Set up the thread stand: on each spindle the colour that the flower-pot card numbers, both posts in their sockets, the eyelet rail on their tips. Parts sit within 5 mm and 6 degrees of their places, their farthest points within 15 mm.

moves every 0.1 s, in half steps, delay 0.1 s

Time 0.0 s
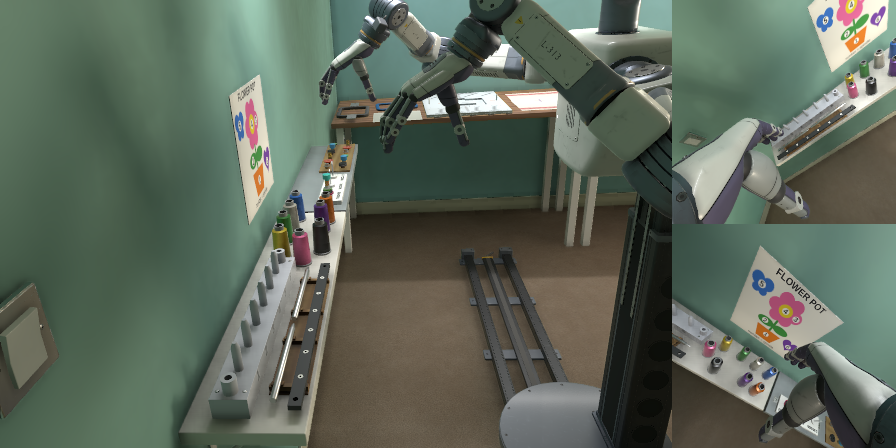C523 R502559583500600500400500509096t515488623i521606624m504606625r487607622l472604602e570547643 L531555460500600500600500491096t515512623i521394624m504394625r488393622l472396602e597553403

hold
B500503500
B500511500
B500522500
B500533500
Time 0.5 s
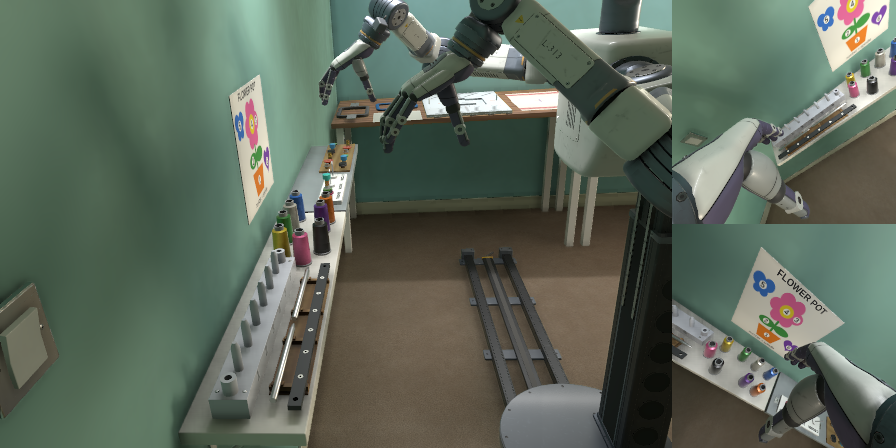C523 R502560581500600499400500509096t515488623i521606624m504606625r487607622l472604602e569547641 L530555458500600499600500491096t515512623i521394624m504394625r488393622l472396602e597553401

B499542499
B499550499
B500557499
B500561499
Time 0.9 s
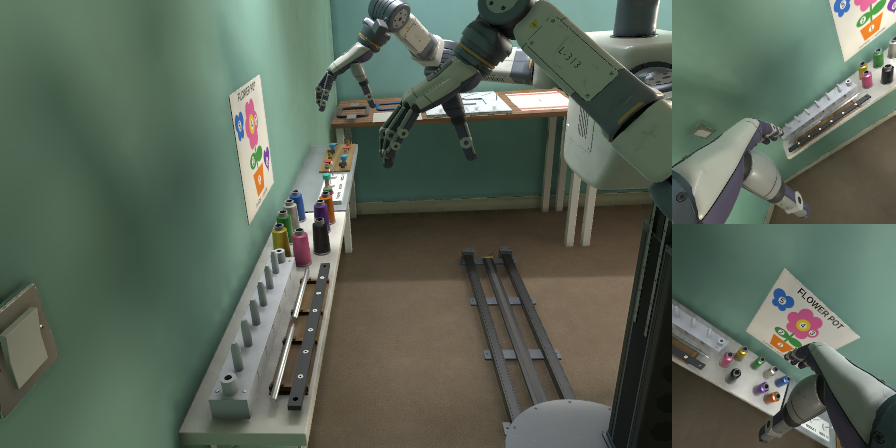C523 R501559561500600500400500510096t515488623i521606624m504606625r487607622l472604602e568547624 L529555438500600500600500490096t515512623i521394624m504394625r488393622l472396602e595553383

B499565499
B499567500
B499566500
B499561499
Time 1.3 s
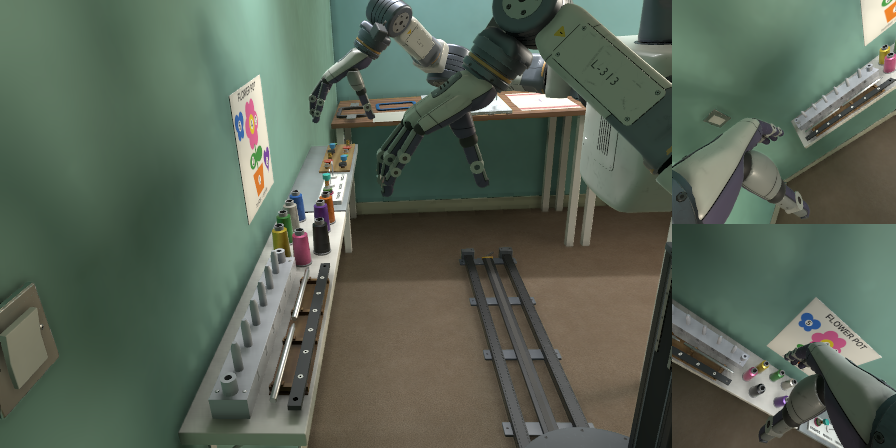C523 R498559532500600500400500510096t515488623i521606624m504606625r487607622l472604602e566547596 L526556409500600500600500490096t515512623i521394624m504394625r488393622l472396602e592553355

B500558499
B500552499
B499545500
B499535500
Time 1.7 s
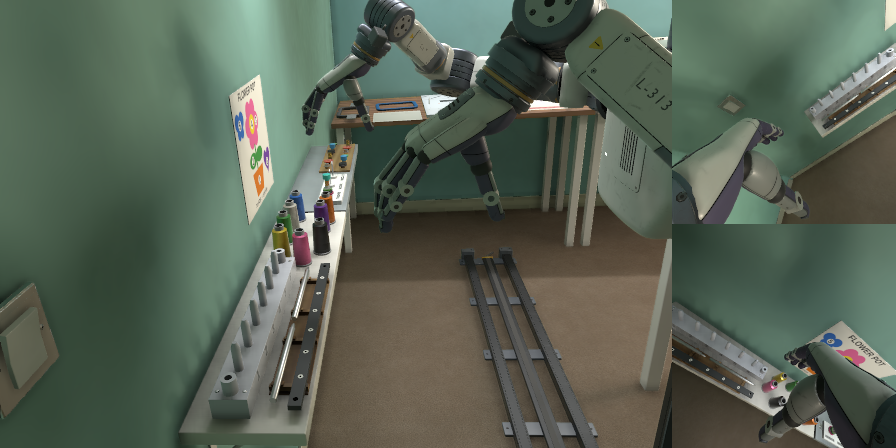C523 R496559508500600500401500510096t515488623i521606624m504606625r487607622l472604602e564547570 L523556385500600500599500490096t515512623i521394624m504394625r488393622l472396602e590553330

B500526500
B500515500
hold
hold
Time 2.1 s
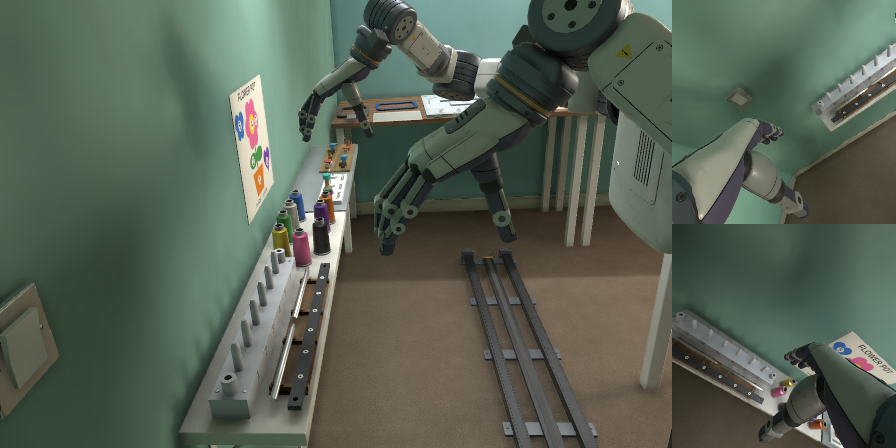C523 R495559498500600500401500510096t515488623i521606624m504606625r487607622l472604602e563547558 L523556374500600500600500490096t515512623i521394624m504394625r487393622l472396602e589553318

hold
hold
hold
hold
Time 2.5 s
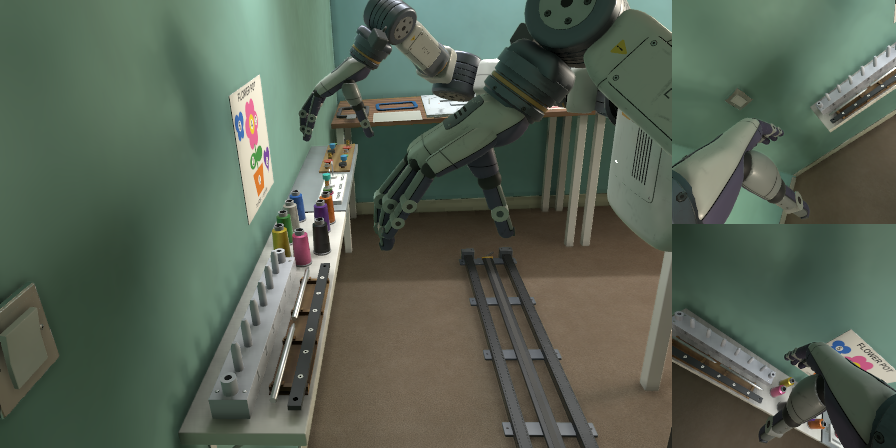C523 R495559499500600500401500510096t515488623i521606624m504606625r487607622l472604602e563547558 L523555376500600500600500490096t515512623i521394624m504394625r488393622l472396602e589553318

hold
hold
hold
hold
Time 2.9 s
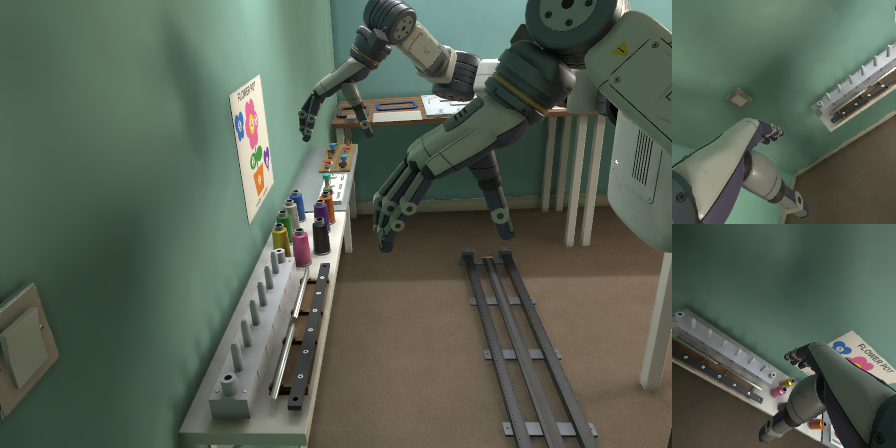C523 R495559499500600500401500510096t515488623i521606624m504606625r487607622l472604602e563547558 L523555375500600500600500490096t515512623i521394624m504394625r488393622l472396602e589553318

Ri501500500r500487501l500497502
Ri502500500m501500500r500460494l502476507
Ri502500500m502500500r502440468l506444494
Rm502500500r503451451l507440465
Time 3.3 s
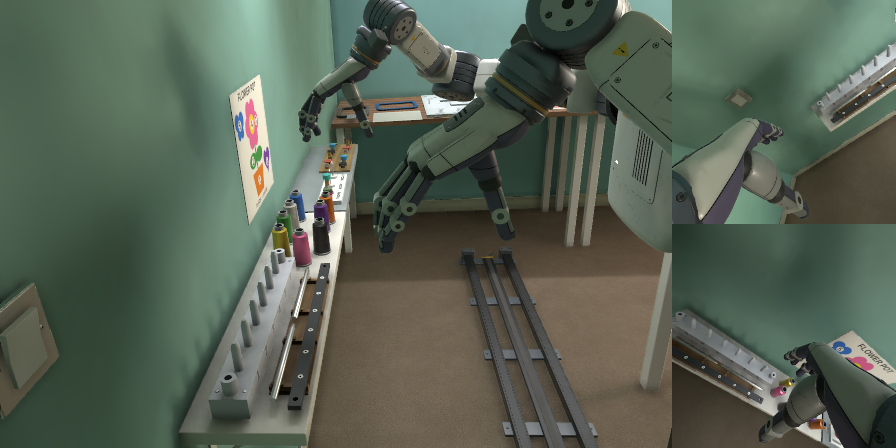C523 R495559499500600500401500510096t515488623i523605624m505606625r487576619l473587609e563547558 L523556375500600500600500490096t515512623i521394624m504394625r488393622l472396602e589553318

Rr503477455l504464454
Rl501492468
Rl500501486
Rr500500497
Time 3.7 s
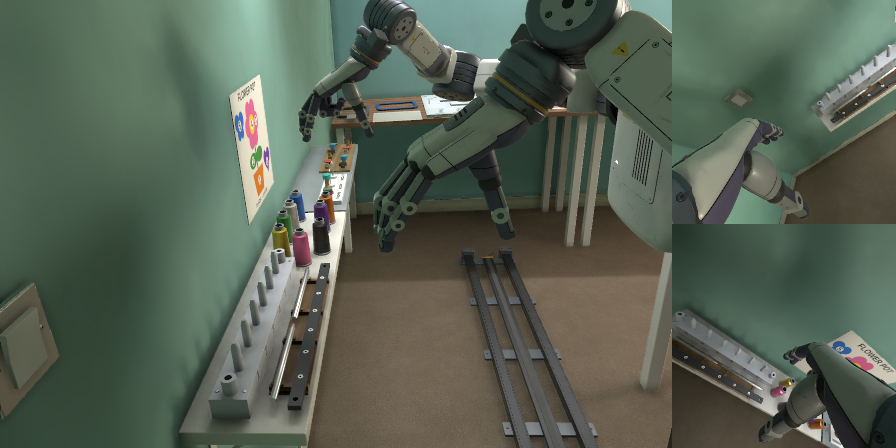C523 R495559499500600500401500510096t515488623i523606624m506606625r490540568l478538564e563547558 L523555375500600500600500490096t515512623i521394624m504394625r488393622l472396602e589553318

Rl501500497
Li501500500r500513502l500503502
Li502500500m501500500r500546492l502524507
Li502500500m502500500r502561468l506556494
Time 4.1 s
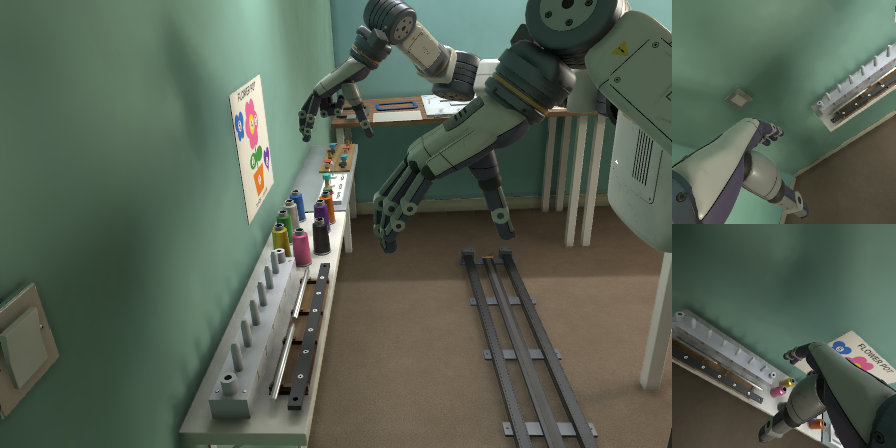C523 R495559499500600500401500510096t515488623i523606624m506606625r490540566l479539560e563547558 L523555375500600500600500490096t515512623i522395624m504394625r487402623l472398604e589553318

Lr503548450l507560465
Lr502520456l504536454
Ll501508468
Ll500499486
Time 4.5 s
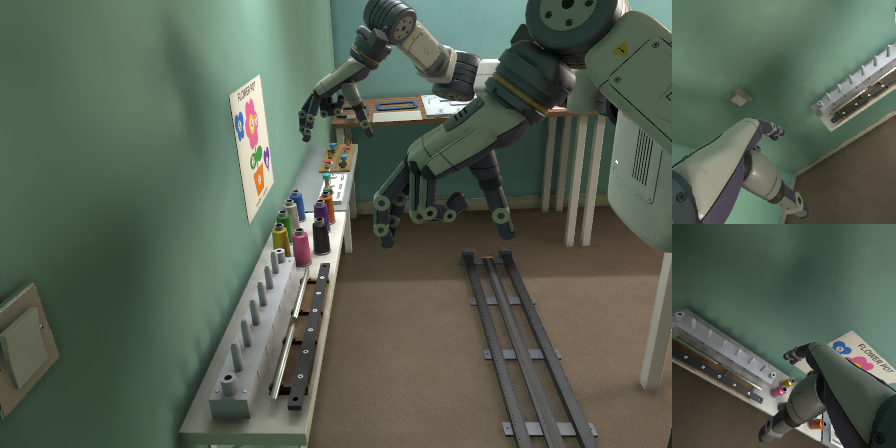C523 R495559499500600500401500510096t515488623i523606624m506606625r490540566l479539560e563547558 L523555375500600500600500490096t515512623i523394624m506394625r490461571l478462568e589553318

Rt500502501i500497501m500498500 Lt500498501i501503501m500502500r500499497
R498506511t500512501i500485501m500488500 L492508499t500488501i500515501m500512500l501500497
R495516528500502503500t500511501 L480520497500498500500t500489501
R492532555499506506500t500513501i501489500m500488500 L461538494500494500500t500487500i500511500m500512500
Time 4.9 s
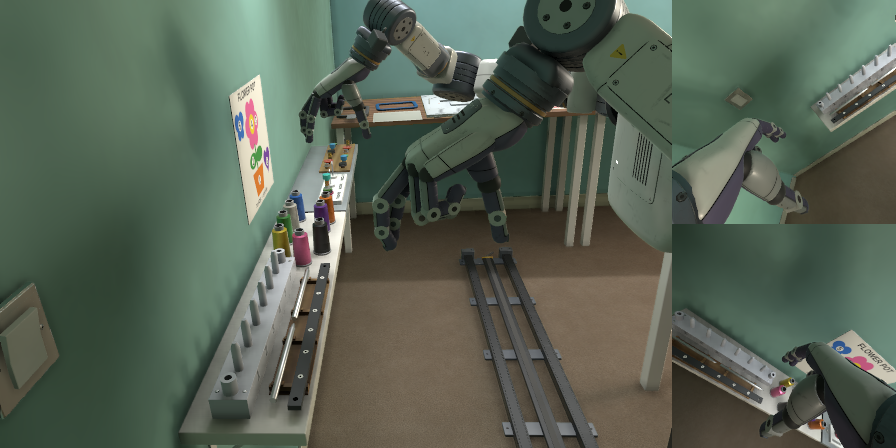C523 R495560500500600500401500510086t515495624i523595626m506599625r490540566l479539560e563548558 L522557375500600500600500490087t515505624i523405626m506401625r490460566l479461560e589553318

R490548579500508507500t500512500i501490500m500488500 L444554491500490500500t500488500i500510500m500512500
R489556594500508507500t500512500i500489500m500488500 L431568490500490500500t500487500i500511500m500512500
R488560600499508508500t500507500i500501500m500493500 L425574488500490500500t500486500i500511500m500512500
R488560600499508508500t500513499i499495499m500494499r500501498l500501499 L423576486498488501500t500488500i500511500m500512500
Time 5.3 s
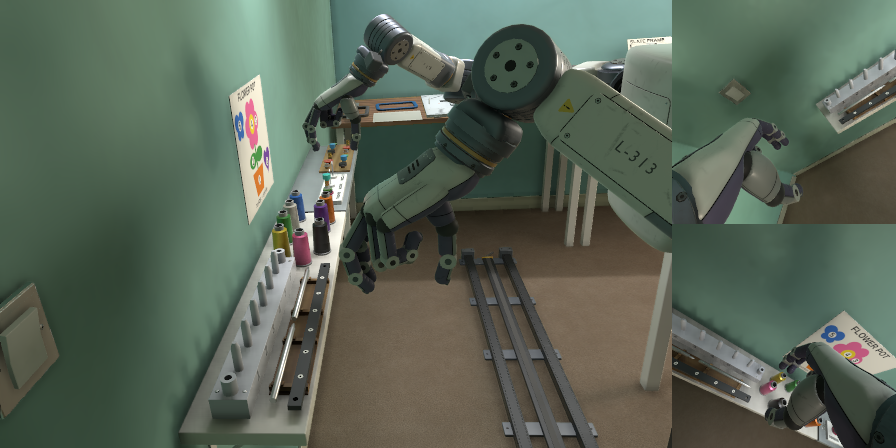C523 R493570517495600500401495515058t515510625i524582626m506584625r490540566l479539560e571553568 L510568373501600500600499496057t515489624i523419626m506416625r490460566l479461560e586557319

R486560601500508510500t500503500i500497500m500496500r500501500l500501500 L422576484500488503500t500490500i500512500m500512500
R487560603500510510500t500501500 L422576487500488503500t500491500i500513500m500512500
R487560603500510510500r500500501 L422576487500488500500t500491500i500506500m500511500
R487560603500510510500l500499500 L426572486500490500500t500491500i500505500m500505500
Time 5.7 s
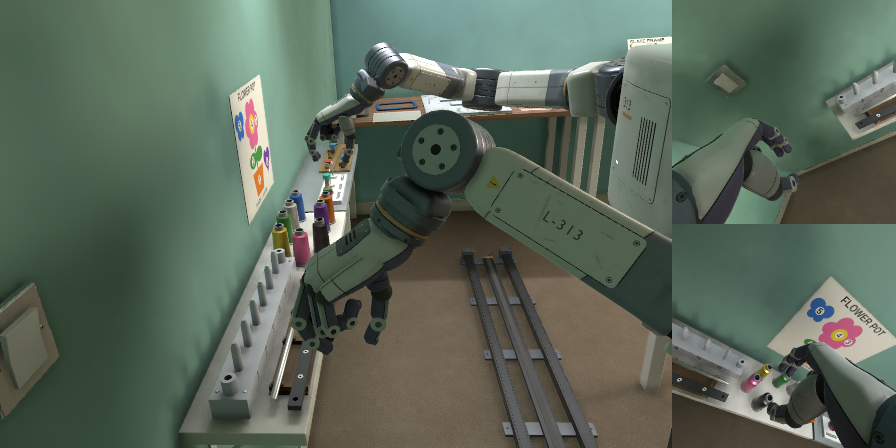C523 R490582537488599500403488522050t515515624i524580626m506579625r490541566l479540560e584560578 L494584370500600500600500505029t515476624i523434626m506432626r490460566l479461560e581563322

R487560603500508510500 L432568487500490503500t500497500m500504500
R487560603500508510500 L446552490500492503500m500501500
R488560600500508510500 L463536492498494501500t500494498i500505498m500505498r500500499l500500499
R489560601500510510500 L479518495498496501500t500498499i500502499m500501499
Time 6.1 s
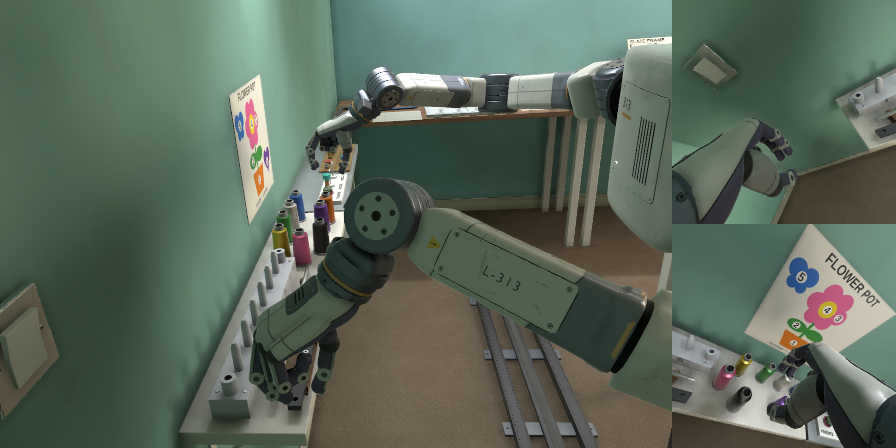C523 R487595559481598501405482527050t515514625i524580626m506579625r490540566l479539560e594564584 L481596368500600500599500511020t515471624i523437626m506437625r490460566l479461560e574569328

R487560603500510510500 Lt500493498i500503499m500503499r500500499
R487560603500510510500 Lt501490498i499504499m500504499r500500497l501500497
R488560600499508508500 Lt501488497i499506499m500506498
R487558595499508508500 L500500500t499505502i501496501m500497501r500500499l501500500
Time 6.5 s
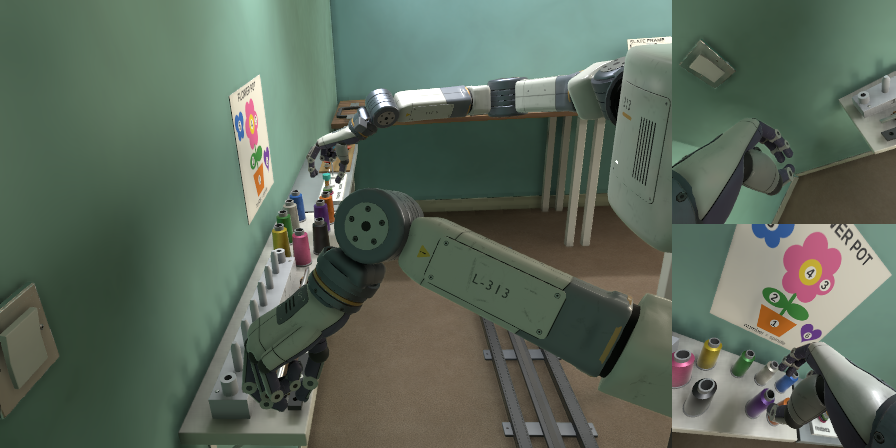C523 R484608582475597502409476534050t515514625i524580626m506579625r490540566l479539560e601568586 L479598368500600500599500512002t516459622i523443624m506442623r490460563l479461557e573570329

R488556593500508510500 Lt499510503r500500502l500500502
R491546573500508507500
R493530549501506504500 Lr500500502
R495516528 Ll500500501
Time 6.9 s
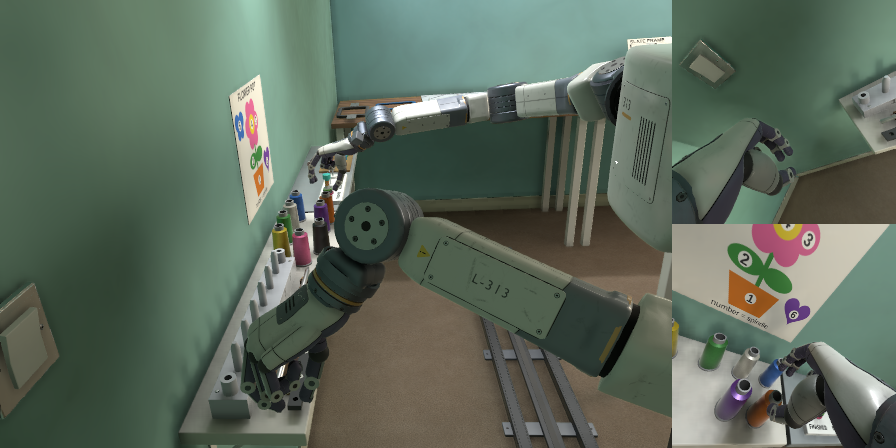C523 R482617597470596502412472538050t515514625i524580626m506579625r490540566l479539560e601570585 L479598368500600500599500512017t515469624i524437625m506438625r490460565l479461559e573570329

hold
R501500502501500502500
hold
hold
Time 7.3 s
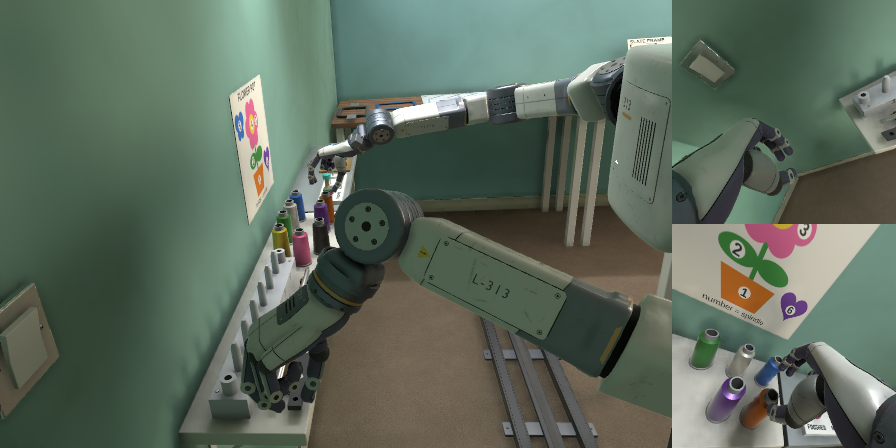C523 R482619599469595503413471539050t515514625i524580626m506579625r490540566l479539560e600571585 L479598368500600500599500512017t515469624i524437625m506438625r490460566l479461559e573570329

R502516499
R502534496
R502548496
R500550497t500506500i500494500m500494500
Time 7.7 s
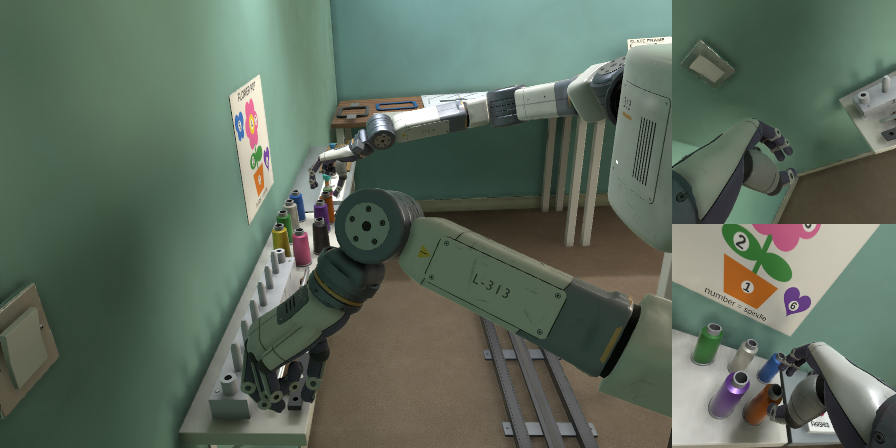C523 R482623599469595503413470539050t515514625i524580626m506579625r490540566l479539560e600572585 L479598368500600500599500512017t515469624i524437625m506438625r490460566l479461559e573570329

R499542498t500502500i500499500m500499500
R499530498t500507499i500497499m500497499r500500499l500500499
R500514500t500504500i500494500m500495500l500501500
R502506499t500504500i500495500m500495500
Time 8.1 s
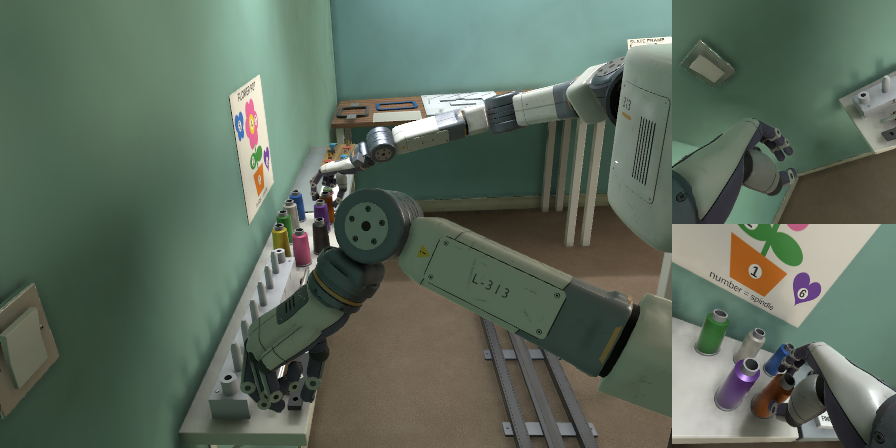C523 R482631598469595503413470539039t515520624i524575625m506575625r490540566l479539559e599576583 L479598368500600500599500512017t515469624i524437625m506438625r490460566l479461559e573570329

R500502500t500503500i500495500m500496500l500500501
Rt500501500i500499500m500499500
Rt500506499i500497499m500497499l500500499
Rt501512498i499494499m500495499r500500497l501500497
Rt501514497i499493498m500493498
R500490500r500500497l501501497
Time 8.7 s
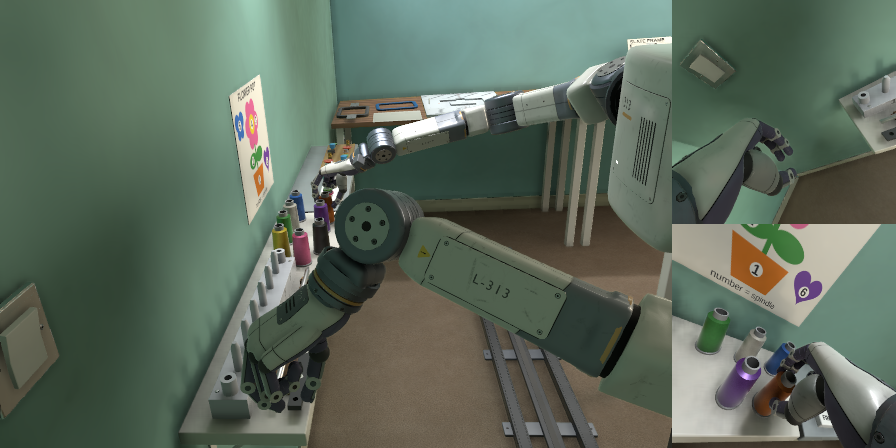C523 R482631598469595503413470539034t515523624i524571625m506572625r490540564l479539558e599576583 L479598368500600500599500512017t515469624i524437625m506438625r490460566l479461559e573570329

R500474500t501514497i499492499m500492498r500500497
R500446500m500493498l500500498
R500418500r499500497l500500498
R498398494
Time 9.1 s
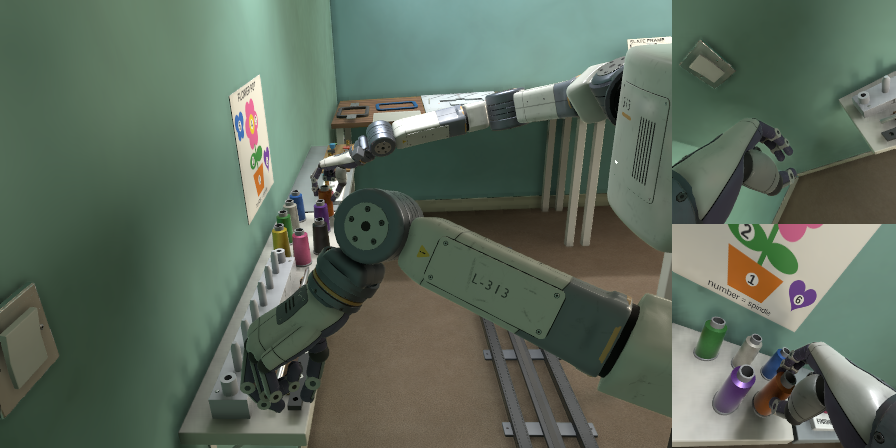C523 R482624598469595503413471539033t516523624i524570626m506571625r491540561l479540555e600574584 L479598368500600500599500512017t515469624i524437625m506438625r490460566l479461559e573570329

R496396478r500501497l500501498
R491414450498496501500
R483444418500490500500r500501498l500501498
R478472397499488498500
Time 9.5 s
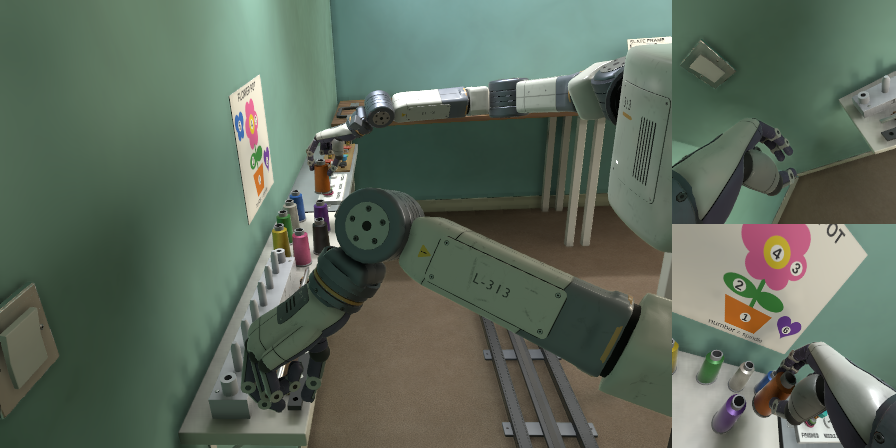C523 R481605592469595502412470537033t515523624i524570626m506571625r490541558l478541553e601567586 L480598368500600500599500512017t515469624i524437625m506438625r490460566l479461559e573570329

R477490389499488498500
R479500387500488500500t500514497r500501499l500501499
R479502387500488500500
R479500387500488500500
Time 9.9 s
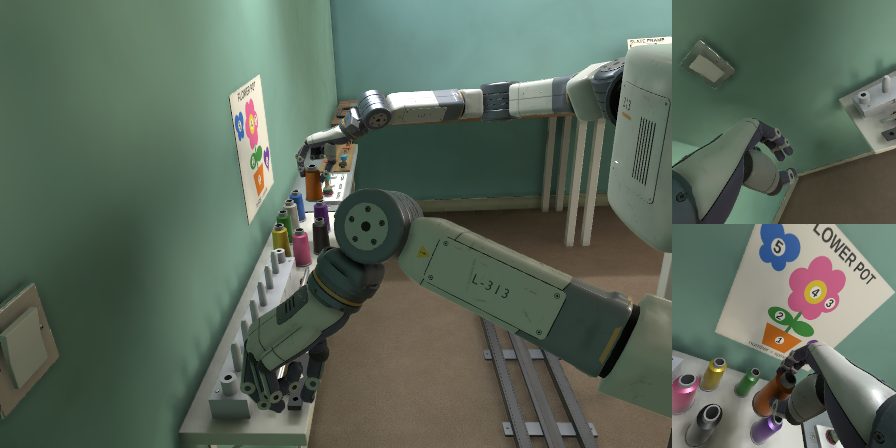C523 R476603569469595500409471530033t515523624i524570626m506571625r490542556l478542551e595569583 L479598368500600500599500512017t515469624i524437625m506438625r490460566l479461559e573570329

R479500387500488500500
R477500386500488500500
R477500386498488501500
R477500386500488500500
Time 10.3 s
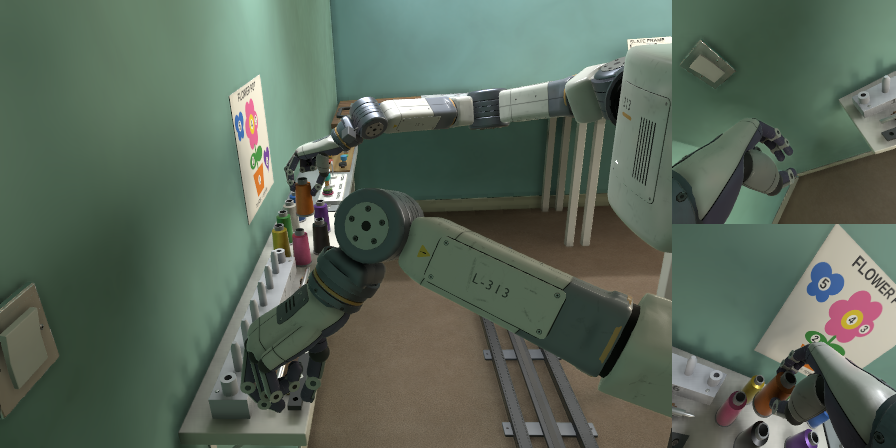C523 R472603545469595497407471522033t515523624i524570626m506571625r490542556l478542551e586571577 L479598368500600500599500512017t515469624i524437625m506438625r490460566l479461559e573570329

R479500387500488500500
R479500387500488500500
R479502387500488500500
R479500387500488500500
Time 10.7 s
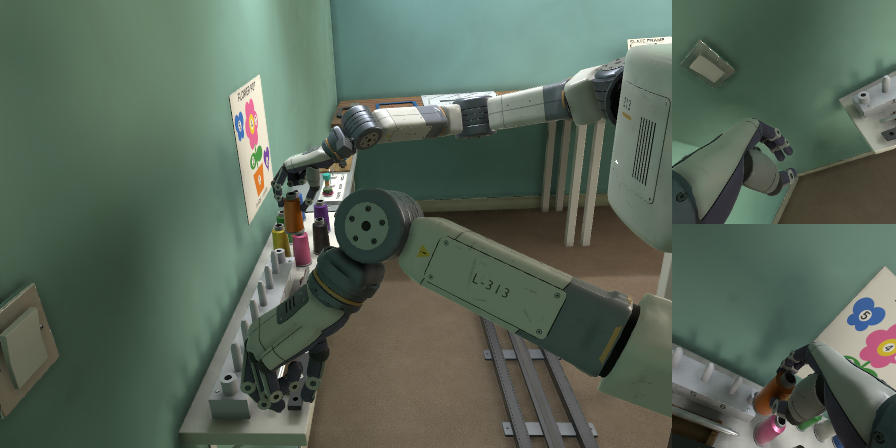C523 R467603522470595495405471514033t515523624i524570626m506571625r490542556l478542551e576574568 L479598368500600500599500512017t515469624i524437625m506438625r490460566l479461559e573570329

R479500387500488500500
R479500387500488500500
R477500389498490501500
R477500386498488501500
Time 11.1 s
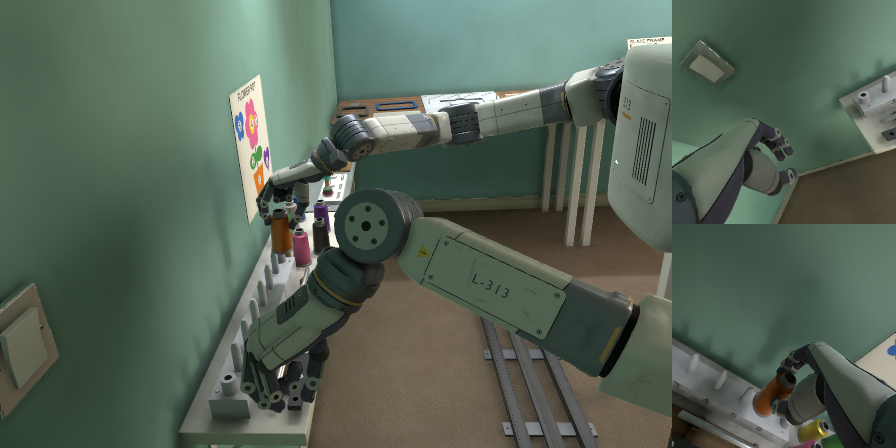C523 R461603496470595491405471505033t515523624i524570626m506571625r490542556l478542551e563575552 L479598368500600500599500512017t515469624i524437625m506438625r490460566l479461559e573570329

R479500387500488500500t502514497r499501500
R480498389500488500500
R480500389500490500500
R480502386501488502500
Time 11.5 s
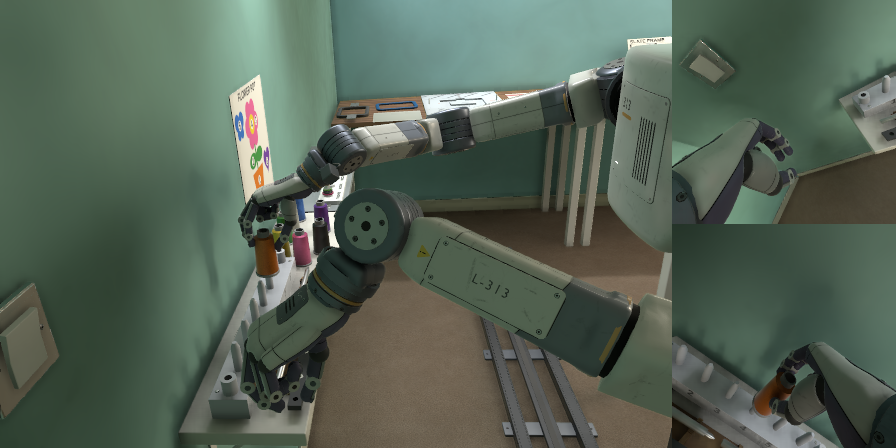C523 R457603475471595489404471498033t515522624i524570626m506571625r490543556l478542551e556574540 L479598368500600500599500512017t515469624i524437625m506438625r490460566l479461559e573570329

R477500386501488502500e469476409
R477500386500488500500
R479498387498488501500
R481502391498488501500e487474396
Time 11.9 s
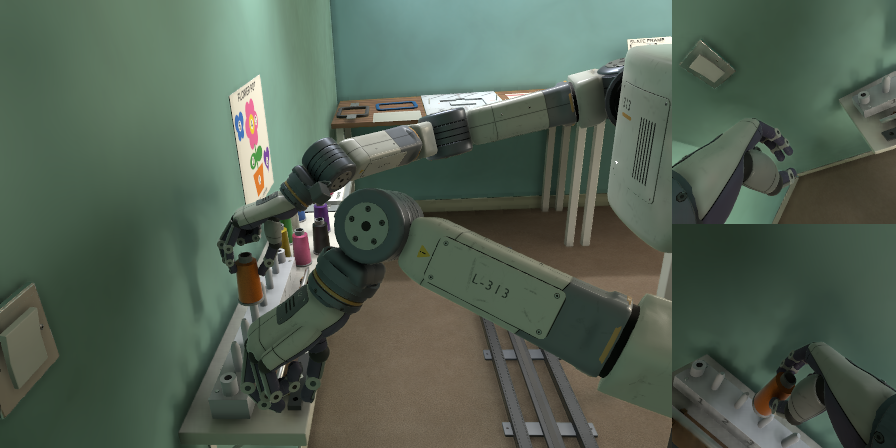C523 R452603449472595487405471489033t515522624i524570626m506571625r489543556l478542551e549569516 L479598368500600500599500512017t515469624i524437625m506438625r490460566l479461559e573570329

R480504396500490500500e494458391
R485508417500492500500e499462405 Le502496499
R490512448e504480433
R494514475500498503500e503492463
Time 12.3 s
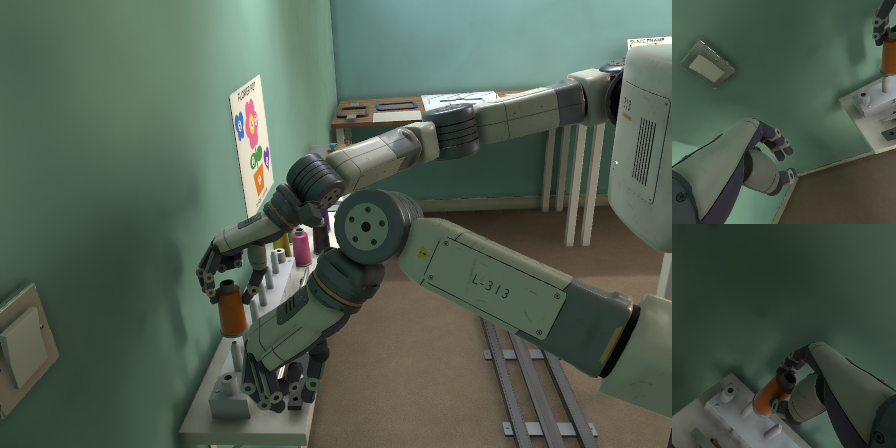C523 R449604432473595485406471483033t516522624i524570626m506571625r489543556l478542551e548563500 L479598368500600500599500512017t515469624i524437625m506438625r490460566l479461559e573570329

hold
hold
R500500503
hold
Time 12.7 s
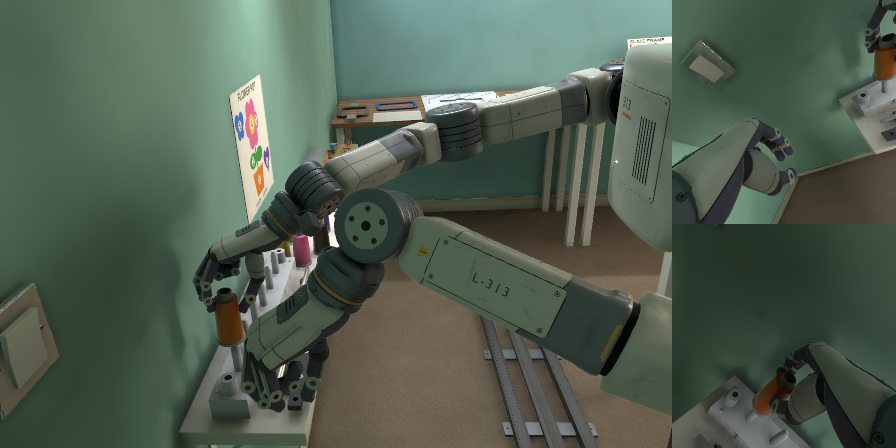C523 R448606431472595485406470483033t516522624i524570626m506571625r489543556l478542551e549562495 L479598368500600500599500512017t515469624i524437625m506438625r490460566l479461559e573570329

R500502500499500498500
R500506500499500496500
R501512502500500493500
R501520502500500493500
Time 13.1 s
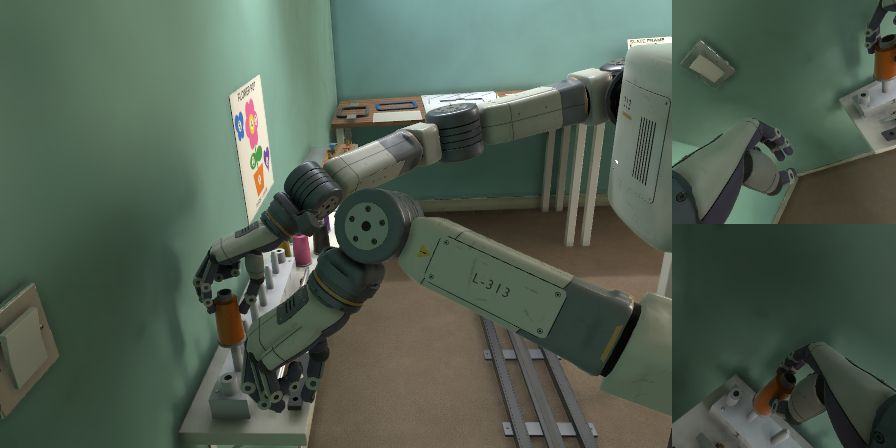C523 R448607431474595485406472483033t516522624i524570626m506571625r489543556l478542551e549562494 L479598368500600500599500512017t515469624i524437625m506438625r490460566l479461559e573570329

R500526500
R500532497
R500538500
R500542500
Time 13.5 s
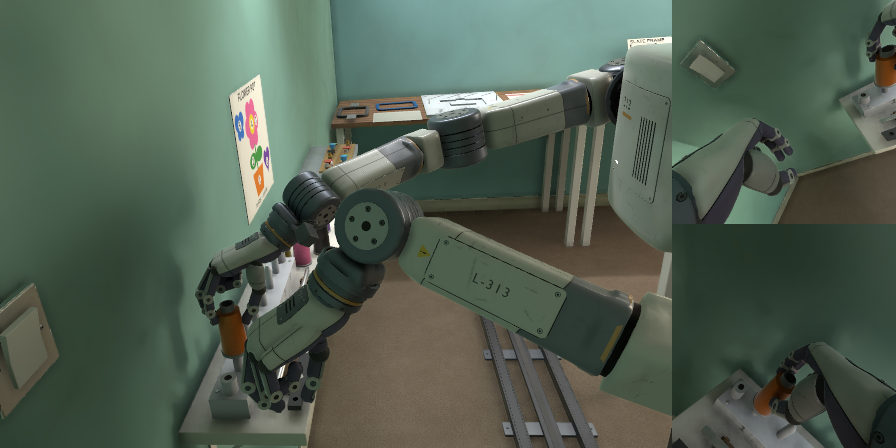C523 R449613430477596484405474483033t516522624i524570626m506571625r489543556l478542551e550564492 L479598368500600500599500512017t515469624i524437625m506438625r490460566l479461559e573570329

R500542500
R500534500
R500522500t500511498i499495499m500496499
R500514500t500504500i500498500m500499500
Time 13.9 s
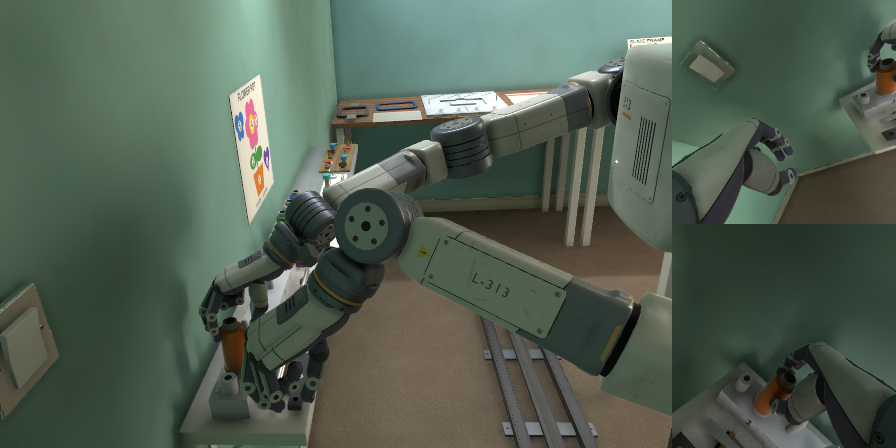C523 R448620431477596484405474483033t516522624i524570626m506571625r489543556l478542551e551568489 L479598368500600500599500512017t515469624i524437625m506438625r490460566l479461559e573570329

Rt500499500i500501500m500501500
R500502500t500497500i500503500m500503500
Rt500495500i500505500m500505500
Rt500492500i500509500m500508500r500498503l501498503
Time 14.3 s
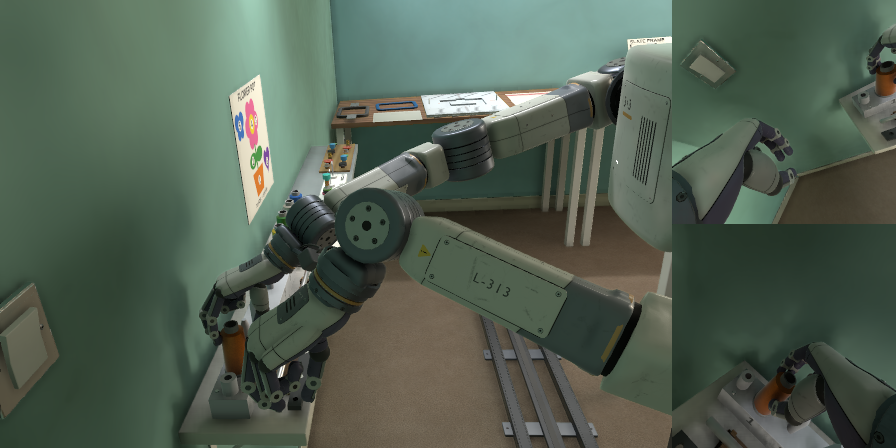C523 R449622431477596484405474483038t515520625i524572626m506573625r489543556l478542551e551569488 L480598368500600500599500512017t515469624i524437625m506438625r490460566l479461559e573570329

Rt500495500i500506500m500505500r501497504l500499503
Rr500498506l500499504
hold
R500490500r500500502l501498504
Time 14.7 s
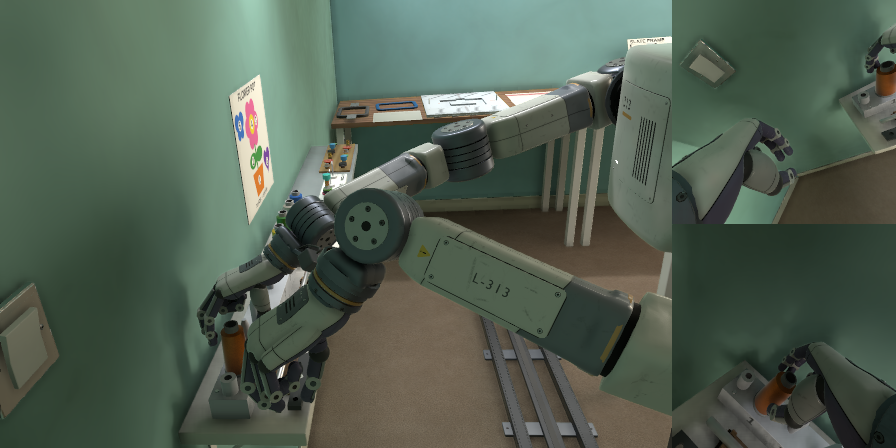C523 R449622431477596484405474483050t515514625i524579626m506579625r490540561l478541555e551569488 L479598368500600500599500512017t515469624i524437625m506438625r490460566l479461559e573570329

R500472500r500500502
R500446507r500500502l501499503
R500424517r500500502
R501428546499508498500r500500502
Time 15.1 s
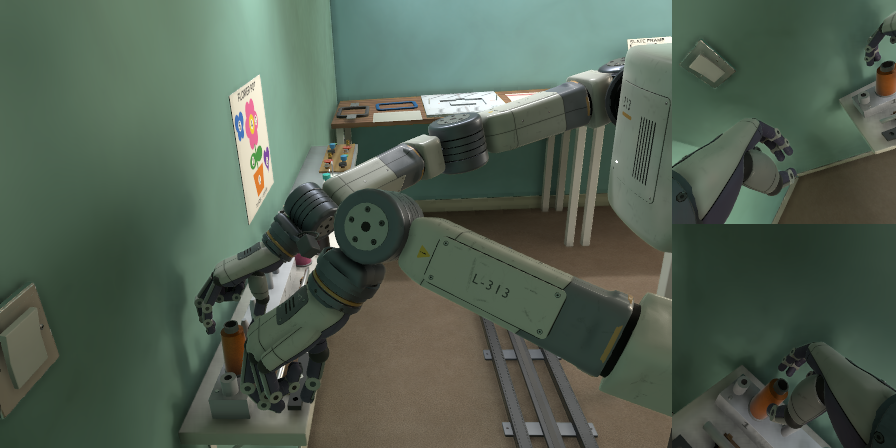C523 R449612432476596484405474483050t515514625i524579626m506579625r490540564l479539559e549564494 L479598368500600500599500512017t515469624i524437625m506438625r490460566l479461559e573570329

R504456581500516497500
R505488610500522497500
R505504617498522497500
R505512620498522497500
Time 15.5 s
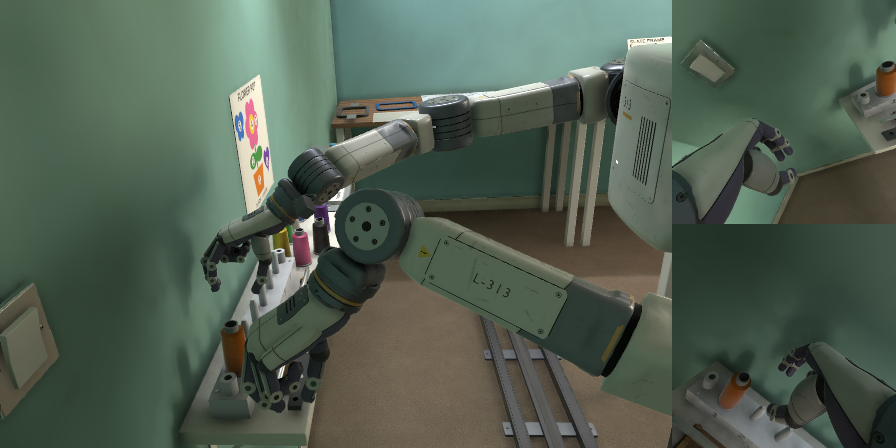C523 R449606448476596487403475494050t515514625i524579626m506579625r490540566l479539559e547561508 L479598368500600500599500512017t515469624i524437625m506438625r490460566l479461559e573570329

R505512617499522496500
R505512614500522497500e514508578
R505512614500522497500e519512575
R505512617499522498500
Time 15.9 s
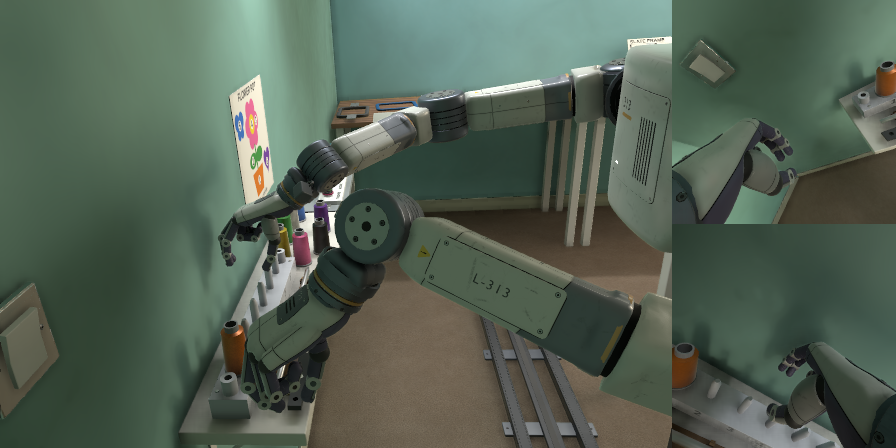C523 R451609473476597490403477510050t515514625i524579626m506579625r490540566l479539559e550562527 L480598368500600500599500512017t515469624i524437625m506438625r490460566l479461559e573570329

R503510618499522498500
R505510617499522498500
R504510615500520497500
R504512615500522497500
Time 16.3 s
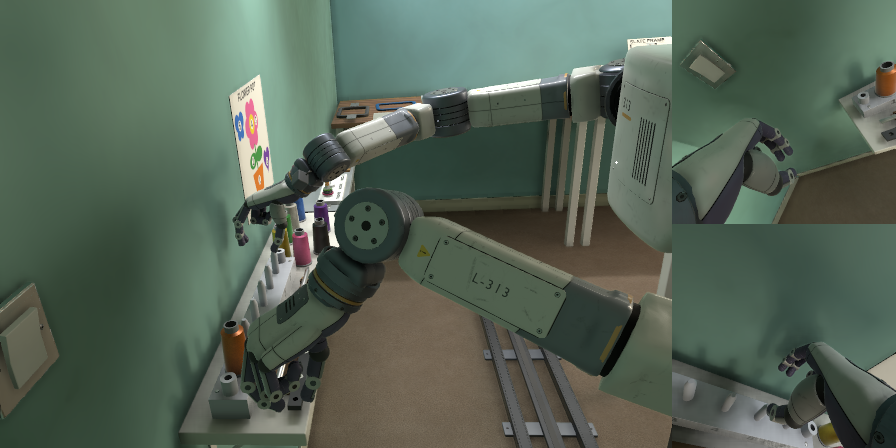C523 R452611500476597493406478527050t515514625i524579626m506579625r490540566l479539559e556563544 L479598368500600500599500512017t515469624i524437625m506438625r490460566l479461559e573570329

R505512617499522496500
R504512615498522497500
R503510618499522498500
R505510617499522498500
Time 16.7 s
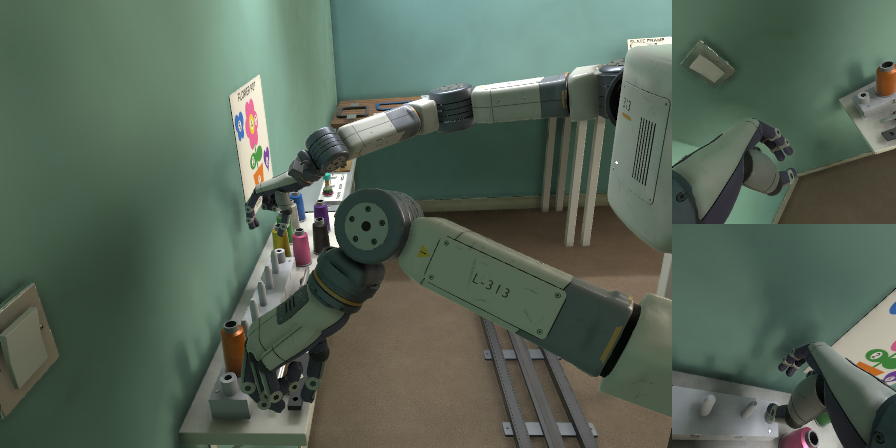C523 R453613521477597496410480540050t515514625i524579626m506579625r490540566l479539559e559563552 L479598368500600500599500512017t515469624i524437625m506438625r490460566l479461559e573570329

R505510614500522497500
R504510615500522497500
R503510618500522497500
R504510615499520498500
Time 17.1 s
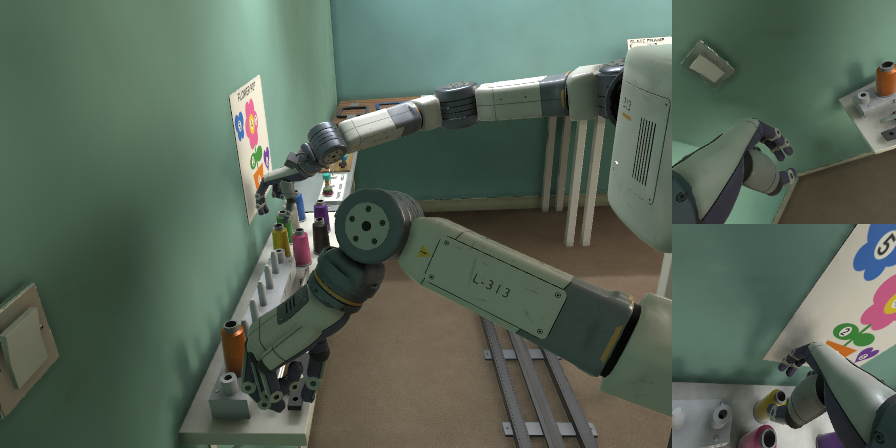C523 R454615546478598499417482553050t515514625i524579626m506579625r490540566l479539559e564563558 L479598368500600500599500512017t515469624i524437625m506438625r490460566l479461559e573570329

R504510605499520498500
R504508588500518500500
R502506565500512500500
R501504536502506499500
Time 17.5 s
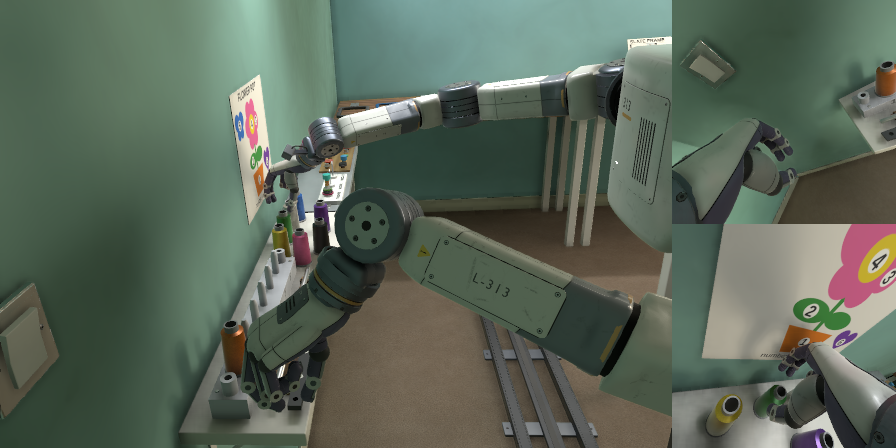C523 R455617566479598501425483564050t515514625i524579626m506579625r490540566l479539559e566564561 L479598368500600500599500512017t515469624i524437625m506438625r490460566l479461559e573570329

R500502514502504499500
hold
hold
R499516498
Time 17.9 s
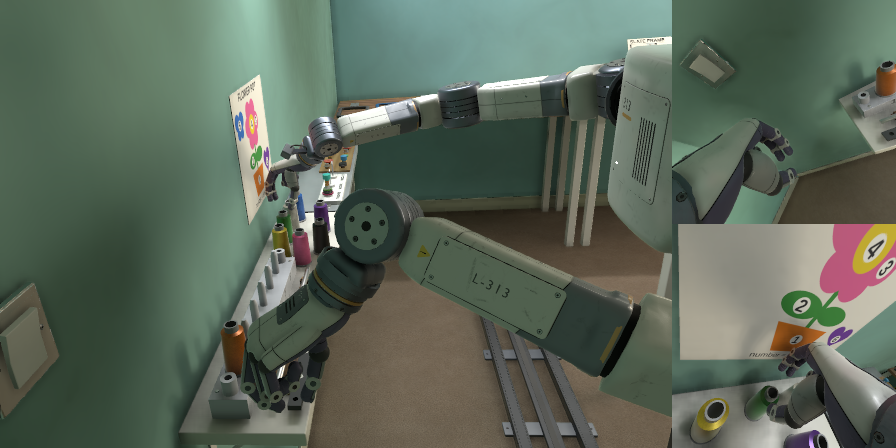C523 R455618569479598502427483566050t515514625i524579626m506579625r490540566l479539559e566564561 L479598368500600500599500512017t515469624i524437625m506438625r490460566l479461559e573570329

R497536500
R498554501
R499554498t500506500i500494500m500494500
R499544498t500502500i500497500m500497500
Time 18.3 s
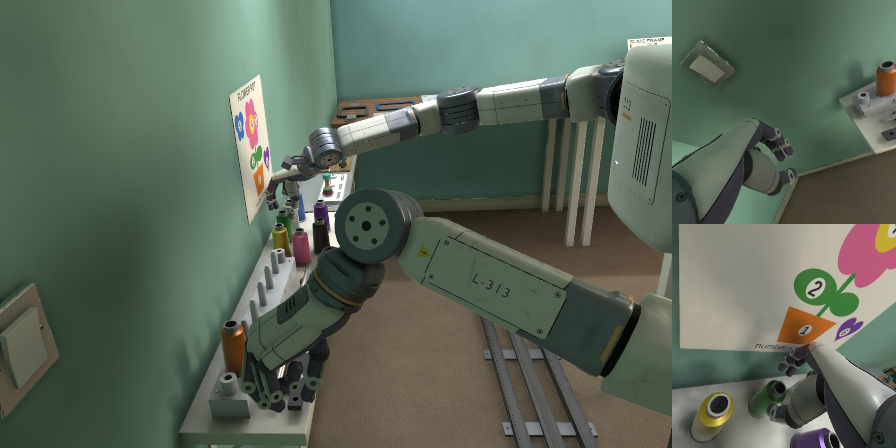C523 R455625570480598502427483566050t515514625i524579626m506579625r490540566l479539559e565567559 L479598368500600500599500512017t515469624i524437625m506438625r490460566l479461559e573570329

R499530498t500506499i500497499r500500499
R501516502t500504500i500494500m500496500r500500501
Rt500504500i500495500r500500501
Rt500504500i500495500m500495500
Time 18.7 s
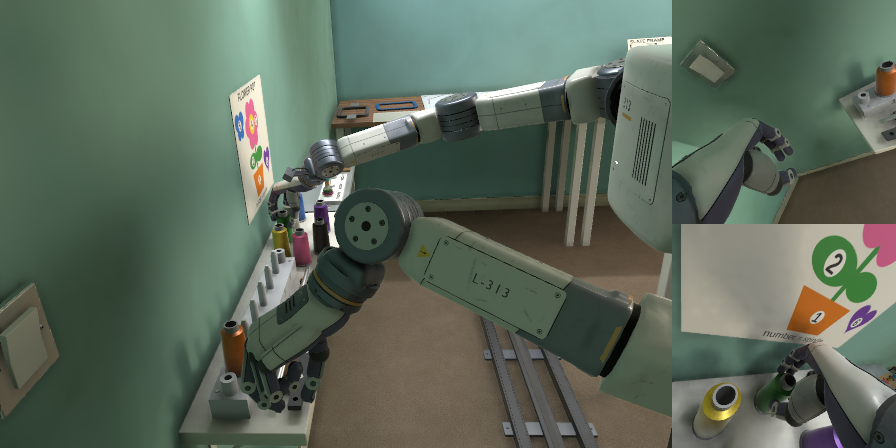C523 R455631569479598502427483566038t515520624i524572626m506574625r490540566l479539559e565570557 L479598368500600500599500512017t515469624i524437625m506438625r490460566l479461559e573570329

R500500500t500504500i500496500m500495500
Rt500503500i500498500m500499500
Rt500508498i499496499m500497499r500501498l500500499
Rt501514497i499494498m500495498r500500497l500500497
R500492500t501514497i499493498m500494498r500500497l501500497
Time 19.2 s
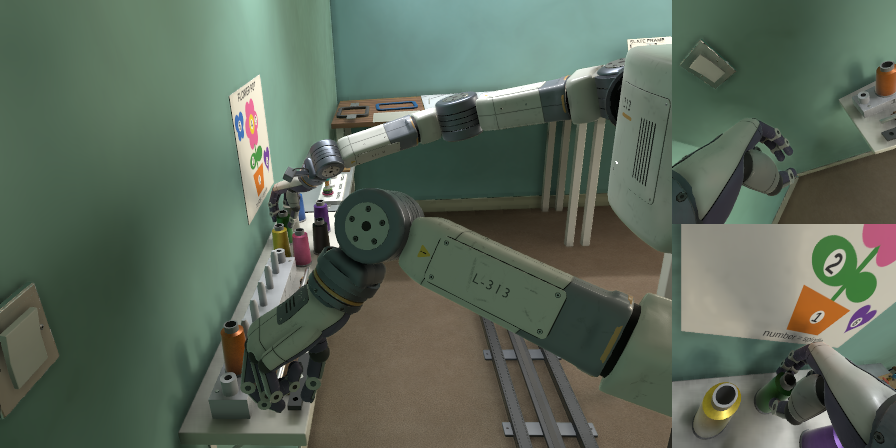C523 R455631569479598502427483566033t515522624i524570626m506571625r490540565l479539559e565570557 L479598368500600500599500512017t515469624i524437625m506438625r490460566l479461559e573570329

R500474500t501514497i499492498m500493498r500500497
R500446500r500500497l501501498
R500420500r500500497l500500498
R499406488500498500500t501515497r500500497l500500498
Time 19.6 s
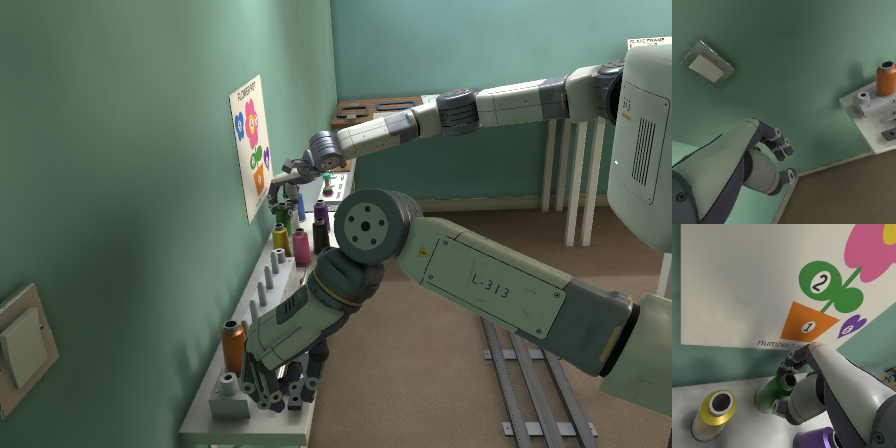C523 R455624569479598502427483566032t515523624i524569625m506570625r490540561l479540555e565567559 L479598368500600500599500512017t515469624i524437625m506438625r490460566l479461559e573570329

R498404467r500500497l500500498
R499420440500492500500
R497442414500482500500r500501498l500501498
R497468396499476498500
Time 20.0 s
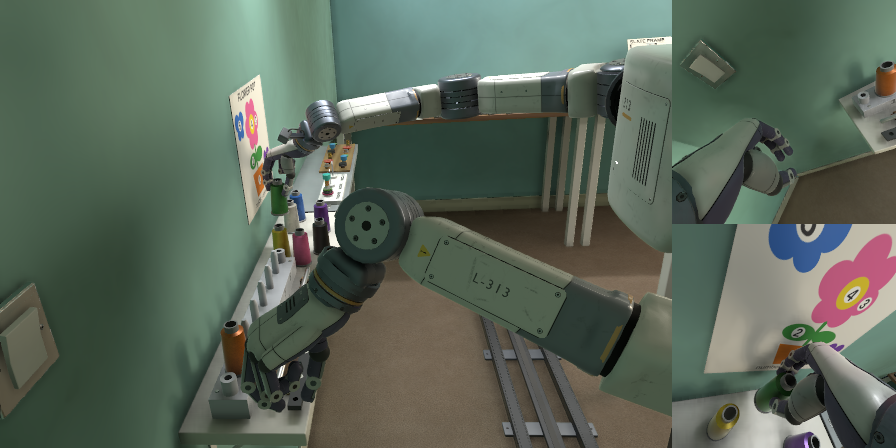C523 R455606561479598501424483563032t515523624i524569625m506570625r490540558l479540553e566559561 L479598368500600500599500512017t515469624i524437625m506438625r490460566l479461559e573570329

R494484389499474498500
R495496386500476500500r500501499l500501499
R495500390500478500500
R497500389500478500500
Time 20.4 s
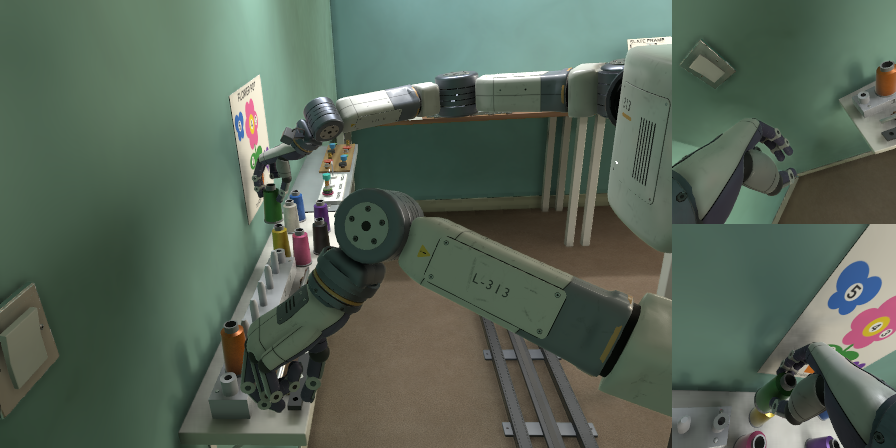C523 R454603538479598498414483548032t515523624i524569625m506570625r490541557l478541551e563557558 L479598368500600500599500512017t515469624i524437625m506438625r490460566l479461559e573570329

R496500387500478500500r499501499
R497500389498478501500
R497500389498478501500
R496502387500476500500
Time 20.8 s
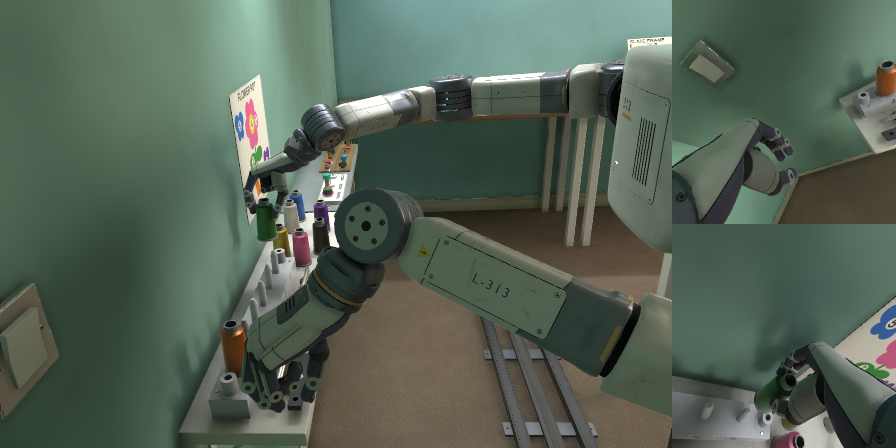C523 R453603515480598494408483534032t515523624i524569625m506570625r490542556l478541551e559557551 L479598368500600500599500512017t515469624i524437625m506438625r490460566l479461559e573570329

R494502389500478500500
R497500389500478500500
R497500389500478500500
R496500387500478500500
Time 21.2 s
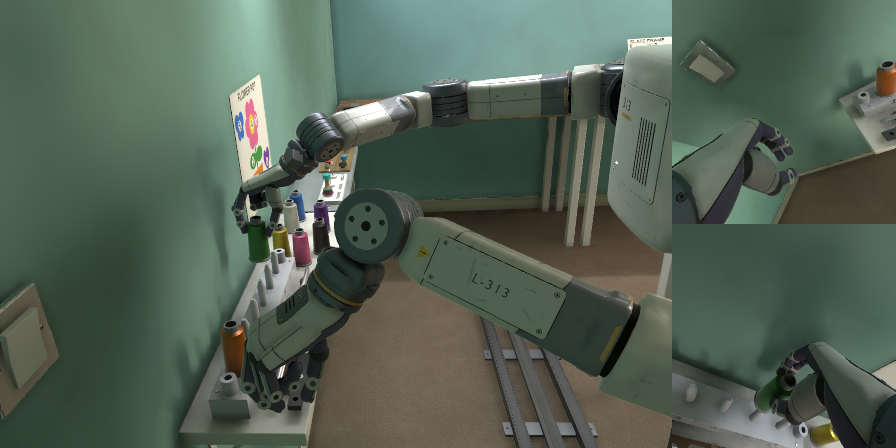C523 R452603491481598491403483519032t515523624i524569625m506570625r490542556l478541551e554558541 L479598368500600500599500512017t515469624i524437625m506438625r490460566l479461559e573570329

R495500390500478500500
R496500387498478501500
R496500387498478501500
R496502392500478500500
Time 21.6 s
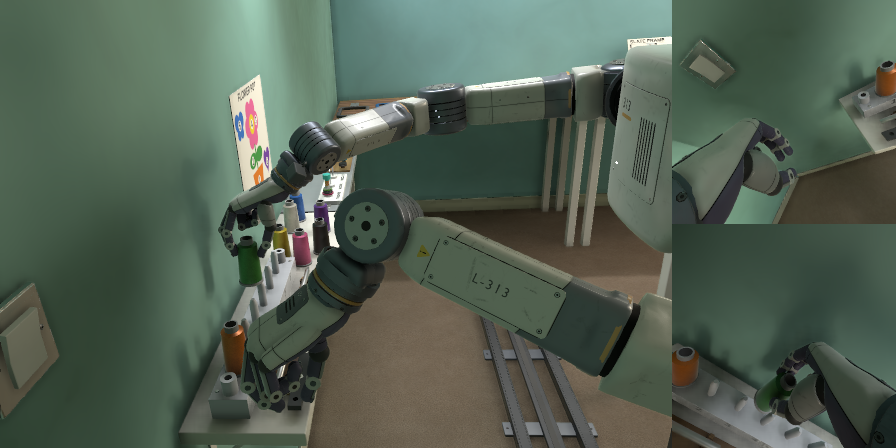C523 R451603468482598488402483504032t515523624i524569625m506570625r490542556l478541551e549558527 L479598368500600500599500512017t515469624i524437625m506438625r490460566l479461559e573570329

R497504399500480500500
R498510418500484500500
R498516445500490500500
R499516474
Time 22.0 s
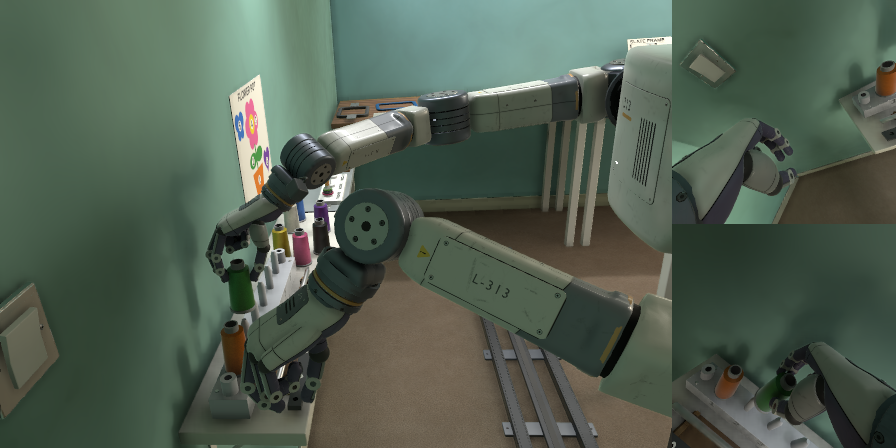C523 R450604449485598486402483491032t515523624i524569625m506570625r490542556l478541551e547559511 L479598368500600500599500512017t515469624i524437625m506438625r490460566l479461559e573570329

R499508491498498501500
R500502500
hold
hold
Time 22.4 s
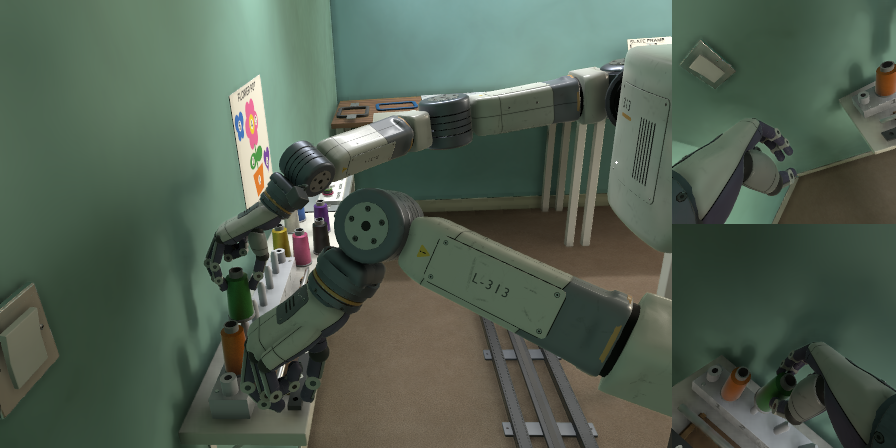C523 R450606447484598486402483489032t515523624i524569625m506570625r490542556l478541551e547560507 L479598368500600500599500512017t515469624i524437625m506438625r490460566l479461559e573570329

R497506500502500496500
R497512500504500492500
R499518498
R500524500503500498500
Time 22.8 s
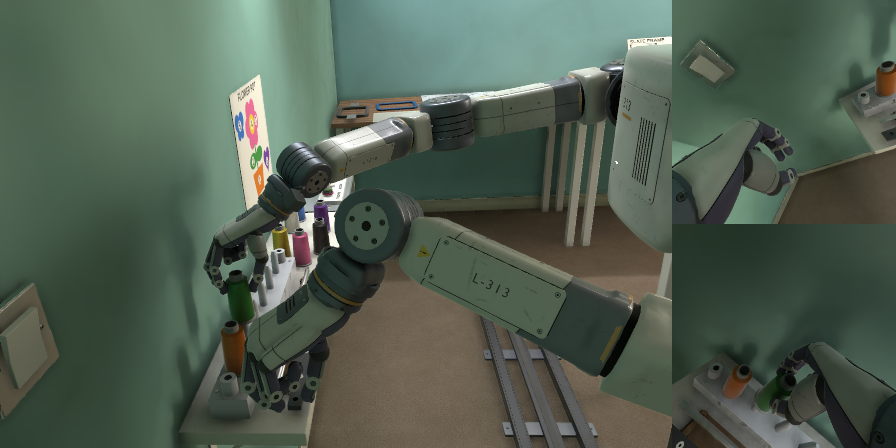C523 R450608447488598487402487489032t515523624i524569625m506570625r490542556l478541551e547560504 L479598368500600500599500512017t515469624i524437625m506438625r490460566l479461559e573570329

R500532500
R500540500
R500544500
R500542500
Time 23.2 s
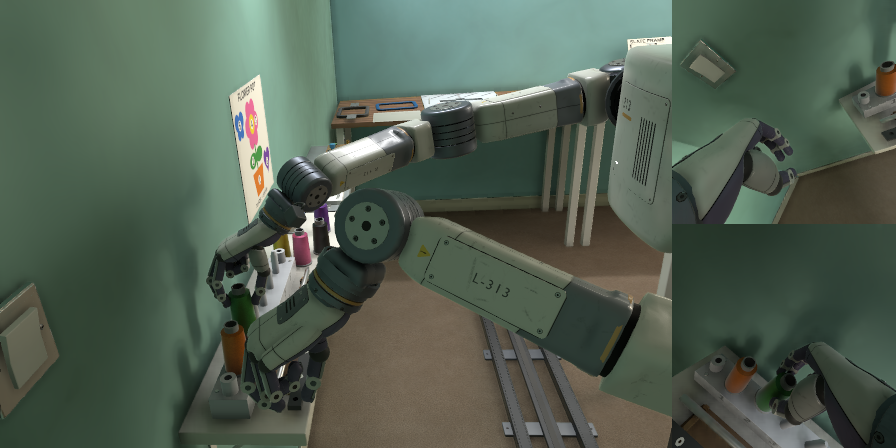C523 R450616447488599488401487489032t515523624i524569625m506570625r490542556l478541551e548564502 L479598368500600500599500512017t515469624i524437625m506438625r490460566l479461559e573570329

R500534500
R500524500t502511497i499495499m500495498
R500512500t501504500i500498500m500498500
Rt500499500i500501500m500501500
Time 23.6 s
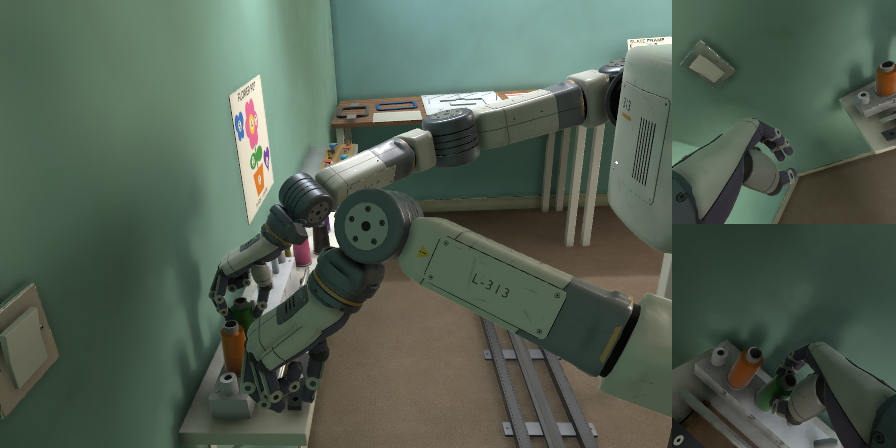C523 R450621447488599488401487489032t516522624i524569625m506570625r490542556l478541551e548566500 L479598368500600500599500512017t515469624i524437625m506438625r490460566l479461559e573570329

R500502500t499497500i500503500m500503500
Rt500496500i500505500m500505500
Rt500492500i500509500m500509500r500500503l500500503
Rt500494500i500507500m500506500r500499504l500499503
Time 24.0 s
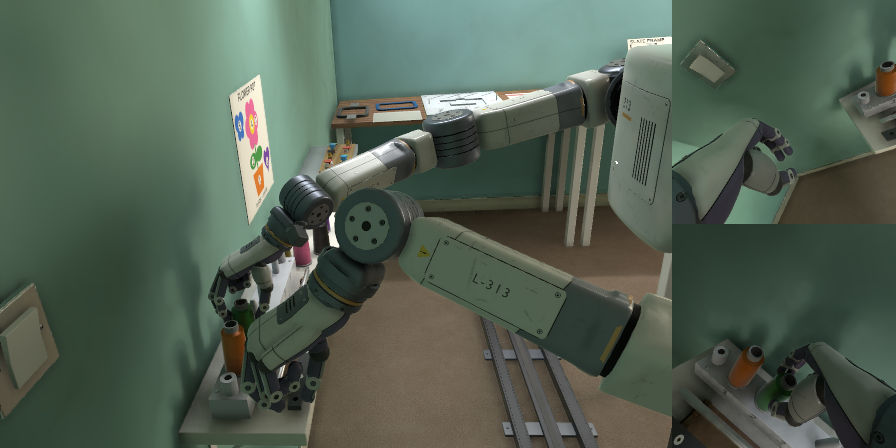C523 R450622447488599488402487489040t515519625i524573625m506574625r490542556l478541551e549566500 L479598368500600500599500512017t515469624i524437625m506438625r490460566l479461559e573570329

Rt500497500r500498507l501498506
hold
R500492500r500499505l500500503
R500476500r500500502l500500502
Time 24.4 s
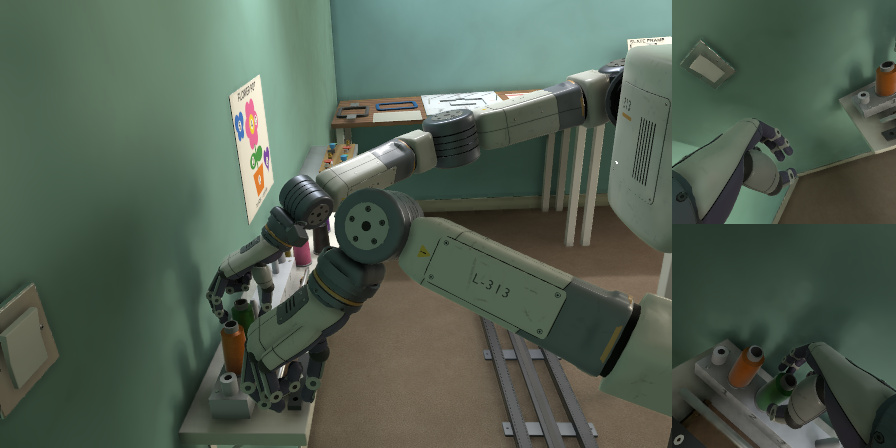C523 R450621447488599488402487489050t515514625i524579625m506579625r490540564l479539557e549566500 L479598368500600500599500512017t515469624i524437625m506438625r490460566l479461559e573570329

R500452503r500500502
R503428508
R507430530l501500501e494472553
R513456567502498499500e498486587
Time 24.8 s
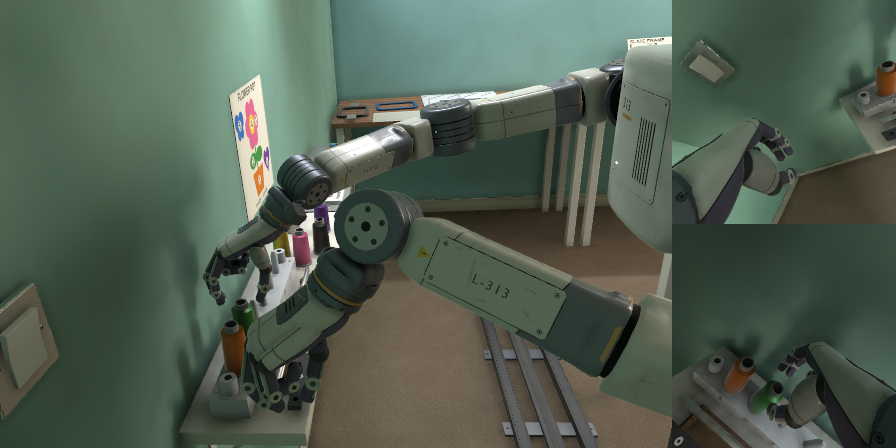C523 R450611448488599488402487489050t515514625i524579625m506579625r490540566l478539559e548562503 L479598368500600500599500512017t515469624i524437625m506438625r490460566l479461559e573570329

R520488596504496499500e504500608
R521506608506496498500
R521514605506496498500
R522518603504496499500
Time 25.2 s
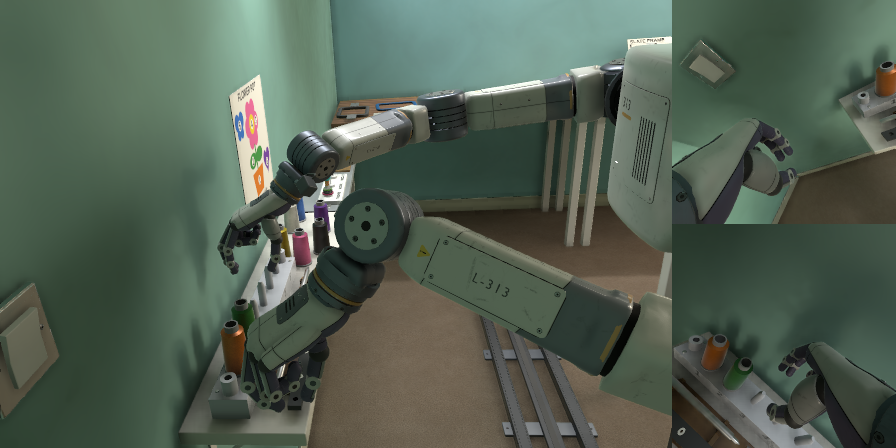C523 R454608467489599491402487486050t515514625i524579625m506579625r490540566l479539559e549561523 L479598368500600500599500512017t515469624i524437625m506438625r490460566l479461559e573570329

R523518604504496499500
R523518604506496498500
R520516604506496498500
R520518604504498499500
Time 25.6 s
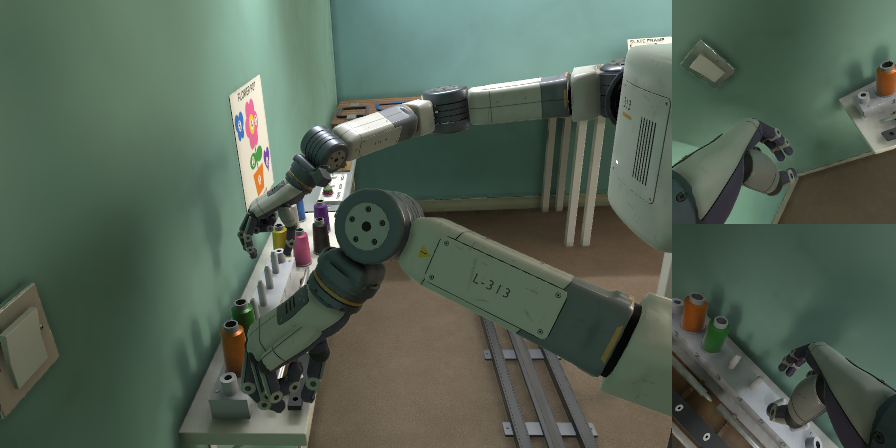C523 R459612488489599495402488483050t515514625i524579625m506579625r490540566l479539559e554562542 L479598368500600500599500512017t515469624i524437625m506438625r490460566l479461559e573570329

R522518603504498499500
R522518603506496498500
R521516601506496498500
R520514594504496499500
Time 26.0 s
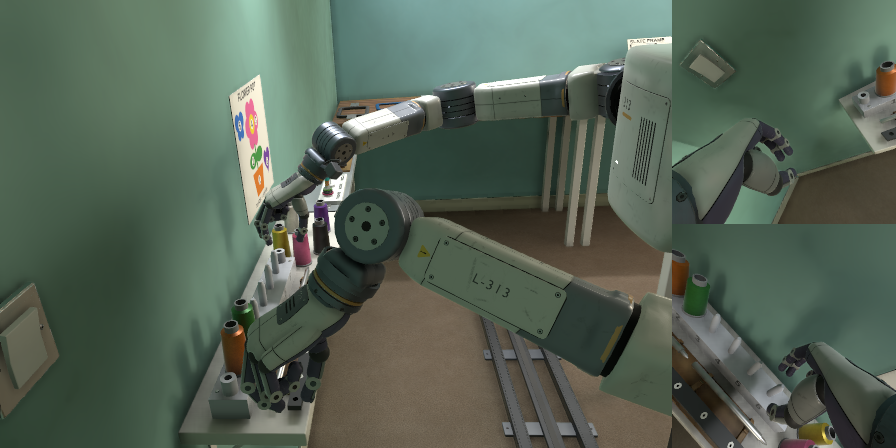C523 R463615510490599499402490481050t515514625i524579625m506579625r490540566l479539559e562563556 L479598368500600500599500512017t515469624i524437625m506438625r490460566l479461559e573570329

R516512577503498500500
R510508555503498500500
R507506530
hold
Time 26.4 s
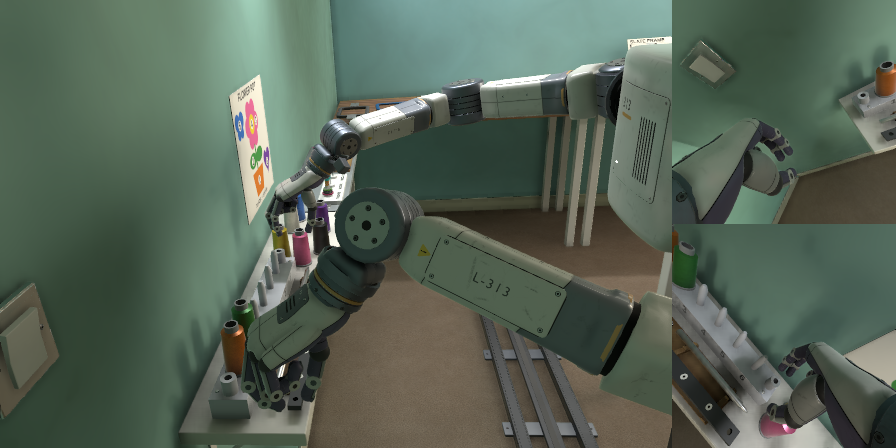C523 R466617524489599500403490478050t515514625i524579625m506579625r490540566l479539559e569563564 L480598368500600500599500512017t515469624i524437625m506438625r490460566l479461559e573570329

hold
hold
hold
B500499500
B500490500
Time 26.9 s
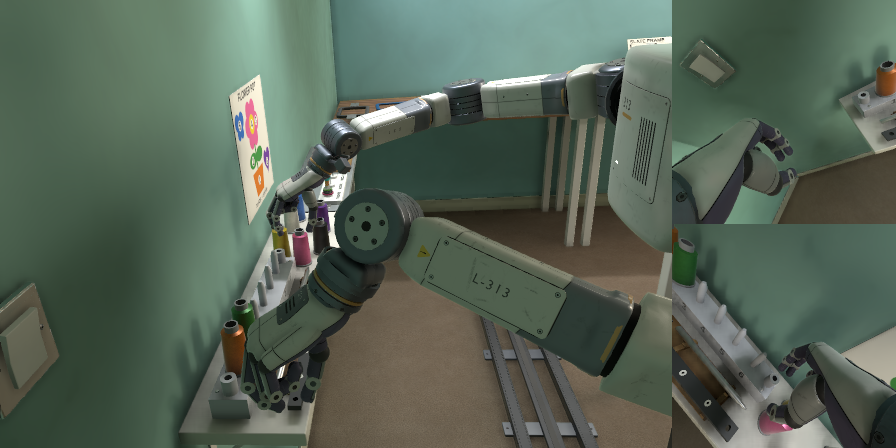C523 R467618525490599501403490478050t515514625i524579625m506579625r490540566l479539559e570563565 L479598368500600500599500512017t515469624i524437625m506438625r490460566l479461559e573570329

B500477500
R500500507 B501467500
B501467500
B500479500
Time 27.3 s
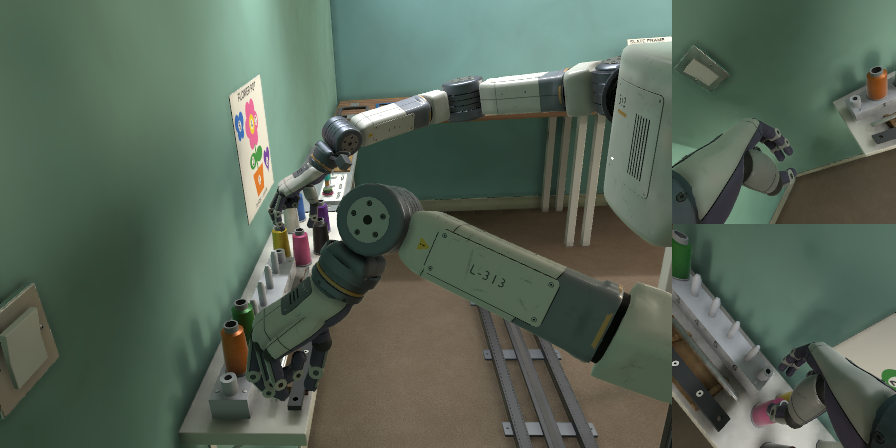C523 R467617532490599501403490478050t515514625i524579625m506579625r490540566l479539559e570563573 L480598375500600500599500512017t515469624i524437625m506438625r490460566l479461559e574570337

hold
hold
hold
hold
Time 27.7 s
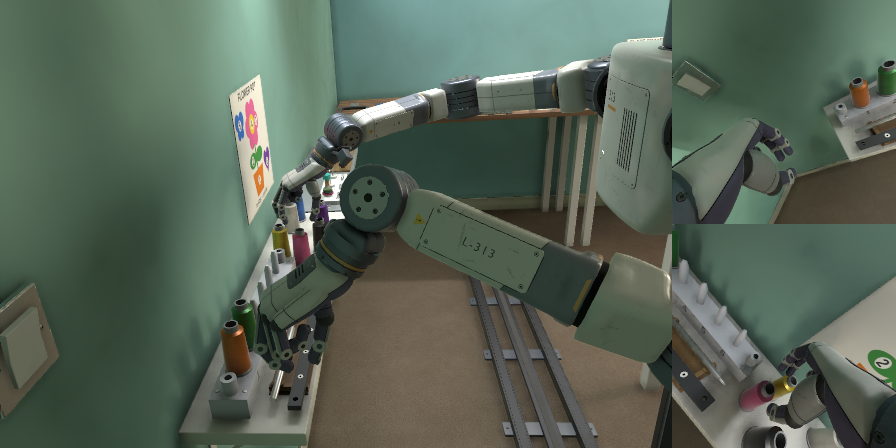C523 R468617539490599500403490478050t515514625i524579625m506579625r490540566l479539559e571563579 L481598382500600499599500512017t515469624i524437625m506438625r490460566l479461559e574570343

hold
hold
hold
hold
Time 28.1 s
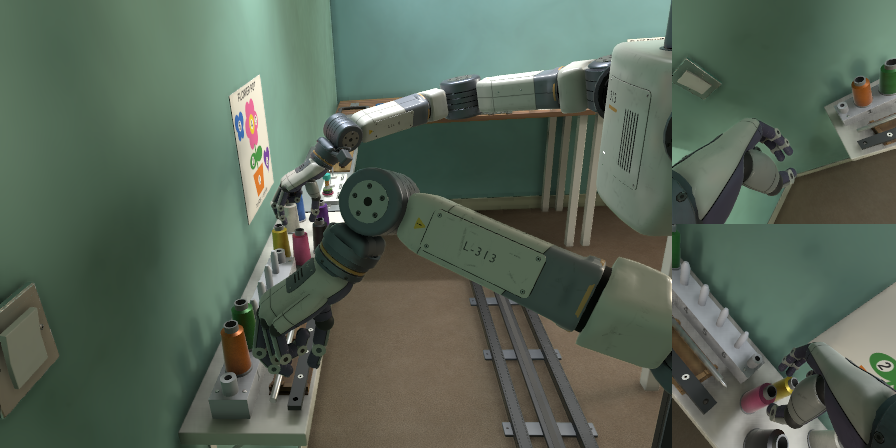C523 R468618539490599500403490479050t515514625i524579625m506579625r490540566l479539559e571563579 L481598382500600499599500512017t515469624i524437625m506438625r490460566l479461559e574570342

R499500496
hold
R500504503
R500518500
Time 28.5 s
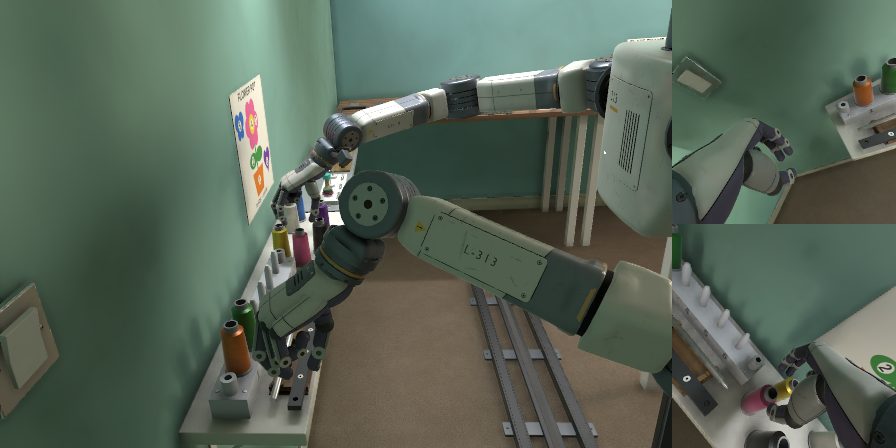C523 R468617538490599501403490478050t515514625i524579625m506579625r490540566l479539559e571563579 L481598381500600500599500512017t515469624i524437625m506438625r490460566l479461559e574570342

R499536496
R501552494
R500554497t500506500i500494500m500494500
R501546502t500502500i500499500m500499500
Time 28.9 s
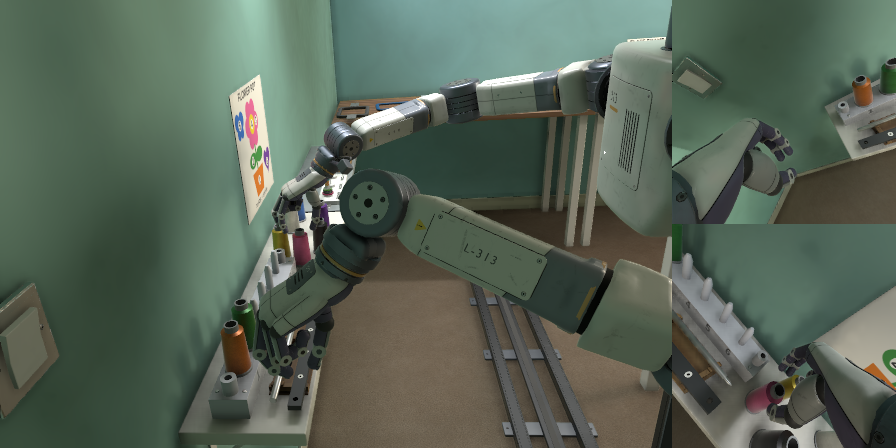C523 R468625538490599501403490478050t515514625i524579625m506579625r490540566l479539559e570567577 L481598381500600500599500512017t515469624i524437625m506438625r490460566l479461559e574570342

R500530503t500507499i500497500m500497500r500500499l500500499
R500516500t500505500i500495500m500495500r501500500l500499500
Ri500495500m500495500r501500500
Rt500503500i500495500m500495500r500500501l500500501
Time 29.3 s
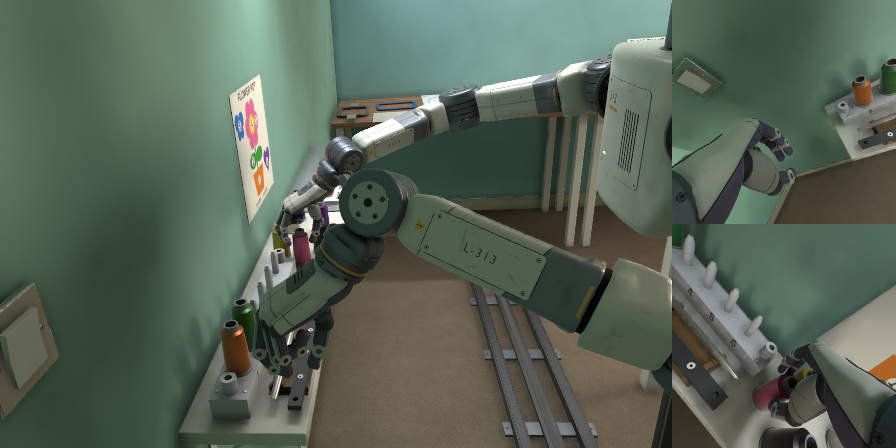C523 R468631538490599501403490478039t515520624i524575625m506575625r490540566l479539559e570569577 L481598382500600500599500512017t515469624i524437625m506438625r490460566l479461559e574570342

R500500500t500504500i500495500m500495500r499500500
Rt500504499i500499499m500498499
Rt500509498i499497499m500497498r500500497l500500498
Rt501515497i499496499m500494498l501500497
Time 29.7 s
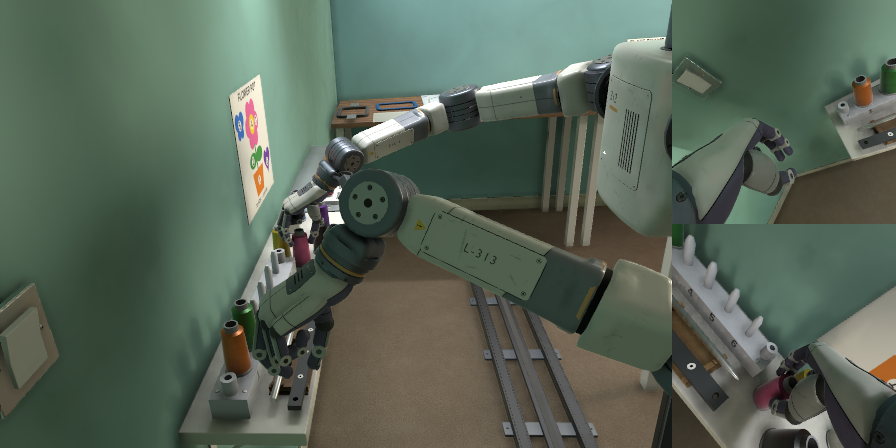C523 R468631538490599501403490478033t516522625i524569625m506571626r490540566l478539560e570569576 L481598382500600500599500512017t515469624i524437625m506438625r490460566l479461559e574570342

R500490500t501513497i499495499r500500497
R500474500t500508499i500496500m500494499r500500497l501501497
R500446500i500496499r500500497
R500420500t500508498r500500497l500500498
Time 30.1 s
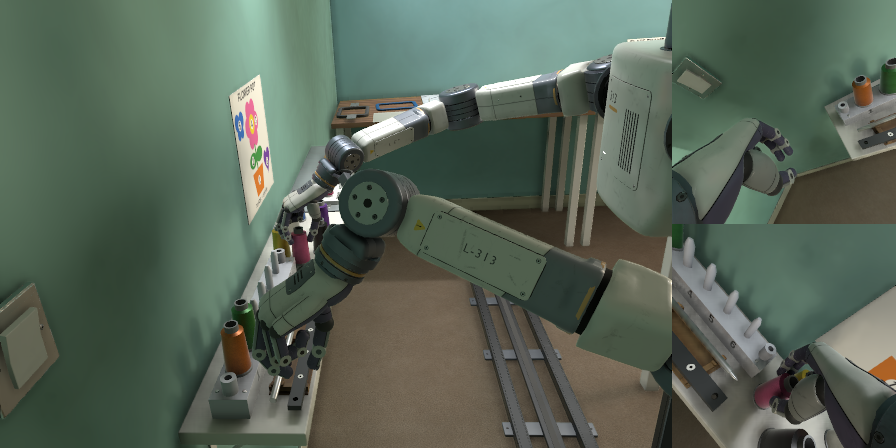C523 R468629538490599501403490478031t516524624i524569625m506572625r490540563l479539556e570568577 L481598382500600500599500512017t515469624i524437625m506438625r490460566l479461559e574570342

R496404488r500500497l500500498
R493402466
R487418438r500501497l500501498
R482442412500498500500
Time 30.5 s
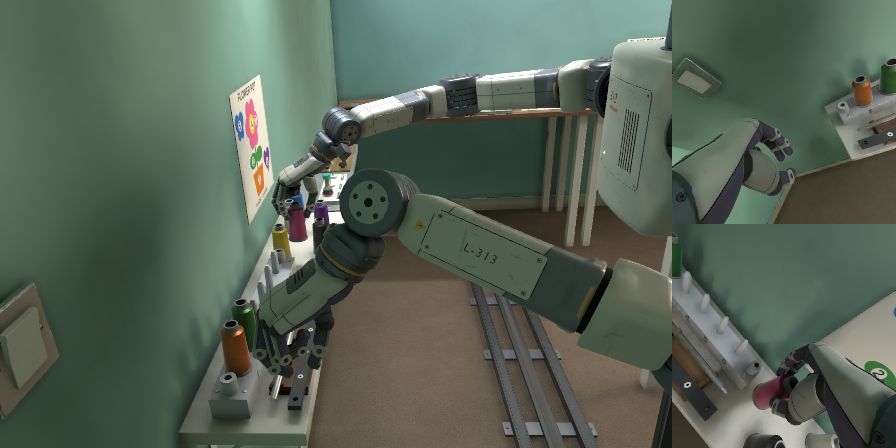C523 R467611535489599501403490479031t516523624i524569625m506571625r490540559l479540554e569561578 L481598382500600500599500512017t515469624i524437625m506438625r490460566l479461559e574570342

R478470397500496500500
R476486391500496500500r500501499l500501499
R476496391
R476498387500496500500
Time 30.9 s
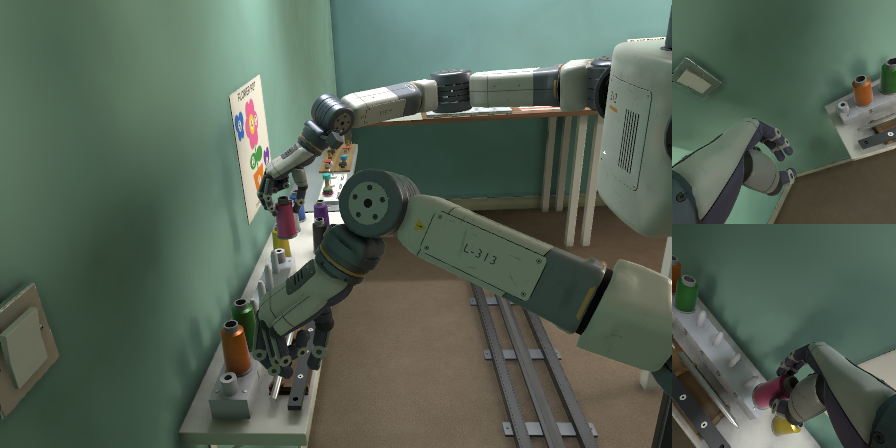C523 R463603516490599500403490477031t516523624i524569625m506571625r490541557l478541552e561557567 L481598381500600500599500512017t515469624i524437625m506438625r490460566l479461559e574570342

R477500389r499501499l500500499
R479500387
R477502389501498502500
R476500391501496502500
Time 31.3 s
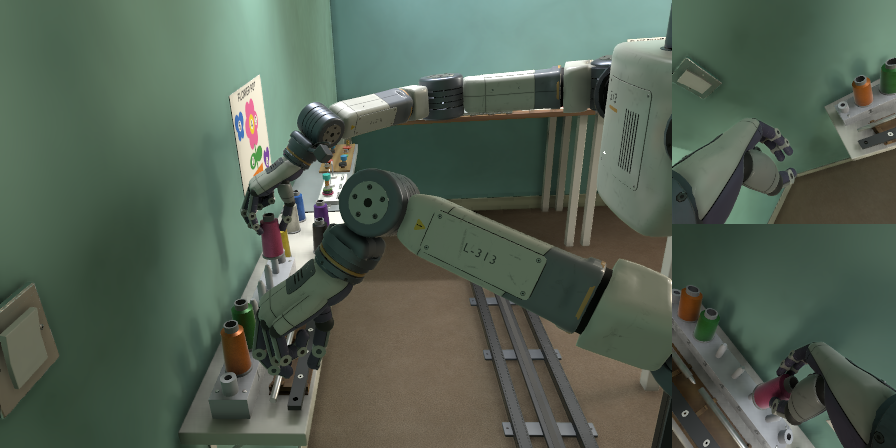C523 R458603492490600500404490475031t516523624i524569625m506571625r490542556l478542551e552556549 L481598382500600500599500512017t515469624i524437625m506438625r490460566l479461559e574570342

R478502393
R478504397500498500500
R483510418500498500500
R489516447t500511498m500494498r500501500
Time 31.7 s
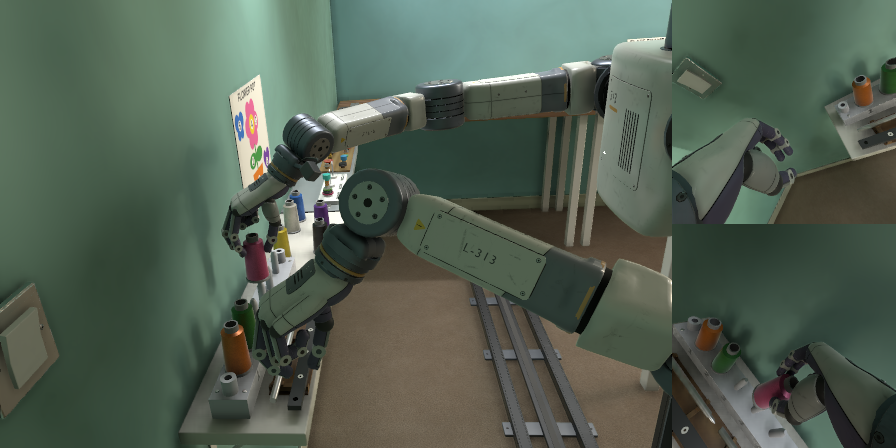C523 R453603471490600500404490473031t516523624i524569625m506571625r490542556l478541551e548556526 L481598382500600500599500512017t515469624i524437625m506438625r490460566l479461559e574570342

R494516475t500510498
Rt500509498
hold
Rm500495498
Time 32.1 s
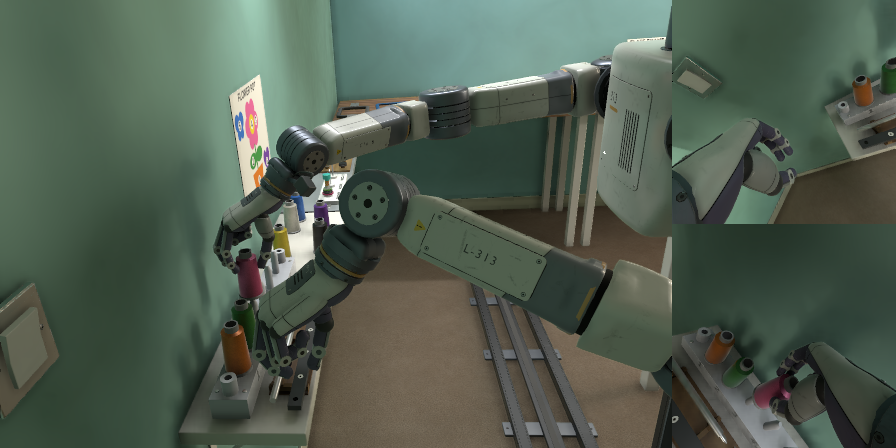C523 R451606463490600500404491472031t516523624i524569625m506571625r490543556l478541551e548557515 L481598382500600500599500512017t515469624i524437625m506438625r490460566l479461559e574570342

R500500500
R500502497
R501512494502500499500
R501522492503500498500
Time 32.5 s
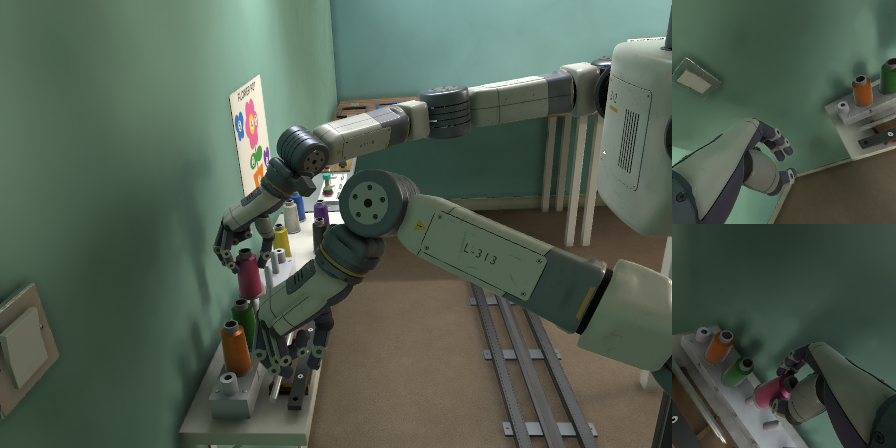C523 R451606463490599500404490472031t515523624i524569625m506571625r490543556l478541551e548557516 L481598381500600500599500512017t515469624i524437625m506438625r490460566l479461559e574570342

R500532493
R499538496
R500546500
R500552500
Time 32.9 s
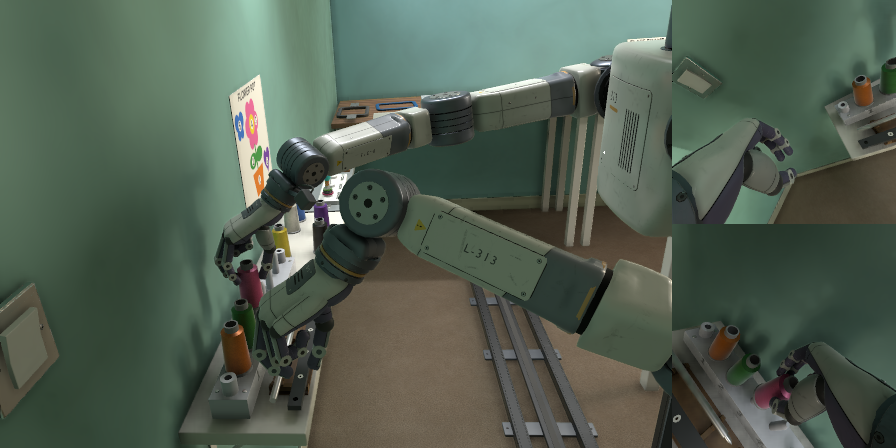C523 R451612462491600502404492472031t515523624i524569625m506571625r490543556l478541551e549560512 L481598381500600500599500512017t515469624i524437625m506438625r490460566l479461559e574570342

R500546500
R500530500t500507499i500498500m500496499
R500516500t500502500i500499500m500499500
R500508500t500499500i500501500m500501500
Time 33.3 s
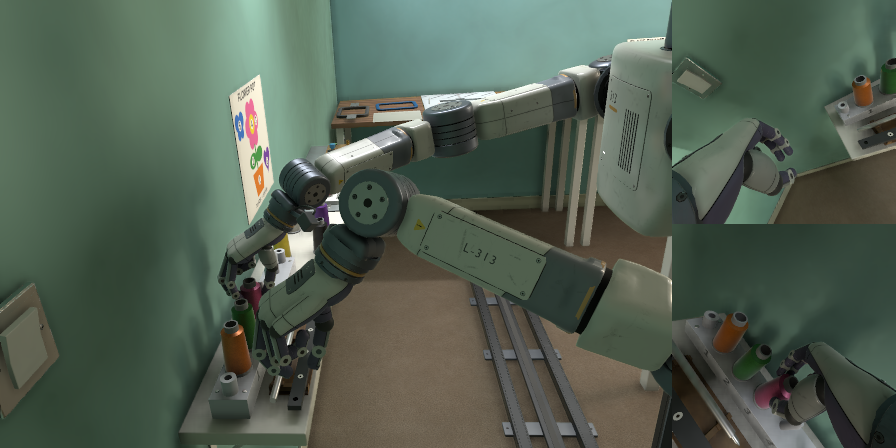C523 R451621462491600502404492472032t515523624i524569625m506571625r490543556l478541551e550564509 L481598382500600500599500512017t515469624i524437625m506438625r490460566l479461559e574570342

Rt500497500i500503500m500503500
Rt500495500i500505500m500505500
Rt500492500i500508500m500508500r500500503l501499504
Rt500494500i500507500m500505500r500499504l500499503
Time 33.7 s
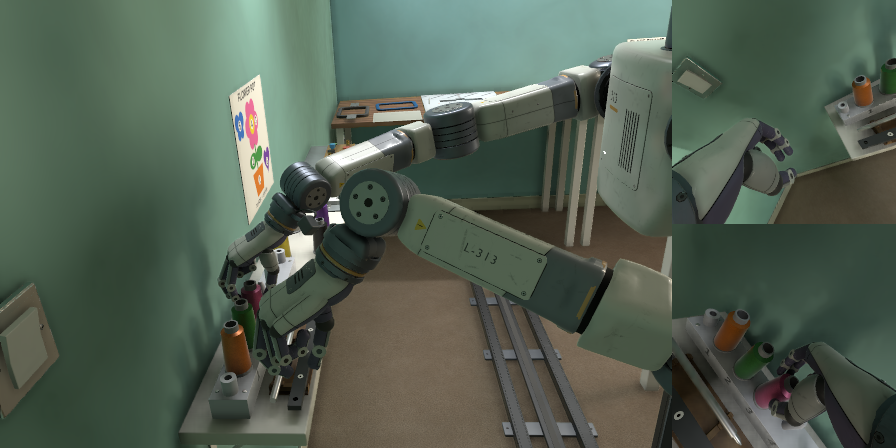C523 R451622462491600502404492472038t515520624i524572625m506574625r490543556l478541551e550565509 L481598382500600500599500512017t515469624i524437625m506438625r490460566l479461559e574570342

Rt500497500r500498507l501498506
Rl500499503
R500490500r500501503l500500503
R500472500r500500502l500500502
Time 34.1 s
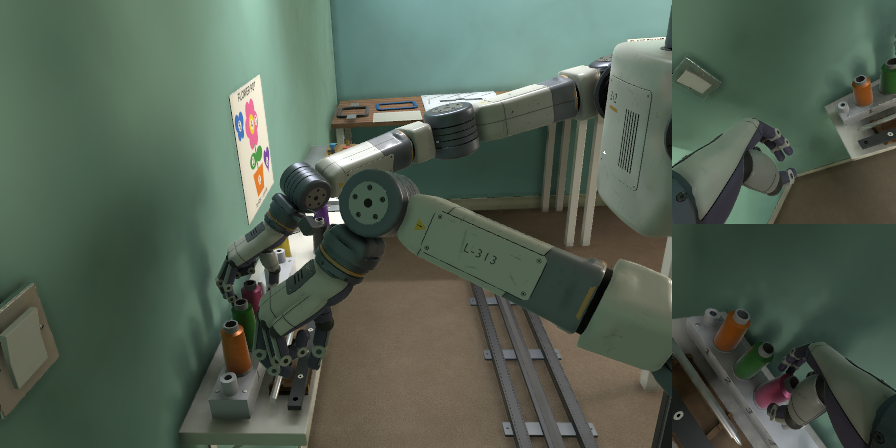C523 R451622462491600502404492472049t515514624i524578625m506579625r490541563l478539556e550565509 L481598382500600500599500512017t515469624i524437625m506438625r490460566l479461559e574570342

R499446506r500500502
R500424514r500499502
R502430538500508500500l501500501
R503460569499524498500r500499501
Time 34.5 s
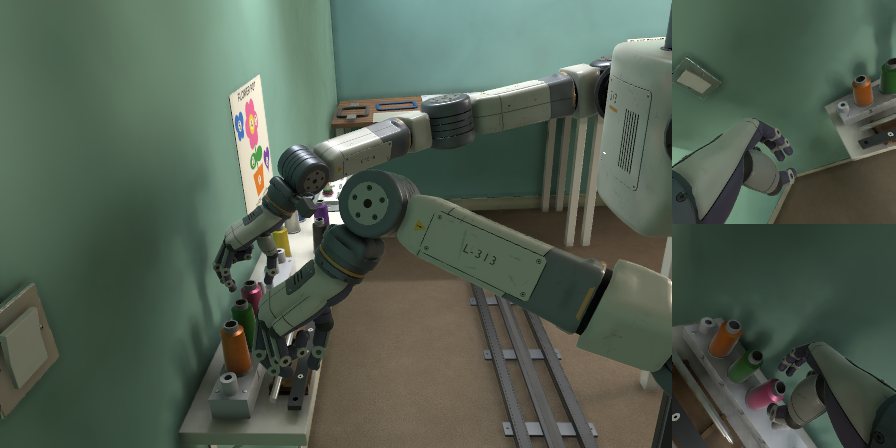C523 R451612463491600502404492472050t515514624i524579625m506579625r490541565l478539558e549560513 L481598381500600500599500512017t515469624i524437625m506438625r490460566l479461559e574570342

R503492596498534497500
R502508609497538495500
R501516615497538495500
R503518614498538497500
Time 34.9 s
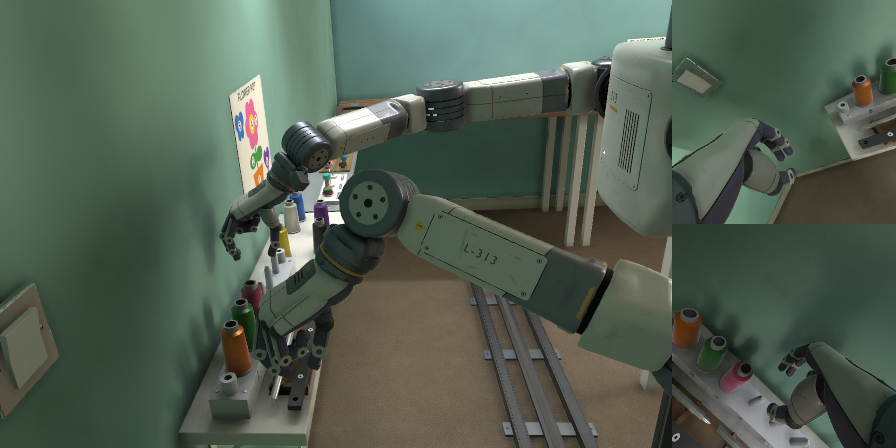C523 R452608481493600502401493493050t515514624i524579625m506579625r490540566l479539559e548556529 L481598382500600500599500512017t515469624i524437625m506438625r490460566l479461559e574570342

R503518614498538497500
R504516615498538497500e510510555
R504518615499538496500
R504518615499536496500
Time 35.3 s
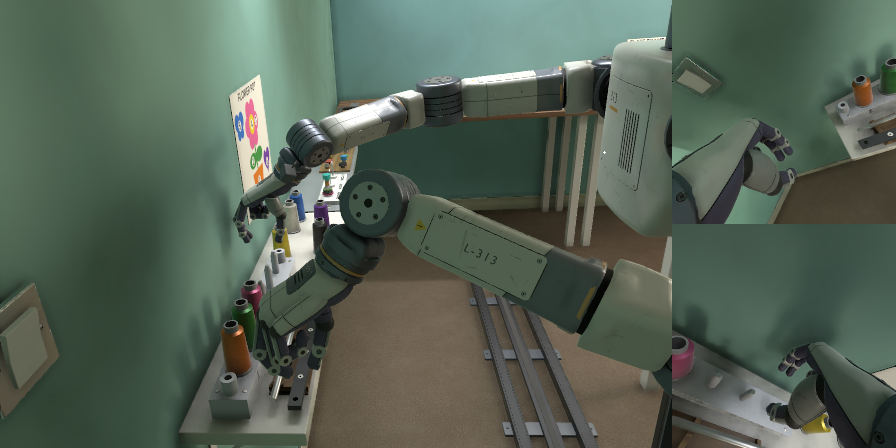C523 R453611504495600502402495520050t515514624i524579625m506579625r490540566l479539559e551557542 L481598381500600500599500512017t515469624i524437625m506438625r490460566l479461559e574570342

R503516614498536497500
R502516616498538497500
R503516611498538497500
R503516604499534498500
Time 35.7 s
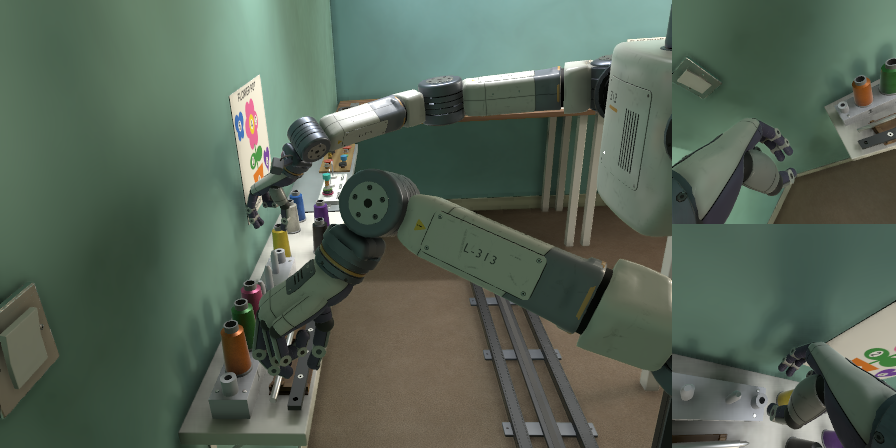C523 R454615528498600501411498545050t515514624i524579625m506579625r490540566l479539559e553558550 L481598382500600500599500512017t515469624i524437625m506438625r490460566l479461559e574570342

R503514586499528498500
R503510562500520497500
R501504536502512499500
hold
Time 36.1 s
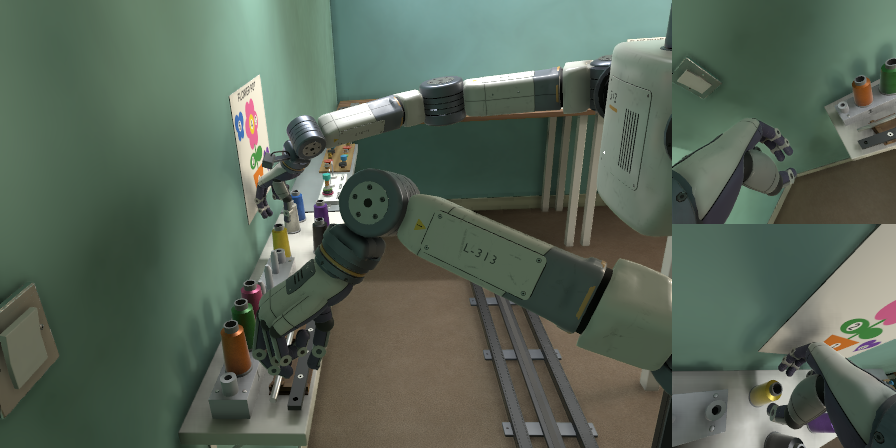C523 R455618547500600500423500564050t515514624i524579625m506579625r490540566l479539559e554559554 L481598382500600500599500512017t515469624i524437625m506438625r490460566l479461559e574570342

R500500503
R500500500500500500500
hold
R499502498
R499518498
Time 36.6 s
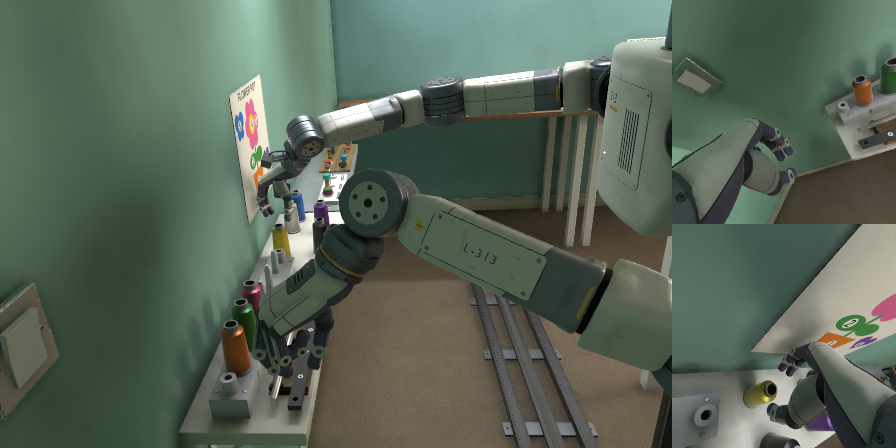C523 R455618548500600500424500565050t515514624i524579625m506579625r490540566l479539559e554560554 L481598382500600500599500512017t515469624i524437625m506438625r490460566l479461559e574570342

R498536497
R498550497
R498554497t500506500i500494500m500494500
R499546496t500512500i500489500m500488500
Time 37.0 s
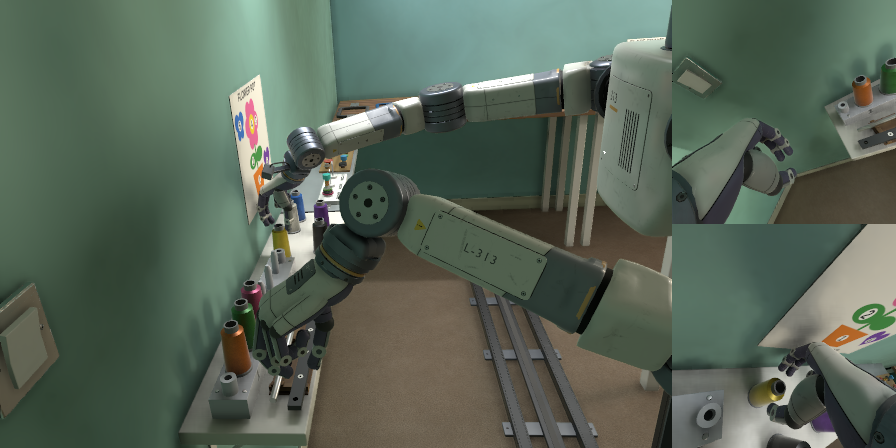C523 R454625548500600500424500565049t515515624i524578625m506579625r490540566l479539559e554563551 L481598382500600500599500512017t515469624i524437625m506438625r490460566l479461559e574570342

R500532497t500502500i499500500m501500500
R500514500t500506499i499498500m500498499r500500499
R500506500t501511498i499496500m500496499r500500497l500500497
Rt501515497i500492499m500492498l501500497
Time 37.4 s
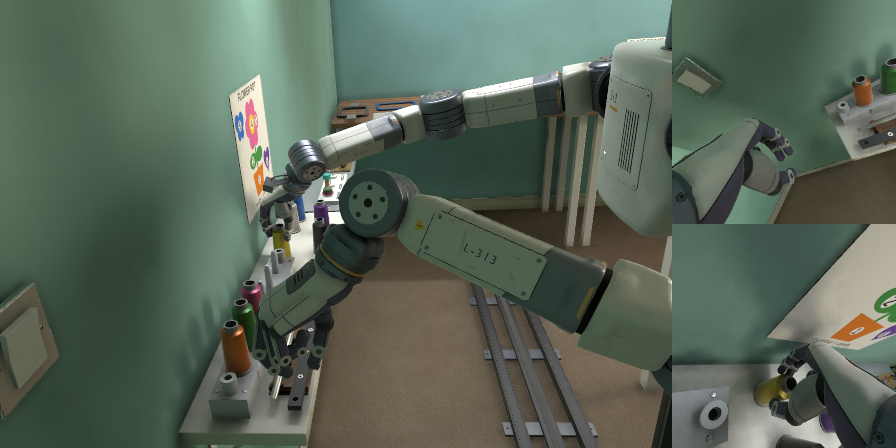C523 R454631548500600500424500565035t515523624i523573625m506573625r490540566l479539559e554566549 L481598382500600500599500512017t515469624i524437625m506438625r490460566l479461559e574570342

Rr500500497
Rt500513497i500493498m500493498r500500497l501501498
Rt500510498i499495499m499494499l500500498
Rt500508498i499496499m499495499r500500497l500500498
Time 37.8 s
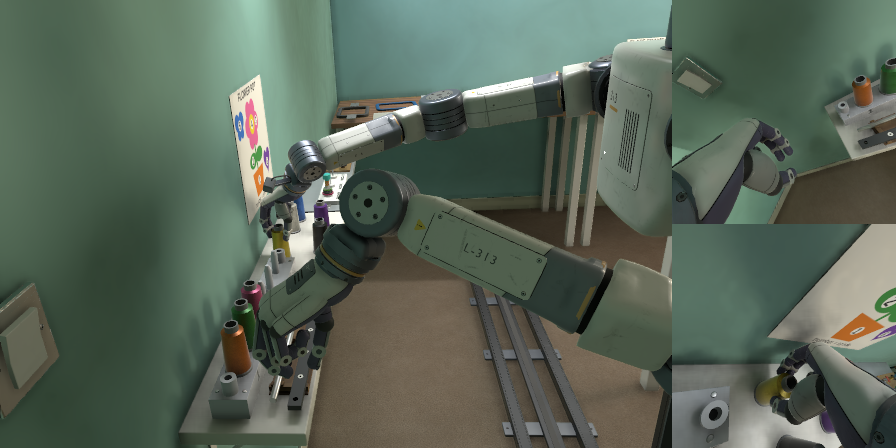C523 R454631547500600500424500565031t515525624i524570625m507572625r490540562l479540555e554566549 L481598382500600500599500512017t515469624i524437625m506438625r490460566l479461559e574570342

R500490500t501508498r500500497l500500498
R500472500m500495499l500501498
R498444501r500501497l500501498
R500414500
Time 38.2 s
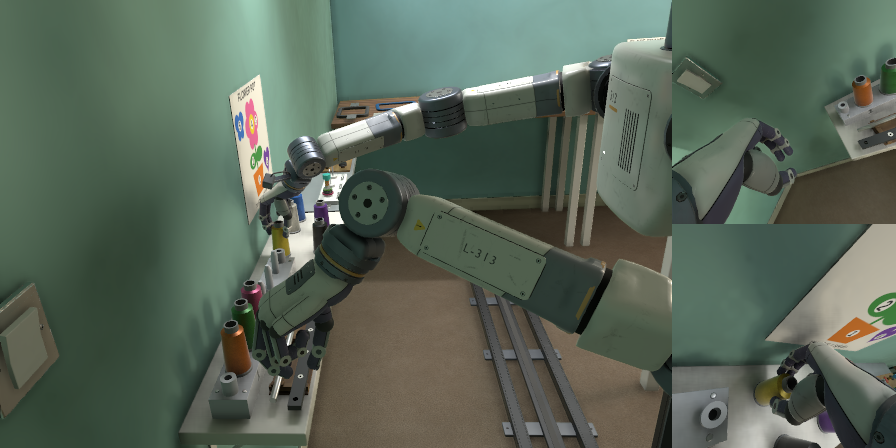C523 R454627547500600500424500565032t515524624i523570625m506572625r490540559l479540553e554565550 L480598382500600500599500512017t515469624i524437625m506438625r490460566l479461559e574570342

R501400487500498500500
R501402460500494500500i500497500r500501499l500501499
R498424432499484498500
R496448409499470498500
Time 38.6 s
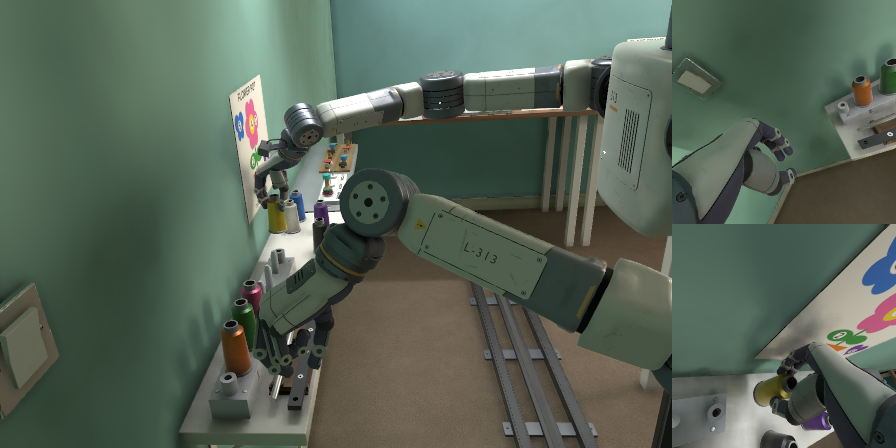C523 R454608542500600500422500562032t515524624i524570625m506572625r490541557l478541551e554556553 L481598382500600500599500512017t515469624i524437625m506438625r490460566l479461559e574570342

R497474396500464500500r499502499
R498488388500462500500
R498496384500462500500
R498498381500462500500
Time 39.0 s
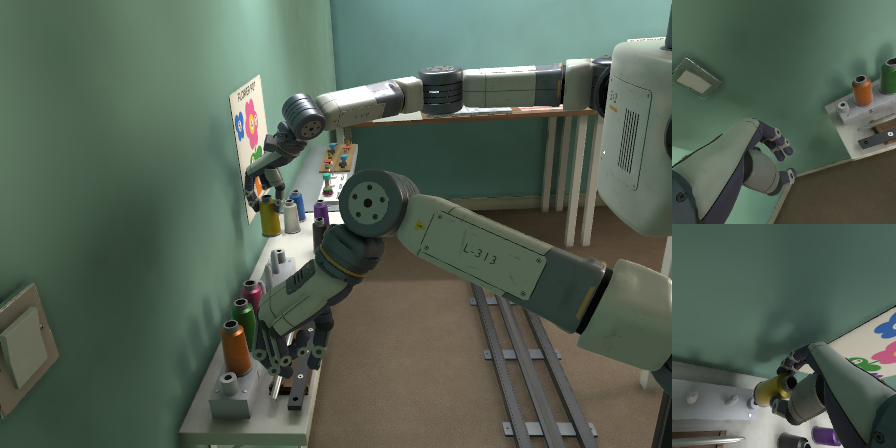C523 R454603521500600500409500541032t515524624i524570625m506572625r490543556l478542551e552552548 L481598382500600500599500512017t515469624i524437625m506438625r490460566l479461559e574570342

R499502378500462500500
R498502381500464500500
R499504385498466501500
R498504391498466501500
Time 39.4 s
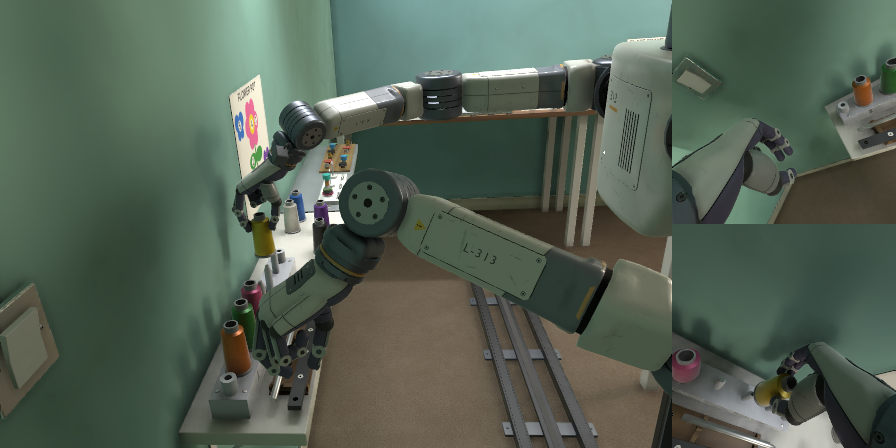C523 R453603496500600500401500515032t515524624i524570625m506572625r490543556l478542551e549553537 L481598381500600500599500512017t515469624i524437625m506438625r490460566l479461559e574570342

R498510411500472500500
R499516444500482500500
R500516473
R499510491
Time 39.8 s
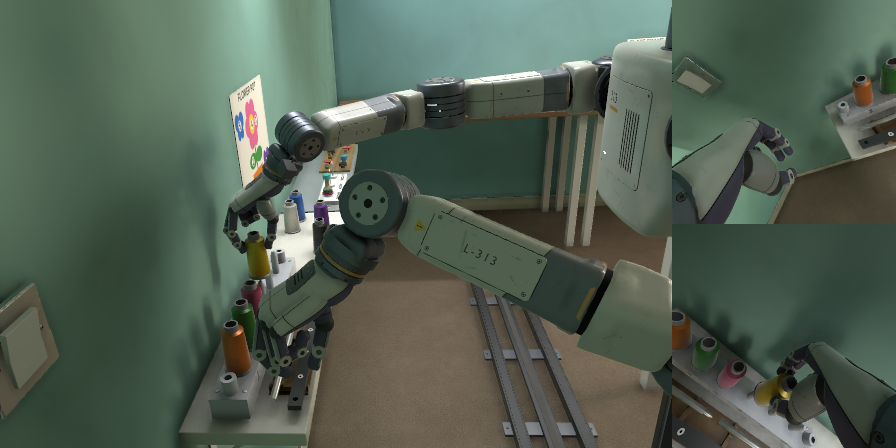C523 R453605480500600500400500498032t515524624i524570625m506572625r490543556l478542551e548554525 L481598381500600500599500512017t515469624i524437625m506438625r490460566l479461559e574570342

hold
hold
hold
R502510499
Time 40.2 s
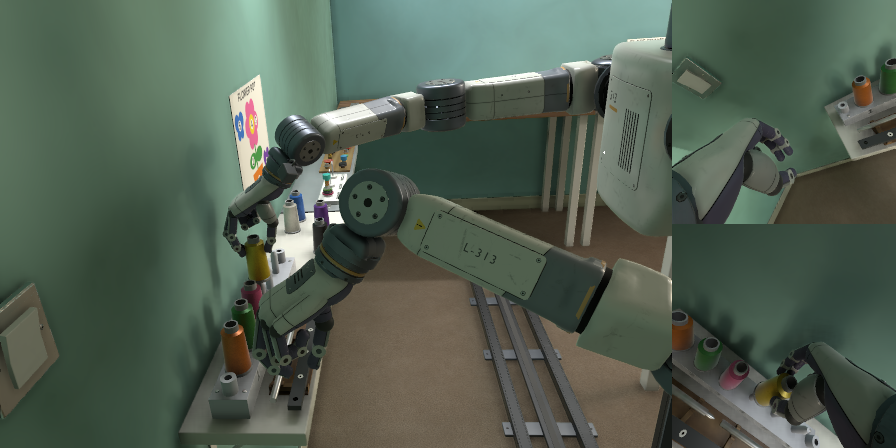C523 R452606479500600500400500498032t515524624i524570625m506572625r490543556l478542551e548555523 L481598382500600500599500512017t515469624i524437625m506438625r490460566l479461559e574570342

R502522499498498501500
R502534499
R500538500
R499544498
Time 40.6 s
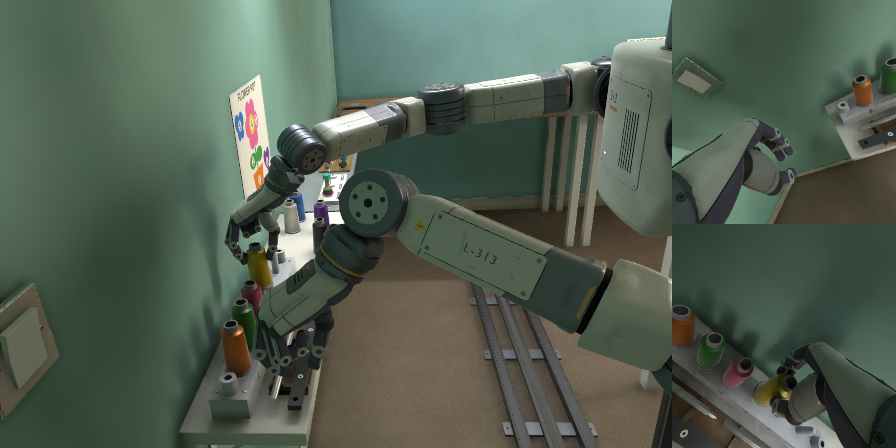C523 R453611479499600499400499497032t515524624i524570625m506572625r490543556l478542551e548557524 L481598382500600500599500512017t515469624i524437625m506438625r490460566l479461559e574570342

R499548498
R502542499501500502500
R500528500t500506499m500496499
R501516502t500502500i500499500m500499500
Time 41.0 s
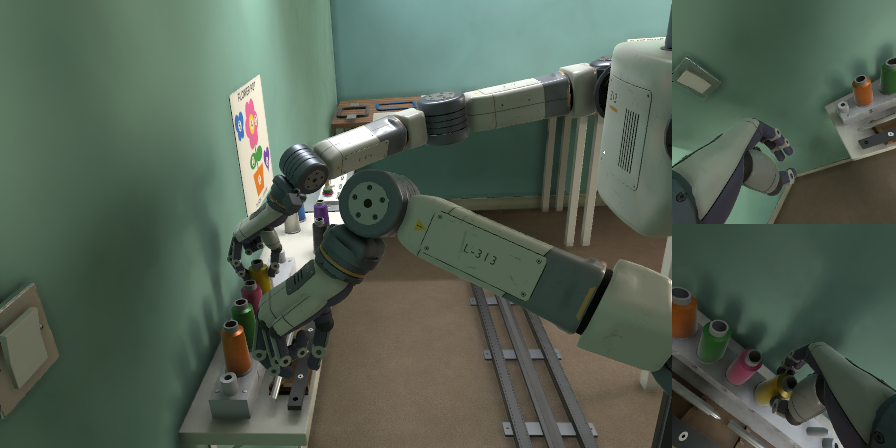C523 R453621479499600500400499497032t515524624i524570625m506572625r490543556l478542551e549562522 L481598381500600500599500512017t515469624i524437625m506438625r490460566l479461559e574570342

R500508500t500499500i500501500m500501500
Rt500497500i500504500m500503500
Rt500495500i500506500m500505500
Rt500492500i500508500m500508500r500498504l501498502
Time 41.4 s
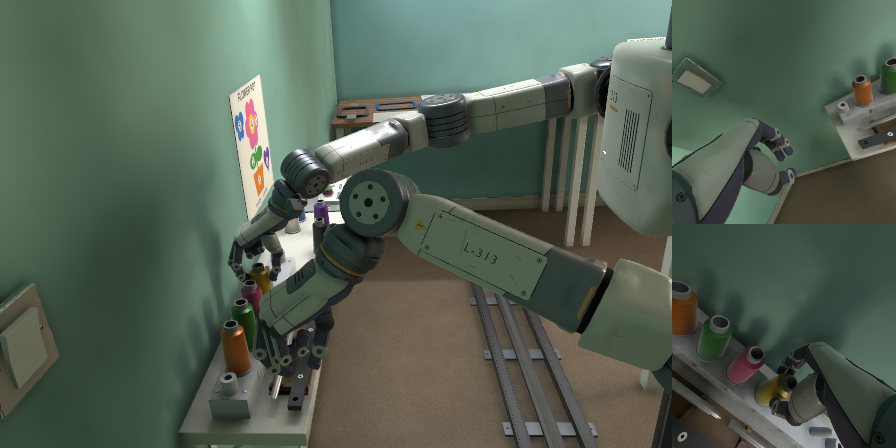C523 R453621479499600500400499497037t515522624i524573625m506574625r490543556l478542551e549563522 L481598382500600500599500512017t515469624i524437625m506438625r490460566l479461559e574570342

Ri500505500m500505500r500499504l501497503
Rm500502500r500498507l500499504
Rl500499503
R500488500r500500504
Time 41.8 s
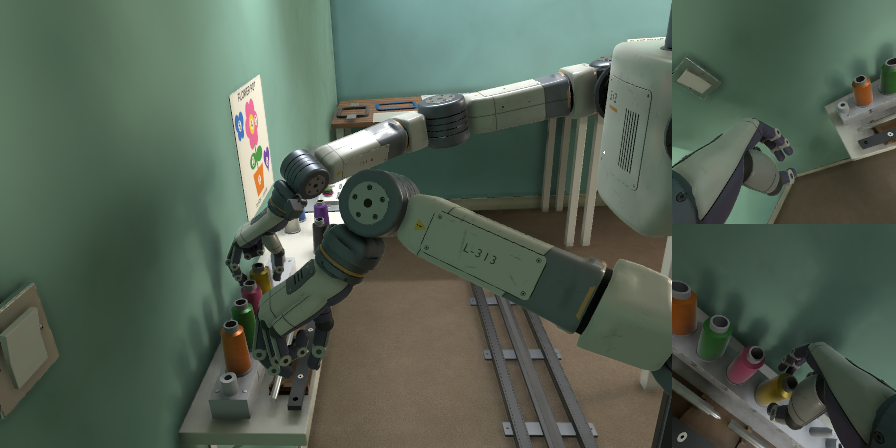C523 R453622479499600500400499497050t515515624i524579625m506580625r490541562l478540555e549563522 L481598382500600500599500512017t515469624i524437625m506438625r490460566l479461559e574570342

R500470500r500500502l501500502
R500446507500502500500r500500502l501500502
R503426518e498472531
R504430546500506500500r500500501l500500502e501474553
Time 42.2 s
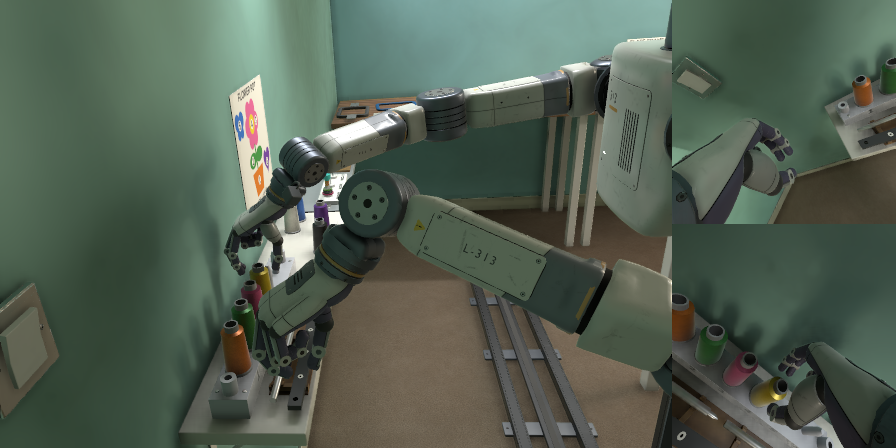C523 R453614480499600500400499498050t515514624i524579625m506580625r490540565l479539557e548560524 L481598381500600500599500512017t515469624i524437625m506438625r490460566l479461559e574570342

R505460585500514503500
R506490611498518504500l500500502
R506506619496518505500
R507512620499518506500
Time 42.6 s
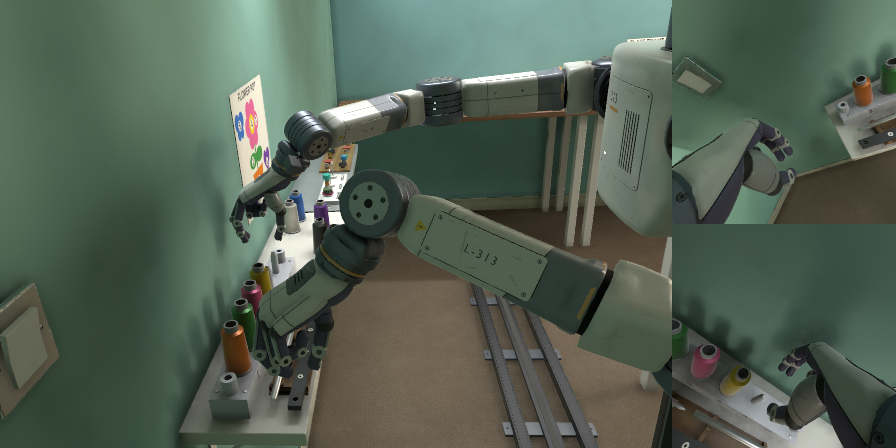C523 R454607497496600499400496507050t515514624i524579625m506580625r490541566l478539559e550556539 L481598382500600500599500512017t515469624i524437625m506438625r490460566l479461559e574570342

R509514616499518506500
R509512616498518504500
R506512619498518504500
R506512619499518506500
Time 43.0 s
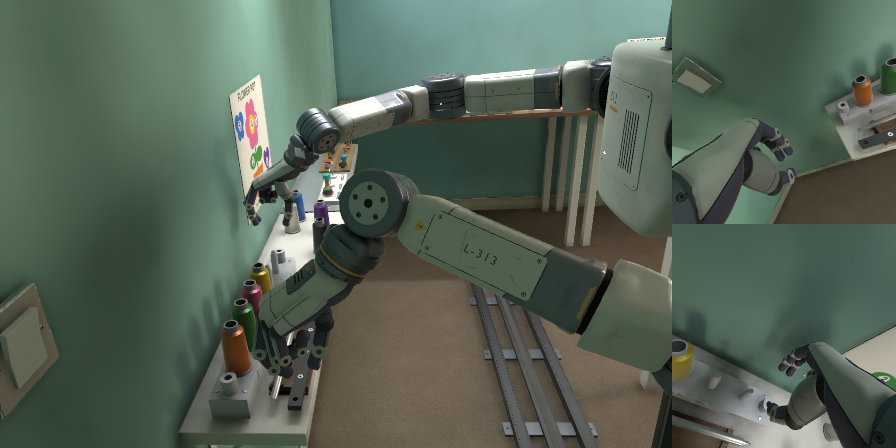C523 R456609521492600499402493520050t515514624i524579625m506580625r490541566l478539560e555557556 L481598381500600500599500512017t515469624i524437625m506438625r490460566l479461559e574570342

R506514619499518506500
R508512617498518504500
R508512617498518504500
R508512617499520506500
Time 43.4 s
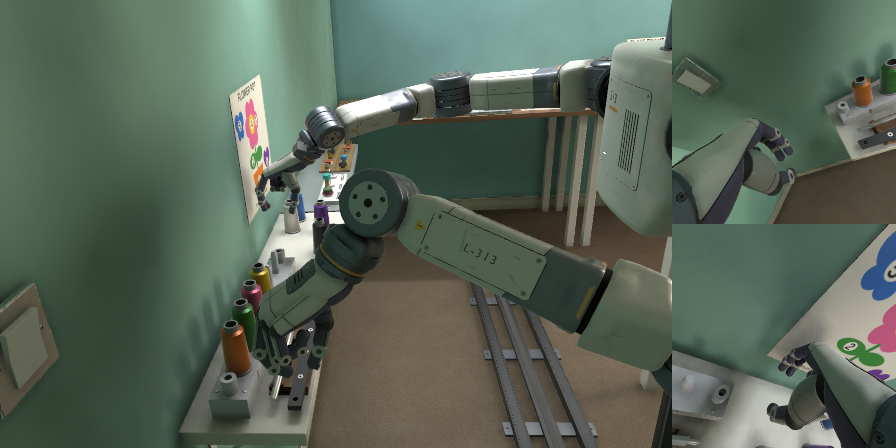C523 R457612546489599499406490533050t515514624i524579625m506580625r490541566l478539560e562559569 L481598382500600500599500512017t515469624i524437625m506438625r490460566l479461559e574570342

R507512616499520506500
R508512617499518506500
R508512617499518506500
R507512616499518506500
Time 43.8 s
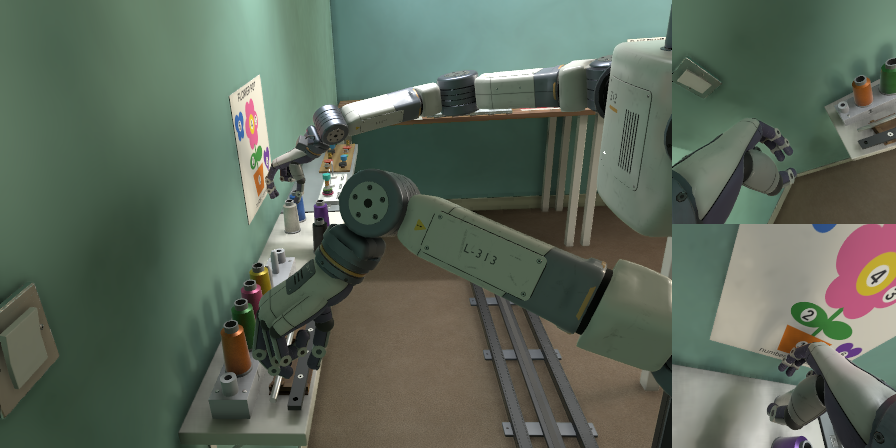C523 R459615573484599500413486547050t515514624i524579625m506580625r490541566l478539560e570561578 L481598382500600500599500512017t515469624i524437625m506438625r490460566l479461559e574570342

R507510616499518506500
R507512613499518506500
R508512607499516506500
R505510590500514503500
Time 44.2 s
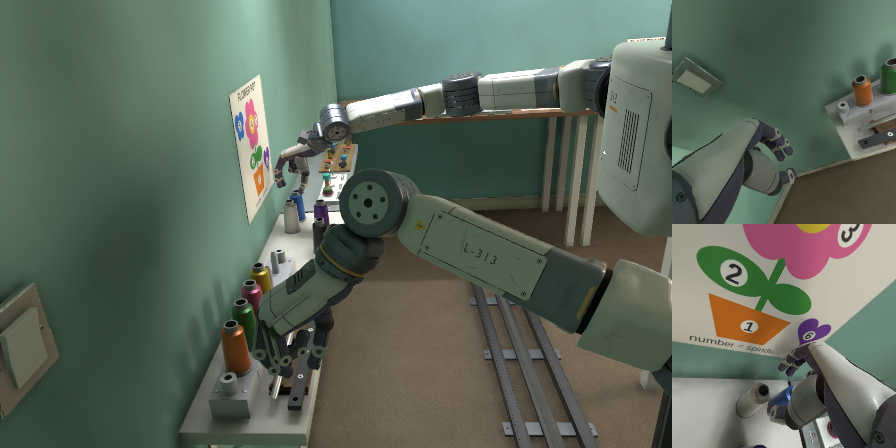C523 R460617594481598501419484556050t515514624i524579625m506580625r490541566l478539560e572562580 L481598382500600500599500512017t515469624i524437625m506438625r490460566l479461559e574570342

R502506565500510503500
R501504536500506503500
hold
R501500504
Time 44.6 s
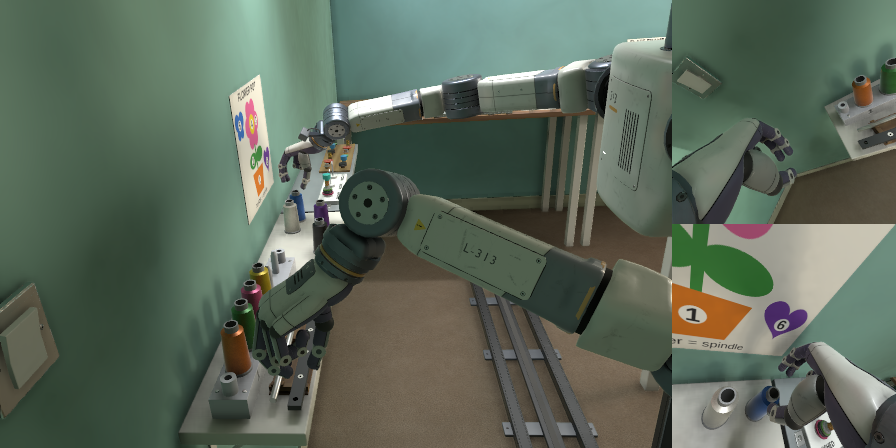C523 R461618606479598501423483561050t515514624i524579625m506580625r490541566l478539560e572563580 L481598382500600500599500512017t515469624i524437625m506438625r490460566l479461559e574570342

hold
hold
R499518498
R499536498
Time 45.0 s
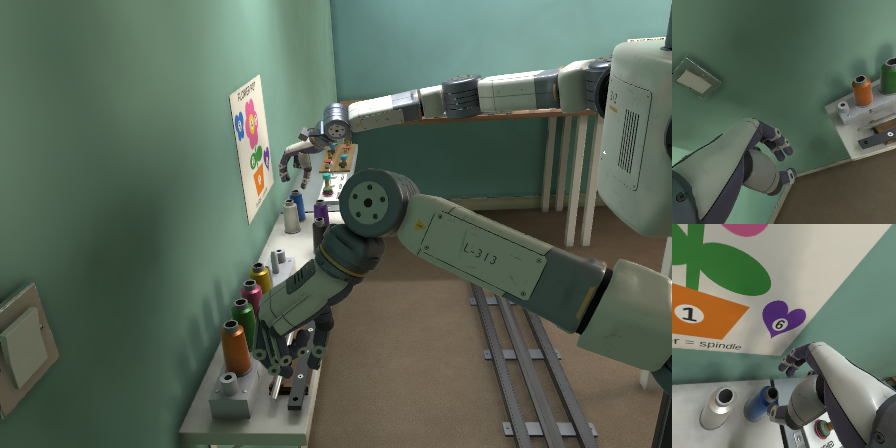C523 R461618606479598501423482561050t515514624i524579625m506580625r490541566l478539560e572563580 L481598382500600500599500512017t515469624i524437625m506438625r490460566l479461559e574570342

R499552498
R498554497t500506500i500494500m500494500
R499546498t500512500i500488500m500488500
R500530500t500503500i500499500m500499500
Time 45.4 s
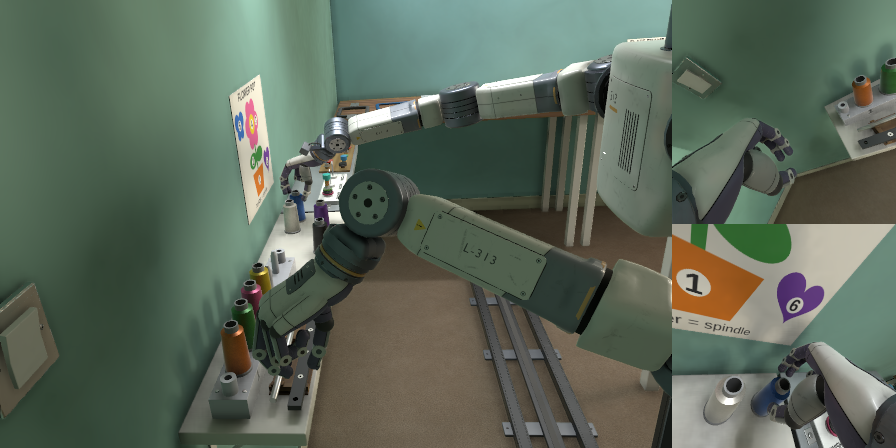C523 R461628606479598501423483561044t515517624i524576626m506576625r490541566l478539560e570567577 L481598382500600500599500512017t515469624i524437625m506438625r490460566l479461559e574570342

R500514500t500507499i500497499m500498499r500500499l501500498
R500508500t500501500i500497499m500497499r500499500l501500500
Rt500507499i499493499m500493499r500500499l500500499
Rt501511498i499492499m500492499r500500497l500500497
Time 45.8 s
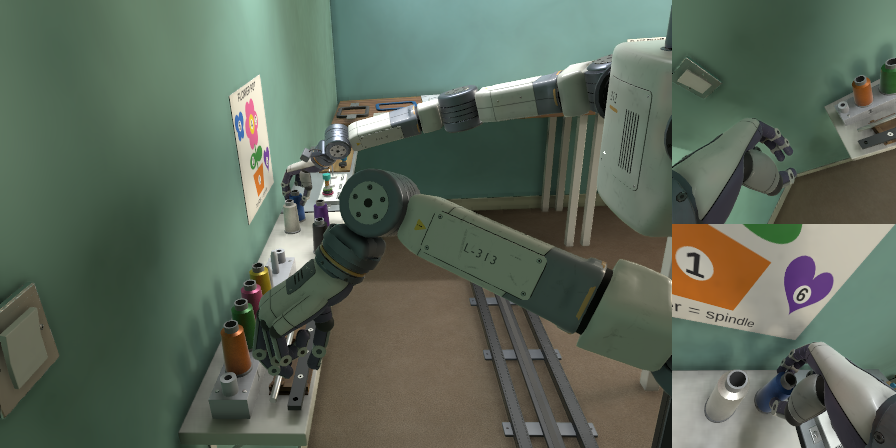C523 R461631606479598501423482561034t515522624i524571625m506572625r490540565l479539559e569570575 L481598382500600500599500512017t515469624i524437625m506438625r490460566l479461559e574570342

Rt501513497l501500497
Rt501514497i499493499r500500497l501501497
Rm500493498r500500497l501501498
Rl500501498
R500498500r500501497l500500498
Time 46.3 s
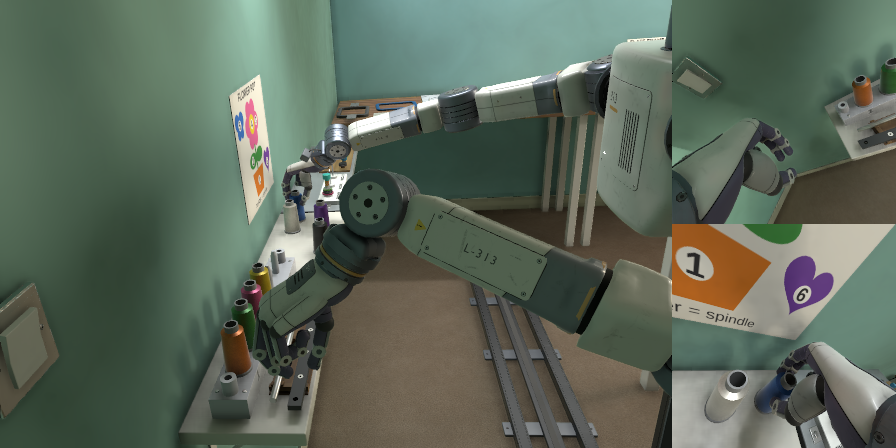C523 R461631606479598501423482561032t515523624i524570625m506571625r490540561l479540555e569570575 L481598382500600500599500512017t515469624i524437625m506438625r490460566l479461559e574570342

R500484500
R500462500r500501497l500501498
R500432500
R499412496
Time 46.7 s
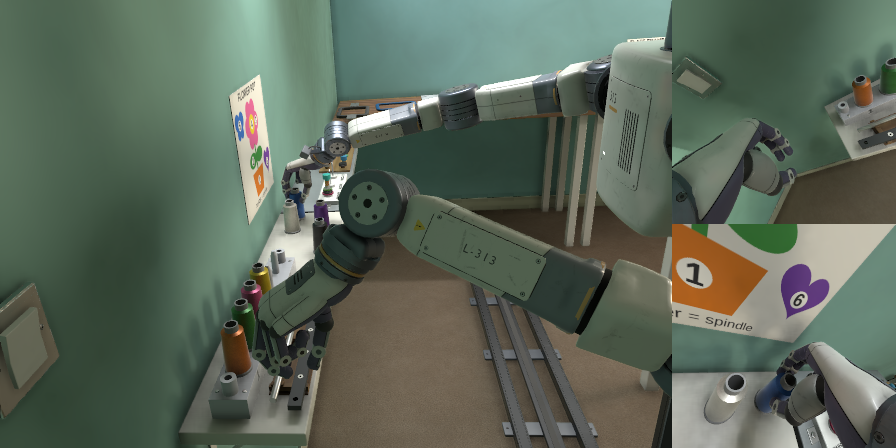C523 R461628606479598502423483561032t515523624i524569625m506571625r490541558l478540553e570568577 L480598382500600500599500512017t515469624i524437625m506438625r490460566l479461559e574570342

R499402478r500501499l500501499
R498408452500496500500
R496430426500490500500
R494454406500484500500
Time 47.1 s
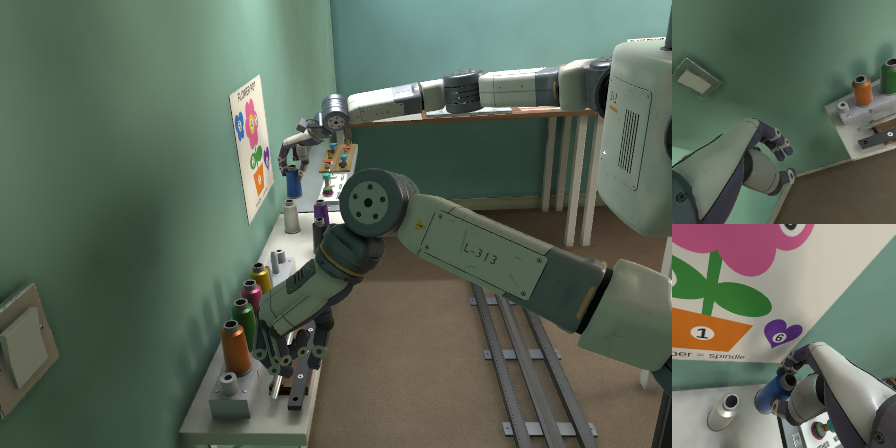C523 R460609601479598501422482561032t515523624i524569625m506571625r490542557l478542551e573559582 L481598382500600500599500512017t515469624i524437625m506438625r490460566l479461559e574570342

R495476393499480498500
R495490390499480498500
R494500389500480500500
R493500387500482500500
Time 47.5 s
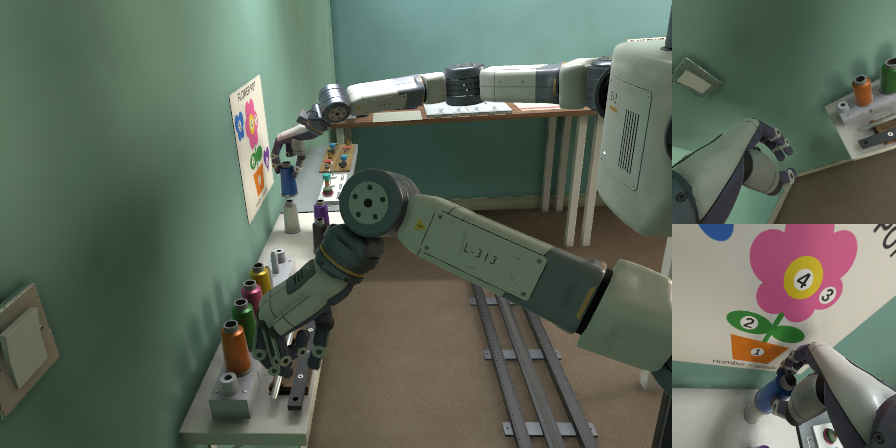C523 R459603580479598499415483550032t515523624i524569625m506571625r490542557l478542551e573556582 L481598382500600500599500512017t515469624i524437625m506438625r490460566l479461559e574570342

R493502387500482500500
R493500387500482500500
R494502389499482498500
R495500390499482498500
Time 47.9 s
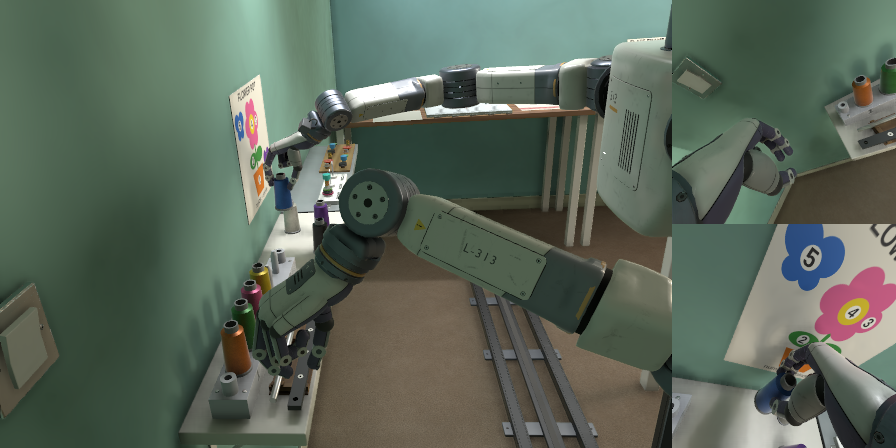C523 R458603557479598497410482539032t515523624i524569625m506571625r490542557l478542551e569556578 L481598382500600500599500512017t515469624i524437625m506438625r490460566l479461559e574570342

R495500386500482500500
R495500386500482500500
R493500387500482500500
R494500391500482500500
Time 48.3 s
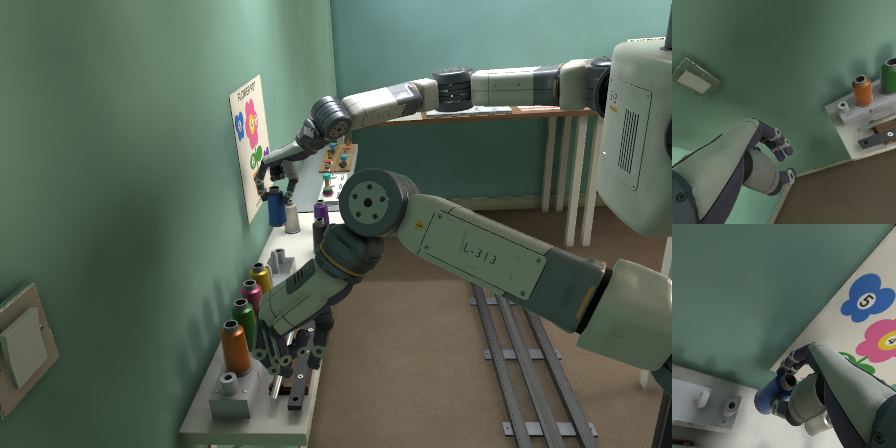C523 R456603534480598494405483527032t515523624i524569625m506571625r490542557l478542551e563557570 L481598382500600500599500512017t515469624i524437625m506438625r490460566l479461559e574570342

R494500389498482501500
R494502389498482501500
R495504393500484500500
R495508407500486500500
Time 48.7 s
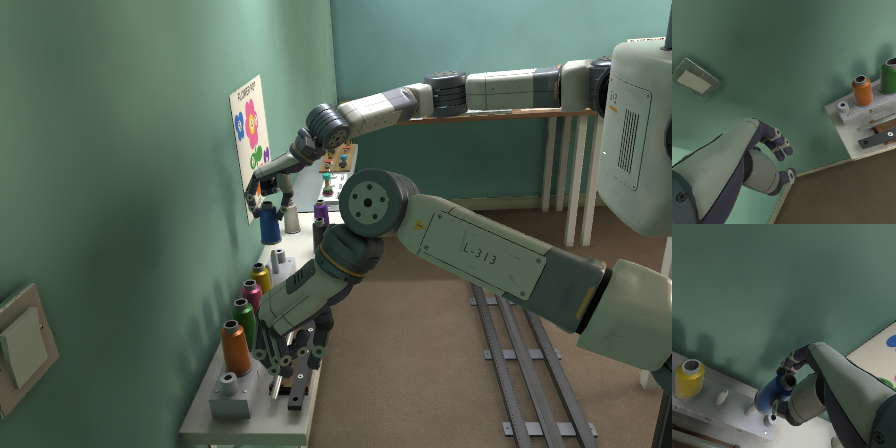C523 R455603511481598491403482515032t515523624i524569625m506571625r490542557l478542551e557557559 L481598382500600500599500512017t515469624i524437625m506438625r490460566l479461559e574570342

R497512434500490500500
R499518461500494500500
R500512486
R500506497
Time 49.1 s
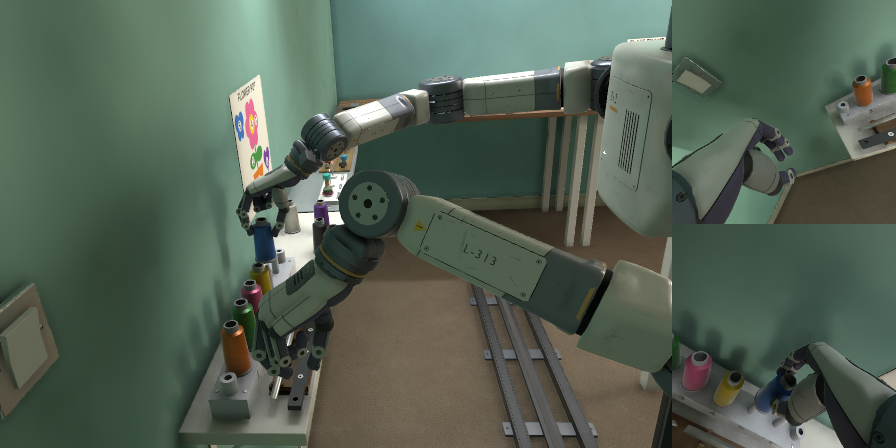C523 R454605496482598490402483507032t515523624i524569625m506571625r490542557l478542551e553558550 L481598381500600500599500512017t515469624i524437625m506438625r490460566l479461559e574570342

hold
R500500500
hold
R500504500
R499516498498500497500
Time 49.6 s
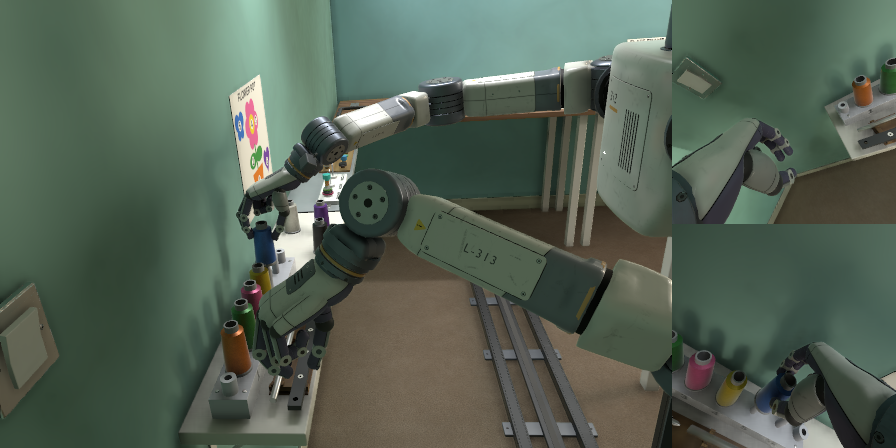C523 R454606496482598490402483507032t515523624i524569625m506571625r490542557l478542551e553559550 L481598382500600500599500512017t515469624i524437625m506438625r490460566l479461559e574570342

R499528498
R499532498
R502540499
R500550500
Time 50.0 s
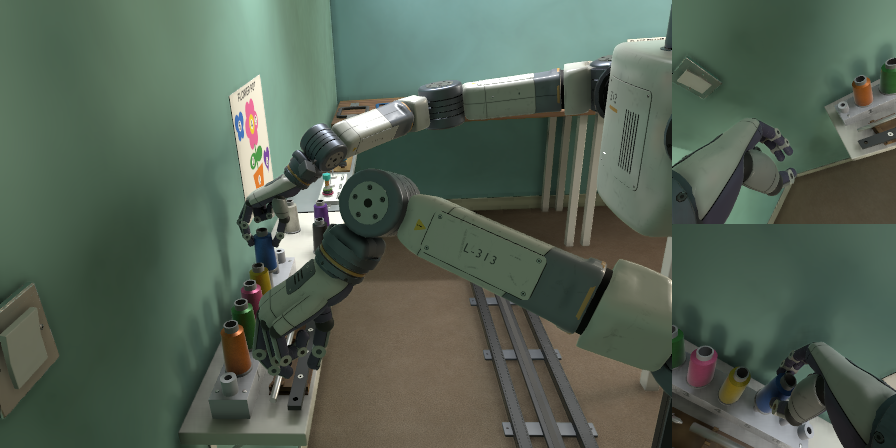C523 R454611495483598489402484507032t515523624i524569625m506571625r490542557l478542551e553561549 L481598382500600500599500512017t515469624i524437625m506438625r490460566l479461559e574570342

R500548500
R500536500
R500522500t501507499i500497499m500496499
R500510500t500501500i500499500m500499500
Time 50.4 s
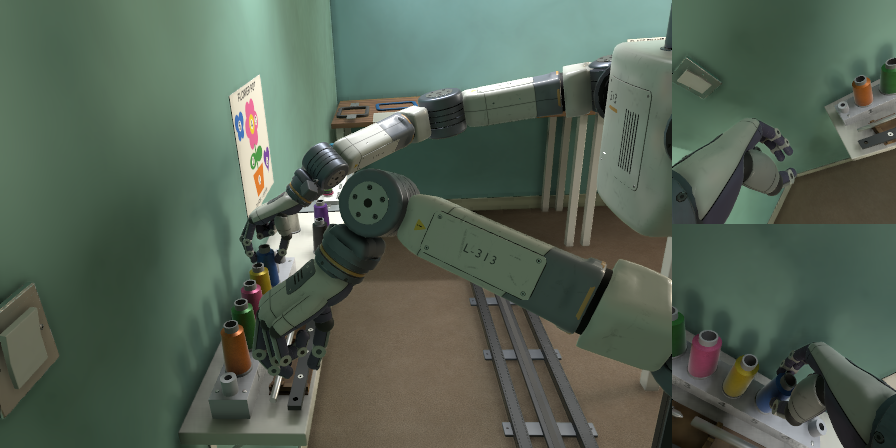C523 R454620495484598489402484507032t515523624i524569625m506570625r490542557l478542551e553565548 L481598382500600500599500512017t515469624i524437625m506438625r490460566l479461559e574570342

R500504500t500498500i500502500m500502500
Rt500496500i500504500m500505500
Rt500492500i500510500m500509500r500499502l500499501
Rt500494500i500508500r500500504l500500503
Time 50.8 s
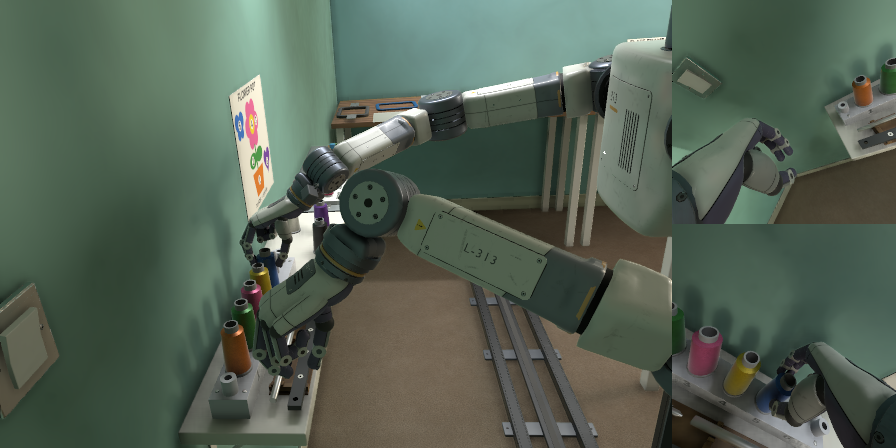C523 R454621495483598489402484507037t515520624i524572625m506573625r490542557l478542551e553566547 L481598382500600500599500512017t515469624i524437625m506438625r490460566l479461559e574570342

Rm500504500r500499503l500499504
R500498500r500499506
R500484500l501497504
R501464502r500499505l501498503
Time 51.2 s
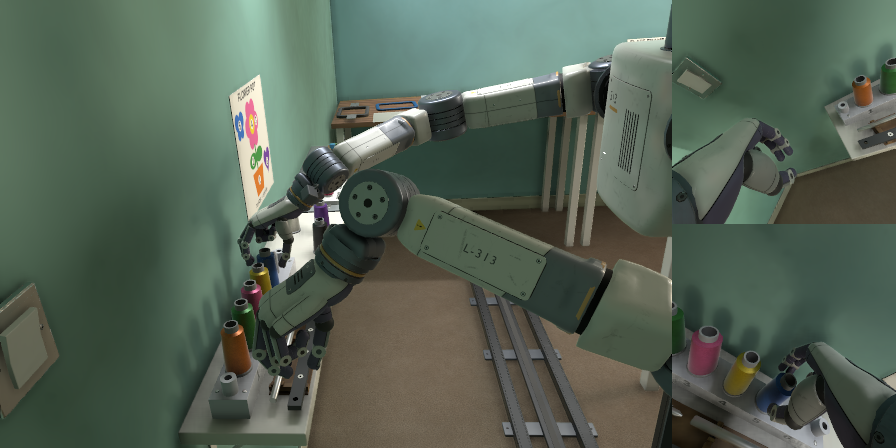C523 R454621495483598489402484507050t515514624i524579625m507580626r490541561l478541555e553566547 L481598382500600500599500512017t515469624i524437625m506438625r490460566l479461559e574570342

R502438506r500500502l501499503
R504424517r500500501
R513442550502506496500
R522472583503514493500l500500501
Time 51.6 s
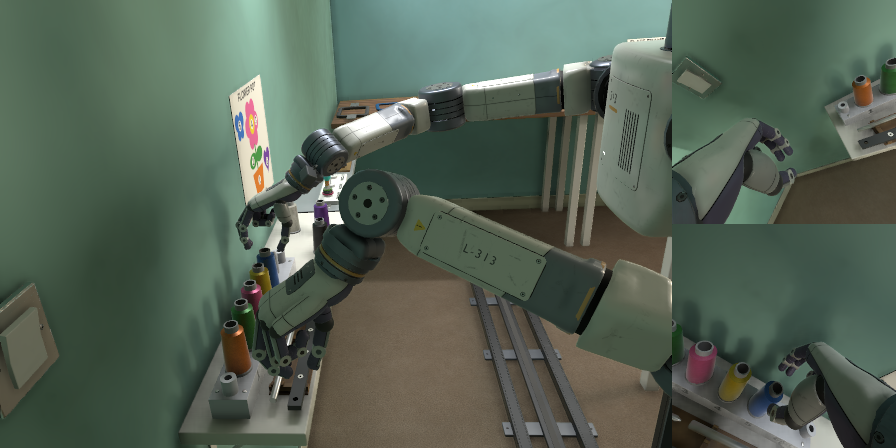C523 R454610497483598489402484507050t515514624i524579625m507580626r490540566l479539559e553561550 L481598381500600500599500512017t515469624i524437625m506438625r490460566l479461559e574570342

R525498600501518492500
R527510603501518492500
R527516603503518493500
R527516603503518493500
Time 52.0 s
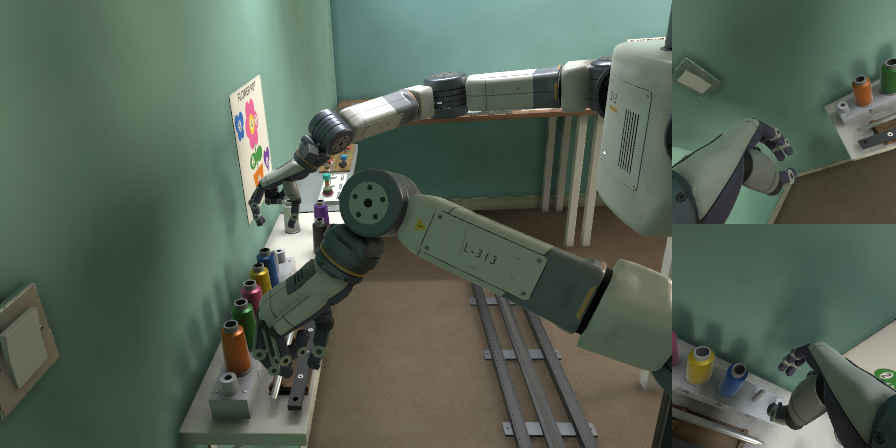C523 R460608518487599492403489520050t515514624i524579625m507580626r490540566l479539560e560558566 L481598382500600500599500512017t515469624i524437625m506438625r490460566l479461559e574570342

R527516603503518493500
R528516605503518493500
R528516605503518493500
R527514603503518493500
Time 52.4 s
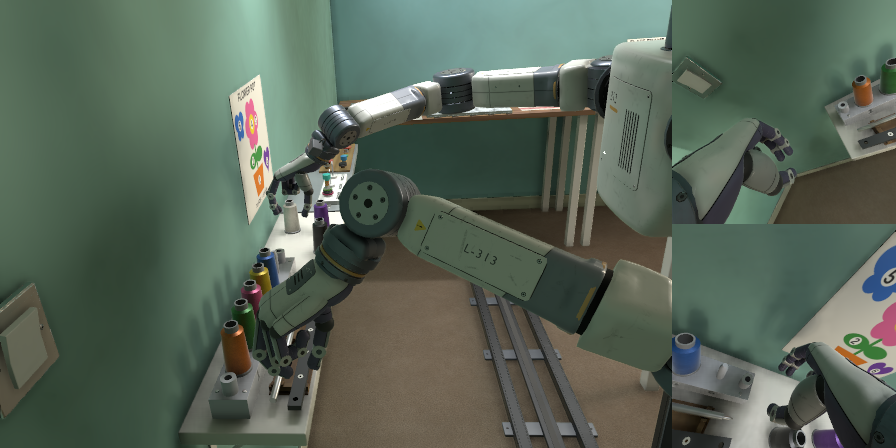C523 R466611537490599495405492531050t515514624i524579625m507580626r490540566l479539560e566558574 L481598381500600500599500512017t515469624i524437625m506438625r490460566l479461559e574570342

R527514603503518493500
R526514602503518493500
R527514603503518493500
R526514602503516493500
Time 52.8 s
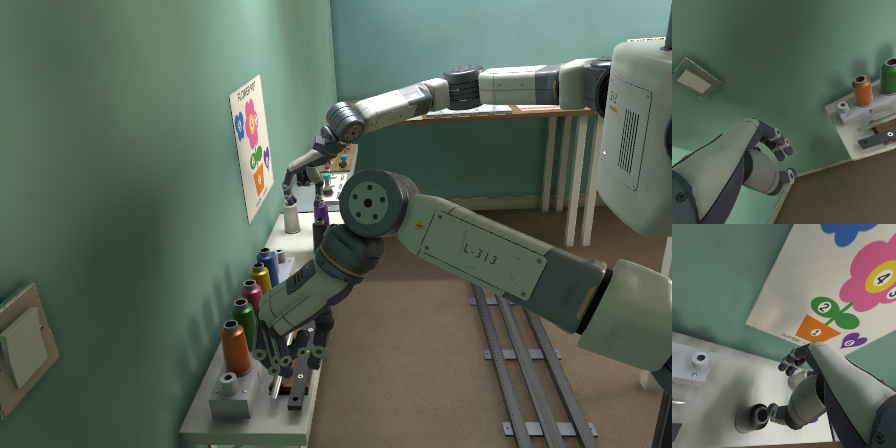C523 R472614558495600497410496543050t515514624i524579625m507580626r490540566l479539560e573558582 L481598382500600500599500512017t515469624i524437625m506438625r490460566l479461559e574570342

R524514596503516493500
R522512585502514496500
R518510563502512496500
R510506542
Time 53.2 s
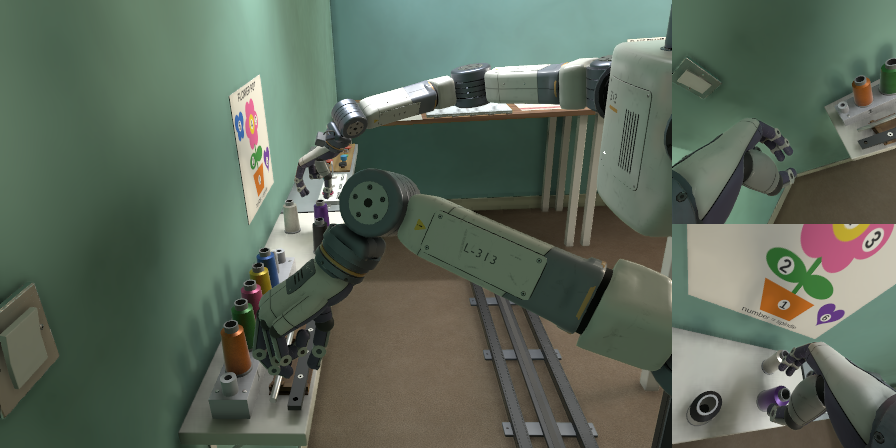C523 R477617578499600499415499552050t515514624i524579625m507580626r490540566l479539560e579558588 L481598382500600500599500512017t515469624i524437625m506438625r490460566l479461559e574570342

R504504519502504499500
hold
R500500500
hold
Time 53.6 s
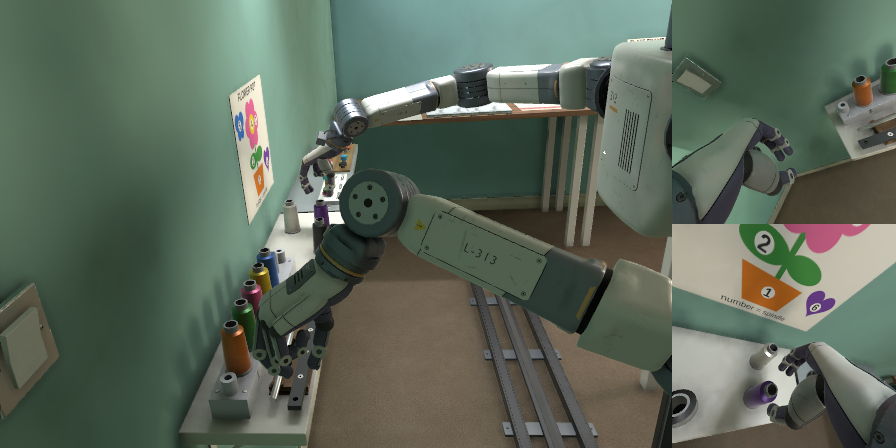C523 R479618584500600500417500556050t515514624i524579625m507580626r490540566l479539560e580558589 L481598381500600500599500512017t515469624i524437625m506438625r490460566l479461559e574570342

hold
R499518498
R499536498
R500552497
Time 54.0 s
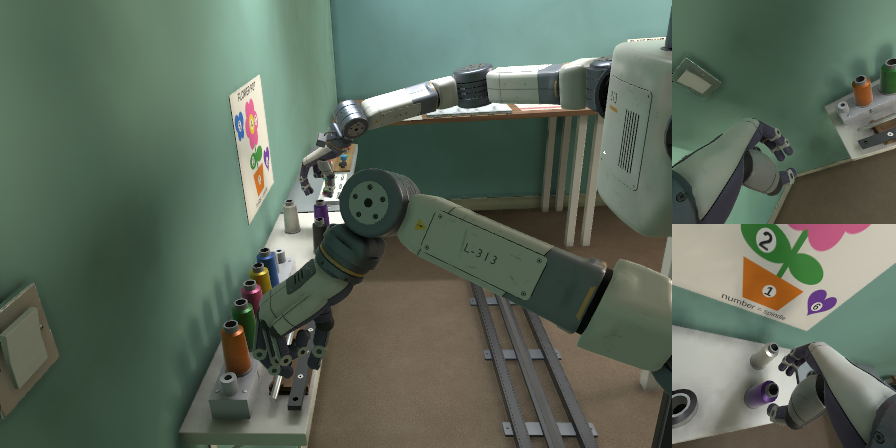C523 R479620584500600500417500556050t515514624i524579625m507580626r490540566l479539560e580559588 L481598382500600500599500512017t515469624i524437625m506438625r490460566l479461559e574570342

R499554496t500506500i500494500m500494500
R500546497t500502500i500497500m500496500
R500528500t500506500i500497500m500497499l500501499
R500514500i500495500m500495500l500501500
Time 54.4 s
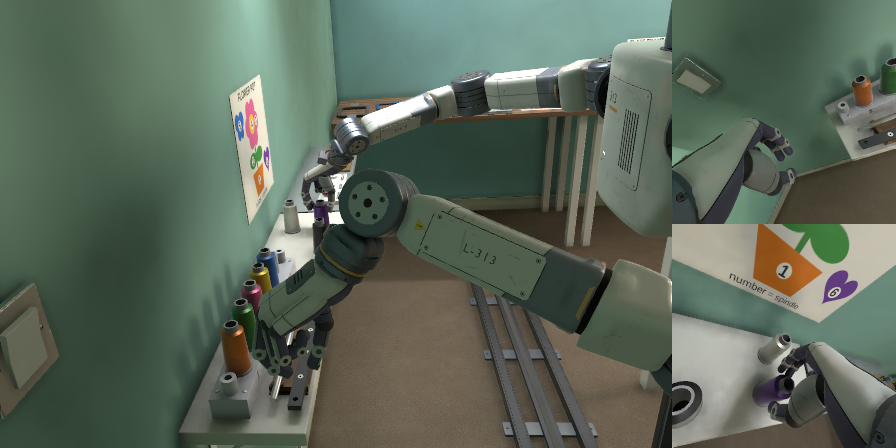C523 R479630583500600500417500556043t515518624i524576625m506576625r490540566l479539559e579563587 L481598382500600500599500512017t515469624i524437625m506438625r490460566l479461559e574570342

R500506500
R500502500t500503500i500495500m500495500l500500501
Rt500504500i500495500m500495500
Rt500499500i500499500m500499500
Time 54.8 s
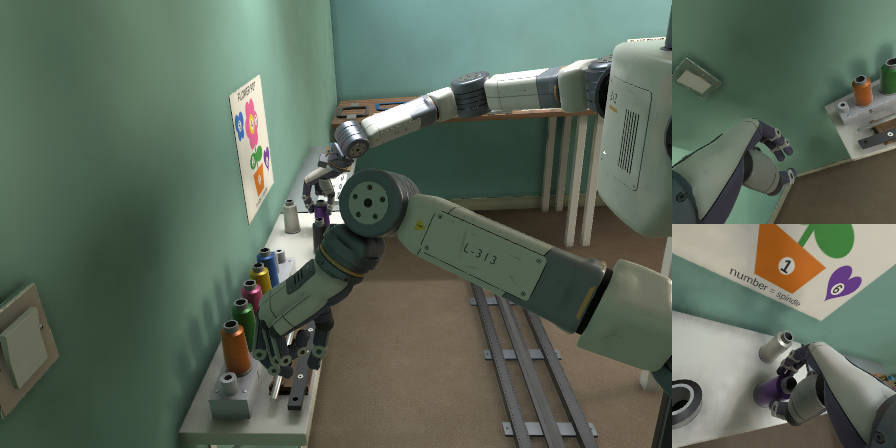C523 R479631583500600500417500556034t515521624i524570625m506571625r490540566l478539560e579564587 L481598382500600500599500512017t515469624i524437625m506438625r490460566l479461559e574570342

Rt500505499i500498499m500498499l501500499
Rt501511498i499496499m500495498r500500497l501500497
R500492500t501515497i499495499m500494498
R500474500t501513497i499495499r500500497l501500497
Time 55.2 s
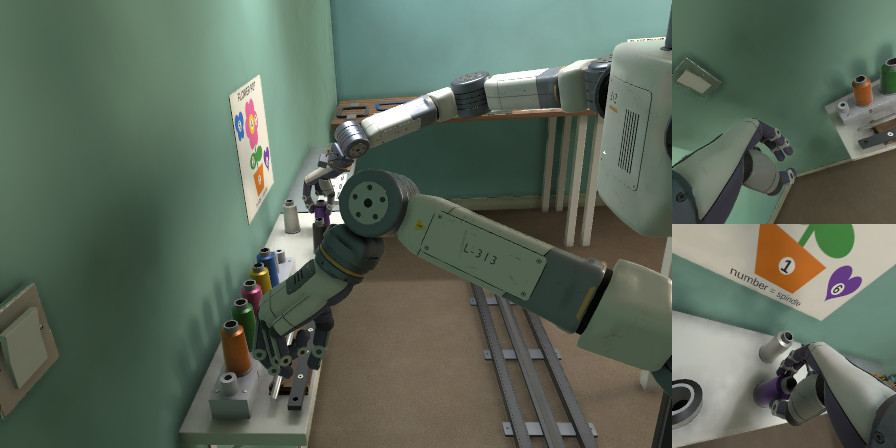C523 R479631583500600500417500556032t515522624i524569625m507570625r490540564l479539558e579564587 L481598382500600500599500512017t515469624i524437625m506438625r490460566l479461559e574570342

R500448500t501513498i499493499m499492498r500500497l500500498
R500420500t500511498i499494499m499493498l500500498
R497408490t500508498i500495499m500494498r500500497l500500498
R490402468500498500500t500509498r500500497l500501498
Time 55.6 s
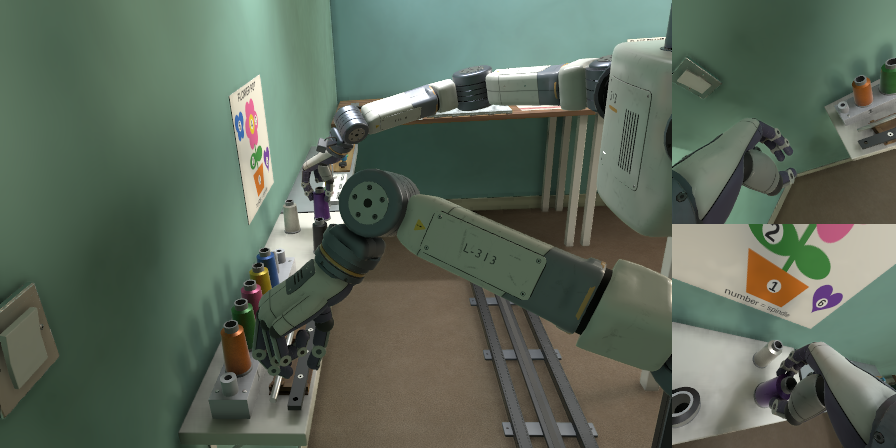C523 R479619583500600500417499556031t515523624i523568625m506570625r491540561l479540555e580560588 L481598382500600500599500512017t515469624i524437625m506438625r490460566l479461559e574570342

R481418442499492498500l500501498
R472440417499484498500t500510498m500495499r500501498l500501498
R469466402500480500500
R467486396500478500500
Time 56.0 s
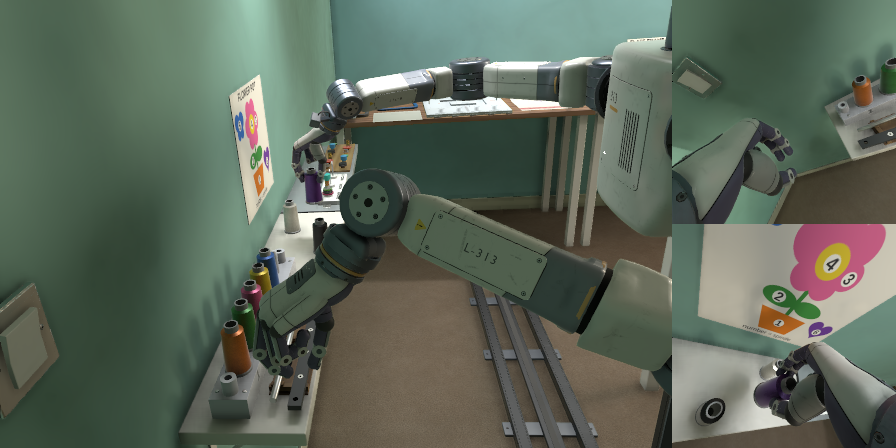C523 R474604570500600500413500549032t515522624i524568625m507570625r491540558l479541553e576554586 L481598382500600500599500512017t515469624i524437625m506438625r490460566l479461559e574570342

R466494394500480500500r499501499l500501499
R466500394500482500500
R466500391500482500500
R466502391500480500500r500502499l500500499
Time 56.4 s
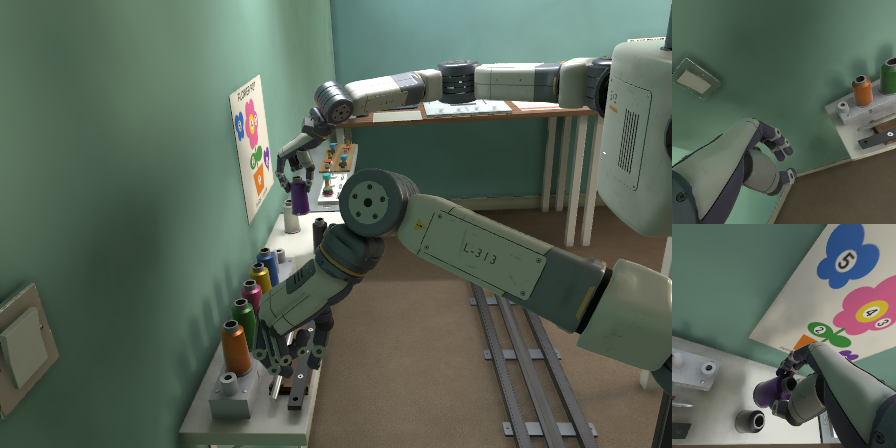C523 R467603548500600500407500537032t515522624i524568625m507570625r490541557l478542552e567553576 L481598382500600500599500512017t515469624i524437625m506438625r490460566l479461559e574570342

R466502391500480500500
R467502396500482500500
R468502397498482501500
R470504406498482501500
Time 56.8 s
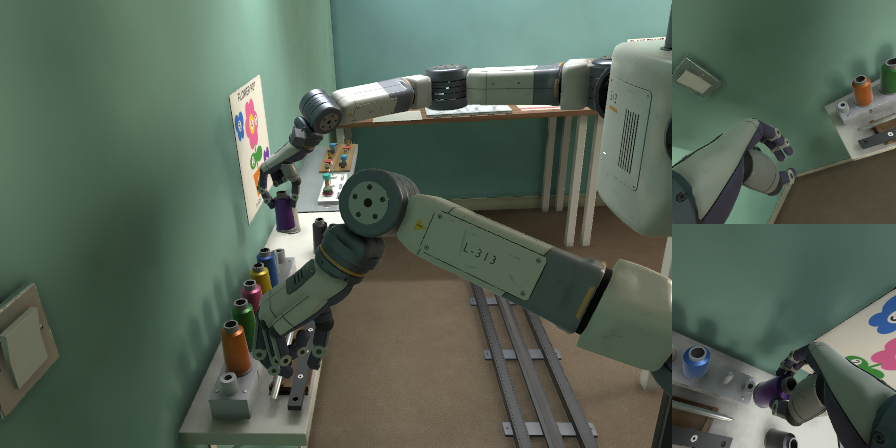C523 R460603526500600500403500524032t515522624i524568625m507570625r490543556l478542551e558554563 L481598382500600500599500512017t515469624i524437625m506438625r490460566l479461559e574570342

R476510421500486500500
R484516450501492502500
R493516476501496502500
hold
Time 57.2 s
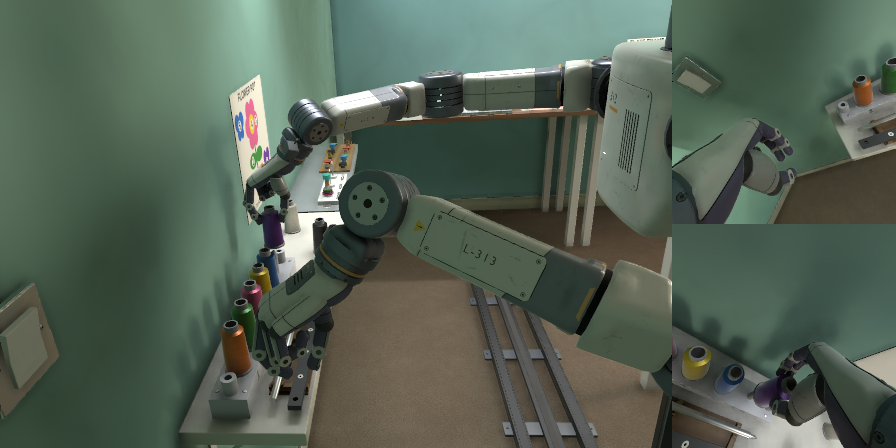C523 R456606512500600500401500515032t515522624i524568625m507570625r490543556l478542551e553555550 L481598381500600500599500512017t515469624i524437625m506438625r490460566l479461559e574570342

R500502500
hold
hold
R498512497
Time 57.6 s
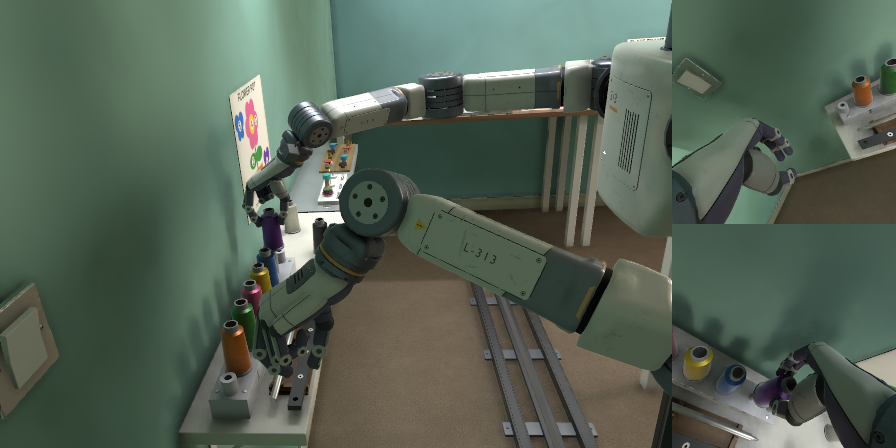C523 R455606512500600500401500515032t515522624i524568625m507570625r490543556l478542551e552555549 L481598382500600500599500512017t515469624i524437625m506438625r490460566l479461559e574570342

R497522495
R498532497
R499536498
R500546500
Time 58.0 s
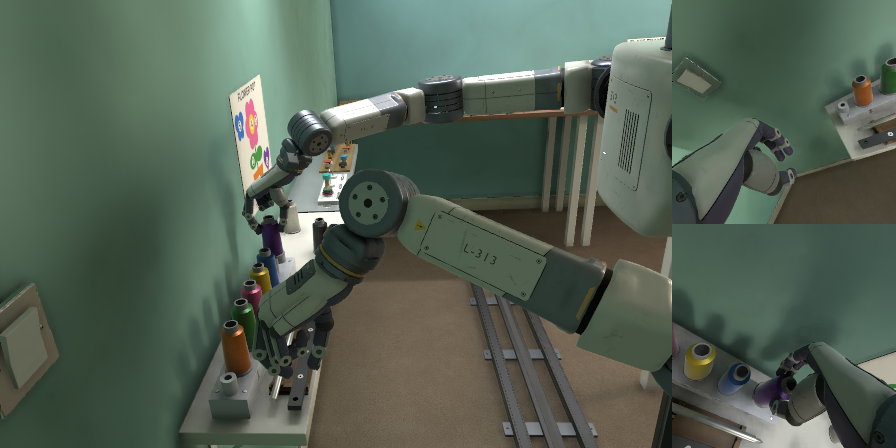C523 R455611511500600500401500515032t515522624i524568625m507570625r490543556l478542551e552557548 L481598382500600500599500512017t515469624i524437625m506438625r490460566l479461559e574570342

R500550500
R500542500
R500528500t501508499i499497500m500496499
R500516500t500503500i500499500m500499500
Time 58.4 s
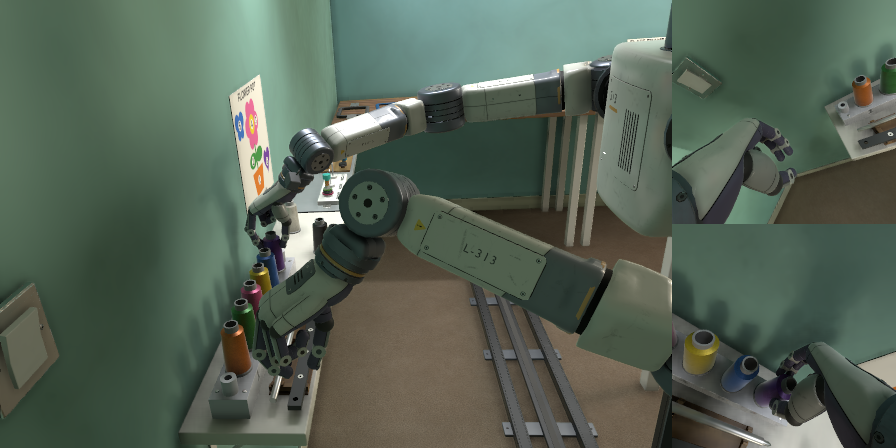C523 R455620511500600500401500515032t515522624i524568625m507570625r490543556l478542551e552562547 L481598382500600500599500512017t515469624i524437625m506438625r490460566l479461559e574570342

R500508500t500499500i500501500m500501500
Rt500497500i500503500m500503500
Rt500495500i500505500m500505500
Rt500492500i500510500m500509500r500498504l500499504
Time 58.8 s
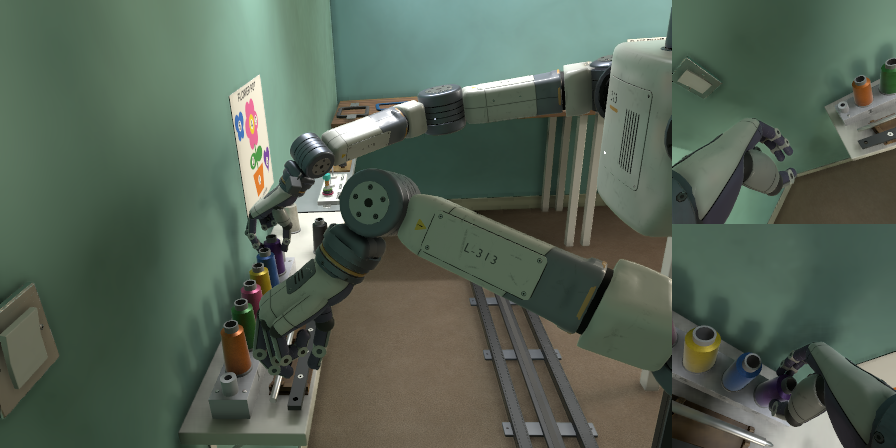C523 R455621511500600500401500515036t515520624i524570626m507572626r490543556l478542551e552563547 L481598382500600500599500512017t515469624i524437625m506438625r490460566l479461559e574570342

Rt500495500m500507500l500499503
Rm500503500r500498507l501498506
Rr500500504l501500503
R500490500r500500504l500500503
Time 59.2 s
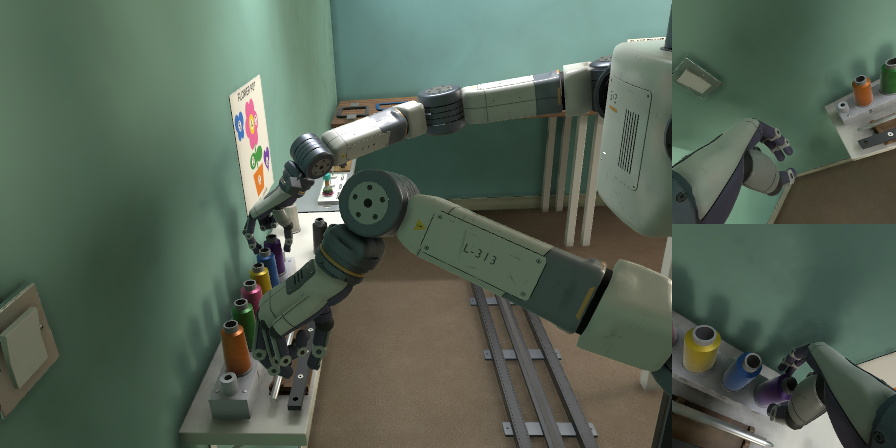C523 R455622511500600500401500515050t515514624i524579626m507580626r490541562l478540556e552563547 L481598382500600500599500512017t515469624i524437625m506438625r490460566l479461559e574570342

R500474500l500500502
R500450500r500500502
R502428499
R514428482498500501500t500512500i500489500m500489500r500499502l501499501
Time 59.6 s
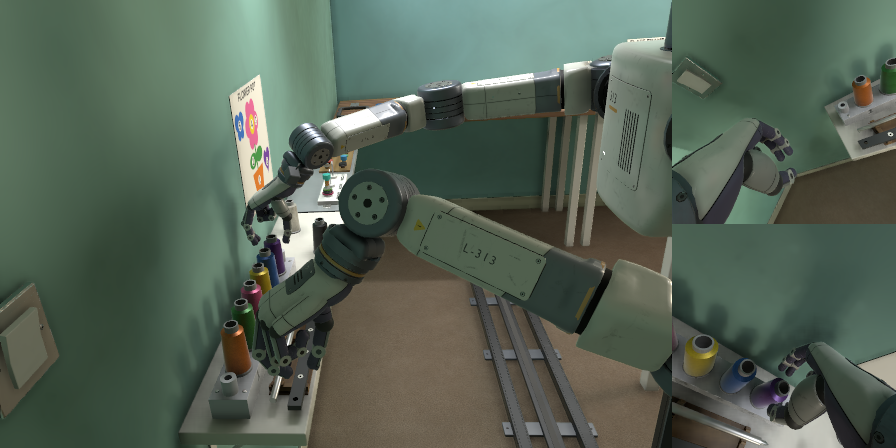C523 R455615511500600500401500515050t515514624i524579626m507579626r490541565l478540558e552560547 L481598382500600500599500512017t515469624i524437625m506438625r490460566l479461559e574570342

R537446452500498503500t500504500i500498500m500497499r500499501
R555472426501496504500t500503500i500496500m500496499
R562492414501494504500t500504500i500495500m500495500
R563504413501496504500t500504500i500494500m500495500
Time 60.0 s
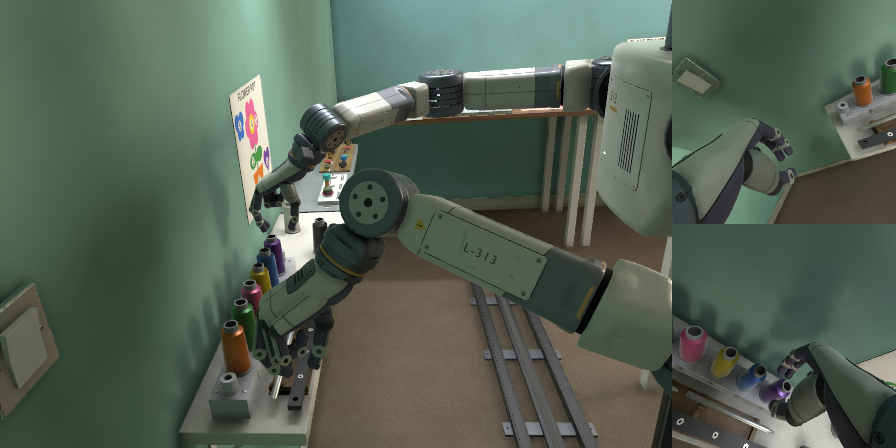C523 R463605500497600500401497513039t515519624i524574626m507573625r490540566l479539559e553554551 L481598382500600500599500512017t515469624i524437625m506438625r490460566l479461559e574570342

R563512413501496504500t500504500m500496500
R557526415500496507500t500503499i499497499
R550544415500494507500t501508498i499495499m499496499r500500498l500501499
R535562426t500502500i500499500m500499500r499500500l500500501
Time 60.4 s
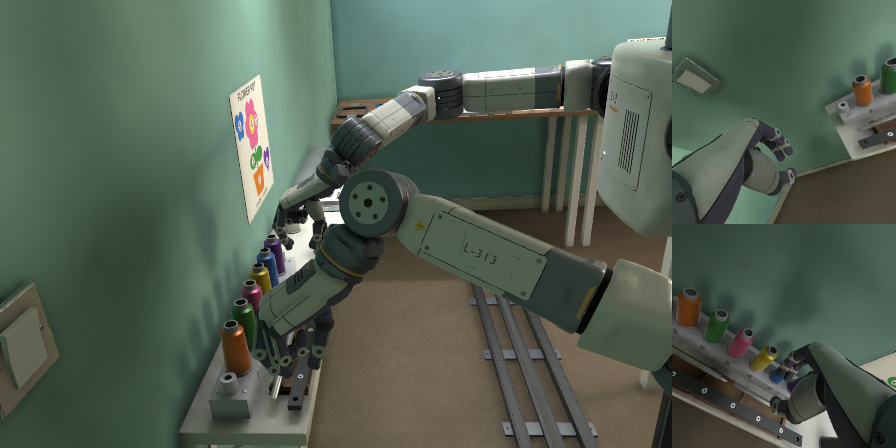C523 R475609482492600501401492510028t515525624i524567625m507568625r490540566l479539559e552555548 L481598382500600500599500512017t515469624i524437625m506438625r490460566l479461559e574570342

R519580437t500505499i500498499m500497499r500500499l500500499
R505588452t500497501i500503500m500502500r500500501l500500501
R496590464
R493574476t500497501m500502501
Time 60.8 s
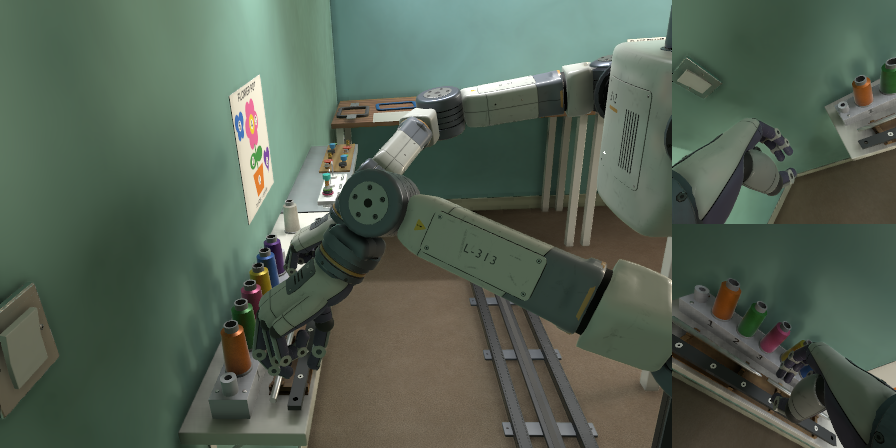C523 R478625470492600501401492509024t515528624i523567625m506567625r490540565l479539559e550563539 L481598381500600500599500512017t515469624i524437625m506438625r490460566l479461559e574570342

R495552486
R497528492
R498512497
hold
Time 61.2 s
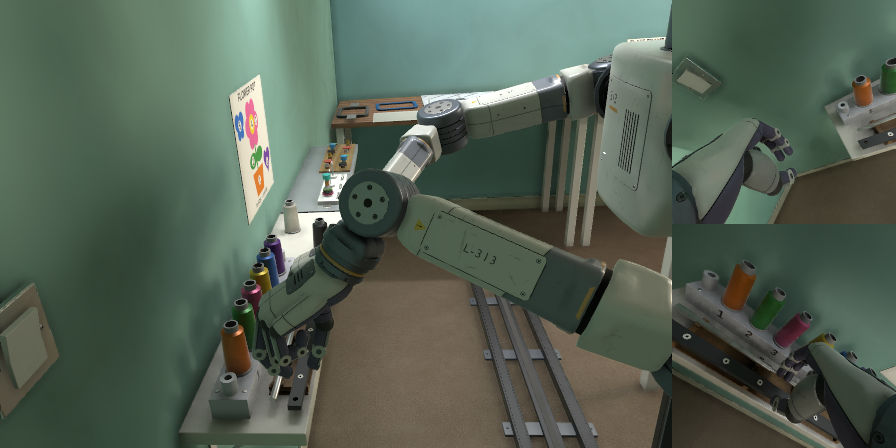C523 R477635467491600501401491509027t515526624i523568625m506568625r490540566l479539560e551569533 L481598382500600500599500512017t515469624i524437625m506438625r490460566l479461559e574570342

hold
hold
R500512500
R499524498
R500528497
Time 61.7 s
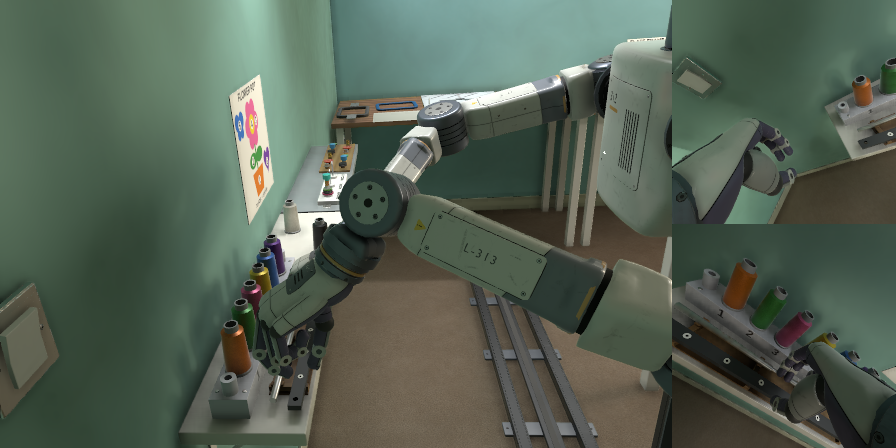C523 R477636467491600500401491509027t515526624i523568625m506568625r490540566l479539560e551570533 L481598382500600500599500512017t515469624i524437625m506438625r490460566l479461559e574570342

R500524500
R500520500
R500516500e504518495
R500510500e503512498
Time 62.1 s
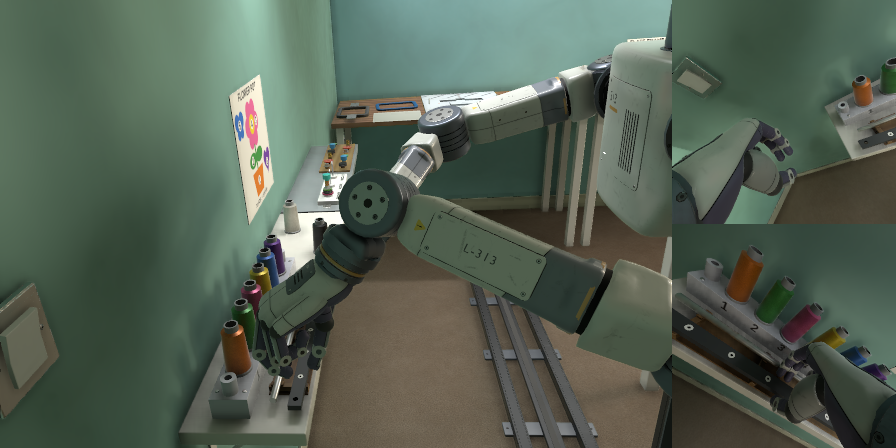C523 R477641467491600500401491509027t515526624i523568625m506568625r490540566l479539560e551572532 L481598382500600500599500512017t515469624i524437625m506438625r490460566l479461559e574570342

hold
hold
Rt500505500i500497501m500495500
hold
Rt500505500i500496500m500495500
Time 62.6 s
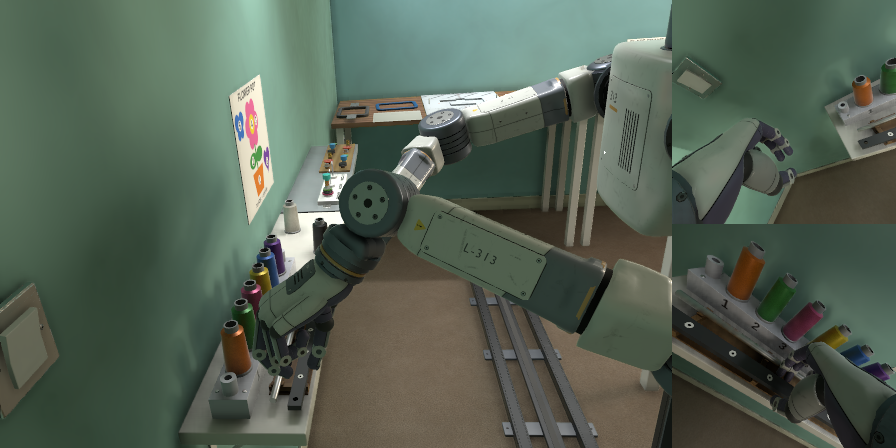C523 R477642467491600500401491509023t515528624i523567626m506565625r490540566l479539560e552574531 L481598382500600500599500512017t515469624i524437625m506438625r490460566l479461559e574570342

Rt500504500i500494500m500495500
Rt500499500i500494500m500499500
Ri500497500
Rt500509498i500497499m500496498r500500499l500500499
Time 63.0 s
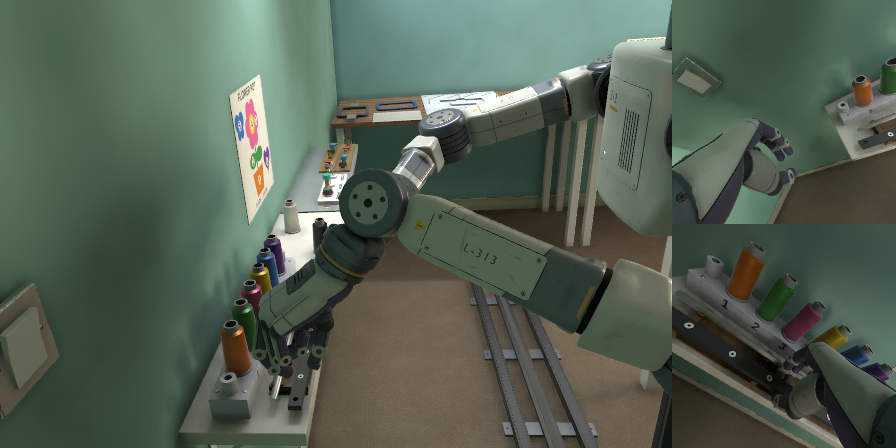C523 R477642467491600500401491509019t515529625i524563626m506563626r490540566l479539560e552574531 L481598382500600500599500512017t515469624i524437625m506438625r490460566l479461559e574570342

Rt501518495i499495498m500492497r500500497l500500497
Rt502522493i499493497m499490496l501500497
Ri499492497r500500497
Ri499491497m499489496r500500497l501501498
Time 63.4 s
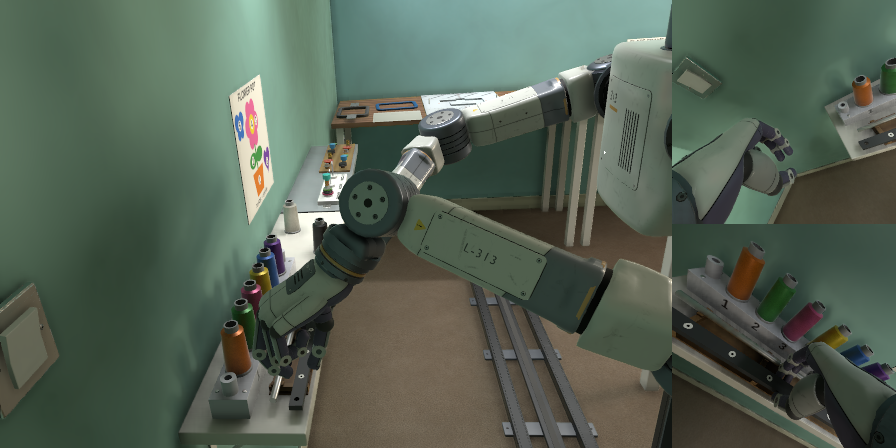C523 R477642467491600500401491509016t515531624i524562626m506562625r490540563l479539557e552574531 L481598382500600500599500512017t515469624i524437625m506438625r490460566l479461559e574570342

Rt502519494l501500498
Rr500500497l500500498
Rl500500498
R500490500r500501497l500500498
R500474500
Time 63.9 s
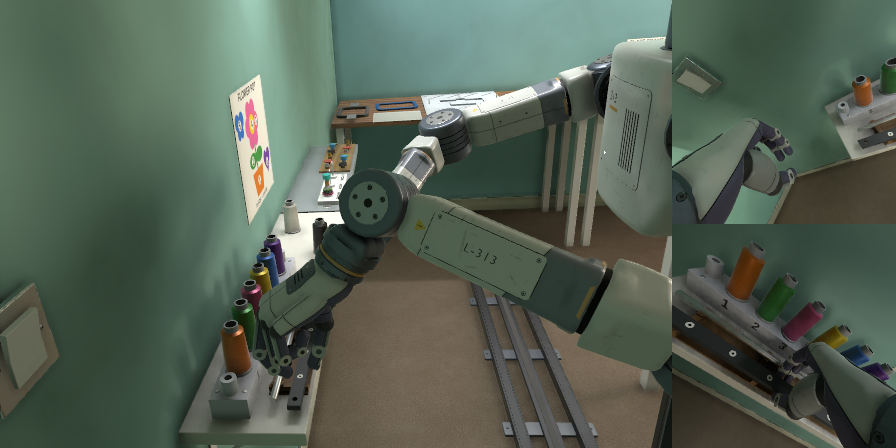C523 R477642467491600501401491509016t515531624i524562625m506562626r490540559l479540554e552574531 L481598382500600500599500512017t515469624i524437625m506438625r490460566l479461559e574570342

R504450499r500501498l500501498 L500502510
R514430500 L500504527500502503500
R521414509 L500508552498502504500
R529404526r499501499l500501499 L500514579497504507500
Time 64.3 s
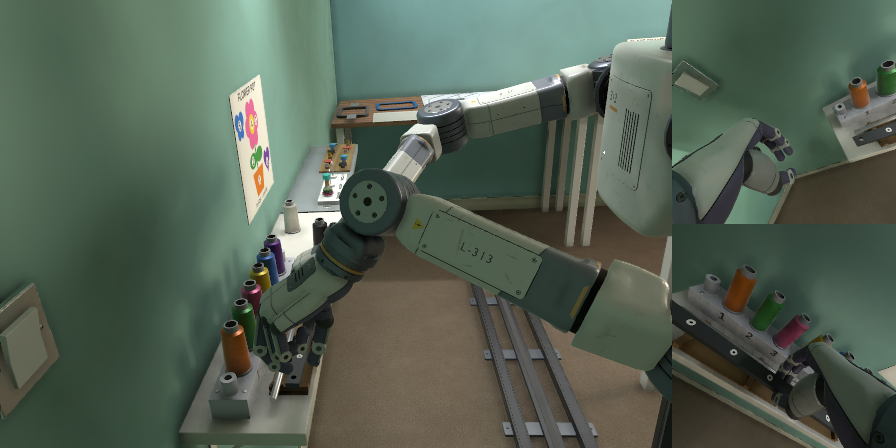C523 R479631467491600500401491509016t515531624i524562625m506562626r490541557l478541552e551569534 L480599385499600499599501511017t515469624i524437625m506438625r490460566l479461559e573570343

R530408555 L499518599496504508500
R527426582500502500500 L499520609496504508500
R521446601500504500500r500502499 L498522614497504510500
R518462610500506497500 L498522614497506510500
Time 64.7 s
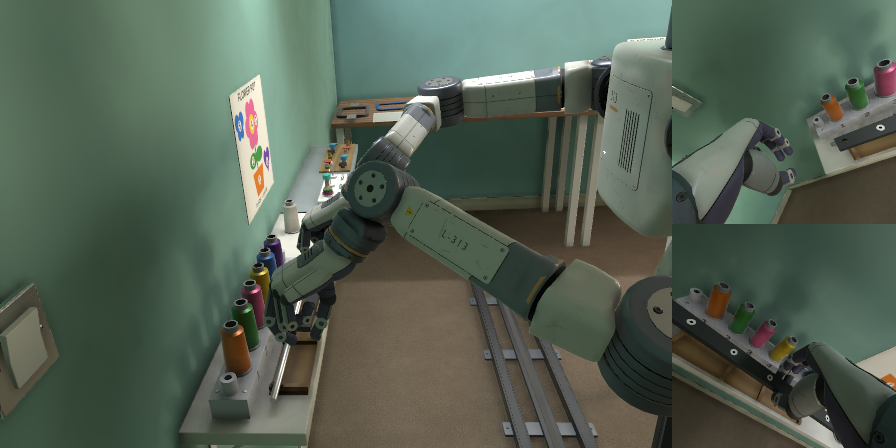C523 R484613479490600501401490510016t516531624i524562625m506562626r490542556l478542551e552559548 L480602405493600497599507509017t515469624i524437625m506438625r490460566l479461559e567575350

R514474616500506497500 L500522613497506510500e456522559
R512482619 L500522613497506510500
R511488618500504500500 L499520612496504508500
R509490619500504500500 L499520612496504508500
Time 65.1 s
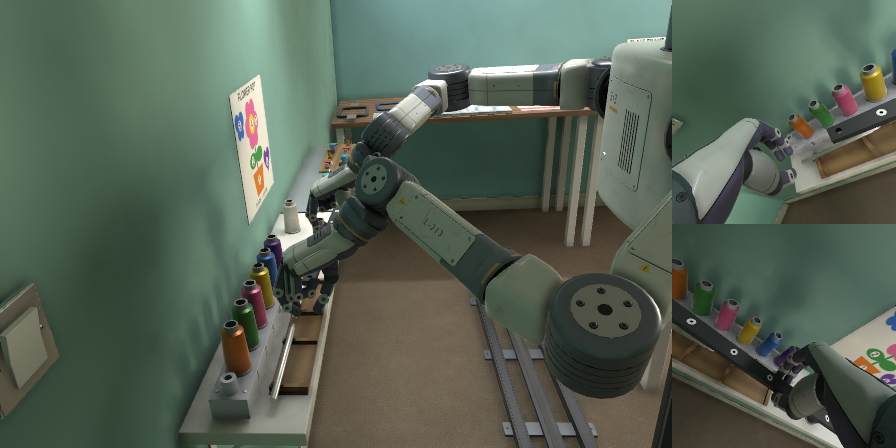C523 R487609503491600501401491513016t516531624i524562625m506562626r490543556l478542551e561555567 L480607428486599495599514504017t515469624i524437625m506438625r490460566l479461559e558581362

R509494619500504500500 L499520612497504510500
R509494619500504500500 L499522612497506510500e468516579
R509492619502504499500 L500522613497506510500e471512583
R509492619502506499500 L499520612497504510500e474512587
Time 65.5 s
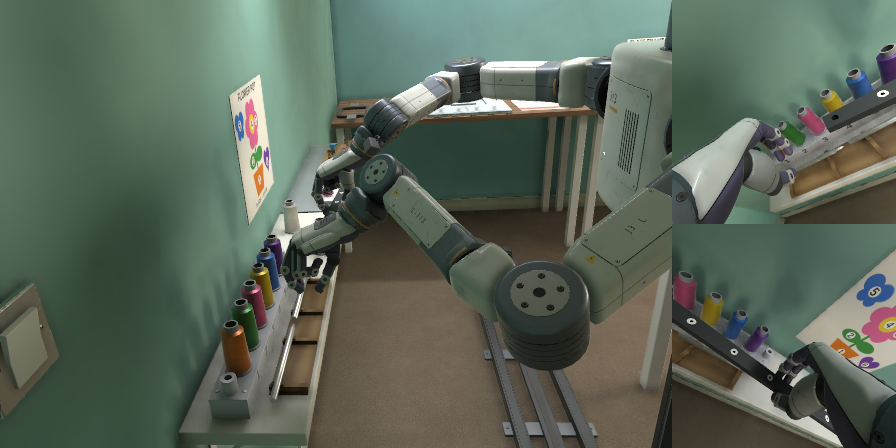C523 R490607528491600501402491516016t516531624i524562625m506562626r490543556l478542551e573554583 L479611451480598493598520501018t515469624i524437625m506438625r490460566l479461559e551585379

R509494619 L500522613497504510500e479512591
R509494619500504500500 L499520612497506510500
R509492619500504500500 L499520612497506510500
R511492618500506500500 L499524612497504510500
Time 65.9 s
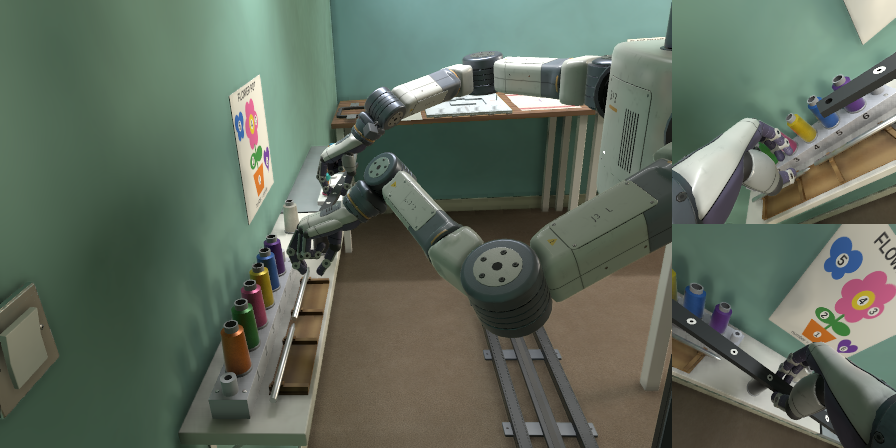C523 R492606552492600502402492519016t516531624i524562625m506562626r490543556l478542551e587552593 L479615475473596492596526497018t515469624i524437625m506438625r490460566l479461559e546587398

R511492618 L495530610497504510500e498502597
R510494621500504500500 L490540606497506510500e504500598
R509492619500504500500 L484550590497506510500e510500589
R508492617501504502500 L478564570e508490576
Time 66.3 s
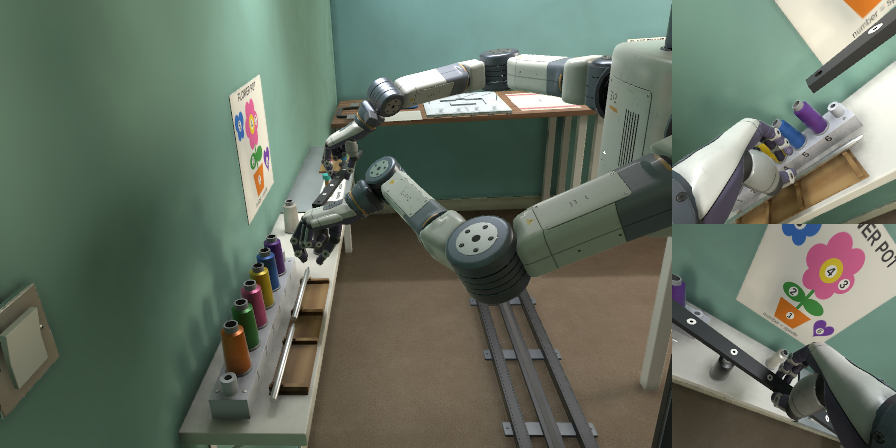C523 R494604577492600502403492522016t516531624i524562625m506562626r490543556l478542551e598552600 L477622497467594490594532493018t515469624i524437625m506438625r490460566l479461559e546588419

R507492613501504502500 L474564543e501478556
R508492607500504500500 L477550516e499482533
R507492589500504500500 L484530502
R505494563 L494514499
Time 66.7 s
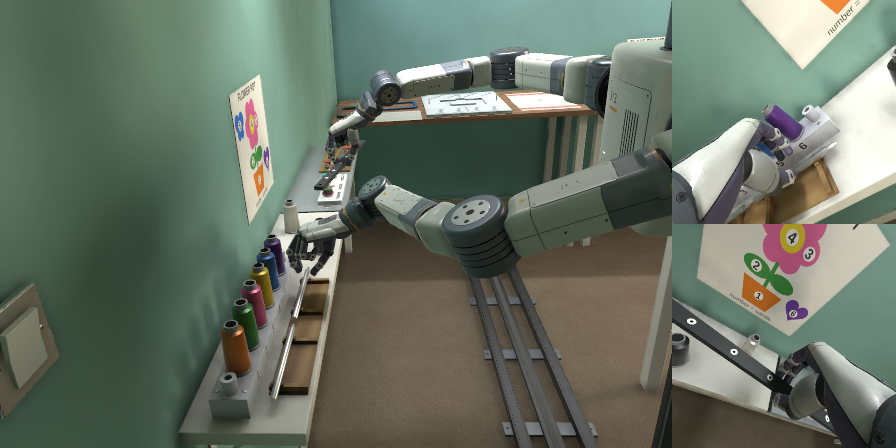C523 R496603600492600502403492525016t516531624i524562625m506562626r490543556l478542551e605552603 L473634505465593490594534492018t515469624i524437625m506438625r490460566l479461559e547585431

R504498536
R502498516
R500500503500502500500
hold
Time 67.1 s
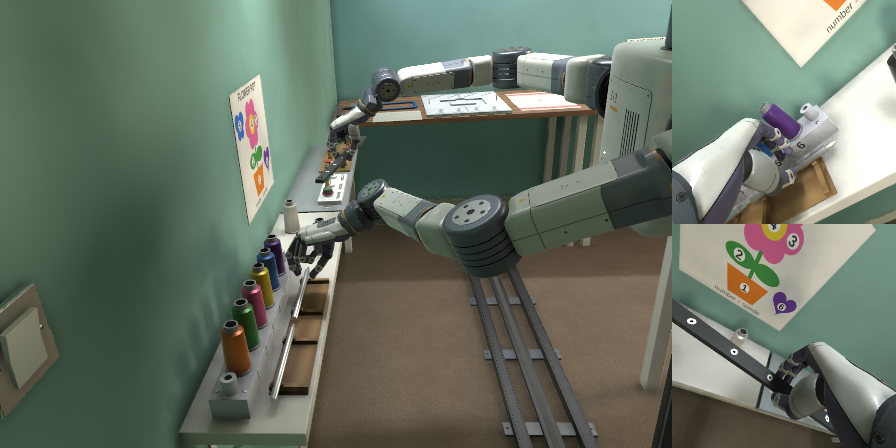C523 R496602607491600502404491525016t516531624i524562625m506562626r490543556l478542551e607552603 L473635505465593491594534492018t515469624i524437625m506438625r490460566l479461559e547585432

hold
hold
hold
L502500506
L502502513
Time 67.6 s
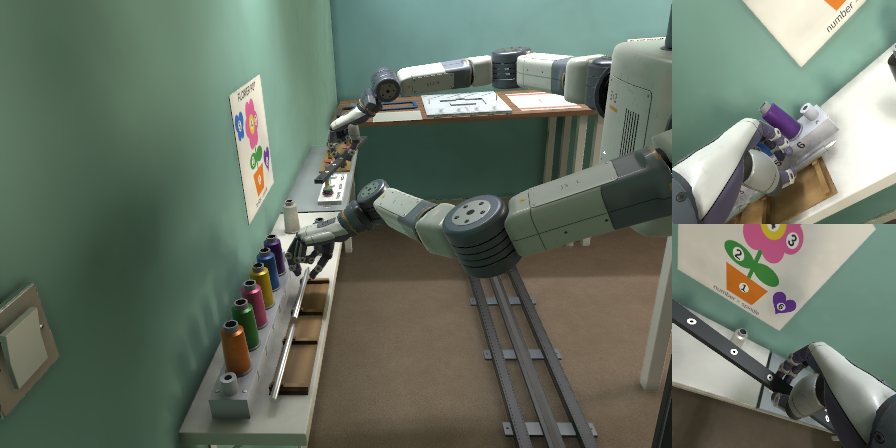C523 R496603607492600502404491526016t516531624i524562625m506562626r490543556l478542551e607552603 L473635505465593491594534492018t515469624i524437625m506438625r490460566l479461559e547586432

L499510513
L495522506
L494526502
L494522499
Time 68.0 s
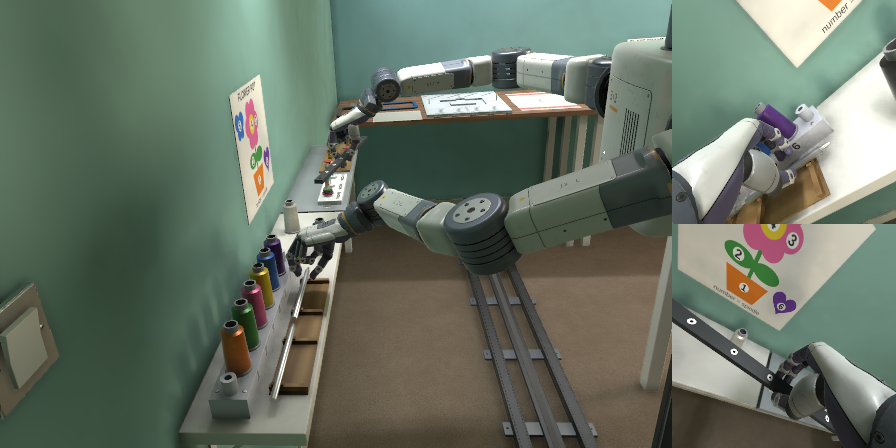C523 R496603607492600502404491526016t516531624i524562625m506562626r490543556l478542551e607552603 L472637507466593491594534492018t515469624i524437625m506438625r490460566l479461559e548586435

L494518499
L496516501
L498510501
L498504501
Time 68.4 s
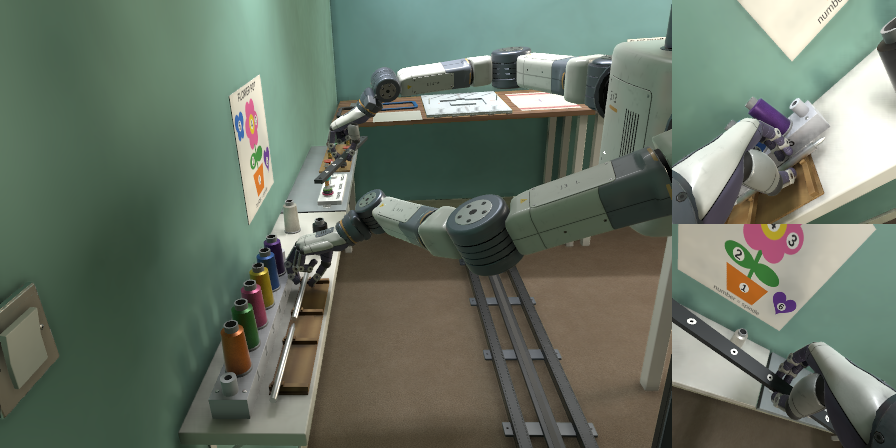C523 R496603607492600502404491526016t516531624i524562625m506562626r490543556l478542551e607552603 L471641507465593491594534492017t515469624i524437625m506438625r490460566l479461559e550587437

Lm501499501
Lt500494500i500505500m501504501
hold
Li500505500m500505500
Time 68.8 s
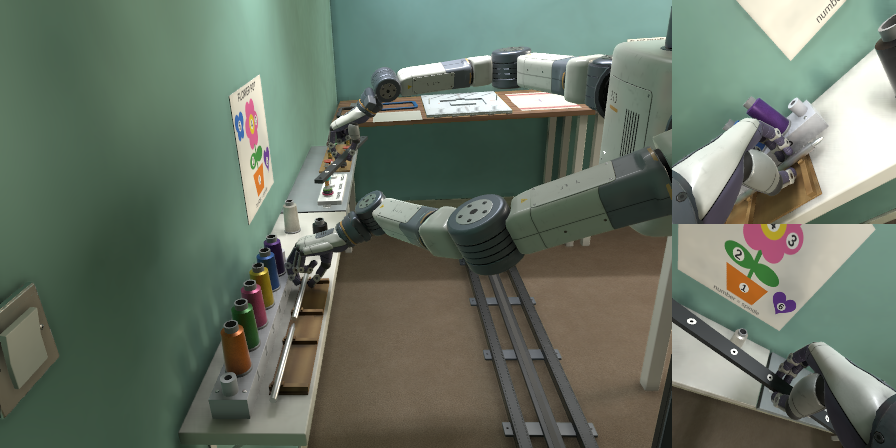C523 R496602607491600502404491526016t516531624i524562625m506562626r490543556l478542551e607552603 L471642507465593491594534492015t515468625i524438625m507439625r490460566l479461559e550588437

Lt500500499i499505500m500506500
Li499505500m500501499
Lt500494498i499501499m499502498
Lt501488498i500501499m499503498r500500498l500500499
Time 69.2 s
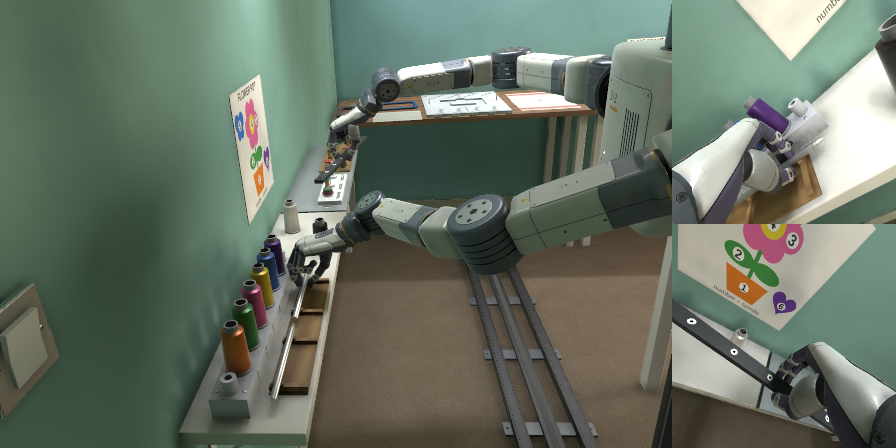C523 R496603607492600502404491526016t516531624i524562625m506562626r490543556l478542551e607552603 L471642507465593491594534492009t515468625i524444626m507443626r490460566l479461559e550588437

Lt502484496i499503498m499505498r500500497l501500497
Lt501487496i499505498m500506498r500500497
Rt500519494m500490495 Lr500500497l501499497
Li499506498m500507497r500500497
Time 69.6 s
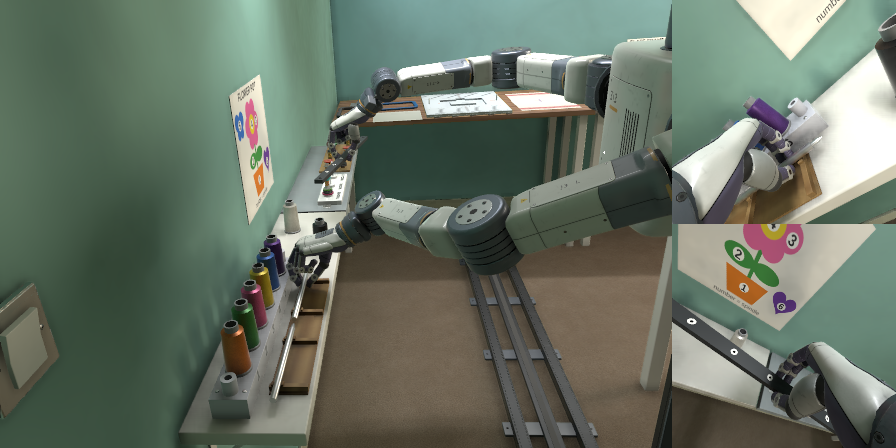C523 R496603607492600502404491526016t516531624i524562625m506562626r490543556l478542551e607552603 L471642507465593491594534492007t515464624i524442625m506442626r490460563l479461557e550588437

Lr500500497l501499498
Lr500500497l500500498
hold
L502496499503500500500r500499497l500500498
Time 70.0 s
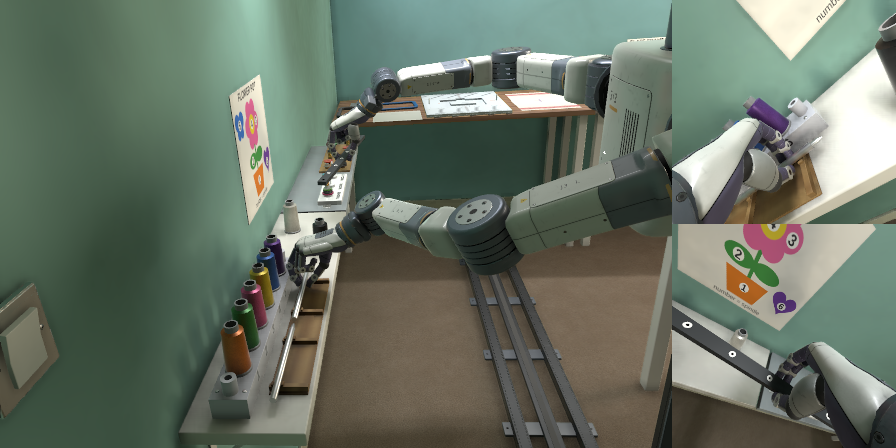C523 R496603607492600502404491526016t515531624i524562625m507562625r490543556l478542551e607552603 L471642507465593491594534492007t515464624i524443625m507443626r490460560l479460554e550588437

L500490497510500500500
L498482494519500499500
R500498500 L499474491528500497500r500499499l500499499e483496448
L500466486535500497500e481494435
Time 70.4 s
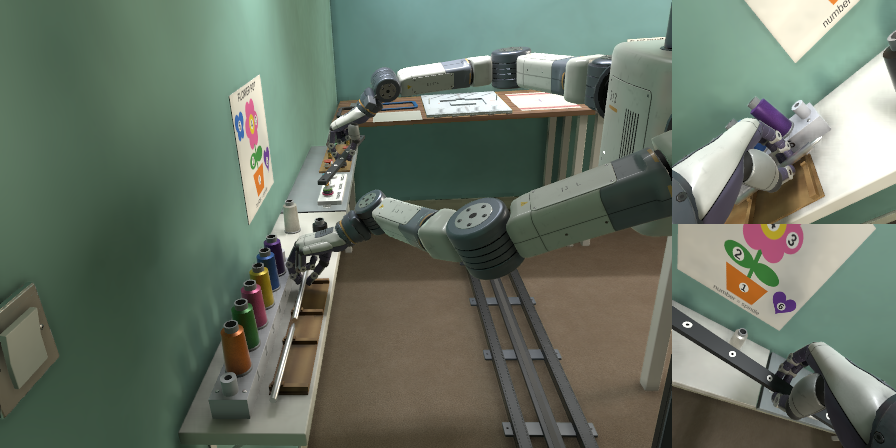C523 R496603607492600502404491526016t515531624i524562625m507562625r490543556l478542551e607552603 L471640507466594497594534494007t515464624i524443625m507443626r490459557l479460552e549588433

L499462481539500496500e484500430
Rt502519494i498491497 L498462480541500495500r499499499l500499499
L498460477539500496500
L499458474539500496500
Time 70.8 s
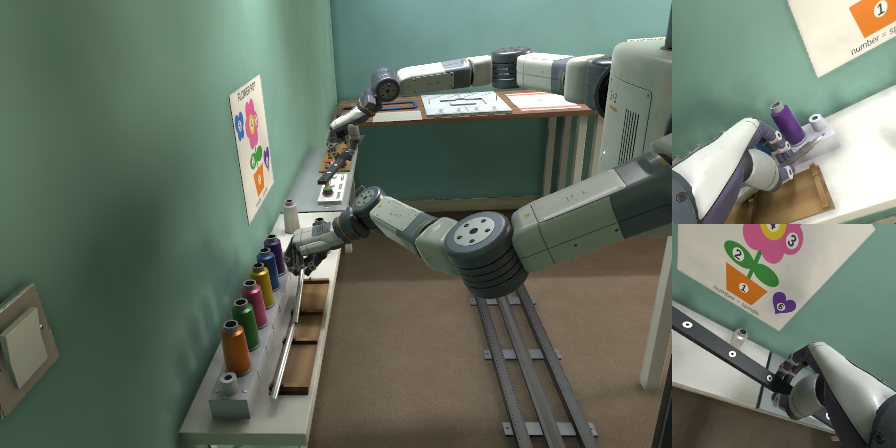C523 R496602607491600502404491526016t515531624i524562625m507562625r490543556l478542551e607552603 L471632505468592522595532503007t515464624i524443625m507443626r490458556l478459551e546588420

L496460471539500496500
L496462466542500497500
L497466465539500496500e512514435
L498468462539500496500e513512436
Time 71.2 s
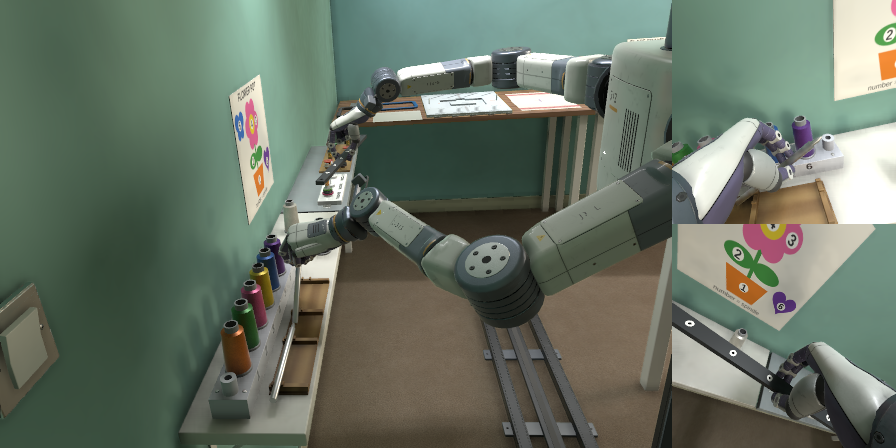C523 R496602607491600502404491526016t515531624i523562625m507562625r490543556l478542551e607552603 L470624500470583547595527512007t515464624i524443625m507443626r490458556l478458551e547591406

L496470461539500496500e519516440
L497474458540500498500e524520444
L496476456540500498500e529522447
L497480455539502496500
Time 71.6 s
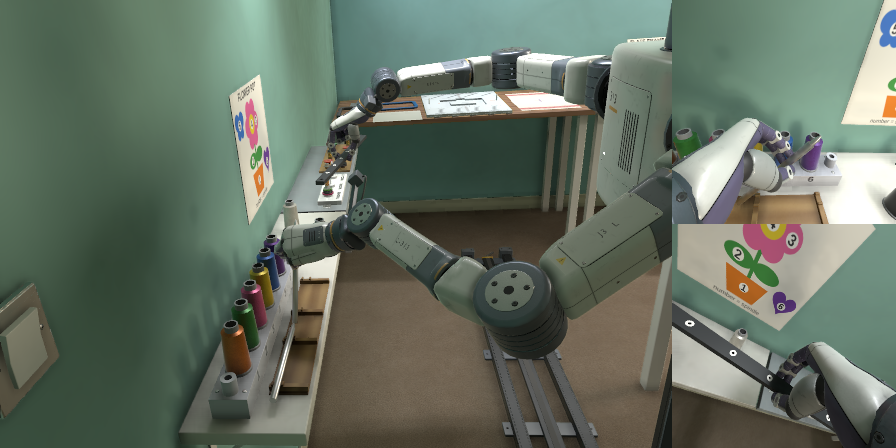C523 R496602607492600502404491526016t515531624i523562625m507562625r490543556l478542551e607552603 L470617492472568568596521519007t515464624i524443625m507443626r490458556l478458551e551595394

L496482454541500495500
L496486454539500496500
L497490451539500496500
L496494449540500498500
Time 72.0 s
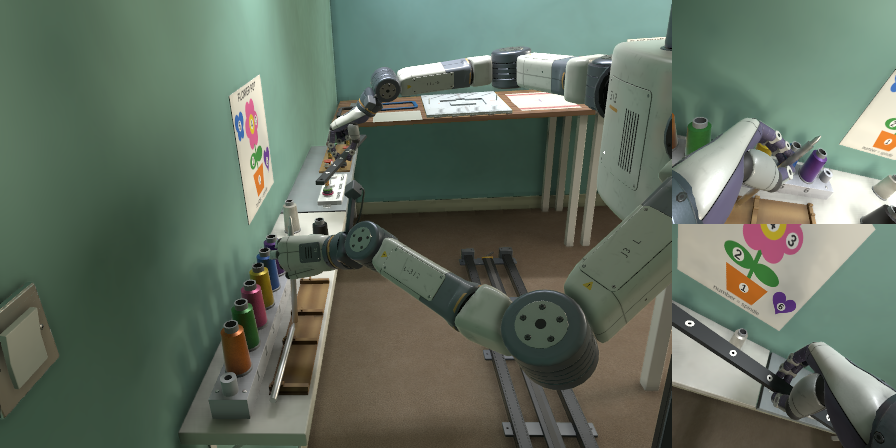C523 R496602607491600502404491526016t515531624i523562625m507562625r490543556l478542551e607552603 L469612484474547584597512523007t515464624i524443625m507443626r490458556l478458551e557600385

L495496452540500498500
L497478468538500498500
L500442497532500497500
L504428539523498498500
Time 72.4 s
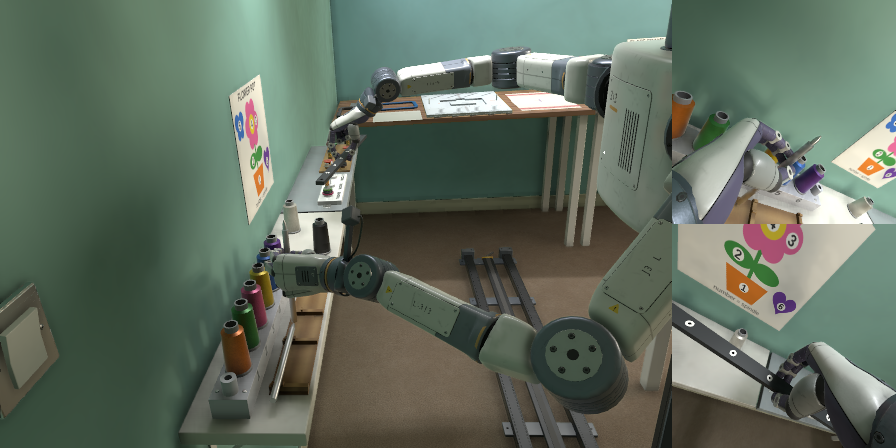C523 R496602607492600502404491526016t515531624i523562625m507562625r490543556l478542551e607552603 L468609475475522594597503525007t515464624i524443625m507443626r490458556l478458551e564605380

L508444580510494500500e488522570
L512462609502494499500e488526597
L511470615497494500500e488522607
L507474613498492501500e488510610
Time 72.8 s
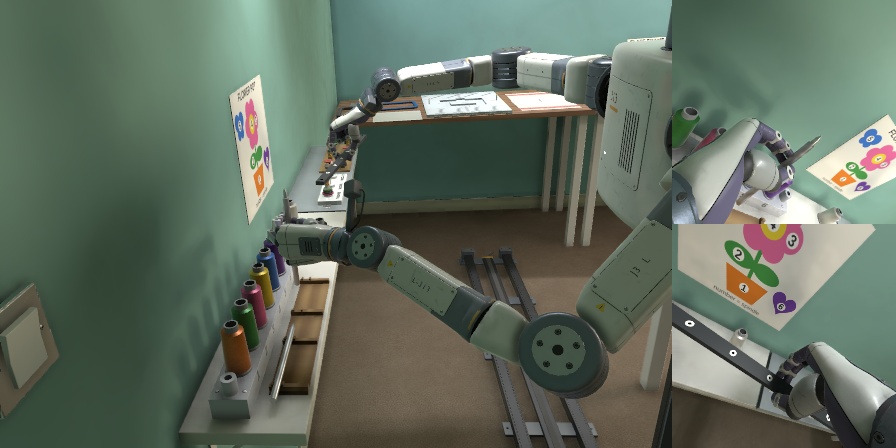C523 R496602607492600502404491526016t515531624i523562625m507562625r490543556l478542551e607552603 L469597489473513595596499528007t515464624i524443625m507443626r490458556l478458551e562609392

L502474612500492500500
L486478604500492500500
L461490587499492498500
L448500562e472458574
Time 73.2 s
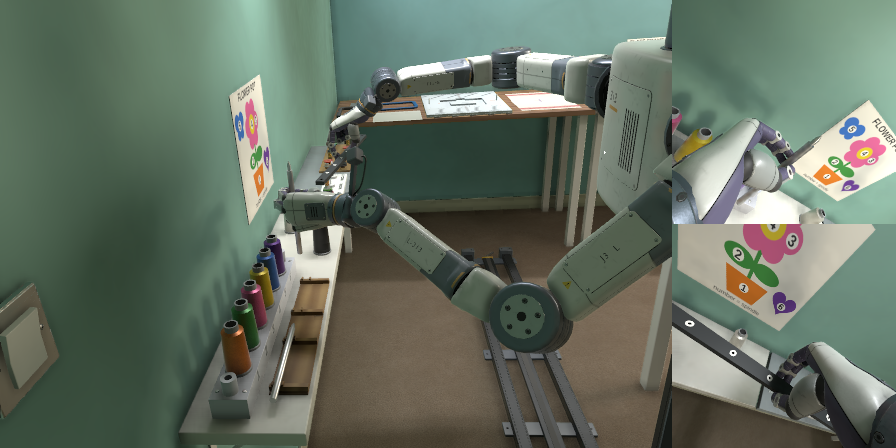C523 R496602607492600502404491526016t515531624i523562625m507562625r490543556l478542551e606552603 L469592511468513594595500533007t515464624i524443625m507443626r490458556l478458551e560609415

L448508534498498501500e468454538
L461512511498498501500e475464513
L478508501e483478504
L493502500e493488500
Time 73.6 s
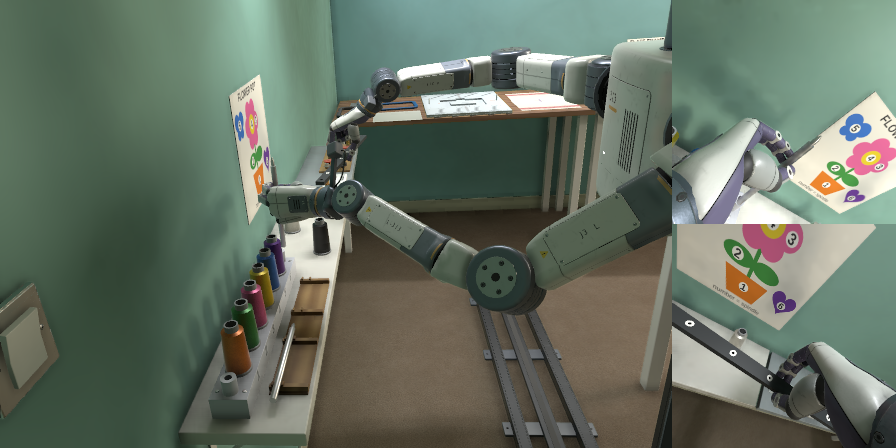C523 R496603607492600502404491526016t515531624i523562625m507562625r490543556l478542551e607552603 L459593521465514593594500535007t515464624i524443625m507443626r490458556l478458551e555601426

Le497496500
hold
hold
L499500498
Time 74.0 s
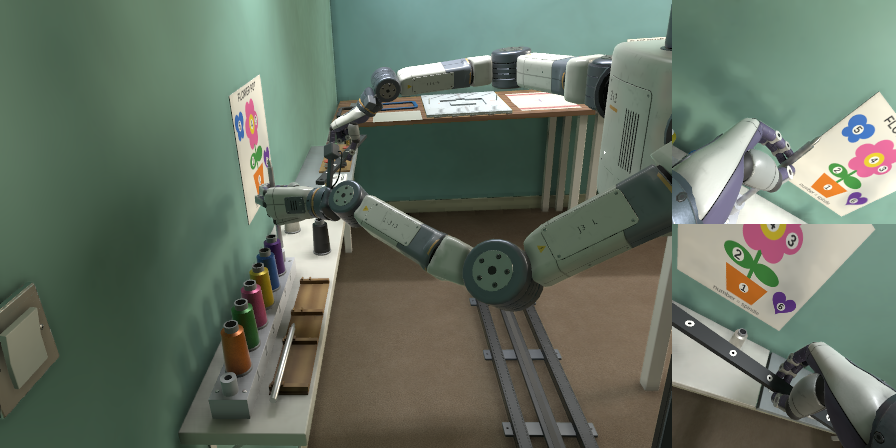C523 R496602607491600502404491526016t515531624i523562625m507562625r490543556l478542551e607552603 L458593521465514593594500535007t515464624i524443625m507443626r490458556l478458551e554599426

L498500501
L496504508498500501500
L494506516496500501500e492486513
L493508515e490482507
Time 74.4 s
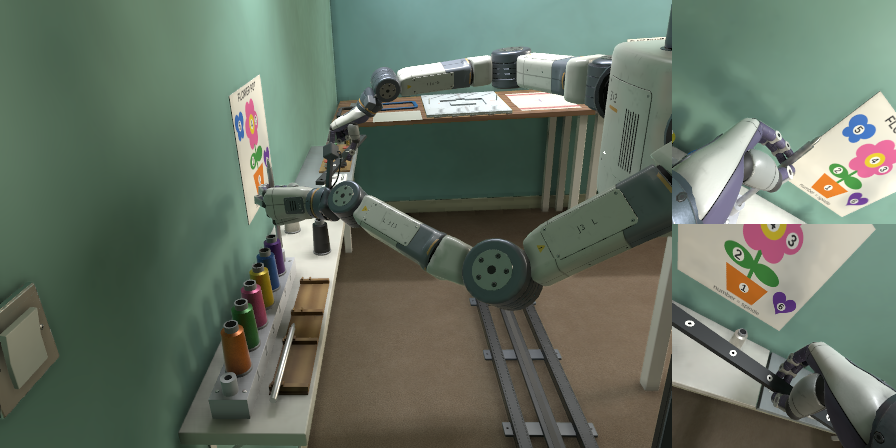C523 R496602607492600502404491526016t515531624i523562625m507562625r490543556l478542551e607552603 L458594522465515593594501535007t515464624i524443625m507443626r490458556l478458551e553598427

L495504506e492488503
Le497496500
hold
hold
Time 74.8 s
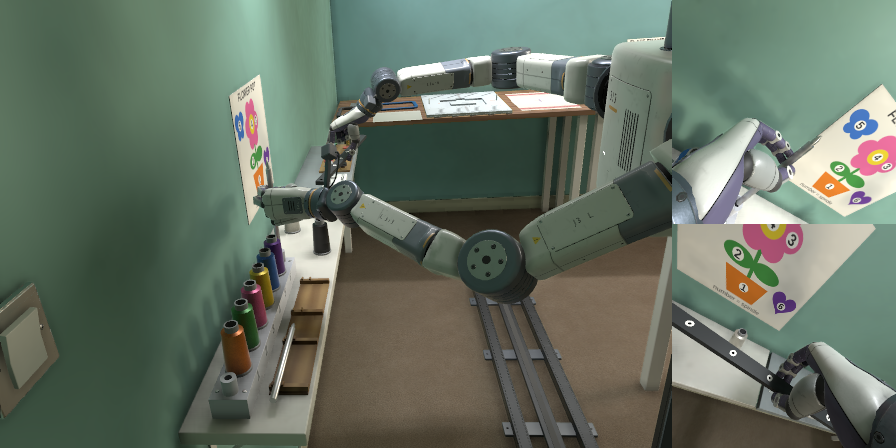C523 R496603607492600502404491526016t515531624i523562625m507562625r490543556l478542551e607552603 L457595523465516592594501535007t515464624i524443625m507443626r490458556l478458551e552597428

Lt500489497r500499500
hold
L500500500501500502500
L500500503501500504500
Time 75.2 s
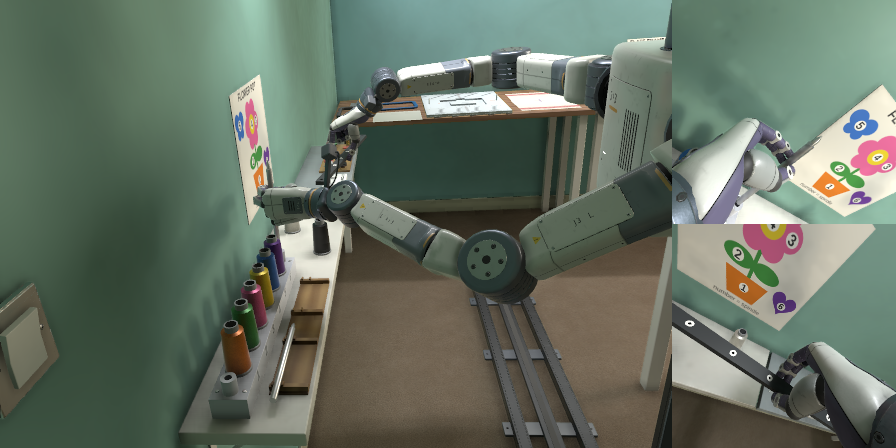C523 R496602607492600502404491526016t515531624i523562625m507562625r490543556l478542551e607552603 L457595523465516592594501535007t514465625i524443625m507443626r490457556l478458551e552597428

L500502503e500498503
Rt502520494 L500502503e495492496
Le495492496
L500502500
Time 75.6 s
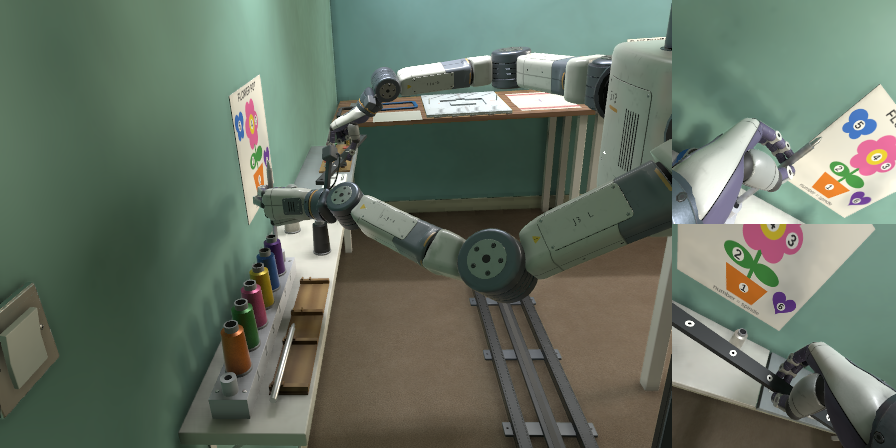C523 R496602607492600502404491526016t515531624i523562625m507562625r490543556l478542551e607552603 L457595524465515592594503535007t514465625i524443625m507443625r490457556l478458551e552596428

hold
L500500500
hold
hold
hold
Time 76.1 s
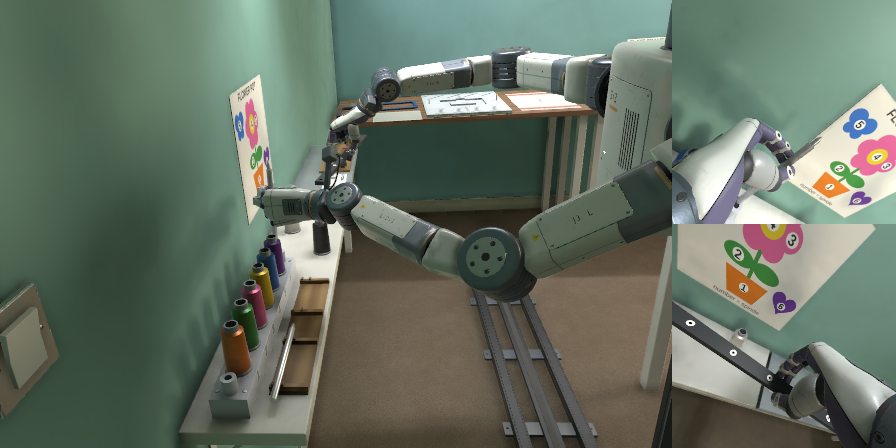C523 R496603607492600502404491526016t516531625i523562625m507561625r490543556l478542551e607552603 L456595524465515592594503535007t514465625i524443625m507443625r490457556l478458551e552596428

L502496499502500499500
L502492499503500498500e490490490
L502494499502500496500e488488487
L499500498e491490491
Le498496497
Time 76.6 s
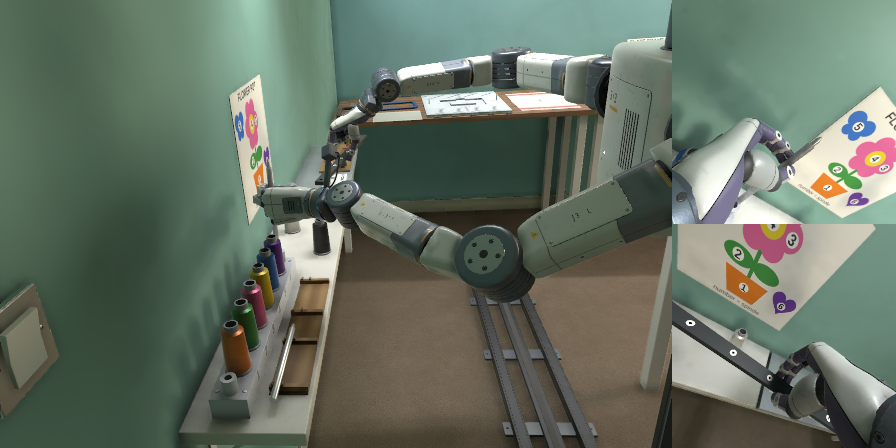C523 R496603607492600502404491526016t516531625i523562625m507561625r490543556l478542551e607552603 L457594523465514593594501535007t514465625i524443625m507443625r490457556l478458551e551595426

L500500500
hold
hold
hold
L502500499499500498500
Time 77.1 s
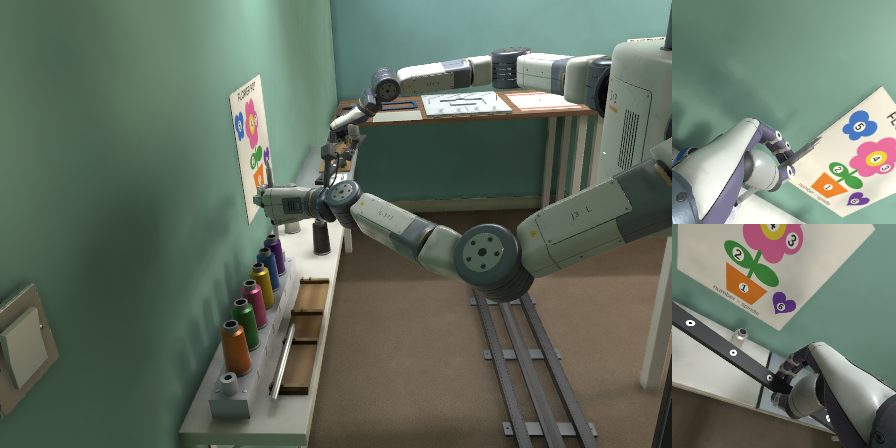C523 R496602607492600502404491526016t516531625i523562625m507561625r490543556l478542551e607552603 L457595524465515593594500535007t514465625i524443625m507443625r490457556l478458551e550594426

L502498499498500497500e489486488
L502498499e489484488
L499502498e493488493
L500502500e498494497
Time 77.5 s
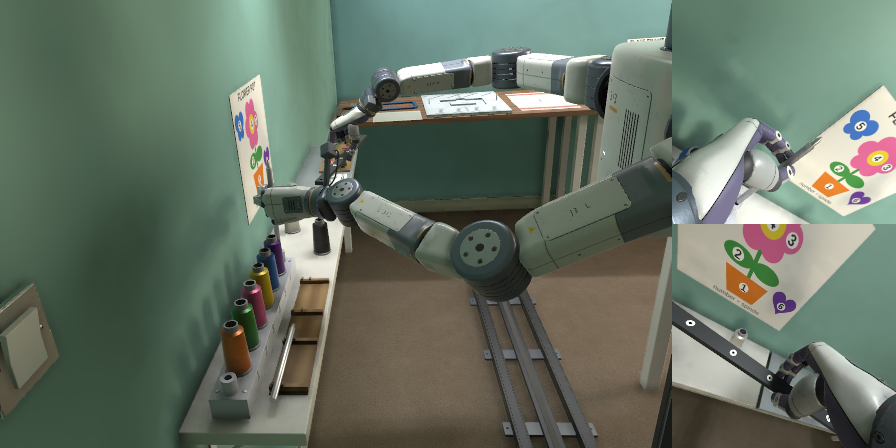C523 R496602607492600502404491526016t516531625i523562625m507561625r490543556l478542551e607552603 L457595523465516592594499535007t514465625i524443625m507443625r490457556l478458551e549592425

Rt502520493i499492497
Lt502488496i499504498
hold
hold
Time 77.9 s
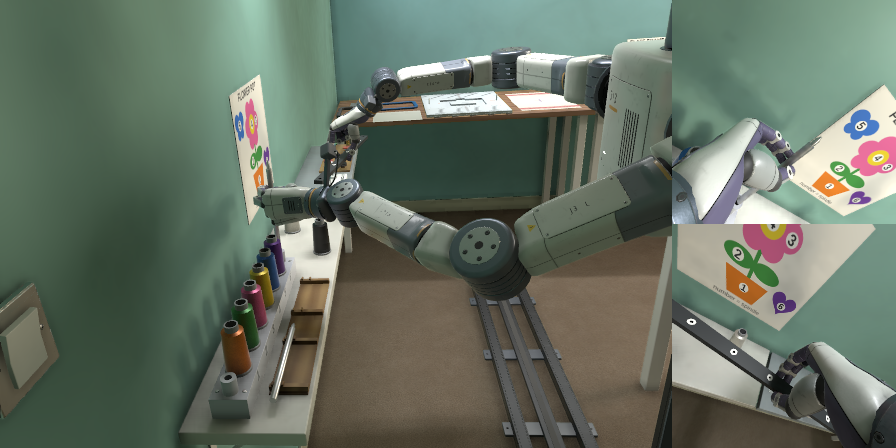C523 R496602607492600502404491526016t516531625i523562625m507562625r490543556l478542551e607552603 L457595523465516592594499535007t515465624i523443625m507443626r490457556l478458551e548592424

L500502500
L500506500
L500510500
L500510500
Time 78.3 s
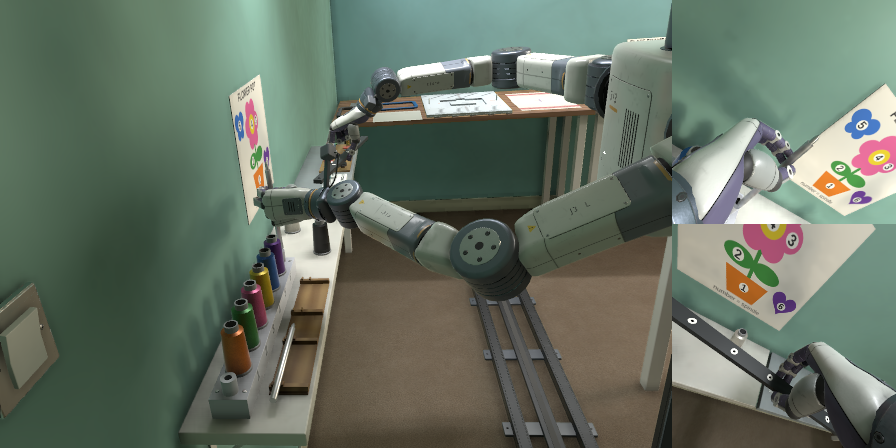C523 R496602607492600502404491526016t516531625i523562625m507562625r490543556l478542551e607552603 L457596523465516592594499535007t515464624i523442625m507443626r490457556l478458551e549592425

hold
Lt500489497i500506499m499507497
hold
L500504500
hold
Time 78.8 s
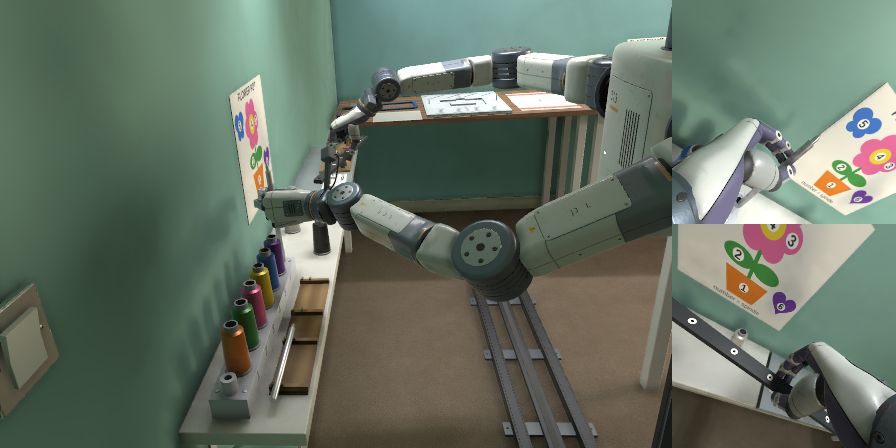C523 R496602607491600502404491526016t516531625i523562625m507562625r490543556l478542551e607552603 L457596523465516592594499535007t516465625i525443626m506443625r490457556l478458551e549593425

R500500500 L500500500
L500496500
L499494498498500501500
L500494500497500502500
L500494500496500505500
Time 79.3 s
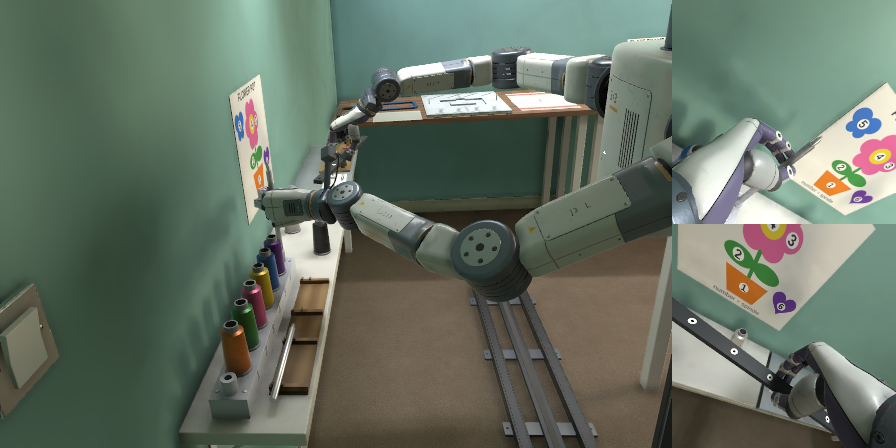C523 R496603607492600502404491526016t516531625i523562625m507562625r490543556l478542551e607552603 L457596523465516592594500535007t515465625i525443626m506443625r490457556l478458551e549592425

L500494500496500505500
L500498500496500505500
hold
hold
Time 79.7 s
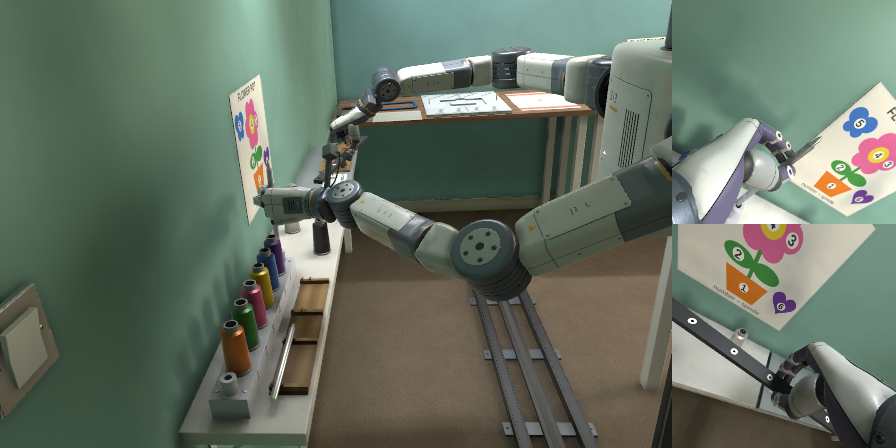C523 R496602607492600502404491526016t516531625i523562625m507562625r490543556l478542551e607552603 L457595523465518592594504535007t515465625i525443626m506443625r490457556l478458551e549592425

hold
L502498499502500499500
L502498499503500498500
Rt500520493i499492498 L500500500503500498500
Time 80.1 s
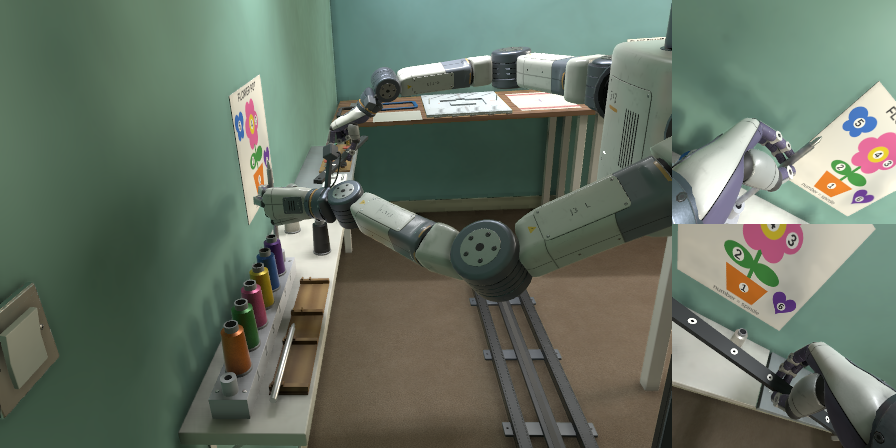C523 R496602607492600502404491526016t516531625i523562625m507562625r490543556l478542551e607552603 L457595523465517592594504535007t515465625i525443626m506443625r490457556l478458551e549592425

L500500500503500498500
L500500500503500498500
hold
L500500500503500500500
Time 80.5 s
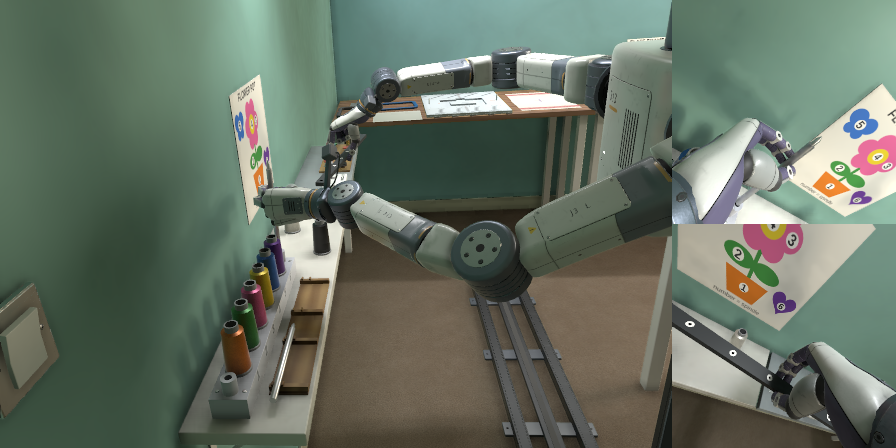C523 R496603607492600502404491526016t515531624i524562625m507562625r490543556l478542551e607552603 L457595523465516592594501535007t515465625i525443626m506443625r490457556l478458551e549593425

hold
Lt500488496i498505498m500505498
hold
hold
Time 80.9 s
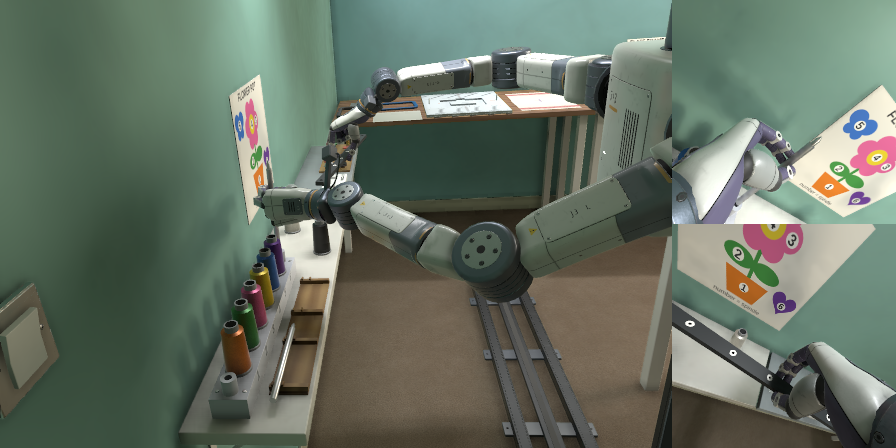C523 R496603607492600502404491526016t515531624i524562625m507562625r490543556l478542551e607552603 L457595523465515592594501535007t515465625i524443625m506443626r490457556l478458551e549593425

L502500499
L502502499
L502504499e497494495
L500506500e494492495
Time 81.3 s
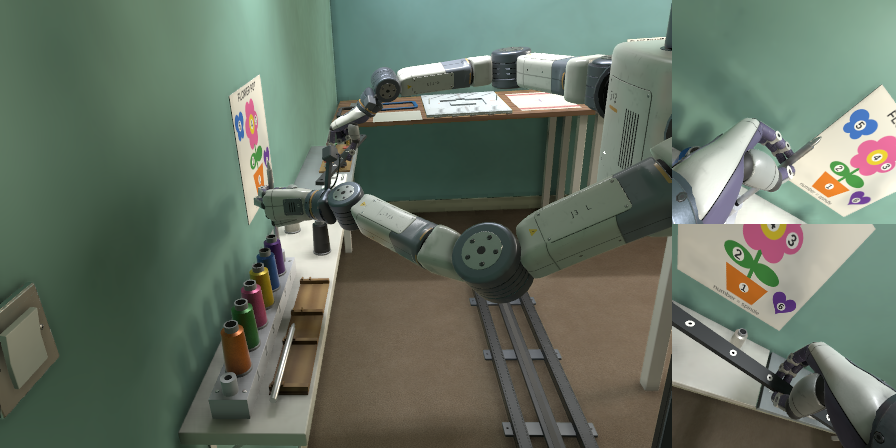C523 R496602607492600502404491526016t515531624i524562625m507562625r490543556l478542551e607552603 L457595523465515592594501535007t514465625i524443625m507443626r490457556l478458551e550593425

L499504498e496496498
L500504500
hold
hold
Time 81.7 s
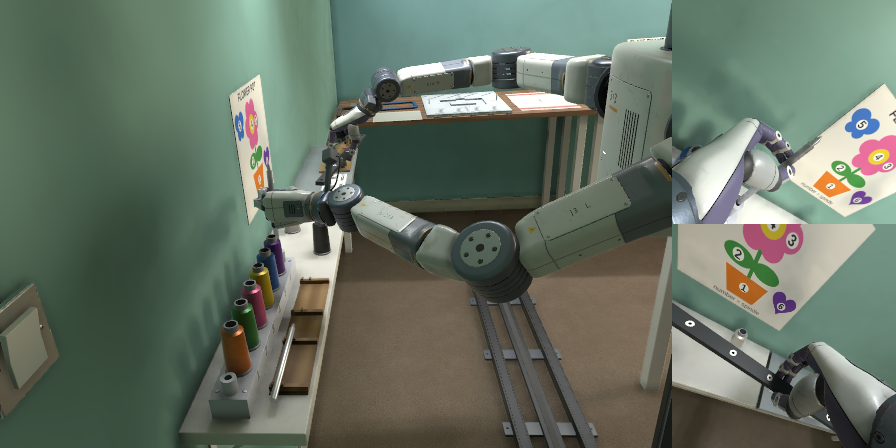C523 R496602607492600502404491526016t515531624i524562625m507562625r490543556l478542551e607552603 L457596523465515592594501535007t515465625i524443625m507443626r490457556l478458551e549593424

hold
L500504500t501486495i499506497m499508496
L500506500t502479492i498510496m499511495
L500510500t502477491i498511496m499512494
L500514500i498511496e499500498
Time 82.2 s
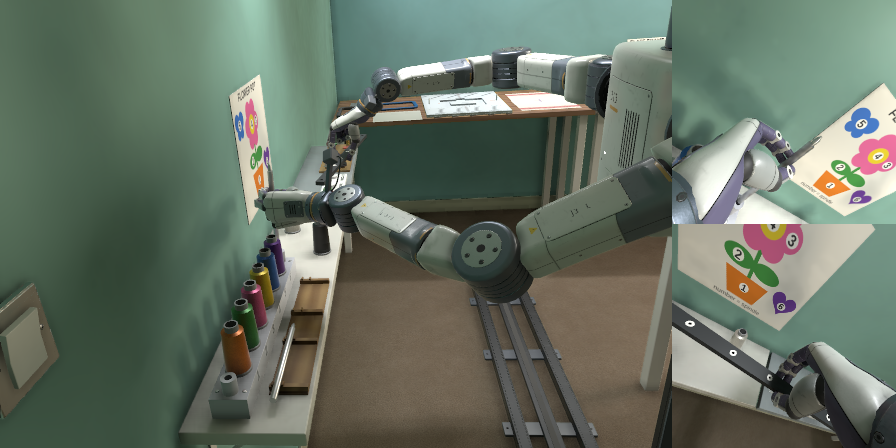C523 R496602607491600502404491526016t515531624i524562625m507562625r490543556l478542551e607552603 L457596523465515593594501535006t515464624i524443625m506443626r490457556l478458551e549593425

L499514498e498498497
Lt501477491e500500497
hold
hold
L498506501
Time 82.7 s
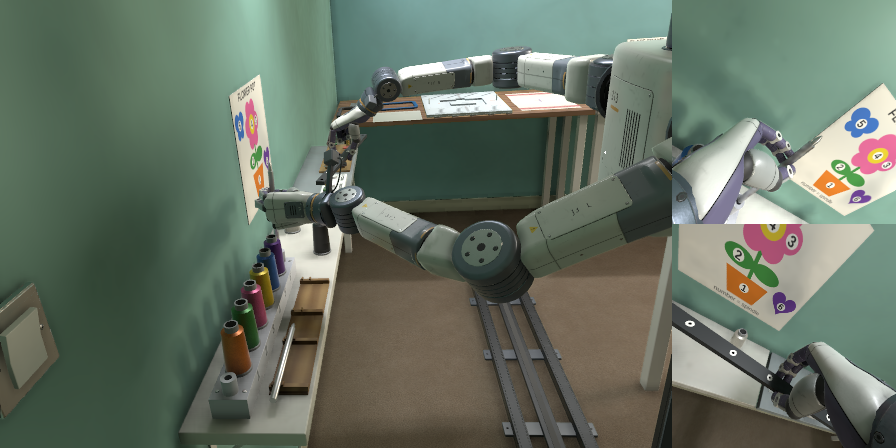C523 R497602607491600502404491526016t515531624i524562625m507562625r490543556l478542551e607552603 L457597523465514593594502535006t516464624i524443625m507443625r490457556l478458551e549593424

L498500501e503504500
L499498498e503506500
L502496499e504506499
Le502502499
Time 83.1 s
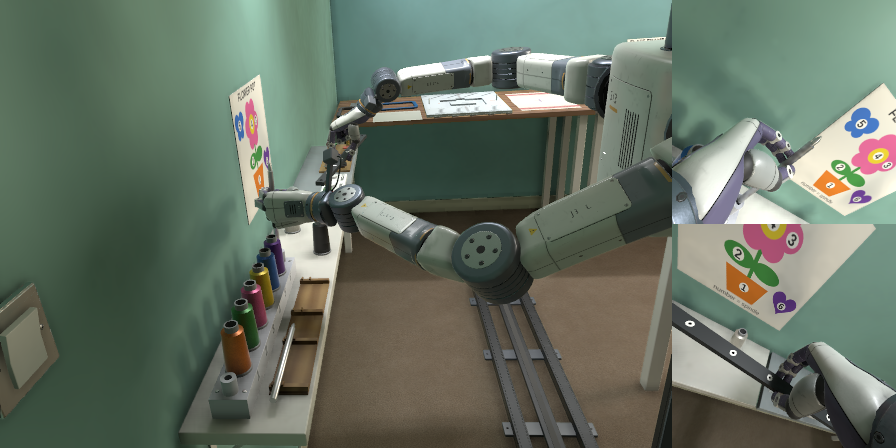C523 R496603607492600502404491526016t515531624i524562625m507562625r490543556l478542551e607552603 L457596523465515592594501535006t515464624i524443625m507443625r490457556l478458551e549593424

Rt502520493 L502496499
hold
hold
hold
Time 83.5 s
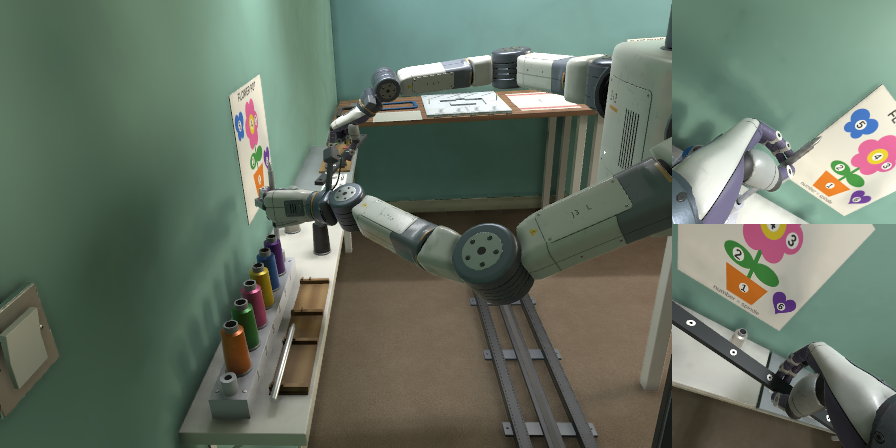C523 R496602607492600502404491526016t516531624i524562625m507562625r490543556l478542551e607552603 L458596523465515592594501535006t515464624i524443625m507443625r490457556l478458551e549593424

hold
L503500498
hold
L502504499
L500506500
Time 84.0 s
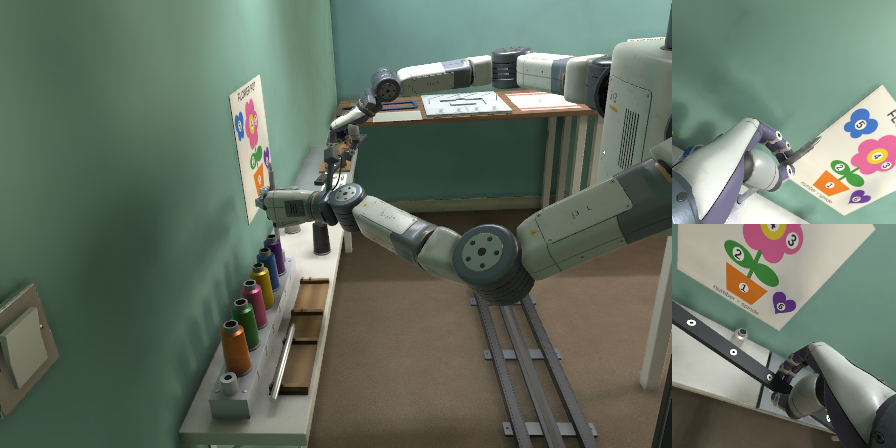C523 R496602607492600502404491526016t516531624i524562626m507562625r490543556l478542551e607552603 L458596523465515592594501535006t515464624i524443625m507443625r490457556l478458551e549594424

L500506500
hold
L500502500
hold
hold
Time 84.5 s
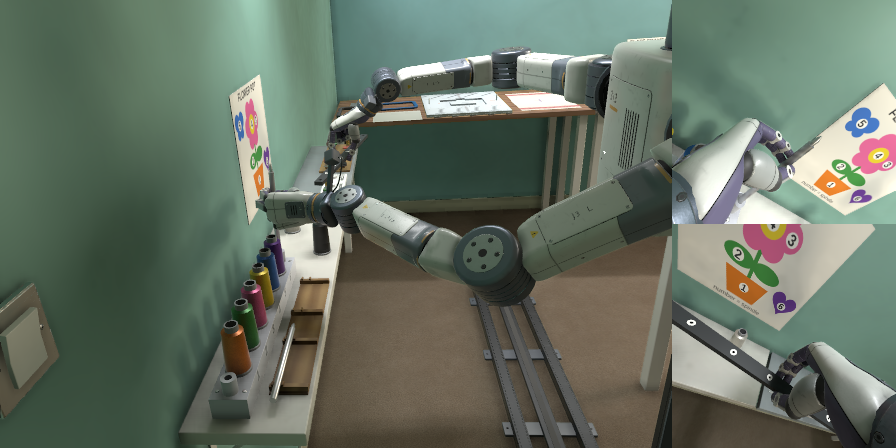C523 R496602607491600502404491526016t516531624i524562626m507562625r490543556l478542551e607552603 L458597523465515592594501535006t515464624i524443625m507443625r490457556l478458551e550594424

hold
L500502500
L500504500
L498506501499500498500
L497508502498500497500
L495510503497500495500
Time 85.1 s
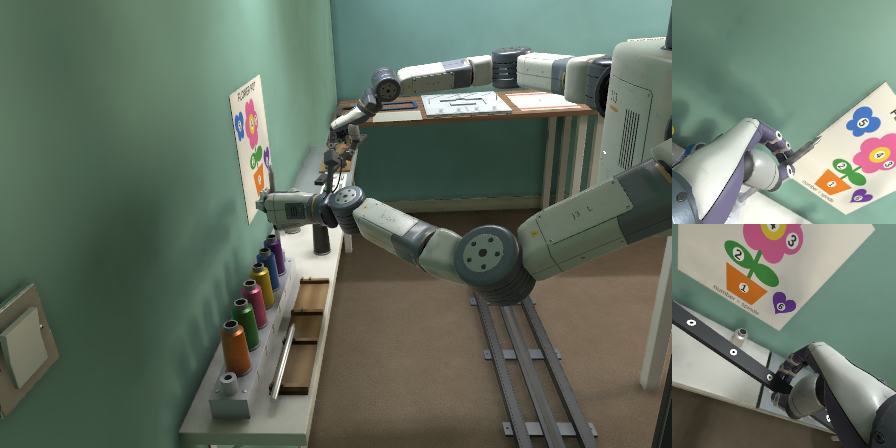C523 R496602607491600502404491526016t516531624i524562626m507562625r490543556l478542551e607552603 L458597523465515592594501535006t515464624i524443625m507443625r490457556l478458551e550594424

L495510503
L495508503498500497500
Le494492499
L497506500
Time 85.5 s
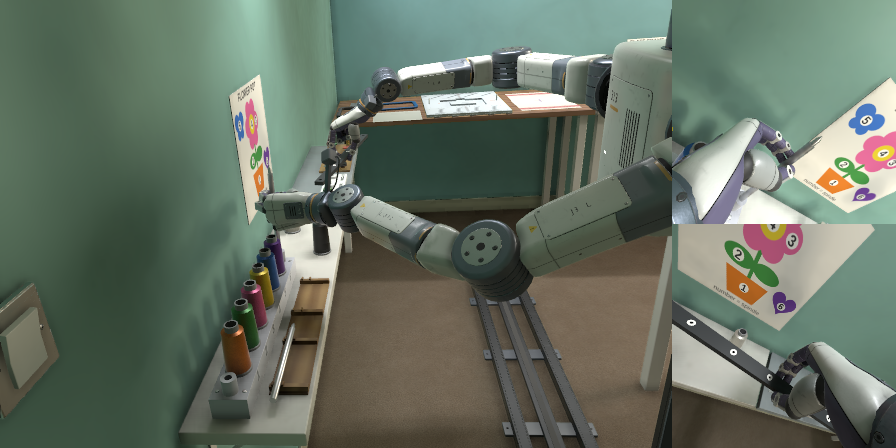C523 R497602607491600502404491526016t516531624i524562626m507562625r490543556l478542551e607552603 L457598524466517592594499535006t515464624i524443625m507443625r490457556l478458551e549592425

hold
L499506498
L499510498
L500516500e500500500
L500522500
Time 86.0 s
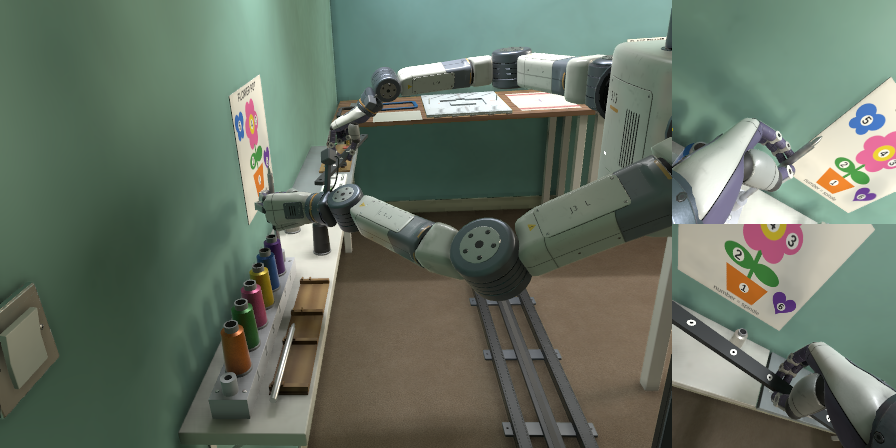C523 R497602607491600502404491526016t516531624i524562626m507562625r490543556l478542551e607552603 L457598523466518592594499535006t515464624i524443625m507443625r490457556l478458551e548592425

L497524500e501500502
L497526500e501500502
L497524500
L499520498
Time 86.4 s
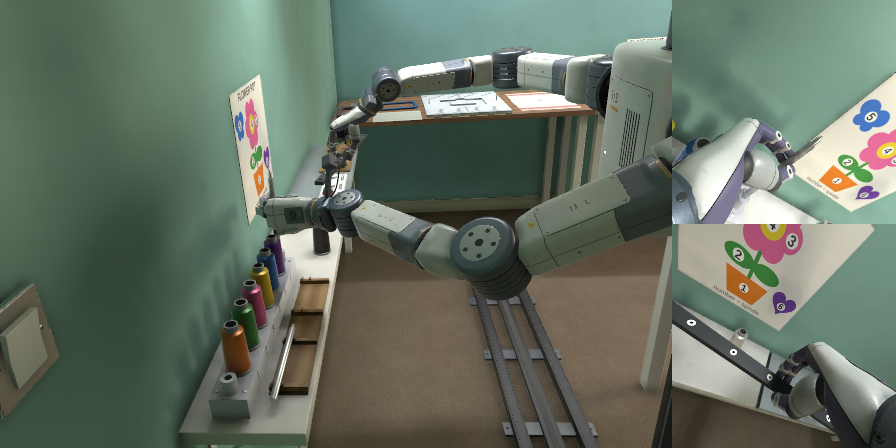C523 R497602607491600502404491526016t516531624i524562626m507562625r490543556l478542551e607552603 L457601524466517592594500535006t515464624i524443625m507443625r490457556l478458551e548591425

hold
L499510498
hold
hold
L497512500e496494498
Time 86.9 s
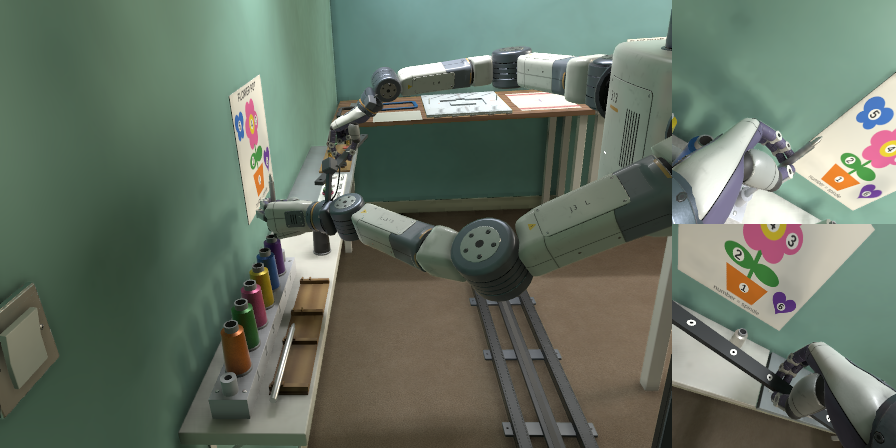C523 R497602607491600502404491526016t516531624i524562626m507562625r490543556l478542551e607552603 L457603524466517592594499535006t515464624i524443625m507443625r490457556l478458551e549592425

L496514498e496494498
L496514498e499498498
hold
hold
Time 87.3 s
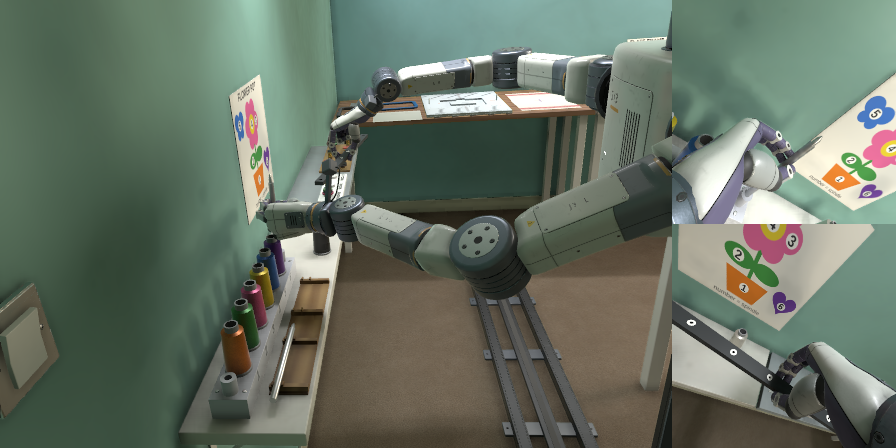C523 R497602607491600502404491526016t516531624i524562626m507562625r490543556l478542551e607552603 L457603524466517592594500535006t516464624i524443625m507443625r490457556l478458551e548591425

L496514498
hold
hold
L499512498
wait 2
L497506500
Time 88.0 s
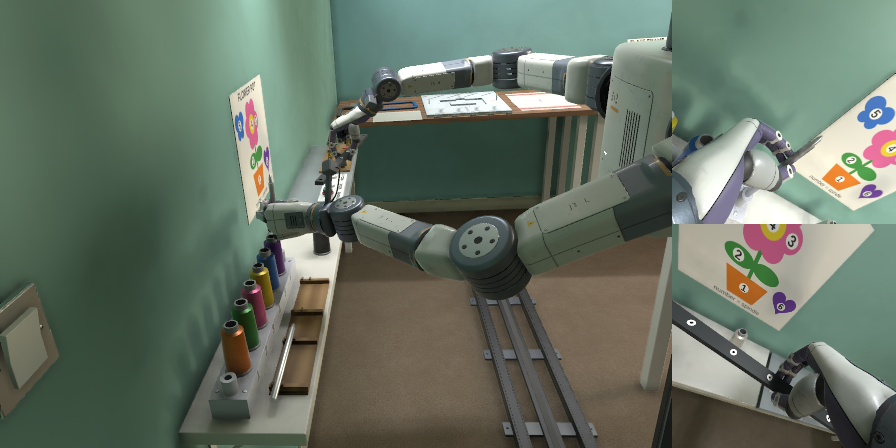C523 R497602607491600502404491526016t516531624i524562626m507562625r490543556l478542551e607552603 L457603523466517592594500535006t516464624i524443625m507443625r490457556l478458551e548591425

L497500500t499478491m499513494
L497498500
hold
hold
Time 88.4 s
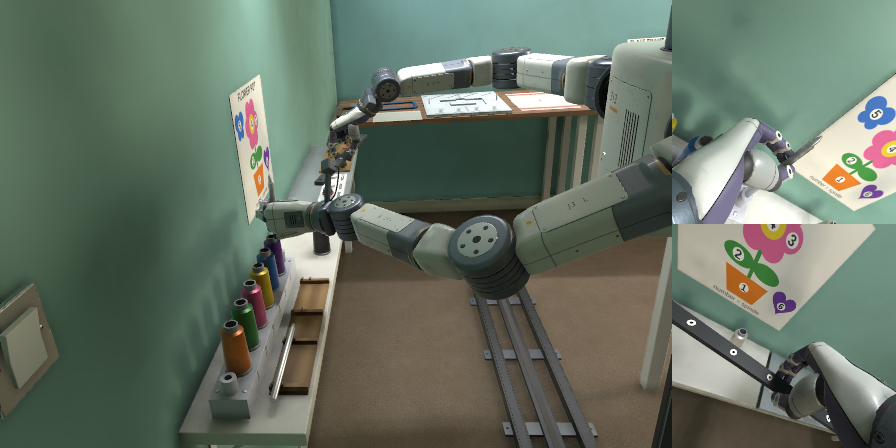C523 R496603607492600502404491526016t516531624i524562626m507562625r490543556l478542551e607552603 L457603523466518592594499535006t515464624i524443625m508443625r490457556l478458551e548591425

hold
Lt500488496i499505498m498507497
Lt501500500i500501500m500501500
Lt500502500i500498500m500498500
L500502500t500504500i500496500m501496500
Lt500505500i500493500m500492500r500501502l500501501
Lt500505499r500503503l501503503
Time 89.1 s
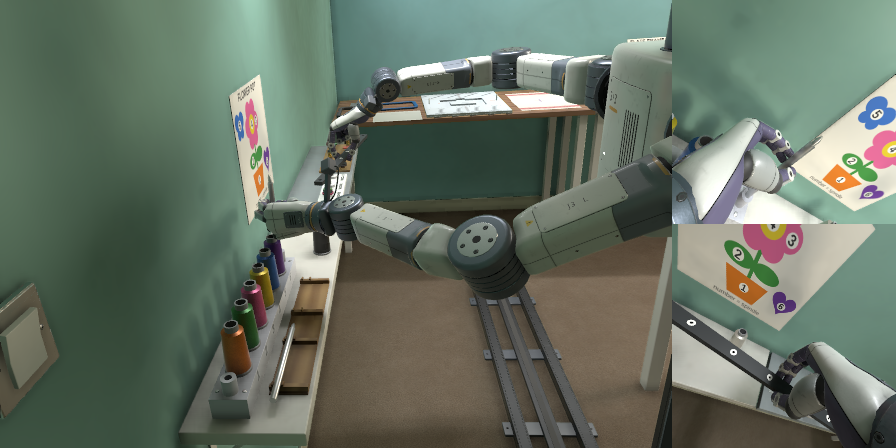C523 R496602607492600502404491526016t516531624i524562626m507562625r490543556l478542551e607552603 L457603523466518592594499535013t515468625i524440625m508440626r490457556l478458551e548591424

Lt500502499m499497499r500502506l500501504
Lr500501504l501501503
Lm499501500l500499504
Lt500500501r500500502l501501504
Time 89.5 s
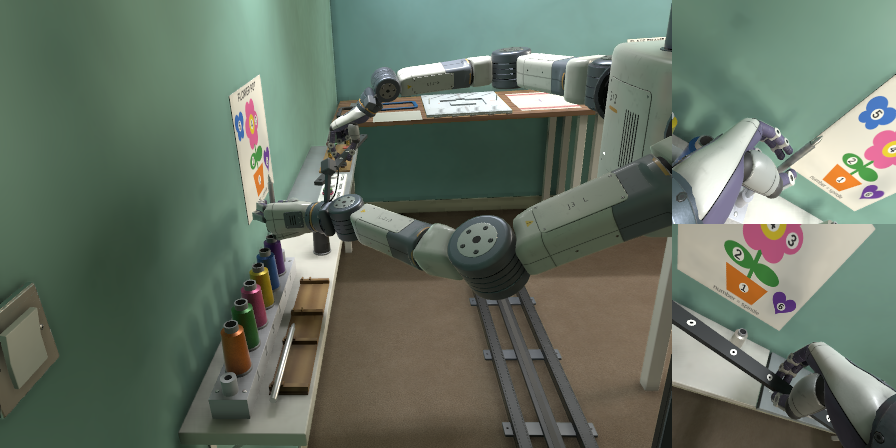C523 R496602607492600502404491526016t516531624i524562626m507562625r490543556l478542551e607552603 L457603523466518592594499535021t515471624i524436625m507435625r490460561l478460555e548591425

Lr500500502l501501504
Lr500500502
Lr500500502l500500501
Lr500500502
hold
L502498496r500500501
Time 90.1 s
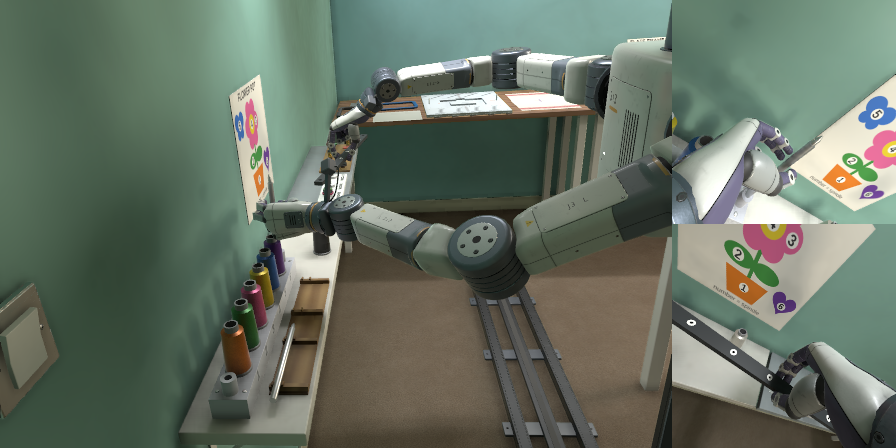C523 R496602607492600502404491526016t516531624i524562626m507562625r490543556l478542551e607552603 L457603523466518592594499535021t515471625i524436625m506436626r490460565l478461559e548591425

L507496483e506516481
L514492465498500501500e507522458
L529488447491500501500e499512427
L545486439481502501500
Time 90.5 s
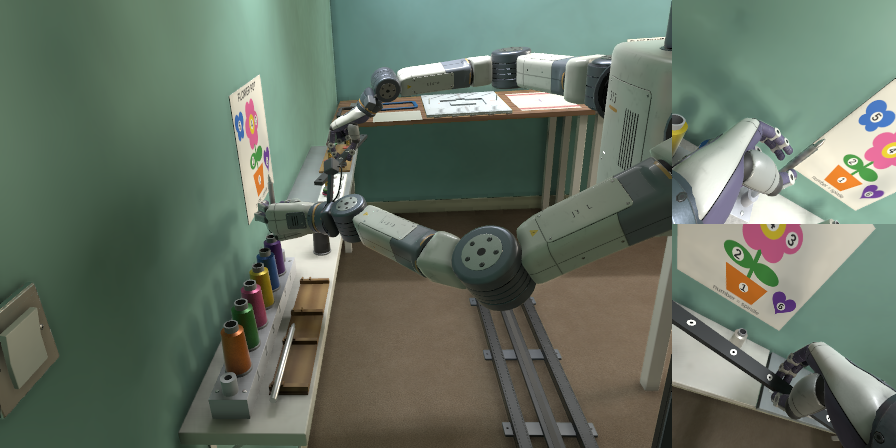C523 R496603607492600502404491526016t516531624i524562626m507562625r490543556l478542551e607552603 L459602519465519592594500535021t515471625i524436625m506436626r490460566l478461559e549593420

L551492441471504501500
L552498443462504502500t500498500m500501500
L542506443460504502500i499502500e486450422
L531510436458506503500e488444428
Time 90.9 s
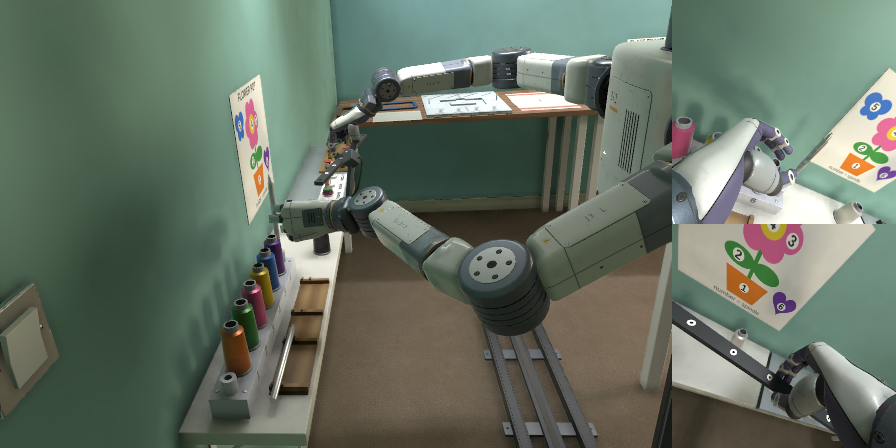C523 R496602607491600502404491526016t516531624i524562626m507562625r490543556l478542551e607552603 L469601506466538586594509533019t515470625i524436625m506436626r490460566l478461559e546589402

L517514431460506502500e492446434
L508518425460504502500e495448442
L504520423460504502500e499450447
L502520424458504503500e501450450
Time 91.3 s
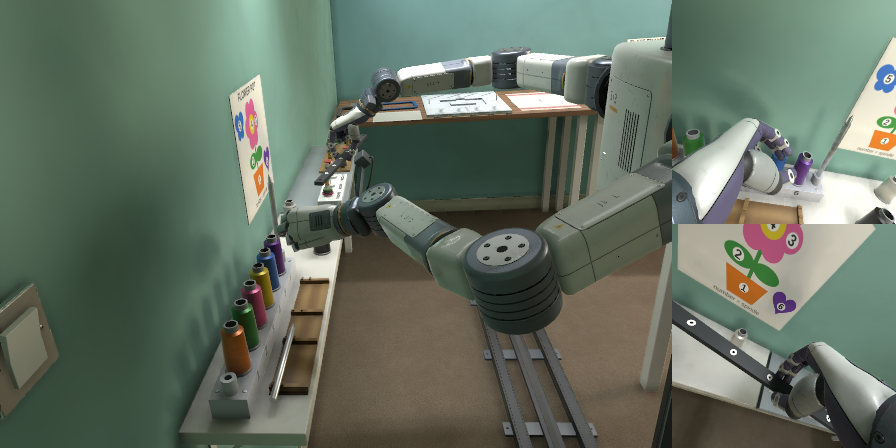C523 R496602607491600502404491526016t516531624i524562626m507562625r490543556l478542551e607552603 L472606491468560573595519526017t515469625i523437625m506437626r490460566l478461559e545579388

L504520426458506503500e503456456
L504520426460504502500e504458460
L504520426460504502500e506458461
L504522426460504502500e507464468
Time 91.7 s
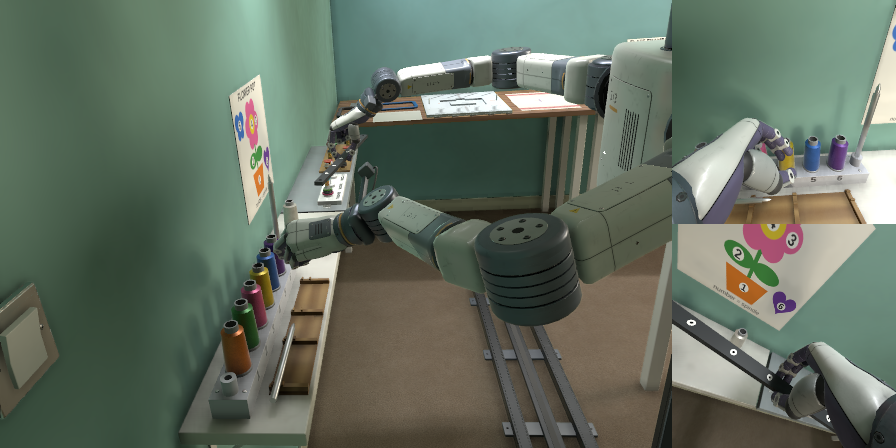C523 R496603607492600502404491526016t516531624i524562626m507562625r490543556l478542551e607552603 L473611475468578554595528516017t515469625i523437625m506437626r490460566l478461559e545570379

L502522427460504502500e508466470
L503524429460504502500e507470475
L502524434461504504500e506474481
L499528437460504502500e503478488
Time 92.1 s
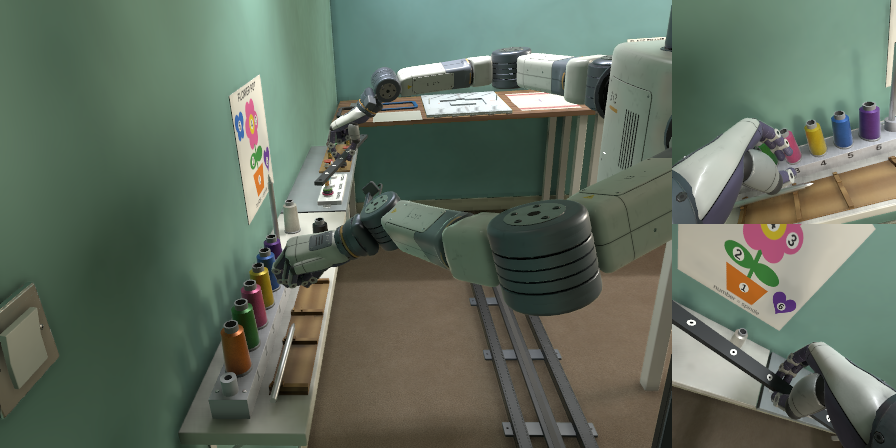C523 R496602607492600502404491526016t516531624i524562626m507562625r490543556l478542551e607552603 L473616459468590531594532505017t515469625i523437625m506437626r490460566l478461559e547563372

Rt501520493m498490496 L496534444460504502500e501484494
L492538447462504502500e498492501
L485554452472502503500e500508503
L478564459487500502500e501524504
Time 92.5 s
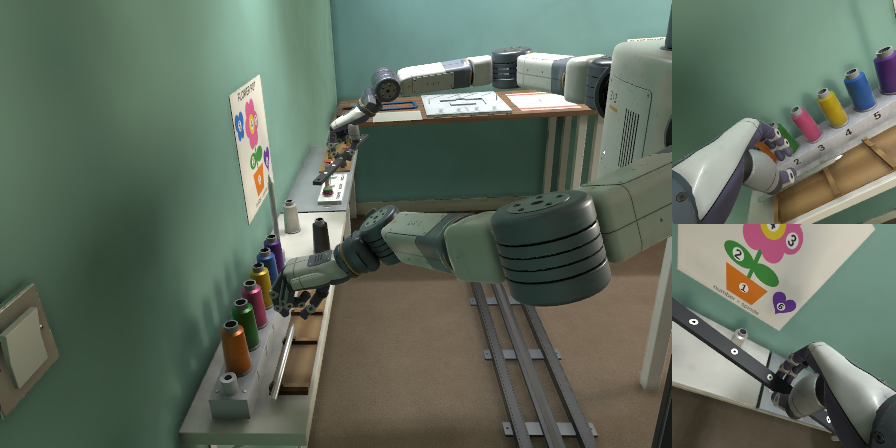C523 R496602607491600502404491526016t516531624i524563626m505562625r490543556l478542551e607552603 L472623446466594506594534493017t515469625i523437625m506437626r490460566l478461559e547560370

Rm500491497 L480562475496500501500
L481544491
L490524500
hold
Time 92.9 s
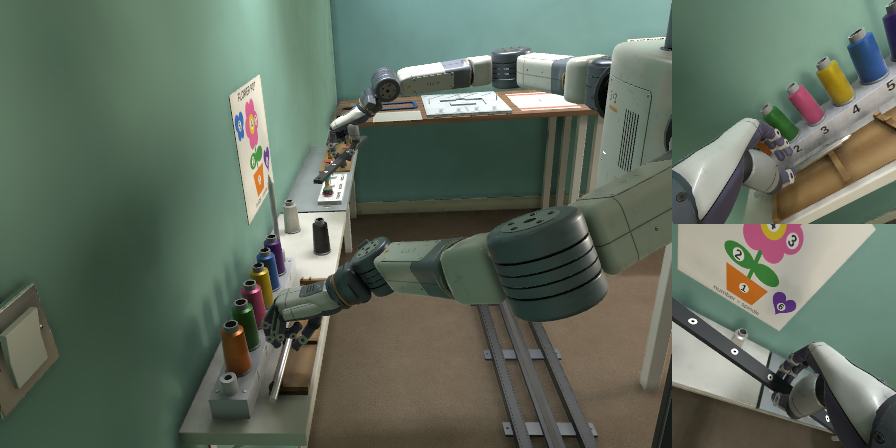C523 R496602607492600502404491526016t515532624i524563626m505562626r490543556l478542551e607552603 L468634442466594503594534492017t515469625i523437625m506437626r490460566l478461559e547564372

hold
hold
hold
L496512501
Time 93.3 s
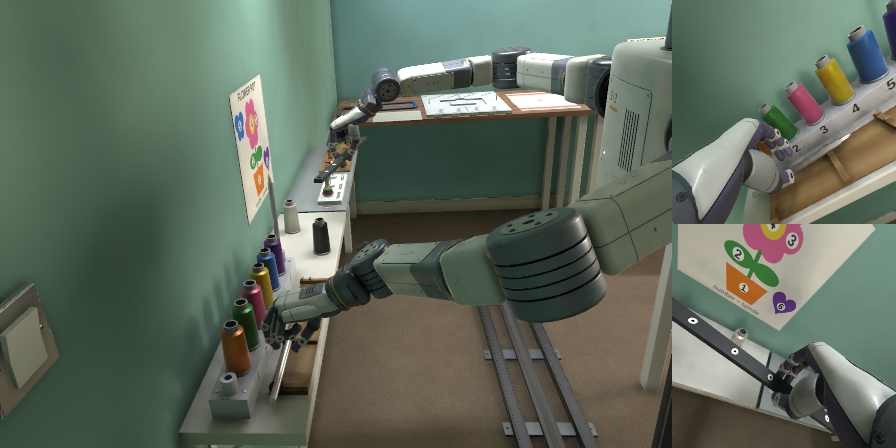C523 R496602607491600502404491526016t515532624i524563626m505562626r490543556l478542551e607552603 L468635442466594503593534492017t515469625i523437625m506437626r490460566l478461559e547565372

L494524502
L492528503500498500500
Rt500519493 L493522500
L493518500
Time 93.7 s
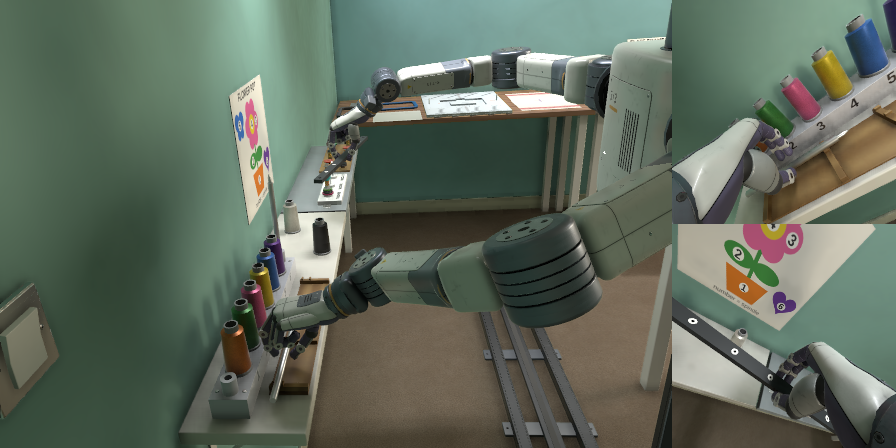C523 R496603607492600502404491526016t515532624i524563626m505562626r490543556l478542551e607552603 L467639442466594503594534492017t515469625i523437625m506437626r490460566l478461559e547568374

L494516499
hold
Rm500489495 L500504500
hold
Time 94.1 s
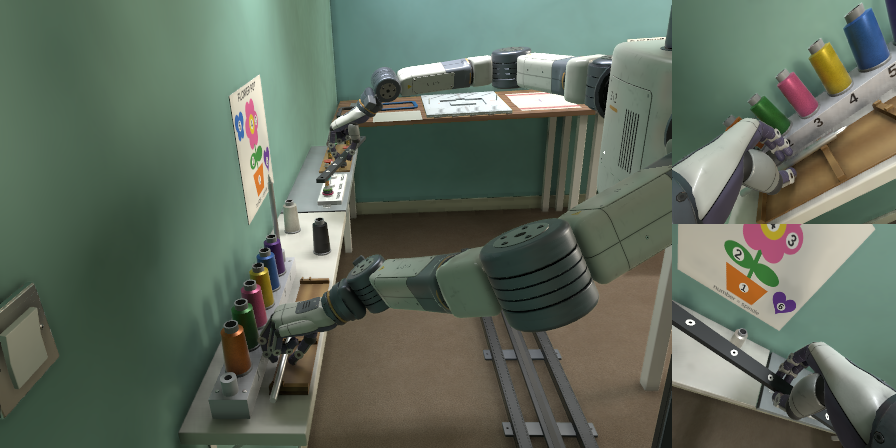C523 R496602607491600502404491526016t514532624i524563626m505562626r490543556l478542551e607552603 L466641442466594503594535493017t515469625i523437625m506438625r490460566l478461559e547570375

Lt500494500i500505500m500505500
hold
Lt500494500i500505500m500505500
Lt500499500i500504500m500501500
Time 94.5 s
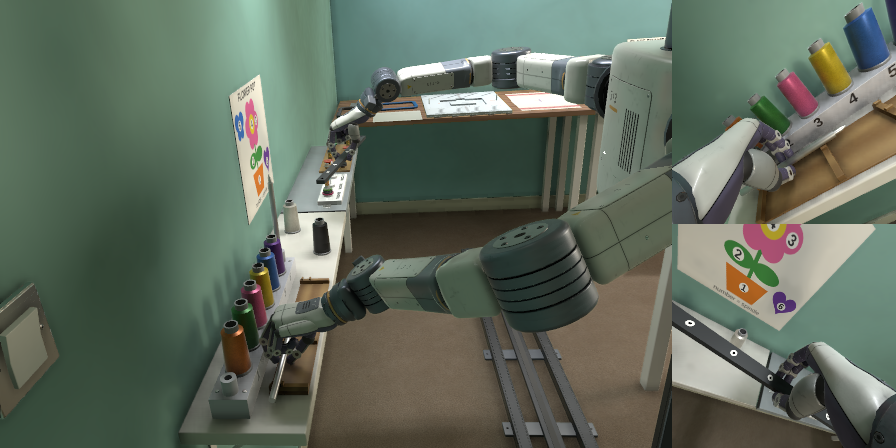C523 R496602607492600502404491526016t514531624i524562626m506562626r490543556l478542551e607552603 L466642442466594503594535493009t515465625i523441626m506441626r490460566l478461559e547570375

Lt500494498i500502499m500502499
Lt501490496i499504498m500504497r500499498l500499498
Lt501486495i499505498m499506497r500500497l501500497
Lr500500497l501499497
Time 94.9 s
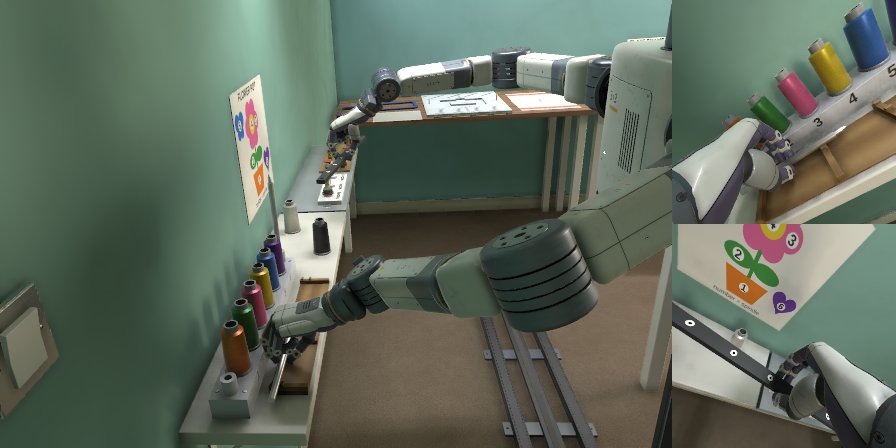C523 R496603607492600502404491526016t514531624i524562626m506562626r490543556l478542551e607552603 L466642442466594503594534493008t515464624i523442625m507442625r490459565l478461558e547570375

Lt501488496r500500497l501499497
Li499506498r500500497
Lr500500497l500500498
hold
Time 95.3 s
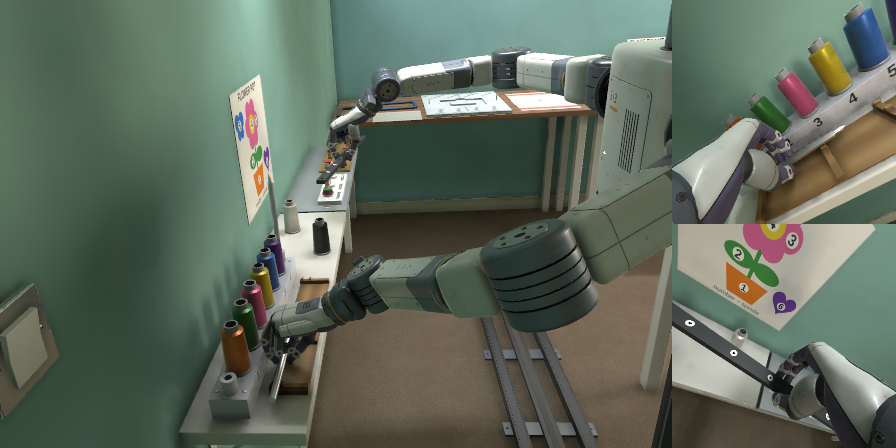C523 R496602607492600502404491526016t514531624i524562626m506562626r490543556l478542551e607552603 L466642442466594503594534493007t515464624i524442625m506442625r490460560l479460555e547570375

Rt502519493 Lr500499497l500500498
L500496500
L503482500
L503464498r500499498l500499498e501474487
L504452492504500499500e502468482
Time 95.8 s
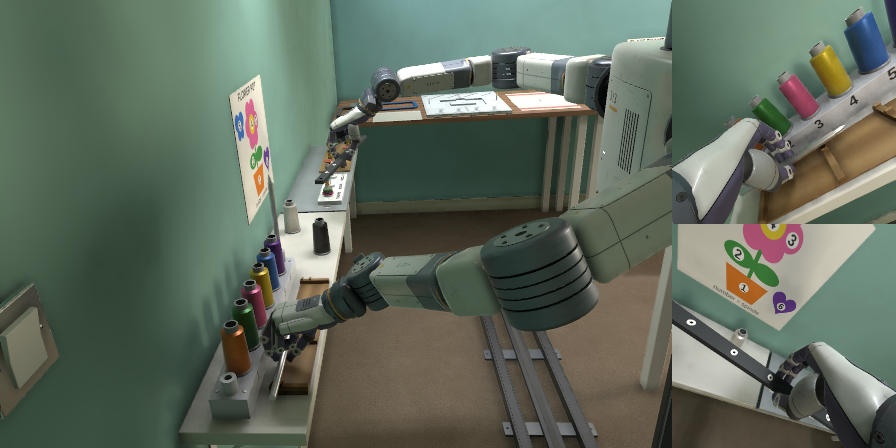C523 R496603607492600502404491526016t515531624i524562626m506562626r490543556l478542551e607552603 L466638442466594503594534493007t515464624i524442625m506442625r490459557l478459552e547568374

L505448487512498499500e509474471
L502452479523496501500r499499499e520486459
L502460472531496502500e530498449
L500464466537496503500e536502444
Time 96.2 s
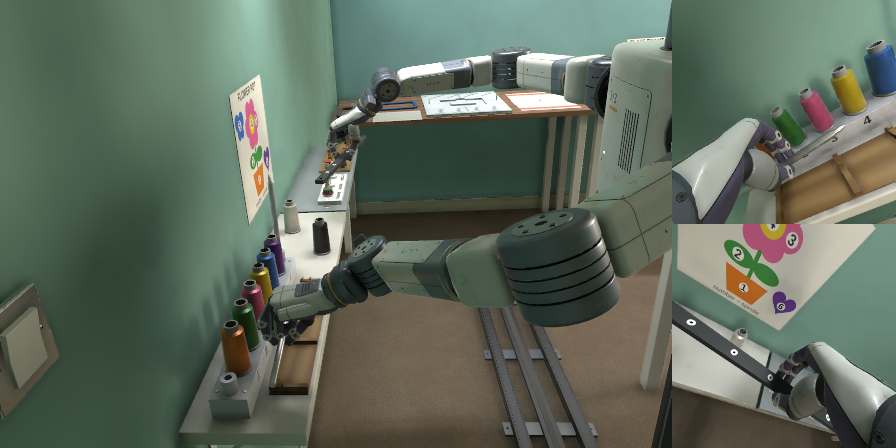C523 R496603607491600502404491526016t515531624i524562626m506562626r490543556l478542551e607552603 L467630439465593512594535498007t515464624i524442625m506442625r490458556l478459551e549564369

L502462464540494504500e539504445
L502462464541494503500
L500462466540494501500
L500464466538496502500
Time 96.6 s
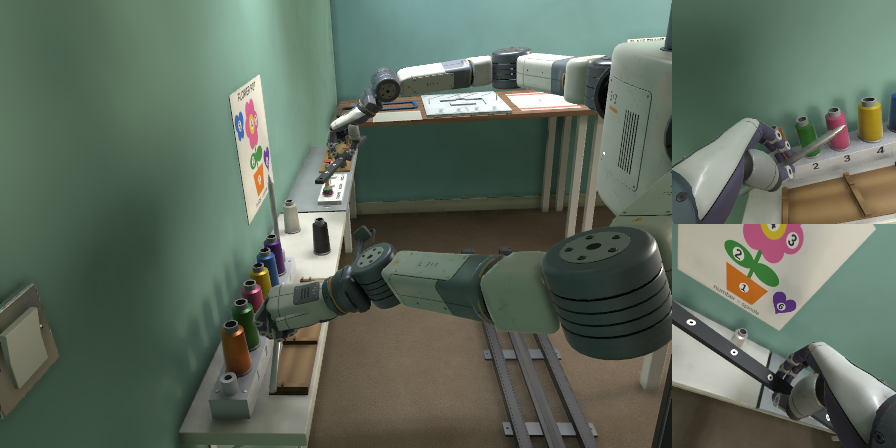C523 R496603607492600502404491526016t515531624i524562626m506562626r490543556l478542551e607552603 L467622433463585536593535512007t515464624i524442625m506442625r490458556l478459551e556565358

L500464466540494504500
L502466464540494504500
L500464466538494502500
L498466467538494502500
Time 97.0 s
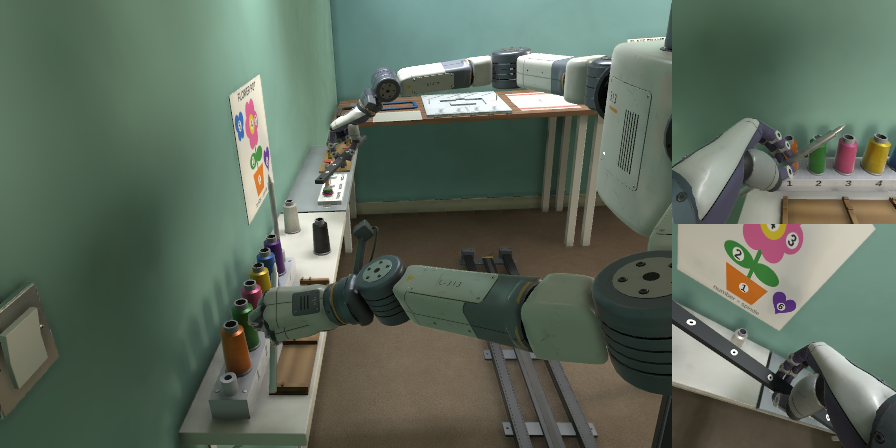C523 R496602607491600502404491526016t515531624i524562626m506562626r490543556l478542551e607552603 L466614427460572557591532525007t515464624i524442625m506442625r490458556l478459551e565568350

L497468468540494504500
L495472469540496504500
L493474470540494504500e529530489
L492476471538494502500
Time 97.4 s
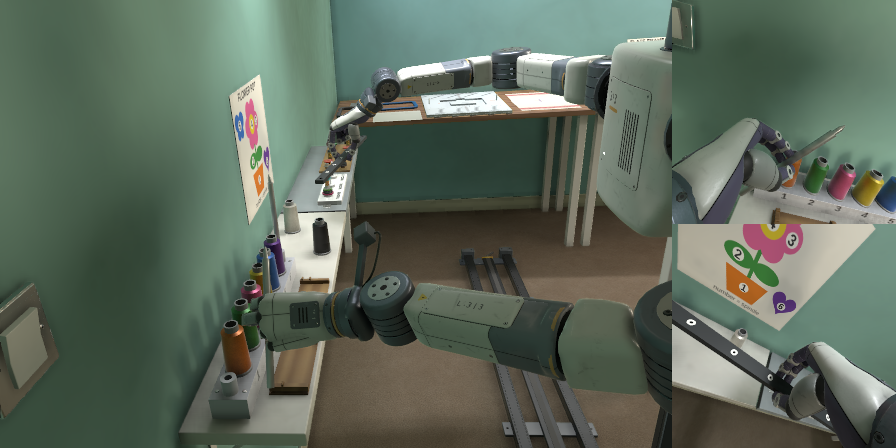C523 R496602607491600502404491526016t515531624i524562626m506562626r490543556l478542551e607552603 L465606421456553573590525536007t515464624i524442625m506442625r490458556l478459551e572573345

L489478474538494502500
L484482474538494502500
L479486478540494504500
Rt502518494i499491497 L474490481540494504500
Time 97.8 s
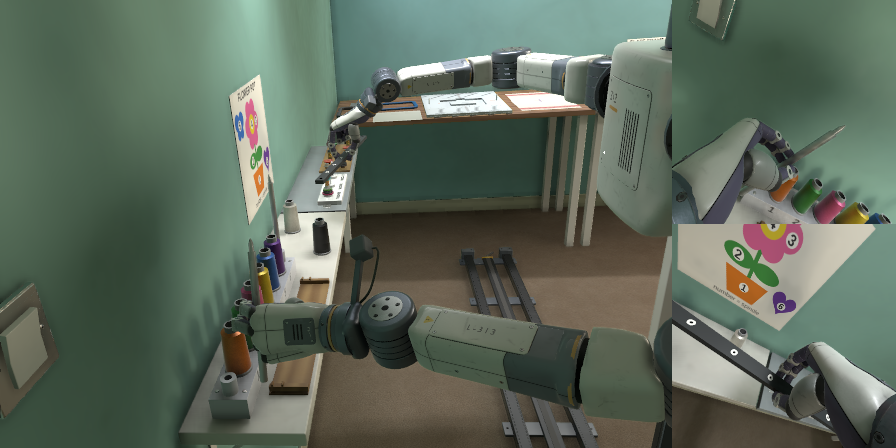C523 R496602607492600502404491526016t515531624i524562626m506562626r490543556l478542551e607552603 L463601416452531582588515545007t515464624i524442625m506442625r490458556l478459551e576581345

L470496482537494503500
L465502486537494503500
L464508491534494503500
L464514498521496502500
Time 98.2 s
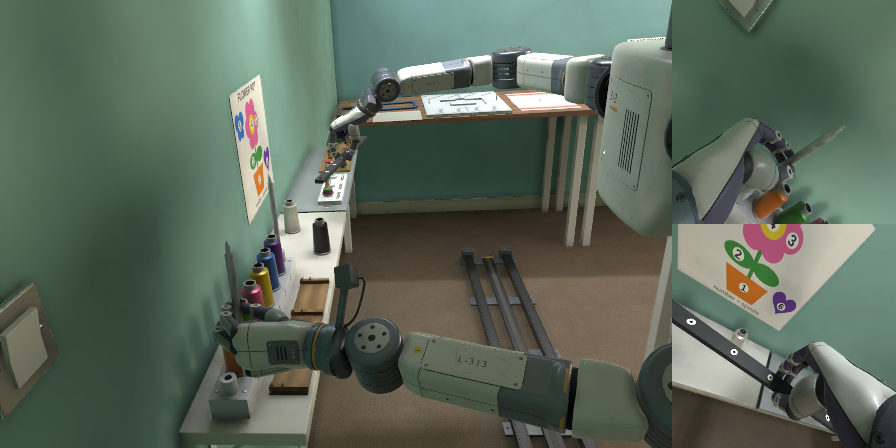C523 R496602607492600502404491526016t515531624i524562625m506562626r490543556l478542551e607552603 L455600413448505585586502552007t515464624i524442625m506442625r490458556l478459551e577598356

L465512503508498501500
L473506504
L486504505
L497502502
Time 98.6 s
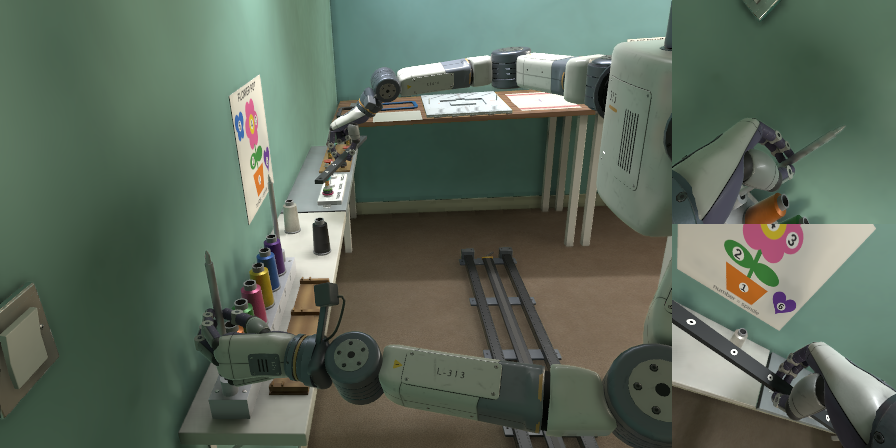C523 R496603607492600502404491526016t515531624i524562625m506562626r490543556l478542551e607552603 L450602413448501585585500552007t515464624i524442625m506442625r490458556l478459551e574601361

hold
Li499507497m500505498r500499500
hold
hold
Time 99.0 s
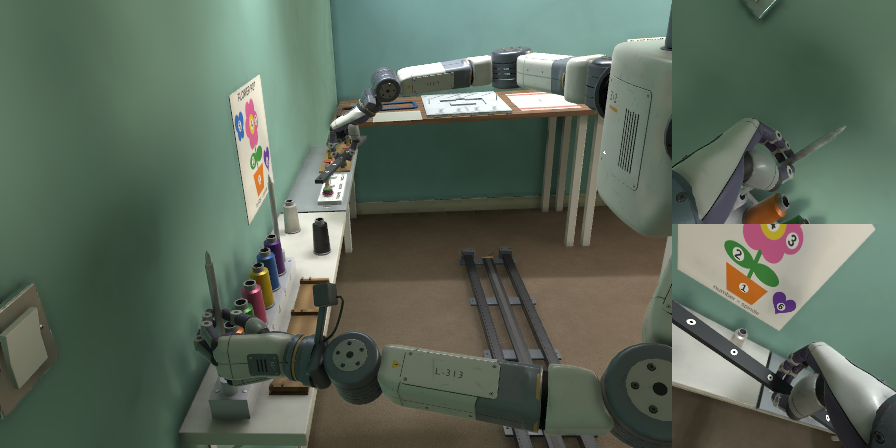C523 R496602607492600502404491526016t515531624i524562625m506562626r490543556l478542551e607552603 L449602414448501585585500552007t515464624i524442625m506442625r490457556l478459551e573601361

L498504504503500500500
L494508509
L494510512503500500500
L494508512
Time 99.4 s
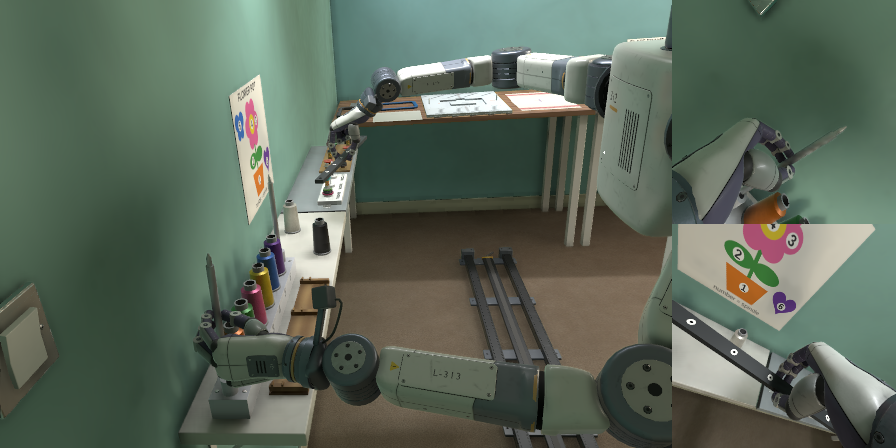C523 R496602607492600502404491526016t515531624i524562625m506562626r490543556l478542551e607552603 L449603415448500585585500552007t515464624i524443625m506442625r490457556l478459551e573602363

L496508508501500502500
hold
hold
hold
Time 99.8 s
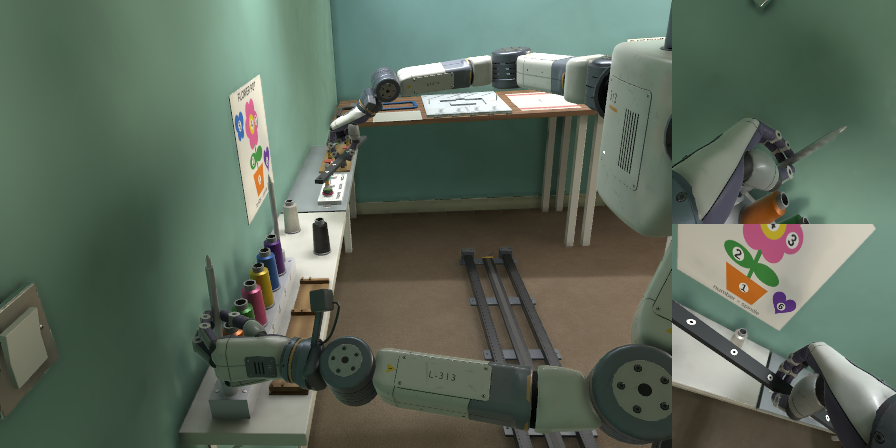C523 R496603607492600502404491526016t515531624i524562625m506562626r490543556l478542551e607552603 L448604416448499585585500552007t515464624i524443625m506442625r490457556l478459551e572604366

hold
L503500498
L508500497
L508500497
L504502499
L502504499
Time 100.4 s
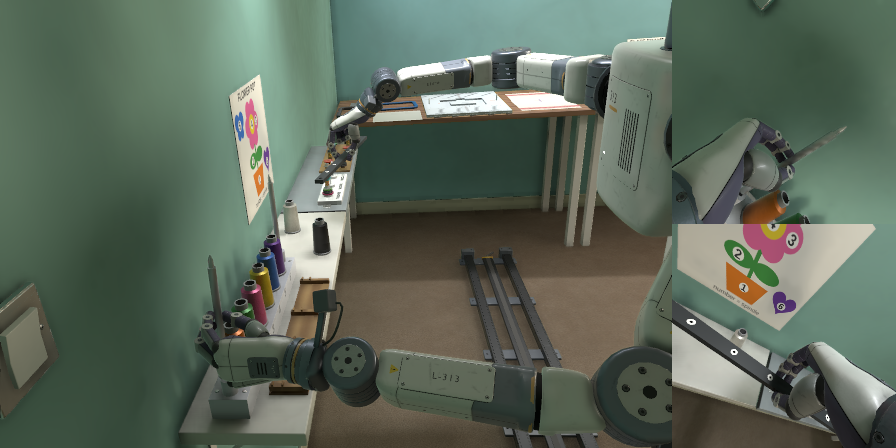C523 R496603607492600502404491526016t515531624i524562625m506562626r490543556l478542551e607552603 L449604416448499585585500552007t515464624i524443625m506442625r490457556l478459551e573604365

L500506500
L500506500
L500506500
hold
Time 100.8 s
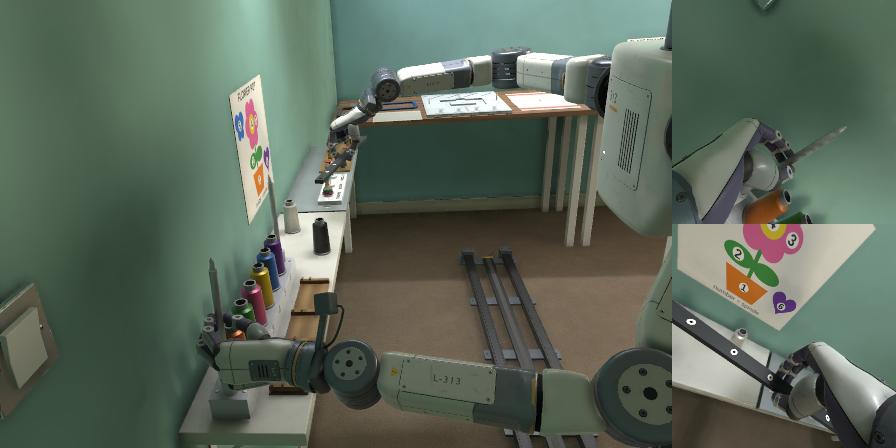C523 R496603607492600502404491526016t515531624i524562625m506562626r490543556l478542551e607552603 L449605415448499585585500552007t515464624i524443625m506442625r490457556l478459551e574605365

hold
hold
L500504500t503482494i498509497m500508497
Lt503477491i497512496m500511495
L498506501499500496500t503476490i497512495
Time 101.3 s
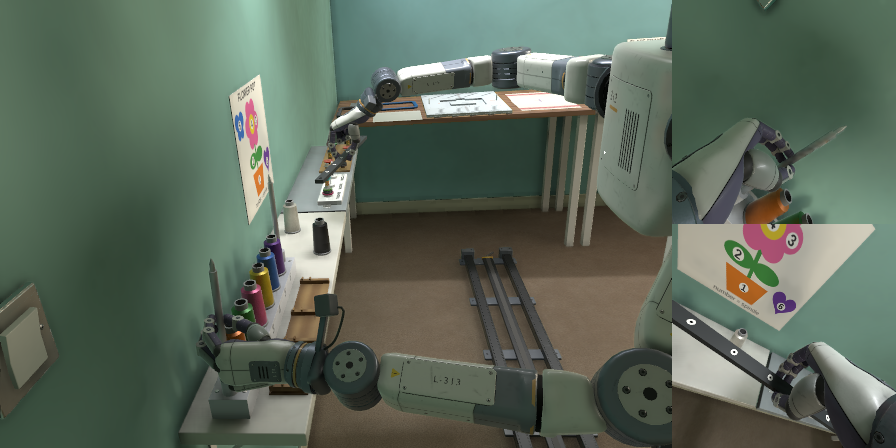C523 R496602607491600502404491526016t515531624i524562625m506562626r490543556l478542551e607552603 L449606415448499585585500552007t515464624i524443625m506442625r490457556l478459551e574605366

L494508502498500494500i498513495
L494508502498500494500
L494510502498500494500
hold
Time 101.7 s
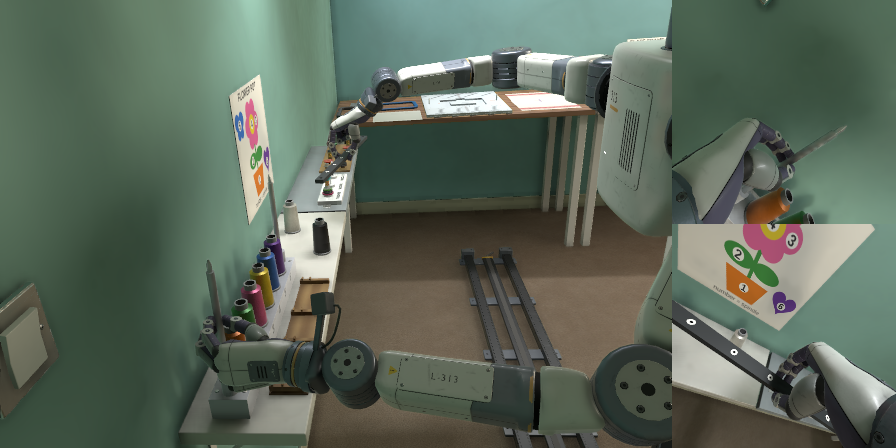C523 R497602607491600502404491526016t515531624i524562625m506562626r490543556l478542551e607552603 L448606416448501585585498552006t516463624i524443625m507442625r490457556l478459551e573603365

L497508500498500497500
hold
hold
hold
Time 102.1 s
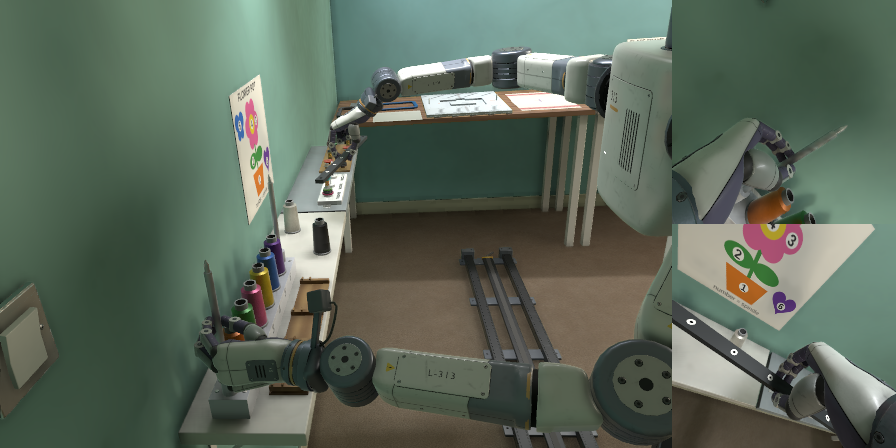C523 R497602607491600502404491526016t515531624i524562625m506562626r490543556l478542551e607552603 L448607416448503585585497552006t516463624i524443625m508442625r490457556l478459551e572602364

Rt501518495i498490497m500489495 L499512498
L499516498
L500520500
L500522500
hold
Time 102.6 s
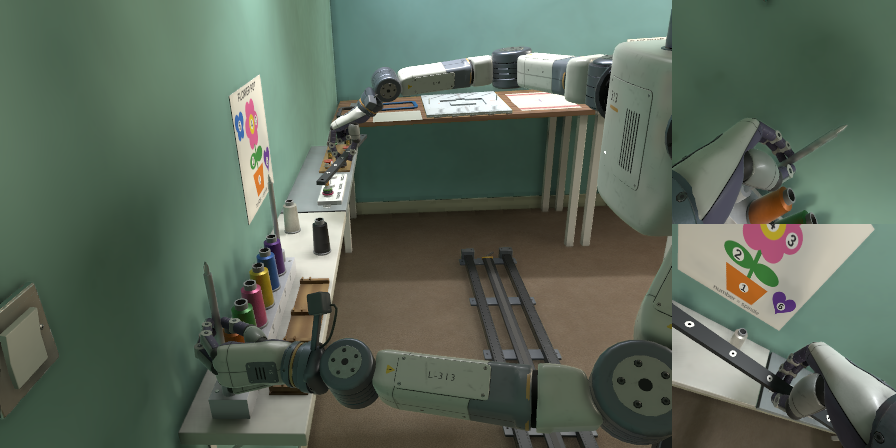C523 R497602607491600502404491526016t515530625i523561625m506561625r490543556l478542551e607552603 L448608416448503585585497552006t516463624i524443625m508442625r490457556l478459551e572602365

Rt501520493i499492497
hold
hold
L499516498
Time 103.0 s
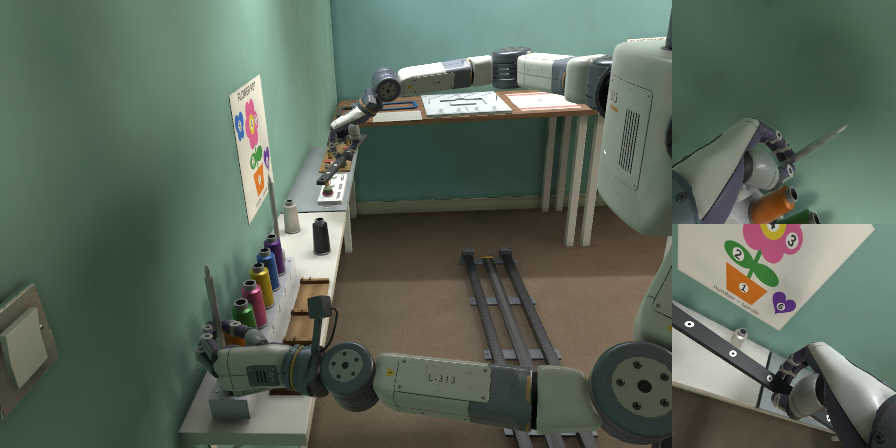C523 R497602607491600502404491526016t515531625i523561625m506561625r490543556l478542551e607552603 L448609416448503585585497552006t516463624i524443625m508442625r490457556l478459551e572603365

L497522500
L498526501
L500528500
L499526498
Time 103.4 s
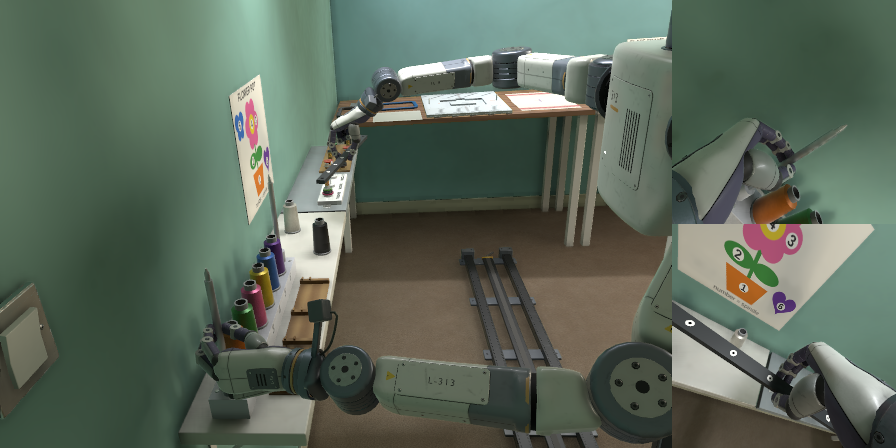C523 R497602607491600502404491526016t515531625i523561625m506561625r490543556l478542551e607552603 L448610416448503585585497552006t516463624i524443625m508442625r490457556l478459551e572604366

L499524498
L500520500
Lt501478491
hold
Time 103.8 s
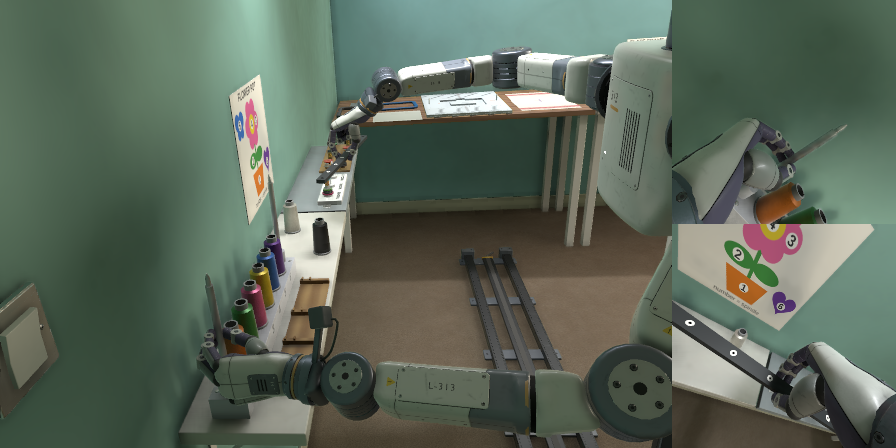C523 R497602607491600502404491526016t515531625i523561625m506561625r490543556l478542551e607552603 L448612416448502585585498552006t517463624i524442625m508442625r490457556l478459551e572605368

hold
L499510498
L500502500
L500498500
L500498500
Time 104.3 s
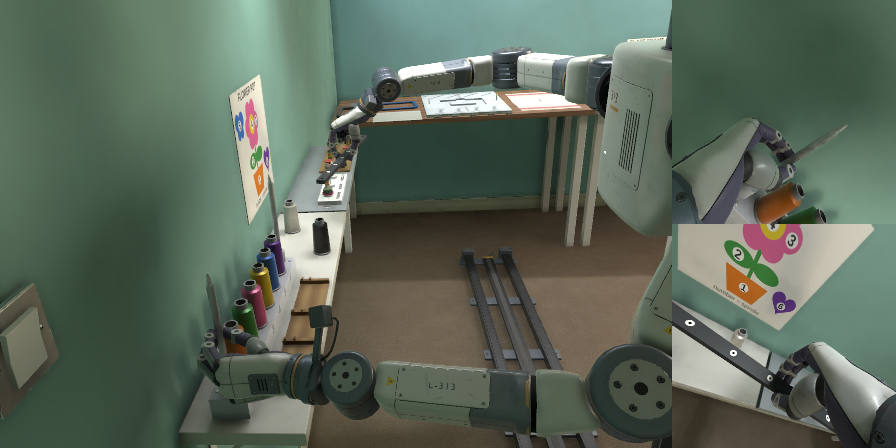C523 R497602607491600502404491526016t515531625i523561625m506561625r490543556l478542551e607552603 L448612416448503585585497552006t517463624i524443625m508442625r490457556l478459551e572605367

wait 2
Lt500488496i498507497m499506497
Lt501500500i500501500m500501500
Lt500502500i500498500m500498500
Lt500504500i500496500m500496500
Lt500505500i500493500m500494500r500501502l500501501
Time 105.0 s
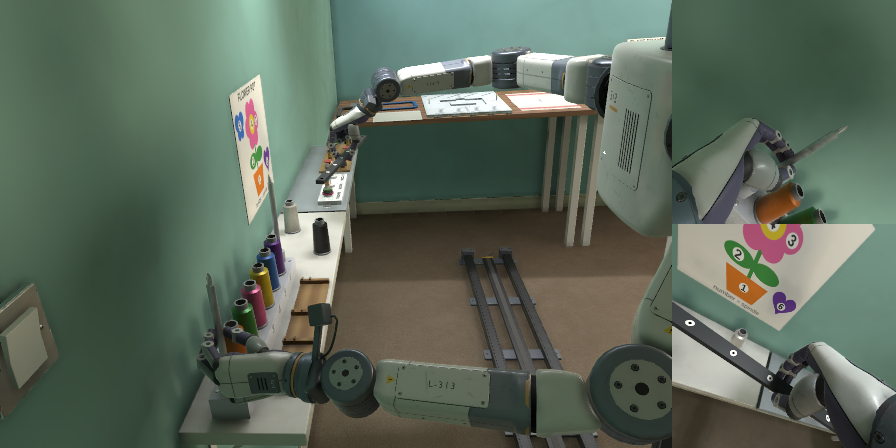C523 R496602607492600502404491526016t515531625i523561625m506561625r490543556l478542551e607552603 L448612416448503585585497552010t516465625i524442625m508441626r490457556l478459551e572604366

Lt500505500i500495500m499495500r500500504l501503503
Lm499498500r500501505l501502505
Lt499501500r500501503
Lr500503504
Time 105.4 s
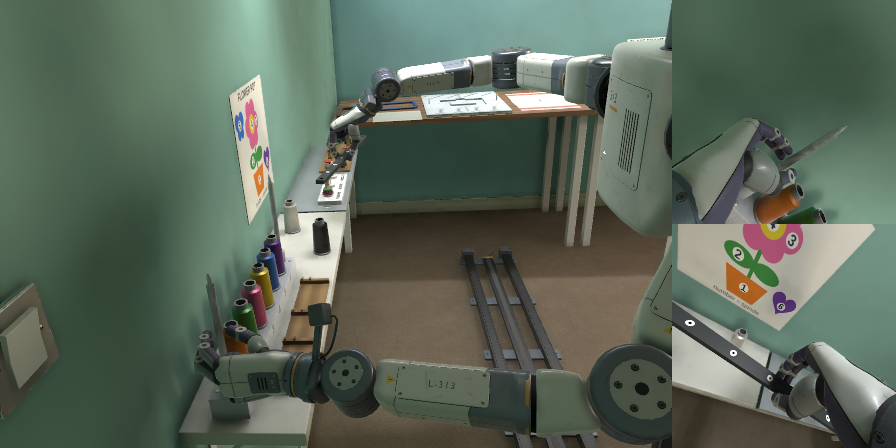C523 R496602607492600502404491526016t515531625i523561625m506561625r490543556l478542551e607552603 L448612416448503585585497552021t516471625i524436625m507435625r490458560l479461554e572604366

Lr500502504l500500502
hold
Lr500500502l500500502
Lr500500502
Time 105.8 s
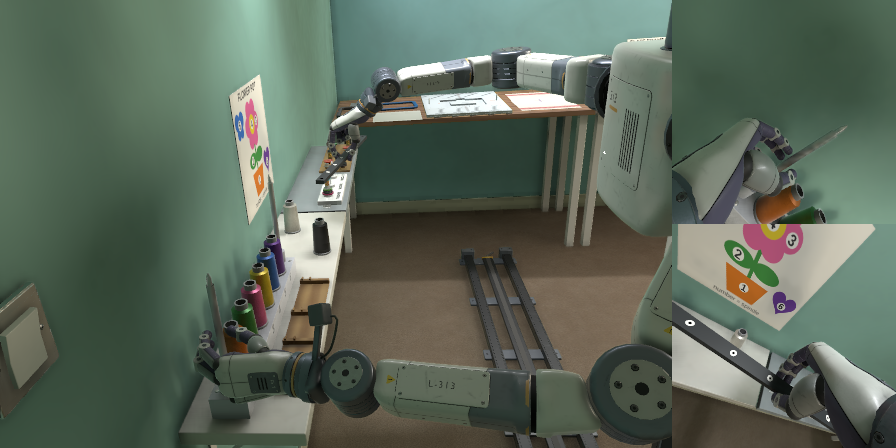C523 R496602607492600502404491526016t515531625i523561625m506561625r490543556l478542551e607552603 L448612416448503585585497552021t515471625i524436625m506436625r490460565l478461557e572604366

Ll501500502
hold
R499498498 L502500496
R492492486500498500500 L510498483
R481480470 L519492469498502501500
R468466444500498500500 L522484462491506501500
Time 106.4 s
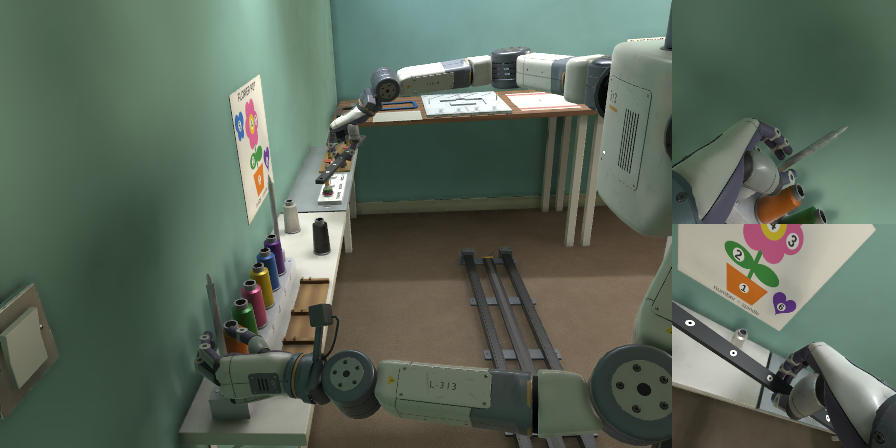C523 R495602605492600502404491525016t515531625i523561625m506561625r490543556l478542551e605551603 L449612414448503585585497552021t515471625i524436625m506436625r490460566l479461559e574604363

R456456425502496499500 L519476464481512501500
R448450414502496499500 L513470473472518503500
R446448411503496500500 L508470480468520503500
R446450408500496500500 L504468485467522502500
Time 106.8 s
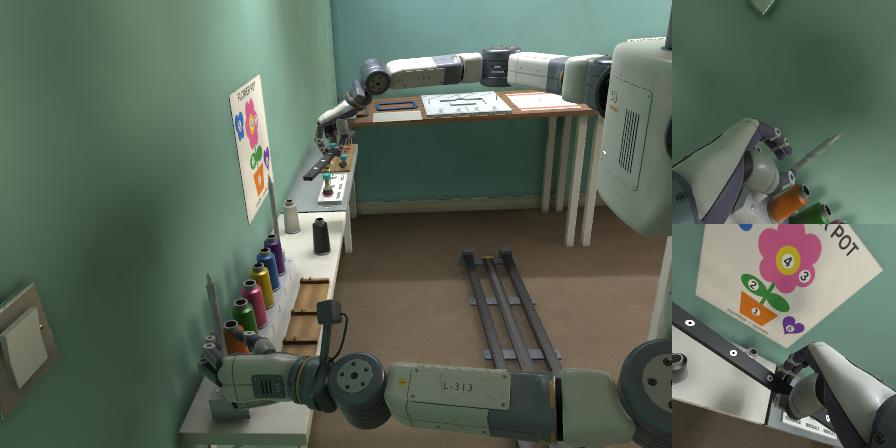C523 R487594592492600502403492523016t515531625i523561625m506561625r490543556l478542551e597549599 L453608408454513588589504546021t515471625i524436625m506436625r490460566l479461559e574594355

R450452406500496500500 L502466489465522503500t500494500i500505500m500505500
R452456402500496500500 L500466490465522503500e474408477
R455462399501494502500e439474453 L500468493465522503500t500494500i500505500m500505500e475410486
R457466395 L495466493465522503500t500495500i500505500m500505500
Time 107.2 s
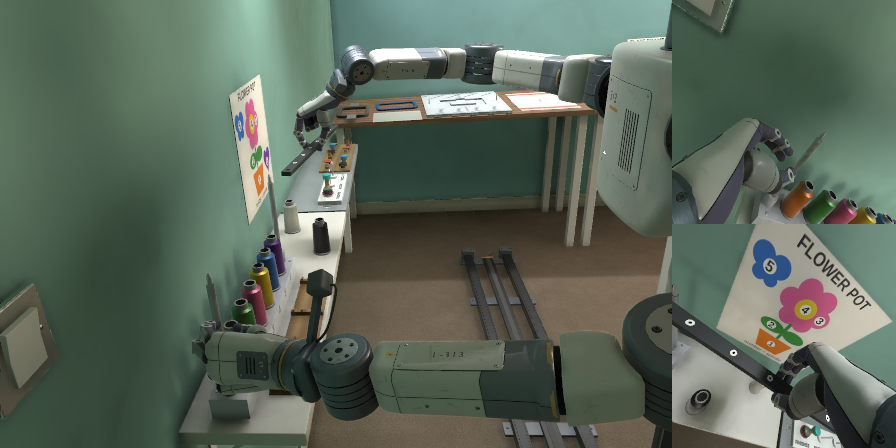C523 R477584573492600502403492521016t515531625i523561625m506561625r490543556l478542551e584546591 L454602406467533588594515529013t515467625i524439625m506439625r490460566l479461559e570577348

R460470393500496500500 L493466497464522501500t500495500i500505500m500505500
R464476391502496499500 L491466501464522501500t500495500i500505500m500506500
R468480390502494499500 L489464505465520503500t500495500i500505500m500506500
R472484389 L487466507465520503500t500497499i500501499m500501499
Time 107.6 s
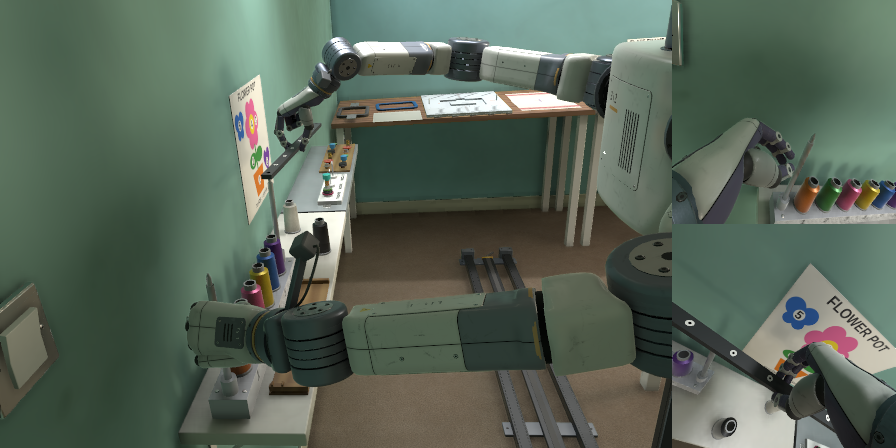C523 R468578551492600503402491517016t515531625i523561625m506561625r490543556l478542551e572541580 L453595405480554582597522509001t515461625i524445626m507445626r490460566l479461560e564561348

R476490387501496502500 L489464505465522503500t501493498i499503499m500503499r500500498l500500499
R478494383501496502500 L489462508465522503500t501489496i499505498m499505497r500500497l500500497
R482500385500496500500 L489464508465522503500r500500497l501500497
R483500384500496500500 L489464508465522503500t500497499i500502500m500502499r500500497l501499497
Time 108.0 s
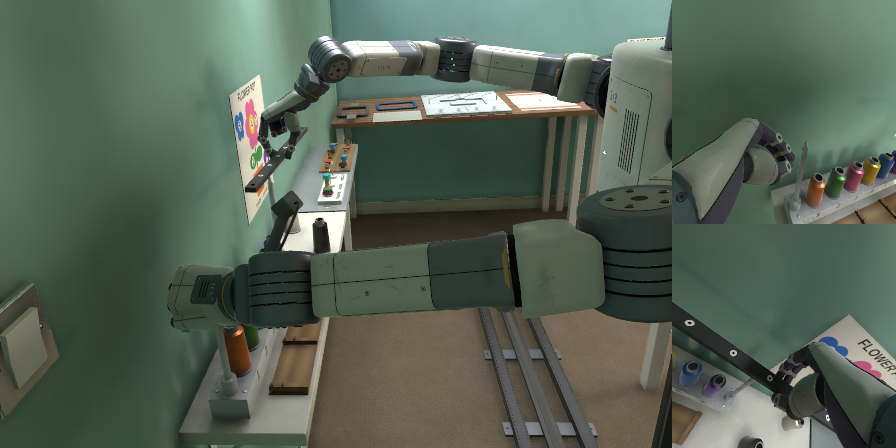C523 R463576528491600503401491514016t515531625i523561625m506561625r490543556l478542551e562539567 L451589405490572568596524489000t515457624i524448625m506448625r490460565l479461558e559551353

R485502386500496500500 L487466507467520502500t500497499i499501500r500500497l501499498
R485502383500494500500 L489466508465520503500l500499498
R483502384 L490466510465522503500r500499498
R483502384501496502500 L490466510465522503500
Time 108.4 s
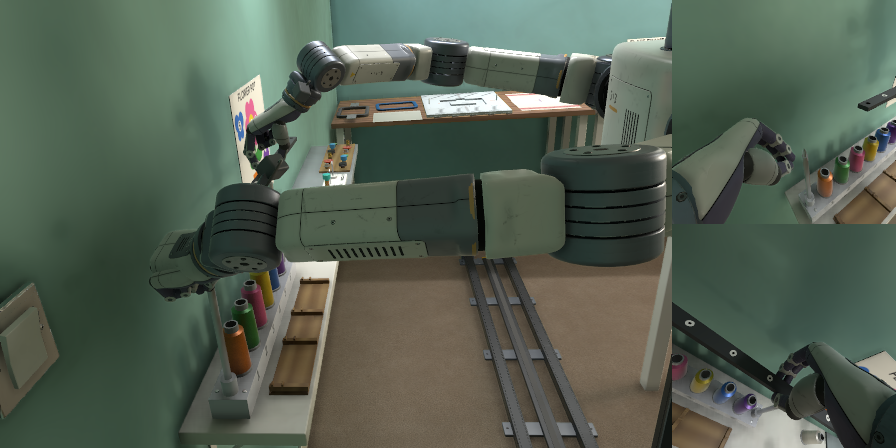C523 R459576504492600503401491511016t515531625i523561625m506561625r490543556l478542551e554538550 L449582406497587550593521469000t515457624i524448625m507448625r490460561l479460555e553543361

R483504384501496502500 L489466508467522502500
R479508392500496500500 L490468507468520503500r500499500
R477512403500496500500 L491470509471518504500
R479514429 L495476506477514502500
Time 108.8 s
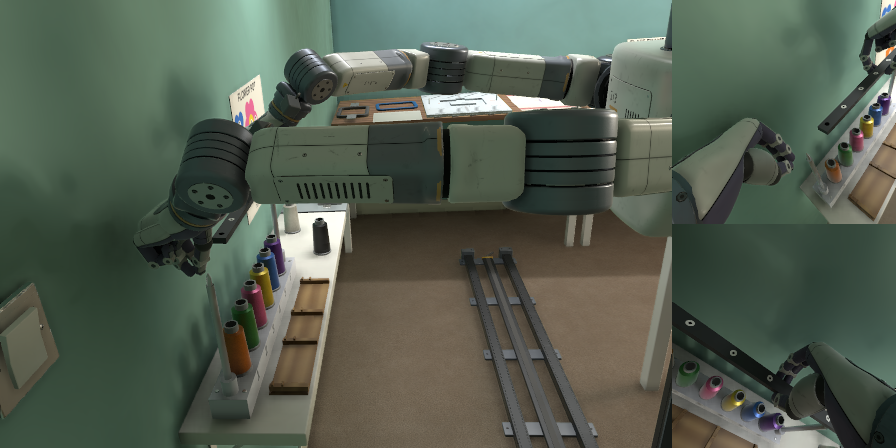C523 R454578478492600503401492508016t515531625i523561625m506561625r490543556l478542551e549539522 L447575407501597525585512449000t515457624i523448625m507448625r490459560l479460554e546536375

R483512456 L498486504484510502500
R490508480
L500496503497502500500
Rt502520494i499493498
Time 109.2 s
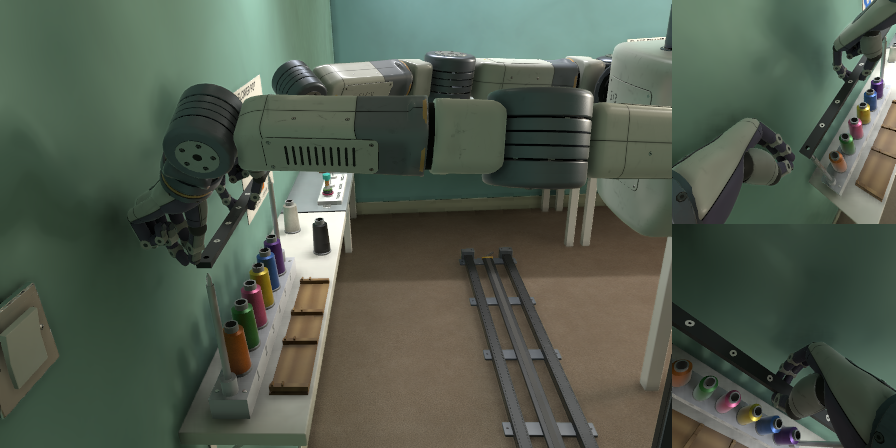C523 R451580470492600503401492507016t515531625i523561625m506561625r490543556l478542551e549541513 L446573407501599516582508443000t515457624i523448625m507448625r490459560l479460554e545534379

hold
hold
R499502498
R499508498
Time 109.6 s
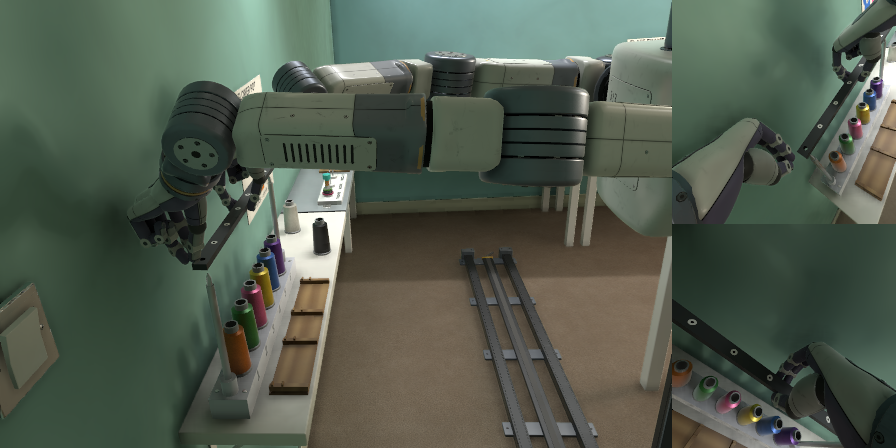C523 R451580470491600503401491507016t516531625i523562625m506561625r490543556l478542551e549541513 L446572408502599515582507443000t515457624i523448625m507448625r490459560l479460554e544534380

R498510497
R499510498502502499500
hold
hold
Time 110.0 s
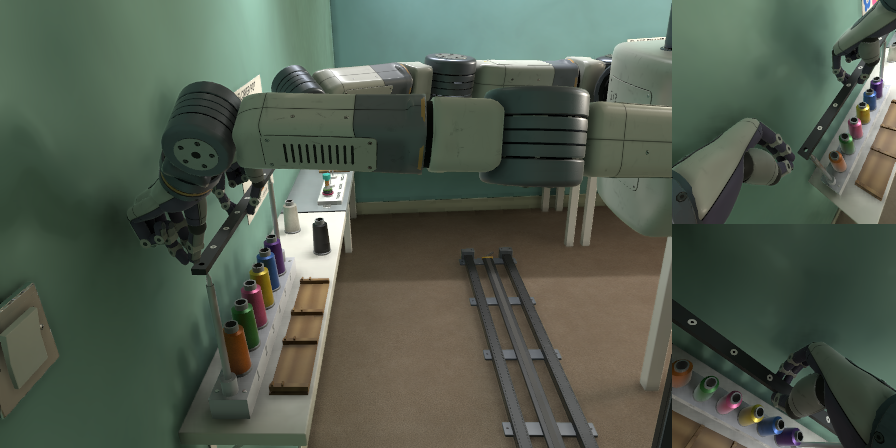C523 R451582469492600504401492508016t516531625i523562625m506561625r490543556l478542551e549542511 L446572408502599515582507443000t515457624i523448625m507448625r490459560l479460554e544534380

hold
L500500500
hold
R500500500498498501500
R502500499498496501500
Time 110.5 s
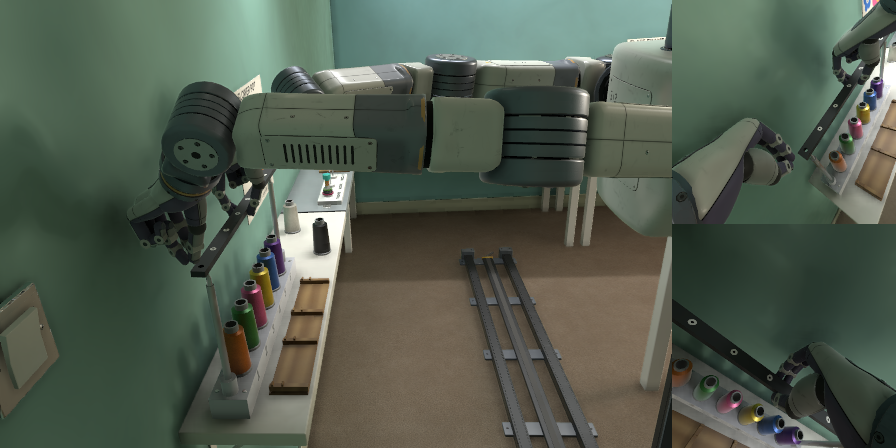C523 R451582469492600504401492508016t516531625i523562625m506561625r490543556l478542551e549542511 L446572408502599515582508443000t515457624i523448625m507448625r490459560l479460554e544534380

R502498499498496501500
R502498499498496501500
hold
hold
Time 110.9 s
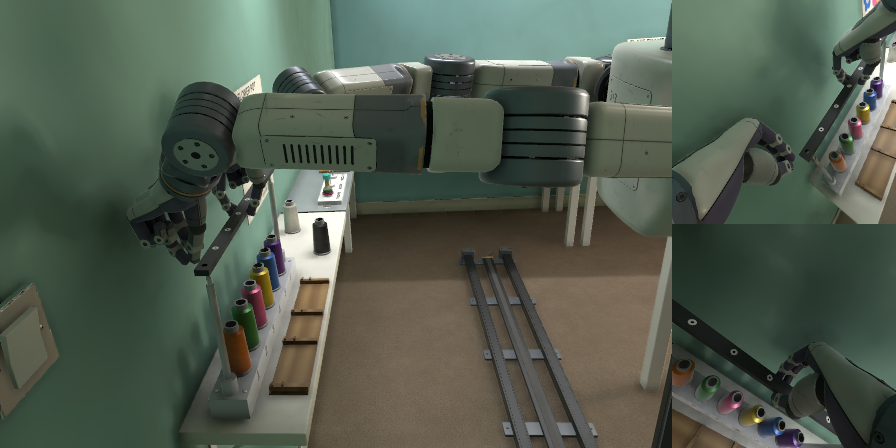C523 R451582469491600503401491505016t516531625i523562625m506561625r490543556l478542551e549542513 L446572408502599515582508443000t515457624i523448625m507448625r490459560l479460554e544534380

hold
R502502499 L501502519
R502504499499498498500 L504506539
R501506502 L507508564
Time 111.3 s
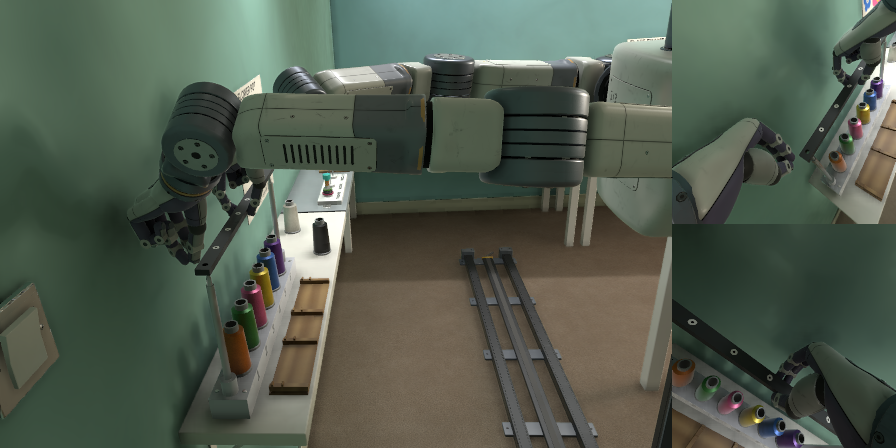C523 R451582469491600502401491505016t516531625i523562625m506561625r490543556l478542551e549542514 L446573409502599515582508443000t515457624i523448625m507448625r490459560l479460554e544534380

R500508503 L506510577
R500508500 L506508570
R500510500 L503506549
R502508499 L502502523
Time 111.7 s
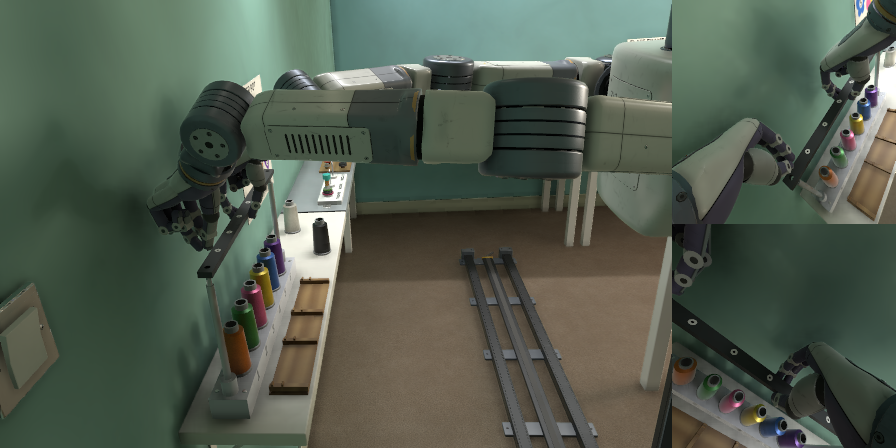C523 R451583469492600502400492504016t516531625i523562625m506561625r490543556l478542551e549543514 L447574422502599515582507443000t515457624i523448625m507448625r490459560l479460554e544533381

R502508499 L502502506
Rt500520493m499490496
hold
hold
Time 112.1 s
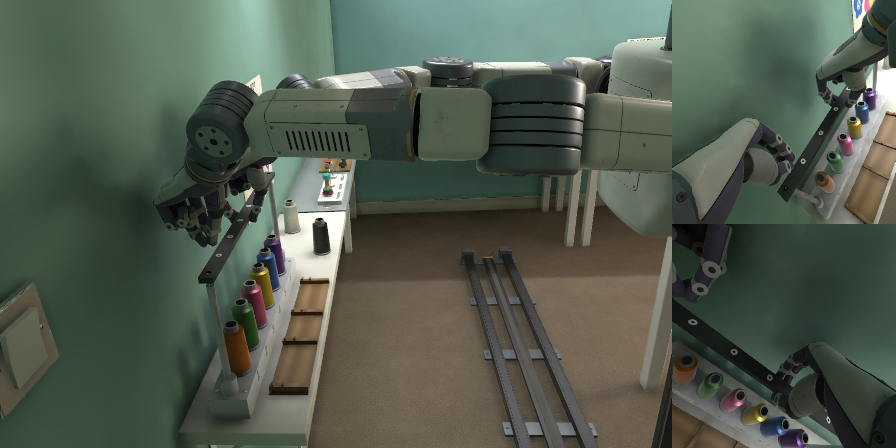C523 R452585469492600502400492504016t516531625i523562625m506561625r490543556l478542551e549543515 L448575425502599515582507443000t515457624i523448625m507448625r490459560l479460554e544532381

R500502500t501523492i499491497m500489495 L500514500
R500506500t501526490i499489496m500487494 L500530500
R499508498 L500538500
R499508498500502500500 L499534498
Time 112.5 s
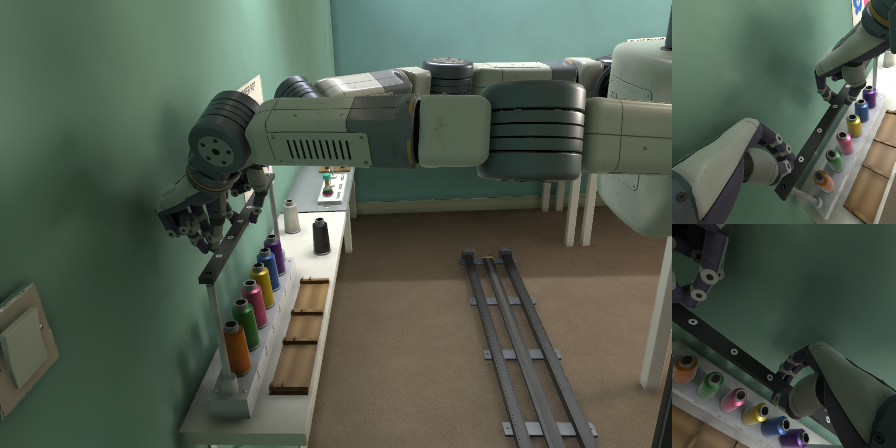C523 R452586469492600502400492504015t515531625i523562625m507561625r490543556l478542551e549544515 L448579425502599515582507443000t515457624i523448625m507448625r490459560l479460554e544534381

R500508497t501526490 L499530498
R502508499 L500528500
R500510500 L497528500
R498510501 L494530499
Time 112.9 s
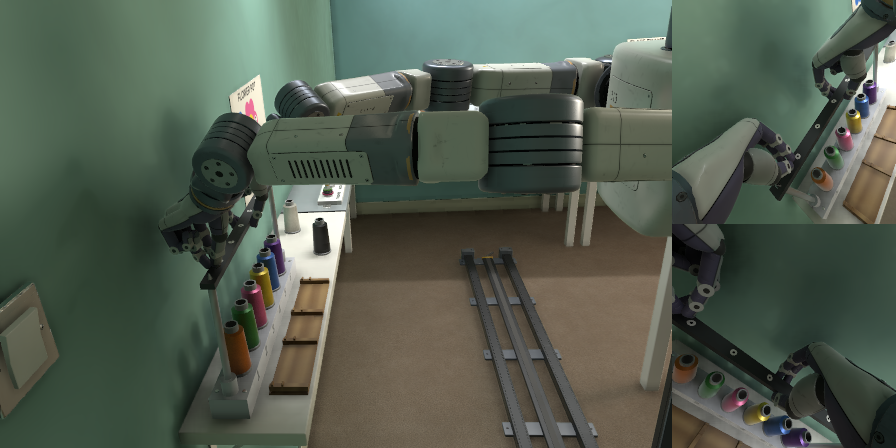C523 R452588469492600502401491505015t515531624i524562625m507561625r490543556l478542551e549545514 L447584425501599516582508443000t515457624i523448625m507449624r490459560l479460554e544536380

R497510500 L493536497t501492498i499504499m499503499l500500501
R494514499 L494544495t502483494i498508497m499507497
L492546496t503476488i497512494m499511494r500499498l500499499
L493544497l500499498
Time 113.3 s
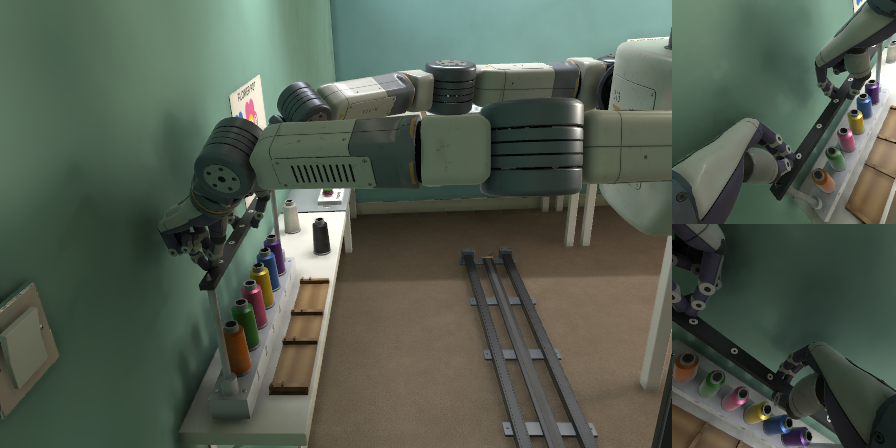C523 R452588469491600502401491505015t516532624i524563625m507562625r490543556l478542551e548545514 L447585425499599516582510444000t516454623i523447626m506449624r490459560l479460555e543538381

R492508499 L497534500t502479489r500499497
R494504499 L501520502l500499498
L504502502m497510496r499499498
L505486504l500500498
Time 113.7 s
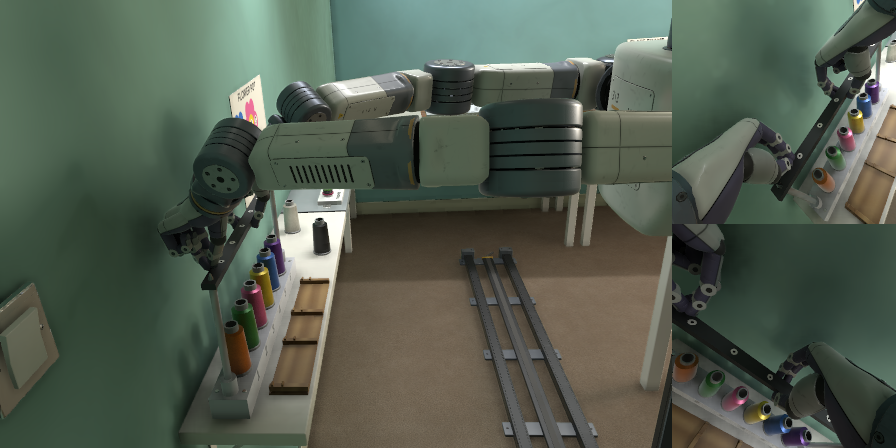C523 R452588469491600502401491505015t515532624i524562625m507562625r490543556l478542551e548545515 L447585425500599516582509443000t517453623i523447625m508450623r490457557l478458552e543538381

L504476502
L501472502t502480490r500500499
L500484500m500509495
hold
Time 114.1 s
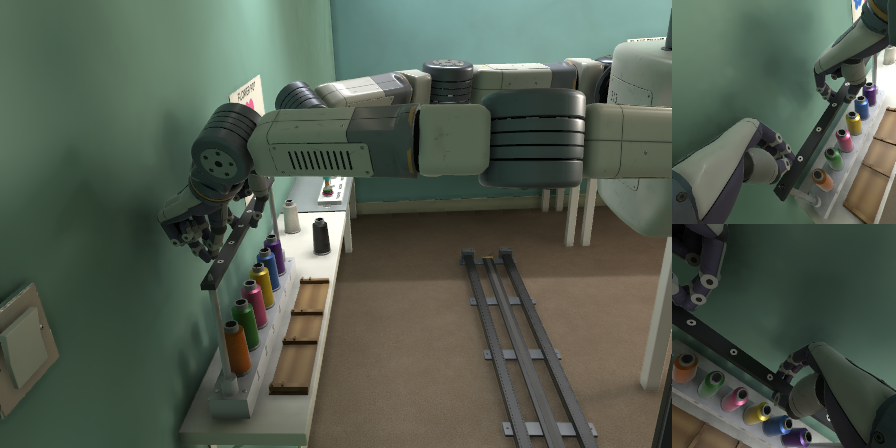C523 R452588469491600502401491505015t515532624i524562625m507562625r490543556l478542551e548545515 L448581425501599515582508443000t515452622i523447625m505451624r490457556l478459551e544535380

L497500500
hold
Lt502483492i498511496m500507496r500499499l500499499
Rt501513496i499494498m499493497 L500492500t501492497i499506498m500503499r500499498l500499498
R499502498t499500500i500499500m500499500 L503478498t499501500i500502500m500499501r500499498
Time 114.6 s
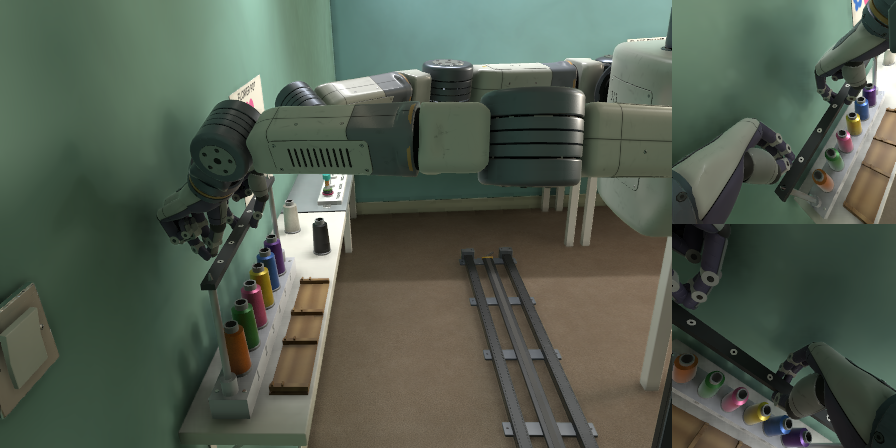C523 R452588469491600502401491505016t515531624i524562625m507562625r490543556l478542551e548545515 L448580425502599515582508443000t516453623i524447625m506451624r490456555l478458550e544535381

Rt500498500i500502500m500502500 L520468483t499503500i500499500m500497501r500500499l501500500
Rt500497500i500504500m500504500 L546472465t499510500i501493500m500490501r500501502l500501501
R500494500t500491500i500511500m500511500r500499502l500499501 L568480447t499518501i502485501m500483501r500502506l501501506
R502478499t500491500i500509500r500496504l501497503 L574488442t499520501i500485500m500483501r500503510l501503510
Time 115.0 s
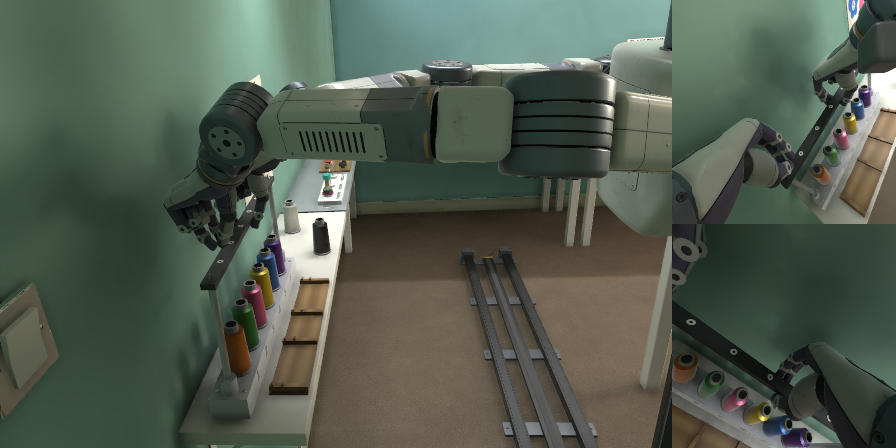C523 R451588469492600502400492505022t515528625i524566625m507565625r490543556l478542551e548545515 L454575421501599515582508443002t515460623i525443626m505444625r490457555l478458550e548531374

R511462502t500494500i500505500m500505500r500499505l501498505 L566492451
R531454510t500499500m499501500r500499503 L547494466t500506500e541486454
R554458520r500501504l500500502 L526496484r500500502
R575470530r500500504l500500502 L509498496t501499501i499500500m501500500
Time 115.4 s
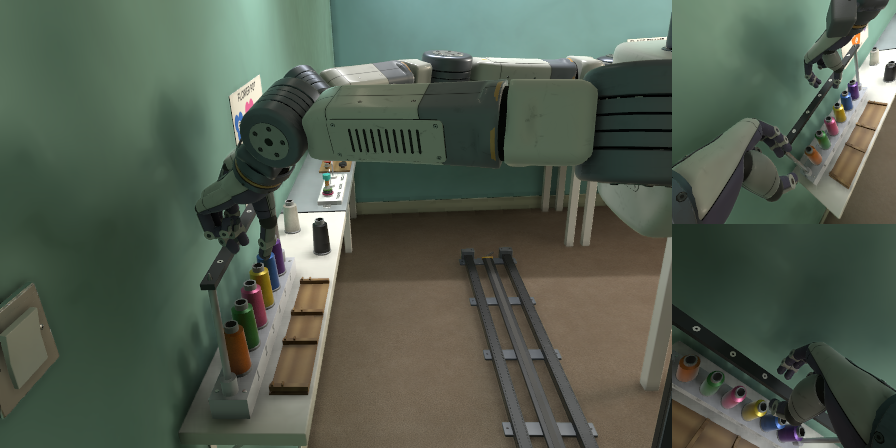C523 R456580469491600502401491505037t515521625i524573625m507573626r490541561l479539556e549541519 L466573411501599516582508443031t515476624i524430626m505430626r490460565l479461559e559527359

R585484530 Lt500499500m501501499r500500501
R585488525r500500502l501500502
R570490519r500500502
R548494512r500499501l500500502
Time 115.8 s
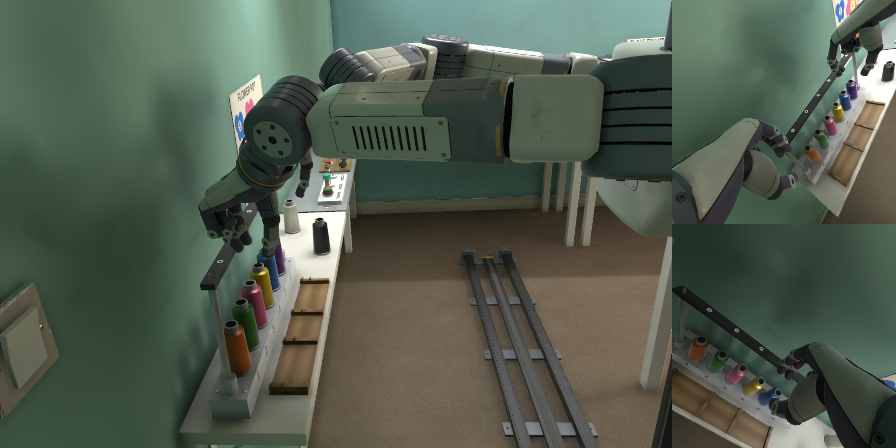C523 R472576475491600502401491505036t515521625i524573625m506573626r490541565l479539558e551535538 L466573411502599515582508443030t515475624i523430626m506431625r490460566l479461559e560527357

R527498507r500499501
R511500505l500500501
hold
hold
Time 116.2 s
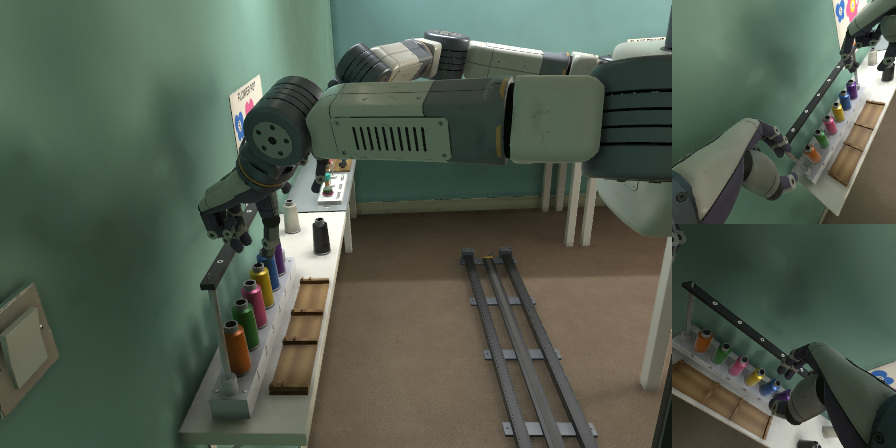C523 R477576477491600502401491505036t515521625i524573625m506573626r490540566l478539559e553534544 L466573411502599515582508443030t515476624i523431626m506431625r490460566l479461559e560527357

hold
hold
hold
hold
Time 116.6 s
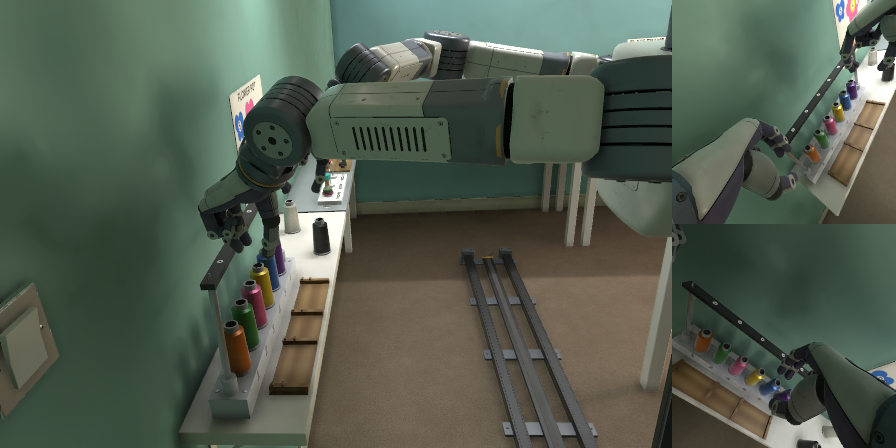C523 R477576477492600502401491505036t515521625i524573625m506573626r490540566l479539559e553534544 L466573411502599515582508443030t515476624i523431626m506431625r490460566l479461559e560527358

hold
hold
hold
hold
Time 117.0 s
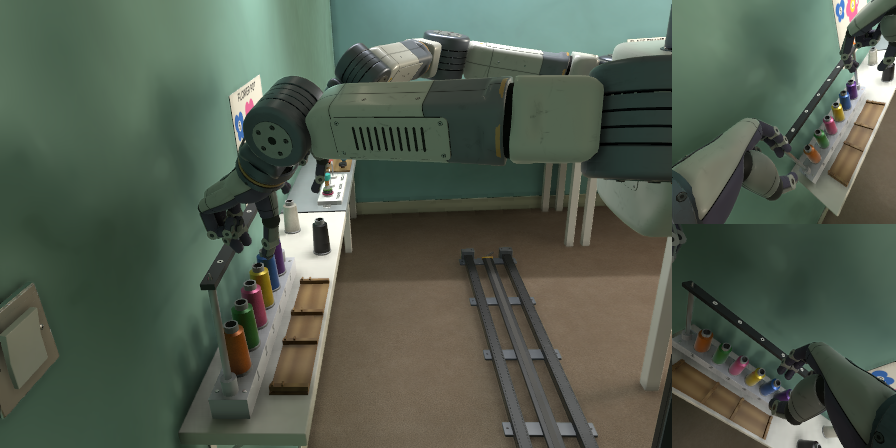C523 R477576477492600502401492505036t515521625i524573625m506573626r490540566l479539559e553534544 L466573411502599515582508443030t515476624i523431626m506431625r490460566l479461559e560527358

done
